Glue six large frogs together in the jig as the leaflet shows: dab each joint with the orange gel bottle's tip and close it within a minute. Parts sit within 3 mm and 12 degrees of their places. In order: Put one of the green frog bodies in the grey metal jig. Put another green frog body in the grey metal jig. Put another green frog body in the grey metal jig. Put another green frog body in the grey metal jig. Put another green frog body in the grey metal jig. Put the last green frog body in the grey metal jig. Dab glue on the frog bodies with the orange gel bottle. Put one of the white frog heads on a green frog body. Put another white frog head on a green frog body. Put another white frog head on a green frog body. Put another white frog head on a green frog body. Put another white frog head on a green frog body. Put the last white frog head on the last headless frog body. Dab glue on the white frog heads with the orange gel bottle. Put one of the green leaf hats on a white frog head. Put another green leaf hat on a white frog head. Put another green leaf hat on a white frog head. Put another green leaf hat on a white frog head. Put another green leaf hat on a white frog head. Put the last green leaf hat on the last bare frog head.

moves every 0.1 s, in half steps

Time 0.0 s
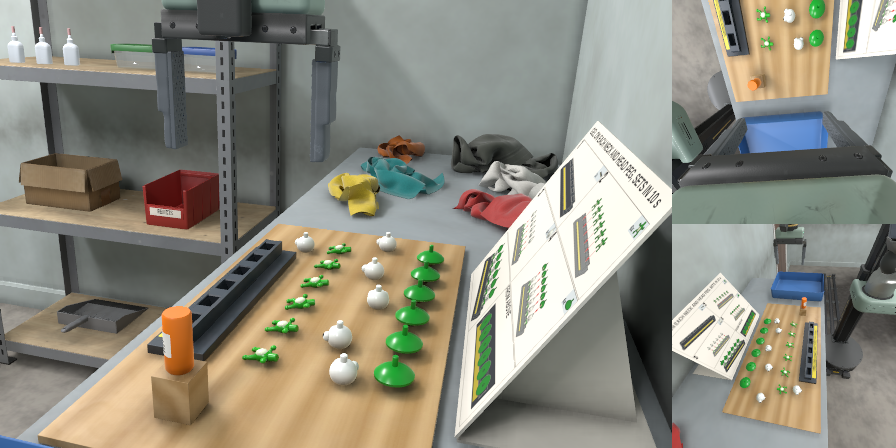C518 R483523366500600500597500474110e397439371

R500500500500500500460
R501504516500492500460
R503512539498480501460
R506522571497464500478
R510530598496450498500
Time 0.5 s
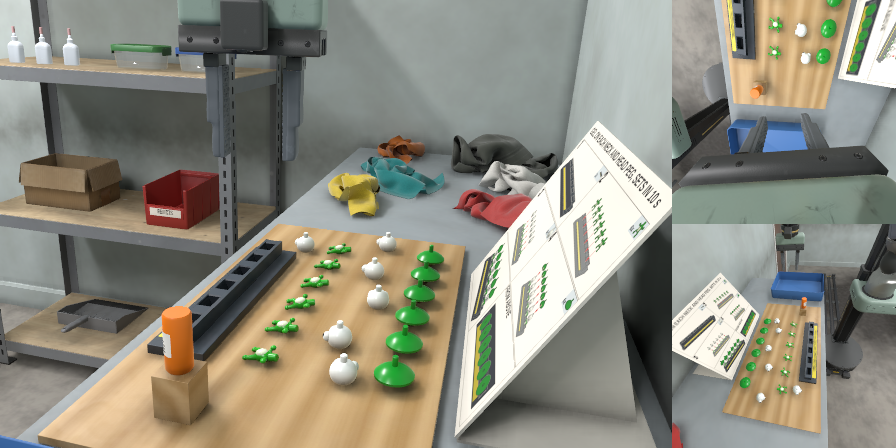C518 R485526378500600499600500495048e398440373

R510532615494442499500
R510534620494440499500
R511534621495440496500
R511534621497440495500
R511536621498438497500
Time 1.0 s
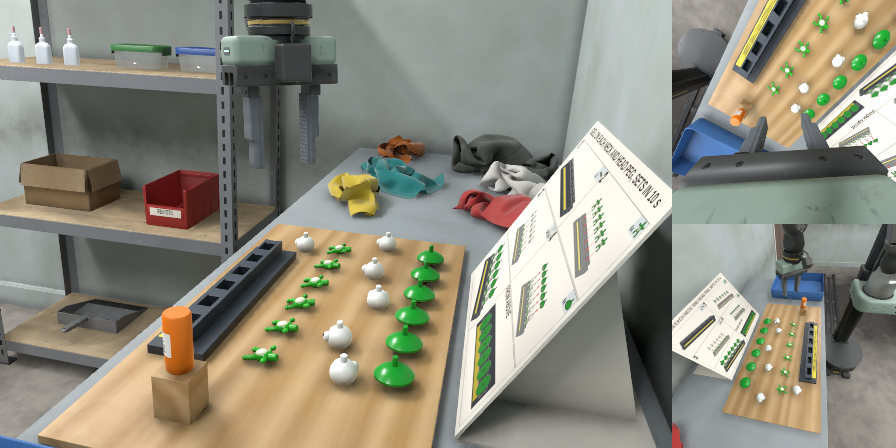C518 R488536412505600495586499551048e405444383

R510536620498438497500
R510534622498440494500
R510534622500440493500
R511536621501440494500
R512534618499440496500
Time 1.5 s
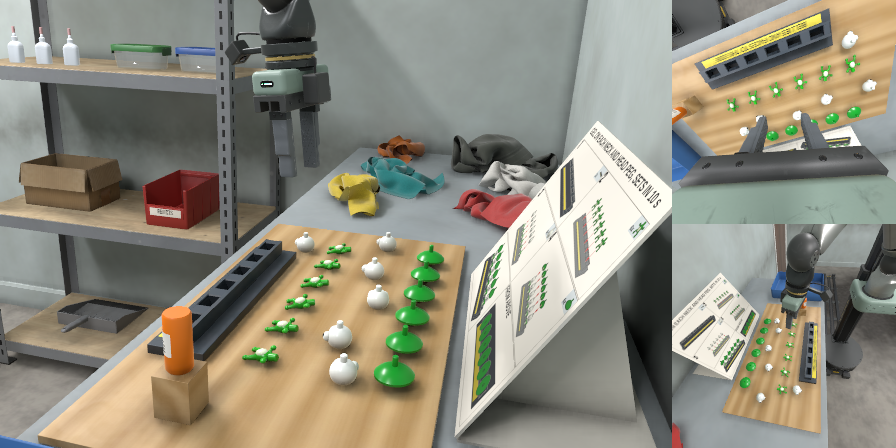C518 R491546446511599498543497590048e416454395

R508530606501446494500
R507526590501456494500
R507520566501466494500
R505514545500478497500
R503506522502488499500
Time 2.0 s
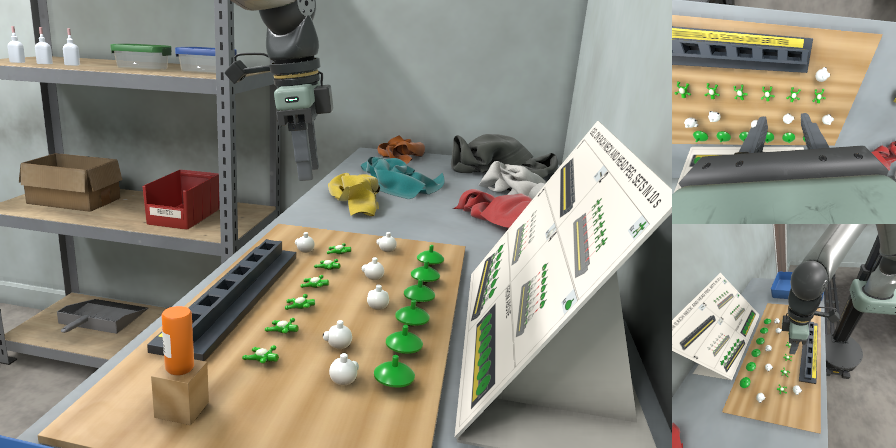C518 R493551465514599502510496599048e422464404

R501502509
hold
hold
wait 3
R508516511
R519536528
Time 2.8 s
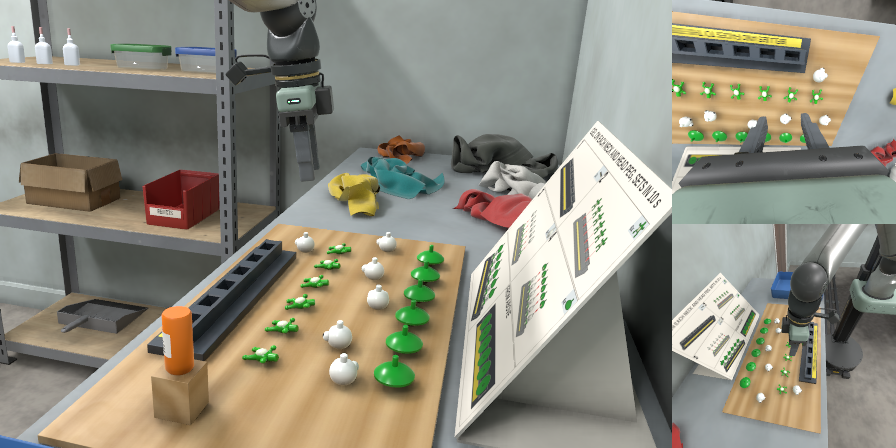C518 R494553467515599503509495600048e424466405

R529560545
R537576557500502500500
R541584562
R541582562500502500500
R535570554
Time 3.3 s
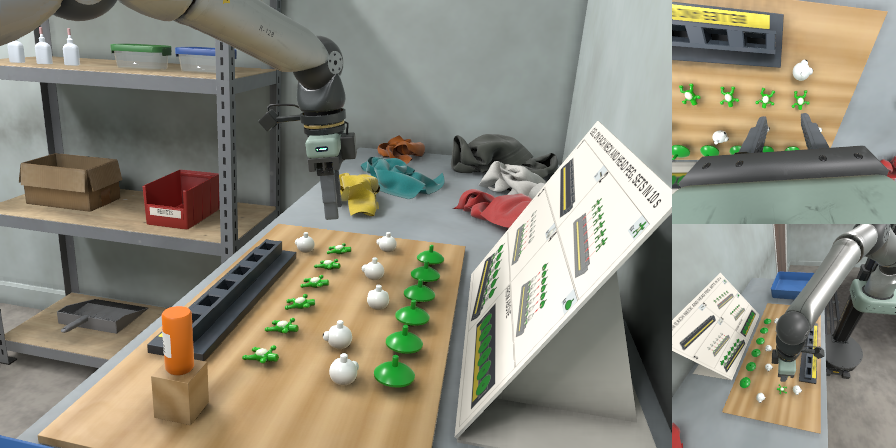C518 R504573482514599503510496599048e433491420

R530558543500502497500
R521540530
R513526518
R507512507
R502504503
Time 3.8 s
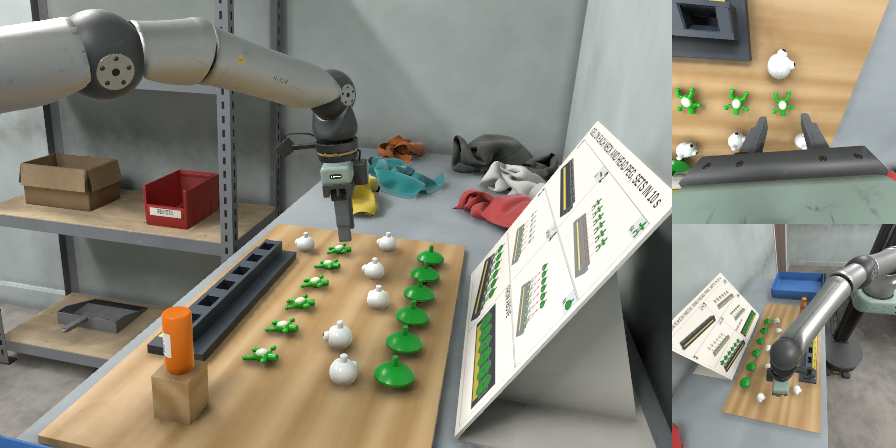C518 R509583489515599502511496599048e434509428

hold
hold
hold
hold
hold
R500518500496502501500
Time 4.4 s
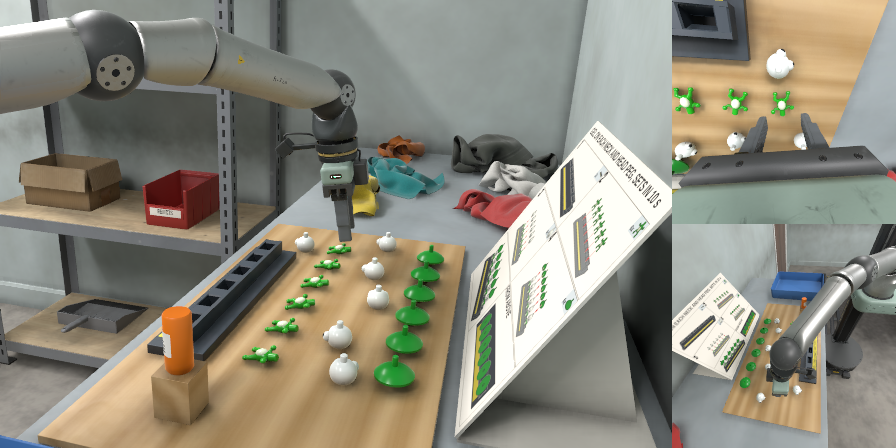C518 R509583489515599502511496599048e434509428

R497536500491502501500
R497542500
R499530498
R500516500
hold
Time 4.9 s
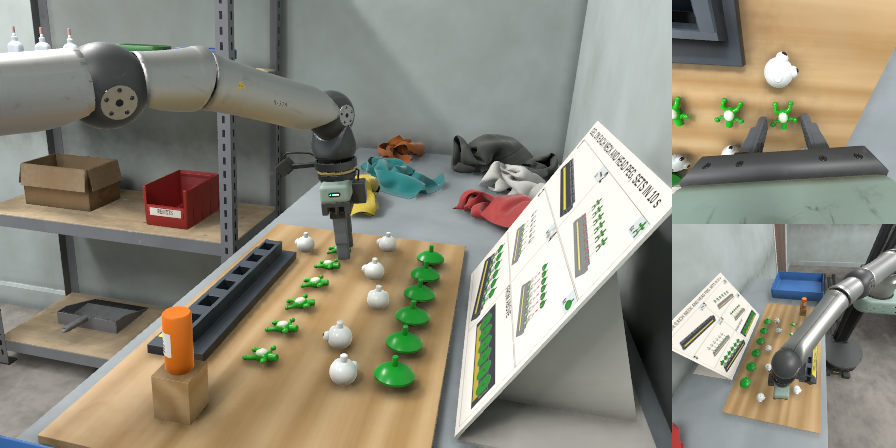C518 R508591489514599499512500599048e433518431

hold
R500500500498500501485
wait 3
R500500500500500500494
hold
hold
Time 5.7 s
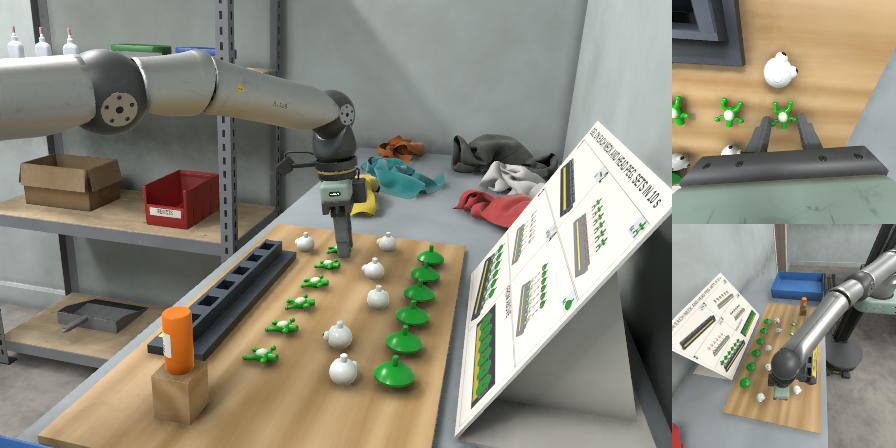C518 R508591489514599498512501599038e433520431

R499474498500500497500
R497450500501502494500
R489444495498502487500
R483456493497502478500
R478458489497502471500
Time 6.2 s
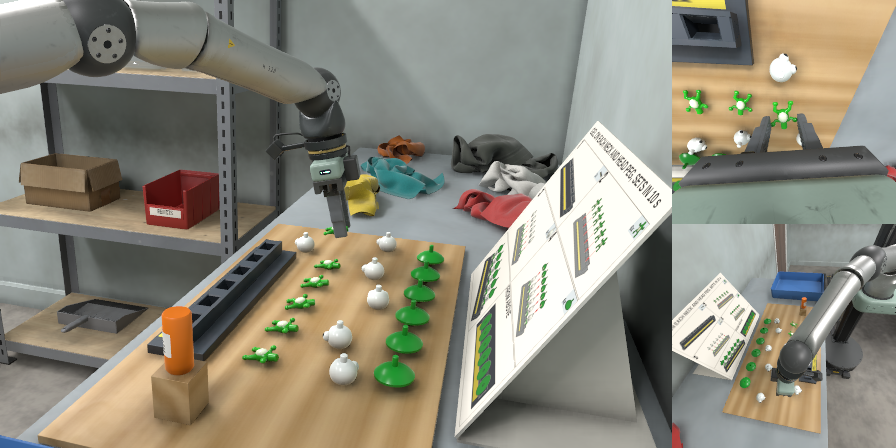C518 R506580488524597497513500599038e430499429

R469472487494504460500e444396507
R461488483492506450500
R454496479490506444500
R451498475488508440500
R450498477488508438500
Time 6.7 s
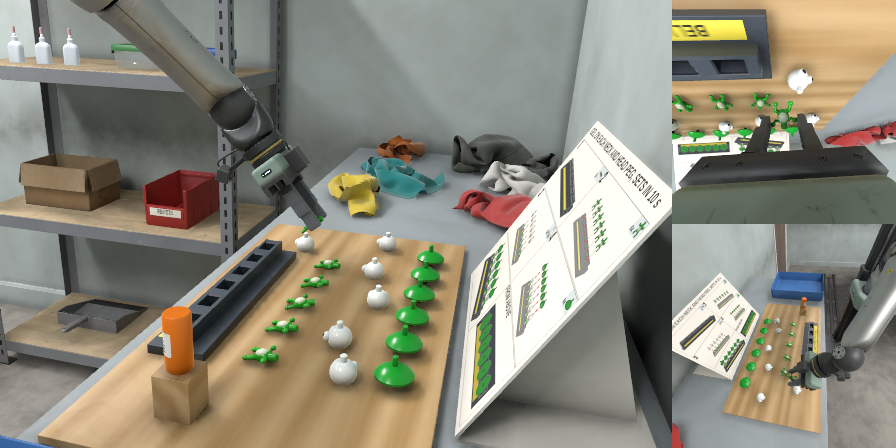C518 R495577483565575488518500598038e405478440

R445496477486508431500
R441492475483508427500
R445490480484508428500
R454492483485508437500
R464496486489506452500
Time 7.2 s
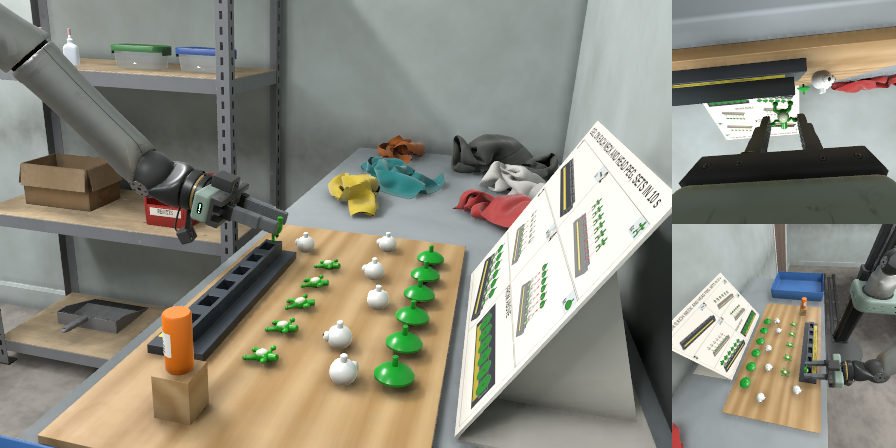C518 R481575477595521476525499597038e369497464

R473498492492504467500
R485500496495502482500
hold
R499500498499500498500
R500500500
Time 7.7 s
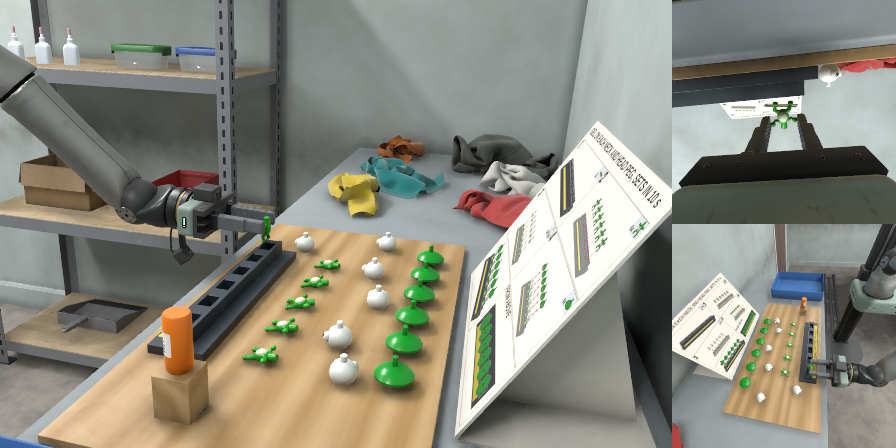C518 R477574475596504474526499596038e364506466

hold
hold
hold
R500510500
R500520497
R502522499
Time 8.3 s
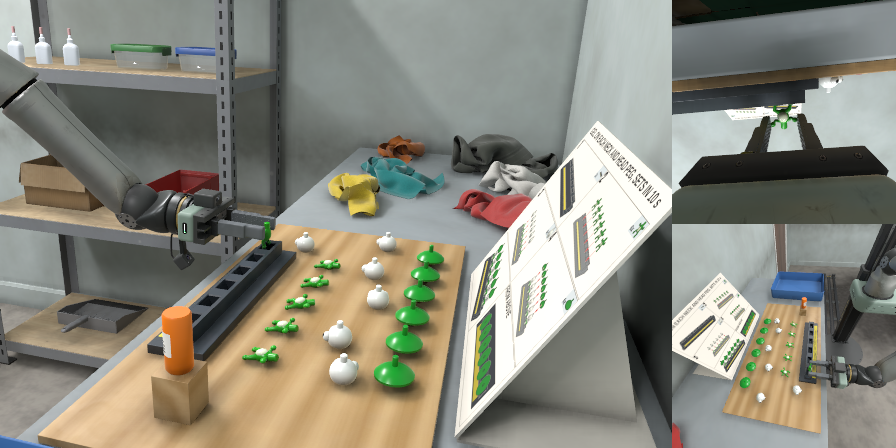C518 R477577475596504474526499596038e364508467

R500522500
R498524501
R500518500
R500510500
hold
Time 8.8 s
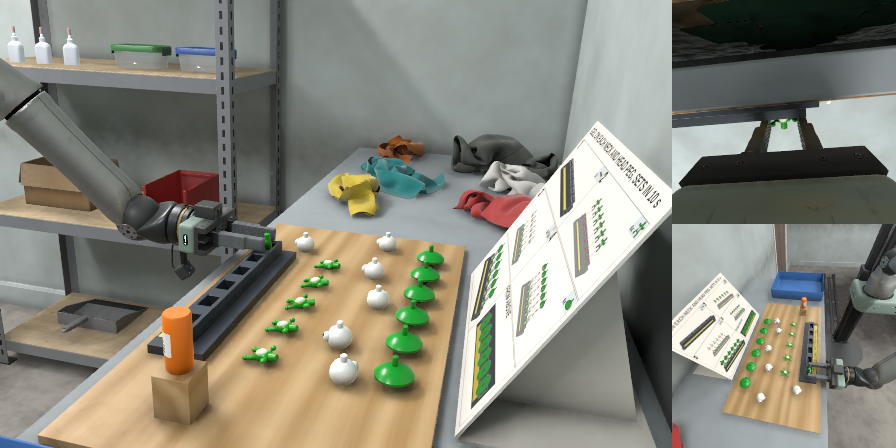C518 R477581475596504474526499596038e365512467

hold
R498502501500500500510
R498502501500500500503
hold
hold
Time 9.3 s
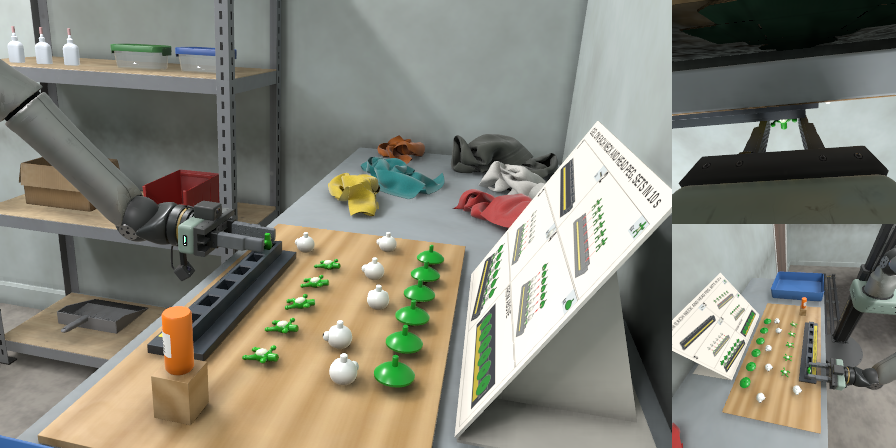C518 R477581475596504474526499596041e365512467

hold
hold
hold
R504482499501502504500
R509464499502502510500
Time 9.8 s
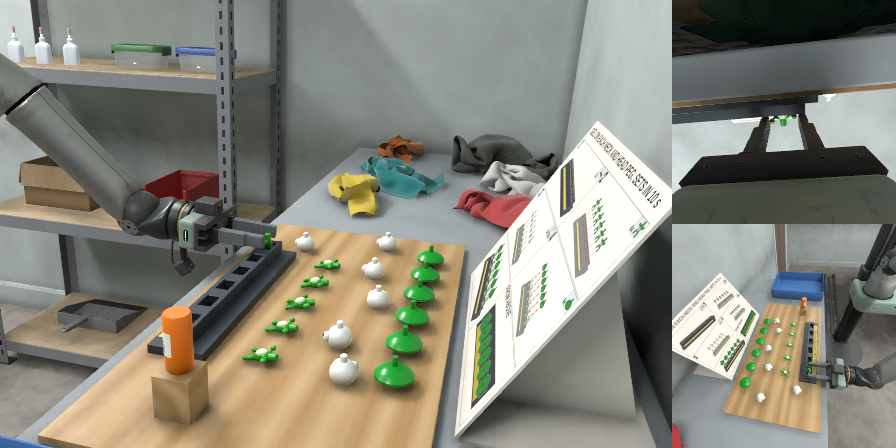C518 R478579475596506473527500596041e365510467

R519472496508504526500
R530490494512506542507
R544504489517508559500
R548514489522510570500
R551516489526510572500
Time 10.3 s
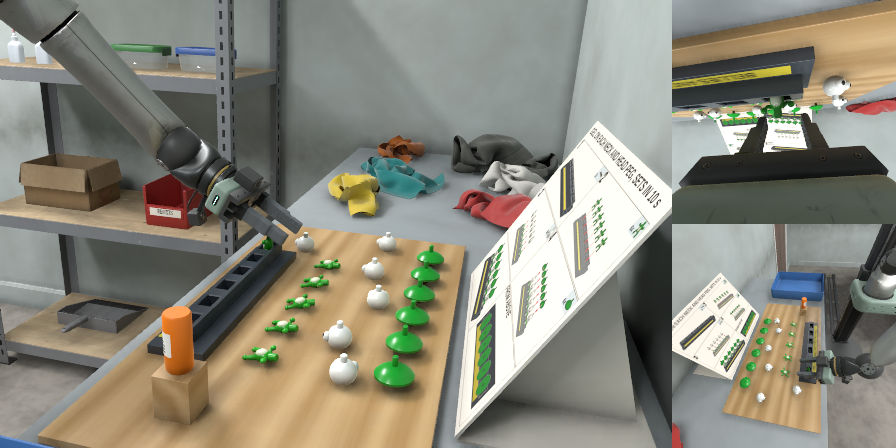C518 R488578473578555471535500594048e385485455

R550512492526510572500e643446401
R549512493526510569500e632480406
R545514495530510567500e629508405
R540512494528508561500
R534510493524506552500
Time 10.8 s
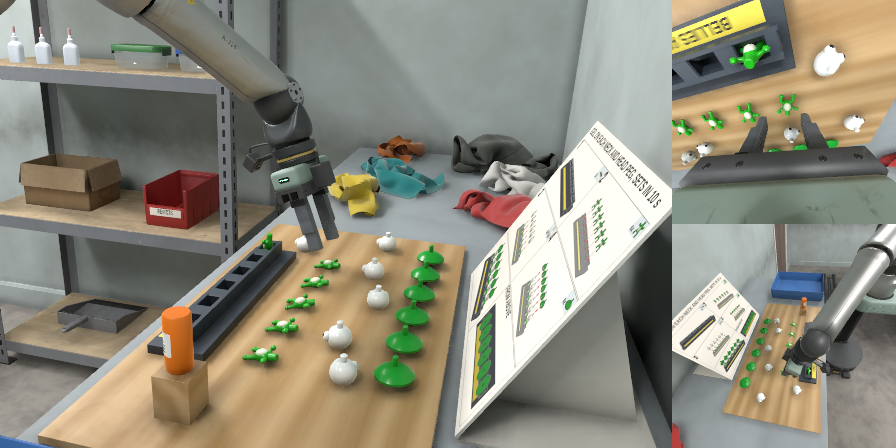C518 R501581471529595486543500590048e420481429

R524510496519506538500
R515508497513504525500
R507506500506502513500
R502504499502500506500
hold
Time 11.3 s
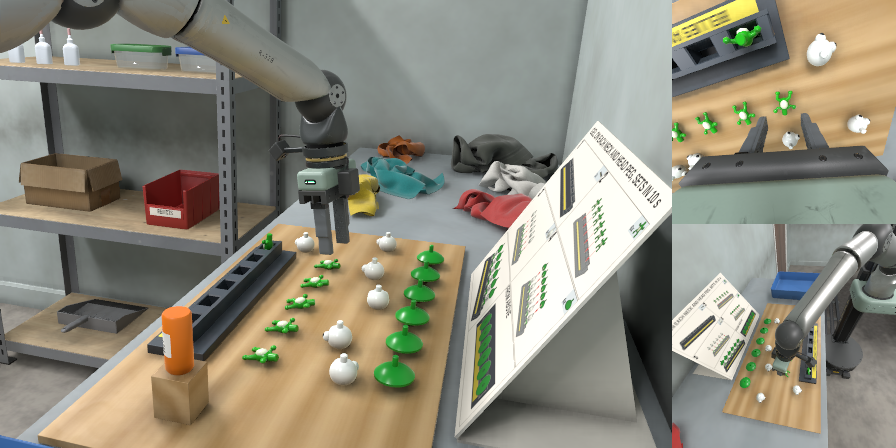C518 R504582470512599494545500589048e431490421

hold
hold
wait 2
R500520503
R501540504500502500500
R501542502
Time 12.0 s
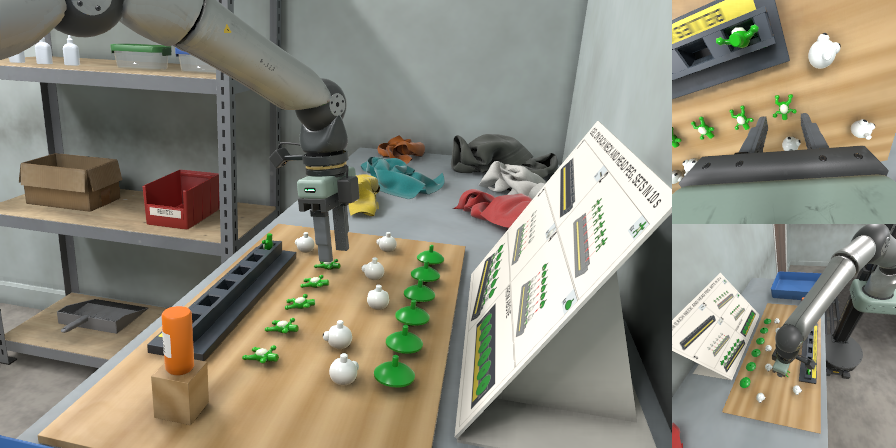C518 R503587471512599493545500589048e432492422

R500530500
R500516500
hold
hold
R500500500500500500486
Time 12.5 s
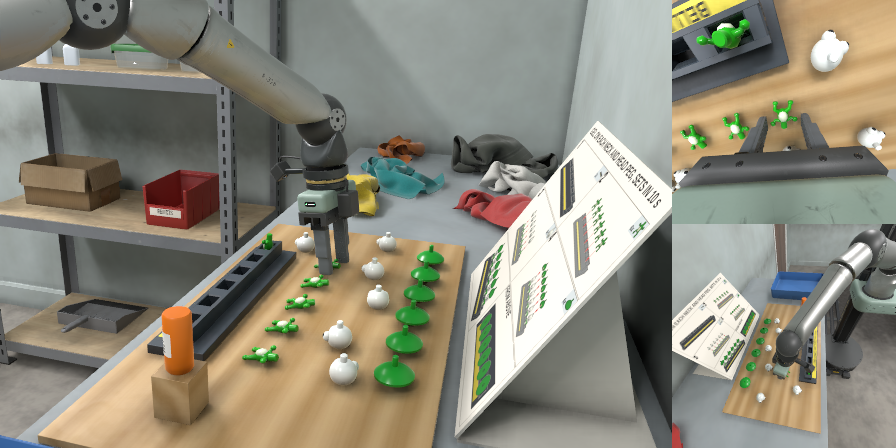C518 R504591471512599493546500589048e433495423

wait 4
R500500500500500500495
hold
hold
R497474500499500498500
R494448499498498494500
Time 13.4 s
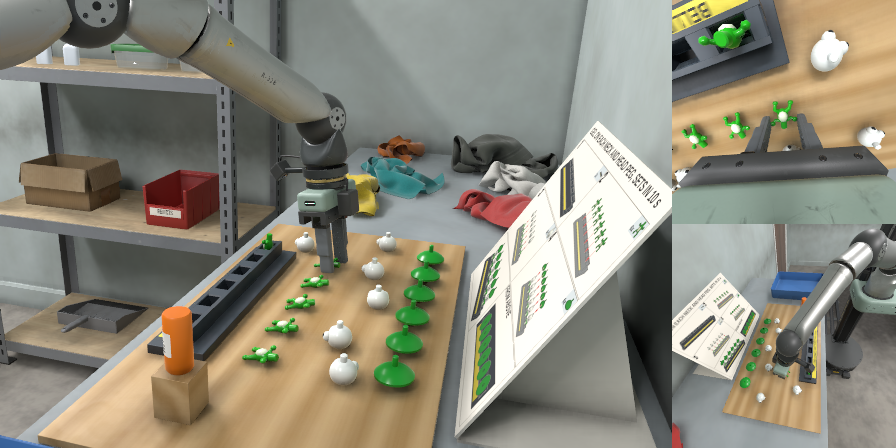C518 R504589471513599493546500589038e432493423

R485436496492496481500
R474442491483496468500
R459460490475492449500
R448482485470490436500e376438574
R444492483471490430500e377468578
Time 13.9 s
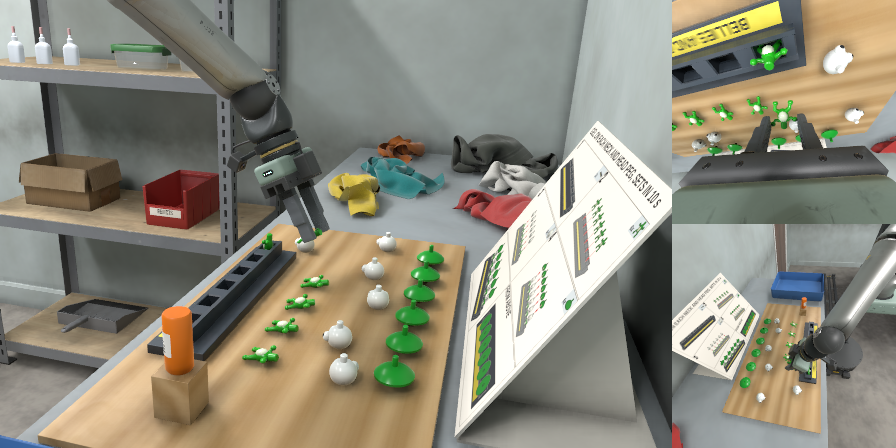C518 R495576468548585479540500592038e410474433

R447496483472488432500e375502587
R446496486474488431500e363538600
R443494488475488429500
R448492488478490433500
R456492489482492439500
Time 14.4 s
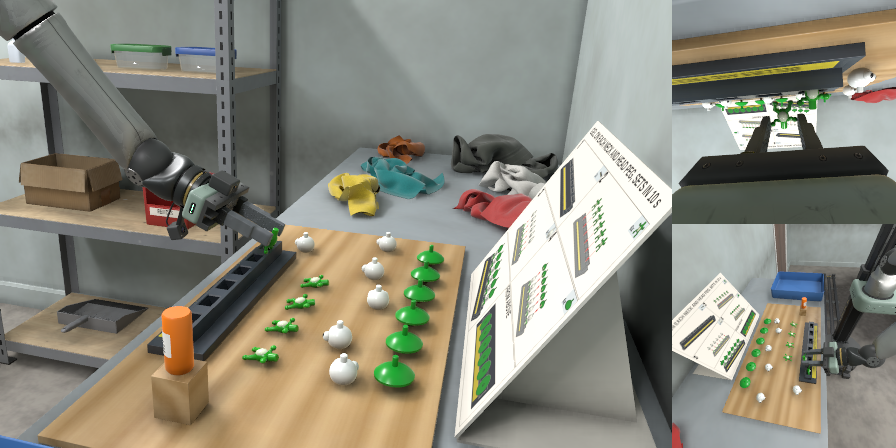C518 R480575464590533472530500595038e375485458

R465494492489492452500
R475498496492494467500
R486500498495498482500
hold
hold
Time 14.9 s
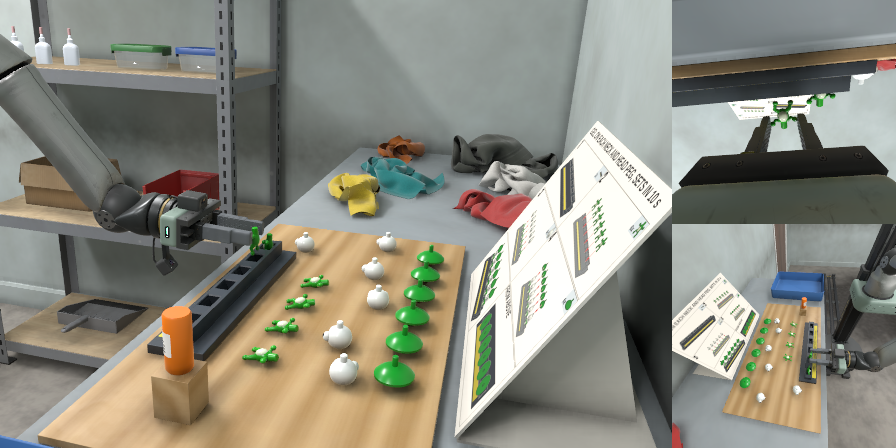C518 R474574463597506474526500597038e364499465

R500500500
hold
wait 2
R500510500
R500518500501500502500
R500522500
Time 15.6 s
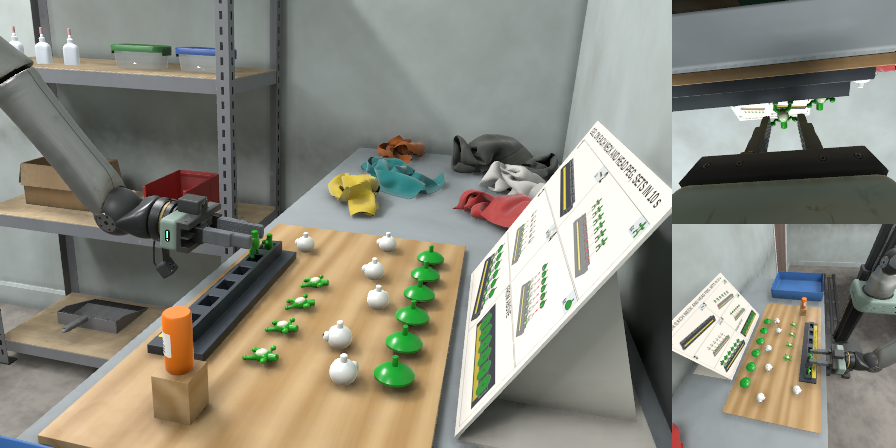C518 R474576463596506474526499597038e365500465

R500524500
R500524500
R500520500
R500512500
hold
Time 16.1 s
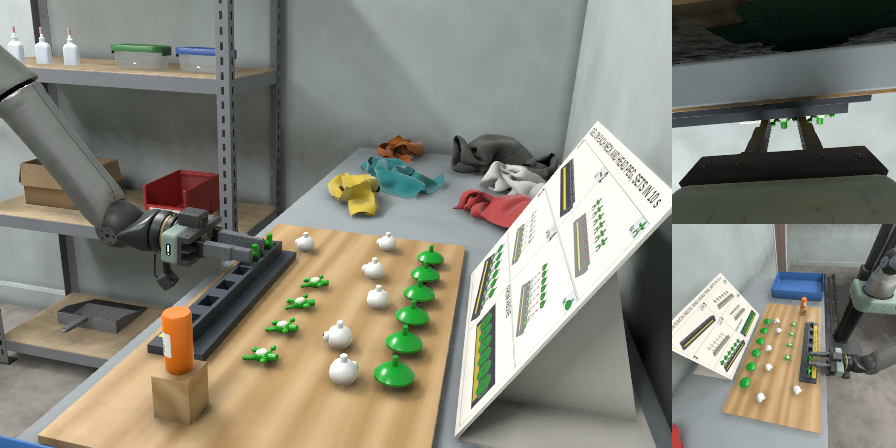C518 R474581463596506474526499597038e366504466

hold
R500500500500500500500
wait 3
R500500500500500500510
R500500500500500500503
hold
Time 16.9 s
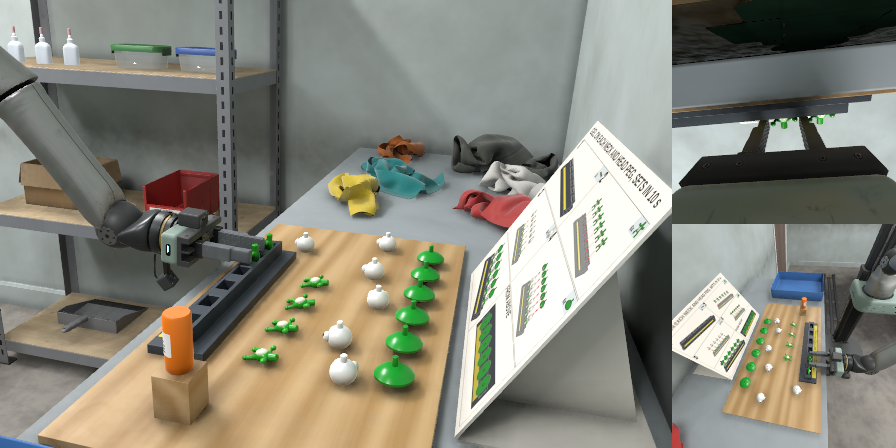C518 R474581462596506474526499597041e365504466

hold
hold
hold
R503482500501500504500
R508468497502500510500
R519474492505498525500
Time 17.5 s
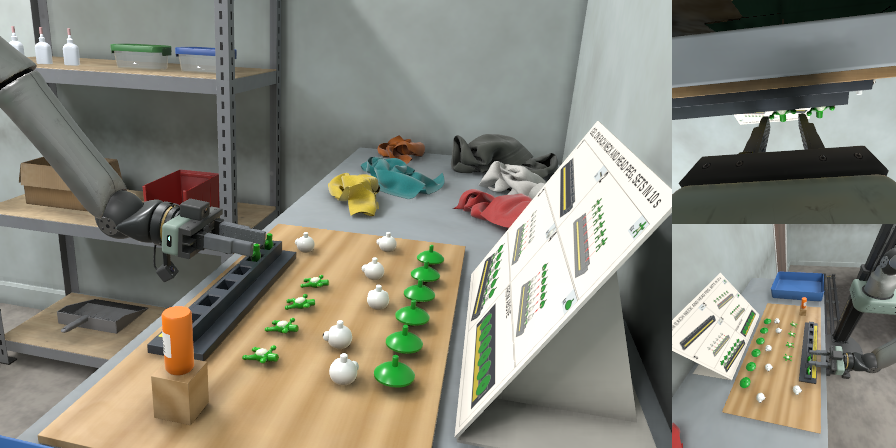C518 R475577462596510474526499597041e366499465

R530490491510496542507
R539504485514496559500
R545514484515496570500
R543512485514496566500
R538510488513496557500
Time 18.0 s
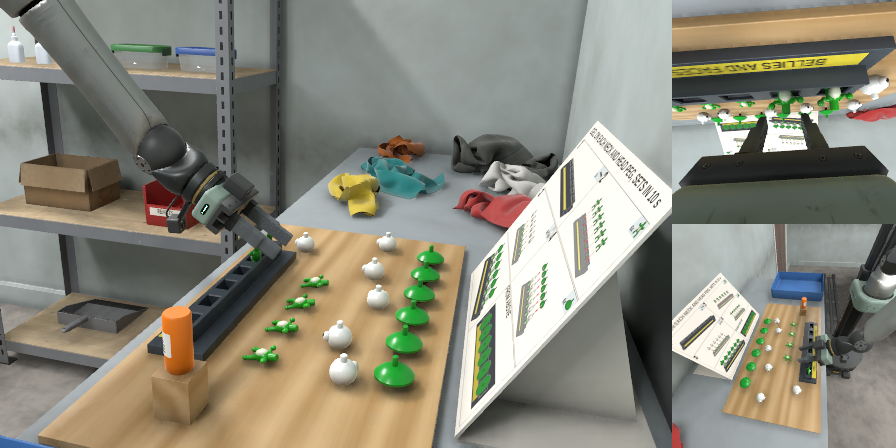C518 R485578458578560482523501597048e387473447

R535510490513496554500
R536510489512496552500e620470389
R534508489509496552500e609494397
R530510491509496552500e605516402
R531510488509496552500e600534409
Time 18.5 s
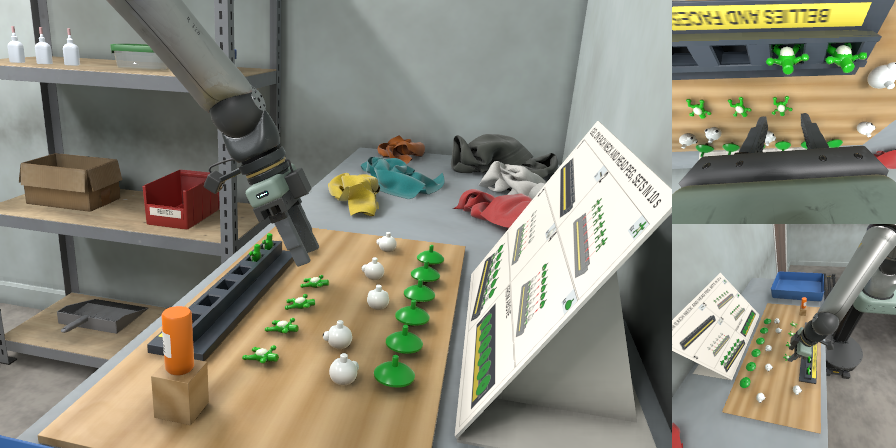C518 R495581456540591492519501598048e417468419

R525510490509496548500
R517508493507498534500
R509506496505498521500
hold
hold
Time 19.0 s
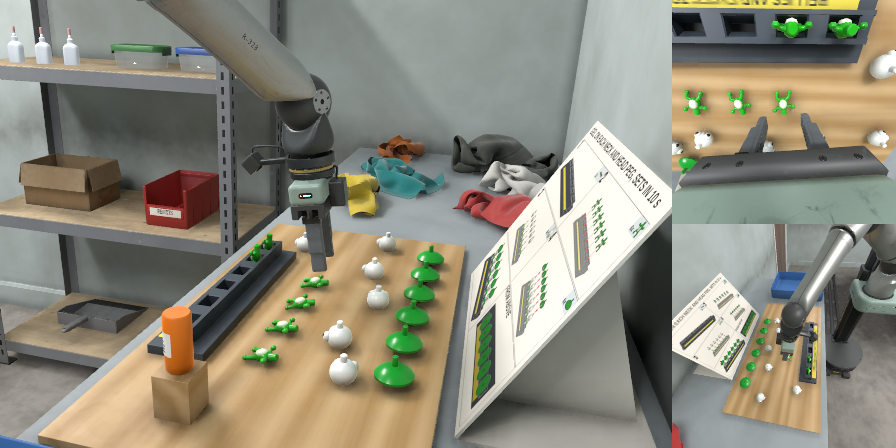C518 R499582454514599498517500599048e431476407

hold
hold
hold
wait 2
R500520500
R500540500
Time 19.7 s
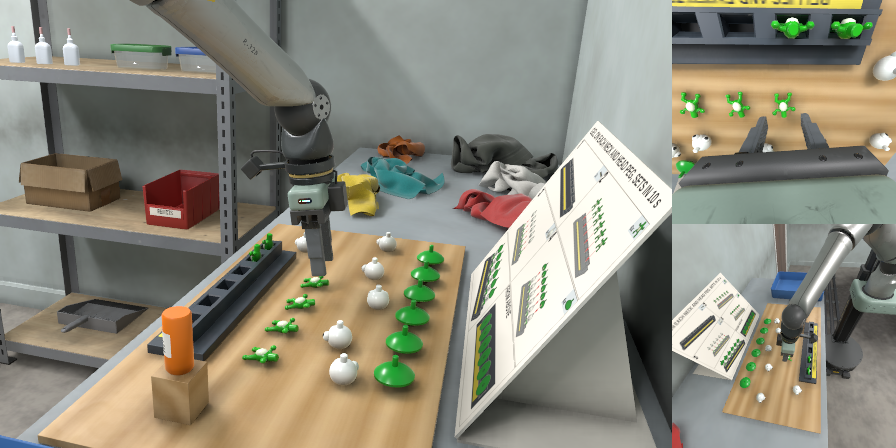C518 R499585454514599498517500599048e432477407

R500542500498502501500
R502530499
R502516499
hold
hold
R500500500500500500485
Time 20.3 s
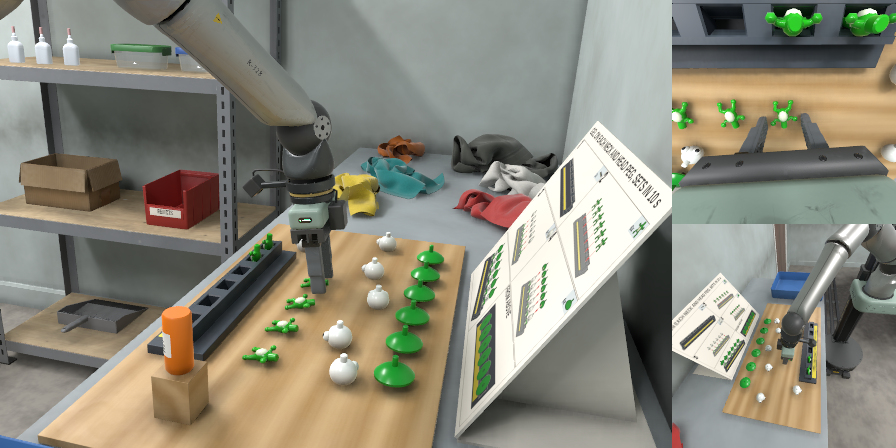C518 R499591454514599497518501598048e433481409

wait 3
R500500500500500500494
hold
hold
R497476500
R494450499499500496500
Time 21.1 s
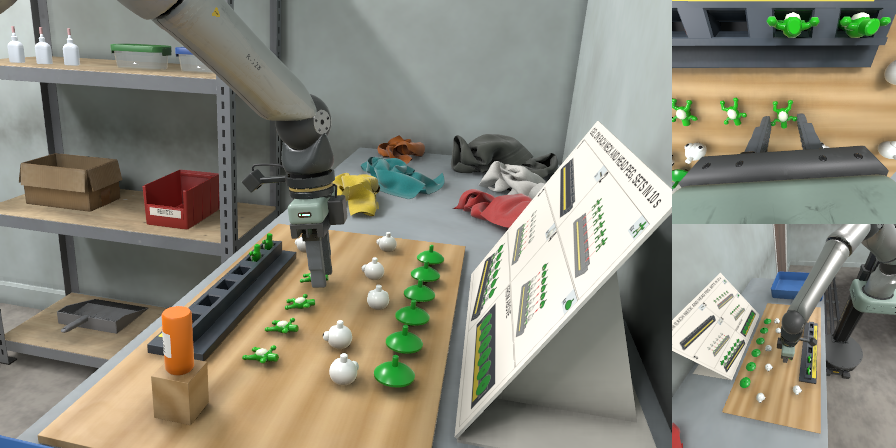C518 R499587454515599497518500598038e433480408

R487436499498500480500
R478440496494502467500
R469462495490504458500e418436543
R467486494489504452500e415456559
R463494496489502449500e409472576
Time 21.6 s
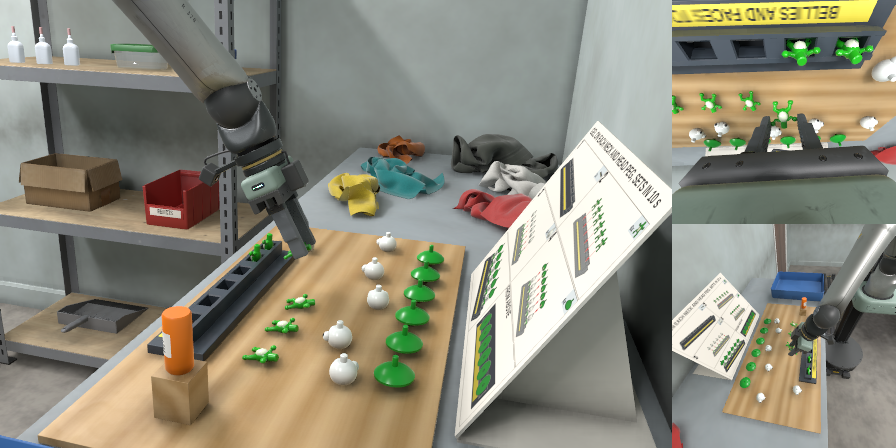C518 R492576453549587490520501598038e414463417

R463494496490502451500e404492589
R465498495490504454500e399514600
R465498495489504452500e400530599
R461496496487504443500e403550599
R454496493484504431500e407576601
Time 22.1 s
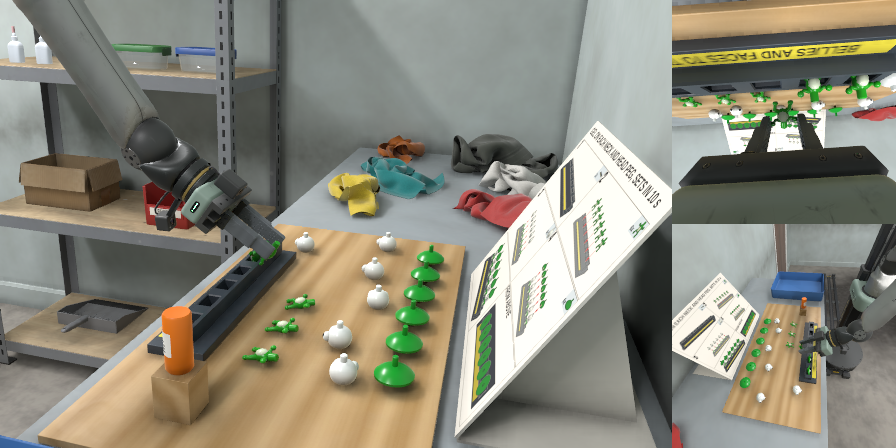C518 R481575451583552480523500597038e388467442

R451494495483502429500
R454494498484502435500
R463496496489502449500
R475498496492502467500
R486498498495502482500
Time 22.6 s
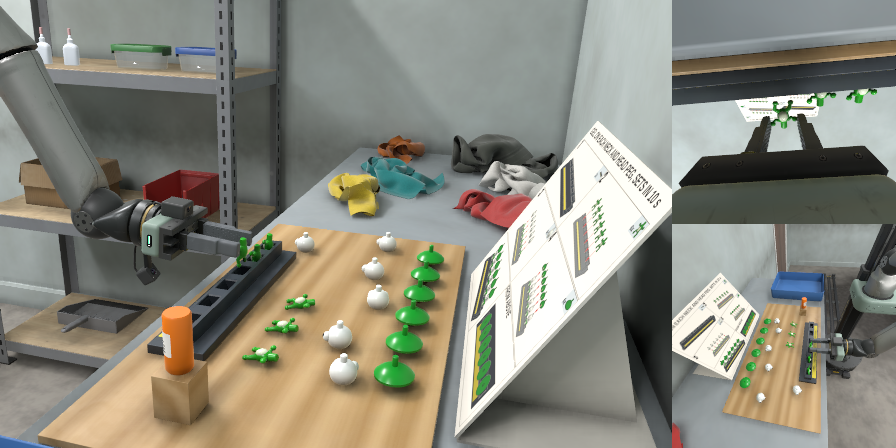C518 R471574450597508475525500597038e372489460

R496500501499502491500
hold
hold
hold
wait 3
R500510500
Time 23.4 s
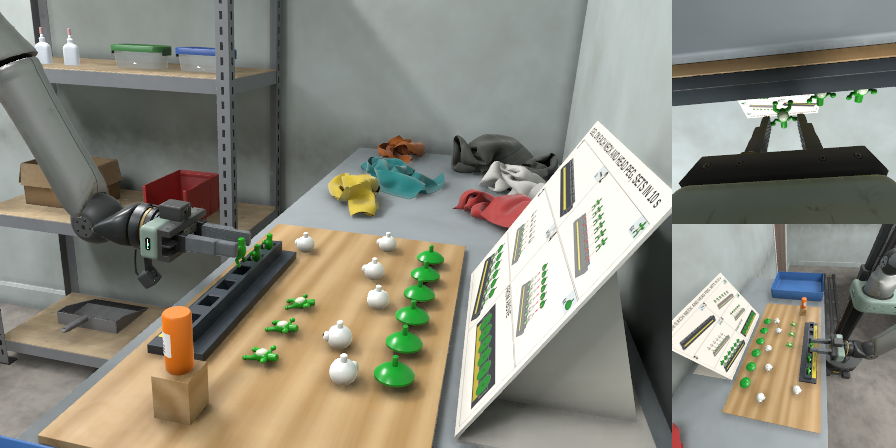C518 R471574450597505475525500597038e371491461

R500520500
R500524500
R500522500
R500522500
R500520500
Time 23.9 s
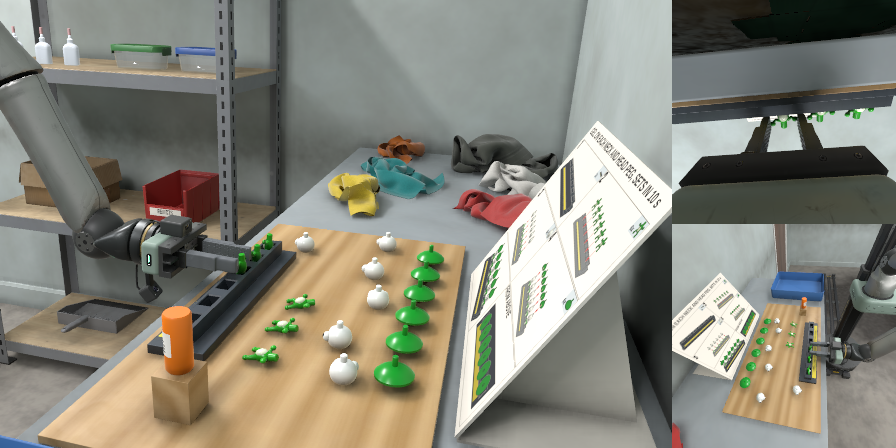C518 R471580450597505475525500597038e372497463

hold
R500504500
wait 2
R500500500
hold
R500500500500500500500
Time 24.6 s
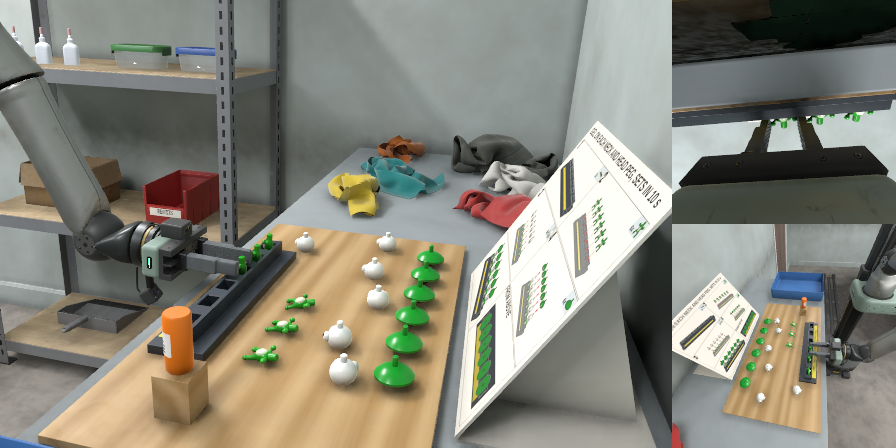C518 R471581450597505475525500597038e372498463

hold
R500500500500500500510
R500500500500500500503
hold
hold
hold
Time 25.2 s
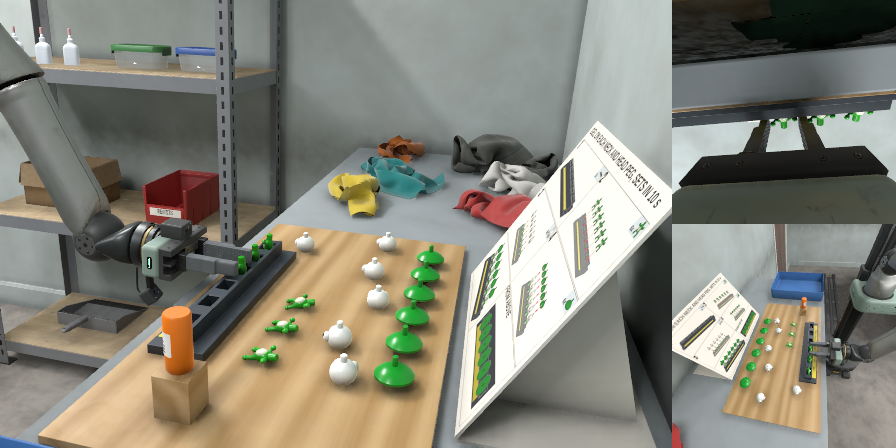C518 R471581450597505475525500597041e372498463

hold
hold
R502482499501498504500
R505466497502498510500
R518474490508496526500
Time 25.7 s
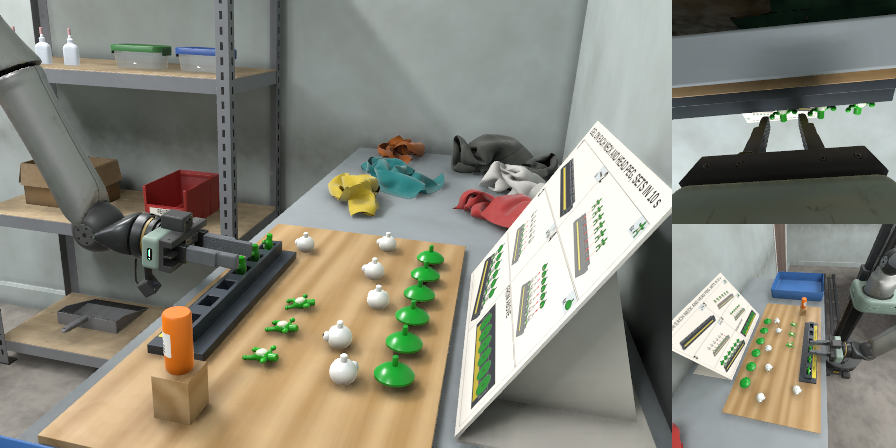C518 R471577450597509476524500597041e372492461

R531490486512492542507
R541502479516488557500
R544512476517486571500
R546516475516484576500
R545516474514484576500
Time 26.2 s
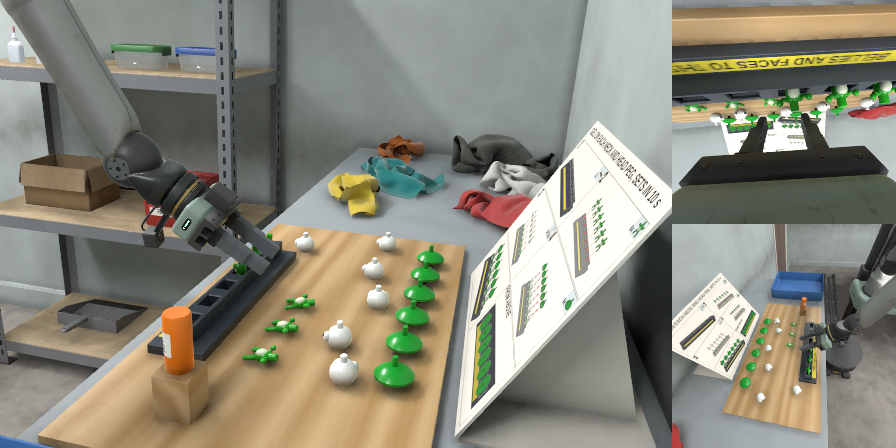C518 R482578444578562491515497599048e388466440

R537512479511484565500
R530508491510484554500e517528517
R526506492508486550500e541530506
R529508482505488550500
R527510483504488548500
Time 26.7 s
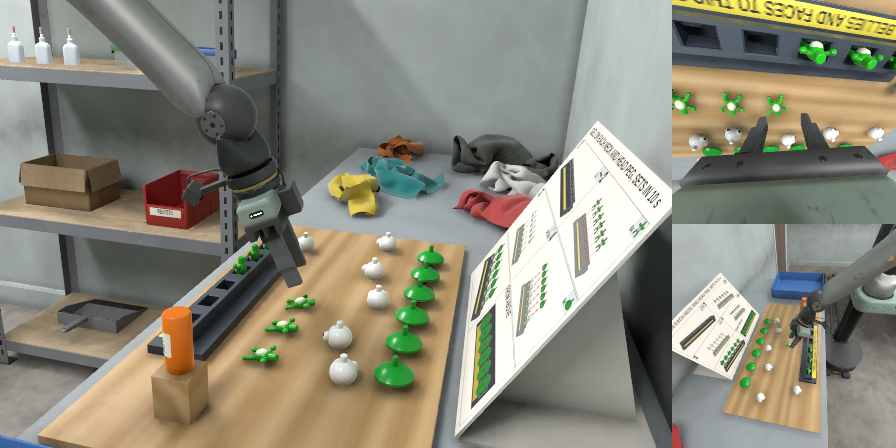C518 R491581439535594505504493600048e399471439

R518508487503492537500
R510504490503494525500
R505502497502496513500
hold
hold
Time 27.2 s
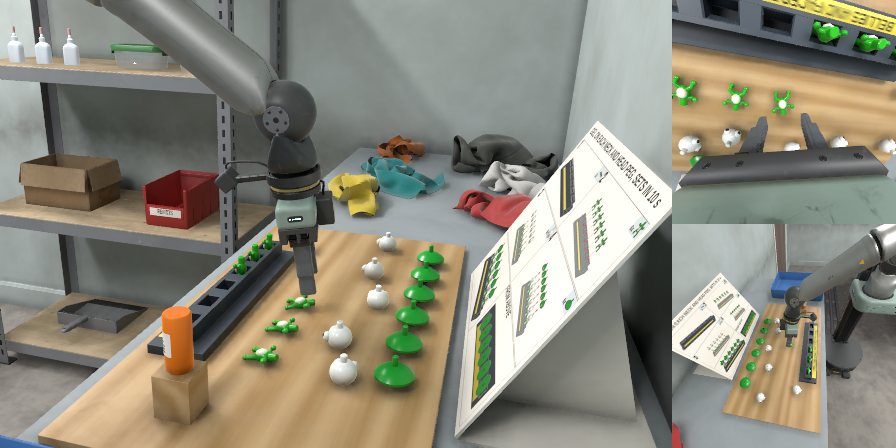C518 R495582437514599508500492600048e409476436

hold
hold
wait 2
R501520502491502501500
R501538502484504501500
R500542503487502499500
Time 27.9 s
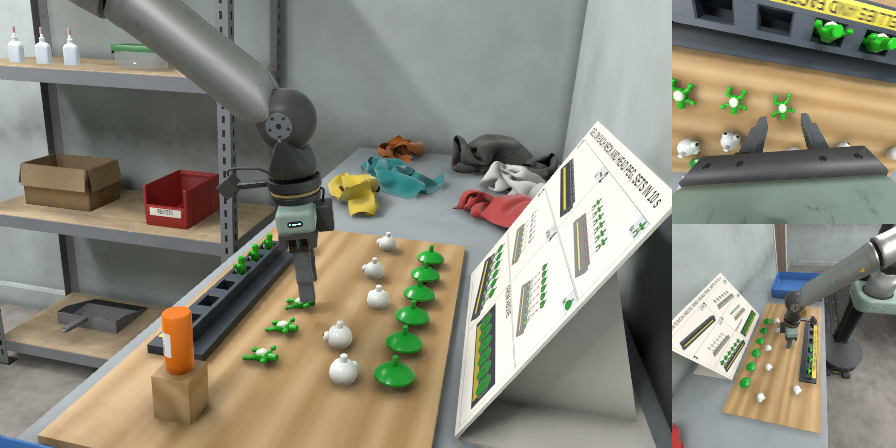C518 R495586437514599502501498600048e409481439

R500530497494500499500
R499518498
hold
hold
R500500500500500500486
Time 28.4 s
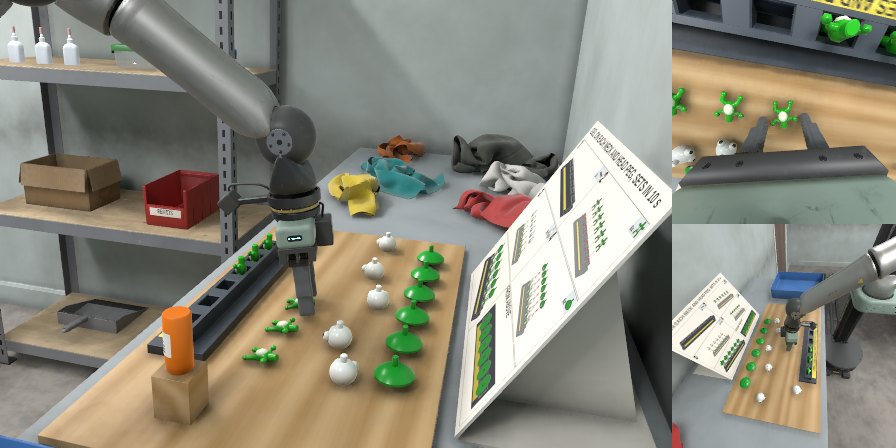C518 R494591437514599500501500600048e410484441

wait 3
R500498500500500500495
hold
R500500500
hold
hold
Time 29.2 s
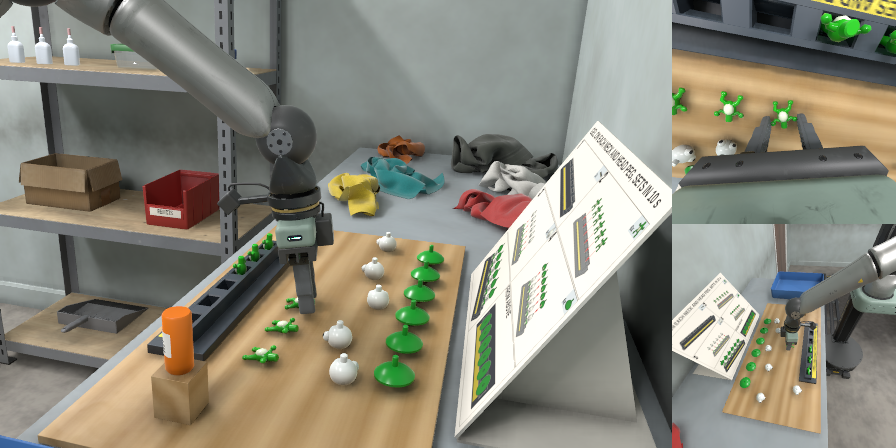C518 R495590437514599499501500600038e410484441

R500474500500502497500
R497448500501502494500
R486436500499504481500
R477442502498506465500
R466462504497508451500
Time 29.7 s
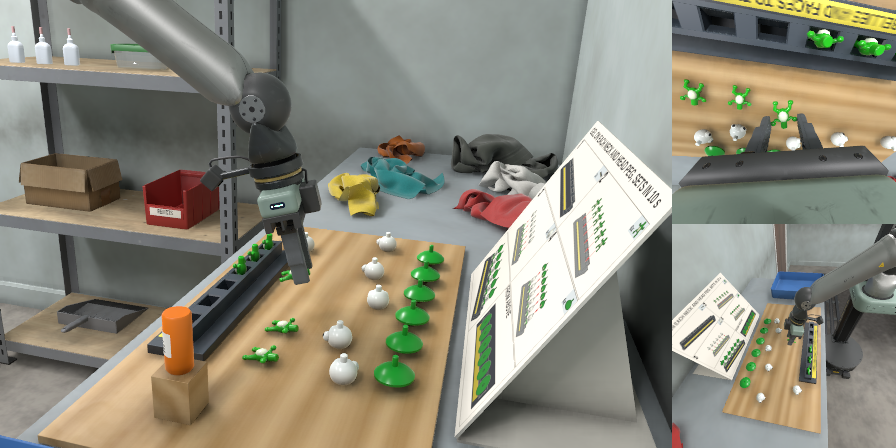C518 R492578437529596499505500600038e398474442

R460484501497510439500
R457494498493512437500
R458496495492512440500e458476495
R459498497491512441500e464504515
R456496504490512434500e439552559
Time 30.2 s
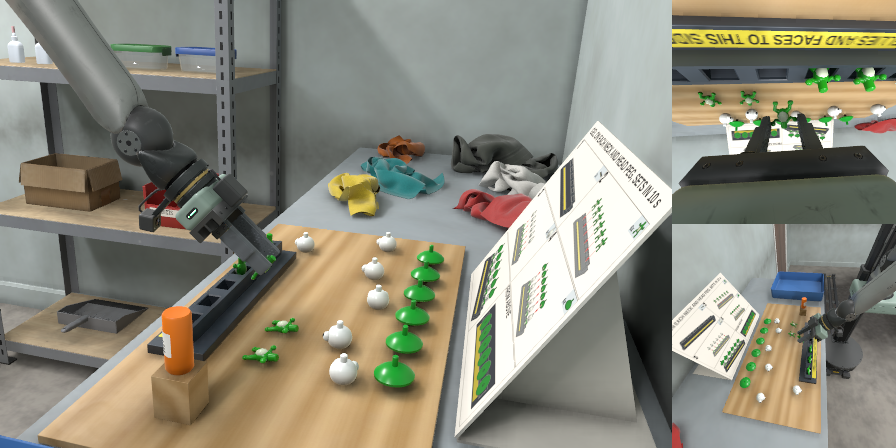C518 R480575437575565488515500599038e381466443

R450496501486514427500e415600591
R451494500485512430500e414620589
R458494500488510440500e429618569
R470496499489508456500
R480500499492506471500
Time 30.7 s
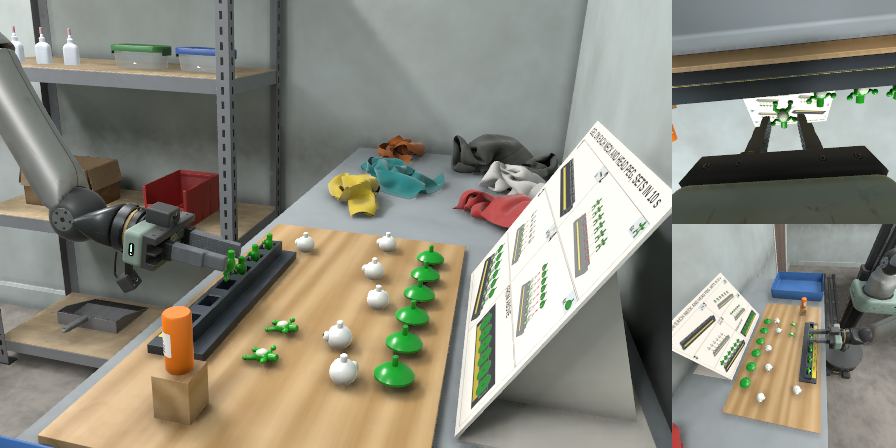C518 R468574437596512475525500597038e362492462

R490500500497504485500
hold
hold
R502502499
hold
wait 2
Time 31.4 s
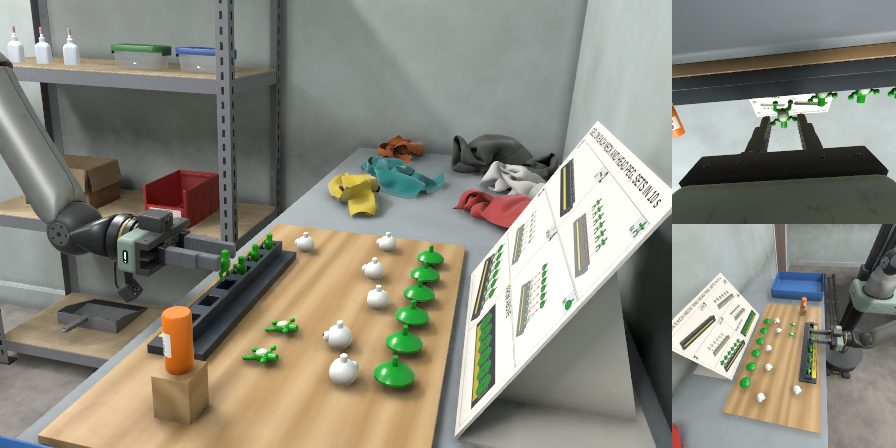C518 R467574437596505473527500596038e360497464

R501510502
R501520502
R500524500
R500522500
R500522500
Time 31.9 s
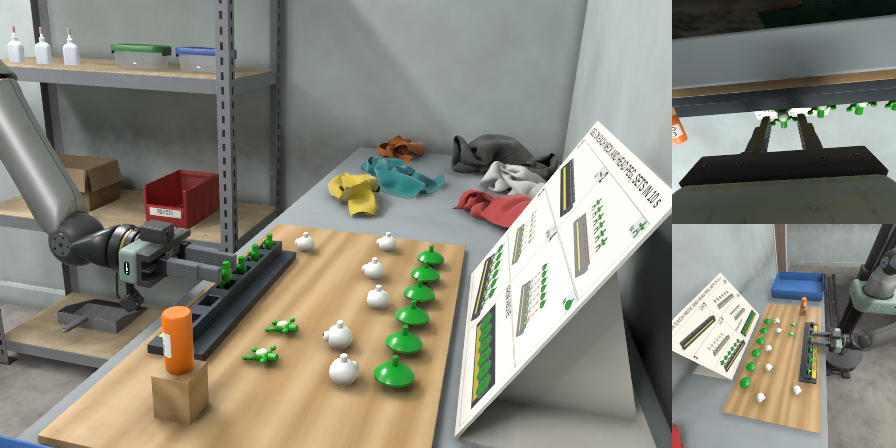C518 R467579437596505473527500596038e361501465

R500520500
R500512500
hold
hold
R500500500500500500500
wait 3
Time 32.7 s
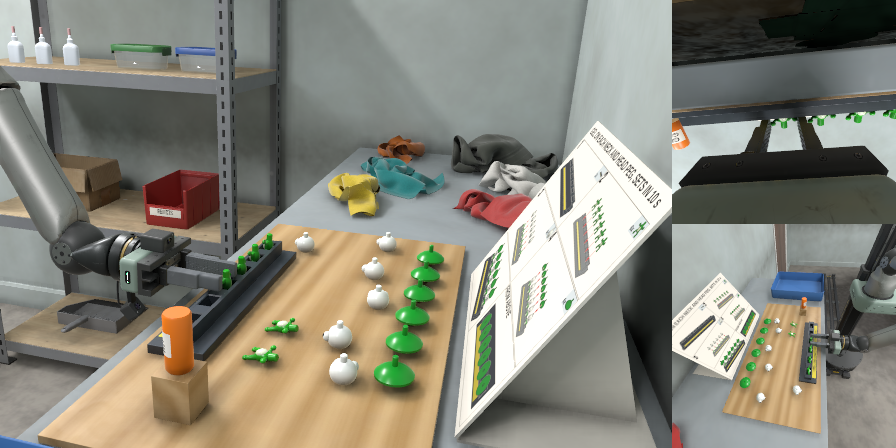C518 R467581437596504473527500596038e361504466

R500500500500500500510
R500500500500500500503
hold
hold
hold
hold
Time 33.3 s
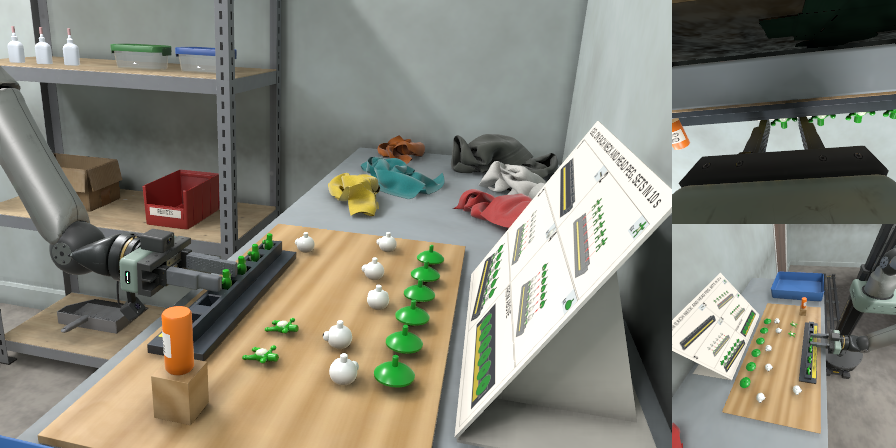C518 R467581437596504473527500596041e361504466

R502480499501500504500
R505462497502502510500
R512464489506502523500
R523476484510502539507
R532492473516504557500
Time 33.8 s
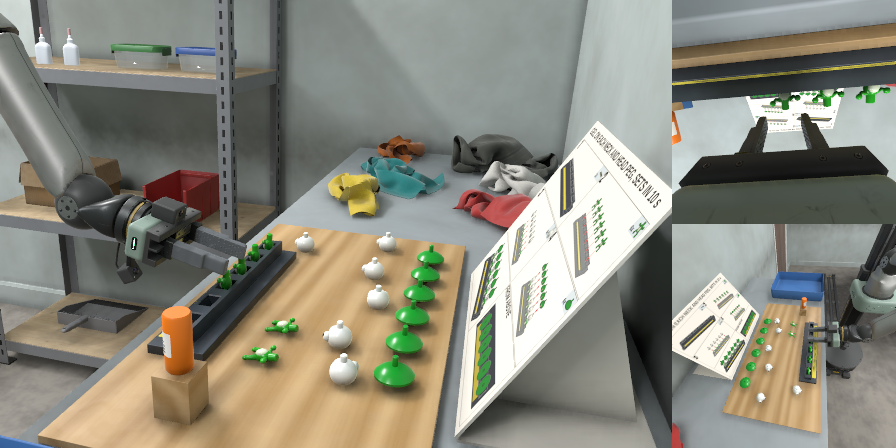C518 R471574435592529473528500596048e365485459

R536504468518504565500
R532506473517504556500
R523506481514502544500
R519506485513502540500e550456446
R520506484512502538500e576448420
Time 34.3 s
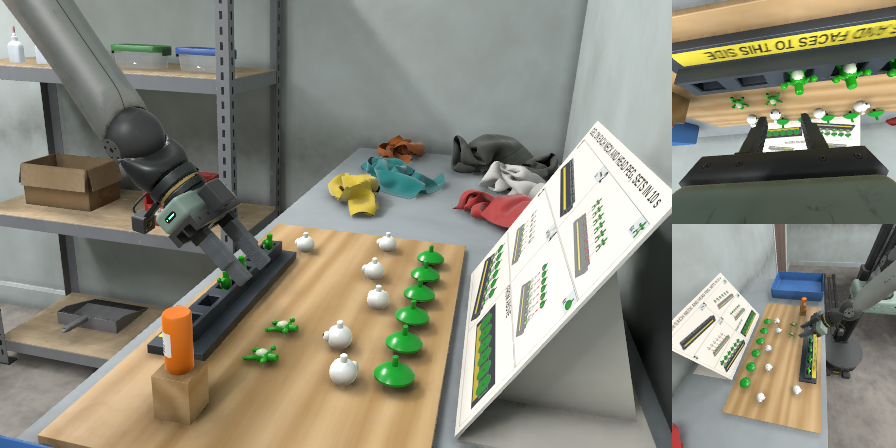C518 R478576428567571478531500595048e382463441

R521506485512502535500e593448396
R520504486511502534500e592458387
R517502486510502532500e587470386
R516502484511500534500e578484395
R517504483512500538500e574498400
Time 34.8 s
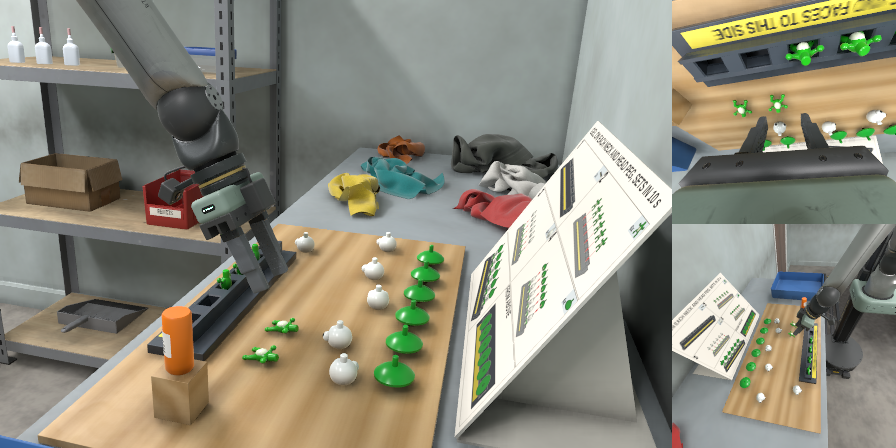C518 R484576424540590486533500594048e406453411

R522506482512502542500e576512403
R522506480515502546500e576526410
R519510482516502545500
R517514486515502539500
R512522489510502525500
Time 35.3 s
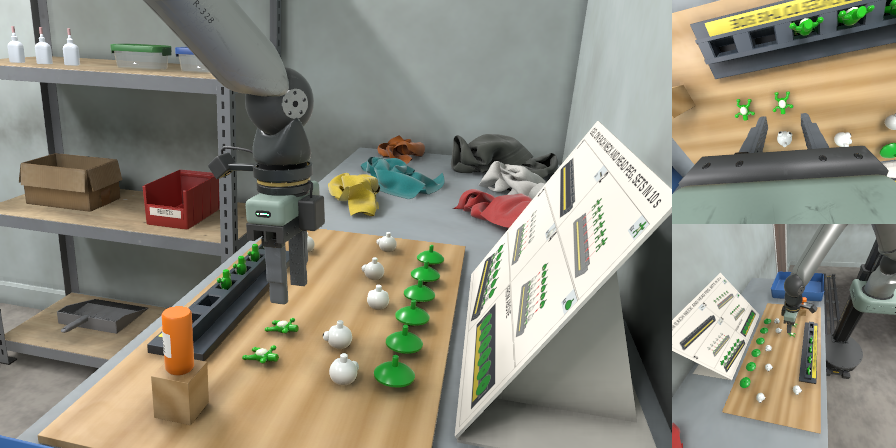C518 R489579419504600498536500593048e425461389

R504528495504500512500
R499520498
R502508499501500502500
hold
hold
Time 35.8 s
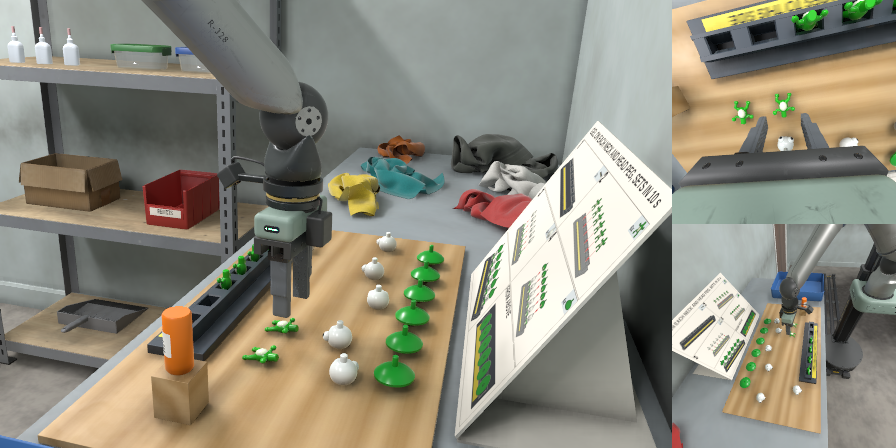C518 R490582419500600500535500594048e429465387

hold
hold
hold
R500520500
R500540500
R500540500
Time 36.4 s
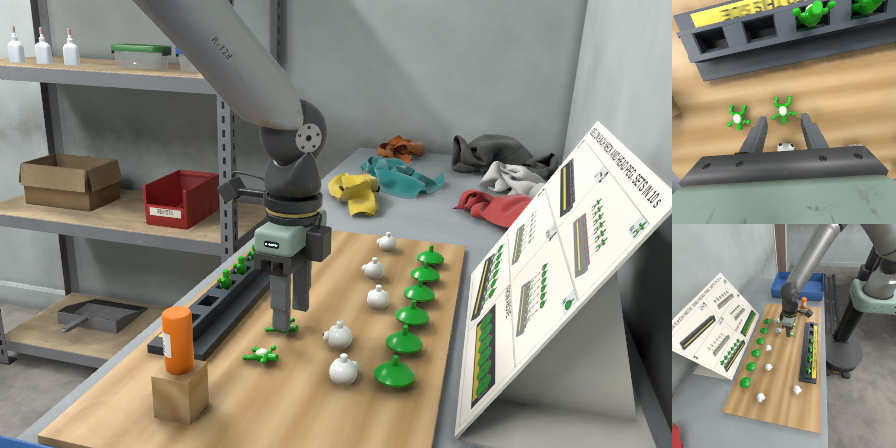C518 R490588419500600500535500594048e431467388

R500530500
R500516500
hold
hold
R498500501500500500486
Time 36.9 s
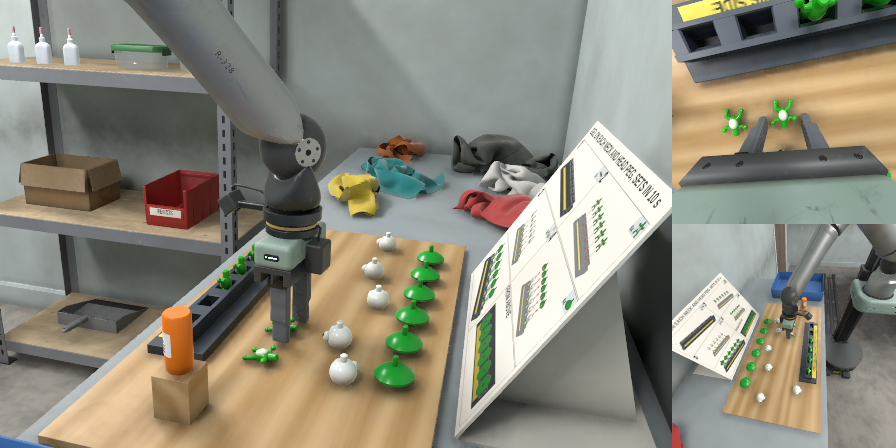C518 R490591419500600500535500594047e432469388

hold
R500500500
hold
R500500500500500500495
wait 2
R500474500499500498500
R498448501498500494500
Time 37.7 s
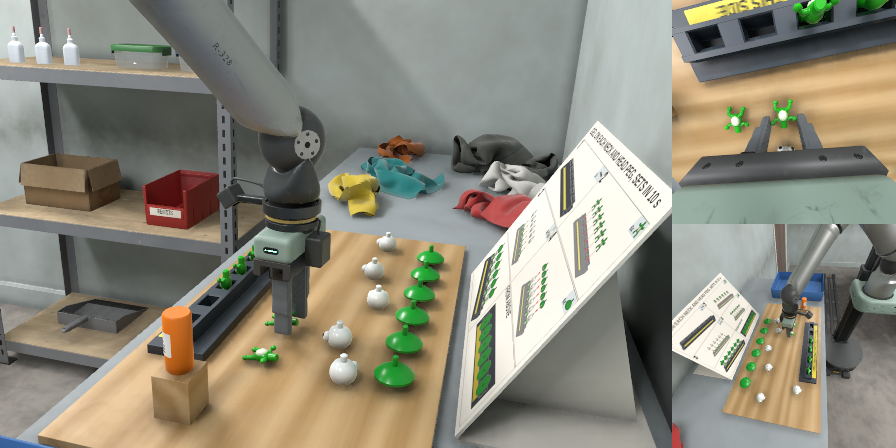C518 R490587419501600499535500594038e431468388

R488438504495500482500
R479442505489498471500
R473462504484496463500e425444550
R473486504484498460500e430462561
R473496507484498460500e430476575
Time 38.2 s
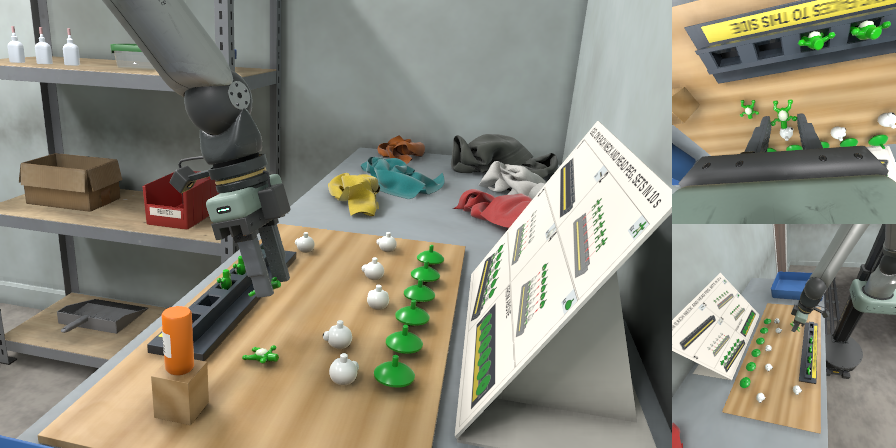C518 R483577420532594488534500594038e414453398

R473494507485496461500e428486589
R476496507488496465500e428498596
R477498506489498466500e429510598
R478498503489500466500e434520590
R478498503487500468500e449520567
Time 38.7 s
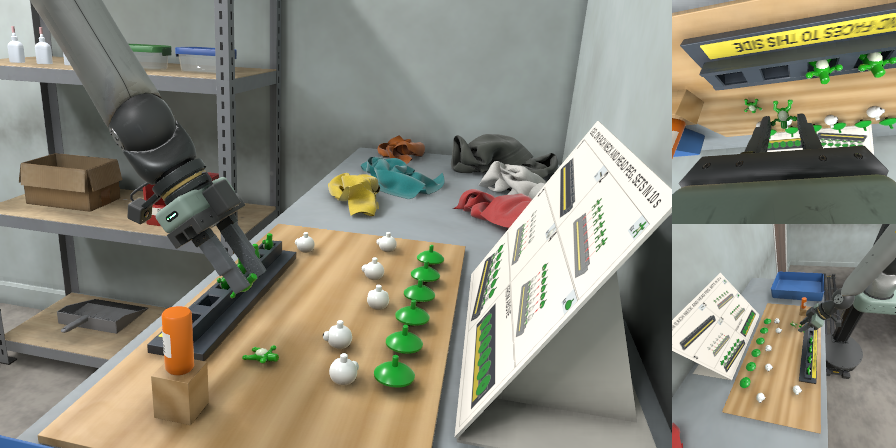C518 R476576422561577479531501595038e394454423

R473498504486498459500e473522545
R464496508482496442500e479540561
R457496515482494435500
R460496516484494438500
R467496508487496450500
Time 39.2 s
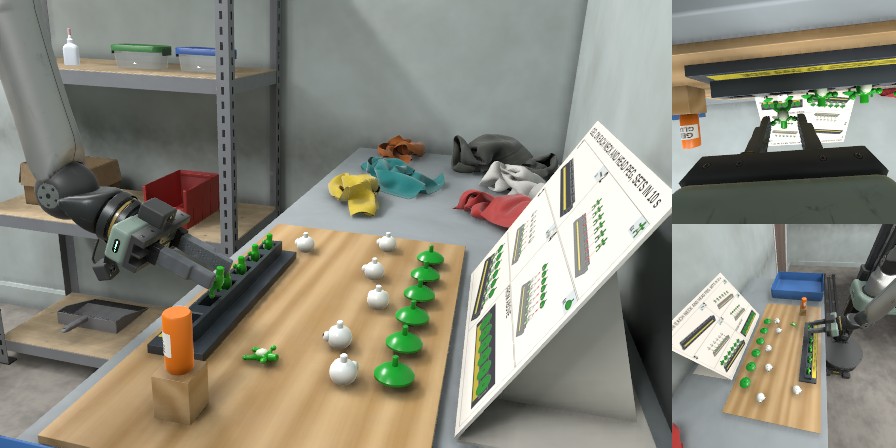C518 R466574424591533474527500596038e386467442

R476496504490498465500
R487498502494500480500
R496500501497500492500
hold
hold
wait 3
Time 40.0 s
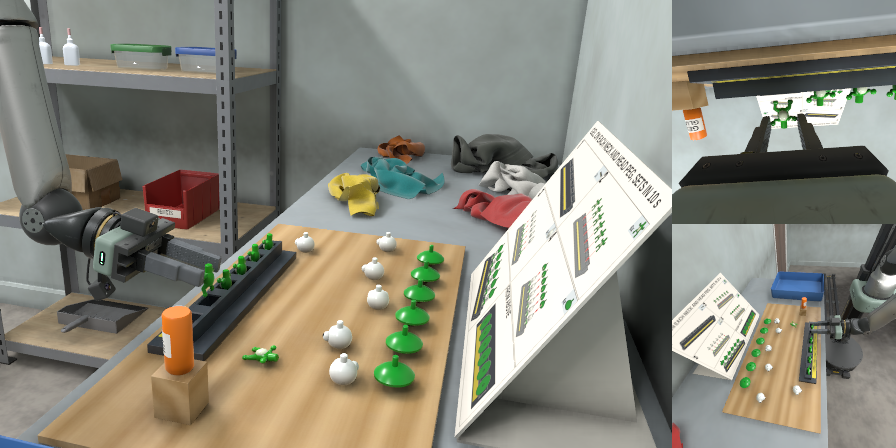C518 R464574425594520474527501596038e383476450

hold
R500510500
R500520500502502499500
R500524500
R500524500500500500500
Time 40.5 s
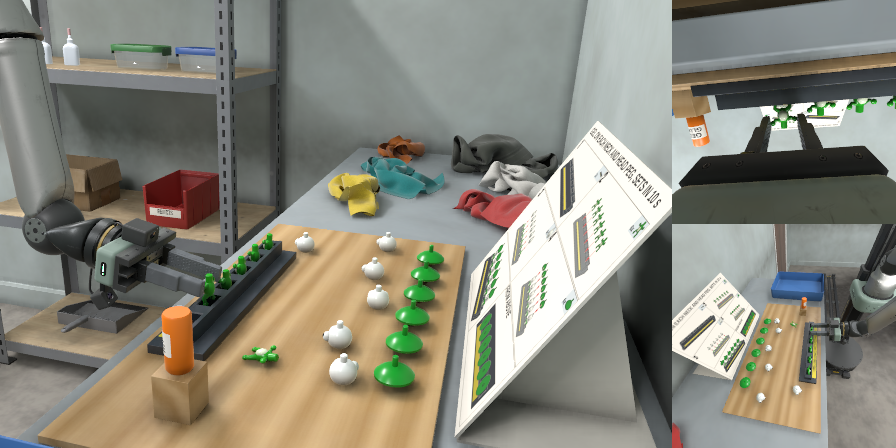C518 R464578425594519473528500596038e384480452

R498522501
R498520501
hold
R500504500
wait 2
R500500500500500500500
hold
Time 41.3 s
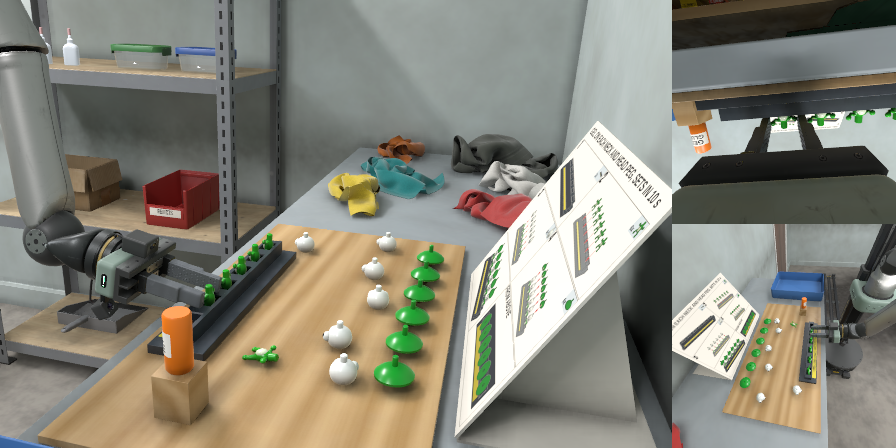C518 R464581425594519473527500596038e385484454

hold
hold
R500500500500500500510
R500500500500500500503
hold
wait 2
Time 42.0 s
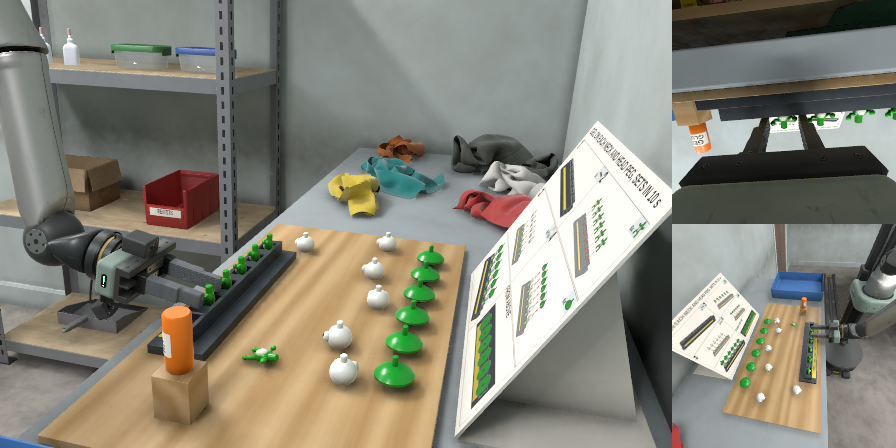C518 R464581425594519473527500596041e385484454

hold
R502478499501500504500
R505456494502500510500
R515456483509502523500
R527470472515506539507
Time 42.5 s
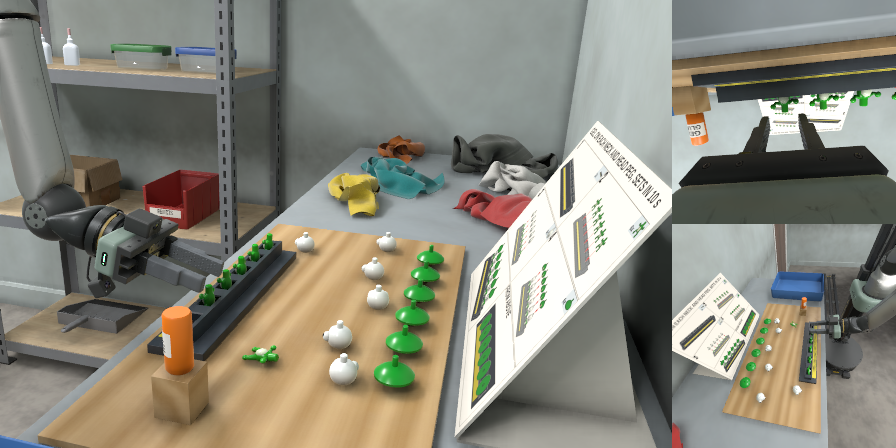C518 R465574423592529473528499596041e385471446

R539488458522508556500
R543504453525506563500
R532504466519502548500
R515502483512500528500
R510502490508502519500
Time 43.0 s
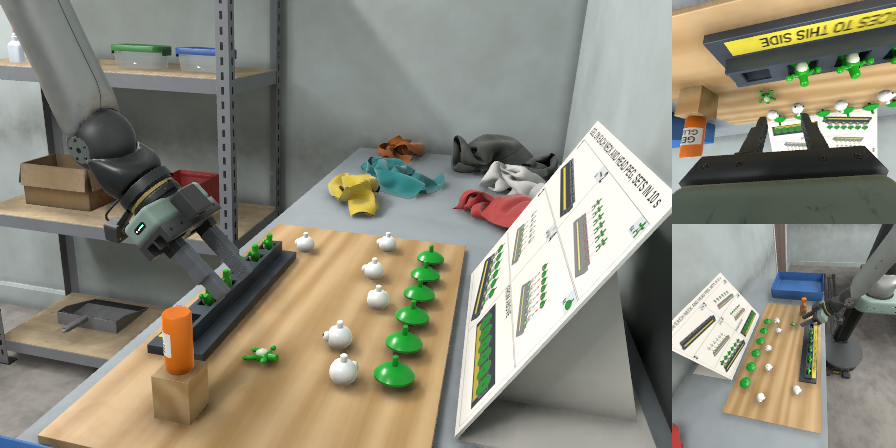C518 R474573414569569479533496594048e393452422

R512504486507502517500
R511504488507502517500
R510502486508502519500
R510504490508500519500e507500495
R512504489509500516500e533488453
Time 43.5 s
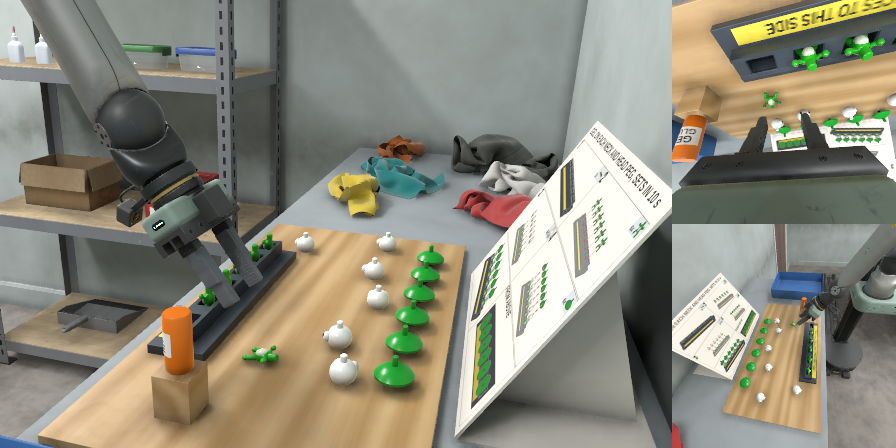C518 R477574410556581483535495593048e394451419

R512504486507502517500e552480410
R515500483509502520500e556484398
R513502484512500524500e551490399
R515504483512500524500
R515504483512500524500
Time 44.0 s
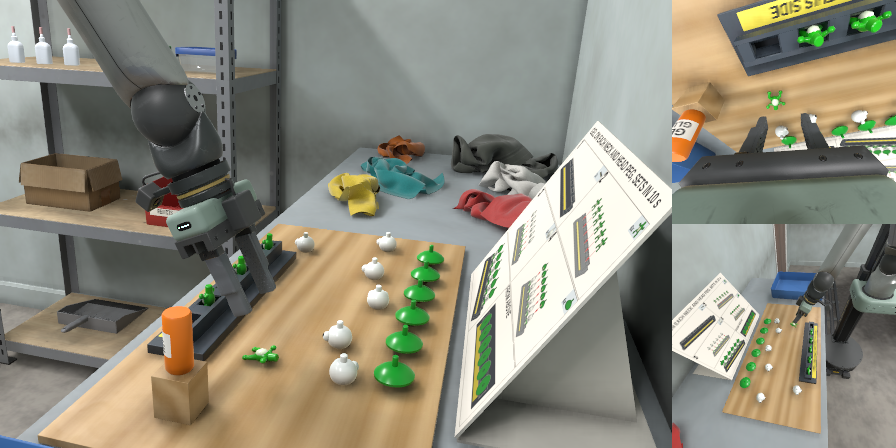C518 R481575406539592491538493592048e408448393

R515506483512500524500e544514416
R518516480514502527500e551528419
R516526481515502529500e554536421
R510530486510500518500
R504526495505498507500
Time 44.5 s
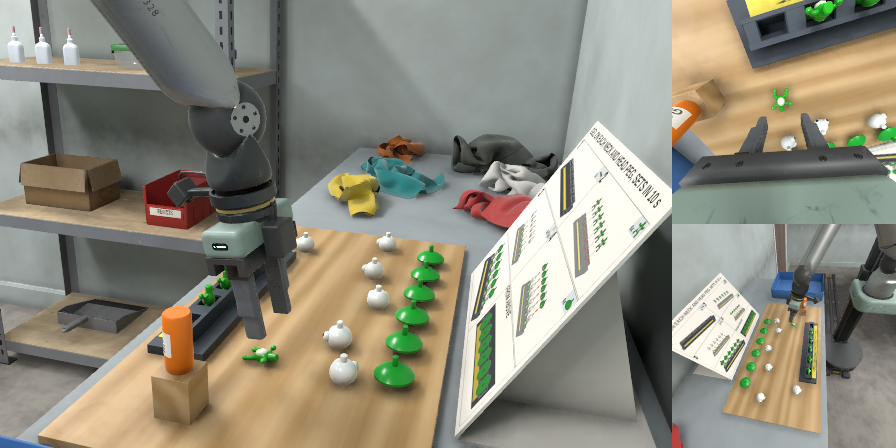C518 R485580401517598501541492591048e421455373

R501514502
hold
hold
hold
hold
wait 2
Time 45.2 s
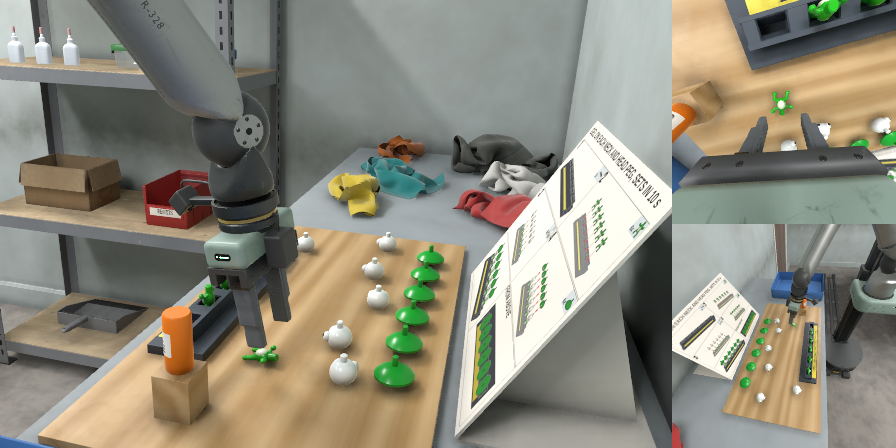C518 R485582401517599502540491591048e422456373

R500508500494502512500
R499518498487504524500
R500528500487504526500
R500530500489504522500
R500528497494504512500
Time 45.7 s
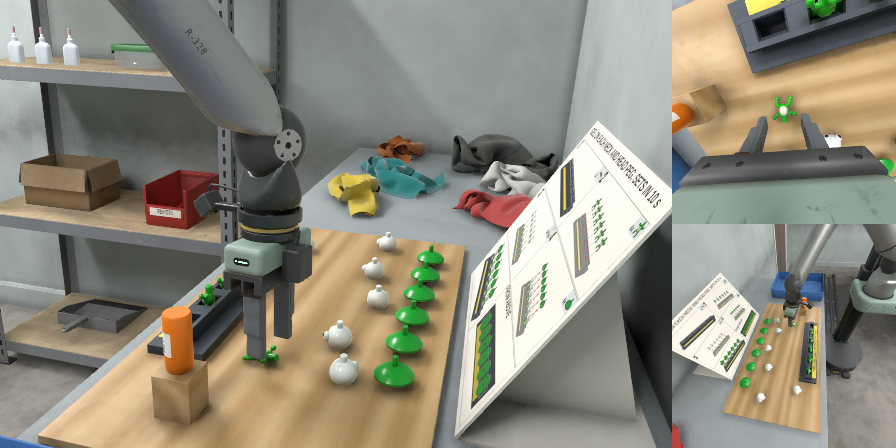C518 R485587401499600493543507590048e430464375

R499524498498502504500
R500514500
hold
hold
R500500500500500500485
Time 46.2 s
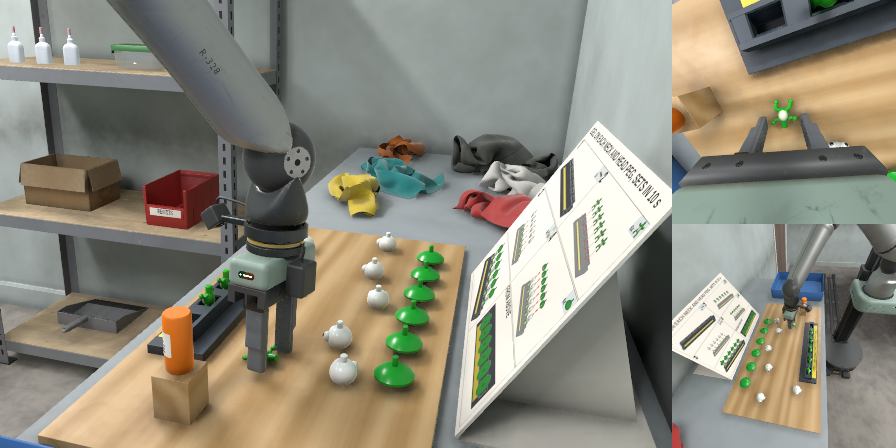C518 R485591401497600492544509589048e432467376

hold
hold
hold
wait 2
R498474501
R497448502498498497500
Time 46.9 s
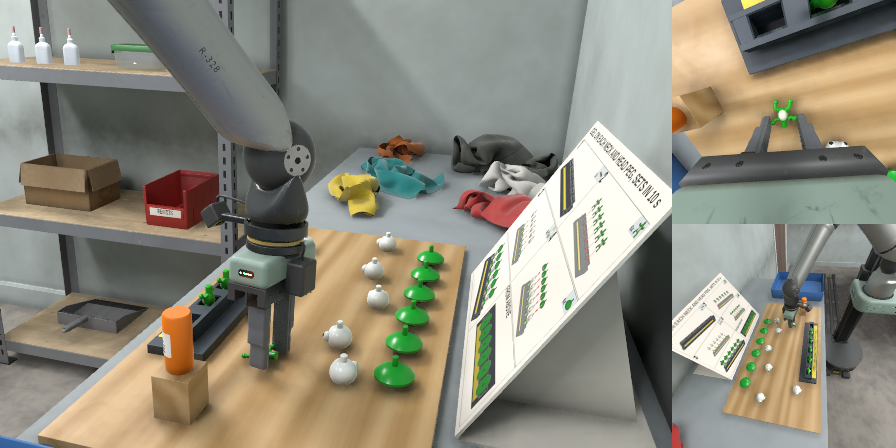C518 R485588401497600492544509589038e431465376

R489438505493496483500
R480442509488494469500
R472462509484494460500e429442552
R474484511482494457500e439460559
R473494514482494457500e444472573
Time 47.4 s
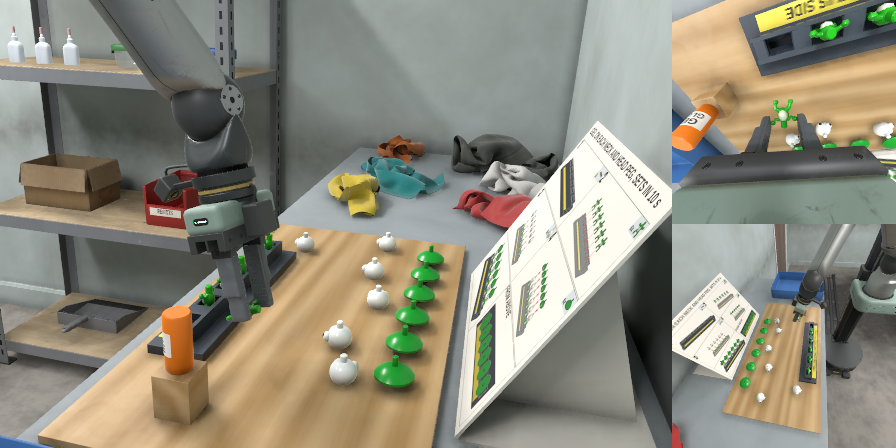C518 R479577403526595481541507591038e414451386

R470494513482494457500e444482588
R472496512485494457500e450494589
R474498511486494459500
R472498512484494455500
R465496517480494443500
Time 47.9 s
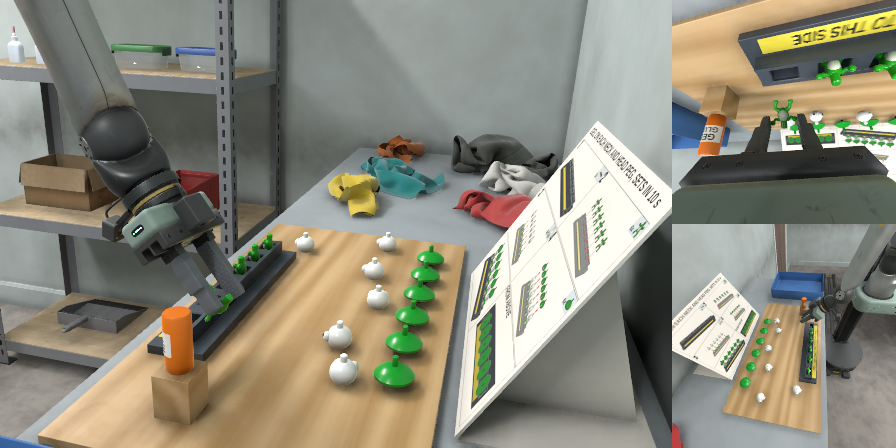C518 R471576407562572470538505592038e403450408

R457496522479492432500
R460494523480492433500
R467494518484494445500
R475496513489496459500
R483498507493498473500
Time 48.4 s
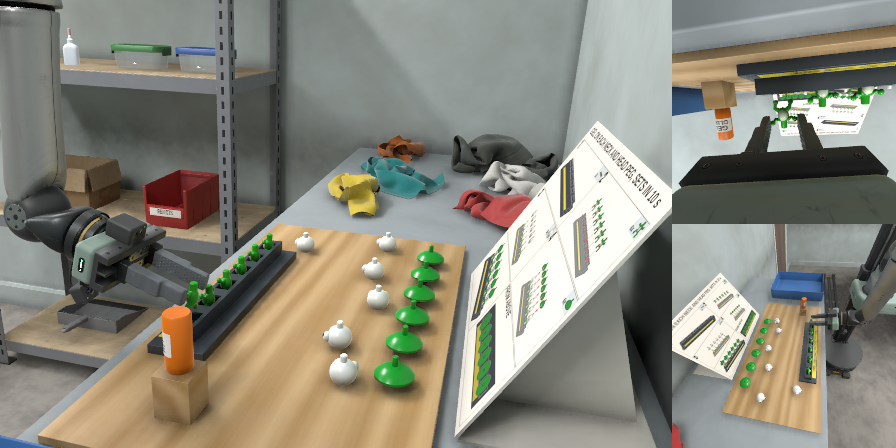C518 R461574412591525468533501594038e403469434

R494500502495500486500
hold
hold
hold
hold
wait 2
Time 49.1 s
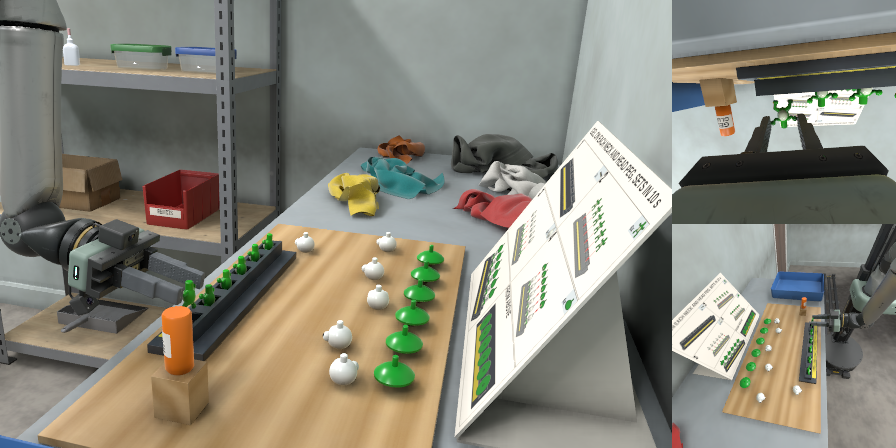C518 R461574412593519467533501594038e403473438

R498510501
R498520501
R500522500
R499522498
R500522500
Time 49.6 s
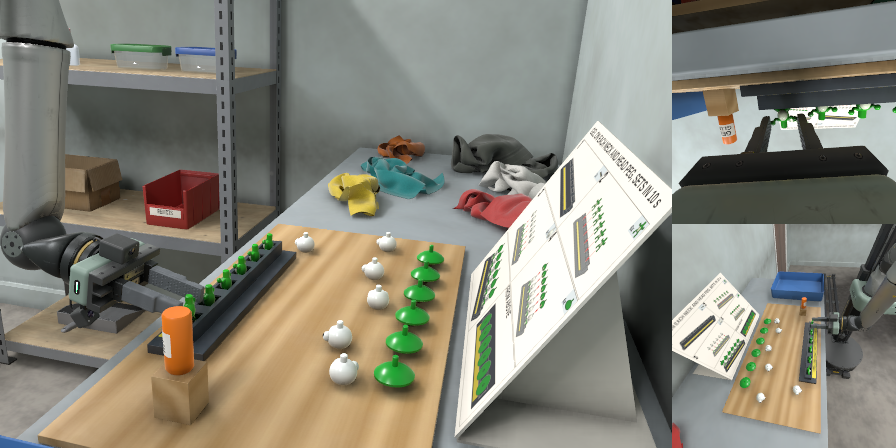C518 R460579412593519467533501594038e405478440

R500520500
R500512500
R500504500501500502500
hold
hold
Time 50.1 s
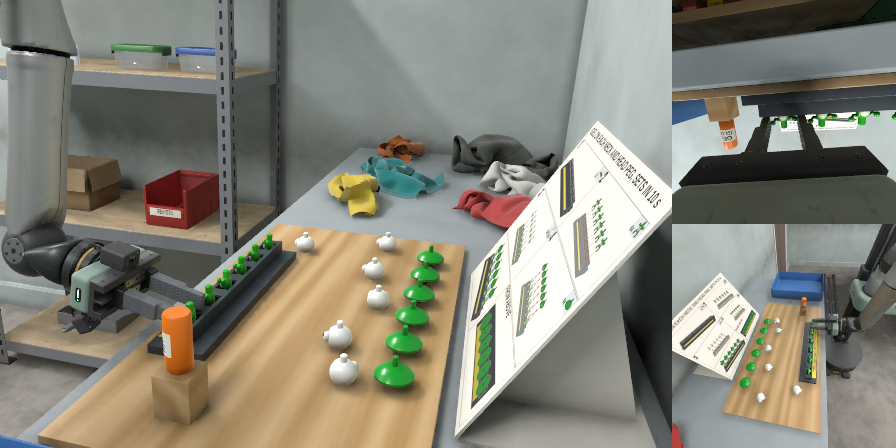C518 R460581412593519467533500594038e406480441

R500500500500500500500
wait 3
R500500500500500500510
R500500500500500500503
hold
hold
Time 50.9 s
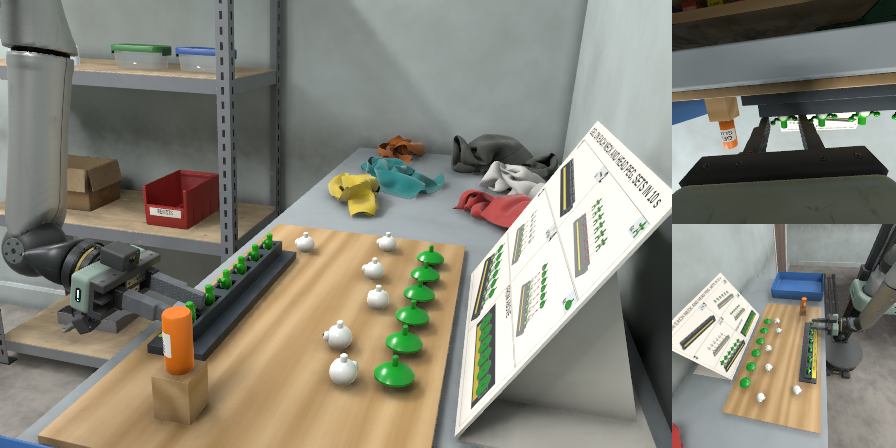C518 R460581412593519467533500594041e406480441

hold
hold
R500476500
R500448500
R499426498501502502500
R502416496502508506503
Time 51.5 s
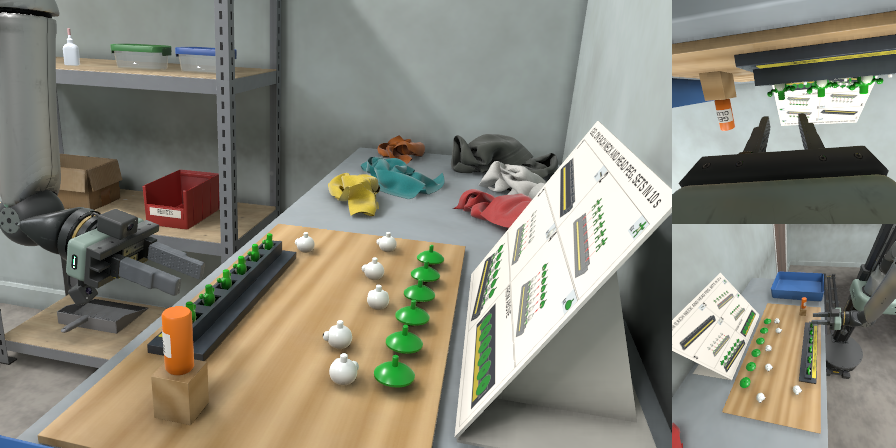C518 R460568412592520466535500594041e401469436

R502426489504524512500
R502448482508540519500
R504474478517554525500
R503494473523564530500e513470445
R502504472528568529500e528484449
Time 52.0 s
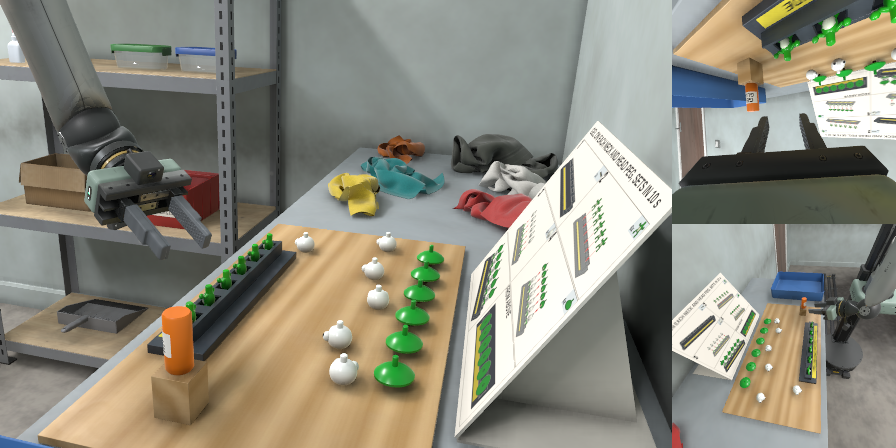C518 R461559406560545434574500568044e396452418

R502504472532570524500
R502502472535572519500
R502502472537570515500
R502504472540570511500
R501504473541570506500
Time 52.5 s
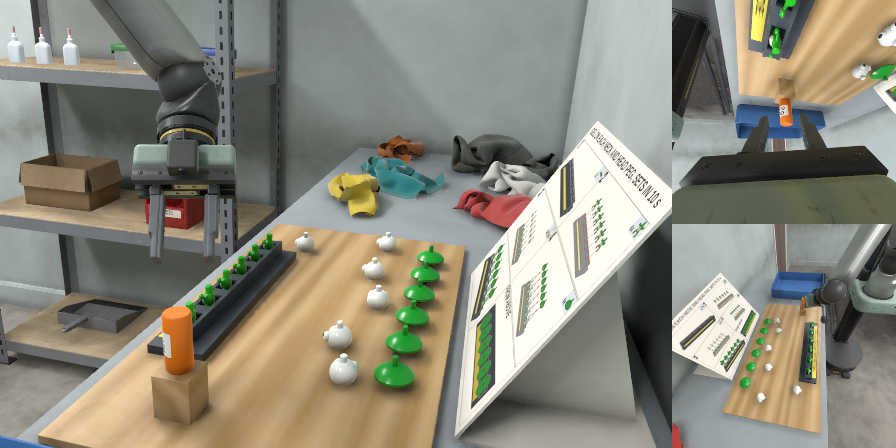C518 R462560398504576435600500506044e405450405

R502502474540570499500
R504502475540570494500
R504502475541570489500
R504502475537570484500
R504500475534570479500
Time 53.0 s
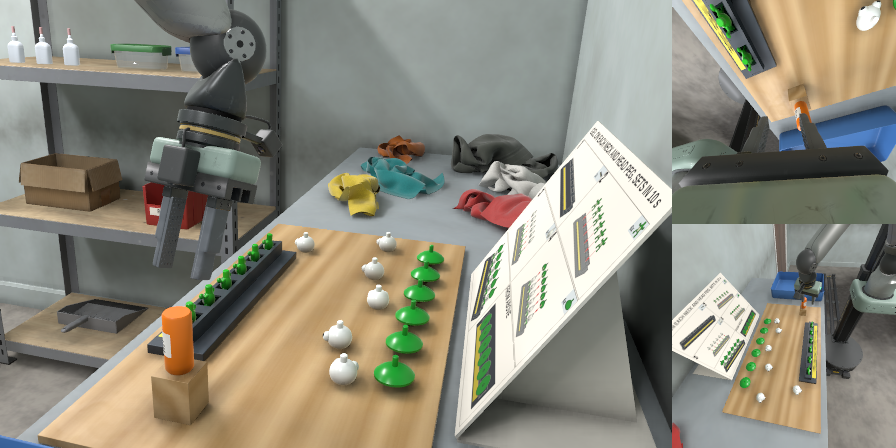C518 R463560391482595475581500441044e407447390

R506502474531570474500
R506500474527570469500
R507500475523568467500
R507500475518568463500
R508500473513568462500
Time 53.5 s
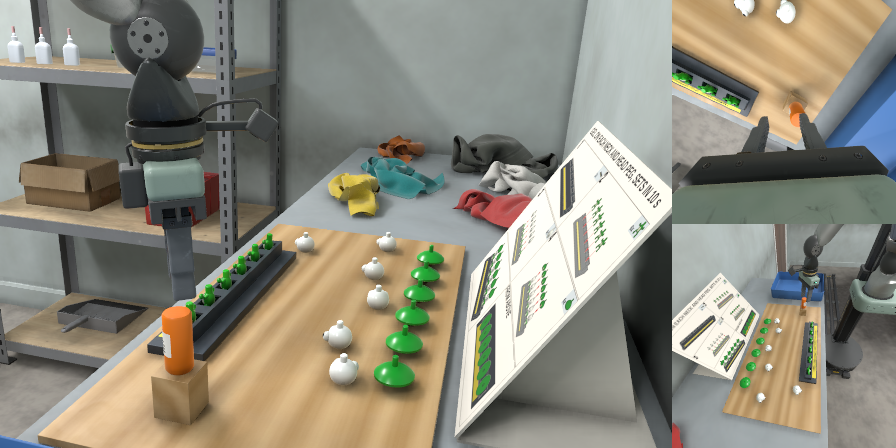C518 R465561384508600501526499403044e397440380

R506498474507566461500
R507500475502562464500
R506500481499550471500
R504502485497538478500
R503508491497524485500
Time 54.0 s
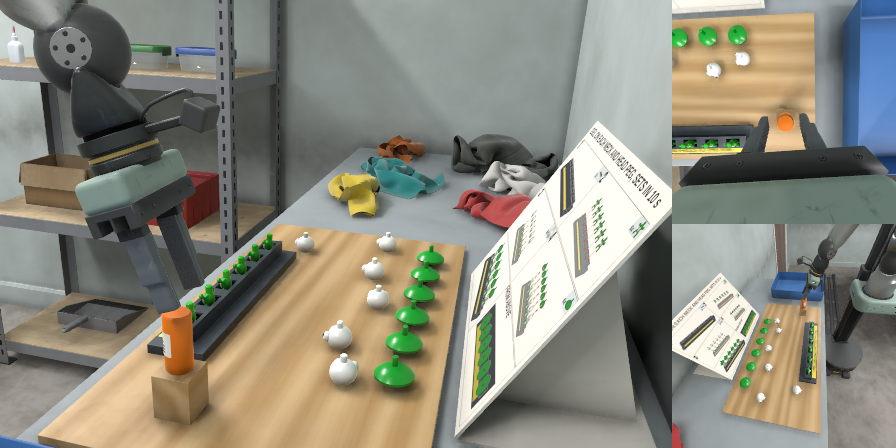C518 R466561379534594492477500403044e388437385

R501516494497512492500
hold
hold
R500500500500500500500
hold
hold
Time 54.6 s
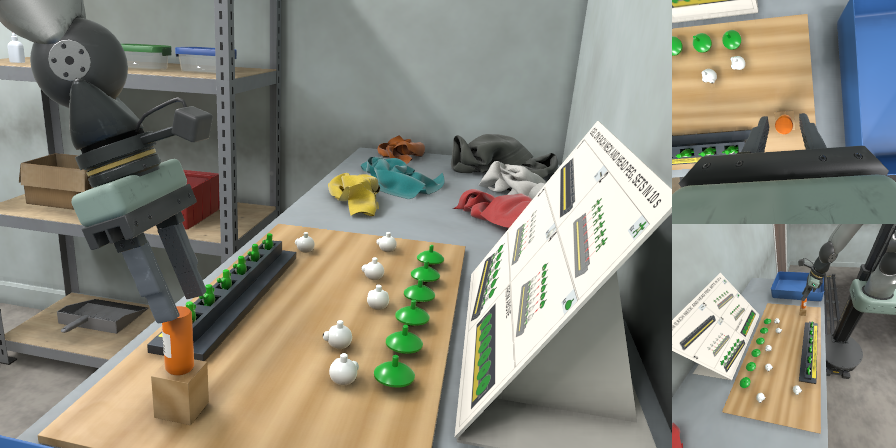C518 R467563378536593490474499403044e389438388

hold
hold
R498518501
R497534502
R497542502
R498540501
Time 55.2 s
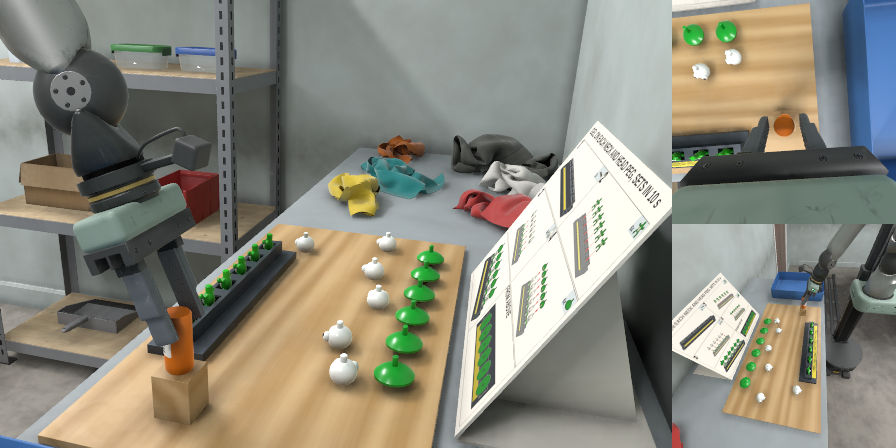C518 R466570378536593490474499403044e394440390

R500532500
R500522500
R498510501
R498504501
hold
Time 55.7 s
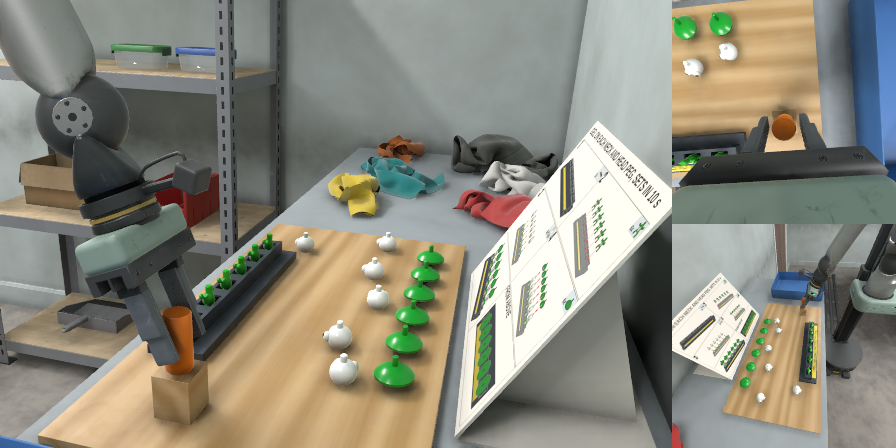C518 R466574378536593490474499403044e399442391

R500500500500500500479
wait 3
R500500500500500500495
hold
hold
R500476500
R501450502
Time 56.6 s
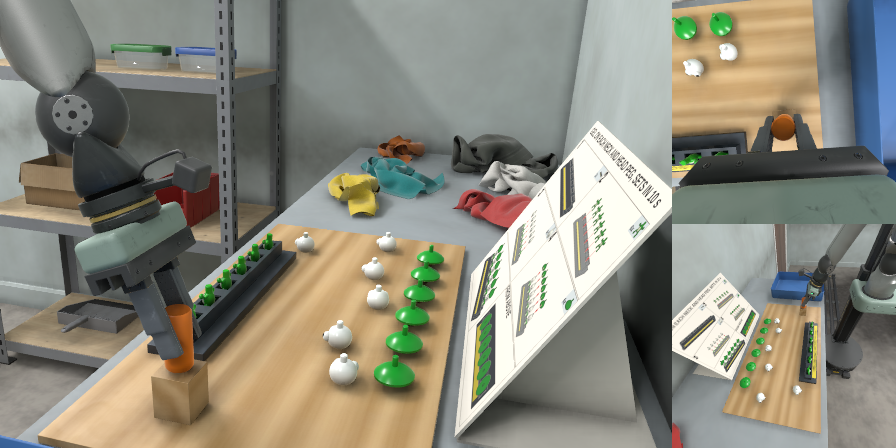C518 R466572378536593490474499403027e397441391

R502424506
R503412518
R505426545e444480490
R511452575
R514480597
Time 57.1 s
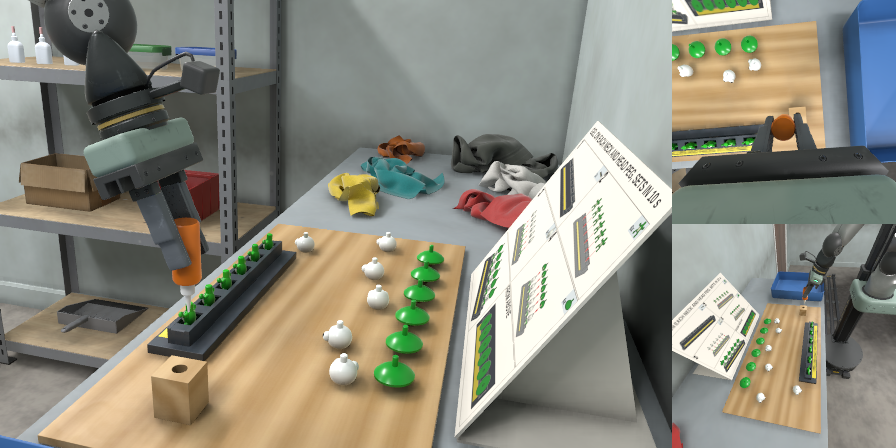C518 R467553388536593490474499403027e382435389

R513498613
R515506619
R515506619
R513504617
R515504616
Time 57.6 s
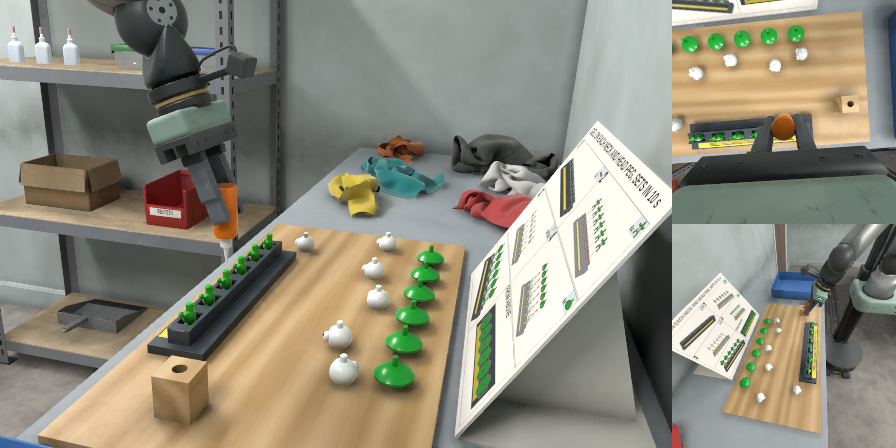C518 R472553421536593489474499404027e385441405

R516504618
R515504616
R513504617
R513504617
R513506613
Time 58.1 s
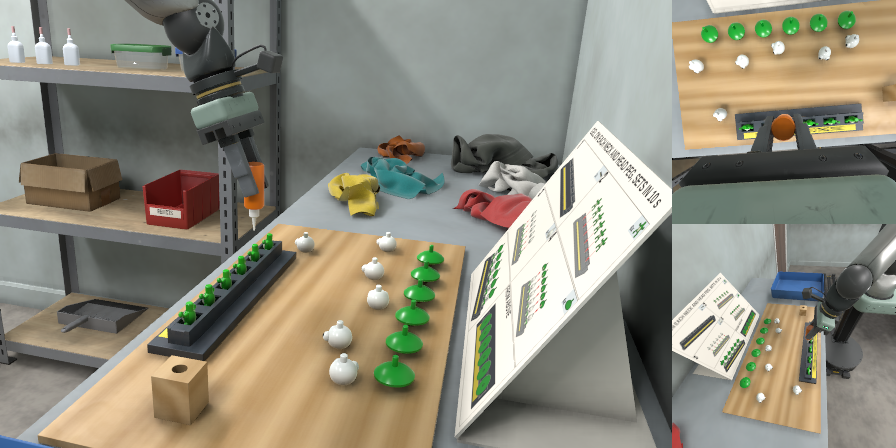C518 R476555454536593489474499404027e389451423

R514506605
R510512588
R508520565
R505524535
R502526513
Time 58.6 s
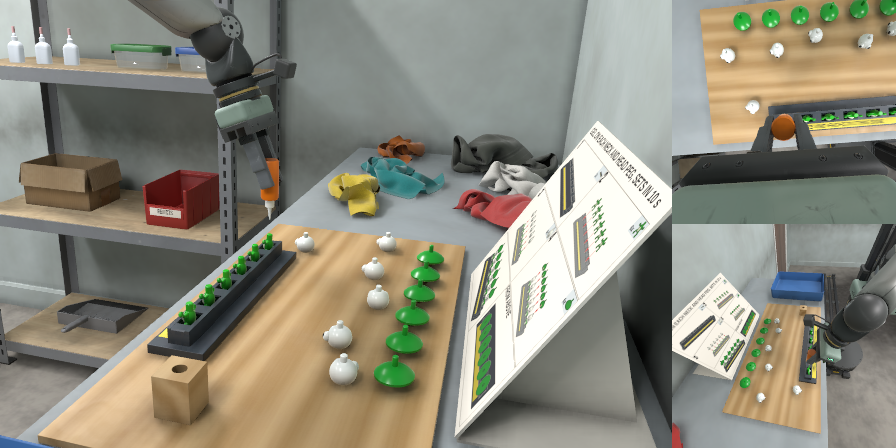C518 R479559475536593489474499404027e392462435

R500516503
hold
hold
hold
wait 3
R500512500
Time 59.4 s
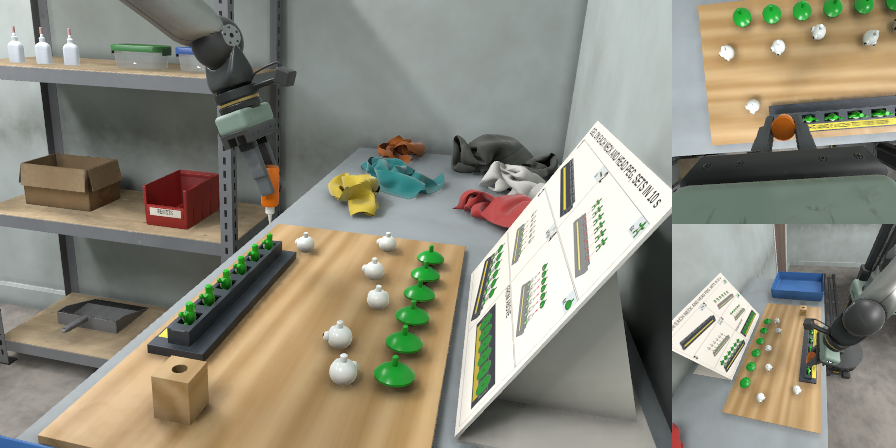C518 R479561475536593490474499403027e393463435

R500524500
R500518500
R499504498
R497492492
R495484482
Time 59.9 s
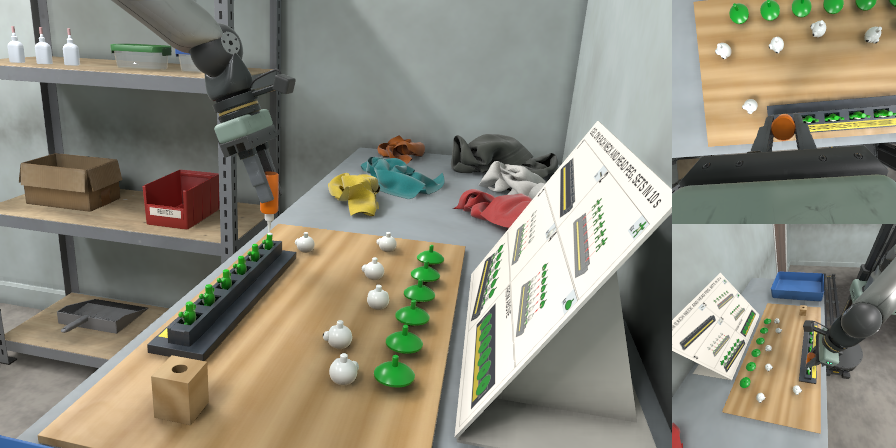C518 R478563474536593490474499403027e393463436

R487484460
R480488443
R482498449
R488506469
R495514486
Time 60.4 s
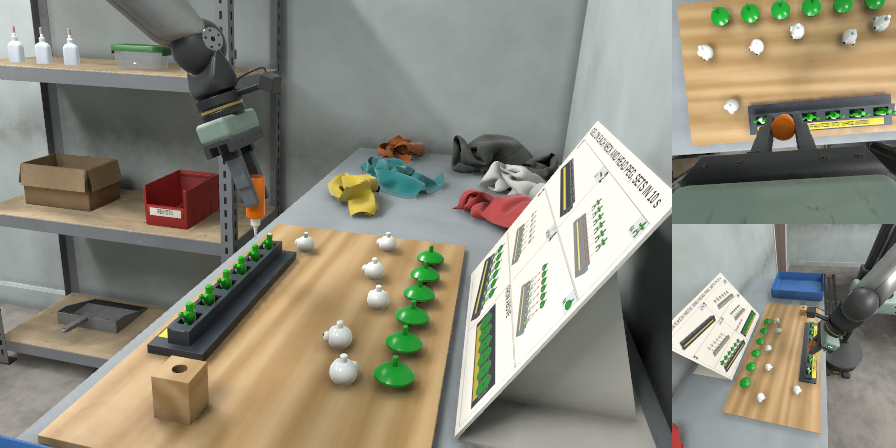C518 R474562463536593490474499403027e389456430

R499516496
R500512500
hold
R498492494
R495484482e500482478
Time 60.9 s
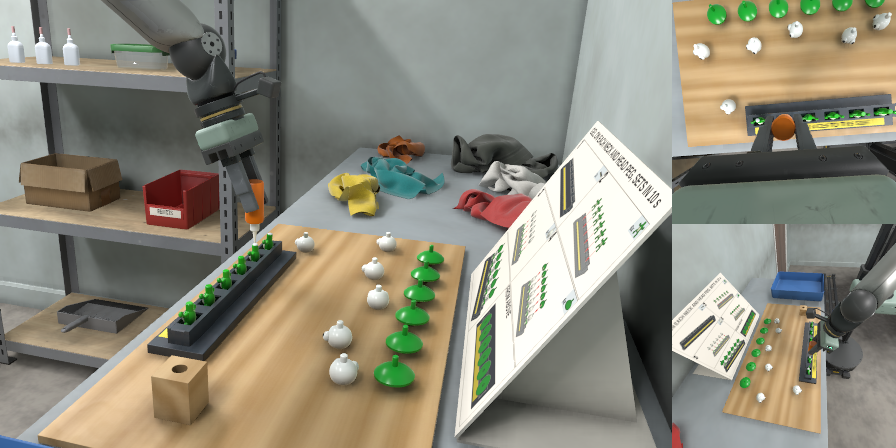C518 R474563461536593490474499403027e390457430

R489484459e494472467
R486490441
R487498450
R492506467
R497514485
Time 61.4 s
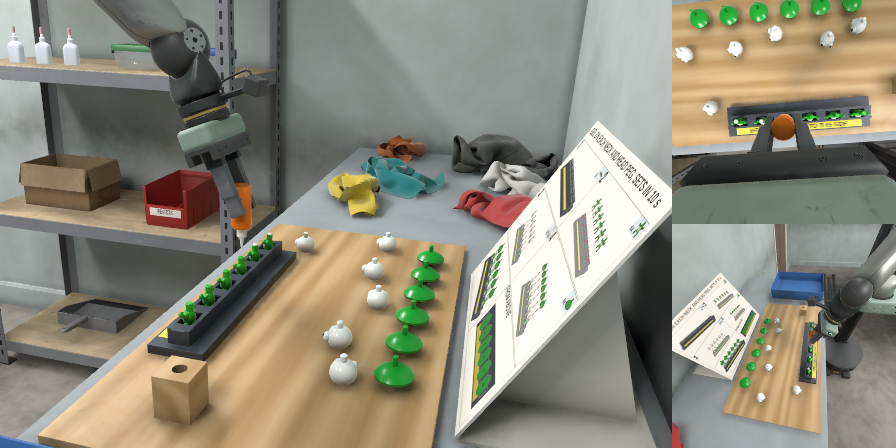C518 R471563450536593490474499403027e388451423

R499516496
R500510500
hold
R498492494
R496484483
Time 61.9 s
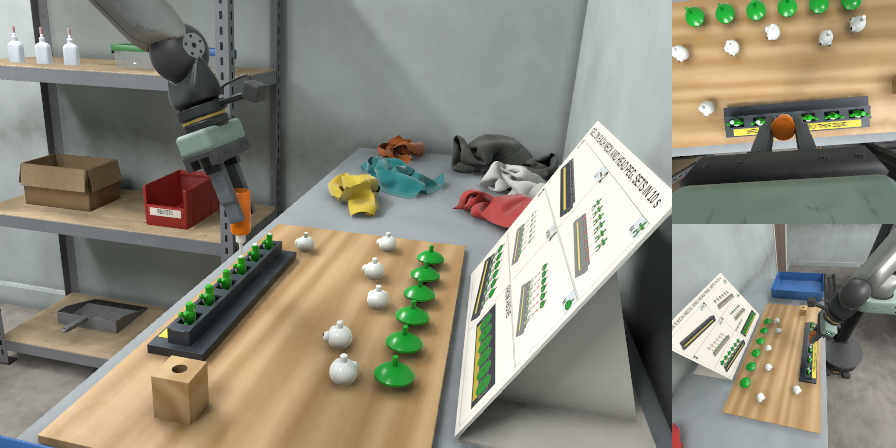C518 R471563449536593490474499403027e388451423

R489484459
R483490441
R486498449
R493506469
R498514487
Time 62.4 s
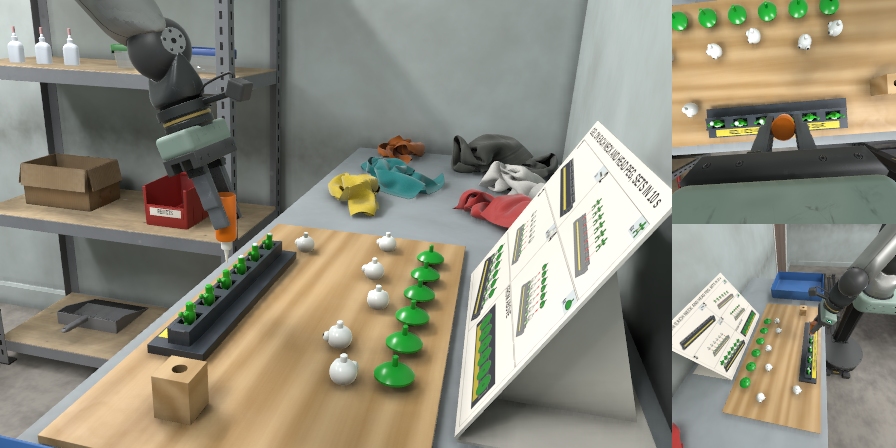C518 R468562438536593490474500403027e386446417

R499516496
R499512498
hold
hold
hold
R498490494
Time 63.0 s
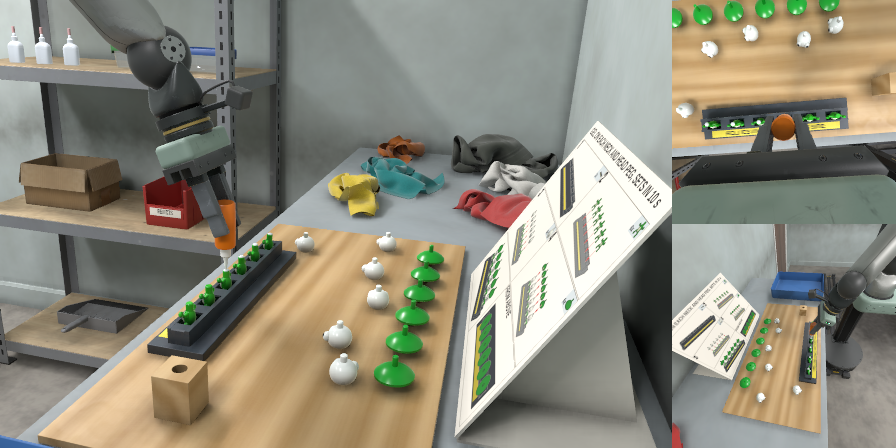C518 R467565437536593490474499403027e386447418

R496482483
R489484459
R484490443
R486498449
R493506469
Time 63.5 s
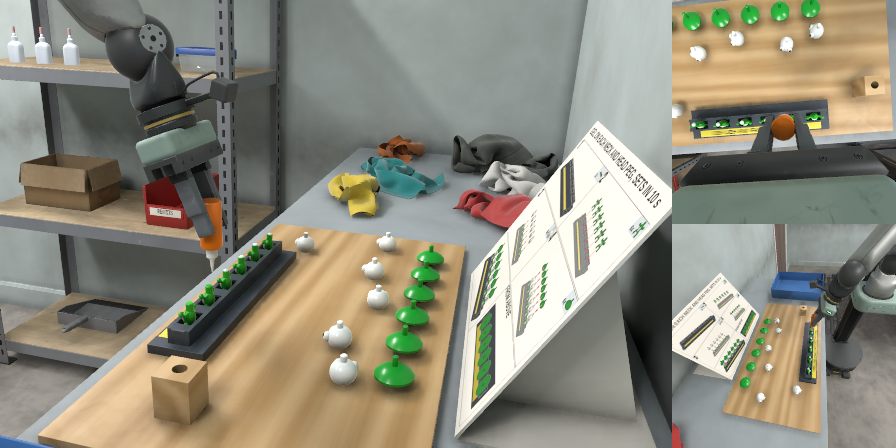C518 R464561427536593490474500403027e384443411

R497514485
R499516496
R500512500
R500504500
R498492494
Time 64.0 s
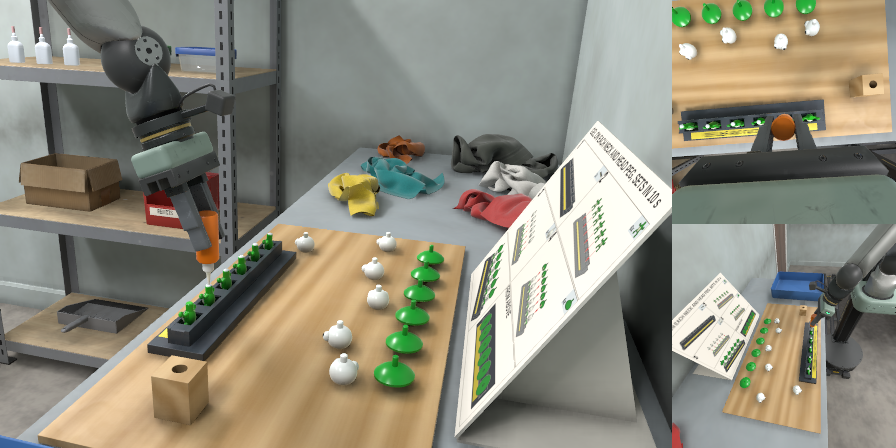C518 R464564425536593490474499403027e385443412

R496482483
R489484459
R484490443
R487498450
R492506467
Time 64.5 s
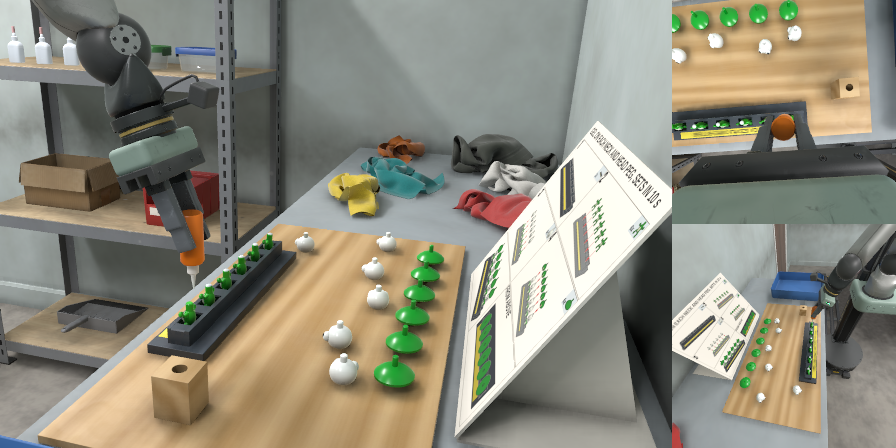C518 R461561414536593490474500403027e382439404

R497514485
R499516496
R498512501
R500500500
R501476494
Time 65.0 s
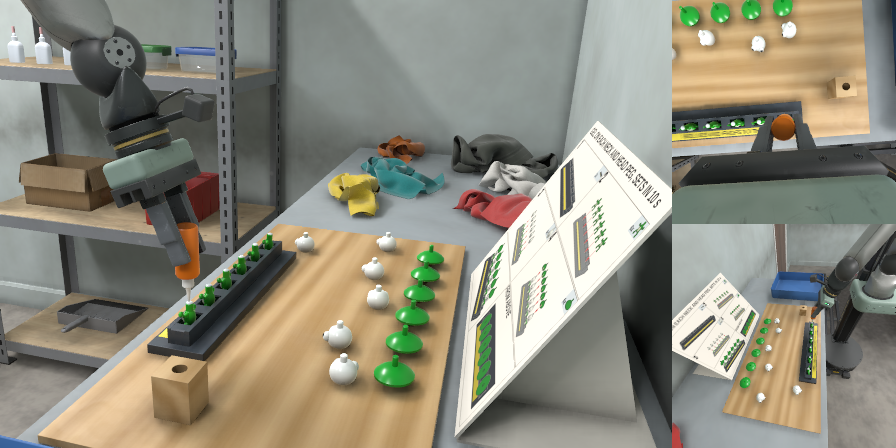C518 R461564412536593490474499403027e383440405

R503458483
R507462454
R514480422
R518496400
R518506393
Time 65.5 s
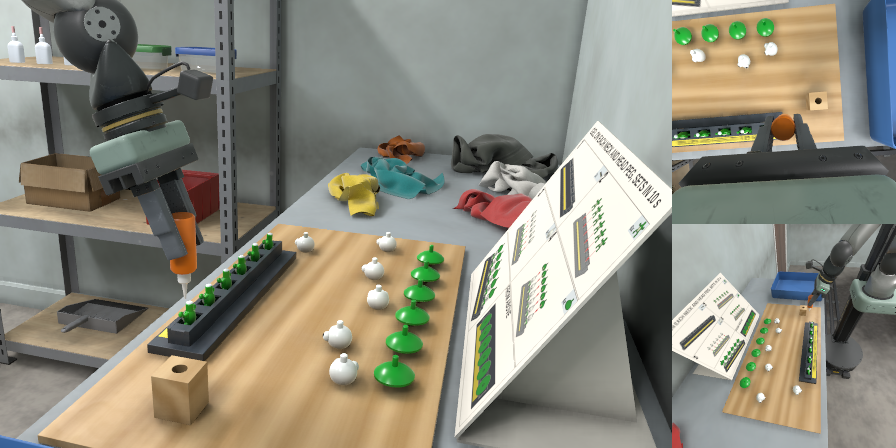C518 R463557396536593490474500403027e381436393

R516510404
R512512423
R507526454
R505544479
R503552493
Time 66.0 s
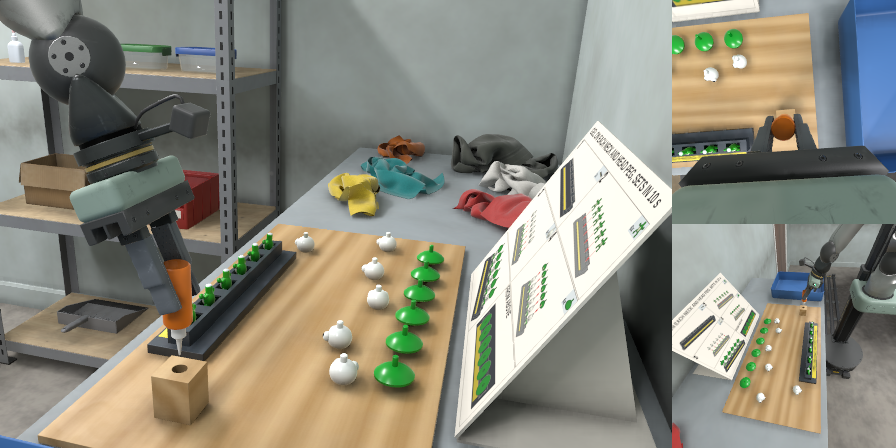C518 R466564379536593490474499403027e390438388

R499552498
R498544501
R501532502
R500516500
hold
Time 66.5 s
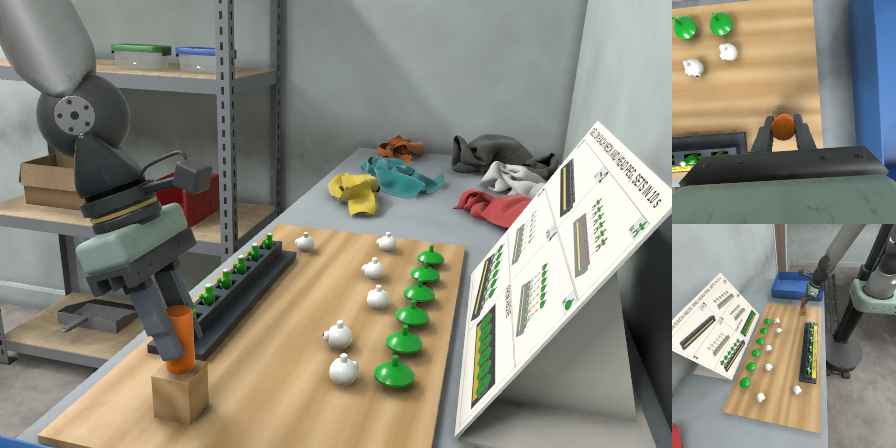C518 R466574378536593490474499403027e399442391

hold
R500500500
R500502500502500499514
hold
hold
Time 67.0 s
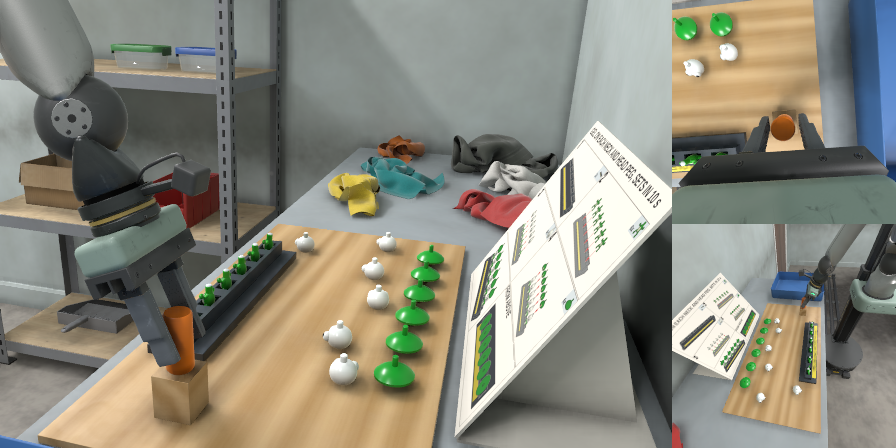C518 R466574378536593490474500403041e399442390

hold
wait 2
R500474500
R500444500
R501416502
R507402510500500500507
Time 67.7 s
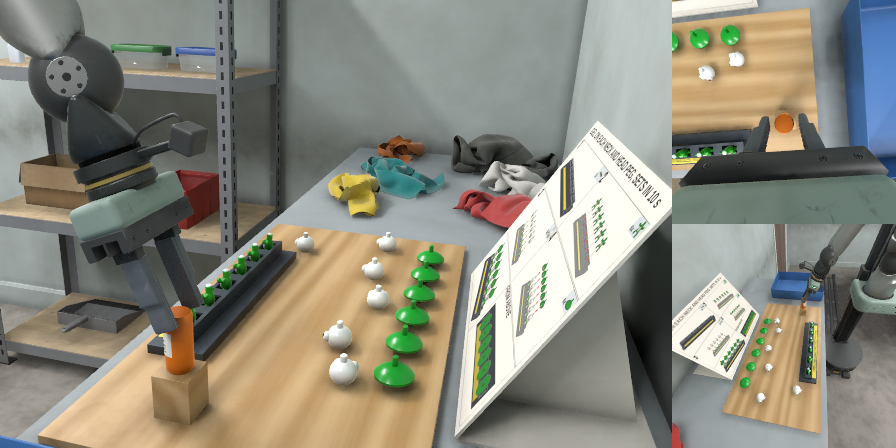C518 R466563379536593491474500403041e389437388

R518420533499498498500
R532454560498496497500
R548494586498494497500
R554520602498492494500
R558530611499490491500
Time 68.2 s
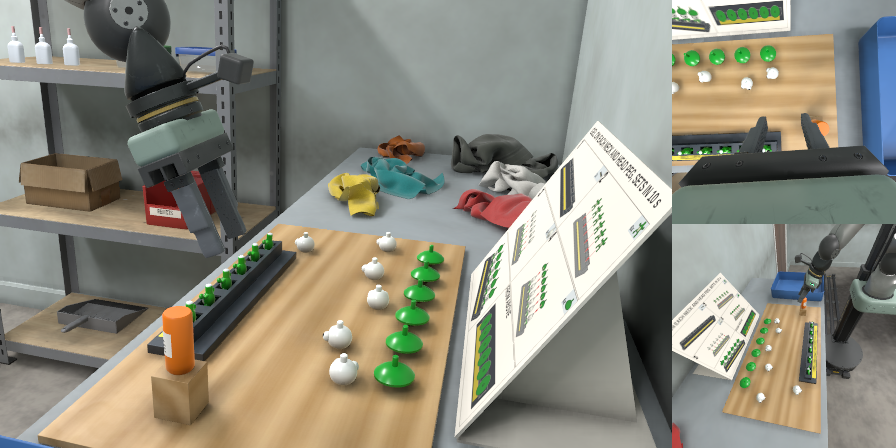C518 R476554397540591491478500402048e387438395

R558532611499490491500
R558532608500492493500
R558532608500492493500e541548566
R558530611499490491500e537552564
R557530609499490491500
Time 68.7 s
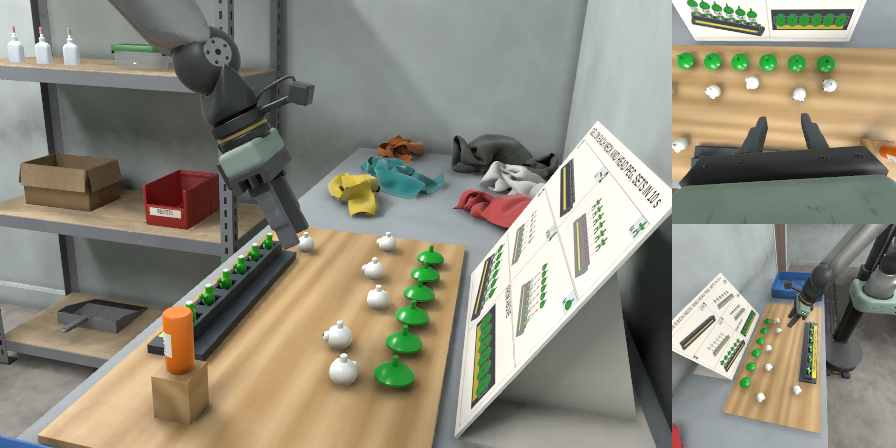C518 R493562427547588493487499401048e399451415

R558532611501492492500
R559532610501492492500
R558532608500490490500
R558530608500490490500
R558530611500492493500
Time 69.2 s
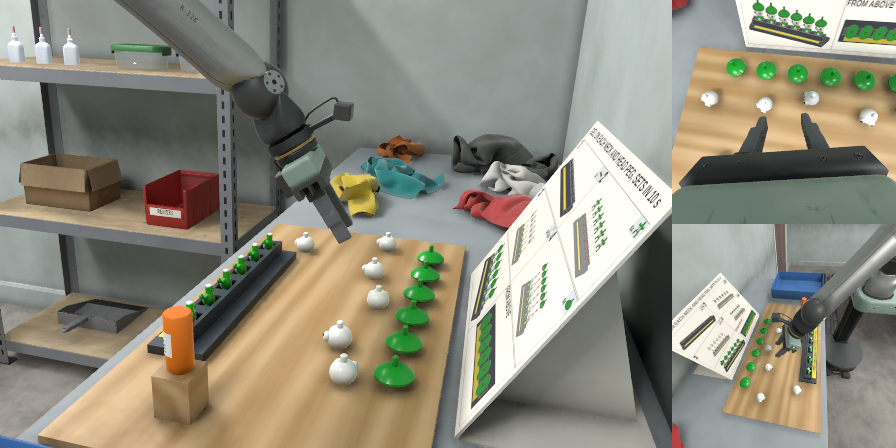C518 R509571458554584497495500400048e408471432

R559532610500492493500
R558532608500490490500
R558528604501490492500
R551524591501492492500
R543522572503494493500
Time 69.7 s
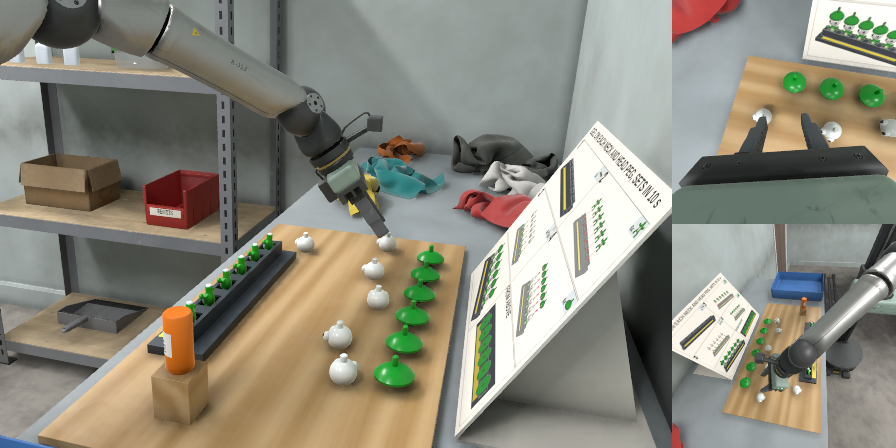C518 R524579487559581501503499400048e418499441

R530514550501496494500
R521508530
R510504515502498499500
R505502504502498499500
hold
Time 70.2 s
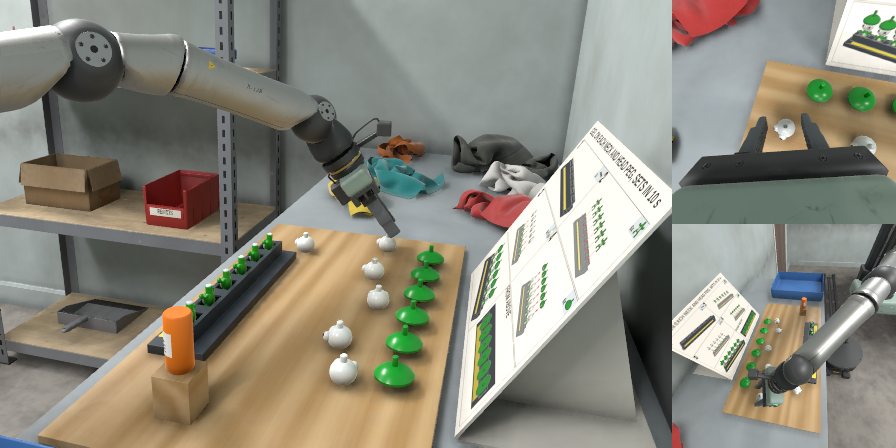C518 R529582495561579503505500400048e423512441

hold
hold
hold
hold
R502520499500504500500
R503538500500508500500
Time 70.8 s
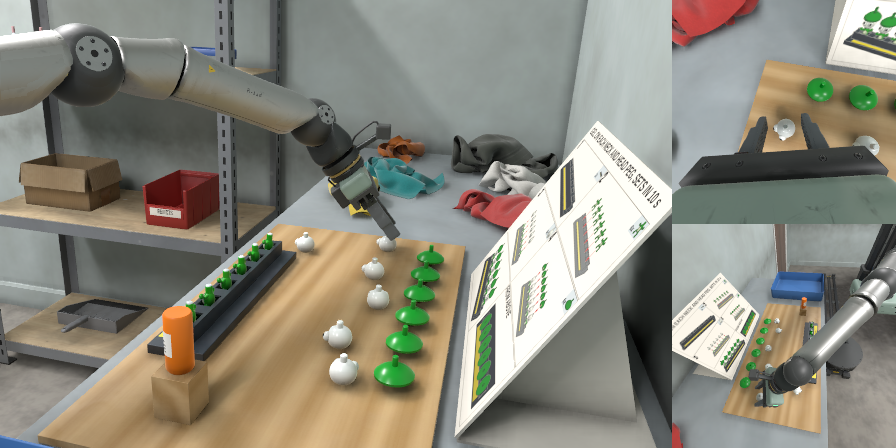C518 R529585495561579502503500400048e423513442

R501542502
R500530500
R500516500
hold
hold
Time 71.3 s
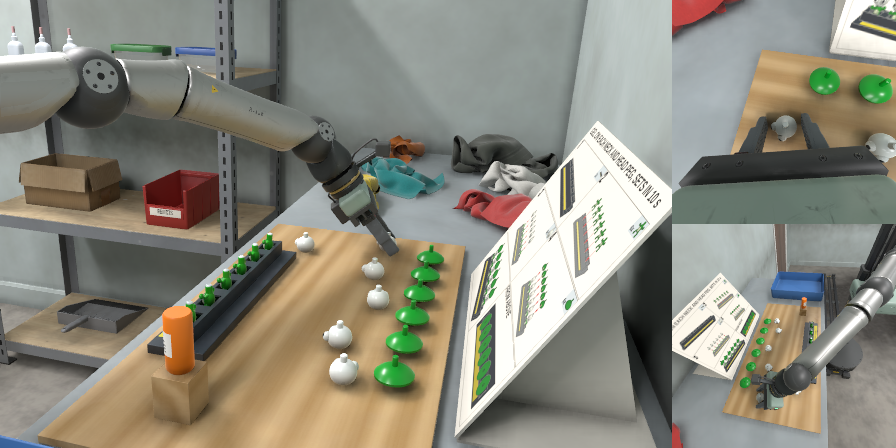C518 R529590495561579501501500400048e424520442

R500498500500500500496
hold
R500500500500500500496
hold
R500500500500500500496
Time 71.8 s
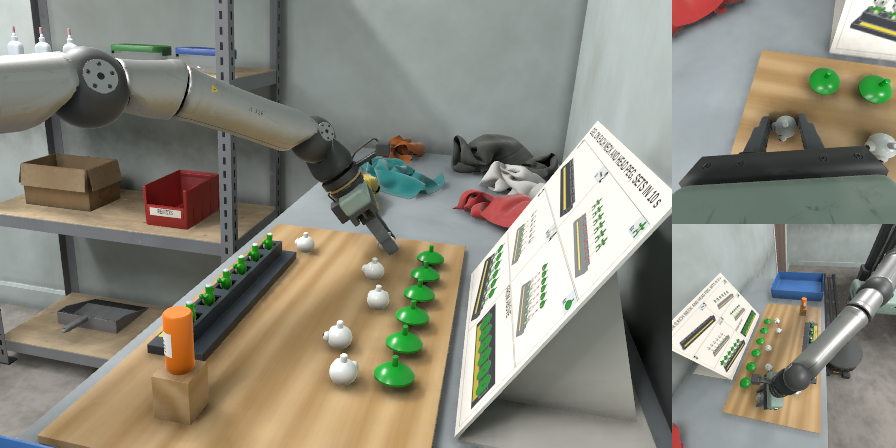C518 R529590495561579501501500400036e424520442

hold
R500500500500500500496
hold
hold
R500500500500500500496
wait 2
R496474498500498500500
R487450495500494500500
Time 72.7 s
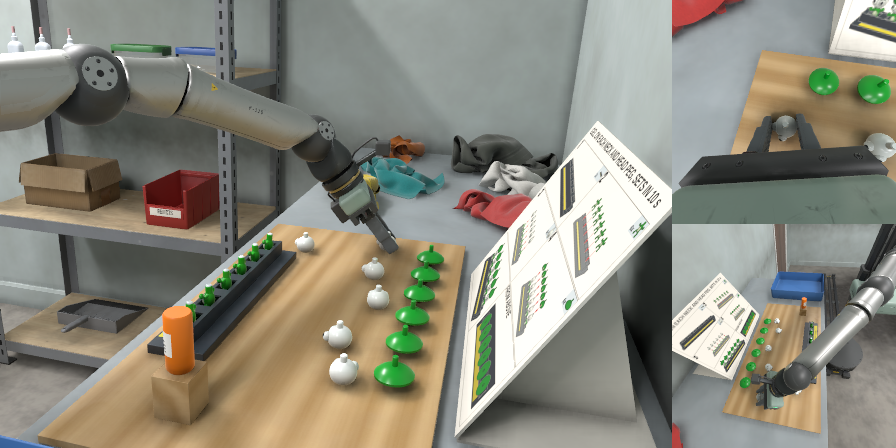C518 R529588495561579501502500400034e423517442

R468448488500486500500
R451466483500480500500
R440470481500476500500
R425476472498468501500
R406484463498460501500
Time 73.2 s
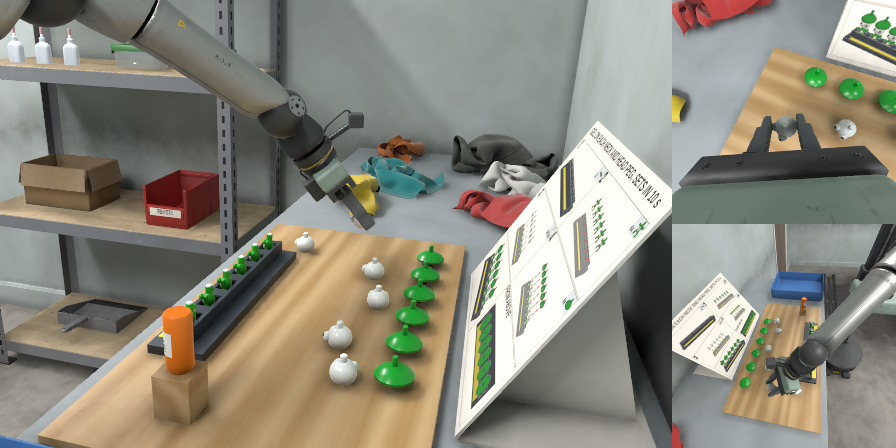C518 R515578490560578515523500403034e413486440

R391486459500456503500
R383486457500452503500
R389486460501452502500
R404488467501458502500
R427492475500468503500
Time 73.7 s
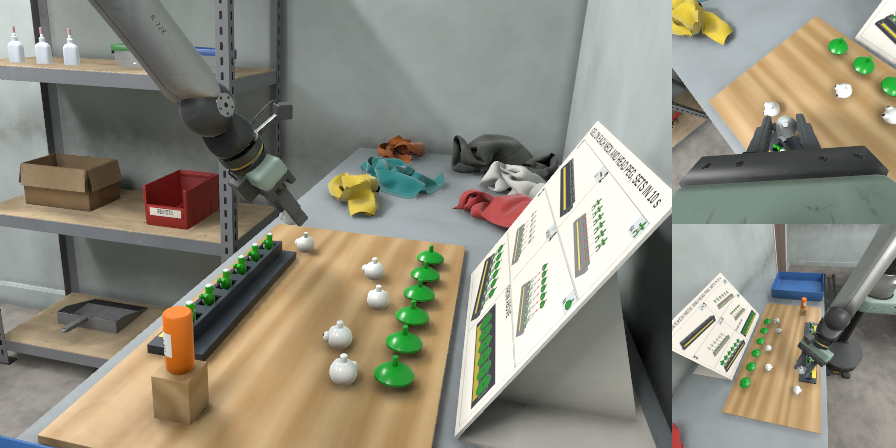C518 R485573480549578539562500422034e408460420

R451496483498478501500
R473498489500488500500
hold
hold
hold
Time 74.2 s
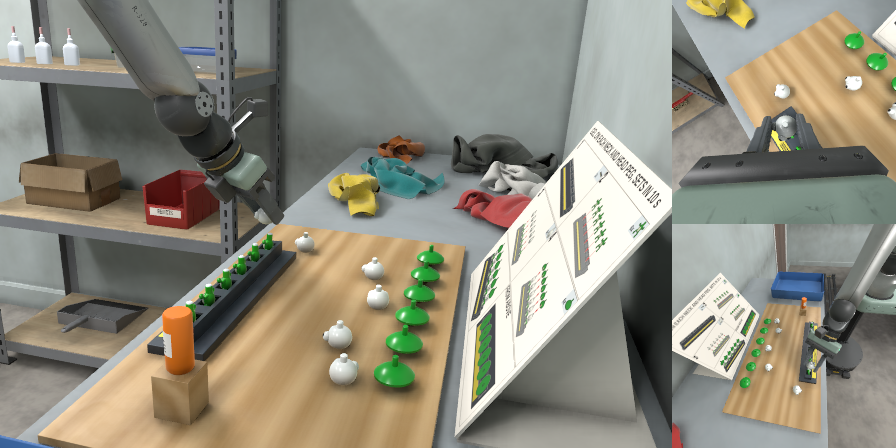C518 R477572477544578544570500429034e408456413

hold
hold
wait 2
R503514498
R506526498
R504526499
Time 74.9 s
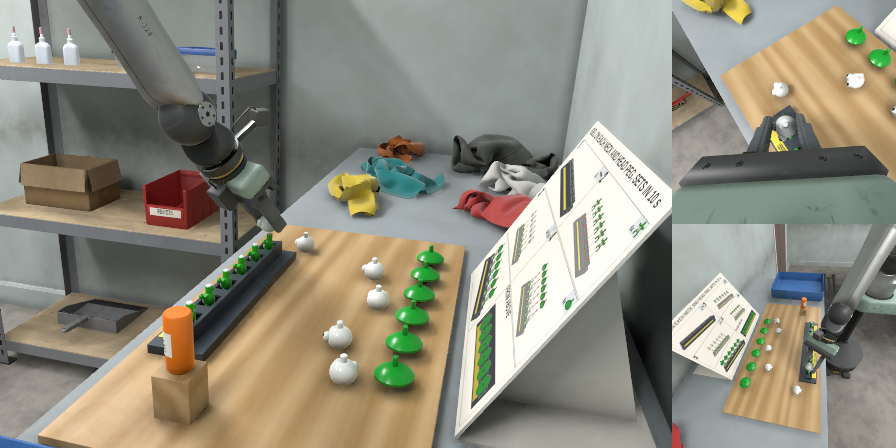C518 R478576477544578544570501429034e410458414

R500518500
R497514500
R496510501
R497506502
hold
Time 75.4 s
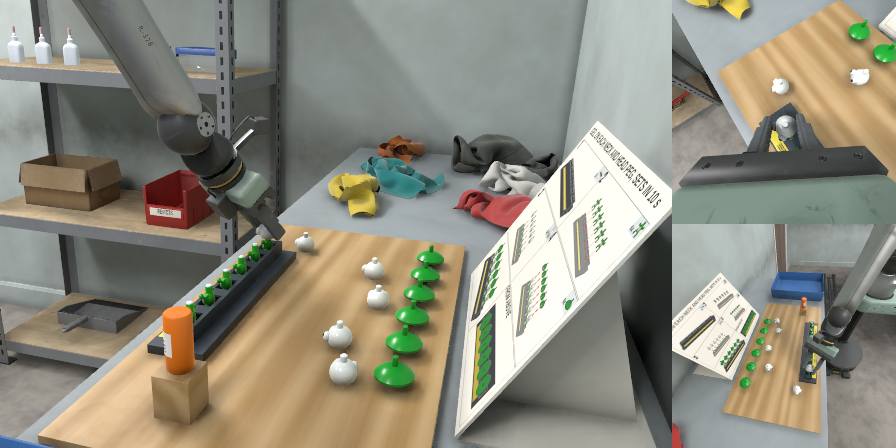C518 R478579477544578544570500429034e410460417

hold
R498502501501500502510
hold
R500502500
hold
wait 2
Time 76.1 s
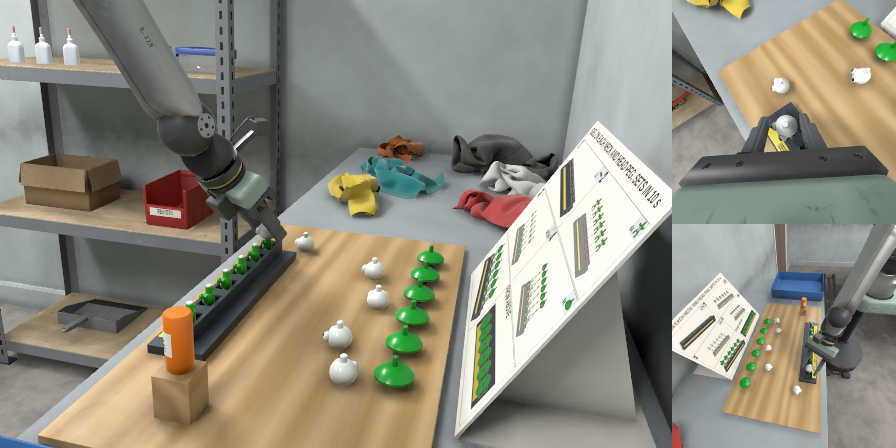C518 R478579477544578544570501429044e411460417

R501478502498504501500
R506458505497508502500
R515460514493522507500
R526476523489538512504
R535492536487554519500e477534572
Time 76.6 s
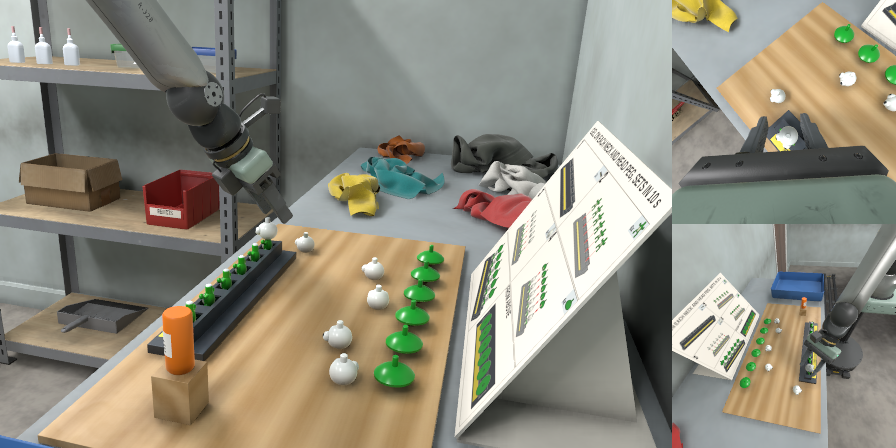C518 R481571480546583532557501418048e405459421

R541504542487568526500
R541512542489566527500
R532516539493558525500
R524528527497546519500
R516542520498532514500
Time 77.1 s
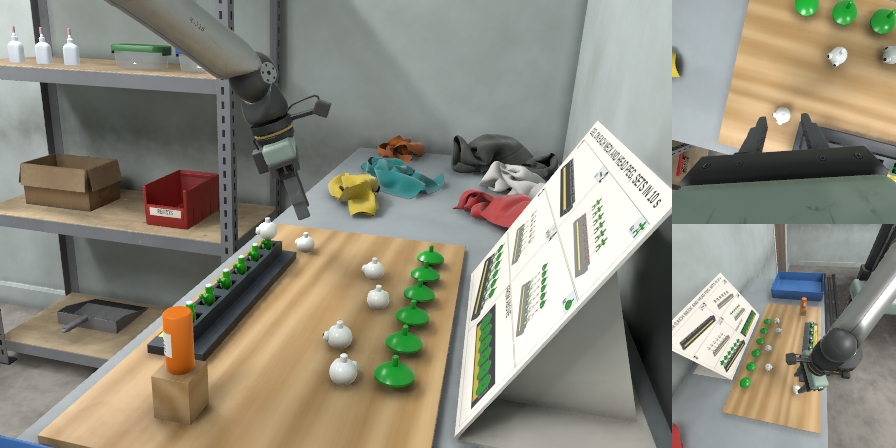C518 R491575491534594501503500400048e409479438

R510542510499516506500
R505532504501506502500
R501516502
hold
hold
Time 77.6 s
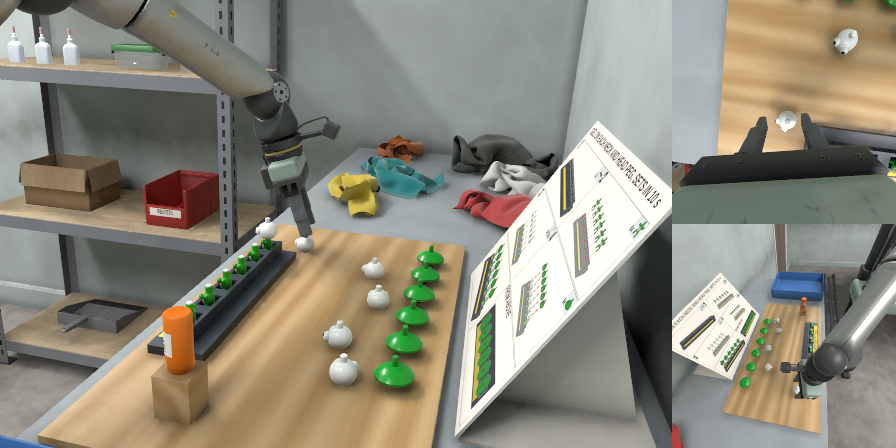C518 R492582492530595499495500400048e412486441

hold
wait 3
R500520497
R502538496
R502540496
R500530500
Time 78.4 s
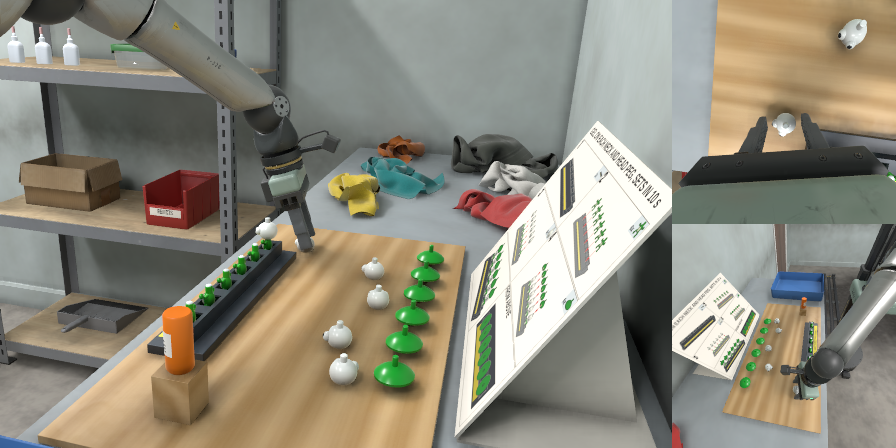C518 R492589492530595499495500400048e413489441

R500516500
R500506500
hold
R500500500500500500496
hold
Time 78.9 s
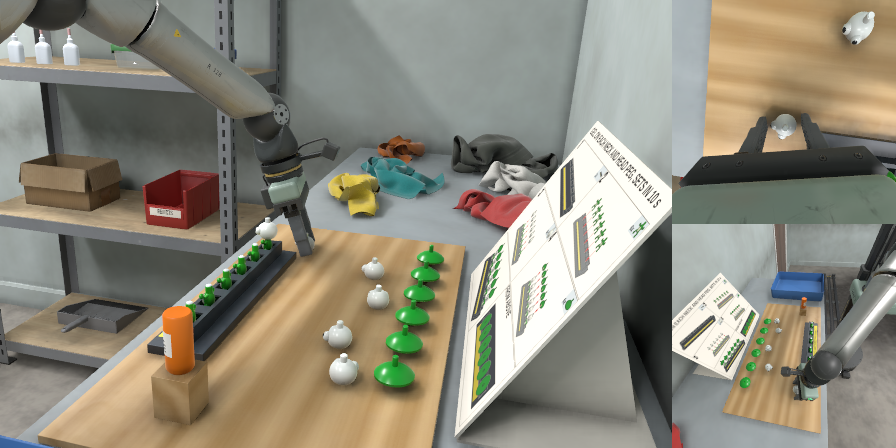C518 R492591492530595499495500400044e414491442

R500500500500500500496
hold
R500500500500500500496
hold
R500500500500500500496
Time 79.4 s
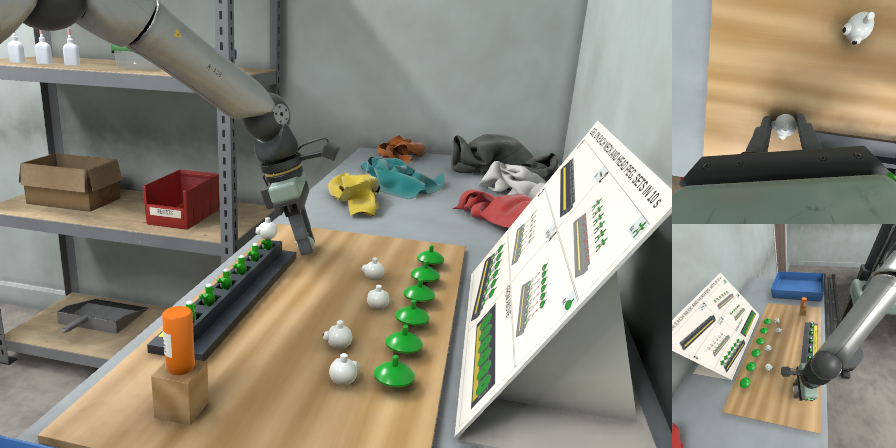C518 R492591492531595499495500400036e414491442

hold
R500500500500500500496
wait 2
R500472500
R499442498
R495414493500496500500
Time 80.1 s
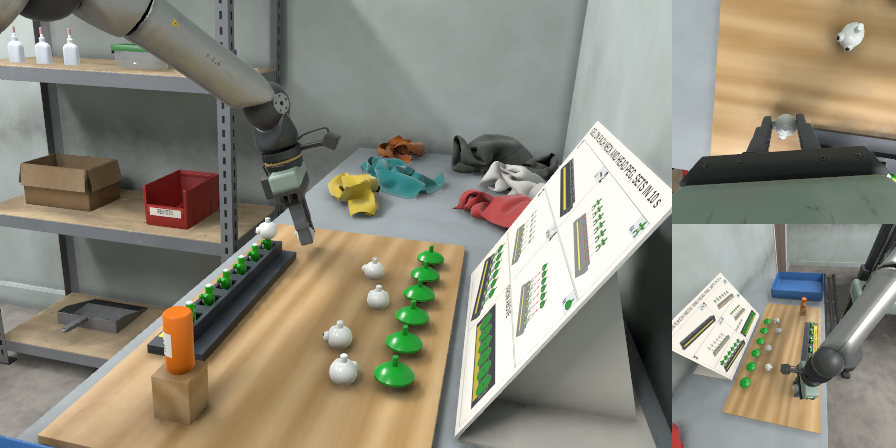C518 R492585491531595499495500400035e413487441

R490402485498486501500
R475422461498466501500
R458458436500446500500
R447488417500430500500
R442504413500424500500
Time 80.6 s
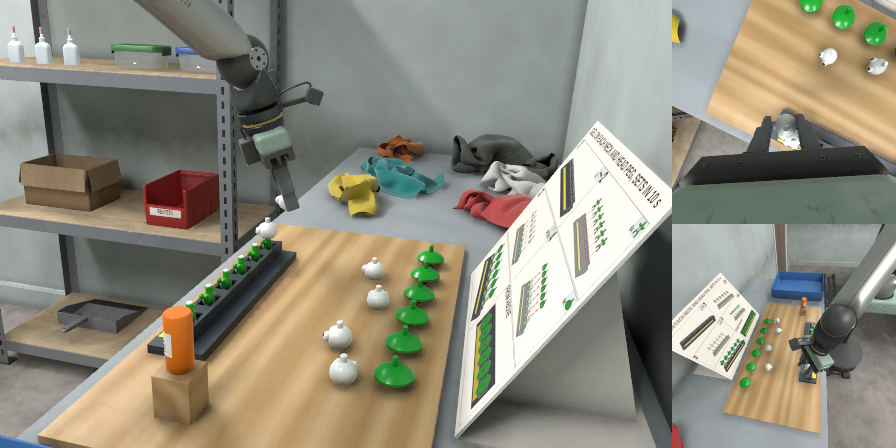C518 R483568478529595511535500406034e408463423

R447510424501432502500
R458510439501446502500
R474518462501466502500
R487524482500484500500
R495518493500494500500
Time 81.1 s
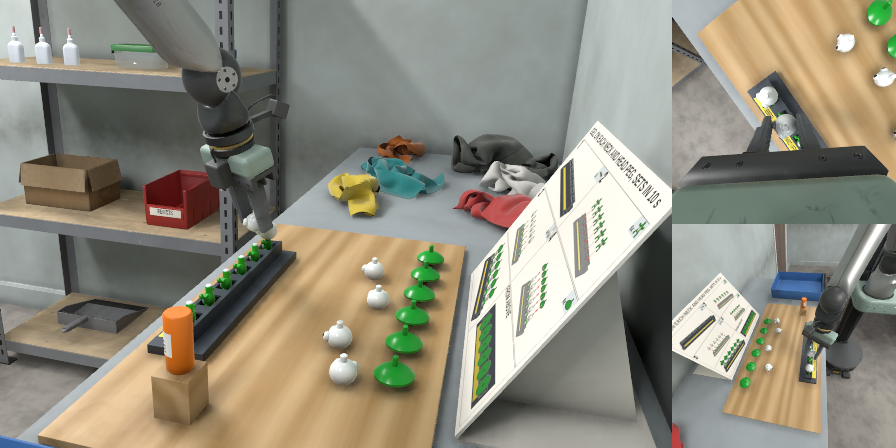C518 R474573464522595523571500430034e412455406

hold
hold
hold
hold
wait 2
R501512502
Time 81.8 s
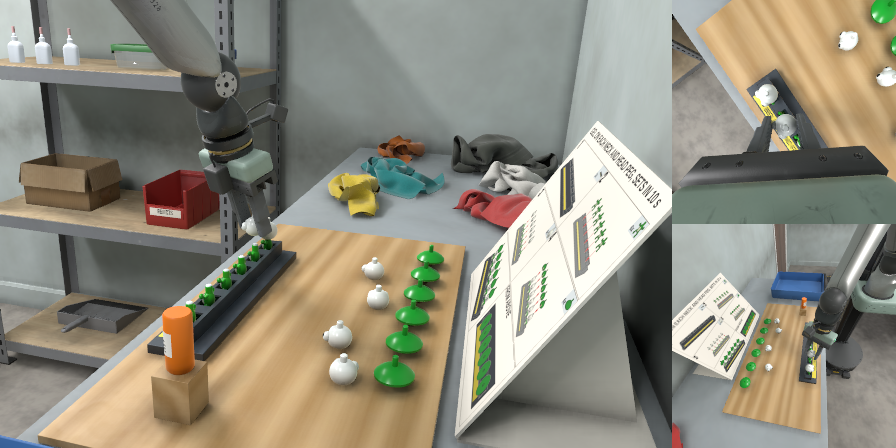C518 R473573464522595523572501430034e413455406

R501524502
R500524500
R499518498
R500514500
R500512500
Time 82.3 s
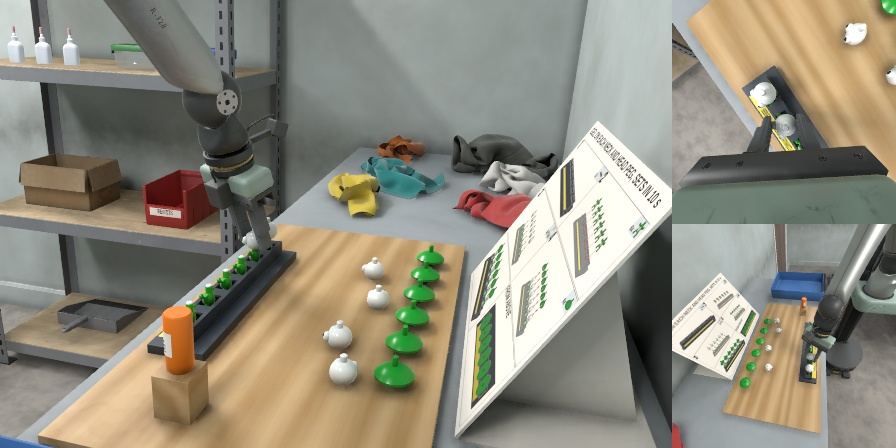C518 R473579464521595523572501430034e415458407

R500506500
R500502500
R500502500498500501500
hold
hold
R500502500500500500510
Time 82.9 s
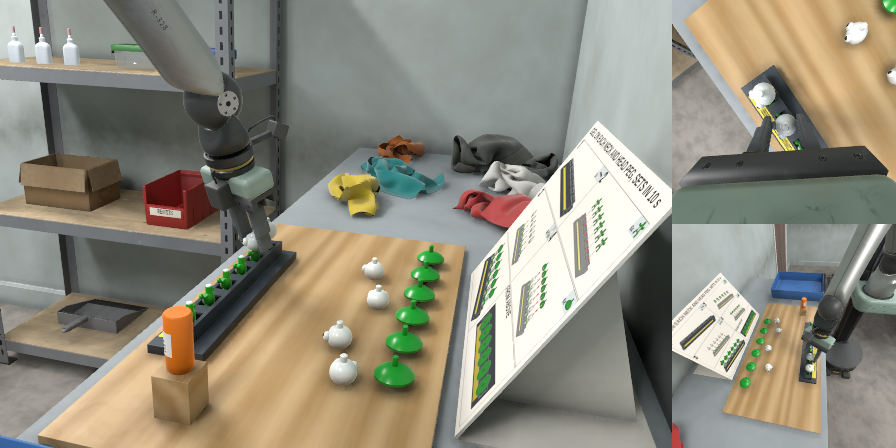C518 R474579464521595523572501430034e415458408

hold
hold
hold
hold
hold
hold
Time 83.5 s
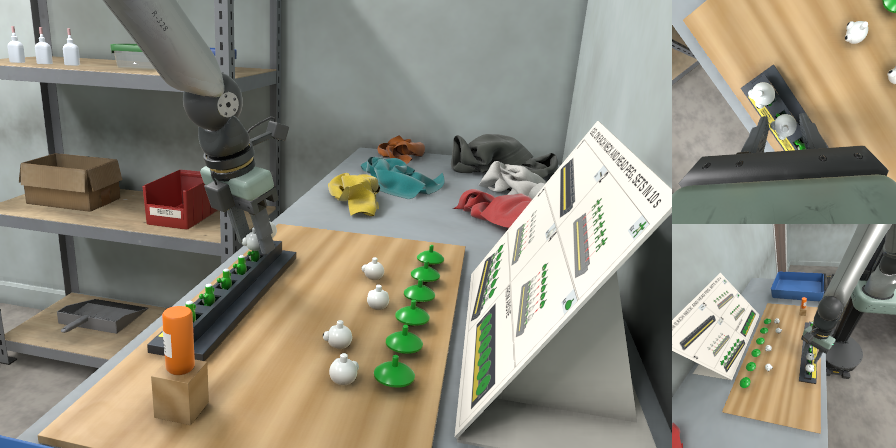C518 R474580464521595522572501430044e415459408

hold
R500476500
R506450501500502500500
R523434501502510499500
R547434501502522496504e487488492
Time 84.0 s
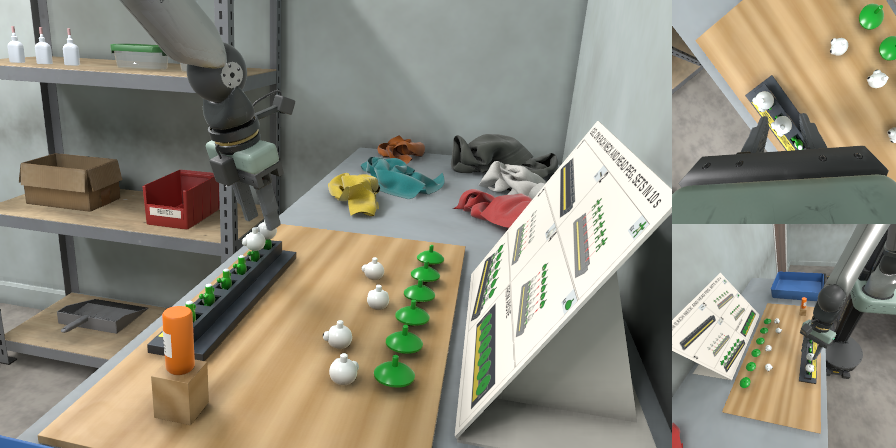C518 R477568464523595522567500426047e412455406

R582458502504536495500e503512515
R609488502504550495500e520536542
R621506506503556493500e528554558
R623510505503556491500
R613524502503552491500
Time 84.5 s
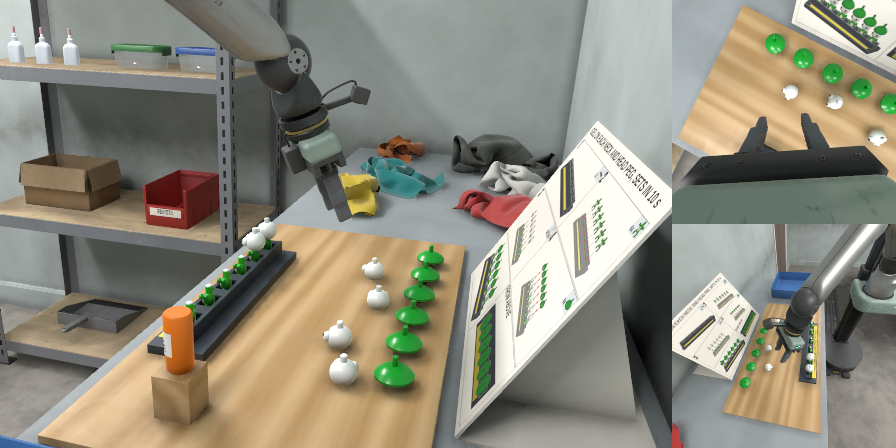C518 R508566465537592510525500403048e417466416

R599540502501546492500
R567556502500532493500
R537566501499516496500
R516554501500506497500
R504536499
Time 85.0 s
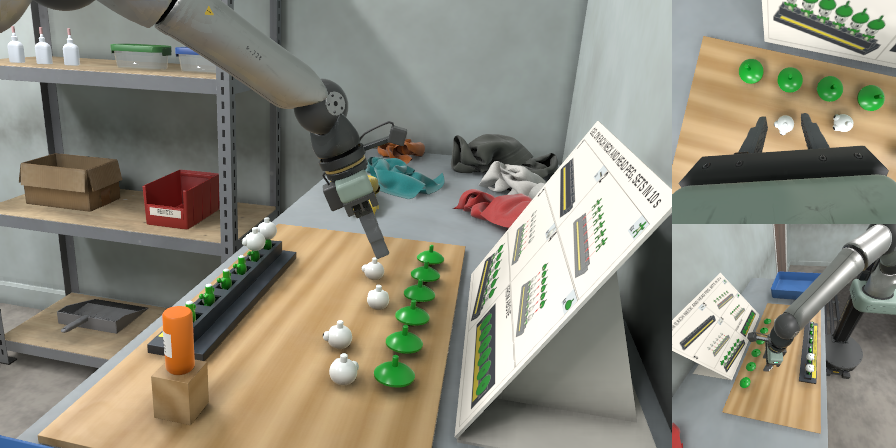C518 R521580465542591502505500400048e425485426

R497518500
hold
R500500500
hold
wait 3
R501520502
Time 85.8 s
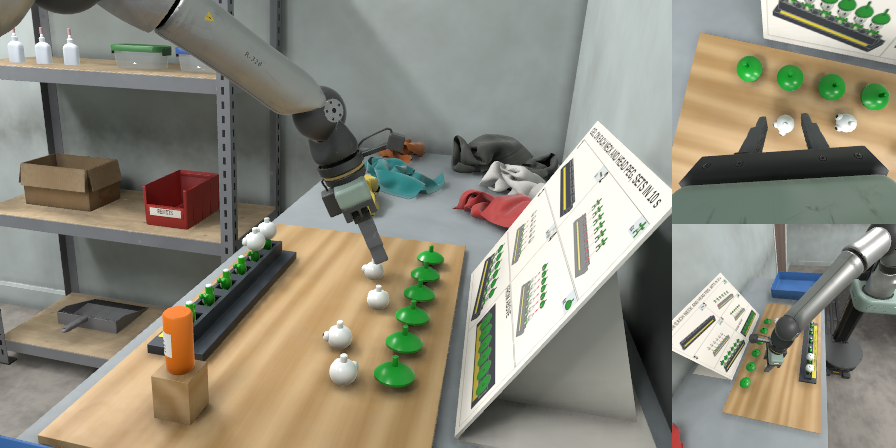C518 R521582465542591502505500400048e425486427

R500540503
R500542503
R500530500
R499516498
R500506500
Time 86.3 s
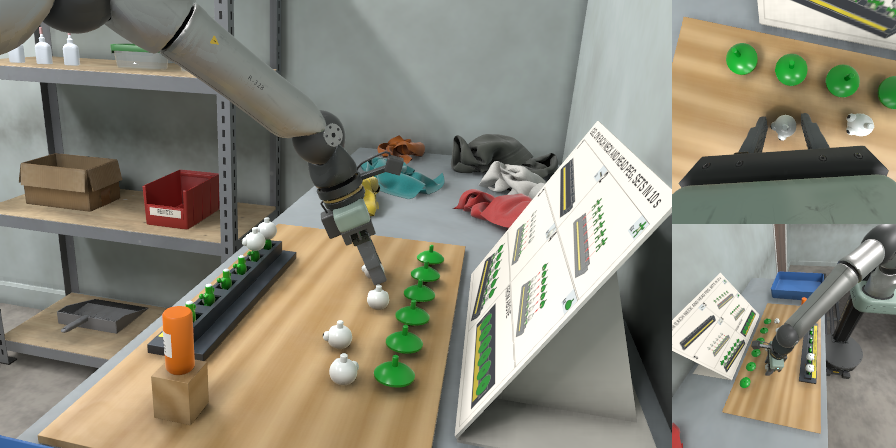C518 R521591465542591502505500400048e427491428

R500500500
R500500500500500500496
hold
R500500500500500500496
hold
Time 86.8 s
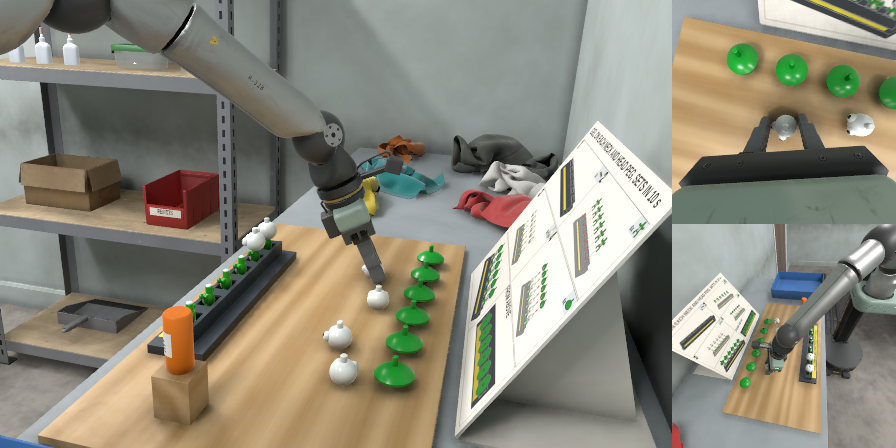C518 R521591465542591502505500400040e427491428

R500500500500500500496
hold
R500500500500500500496
hold
R500500500500500500496
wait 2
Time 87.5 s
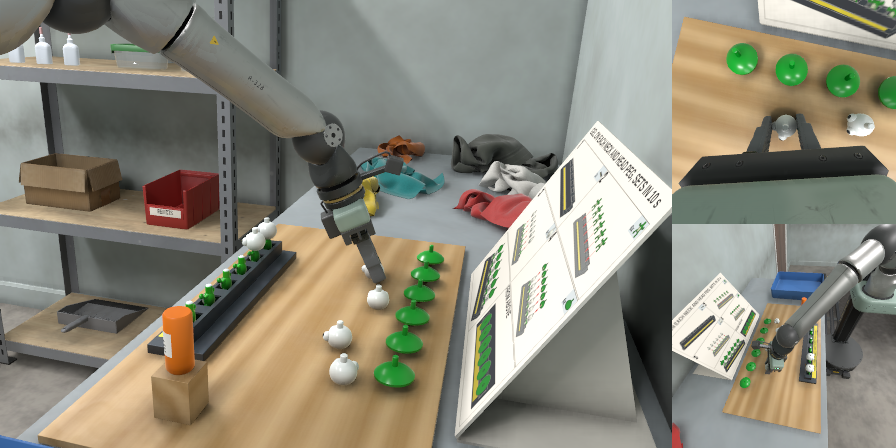C518 R521591465542591502505500400034e427491428

R500478500
R497454500
R484432494500494500500
R467426491500486500500
R437442483500474500500
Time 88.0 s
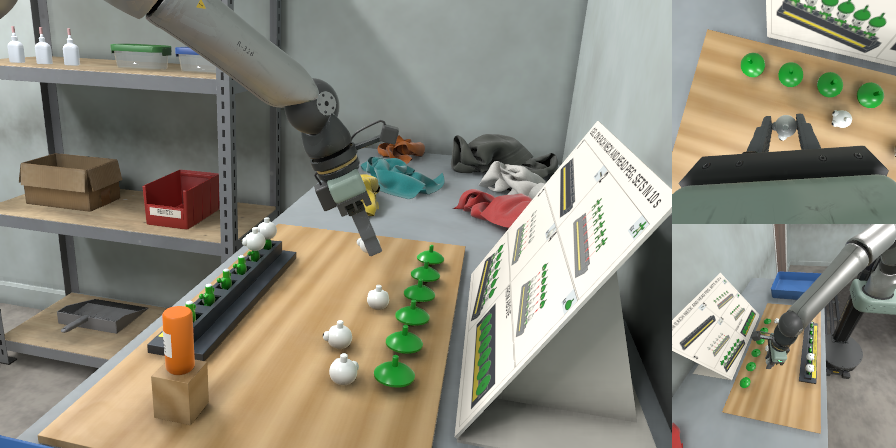C518 R517577464542591505510500401034e423479425

R410470475500462500500
R395488471500456500500
R391496469500454500500
R392500471500456500500
R396500473498458501500
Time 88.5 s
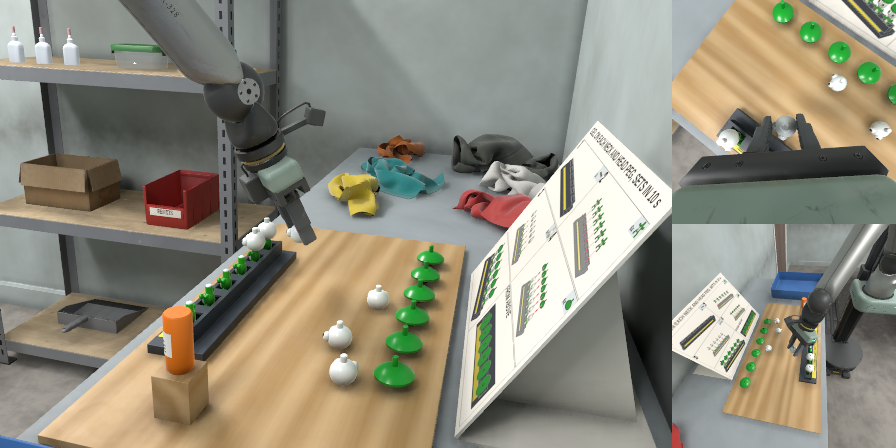C518 R489573456538590521548500413034e412457409

R411500477498462501500
R430500480501470502500
R451502485501480502500
R468502493500486500500
R483500497
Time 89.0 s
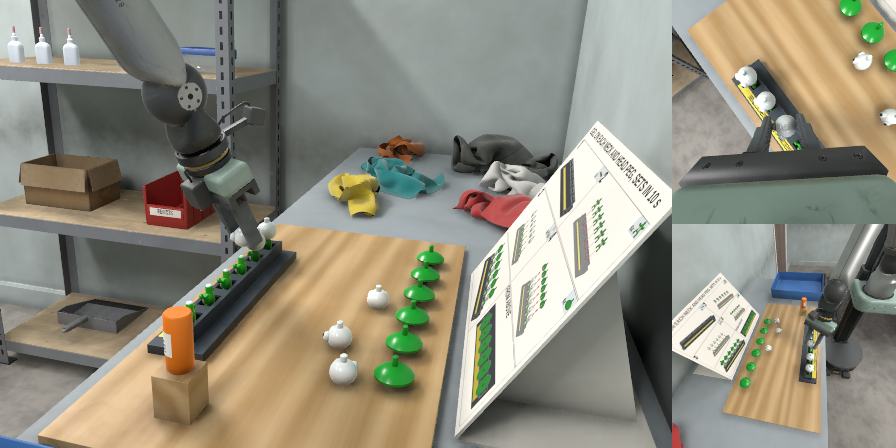C518 R471573452532590530569499428034e409450397

hold
hold
hold
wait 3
R500514500
R500524500
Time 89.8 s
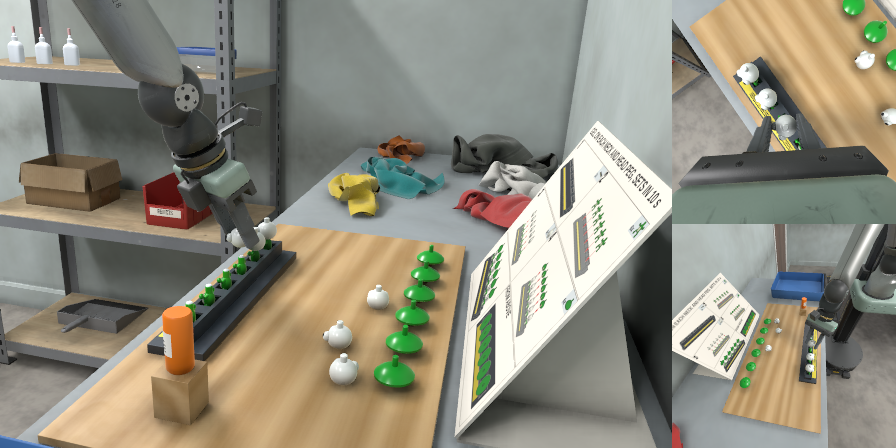C518 R470574452532590530569499428034e410450397

R500524500
R500518500
R500516500
R500512500
R502506499
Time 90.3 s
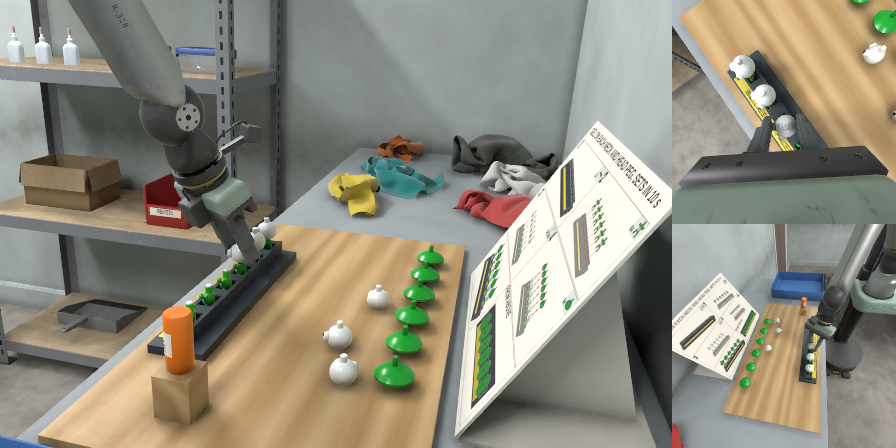C518 R470579452532590530569500428034e412453399

hold
hold
R500502500500500500510
hold
hold
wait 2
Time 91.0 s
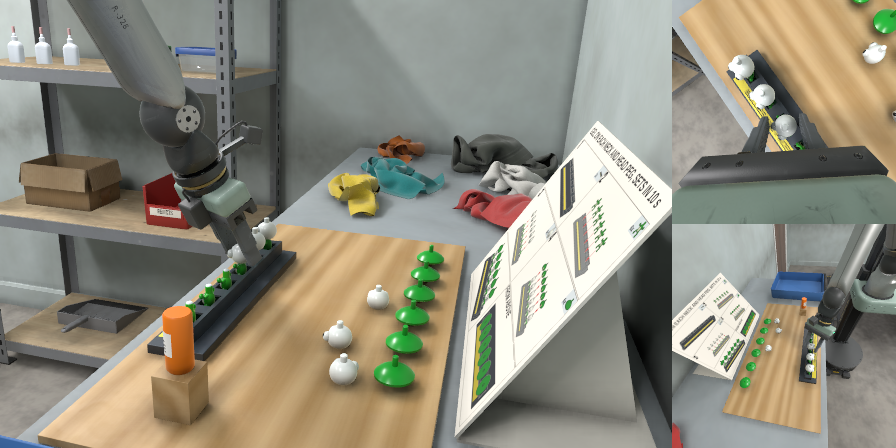C518 R470579452532590530569500428044e412453399

hold
hold
hold
R503476500500502500500
R506450498500506500500
R523438494500518500500
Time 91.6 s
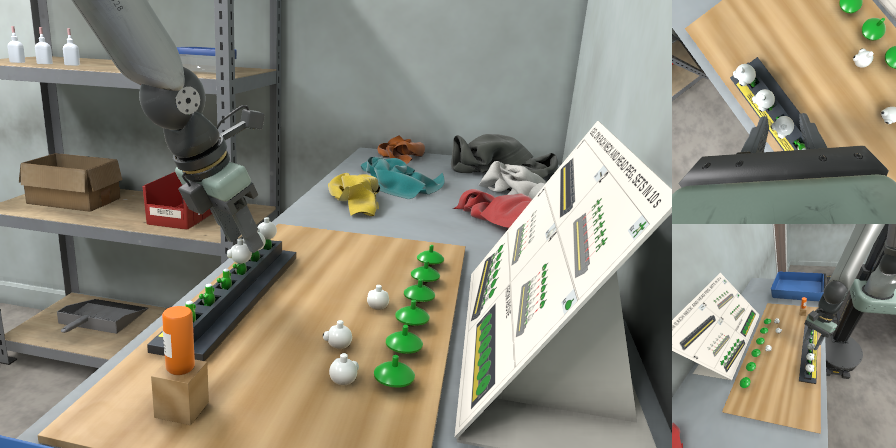C518 R472572451533590529566500425044e410450398

R546442490500534500504
R570466485501556502500
R587492478500570503500e493526573
R596504477498576501500e505544584
R598506473497578500500e515556585
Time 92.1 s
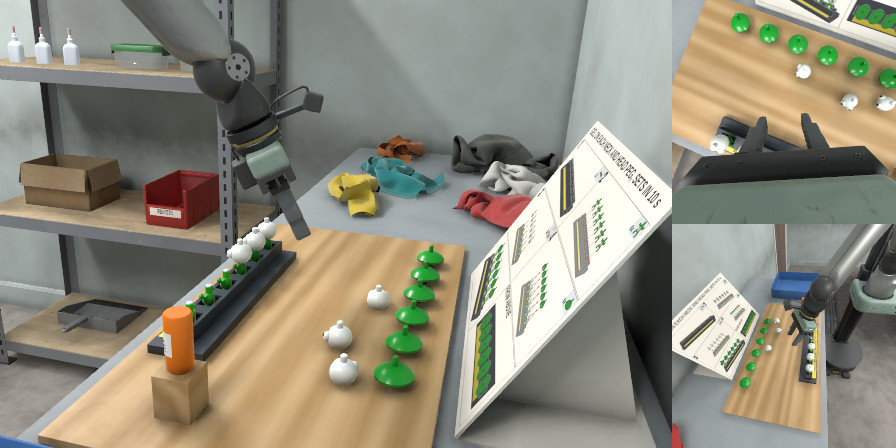C518 R494566446542591506513500401048e406453411

R599506475499580498500
R598510476499578498500
R589518477500572500500
R578530480500564500500
R555548484499546498500
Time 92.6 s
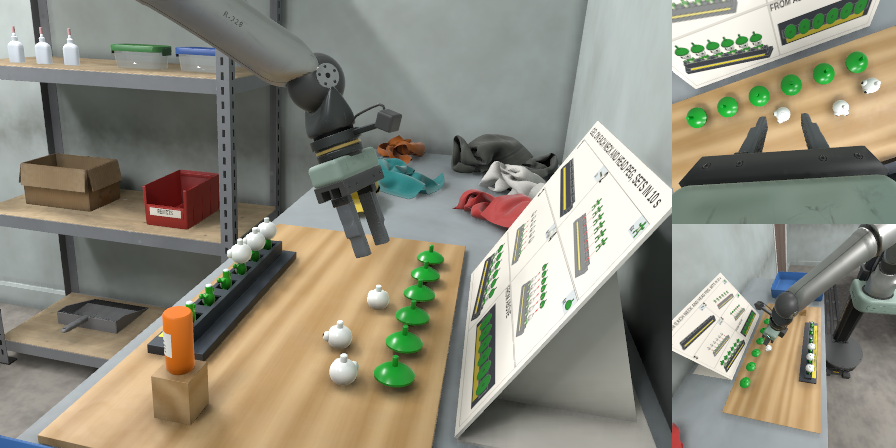C518 R518572439535591478448500415048e417476428

R533562492499528498500
R517554496
R505536497500502500500
R500516500
hold
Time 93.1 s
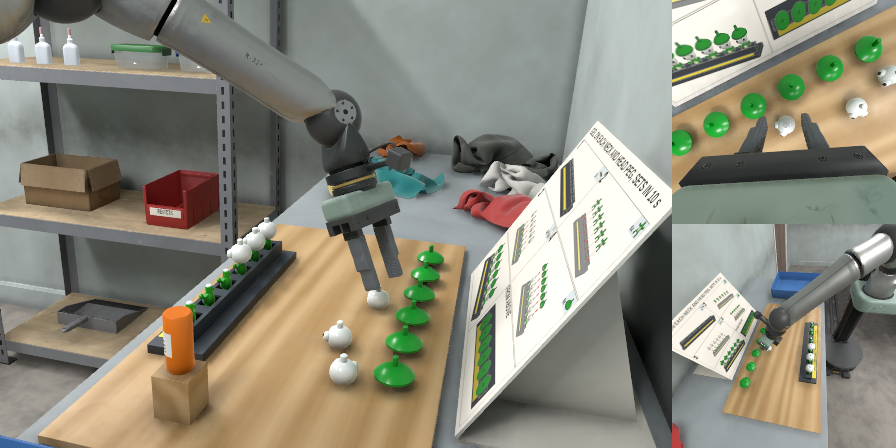C518 R521582438533591475440499420048e423488431

hold
hold
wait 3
R498520501
R497538502
R498540501
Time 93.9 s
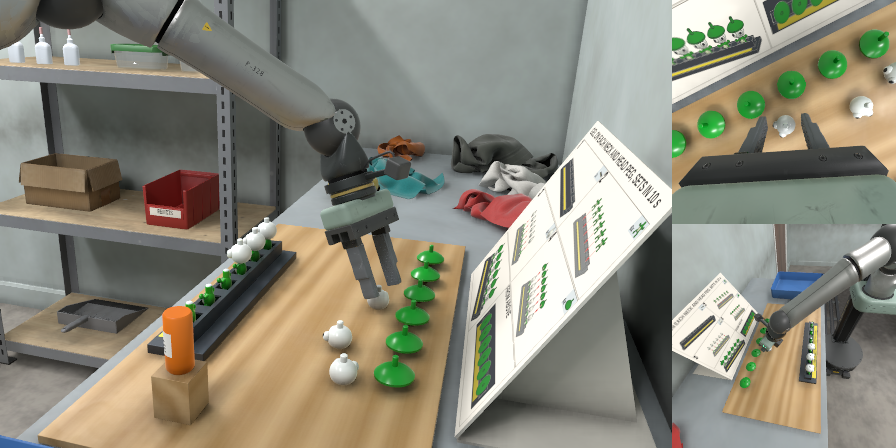C518 R520586439533591475440499420048e424491432

R500530500
R500518500
hold
hold
R500500500500500500496
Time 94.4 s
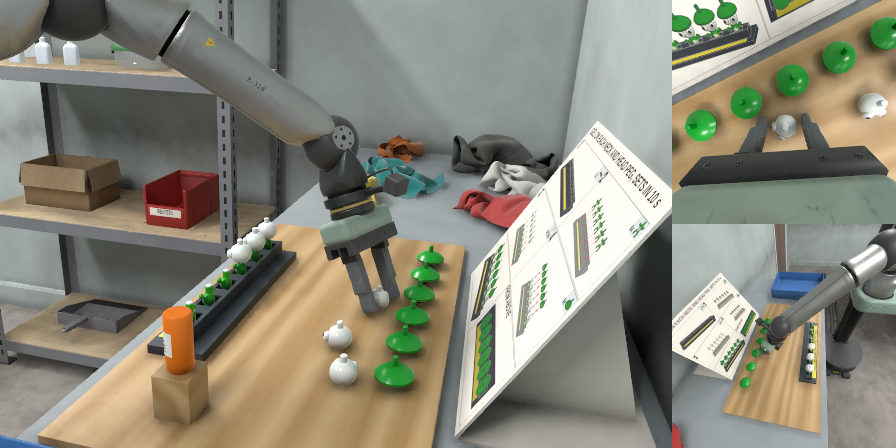C518 R520591439533591475441499420048e425493432

hold
R500500500500500500496
hold
R500498500500500500496
hold
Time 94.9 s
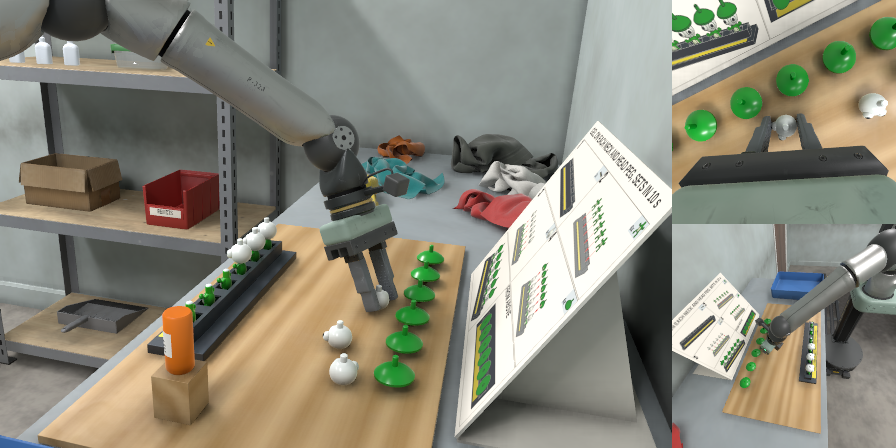C518 R520590439533591475440499420036e425493432

R500500500500500500496
hold
R500500500500500500496
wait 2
R496478501500498500500
R486456500500490500500
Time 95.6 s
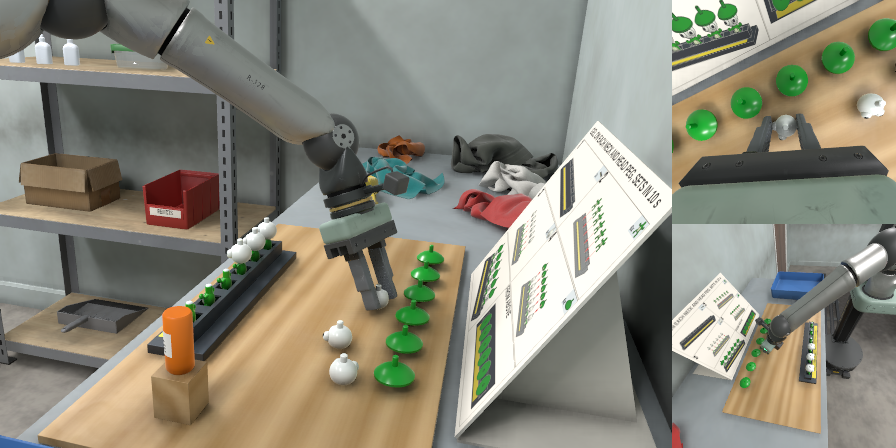C518 R520589439534591475441499419034e424491432

R463452499500472500500
R438462499500452500500
R415470501500436500500
R401478501500426500500
R398482500500424500500
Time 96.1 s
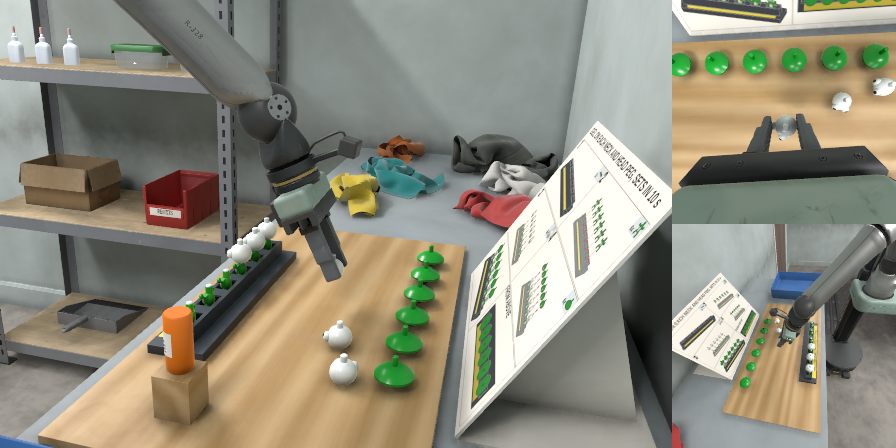C518 R501579439542590494487500401034e412465423

R398482500498422501500
R400484499500424503500
R404484499501426502500
R417486499501436502500
R432488501501450502500
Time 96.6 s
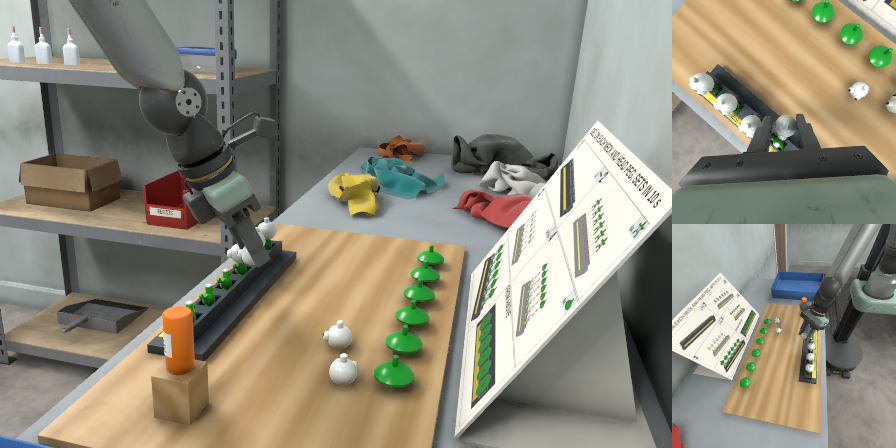C518 R474574439537590523554499416034e407448397

R454492500501464502500
R472496498501476502500
R487500499
hold
R500502500498500501500
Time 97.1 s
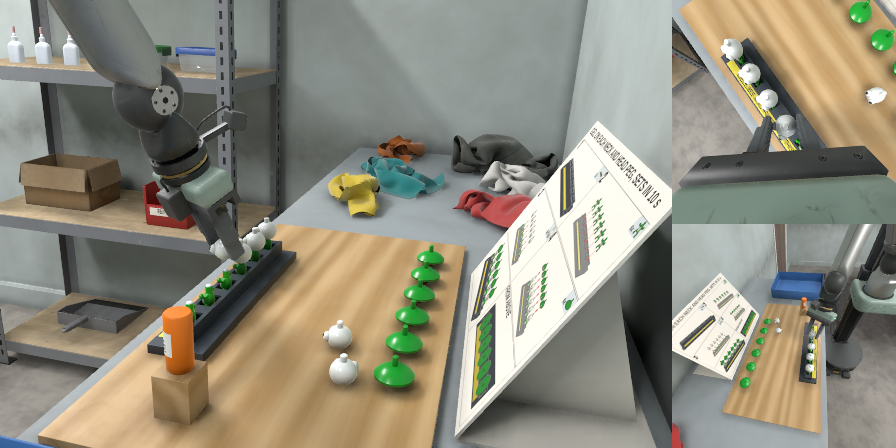C518 R467573439531590530570500428034e408447387

hold
R502500499
hold
hold
hold
R500512500502500499500
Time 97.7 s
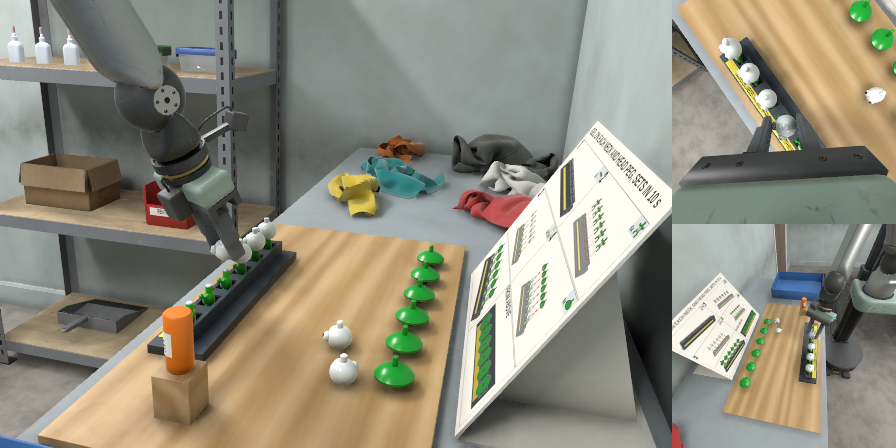C518 R467573439531590530570500428034e408447387

R500524500
R500524500
R500518500
R500516500
R500512500
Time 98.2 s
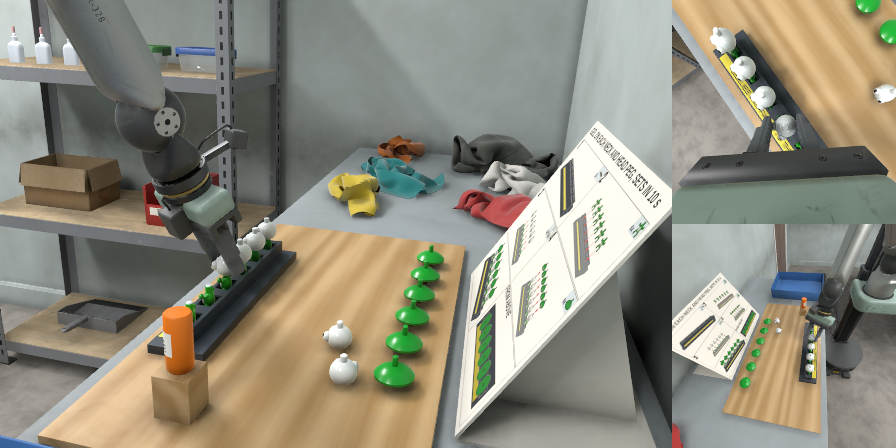C518 R467579439531590530570500428034e412449390

hold
hold
R500502500
hold
R500502500500500500510
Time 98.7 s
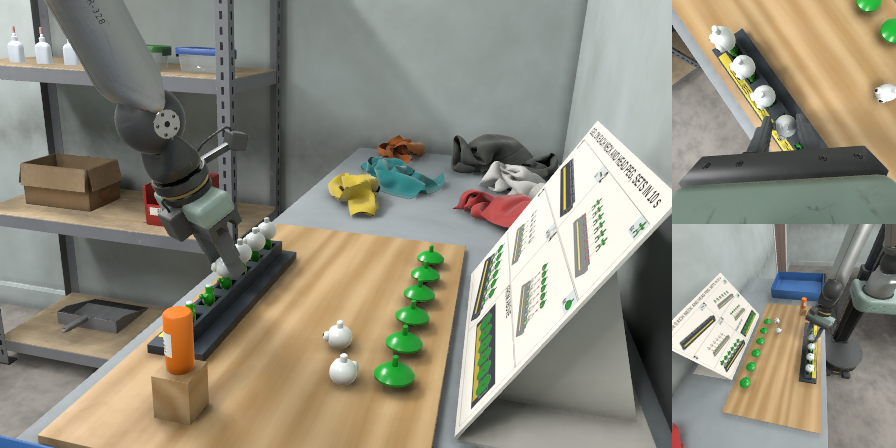C518 R467579439531590530570500428037e412450390

hold
hold
hold
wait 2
R502476499
R503450498500504500500
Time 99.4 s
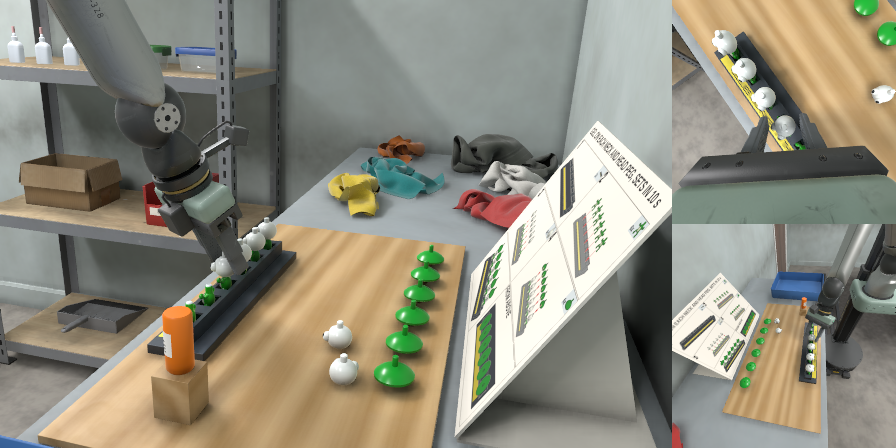C518 R467576439531590530569500428044e411449389

R515434490500514500500
R532434480500528500500
R554456465500548500500
R569484452498566501500e484504555
R578500448498574501500
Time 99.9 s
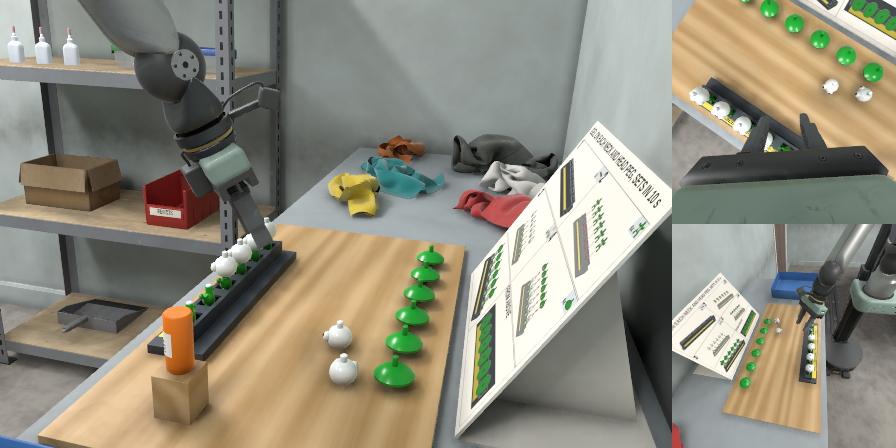C518 R481564430540591514533500405044e402444392

R582506443500578500500
R582508443500578500500
R582512443500578500500
R574524449497570500500
R561538458497558500500
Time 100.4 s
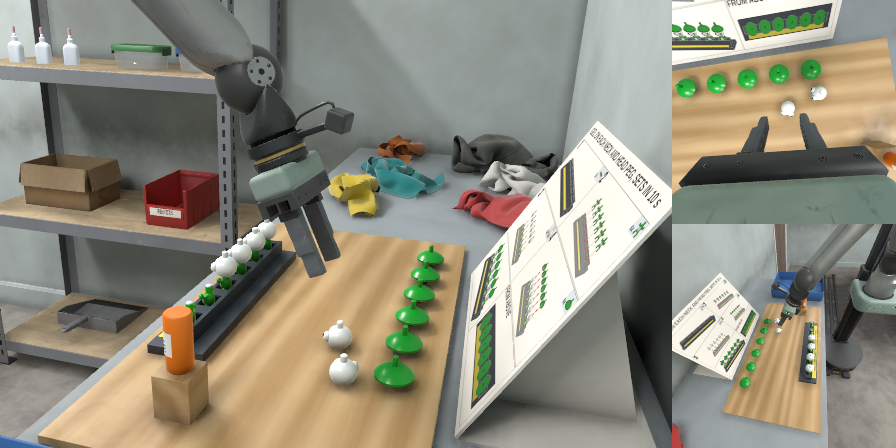C518 R502568415539591484463500407044e409455410

R541556471500540500500
R521566485500520500500
R507556493499508498500
R502536499
R500516500
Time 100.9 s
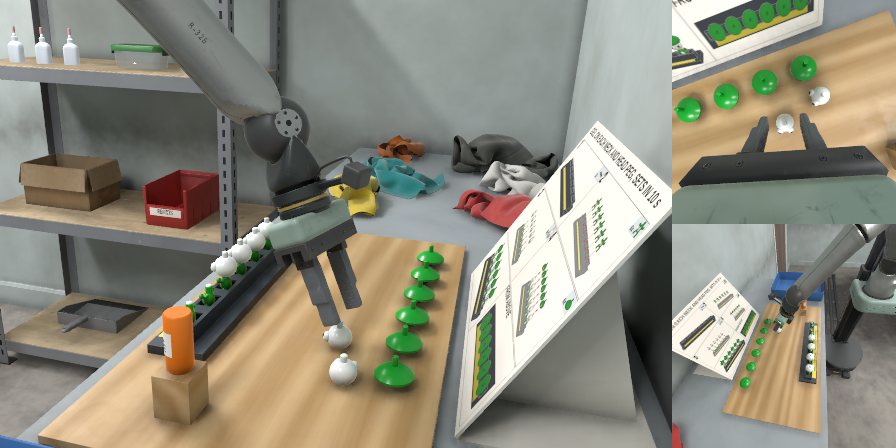C518 R506582412536591479450500413044e418467418

hold
hold
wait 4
R500520500
R500540500
R500542500
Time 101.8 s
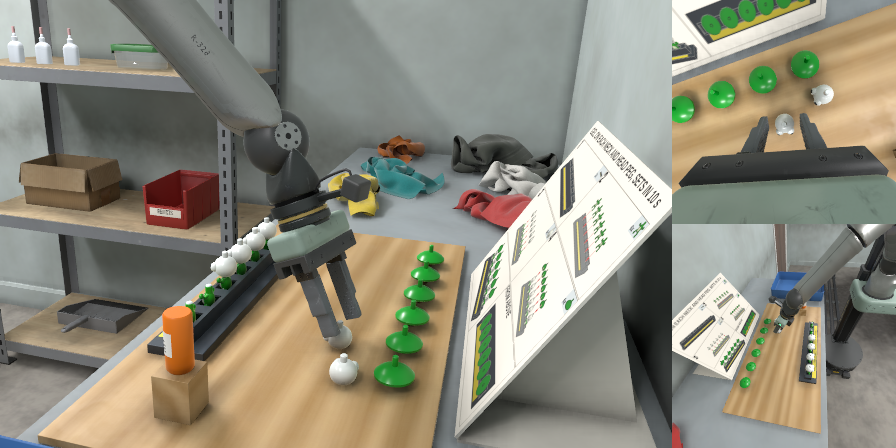C518 R506586412536591479450500413044e420470419

R500530500
R500516500
hold
hold
R500500500500502500480
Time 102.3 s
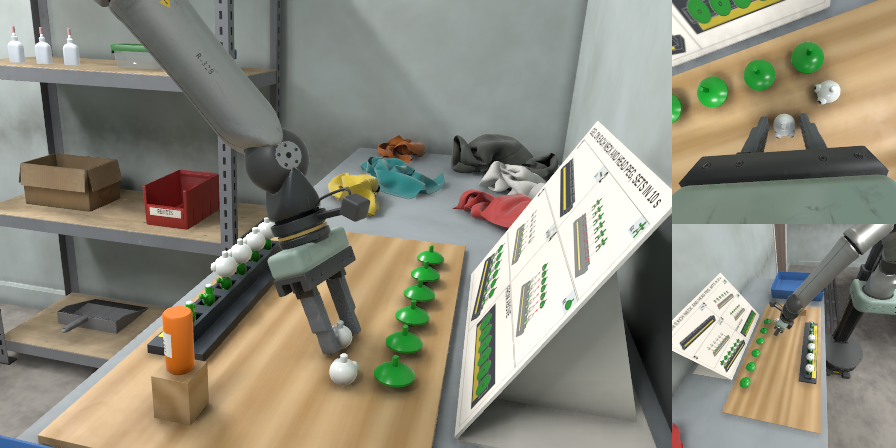C518 R506590412537591479450500413044e421473420

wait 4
R500500500500500500495
hold
hold
R494480502500498500500
R485460503500496500500
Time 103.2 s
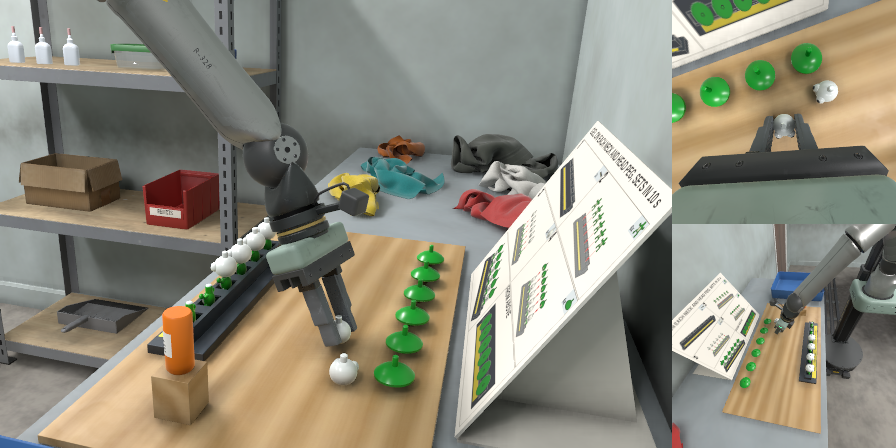C518 R505587412537591479451500413029e420472420

R459456511500494500500
R432462521498490501500
R410466528498484501500
R401472530500484500500
R401474530498484501500
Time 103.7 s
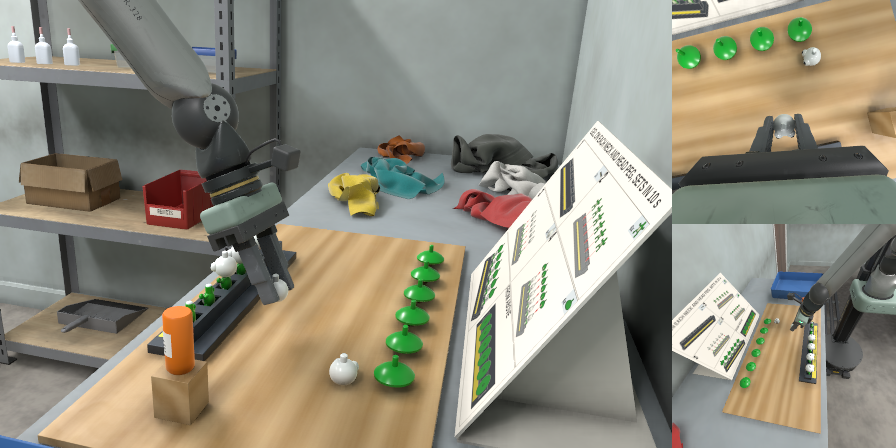C518 R483578419539590483462500408029e403458421

R406476529498484501500
R419480524498486501500
R435484518498490501500e451474493
R456488514498494501500
R471492508500496500500
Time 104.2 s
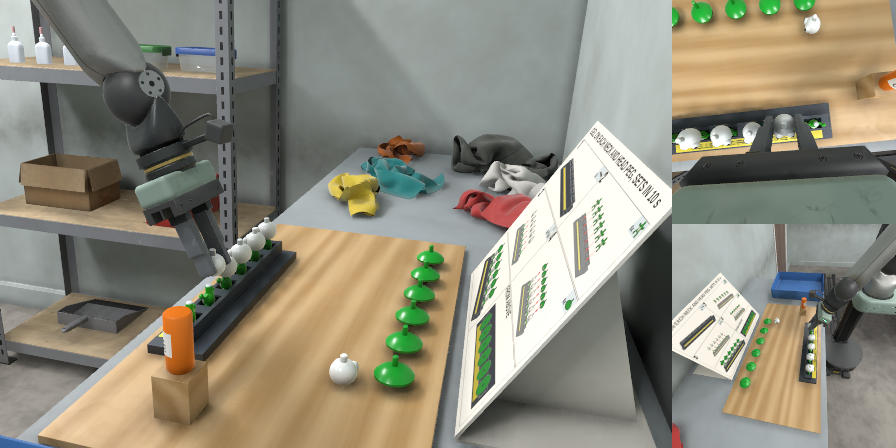C518 R465573424540590487472498404029e387449421

R486498505
hold
hold
hold
hold
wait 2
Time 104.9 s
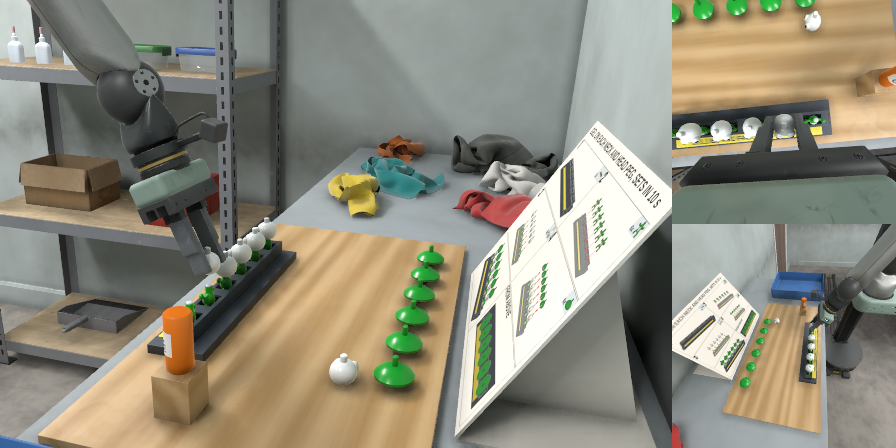C518 R464573425541590487472499404029e386448421

R500512500
R500524500
R500524500
R498518501
R498514501
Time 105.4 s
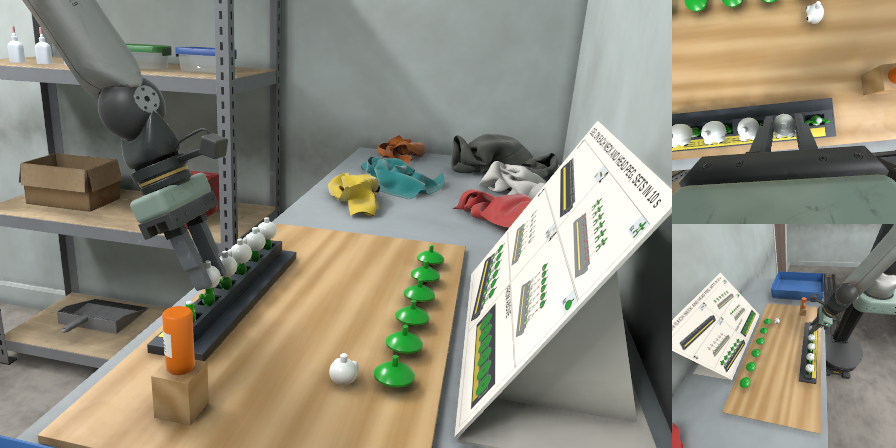C518 R464578425541590487472499404029e388451424

R500512500
hold
R500502500
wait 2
R500500500498500501510
hold
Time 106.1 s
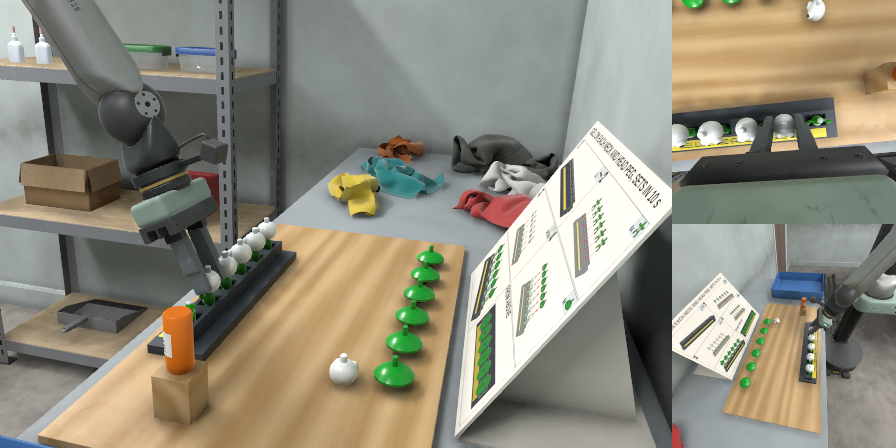C518 R464579425540591486472498404038e388452425

hold
hold
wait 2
R502476499
R507450495501502502500
R527438479501510502500
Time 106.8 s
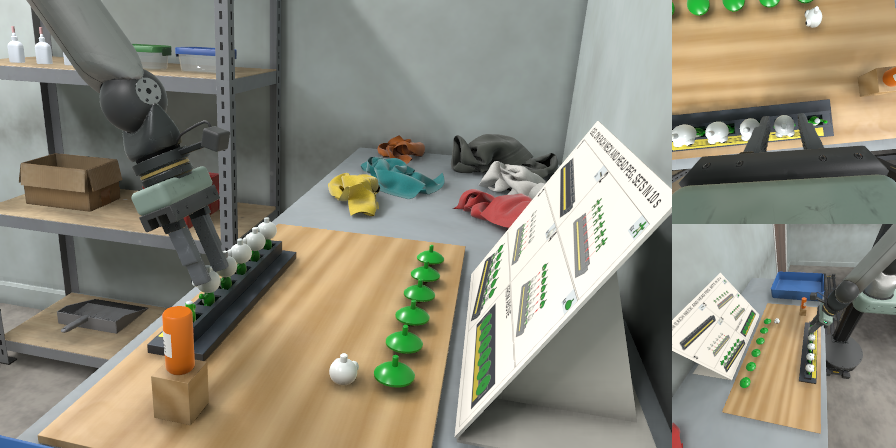C518 R465573424540591486472498404039e387449421

R551444462502520503509
R578468444503530505500
R596494431505536507500
R602508426505538507500
R601510425505538507500
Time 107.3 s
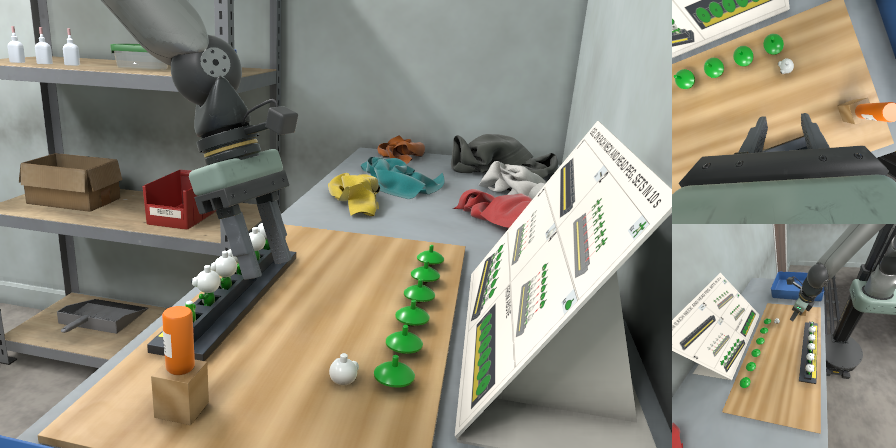C518 R486567408530593479445499416048e402451413

R598516427506538505500
R589528436505534504500
R563548454504524502500
R535562473503514500500
R516554489
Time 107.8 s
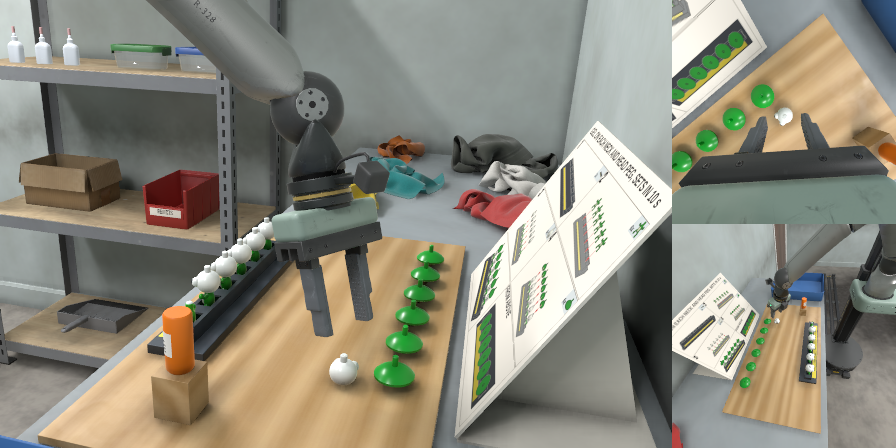C518 R506577393520595476425499434048e422467409

R505538497
R500518500
hold
hold
hold
R498500501
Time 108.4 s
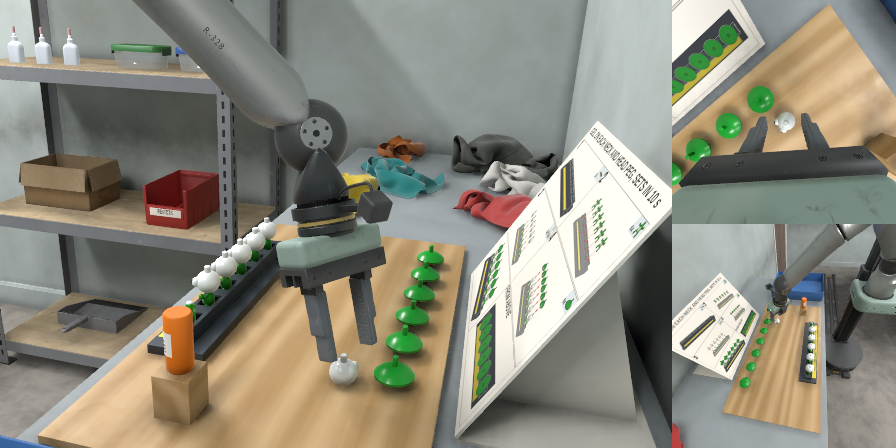C518 R507582393520595476425500434048e425469410

hold
hold
hold
R500518500492498491500
R500534500483496485500
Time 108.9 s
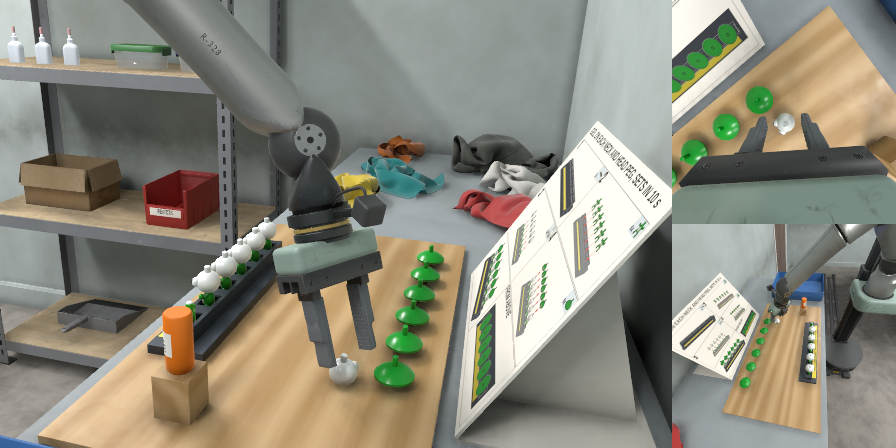C518 R507585393525593472426500433048e424470412

R500538503488498489500
R502532499494498495500
R500518497
R498506501500500500500
hold
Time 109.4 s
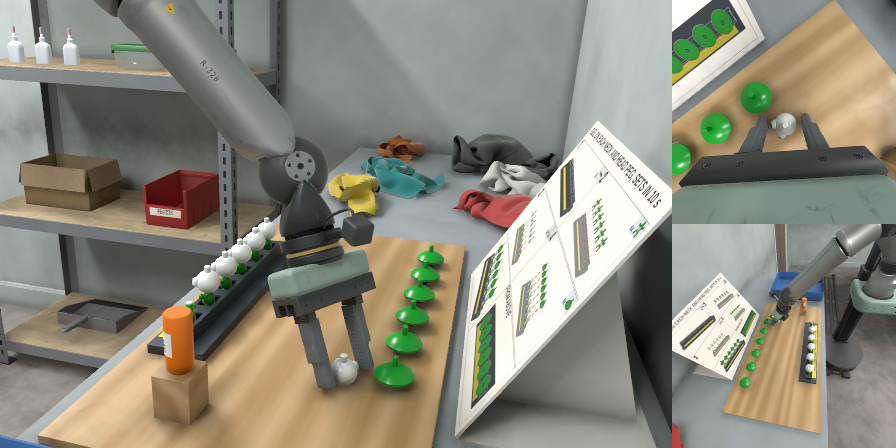C518 R507590393528591469426500433048e424476419

R502500499500500500496
hold
R500500500500500500496
hold
R500500500500500500496
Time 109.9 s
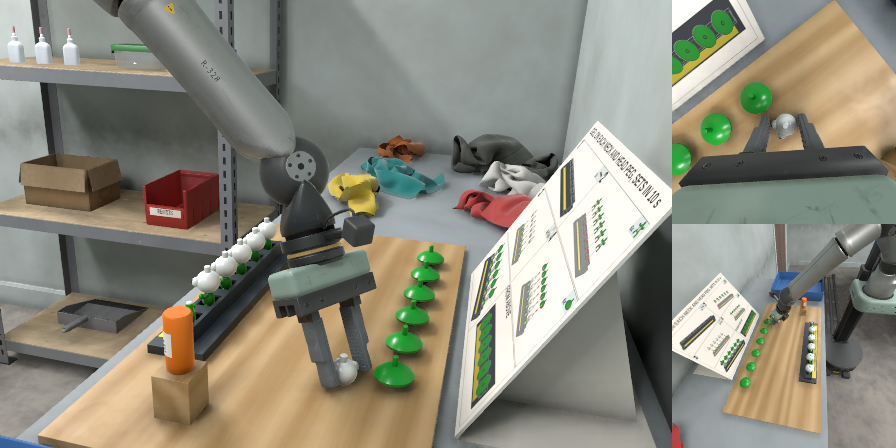C518 R507590393528591469426500433036e424476419

hold
R500500500500500500496
hold
R500500500500500500496
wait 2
R496480501500496500500
R489460505500490500500
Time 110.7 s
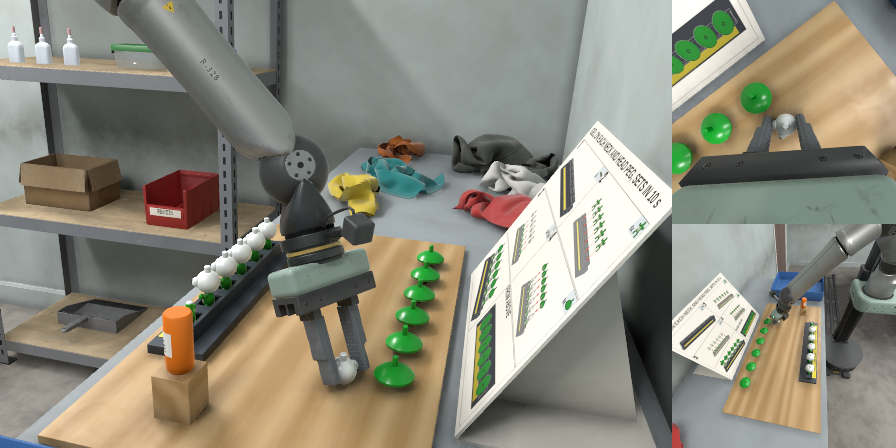C518 R507589393529591469427500432034e423474418

R472460512500474500500
R456470521500456500500
R441476527500440500500
R428480530500430500500
R425482533500426500500
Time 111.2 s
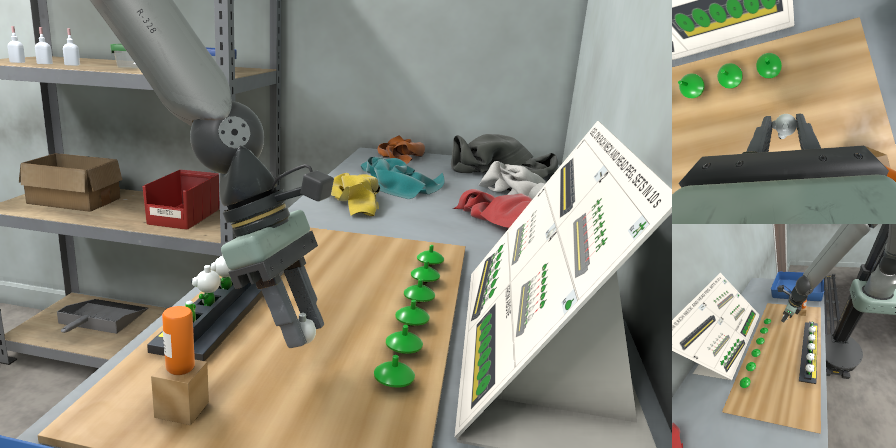C518 R493580399540590485465500406034e412457409

R424482534500426500500
R424482534501426502500
R426484534501426502500
R431484531501432502500
R436486527501438502500
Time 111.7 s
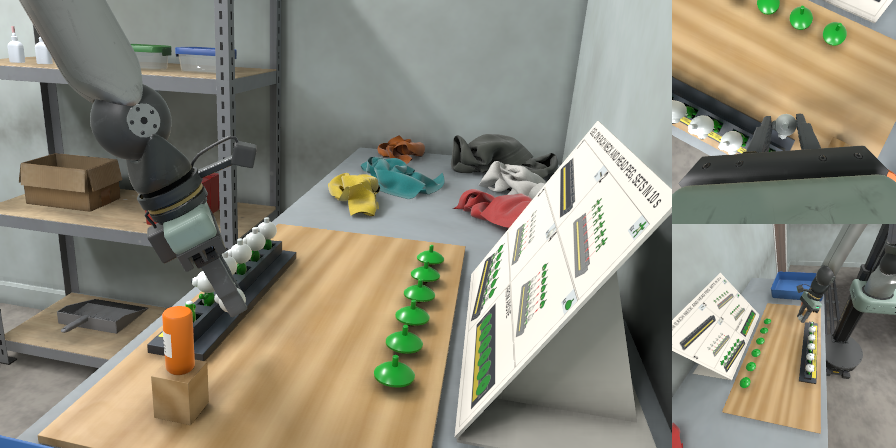C518 R473576408540590514534499406034e405445386

R444488524503444500500
R452490521503450500500
R463492516501462502500
R476494512501476502500
R490498507501488502500
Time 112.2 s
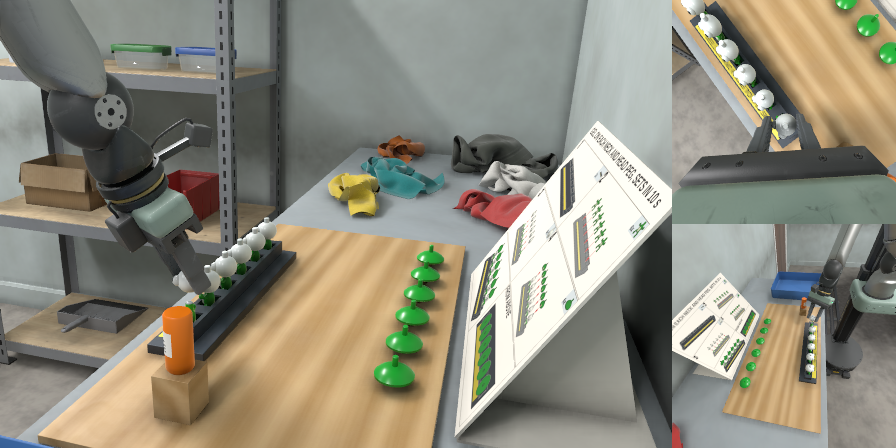C518 R460573414531590530569500428034e404443366

R496500501500496500500
R500500500
hold
hold
hold
hold
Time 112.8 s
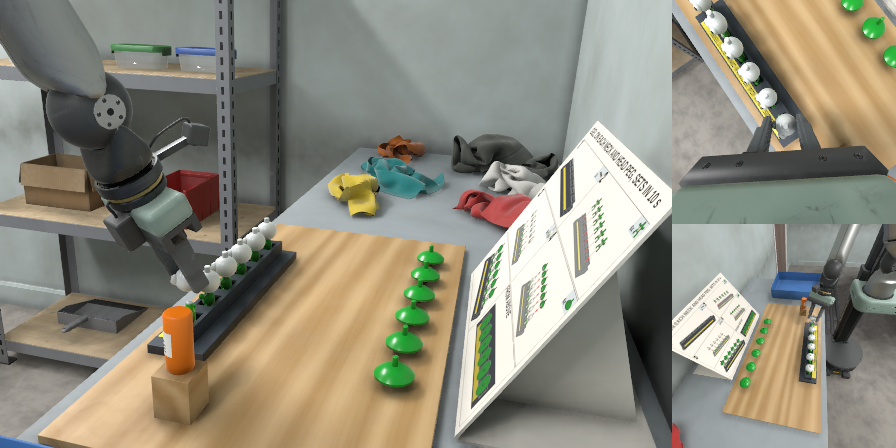C518 R460573414531590530571500429034e404444365

R500512500
R500524500
R500524500
R499520498
R499516498
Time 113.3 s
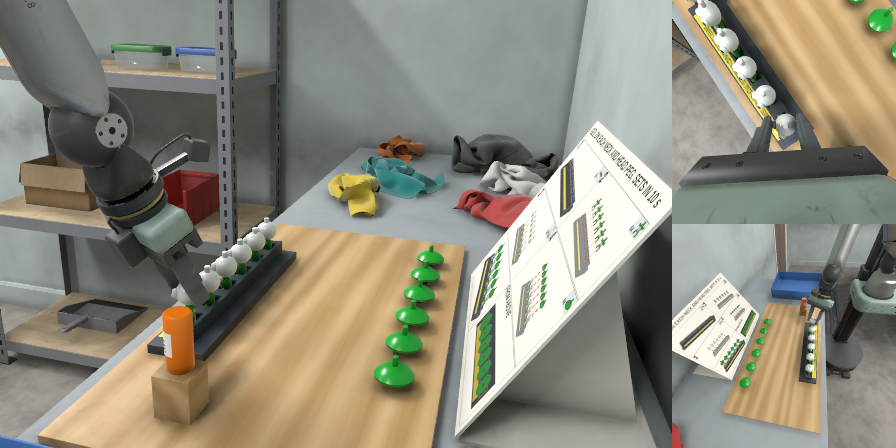C518 R460577414531590531571500429034e407445369

R502512499
hold
hold
hold
R498502501500500500510
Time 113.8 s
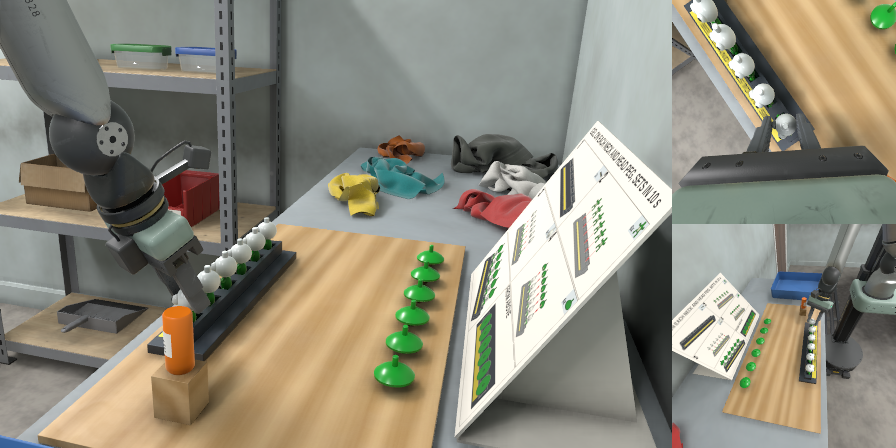C518 R460579414531590530571500429034e408446370

hold
R500500500
hold
hold
hold
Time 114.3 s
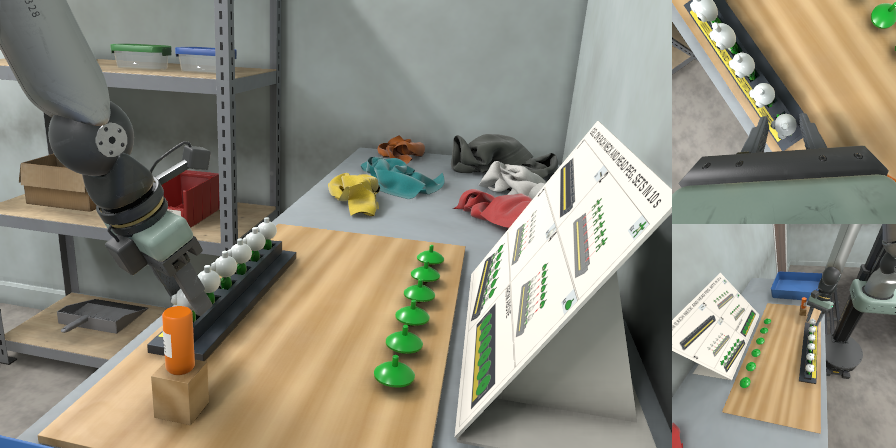C518 R460579414531590530571500429044e409446370

R501478502
R500452500
R502428489500506500500
R505418479500516500500e434474441
R507436458500536503500
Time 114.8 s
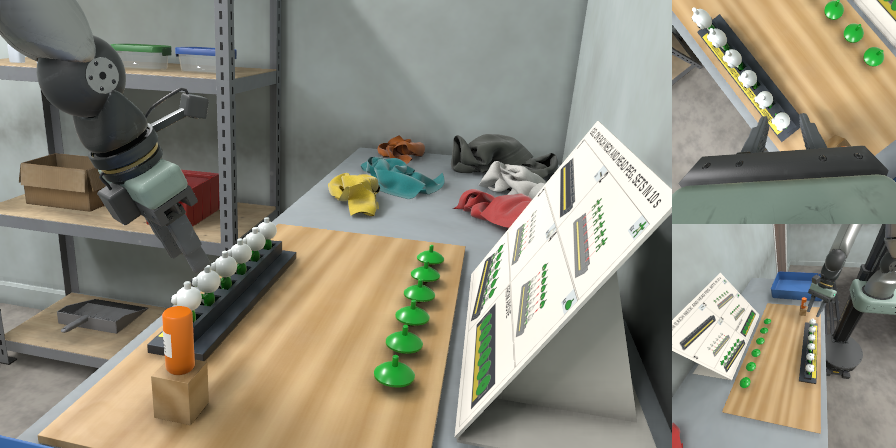C518 R461563410534590527563500423044e397441360

R513464438498554504500
R516488425498566504500
R517498415498572504500
R518500414498572504500
R517500420500568503500
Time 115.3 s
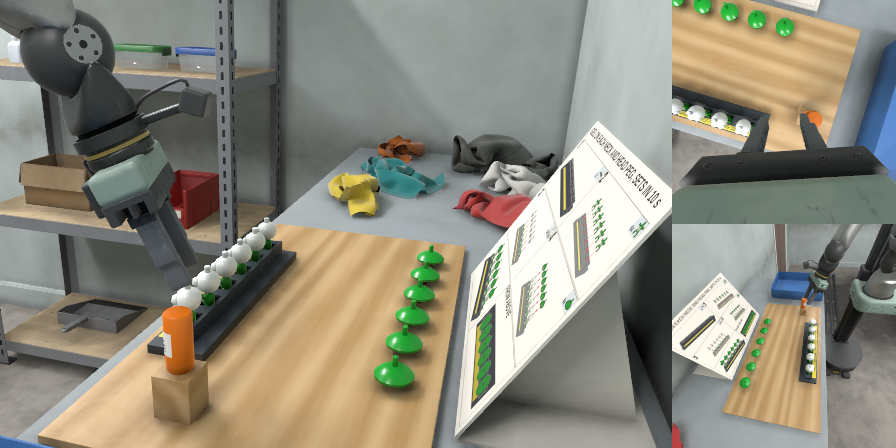C518 R465560388539592502504500400044e387436370

R512502433500556503500
R508504448500544503500
R506512467500528503500
R503518483498514501500
Re513504498
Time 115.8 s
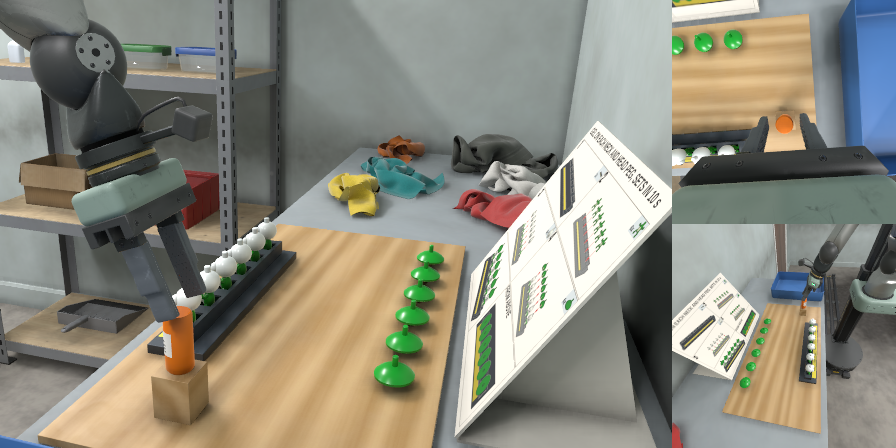C518 R467563378536593490474500403044e390437374

R500502500
hold
hold
hold
hold
hold
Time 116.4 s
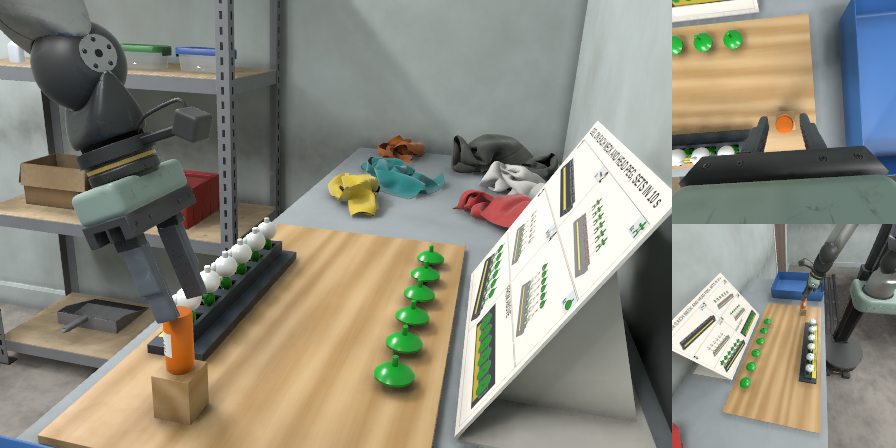C518 R467563378536593490474500403044e391437373

R500516500
R498534501
R500542503
R498540501
R498532501
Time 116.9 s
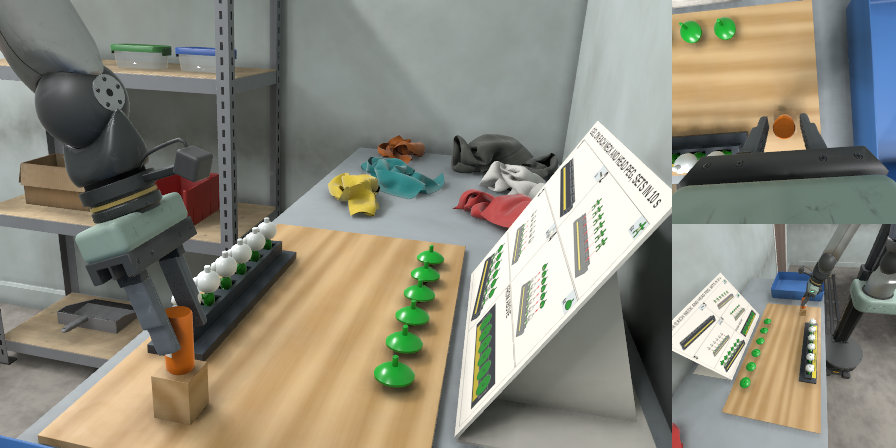C518 R466572378536593490474499403044e398440378

R498522501
R500510500
hold
hold
R500500500500500500478
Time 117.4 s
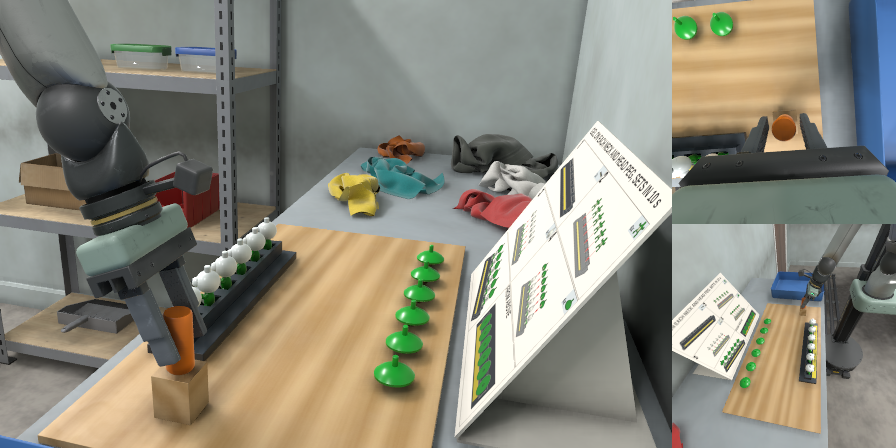C518 R466574378536593490474500403044e400441381

R500500500
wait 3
R500500500500500500494
hold
hold
R500478500
R501450502
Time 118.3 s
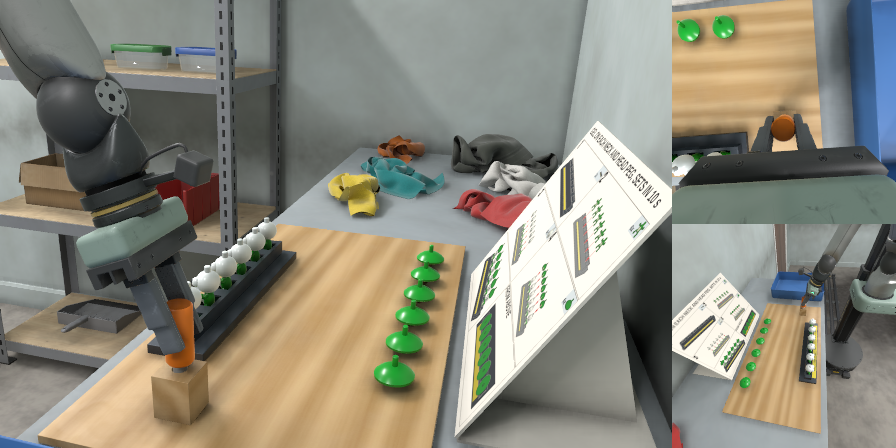C518 R466571379536593490474499403027e399440379

R501422504
R502408513
R503418539
R508442568
R512472594
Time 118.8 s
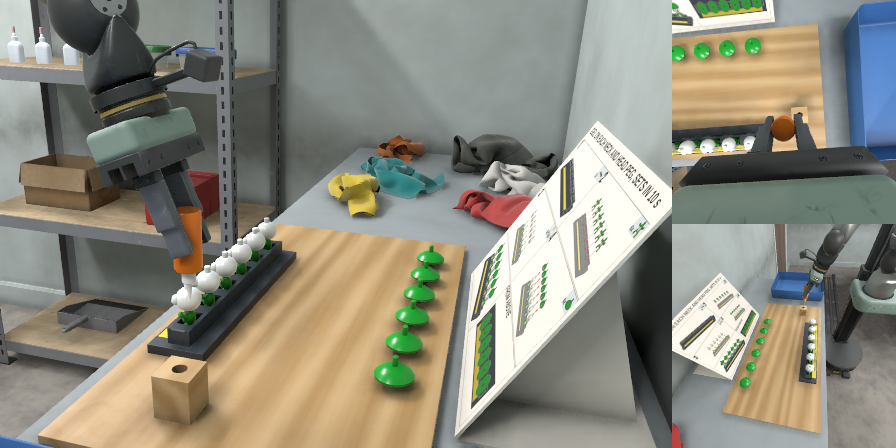C518 R468551390536593490474500403027e384434374

R513492610
R513502617e541516527
R513502617
R514502615
R513502617502500499500
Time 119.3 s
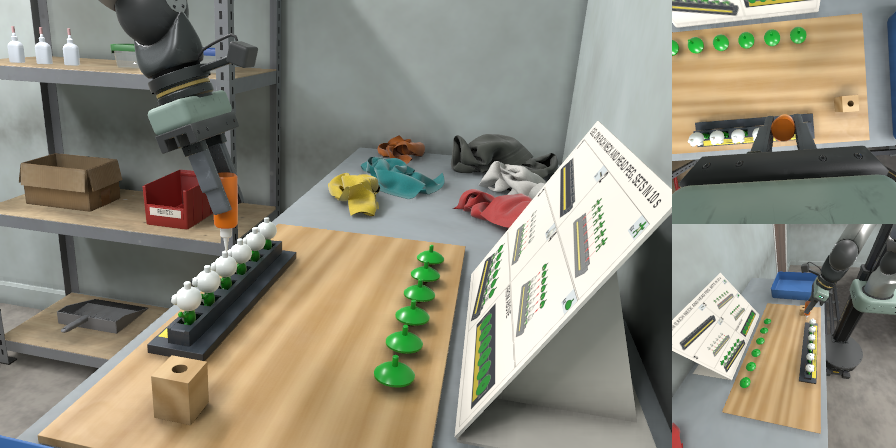C518 R472551422536593490474499403027e394439383

R513502617
R512502616e546532548
R512502618
R513502617
R511502614
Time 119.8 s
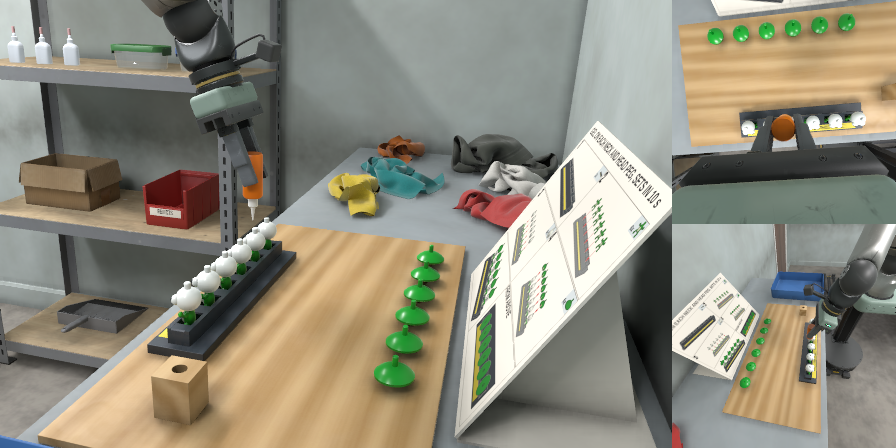C518 R475551455536593490474500403027e406448398

R513502606
R511502590e529542548
R507504570
R505510543
R503516522
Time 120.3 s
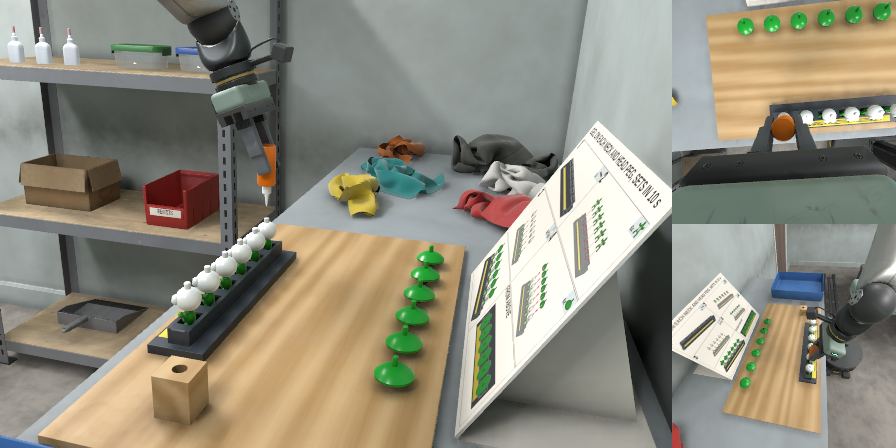C518 R478553474536593490474500403027e413459411

R502512506
hold
hold
hold
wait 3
R498512501
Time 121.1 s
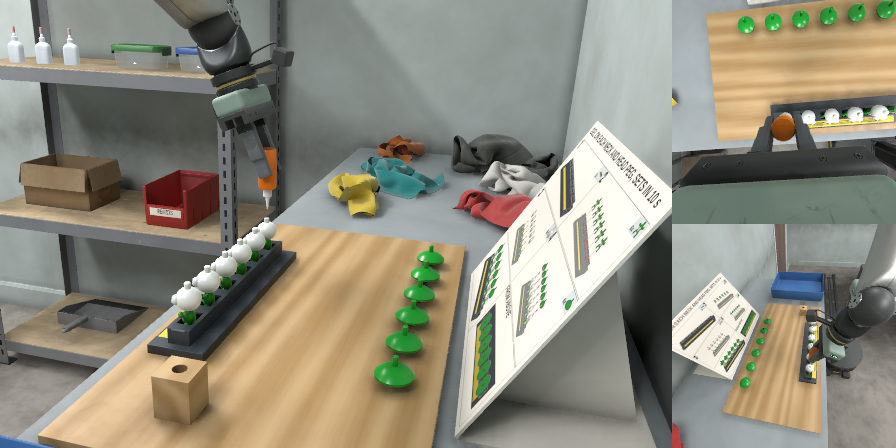C518 R478555475536593490474500403027e413459412

R498524501
R500518500
hold
R497490492
R495484482
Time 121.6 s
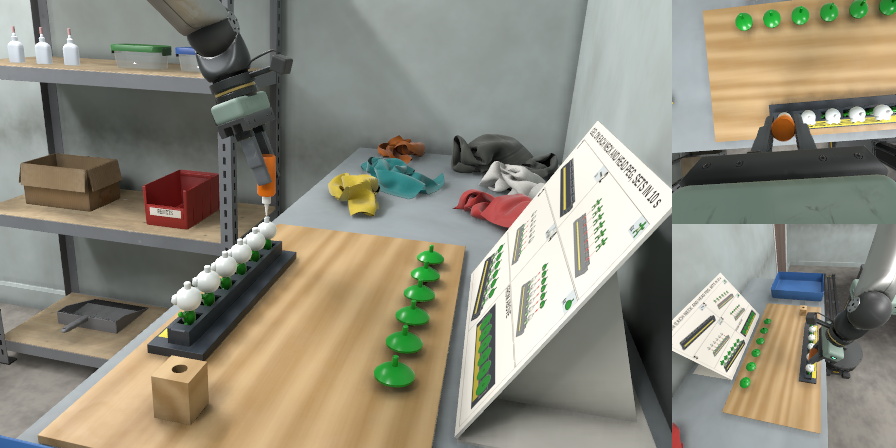C518 R477556474536593490474500403027e414460412

R489484459
R486490441
R488498448
R493506469
R498514487
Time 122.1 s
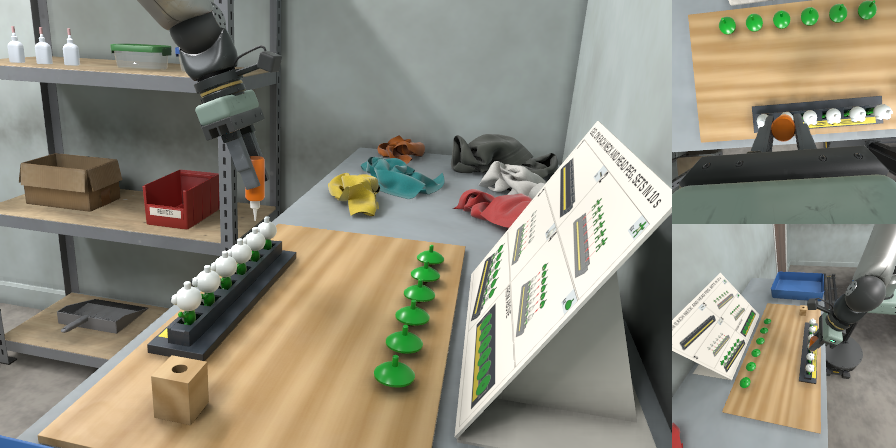C518 R474556463536593490474500403027e409453406

R499516496e510506498
R498512501
R499504498
R497492492
R495484482
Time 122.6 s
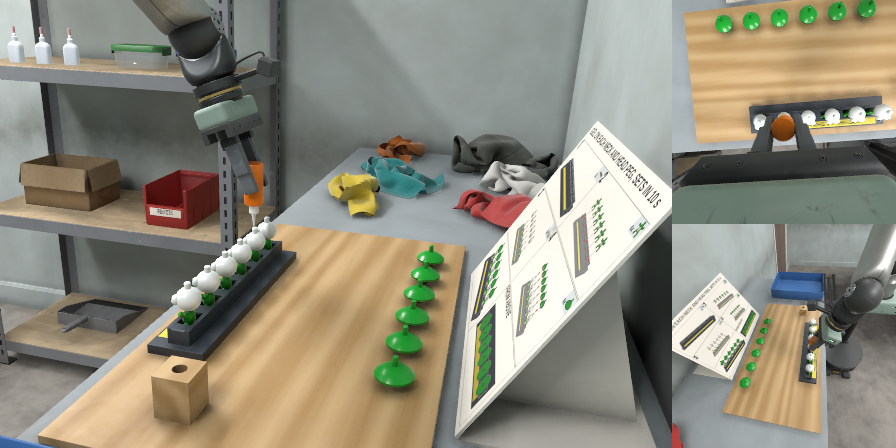C518 R474557461536593490474500403027e410453405

R490484461
R484488443
R486498449
R492506467
R495514486
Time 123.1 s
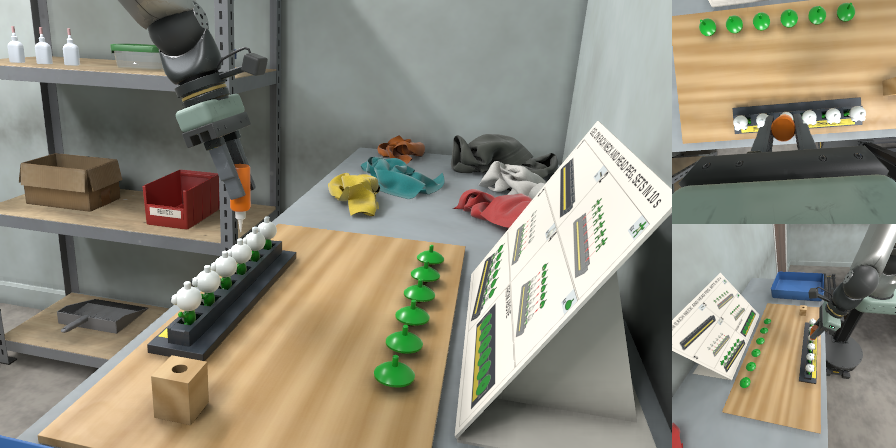C518 R471556450536593490474500403027e405447398

R499516498
R500512500
hold
R497492492
R496484483
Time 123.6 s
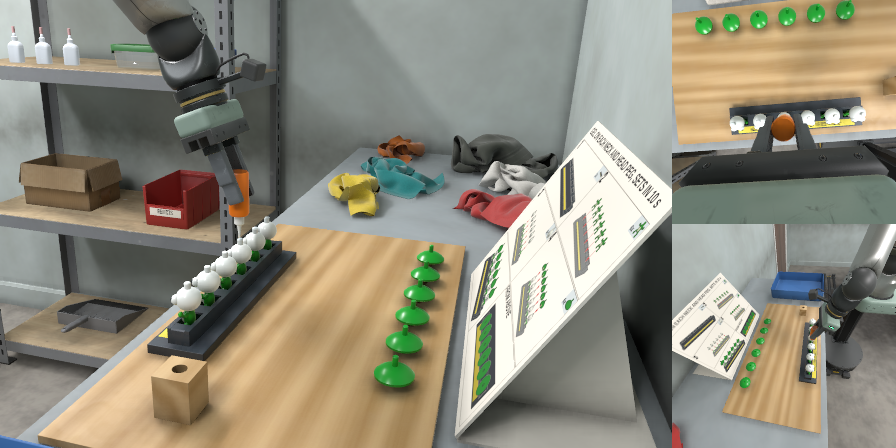C518 R470557449536593490474500403027e405447398

R490482461
R486488444
R487498450
R493508469
R497514485e507502493
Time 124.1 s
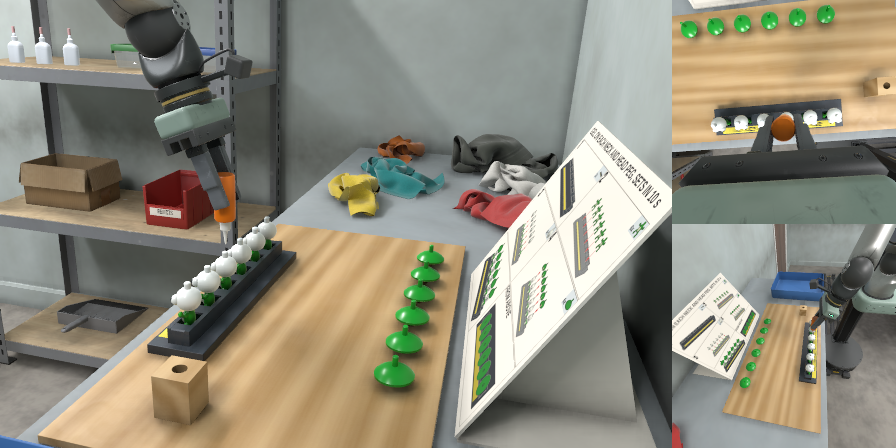C518 R467556438536593490474500403027e399443393

R499516496
R500512500
hold
hold
hold
R497490492
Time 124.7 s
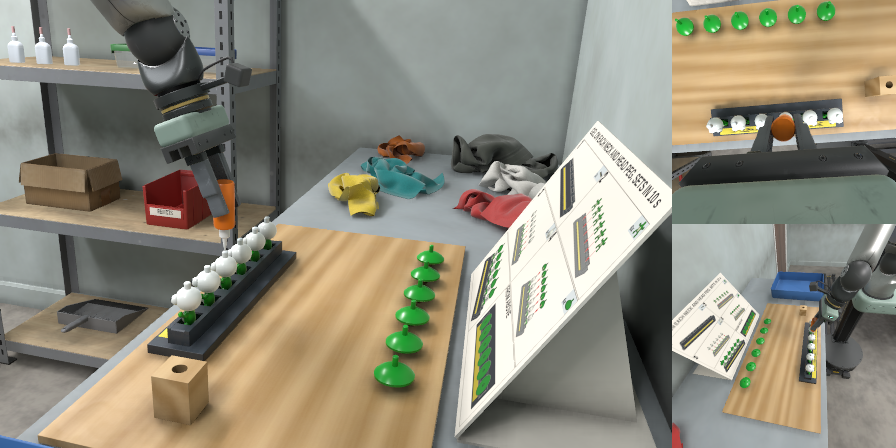C518 R467558437536593490474500403027e401444393

R495482482
R489484459
R486490441
R488498448
R490506468
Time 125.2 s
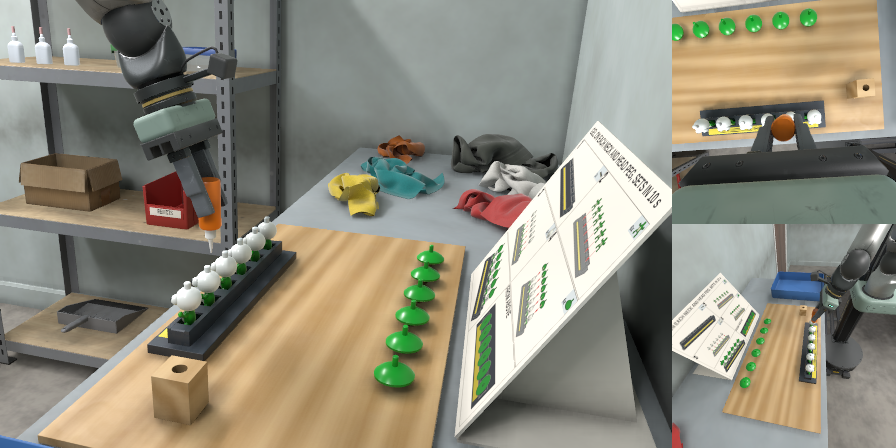C518 R464555426536593491474500403027e394439387

R495514486
R499516496
R500512500
hold
R498492494
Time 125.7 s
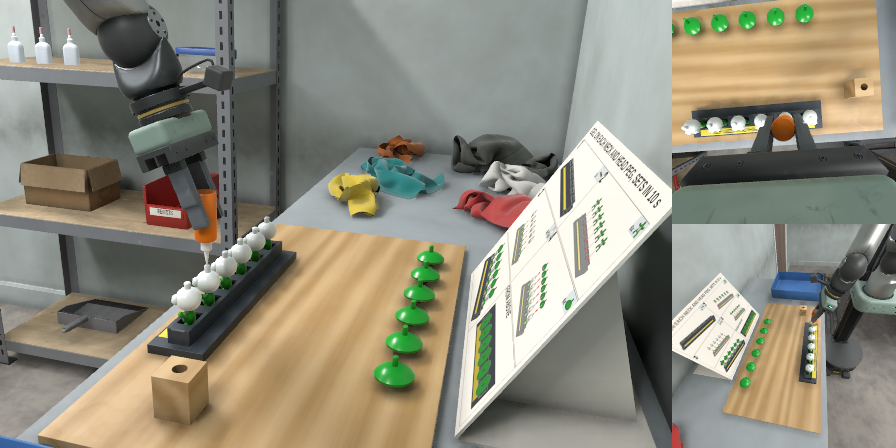C518 R464558425536593490474500403027e395440387

R495484482
R489484459
R486488441
R488498448
R492506467
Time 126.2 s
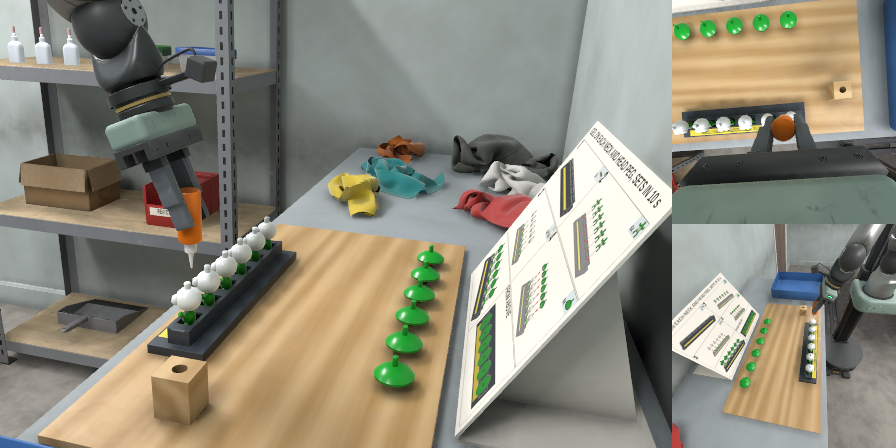C518 R461555414536593491474500403027e388436383

R496514488
R499518496
R500512500
R500498500
R501476494
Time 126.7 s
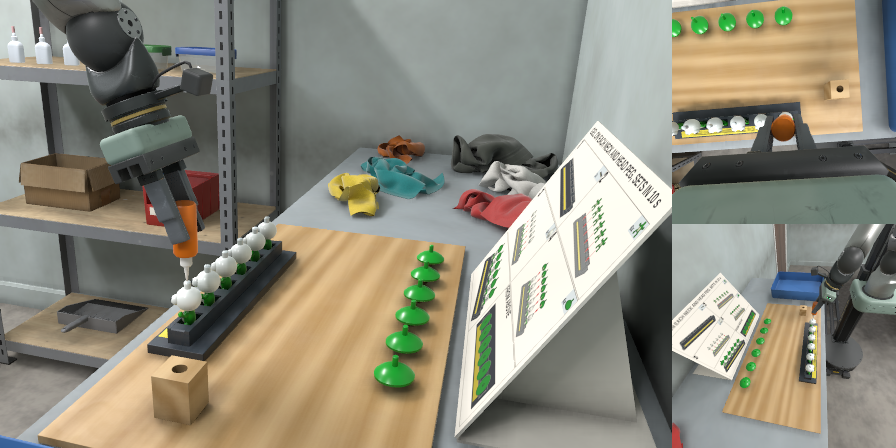C518 R461557412536593490474500403027e388437383

R505458482
R507462451
R514480419
R520498396
R519510387
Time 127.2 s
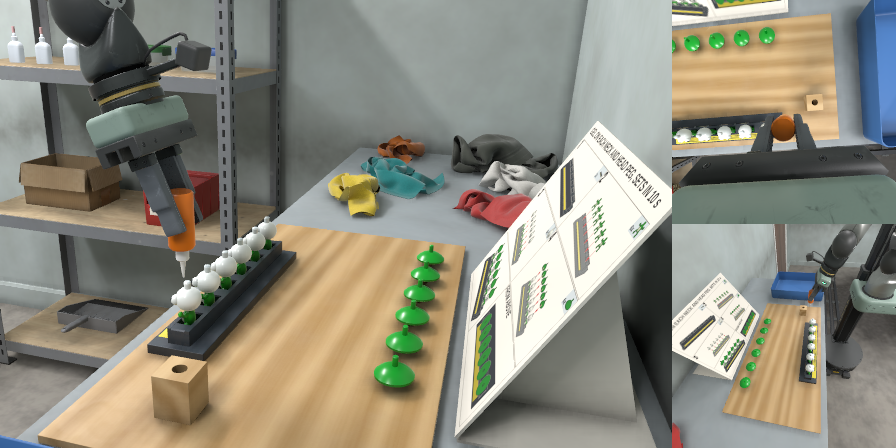C518 R463551395536593491474500403027e381434377

R516520401e513502469
R513532428e526508475
R509552460
R501570487
R500570500
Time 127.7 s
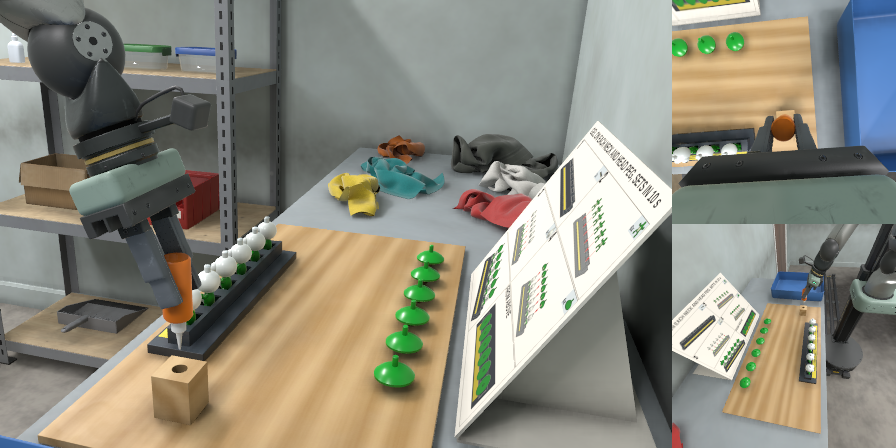C518 R466563378536593490474500403027e390437373

R498560501
R498546501
R498532501
R500516500
hold
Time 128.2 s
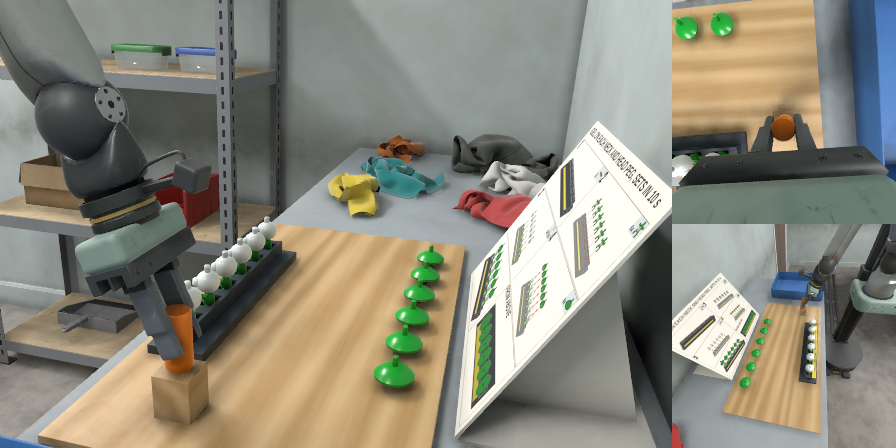C518 R466574378536593490474500403027e400441381

R500500500
hold
R500500500500500500514
hold
hold
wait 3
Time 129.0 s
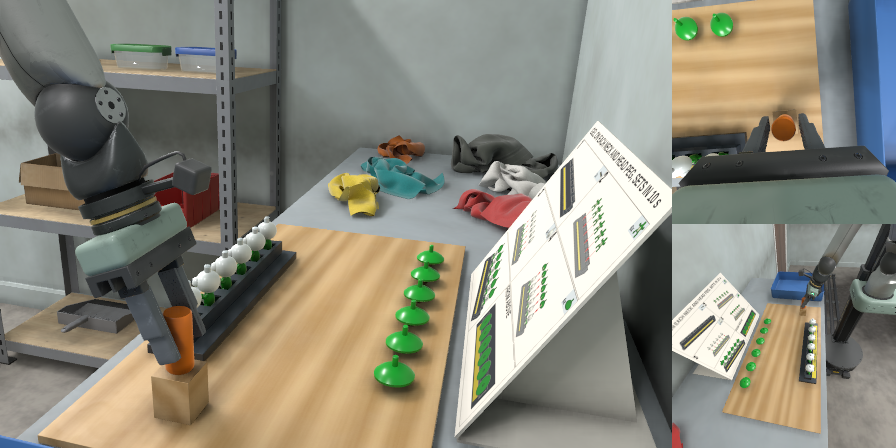C518 R466574378536593490474500403041e400441381

R500476500
R501448502
R503422500
R508410511500498500516
R523428533499496498500
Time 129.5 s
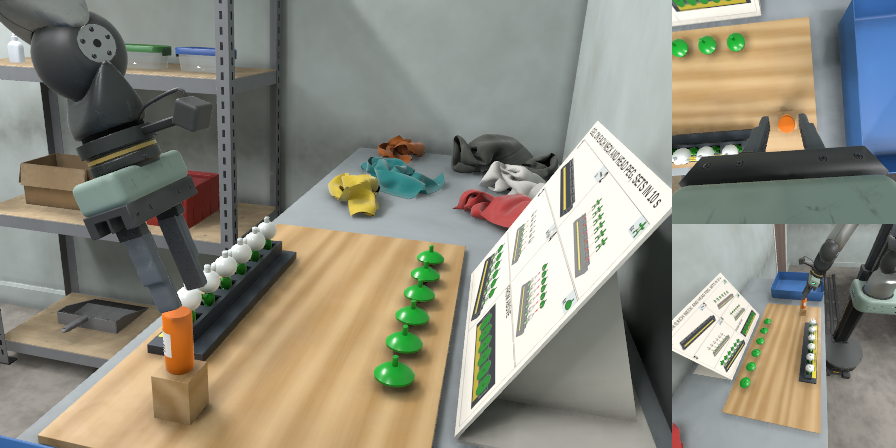C518 R467558379537593490474500403043e387436372

R540460555499492496500
R560494575499488496500
R569518589498486494500e572528523
R573530595500486493500
R573530595500486493500
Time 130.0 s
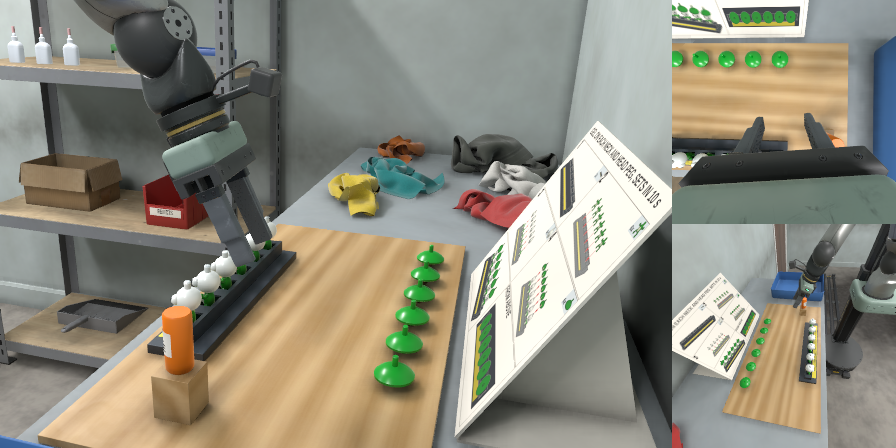C518 R483557401542591494485500401057e399441378

R572528596499486491500
R575530597500486490500
R573530595500486490500e562550544
R572528593500486490500
R573530595501486492500
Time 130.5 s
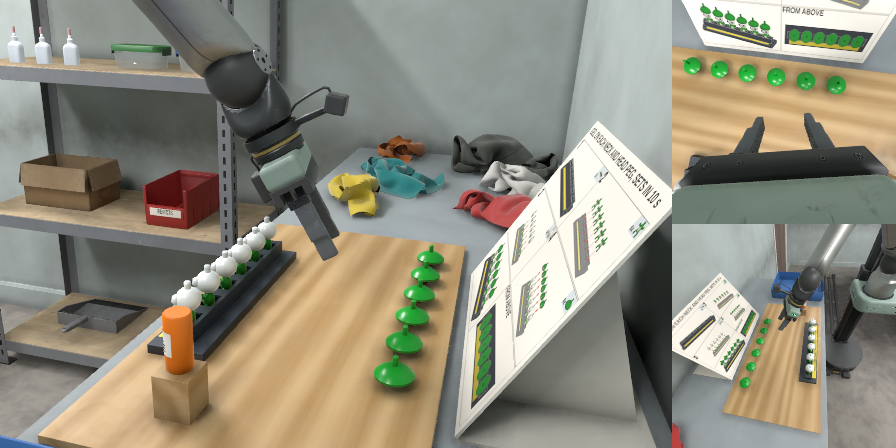C518 R504565427549587499498500400057e418454390

R573530595500484493500
R573530595500484490500
R573528598500486490500e550576543
R573530598501486492500
R575530594503486491500
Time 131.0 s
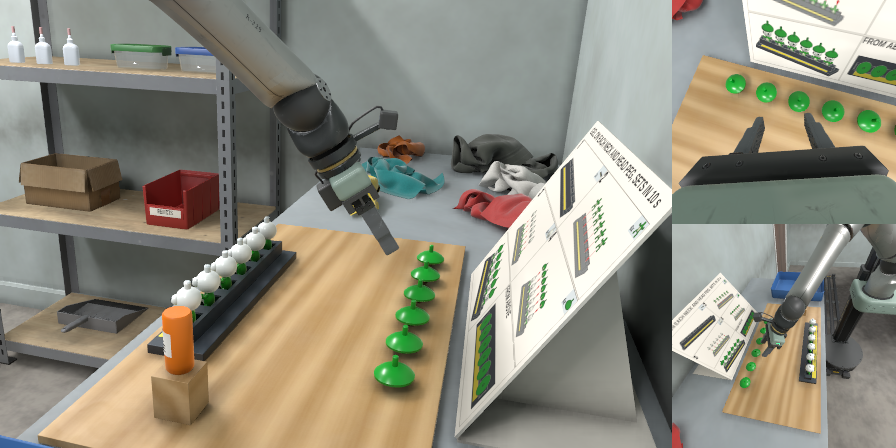C518 R524573454554584506512500401057e433475402

R573528595503484491500
R571528592501486492500
R561526577501488492500
R547520565501490492500
R536512545501492494500
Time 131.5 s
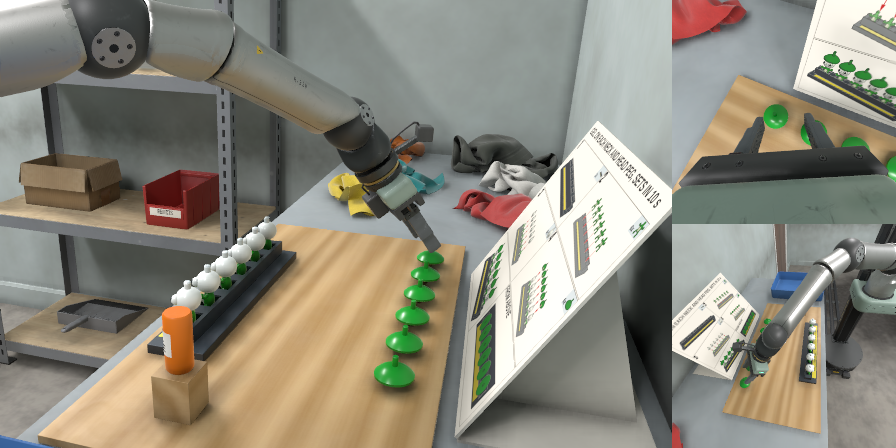C518 R541580476558580514523500403057e441504414

R524510527502494496500
R512504514
hold
hold
hold
hold
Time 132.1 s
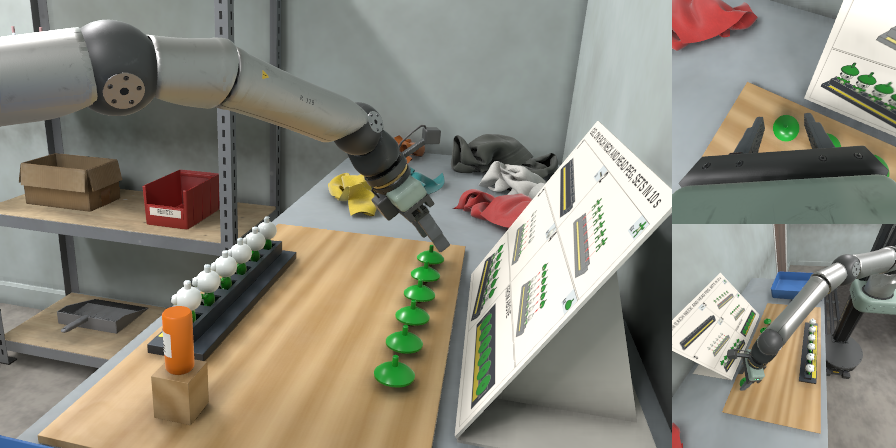C518 R545581480559579516526500403057e441512416

hold
hold
R502520499
R500538497
R499542498
R500528500
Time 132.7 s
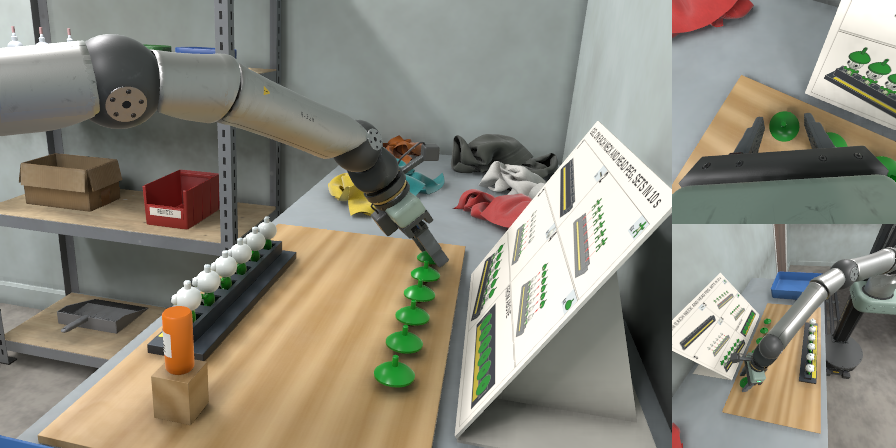C518 R545588480559579516526500403057e441515417

R500516500
R500506500
hold
R500500500500500500482
hold
hold
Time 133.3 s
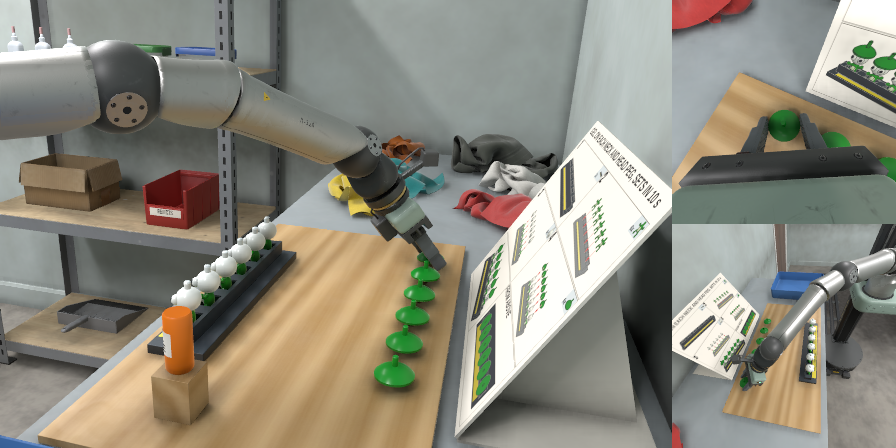C518 R545590480559579516526500403044e441517417

hold
hold
R500500500500500500495
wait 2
R497474500
R487448499e499446488
R457436498e489402481
R424442497e473372482
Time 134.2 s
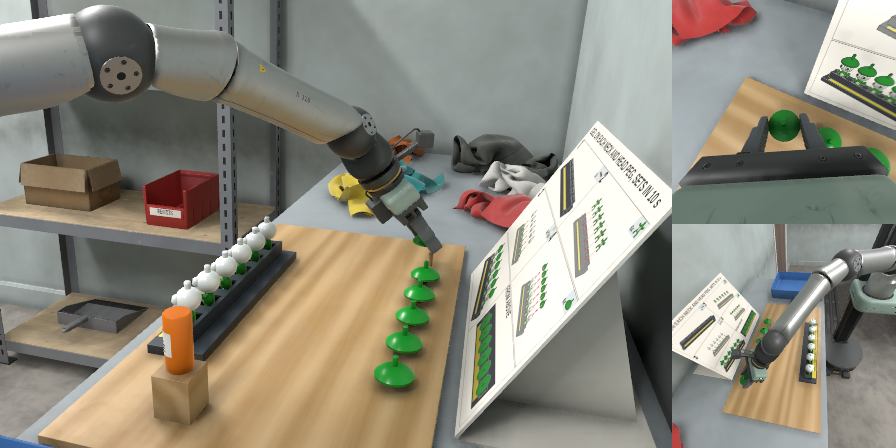C518 R541581479559579516526501403044e440504415

R396456494e454368493
R379476491e439380506
R374484490e427392514
R371482490e419404520
R372482491e416418522
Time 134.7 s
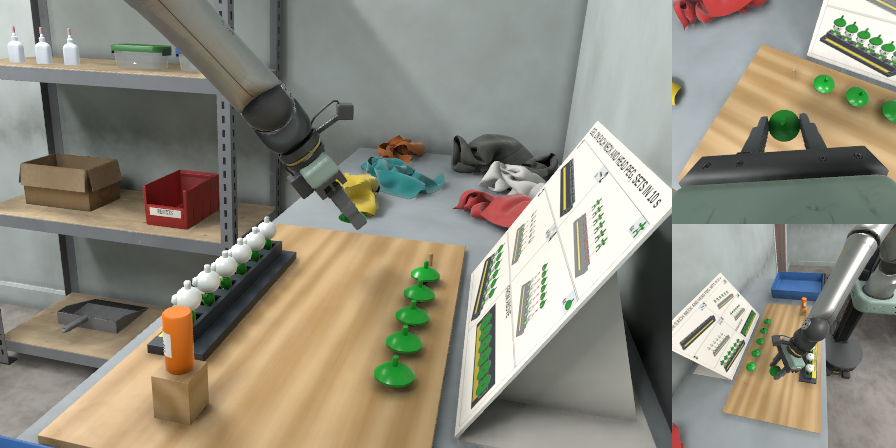C518 R508572477560579517526501403044e422471417

R375484492
R391486493
R409490495
R434494497
R458496500
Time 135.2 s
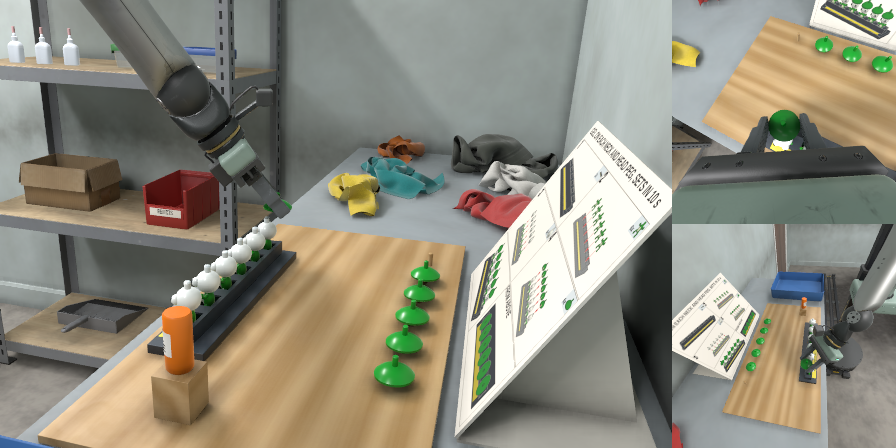C518 R481568476559579516526501403044e402457421

R478498500
hold
hold
hold
hold
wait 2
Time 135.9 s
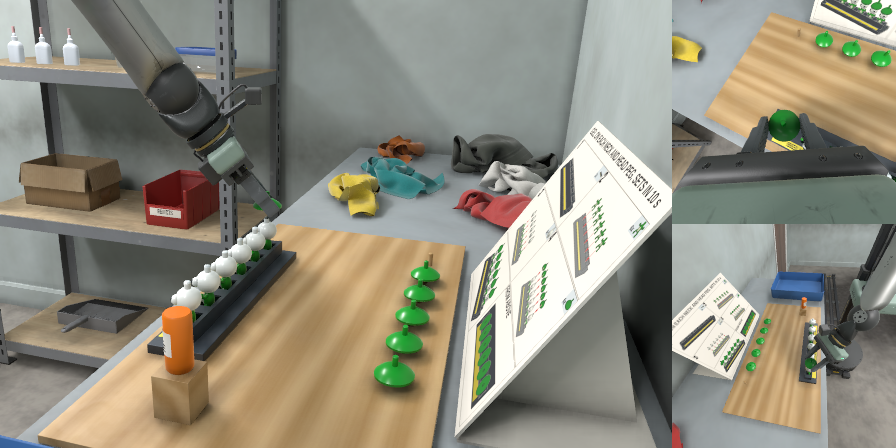C518 R478568476559579516526500403044e400456421

R500514500
R498526501e508514511
R498528501e508514511
R499522498e504512512
R500518500e501510512
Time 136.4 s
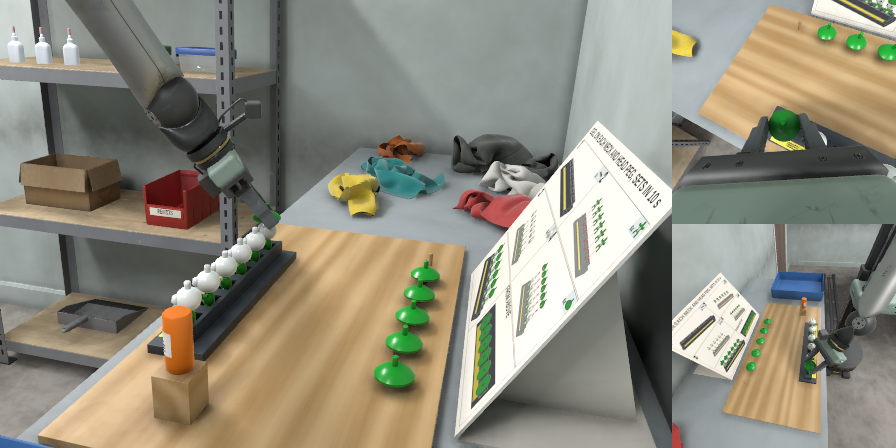C518 R478574476559579516526500403044e402459424

R502514499e501508509
Re501504504
hold
hold
hold
R500502500500500500511
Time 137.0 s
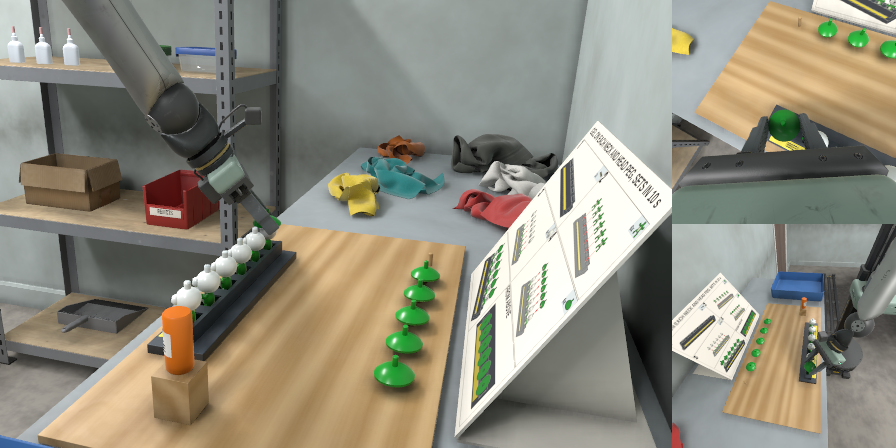C518 R478575476559579516526500403044e402460425

hold
hold
hold
hold
hold
hold
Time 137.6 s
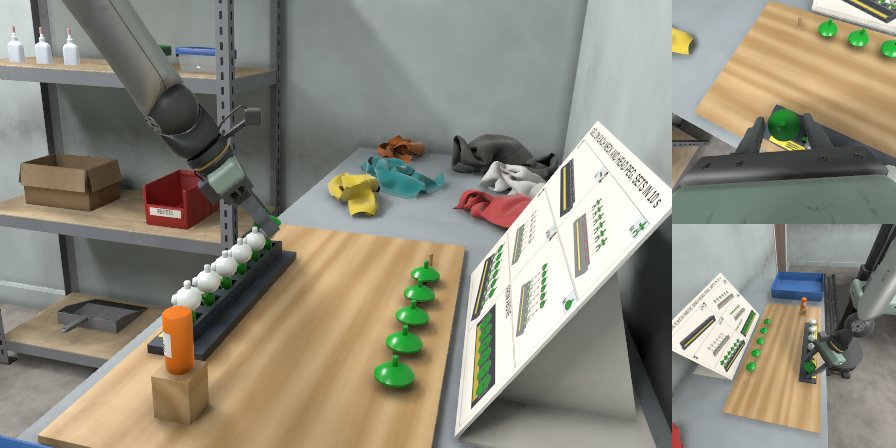C518 R478576476559579516526500403055e402460425

hold
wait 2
R503476500
R512454499500498503500
R536448492500492503500
R564458487500484503500
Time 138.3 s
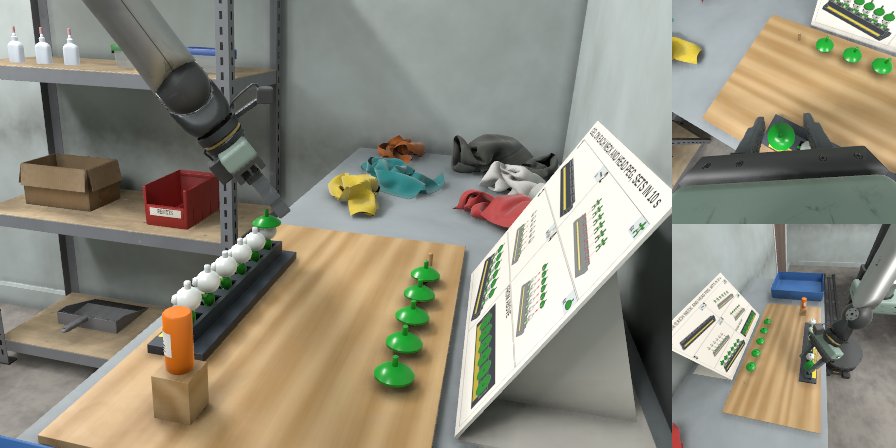C518 R484567475557580518530500405055e404457419

R591478483498478504500
R609498478496474505500
R616508478498470504500e616560404
R618506477498470504500
R619506475498472504500
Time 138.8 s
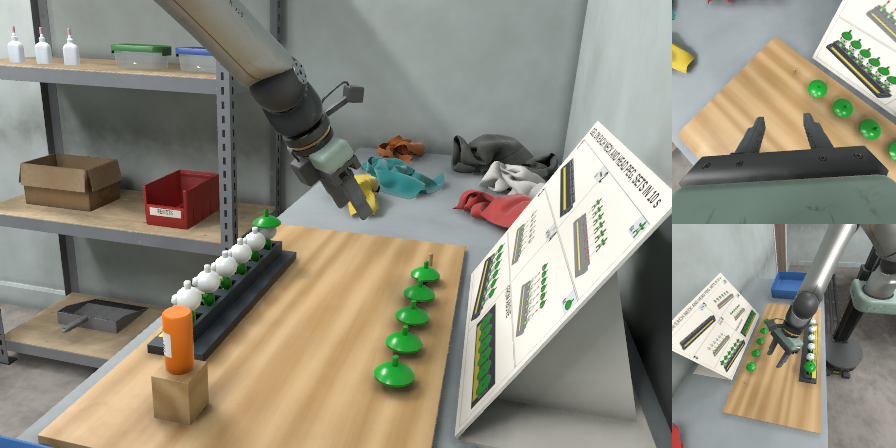C518 R514566469548583529553500415055e430469396

R616510478498470504500
R609520478498472504500
R597532479500476503500
R566550486498482501500
R535562490
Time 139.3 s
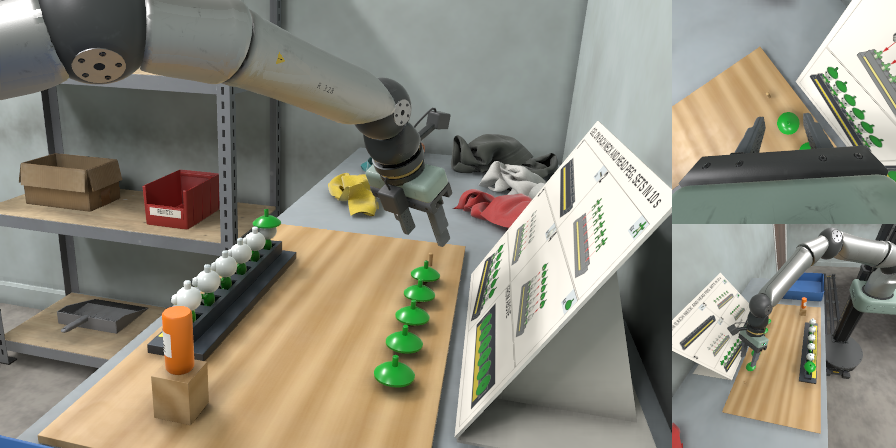C518 R538575463537585537570501428055e448500386

R514550500499496498500
R506534501
R500518500
hold
hold
hold
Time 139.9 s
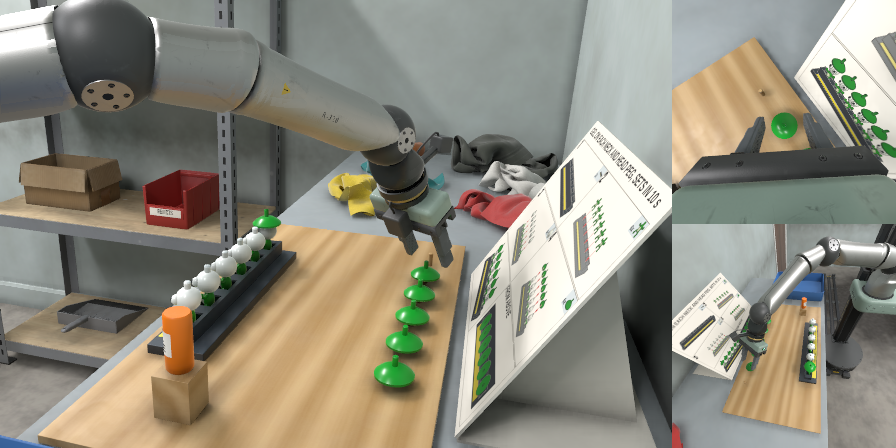C518 R540581463537585537570500429055e449506387

hold
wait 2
R500520503e504518499
R500538503
R500542500
R500528500
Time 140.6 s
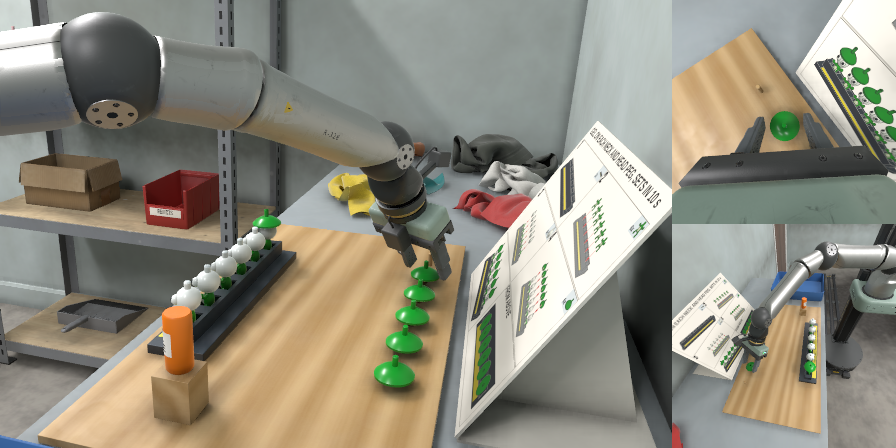C518 R540588463537585537571500429055e450510388

R500516500
R500506500
hold
R500500500500500500484
hold
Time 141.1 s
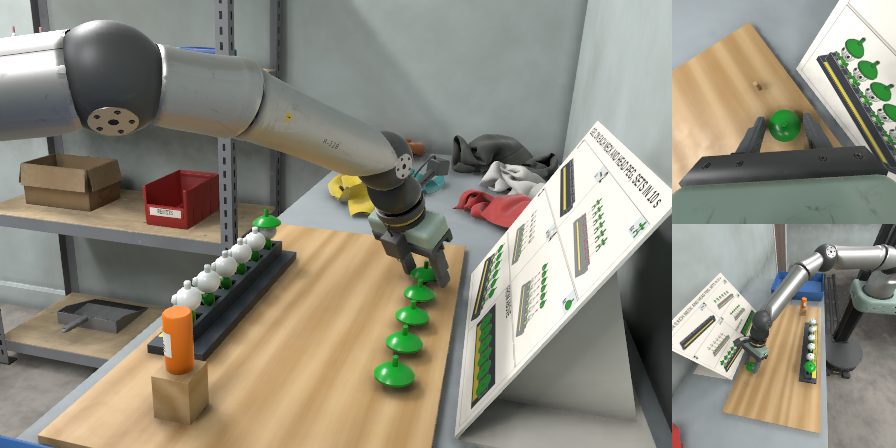C518 R540590463537585537571500429043e450511388

hold
hold
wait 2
R496474501
R486448500
R457436501
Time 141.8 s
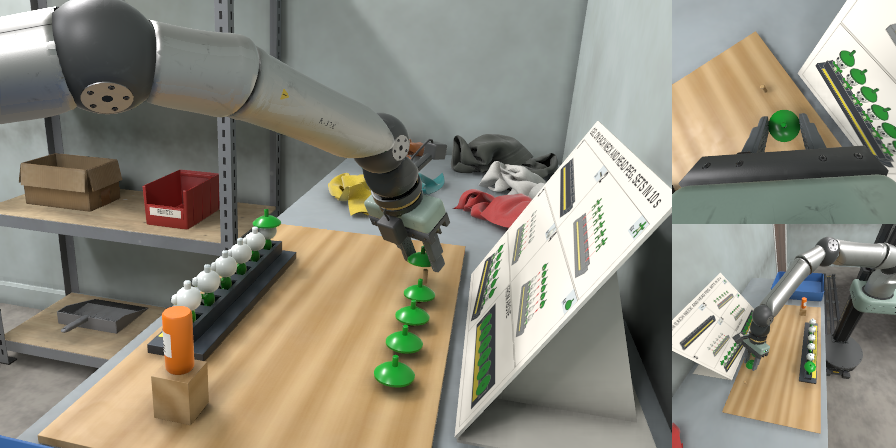C518 R537582463538585537570500429043e450506387

R425440501
R397456499e463390472
R381474500e454394483
R375484499e445396502
R372482501e437400517
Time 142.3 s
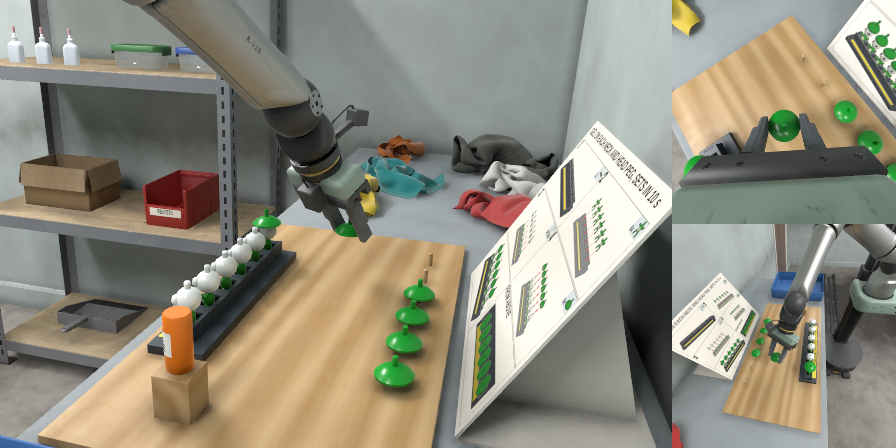C518 R506573464538585537570500429043e438477382

R374484500
R379484501
R393486501
R413488502
R439492503
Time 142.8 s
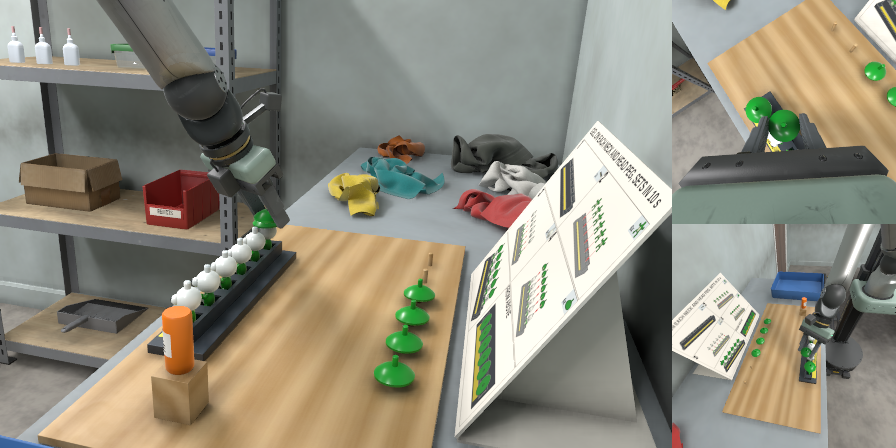C518 R478569464538585537570500429043e417455392

R461496503
R481498501
hold
hold
hold
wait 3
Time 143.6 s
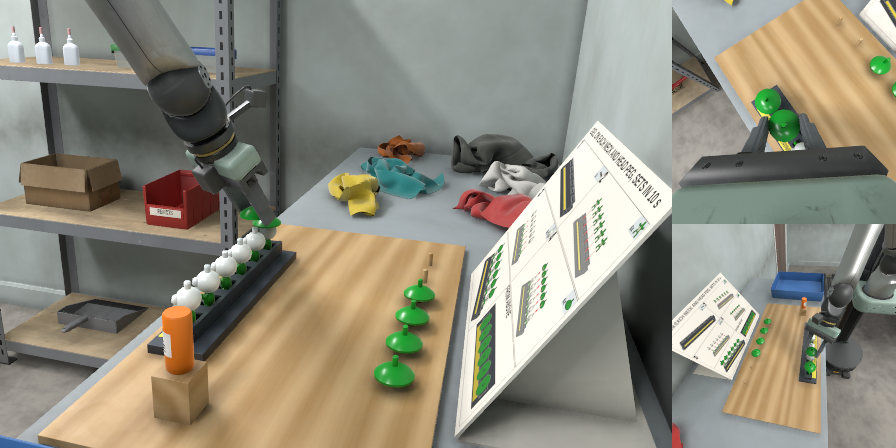C518 R474568464537585537570500429043e413452395

R500514500
R500528500
R500530500
R500522500
R500516500
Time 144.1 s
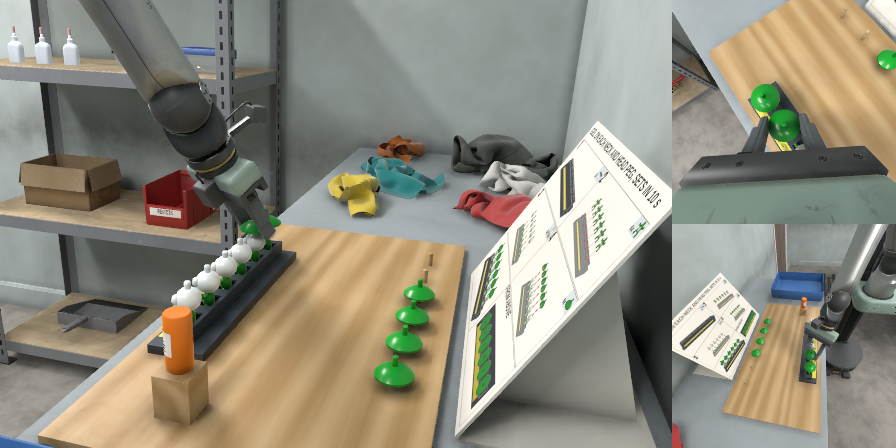C518 R474574464537585537571500429043e412454401

R500512500
R499508498
hold
hold
hold
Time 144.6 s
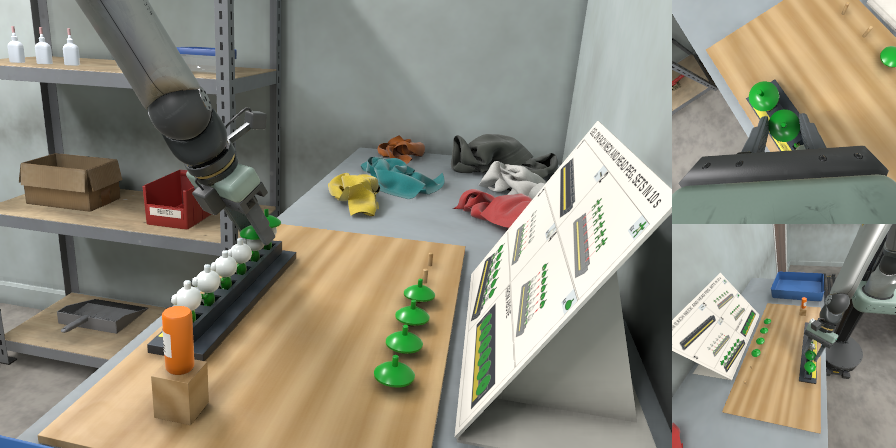C518 R474576464537585537570500429043e412454404

hold
R500500500500500500511
hold
hold
hold
R503476500
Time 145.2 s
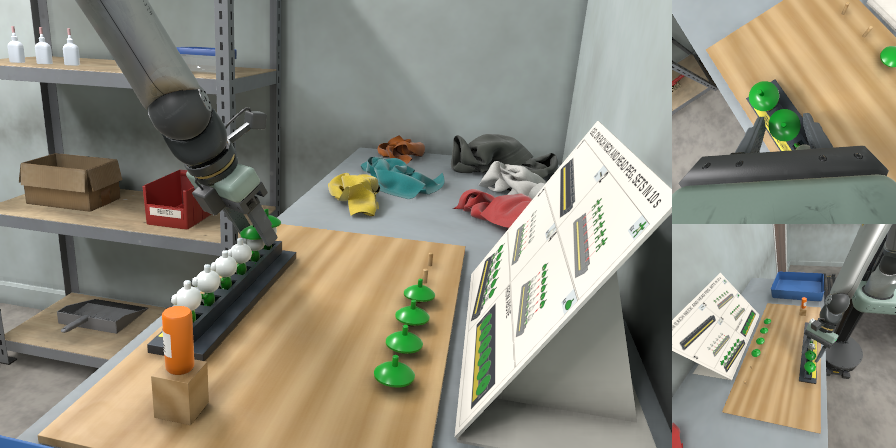C518 R474576464537585537570500429054e412454404

R509450499
R531436488498500501500
R557438484497500502503
R591462473496500505500
R611490467496500505500
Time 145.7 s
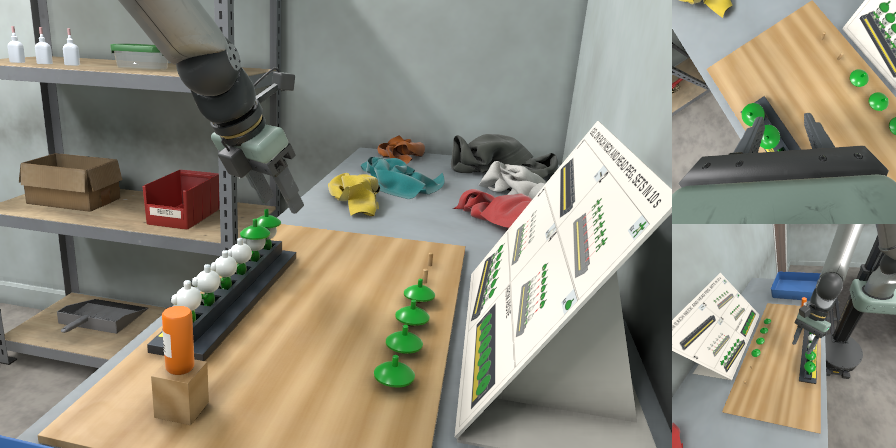C518 R486561460536587535570499429057e422457381

R621506464496500505500
R621508464496500505500
R623508463496500505500
R620512465495500503500
R608526469497500502500e551592503
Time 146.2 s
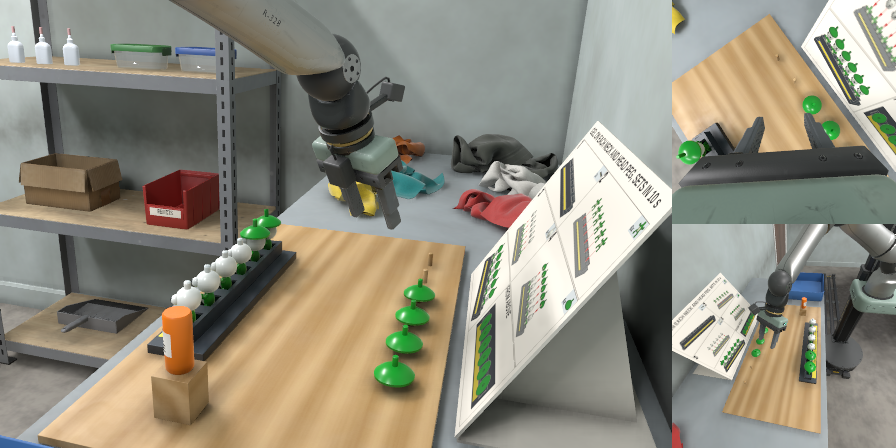C518 R520564450531590531570500429057e440479374

R592544475497500502500
R562564481
R527572493
R509558499
R501538502
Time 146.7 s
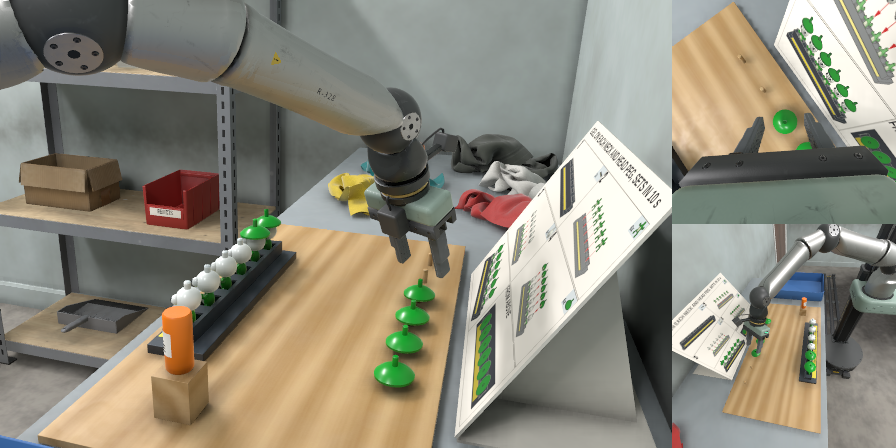C518 R535579445529591530571501429057e448498376

R498518501
hold
R500500500
hold
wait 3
R500520500
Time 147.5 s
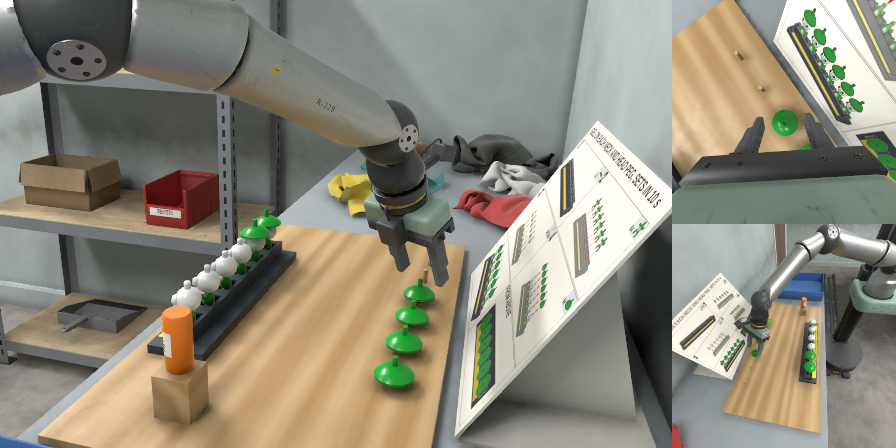C518 R534582445530591530570500429057e448499377

R500538500
R500540500
R500530500
R500518500
hold
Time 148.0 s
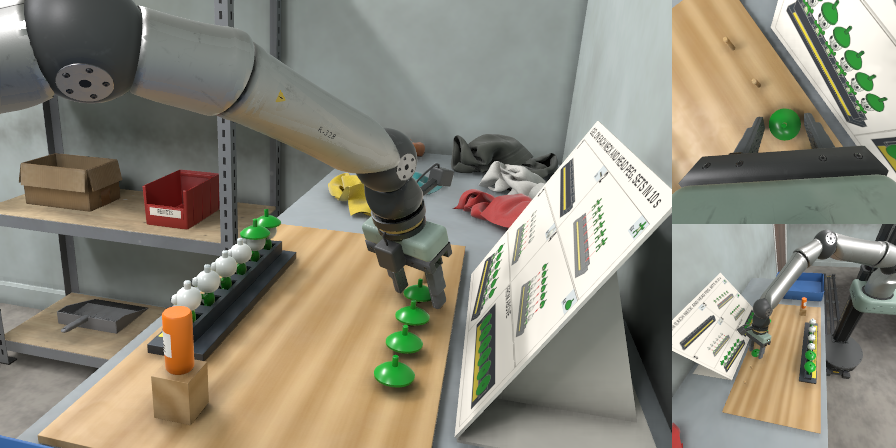C518 R534590445530591530570500429057e450503378

hold
R500500500500500500481
R500500500
hold
hold
R500500500500500500495
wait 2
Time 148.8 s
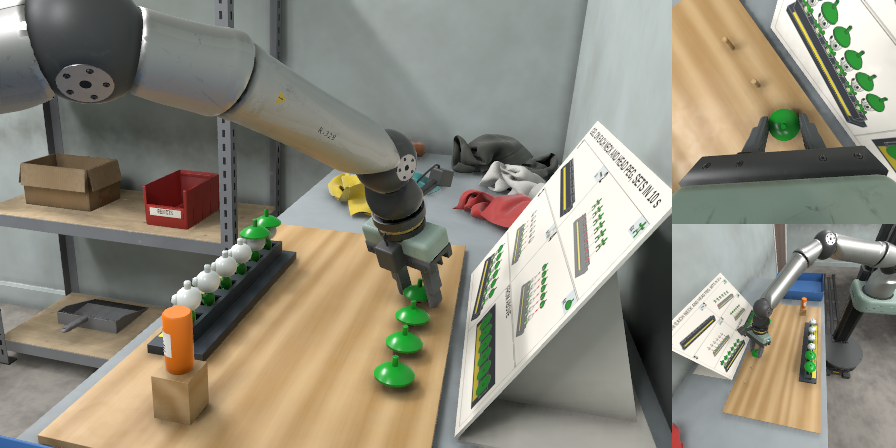C518 R534590445530591530570500429043e450503378

R497474500
R488448501e491464487
R456436504e481434479
R427442507e468412476
R399456509e459404483
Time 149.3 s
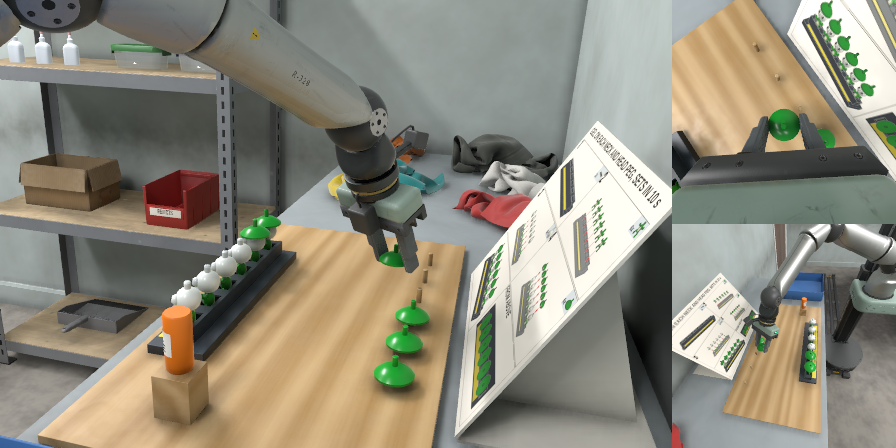C518 R523577447531590530570500429043e445489374

R382474509e450404491
R375482509e445408502
R375482509e442414511
R378482510e439420521
R382482512e435428526
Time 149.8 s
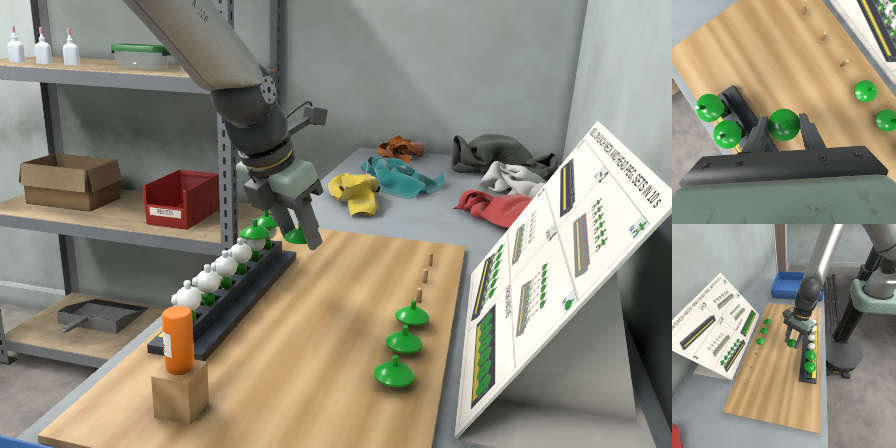C518 R488571449531590530570500429043e429463376

R396486509498500501500
R416490505
R440492505
R462494505
R482498503
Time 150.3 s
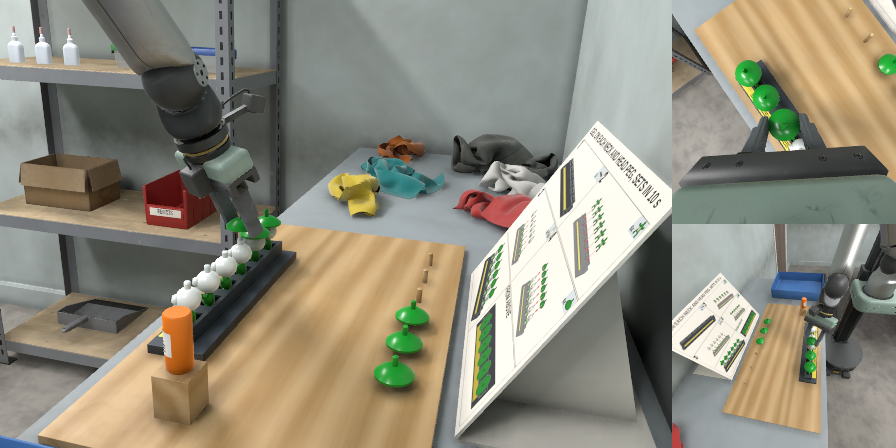C518 R470568451530591529570500429043e416451382

hold
hold
hold
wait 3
R500514500
R500528500
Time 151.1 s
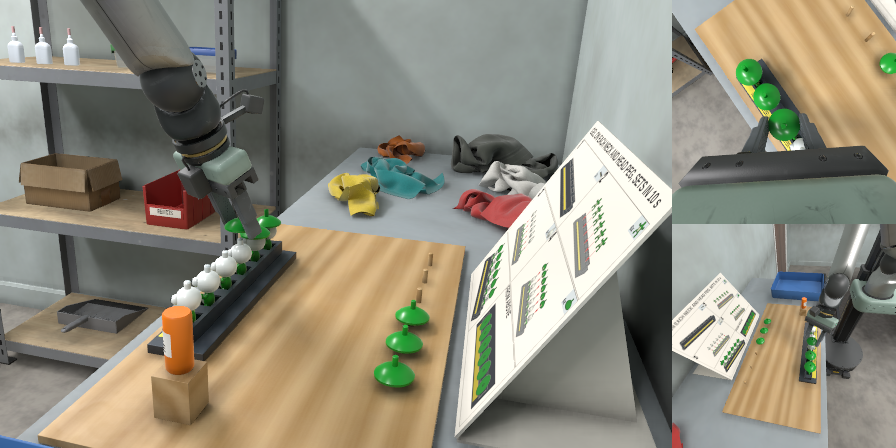C518 R470570451530591529570500429043e416451383

R498528501
R498522501
R500516500
R502512499
R500508500
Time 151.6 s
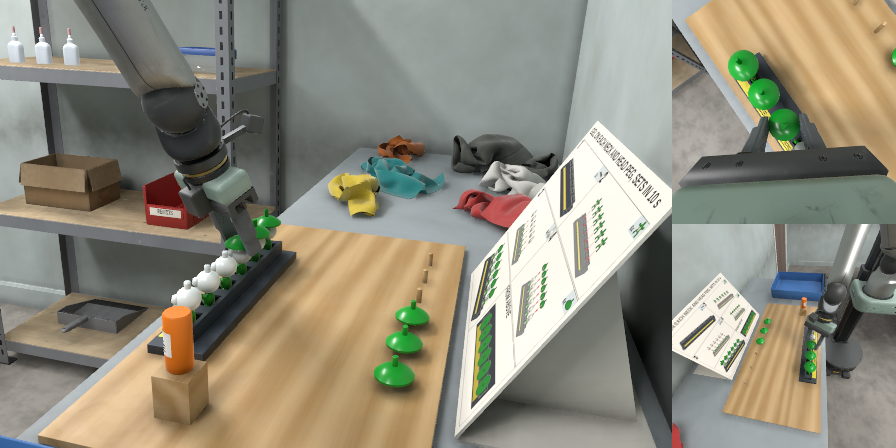C518 R470576451530591529570500429043e417453387

hold
hold
R500502500498500501511
hold
R502500499
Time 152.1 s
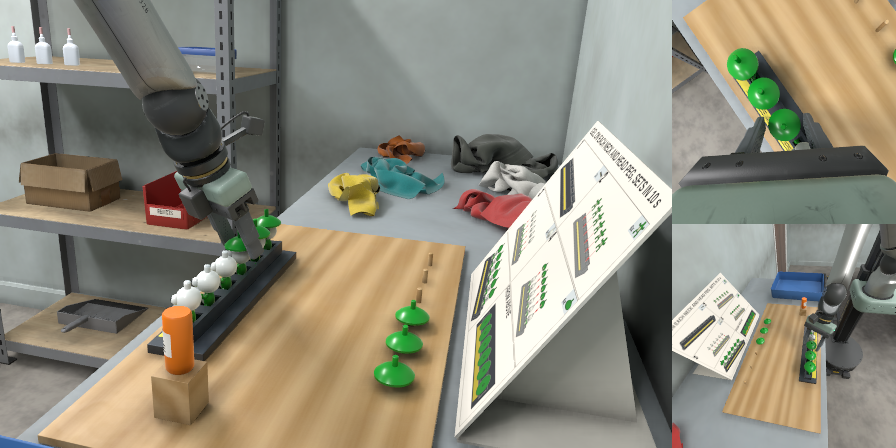C518 R470576451530591529570500429054e417454388

hold
hold
hold
R502474499
R508448497
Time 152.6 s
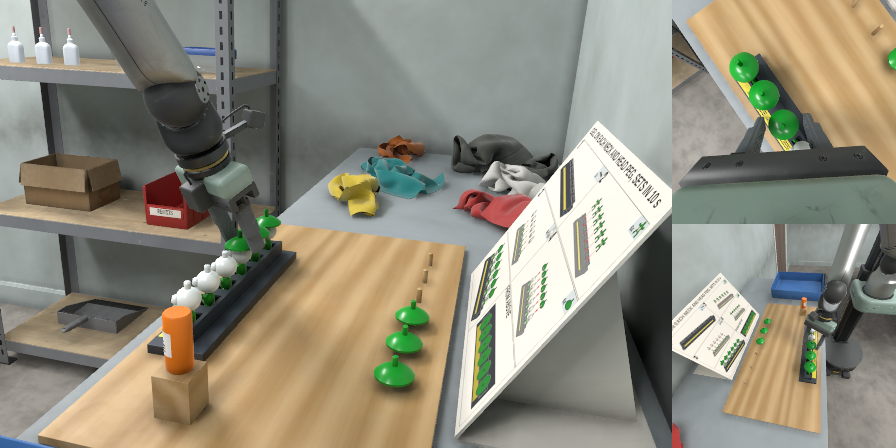C518 R471572451530591529570499429054e417453385

R529436489e503494437
R557438480500500500503
R586464467
R609492461
R621506457
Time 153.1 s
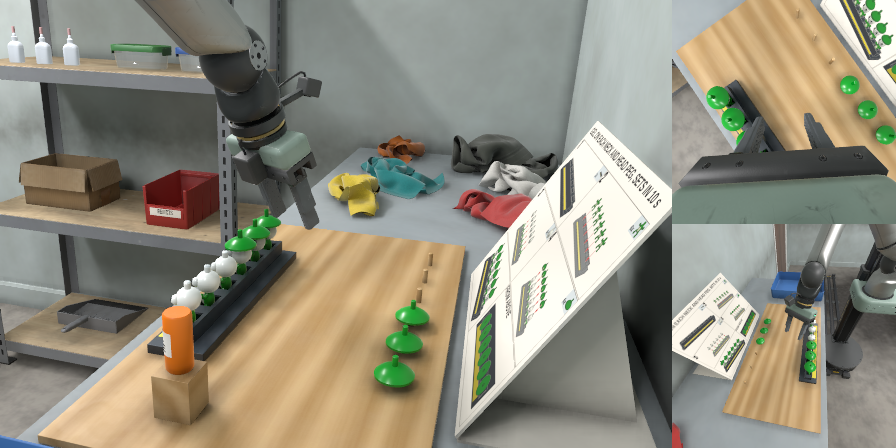C518 R493562443530591529570499429057e423458370

R620506455e560570453
R619508454502500499500e557574460
R617512455e552576473
R605524461
R591542466
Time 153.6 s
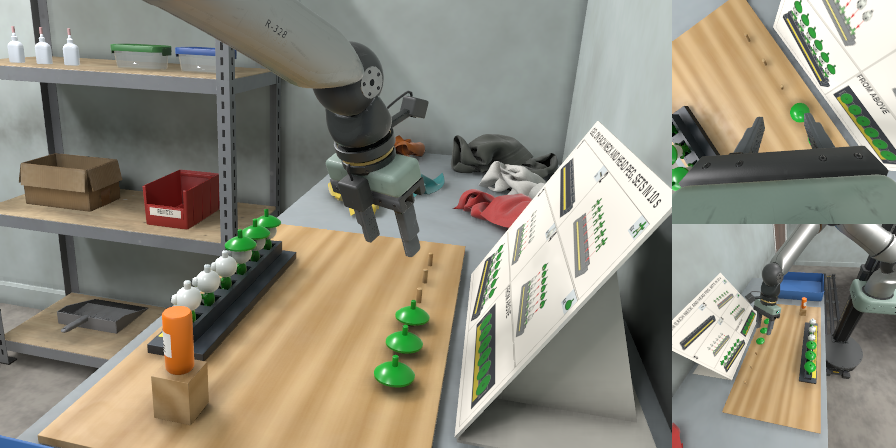C518 R524567430529591529570500429057e439479361

R560562478
R528574491
R509560499
R503538500
R498518501
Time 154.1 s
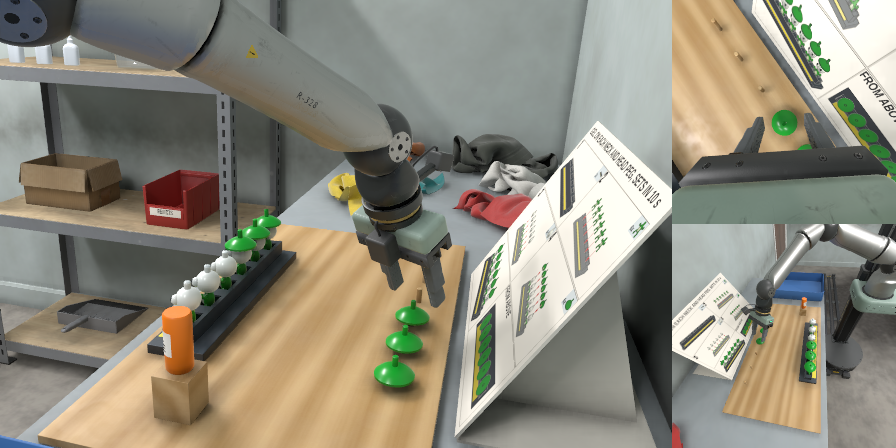C518 R530581428530591529570500429057e445491362

R498506501
hold
hold
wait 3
R500520500
R500538500
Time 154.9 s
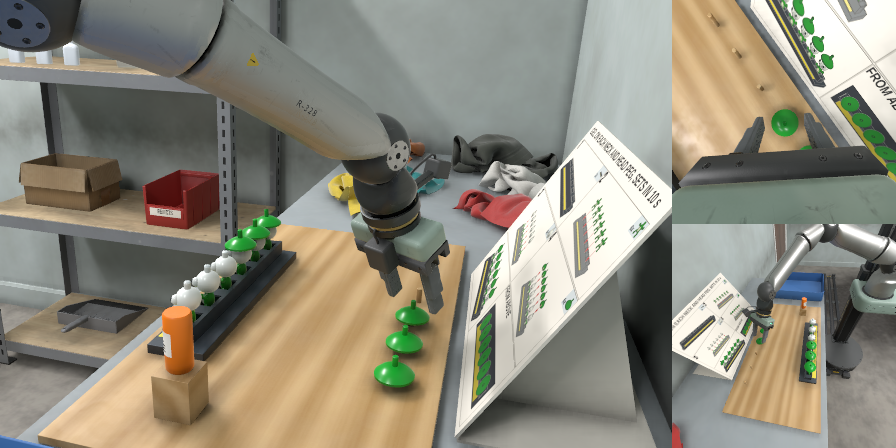C518 R530585428530591529570500429057e446492363

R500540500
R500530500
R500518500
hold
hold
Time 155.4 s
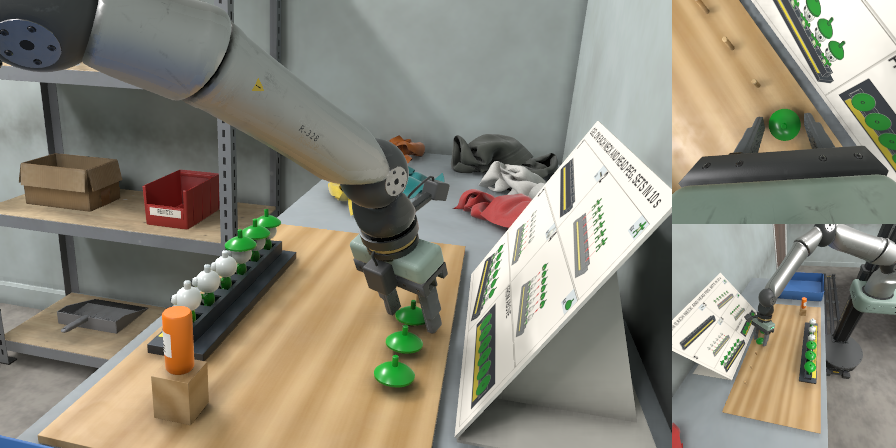C518 R530590428530591529570500429057e447496364

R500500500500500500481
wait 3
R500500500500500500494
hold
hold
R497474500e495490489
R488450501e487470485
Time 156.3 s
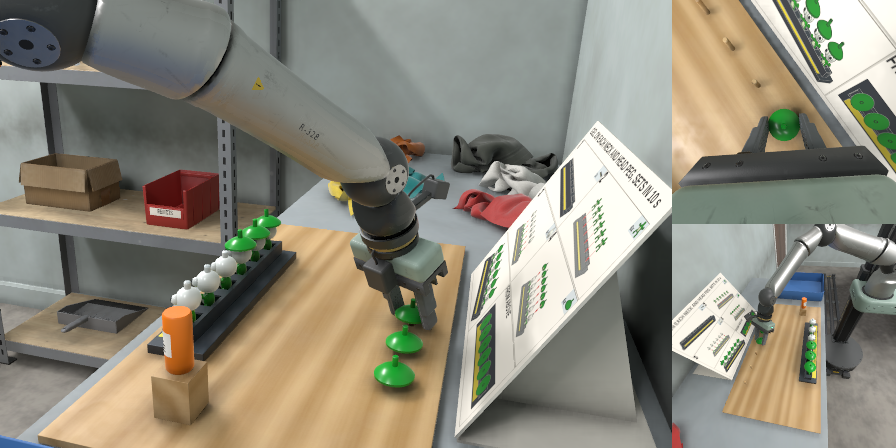C518 R530588428530591529570500429043e447495363

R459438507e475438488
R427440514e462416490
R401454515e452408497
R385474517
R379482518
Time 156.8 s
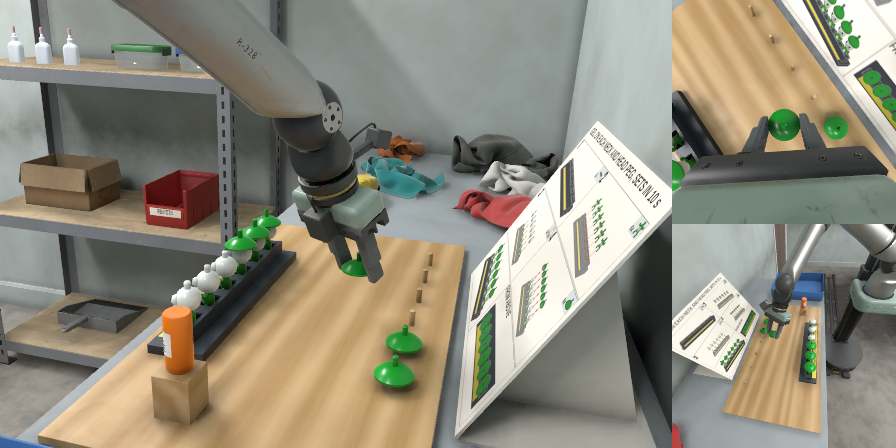C518 R508575432531591529570499429043e435472362

R377482520
R377482520
R383484521
R399486516e440448529
R419488513
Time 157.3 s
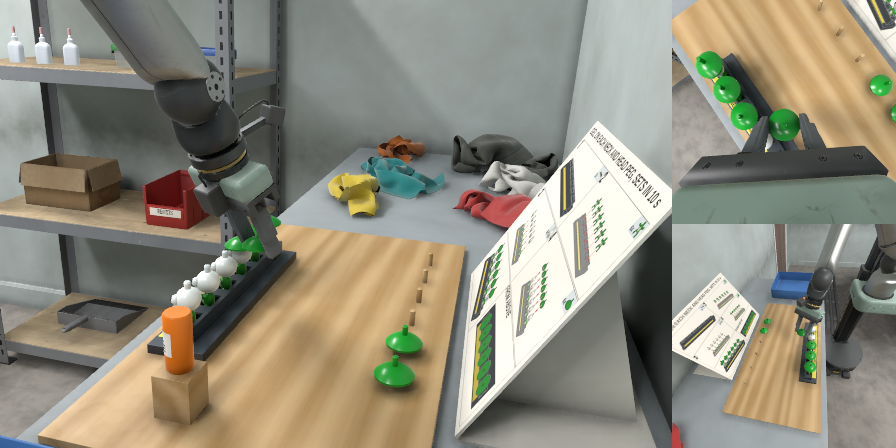C518 R476570437530591529570499429043e417452372

R441492509
R461494507
R483498504
hold
hold
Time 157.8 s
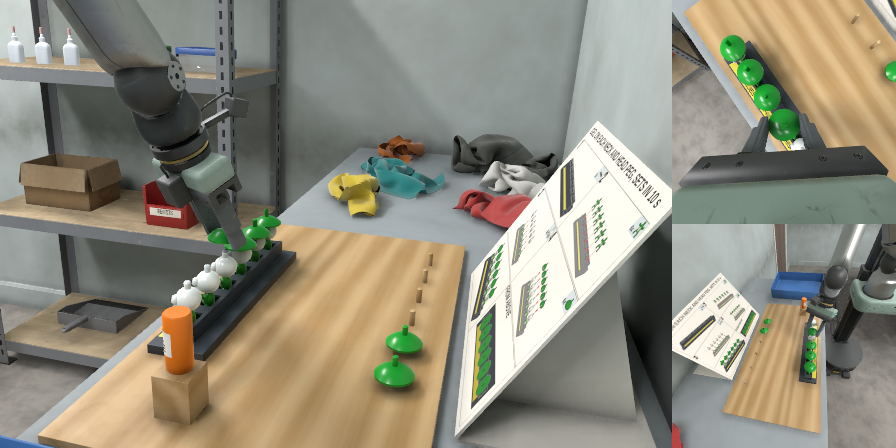C518 R467568439530591529570500429043e411447375

hold
hold
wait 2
R500514500
R500528500
R498528501
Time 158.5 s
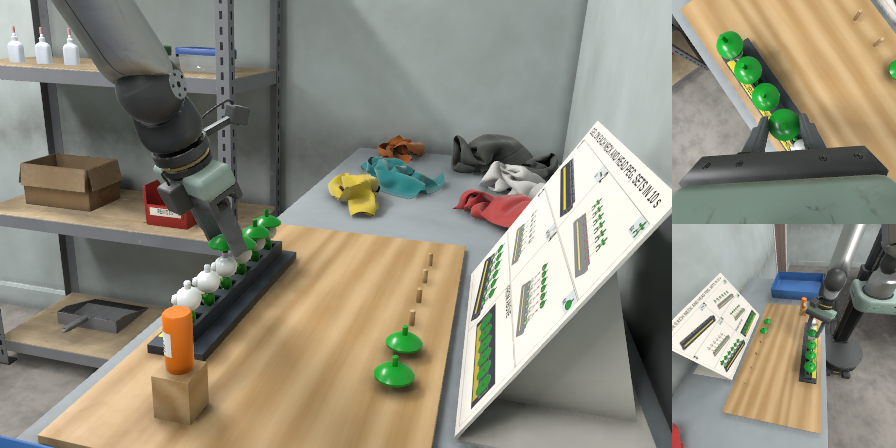C518 R467572439530591529570500429043e412448378

R499522498
R500518500
R502514499
hold
R500502500
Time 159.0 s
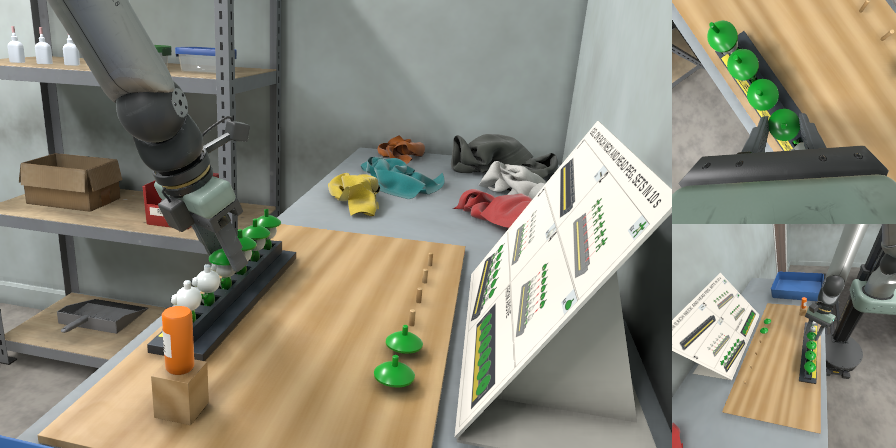C518 R467576438530591529570500429043e413450382

hold
hold
R500500500500498500511
hold
hold
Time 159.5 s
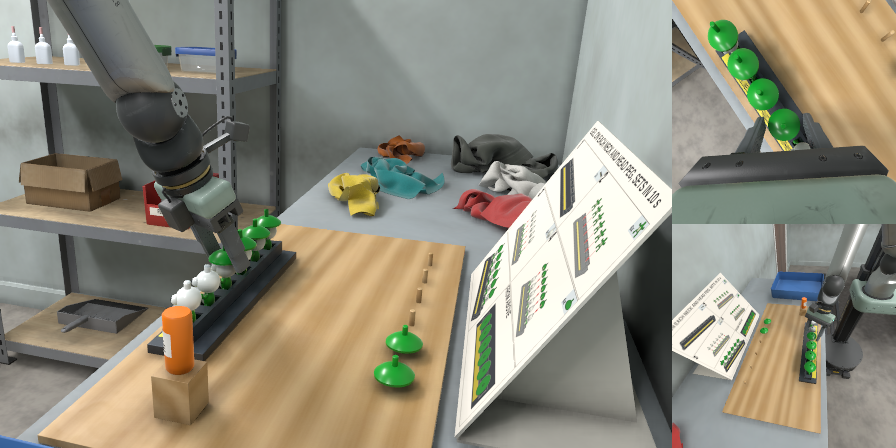C518 R467576439530591530571500430054e413450382

hold
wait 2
R502474499
R508448497
R529436485
R556440476500500500503
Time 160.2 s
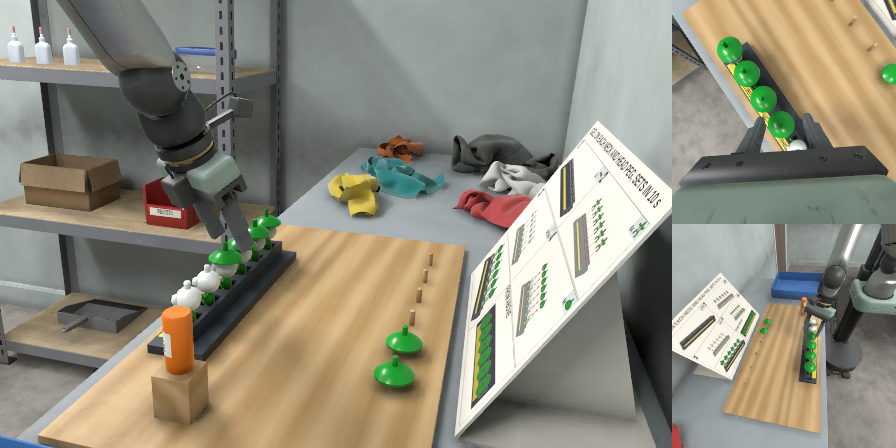C518 R470566437530591529571499429054e412448372

R586464459
R607492450e555552432
R614506447e563564437
R618508445
R616508446
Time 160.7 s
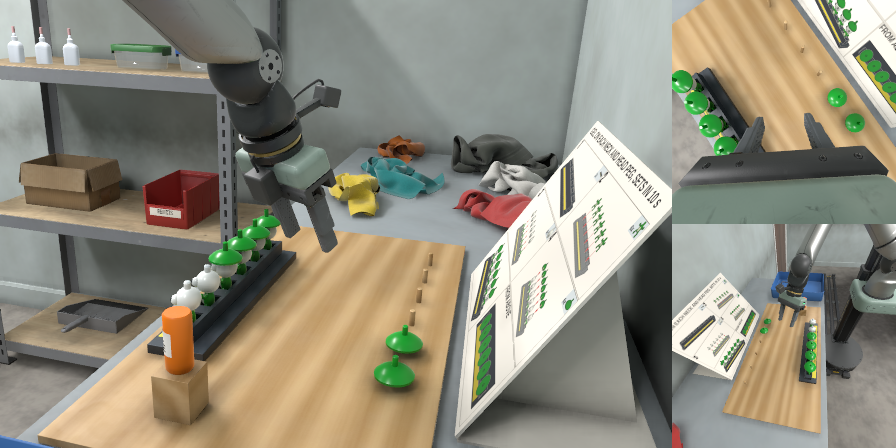C518 R499563424529591529571500430057e425462354

R614510447
R605524451
R590542457e547578484
R558562472
R527572486
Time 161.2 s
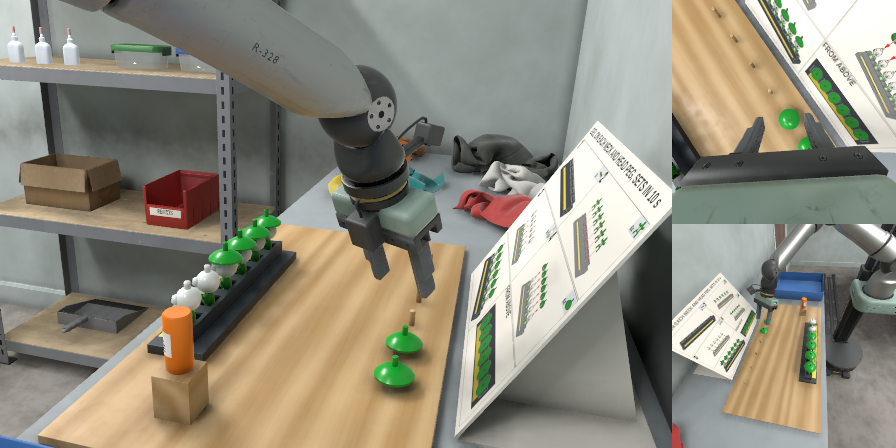C518 R524572411529591530571500430057e438482348

R509560499
R503540500
R500518500
hold
hold
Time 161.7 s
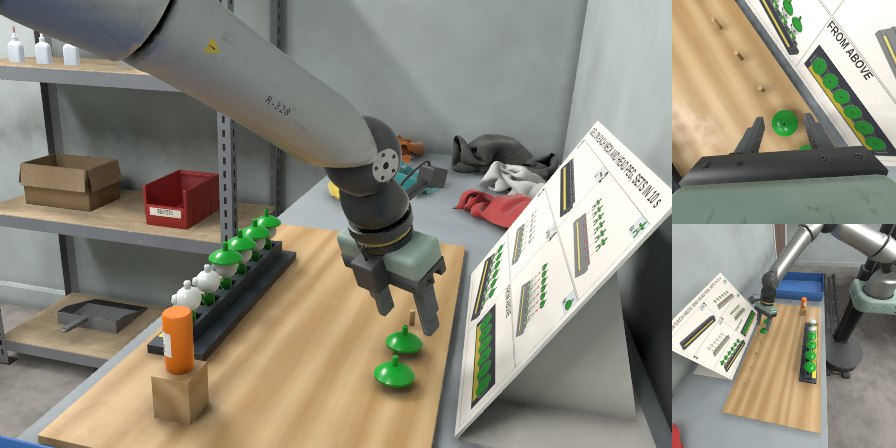C518 R525581411530591530571500429057e441487349

hold
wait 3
R500520500
R500540500
R500542500
R500530500
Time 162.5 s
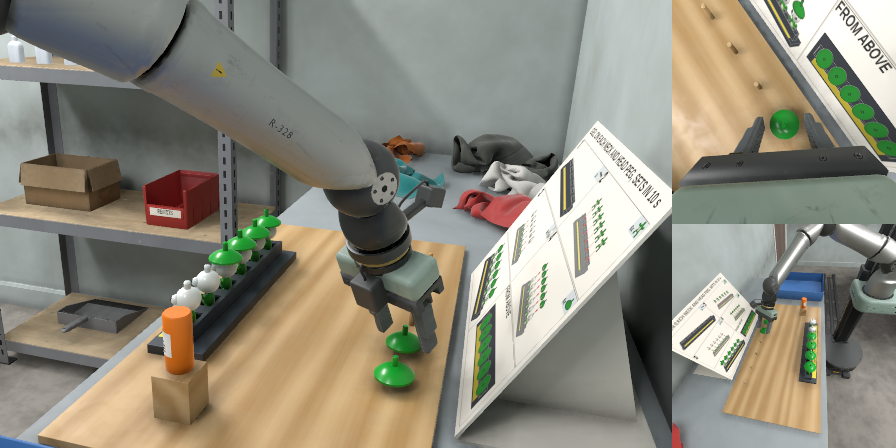C518 R525588411530591530571500430057e442490350

R499516498
hold
hold
R500500500501500502482
hold
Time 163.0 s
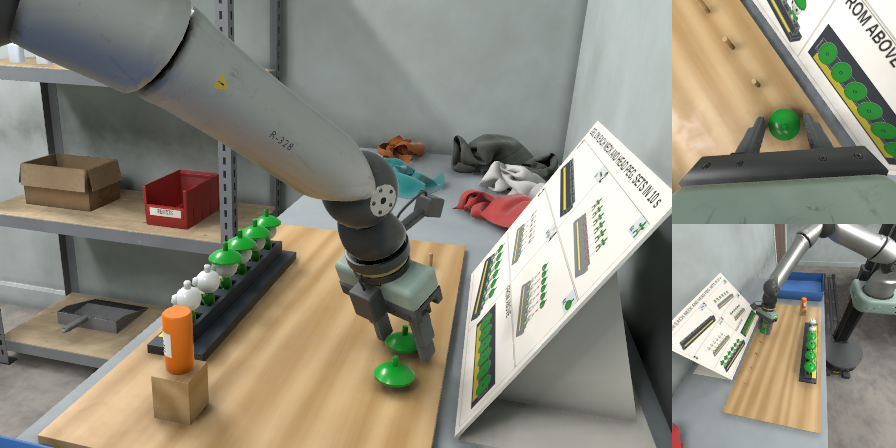C518 R525590411529591530571500430043e443491350

hold
hold
R500500500500500500495
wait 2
R496476501
R488450504e483466493
R459438511e470442492
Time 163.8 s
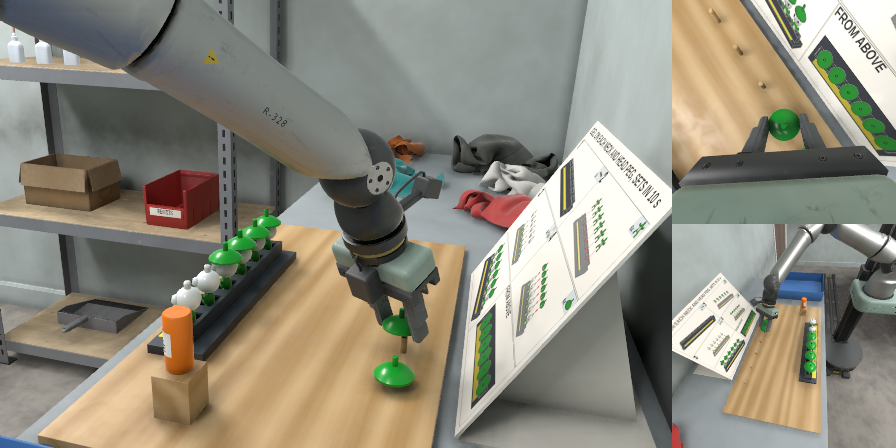C518 R523583411529591530571500429043e441488349

R429440517500500500500e457422498
R404454523e449414507
R387474527e447416518
R381482529e443418527
R380482530e440422537
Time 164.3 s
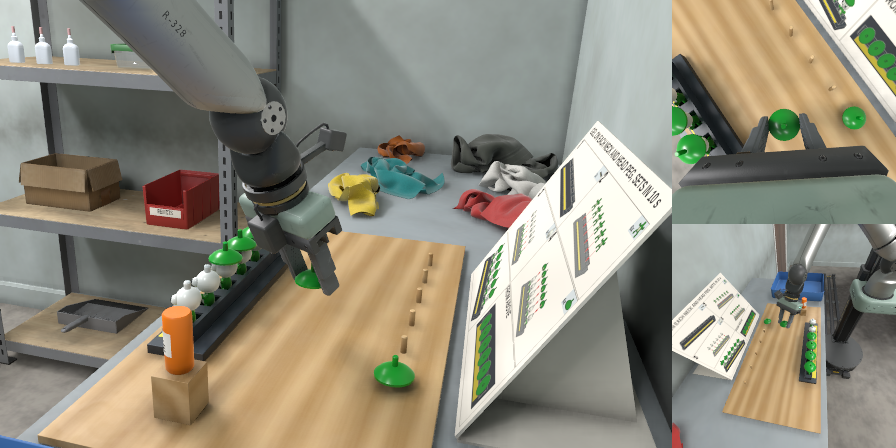C518 R494573418530591530571500429043e427464353

R381482529e438426543
R387482527e435432547
R402486524498500501500e442446543
R419490520
R444492514
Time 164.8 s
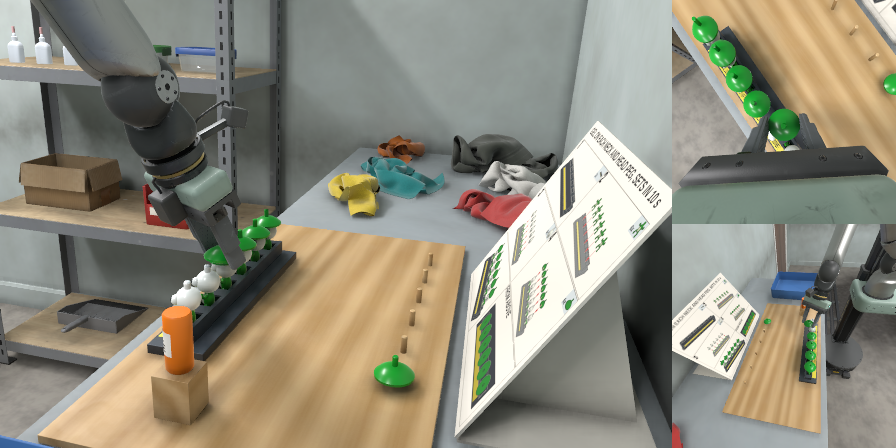C518 R467569425530591529570500429043e410447365

R465494510
R483498504
hold
R500500500
hold
hold
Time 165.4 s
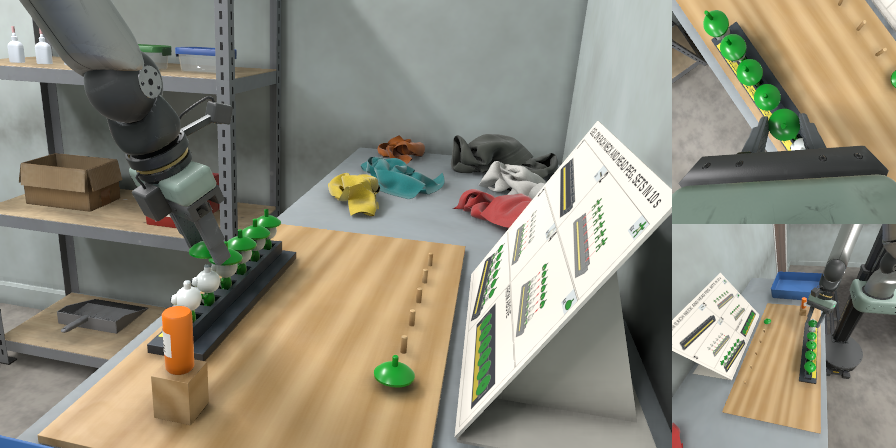C518 R464568426530591529571500429043e407445367

hold
hold
R500514500
R498528501
R498528501
R500522500
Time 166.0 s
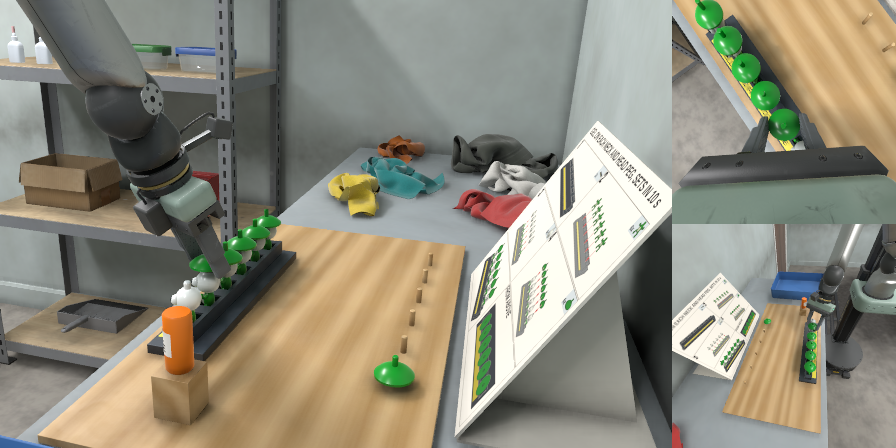C518 R464573426530591529571500429043e409446372

R500518500
R500514500
hold
hold
hold
hold
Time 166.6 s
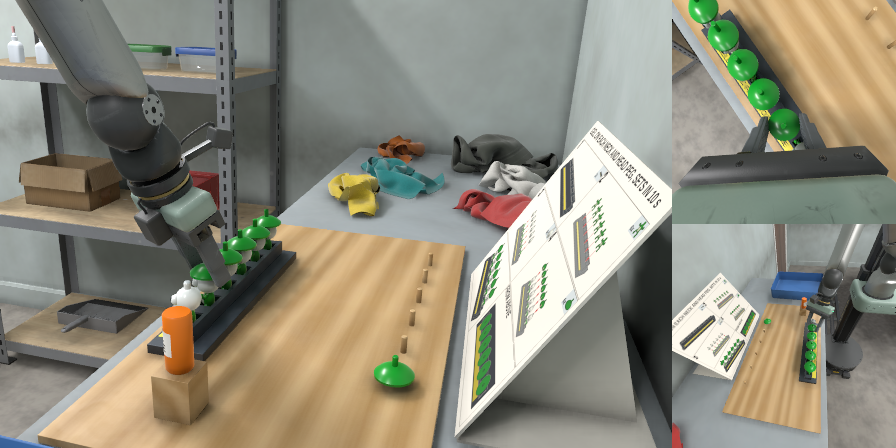C518 R464576426530591529571500429043e410447375

R500500500500500500511
hold
hold
hold
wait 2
R502480499
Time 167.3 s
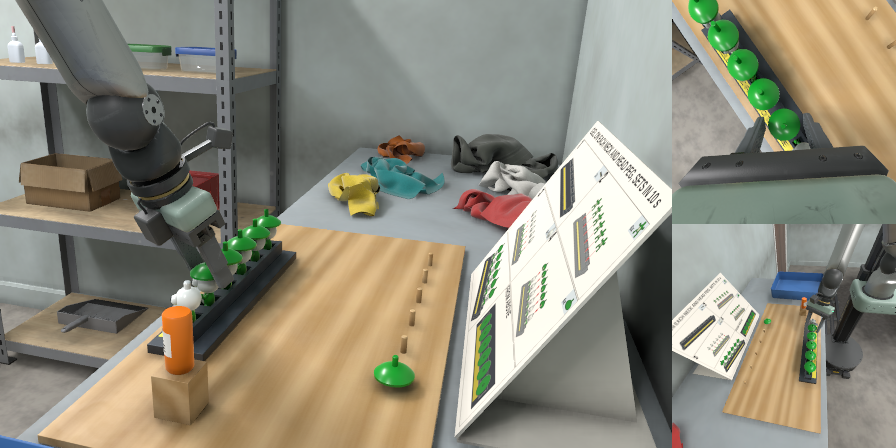C518 R464575426529591529571500429054e410447375

R505456497
R519440489
R540438480500500500503
R567458463
R588484451e538542422
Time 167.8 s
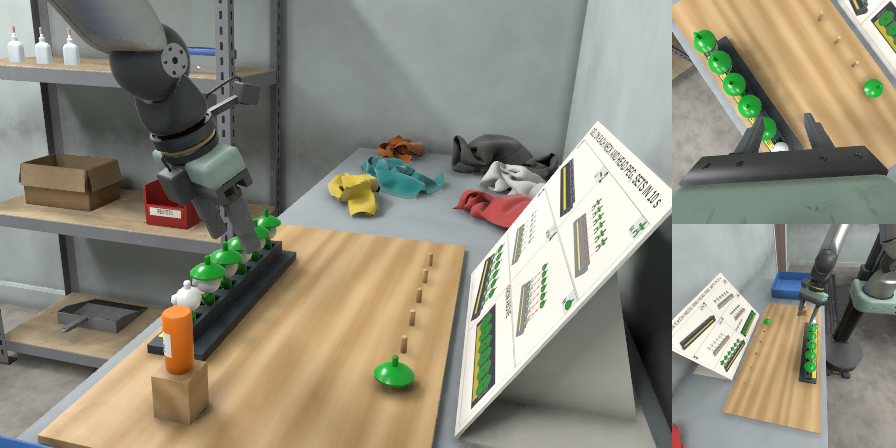C518 R475562419530591529571499429057e408447357

R599500446
R602504444
R600506445502500499500
R599508443
R599508443e545566459
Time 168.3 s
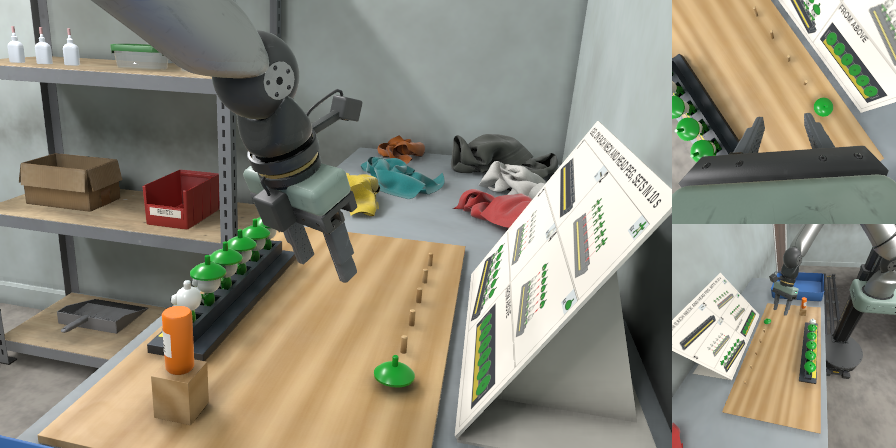C518 R503563403529591530571500429057e421463340

R597512447
R583532452
R563552464
R538564481
R515564494
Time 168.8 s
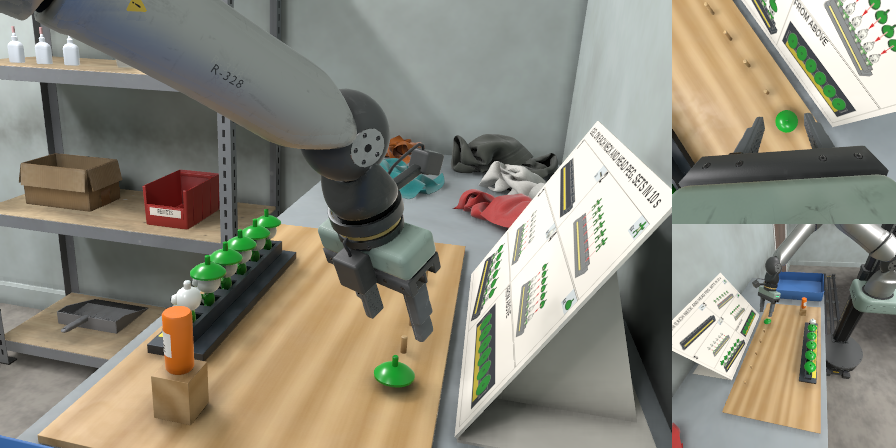C518 R520575393529591530571500429057e432481335

R503550498
R500532500
R498516501
hold
hold
hold
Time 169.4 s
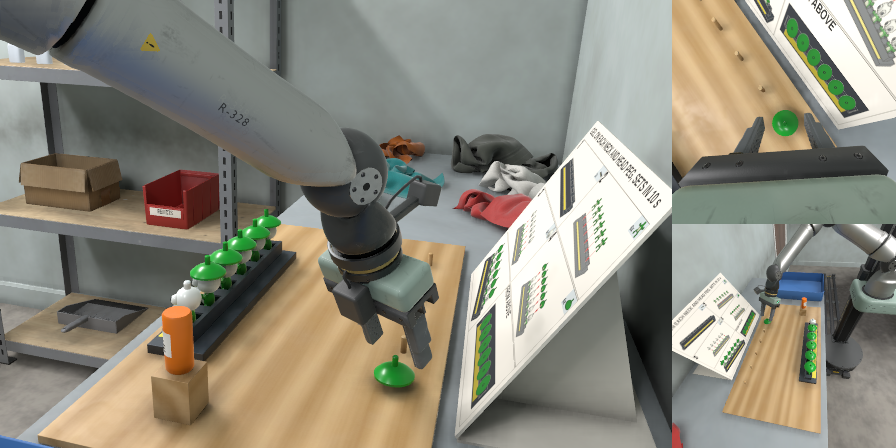C518 R520581393530591530571500429057e435485336

hold
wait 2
R500520500e507516495
R502540499
R502540499
R498530501
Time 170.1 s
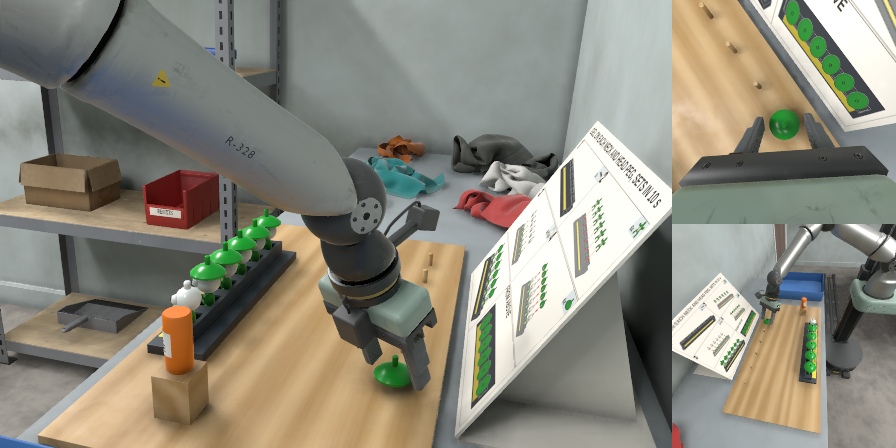C518 R521589393530591530571500429057e436489336

R500516500
R500506500
hold
R500500500500500500482
hold
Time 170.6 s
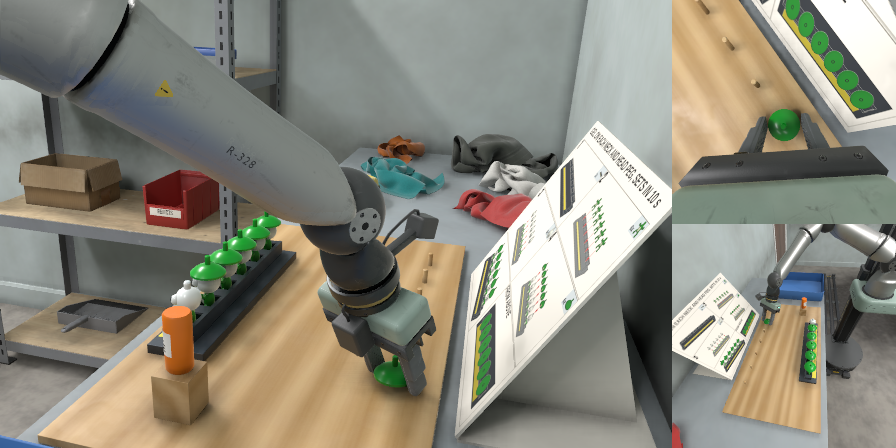C518 R521590393530591530571500429043e437490336

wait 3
R500500500500500500495
hold
hold
R496474501
R488450504
R460438513
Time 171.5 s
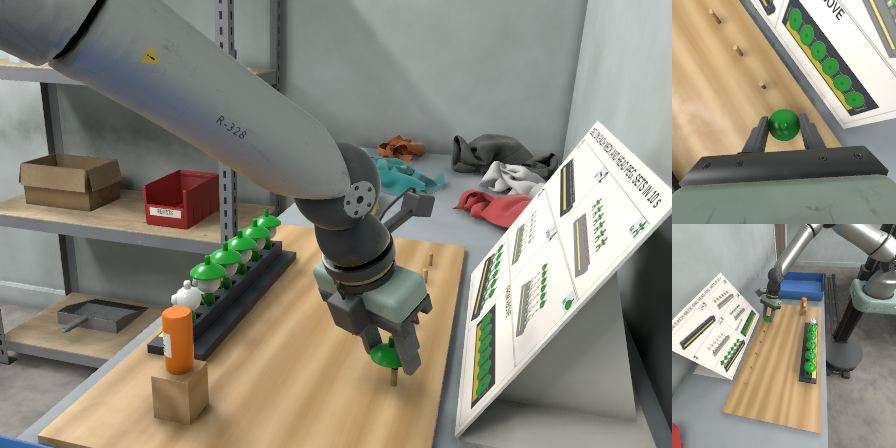C518 R518583394530591530570500429043e435485336

R433440522
R404454530e450420508
R389474536e447422518
R384482537
R382482541
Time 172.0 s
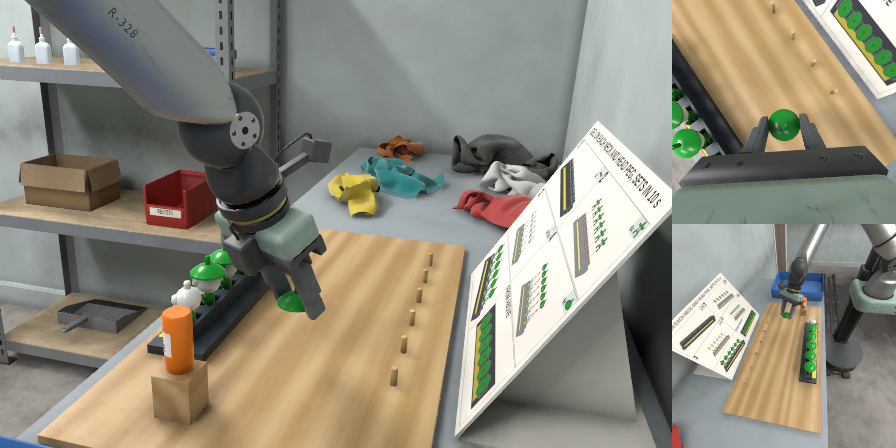C518 R490573403531590530570500429043e421463341

R384482539
R389484536
R404486530
R421488526
R445492519
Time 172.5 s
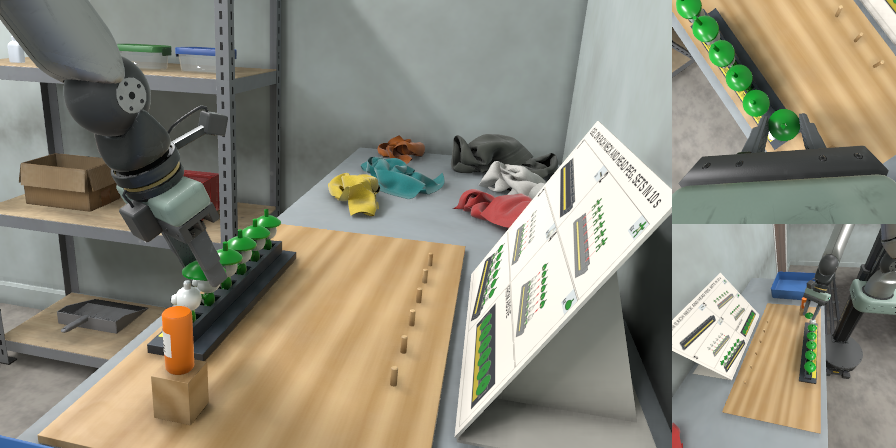C518 R463569412530591530570500429043e405445356

R465494512
R485498506
hold
hold
R500500500
hold
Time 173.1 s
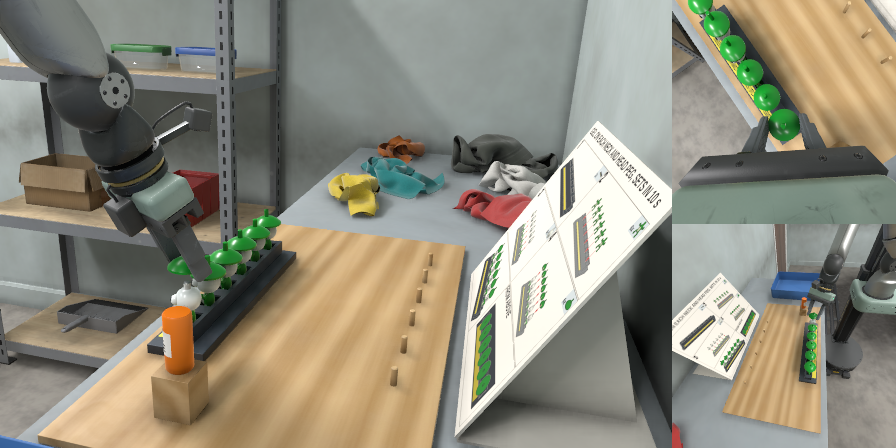C518 R460568413530591530571500429043e402443359

hold
hold
R500514500
R500528500
R500528500
R499522498
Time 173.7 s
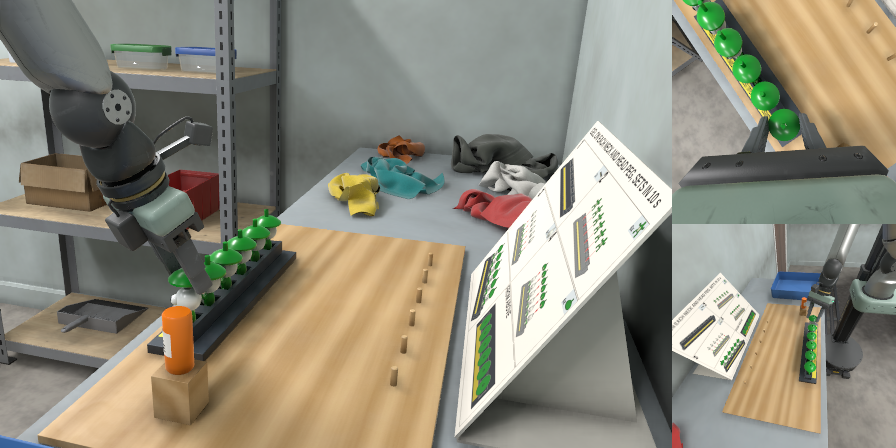C518 R460573413530591530571500429043e405444363

R499518498
R500514500
R500506500498500501500
hold
hold
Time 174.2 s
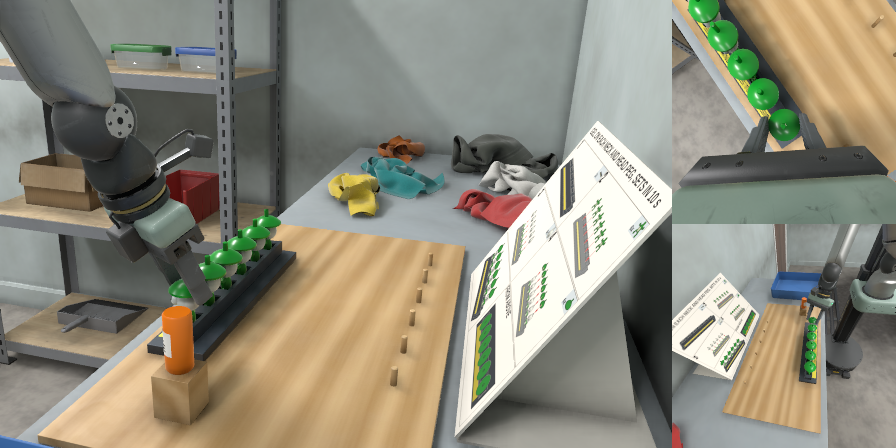C518 R460576413530591529571500429043e407445366

R502500499500500500511
hold
R500500500
hold
hold
hold
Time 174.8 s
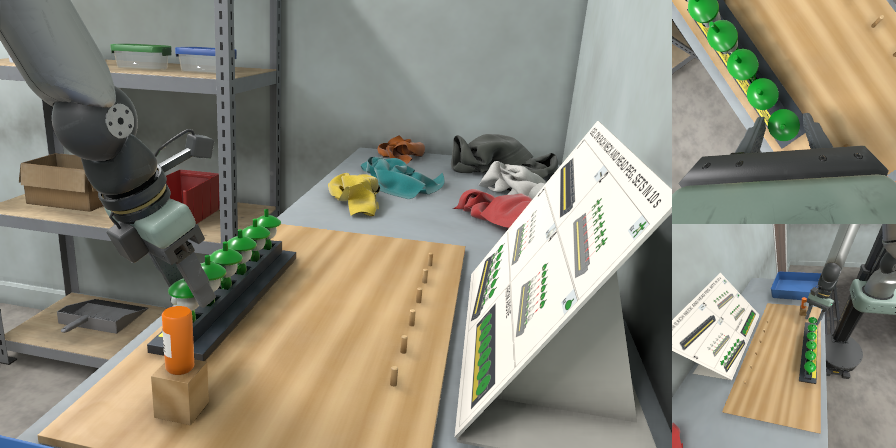C518 R460576413529591529571500429054e407445366

R500474503
R501446509
R502422528e466488448
R507412551500500500536e466488465
R507420559e473490489
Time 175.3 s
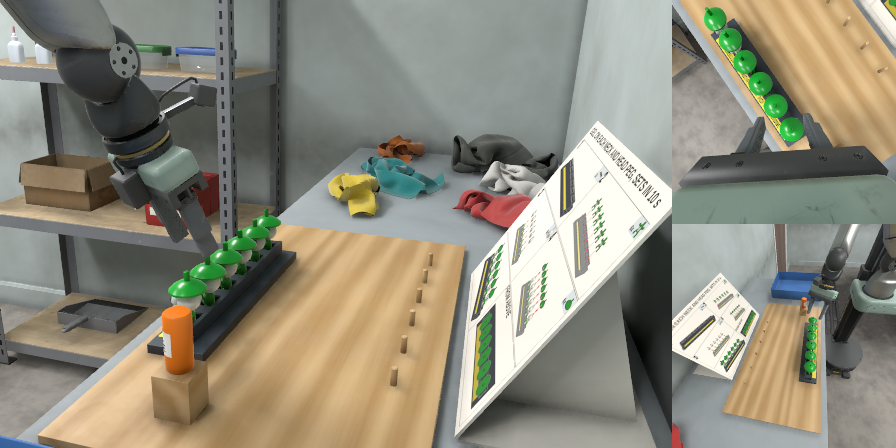C518 R461560419530591529570500429056e399442357

R504436558e483492504
R505456543e493494507
R502472528e498496504
R502486513e498498501
hold
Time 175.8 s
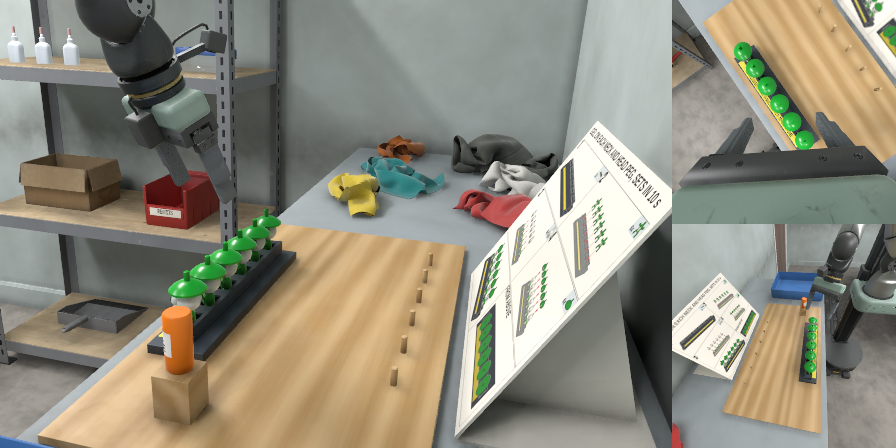C518 R462548429530591529570500429090e397441358

hold
hold
hold
hold
hold
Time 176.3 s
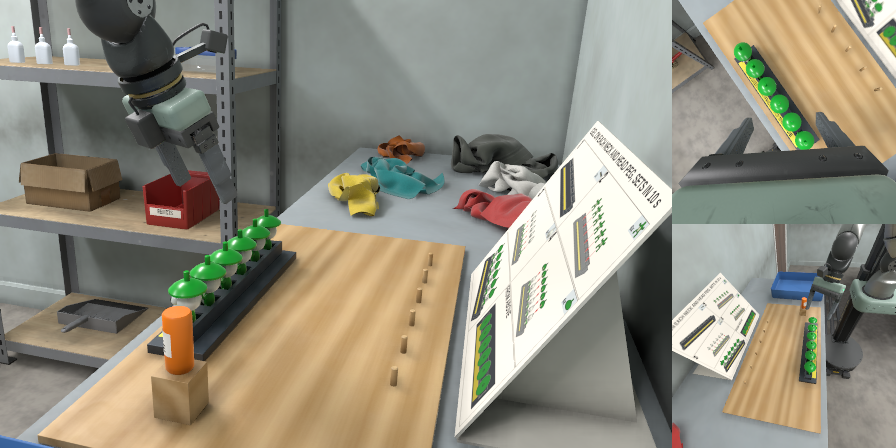C518 R462548429530591529570500429090e397441358

hold
hold
hold
hold
hold
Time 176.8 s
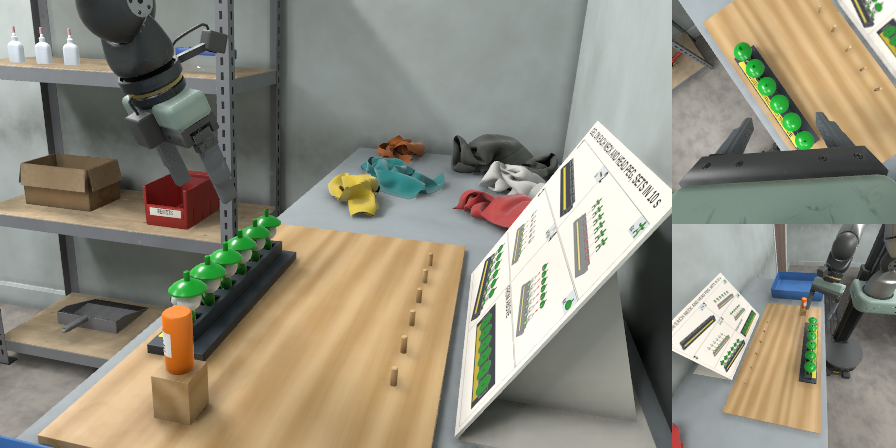C518 R462548429530591529571500429090e397441358

hold
hold
hold
hold
hold
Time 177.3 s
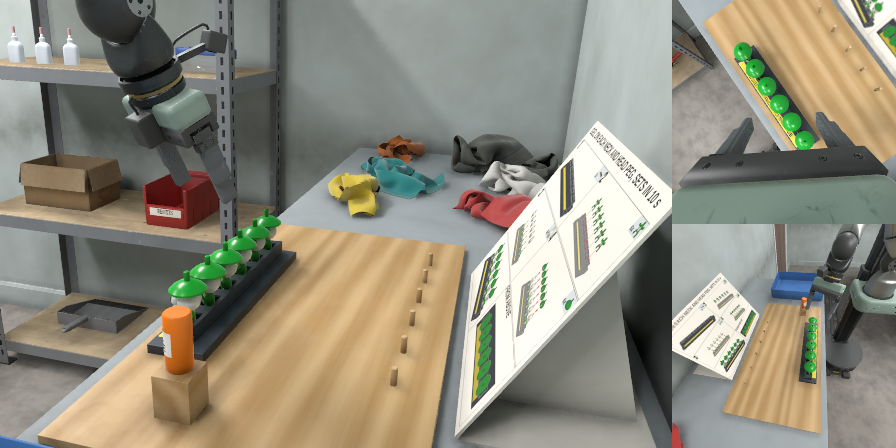C518 R462548429530591529571500429090e397441358

hold
hold
hold
hold
hold
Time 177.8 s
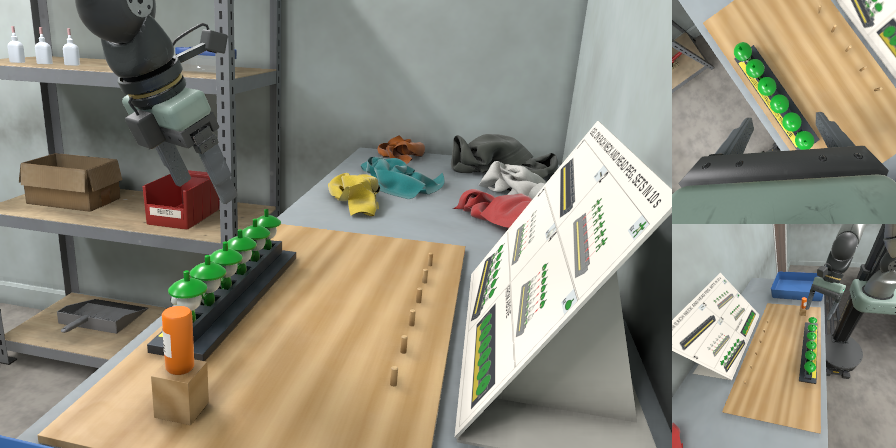C518 R462548429530591529571500429090e397441358

hold
hold
hold
hold
hold
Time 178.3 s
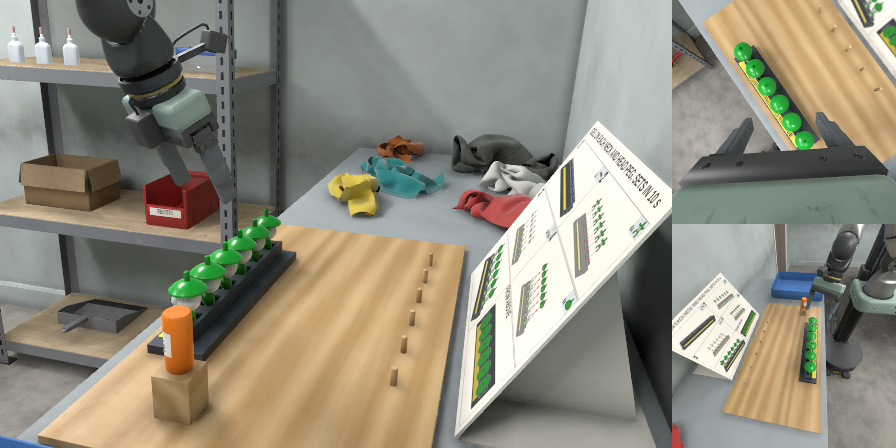C518 R462548429530591529571500429090e397441358

hold
hold
hold
hold
hold
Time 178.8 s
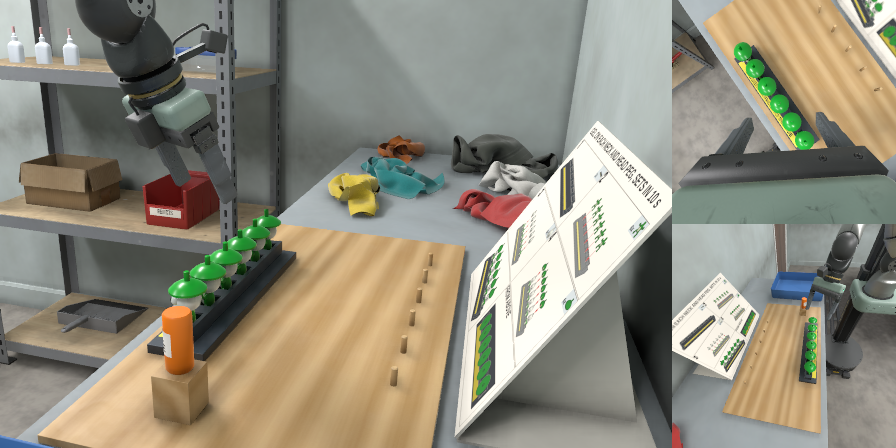C518 R462548429530591529571500429090e397441358

hold
hold
hold
hold
hold
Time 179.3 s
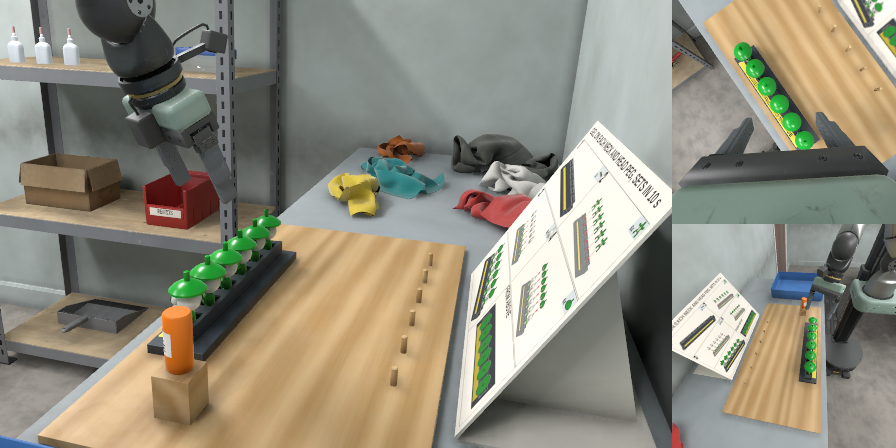C518 R462548429530591529571500429090e397441358

hold
hold
hold
hold
hold
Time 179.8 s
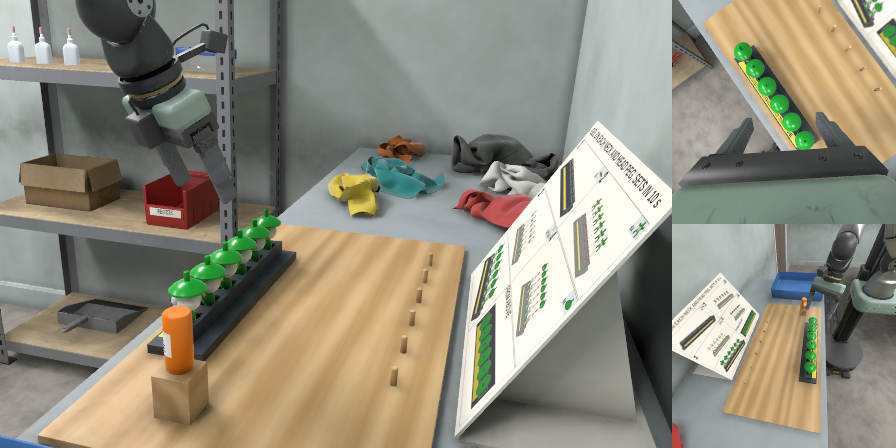C518 R462548429530591529571500429090e397441358

hold
hold
hold
hold
hold
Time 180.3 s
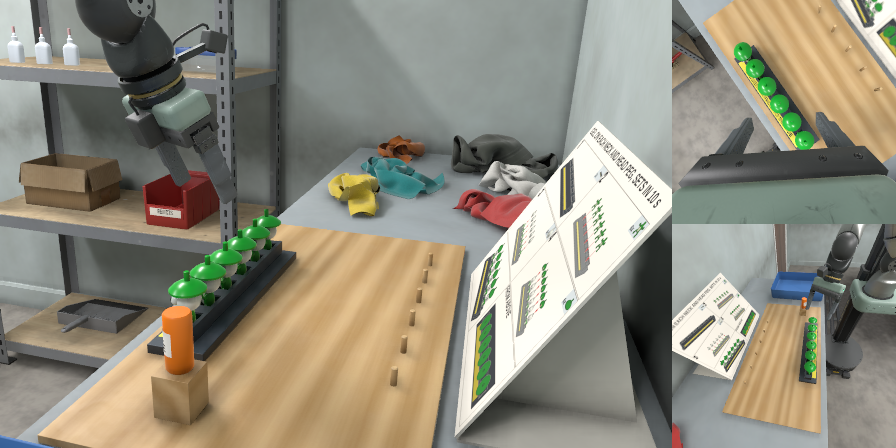C518 R462548429530591529571500429090e397441358

hold
hold
hold
hold
hold
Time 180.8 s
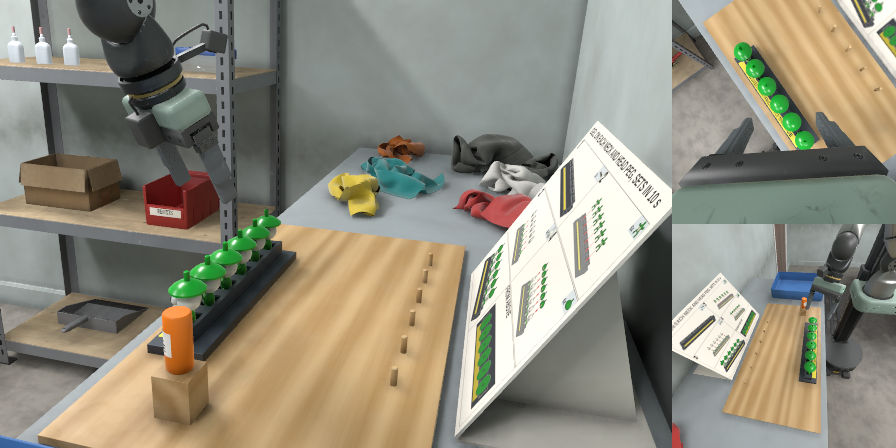C518 R462548429530591529571500429090e397441358

hold
hold
hold
hold
hold
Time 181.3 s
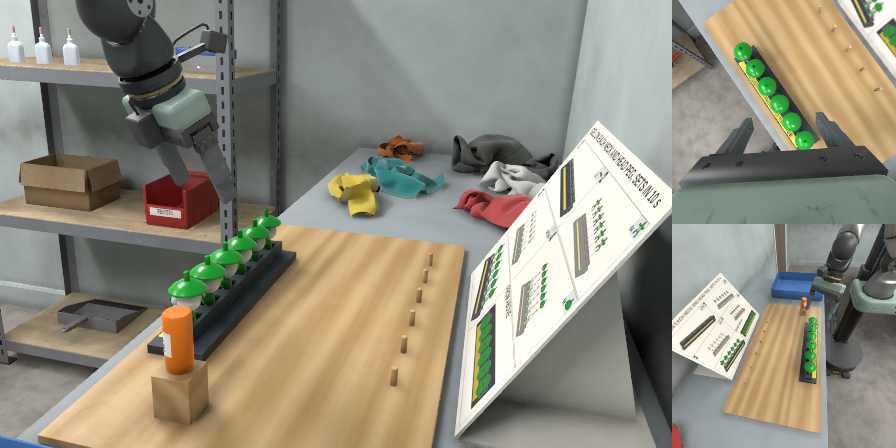C518 R462548429530591529571500429090e397441358

hold
hold
hold
hold
hold
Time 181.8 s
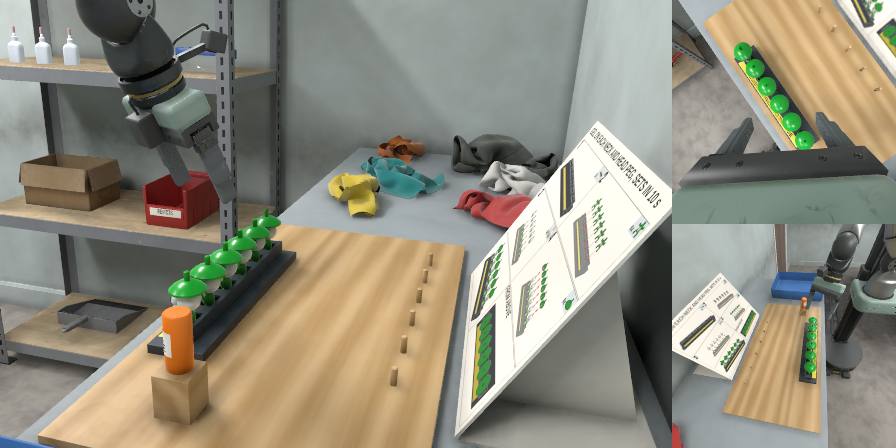C518 R462548429530591529571500429090e397441358

hold
hold
hold
hold
hold
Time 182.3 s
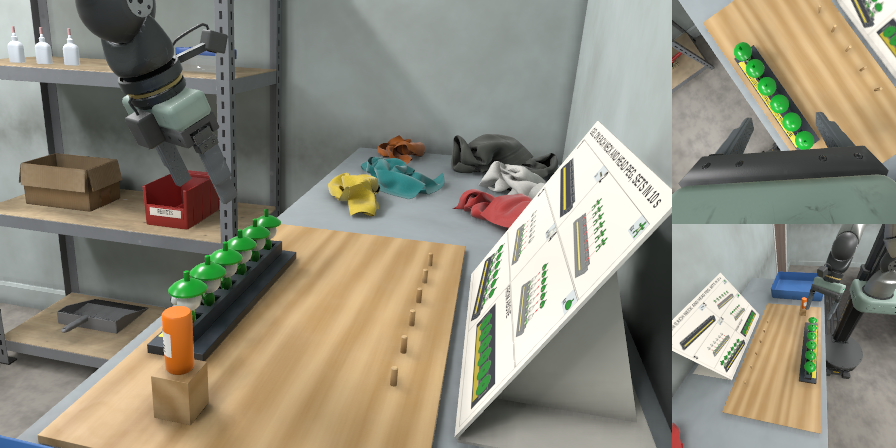C518 R462548429530591529571500429090e397441358

hold
hold
hold
hold
hold
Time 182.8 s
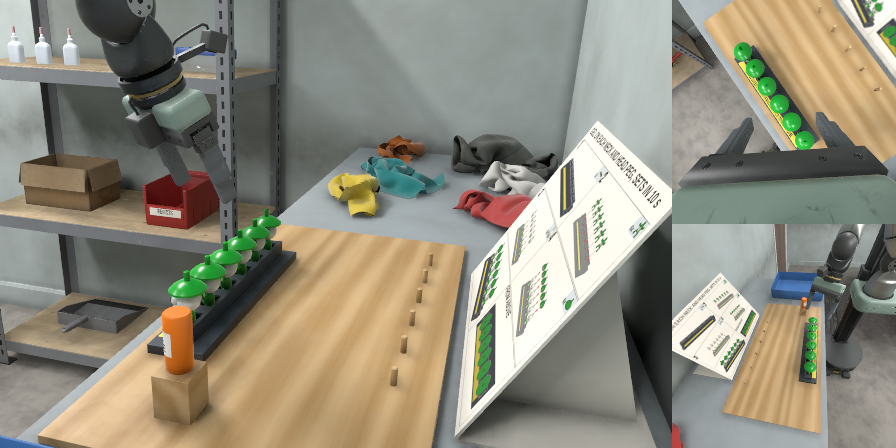C518 R462548429530591529571500429090e397441358

hold
hold
hold
hold
hold
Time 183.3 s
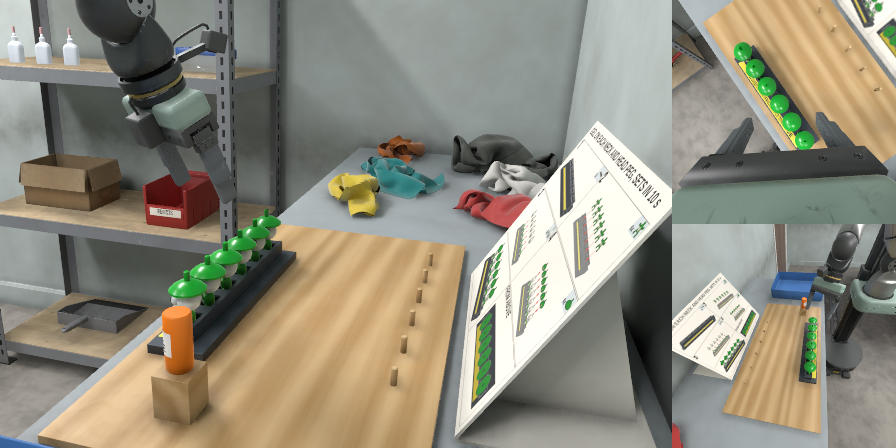C518 R462548429530591529571500429090e397441358

hold
hold
hold
hold
hold
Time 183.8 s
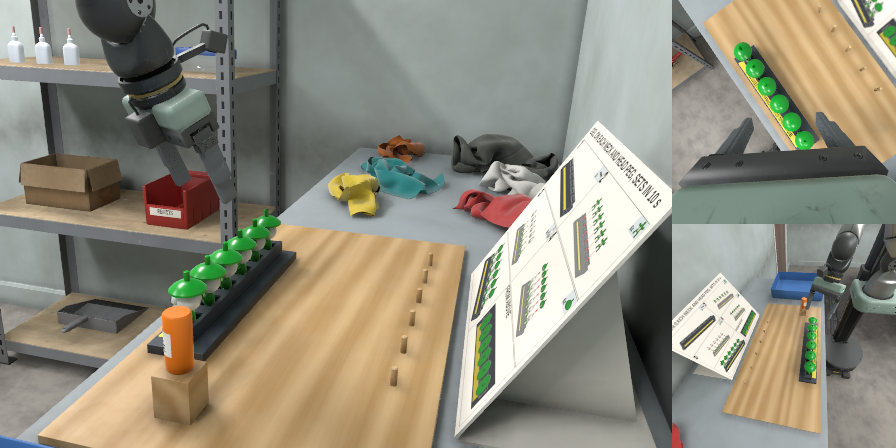C518 R462548429530591529571500429090e397441358

hold
hold
hold
hold
hold
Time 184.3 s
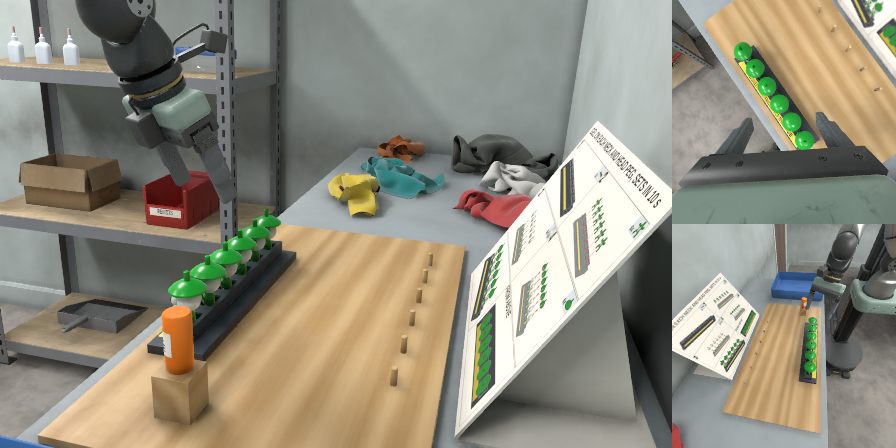C518 R462548429530591529571500429090e397441358

hold
hold
hold
hold
hold
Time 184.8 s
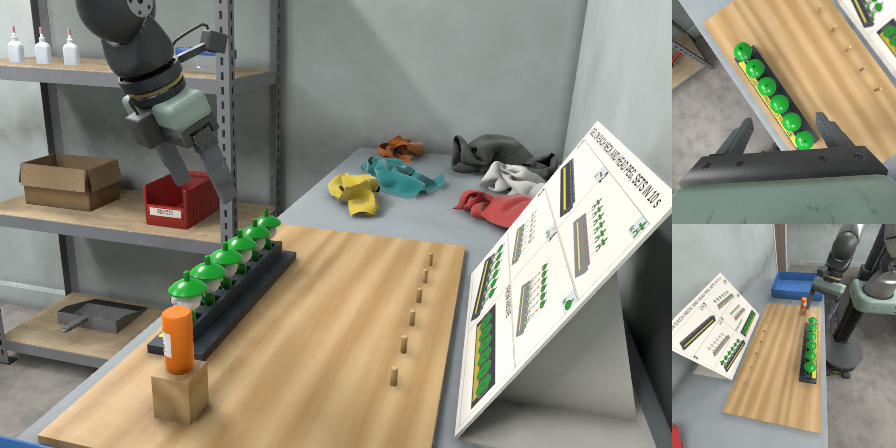C518 R462548429530591529571500429090e397441358

hold
hold
hold
hold
hold
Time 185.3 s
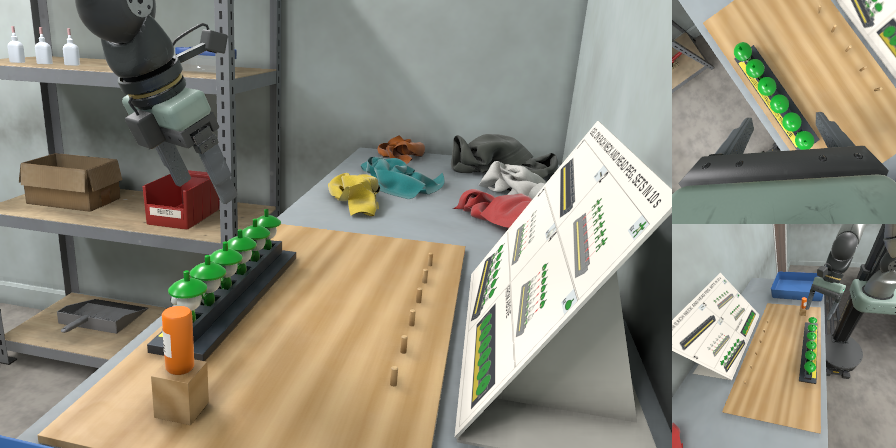C518 R462548429530591529571500429090e397441358

hold
hold
hold
hold
hold
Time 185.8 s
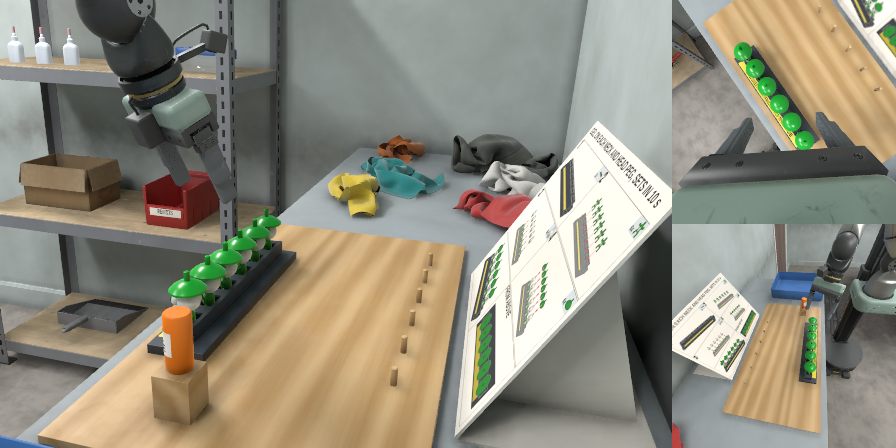C518 R462548429530591529571500429090e397441358

hold
hold
hold
hold
hold
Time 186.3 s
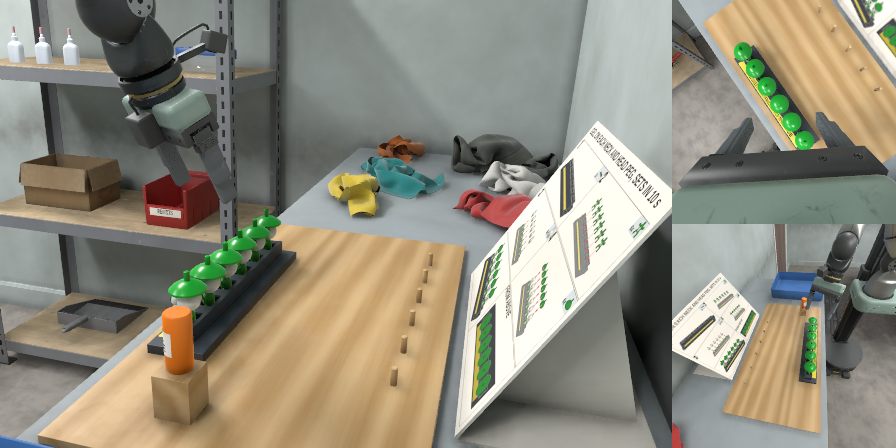C518 R462548429530591529571500429090e397441358

hold
hold
hold
hold
hold
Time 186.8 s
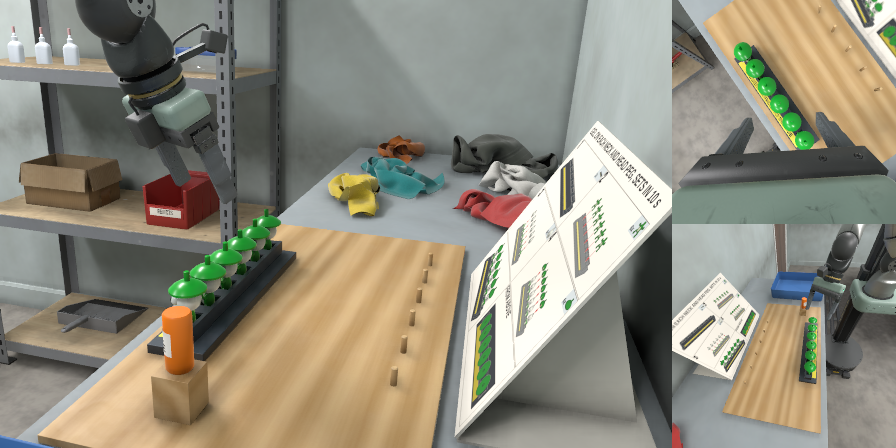C518 R462548429530591529571500429090e397441358

done
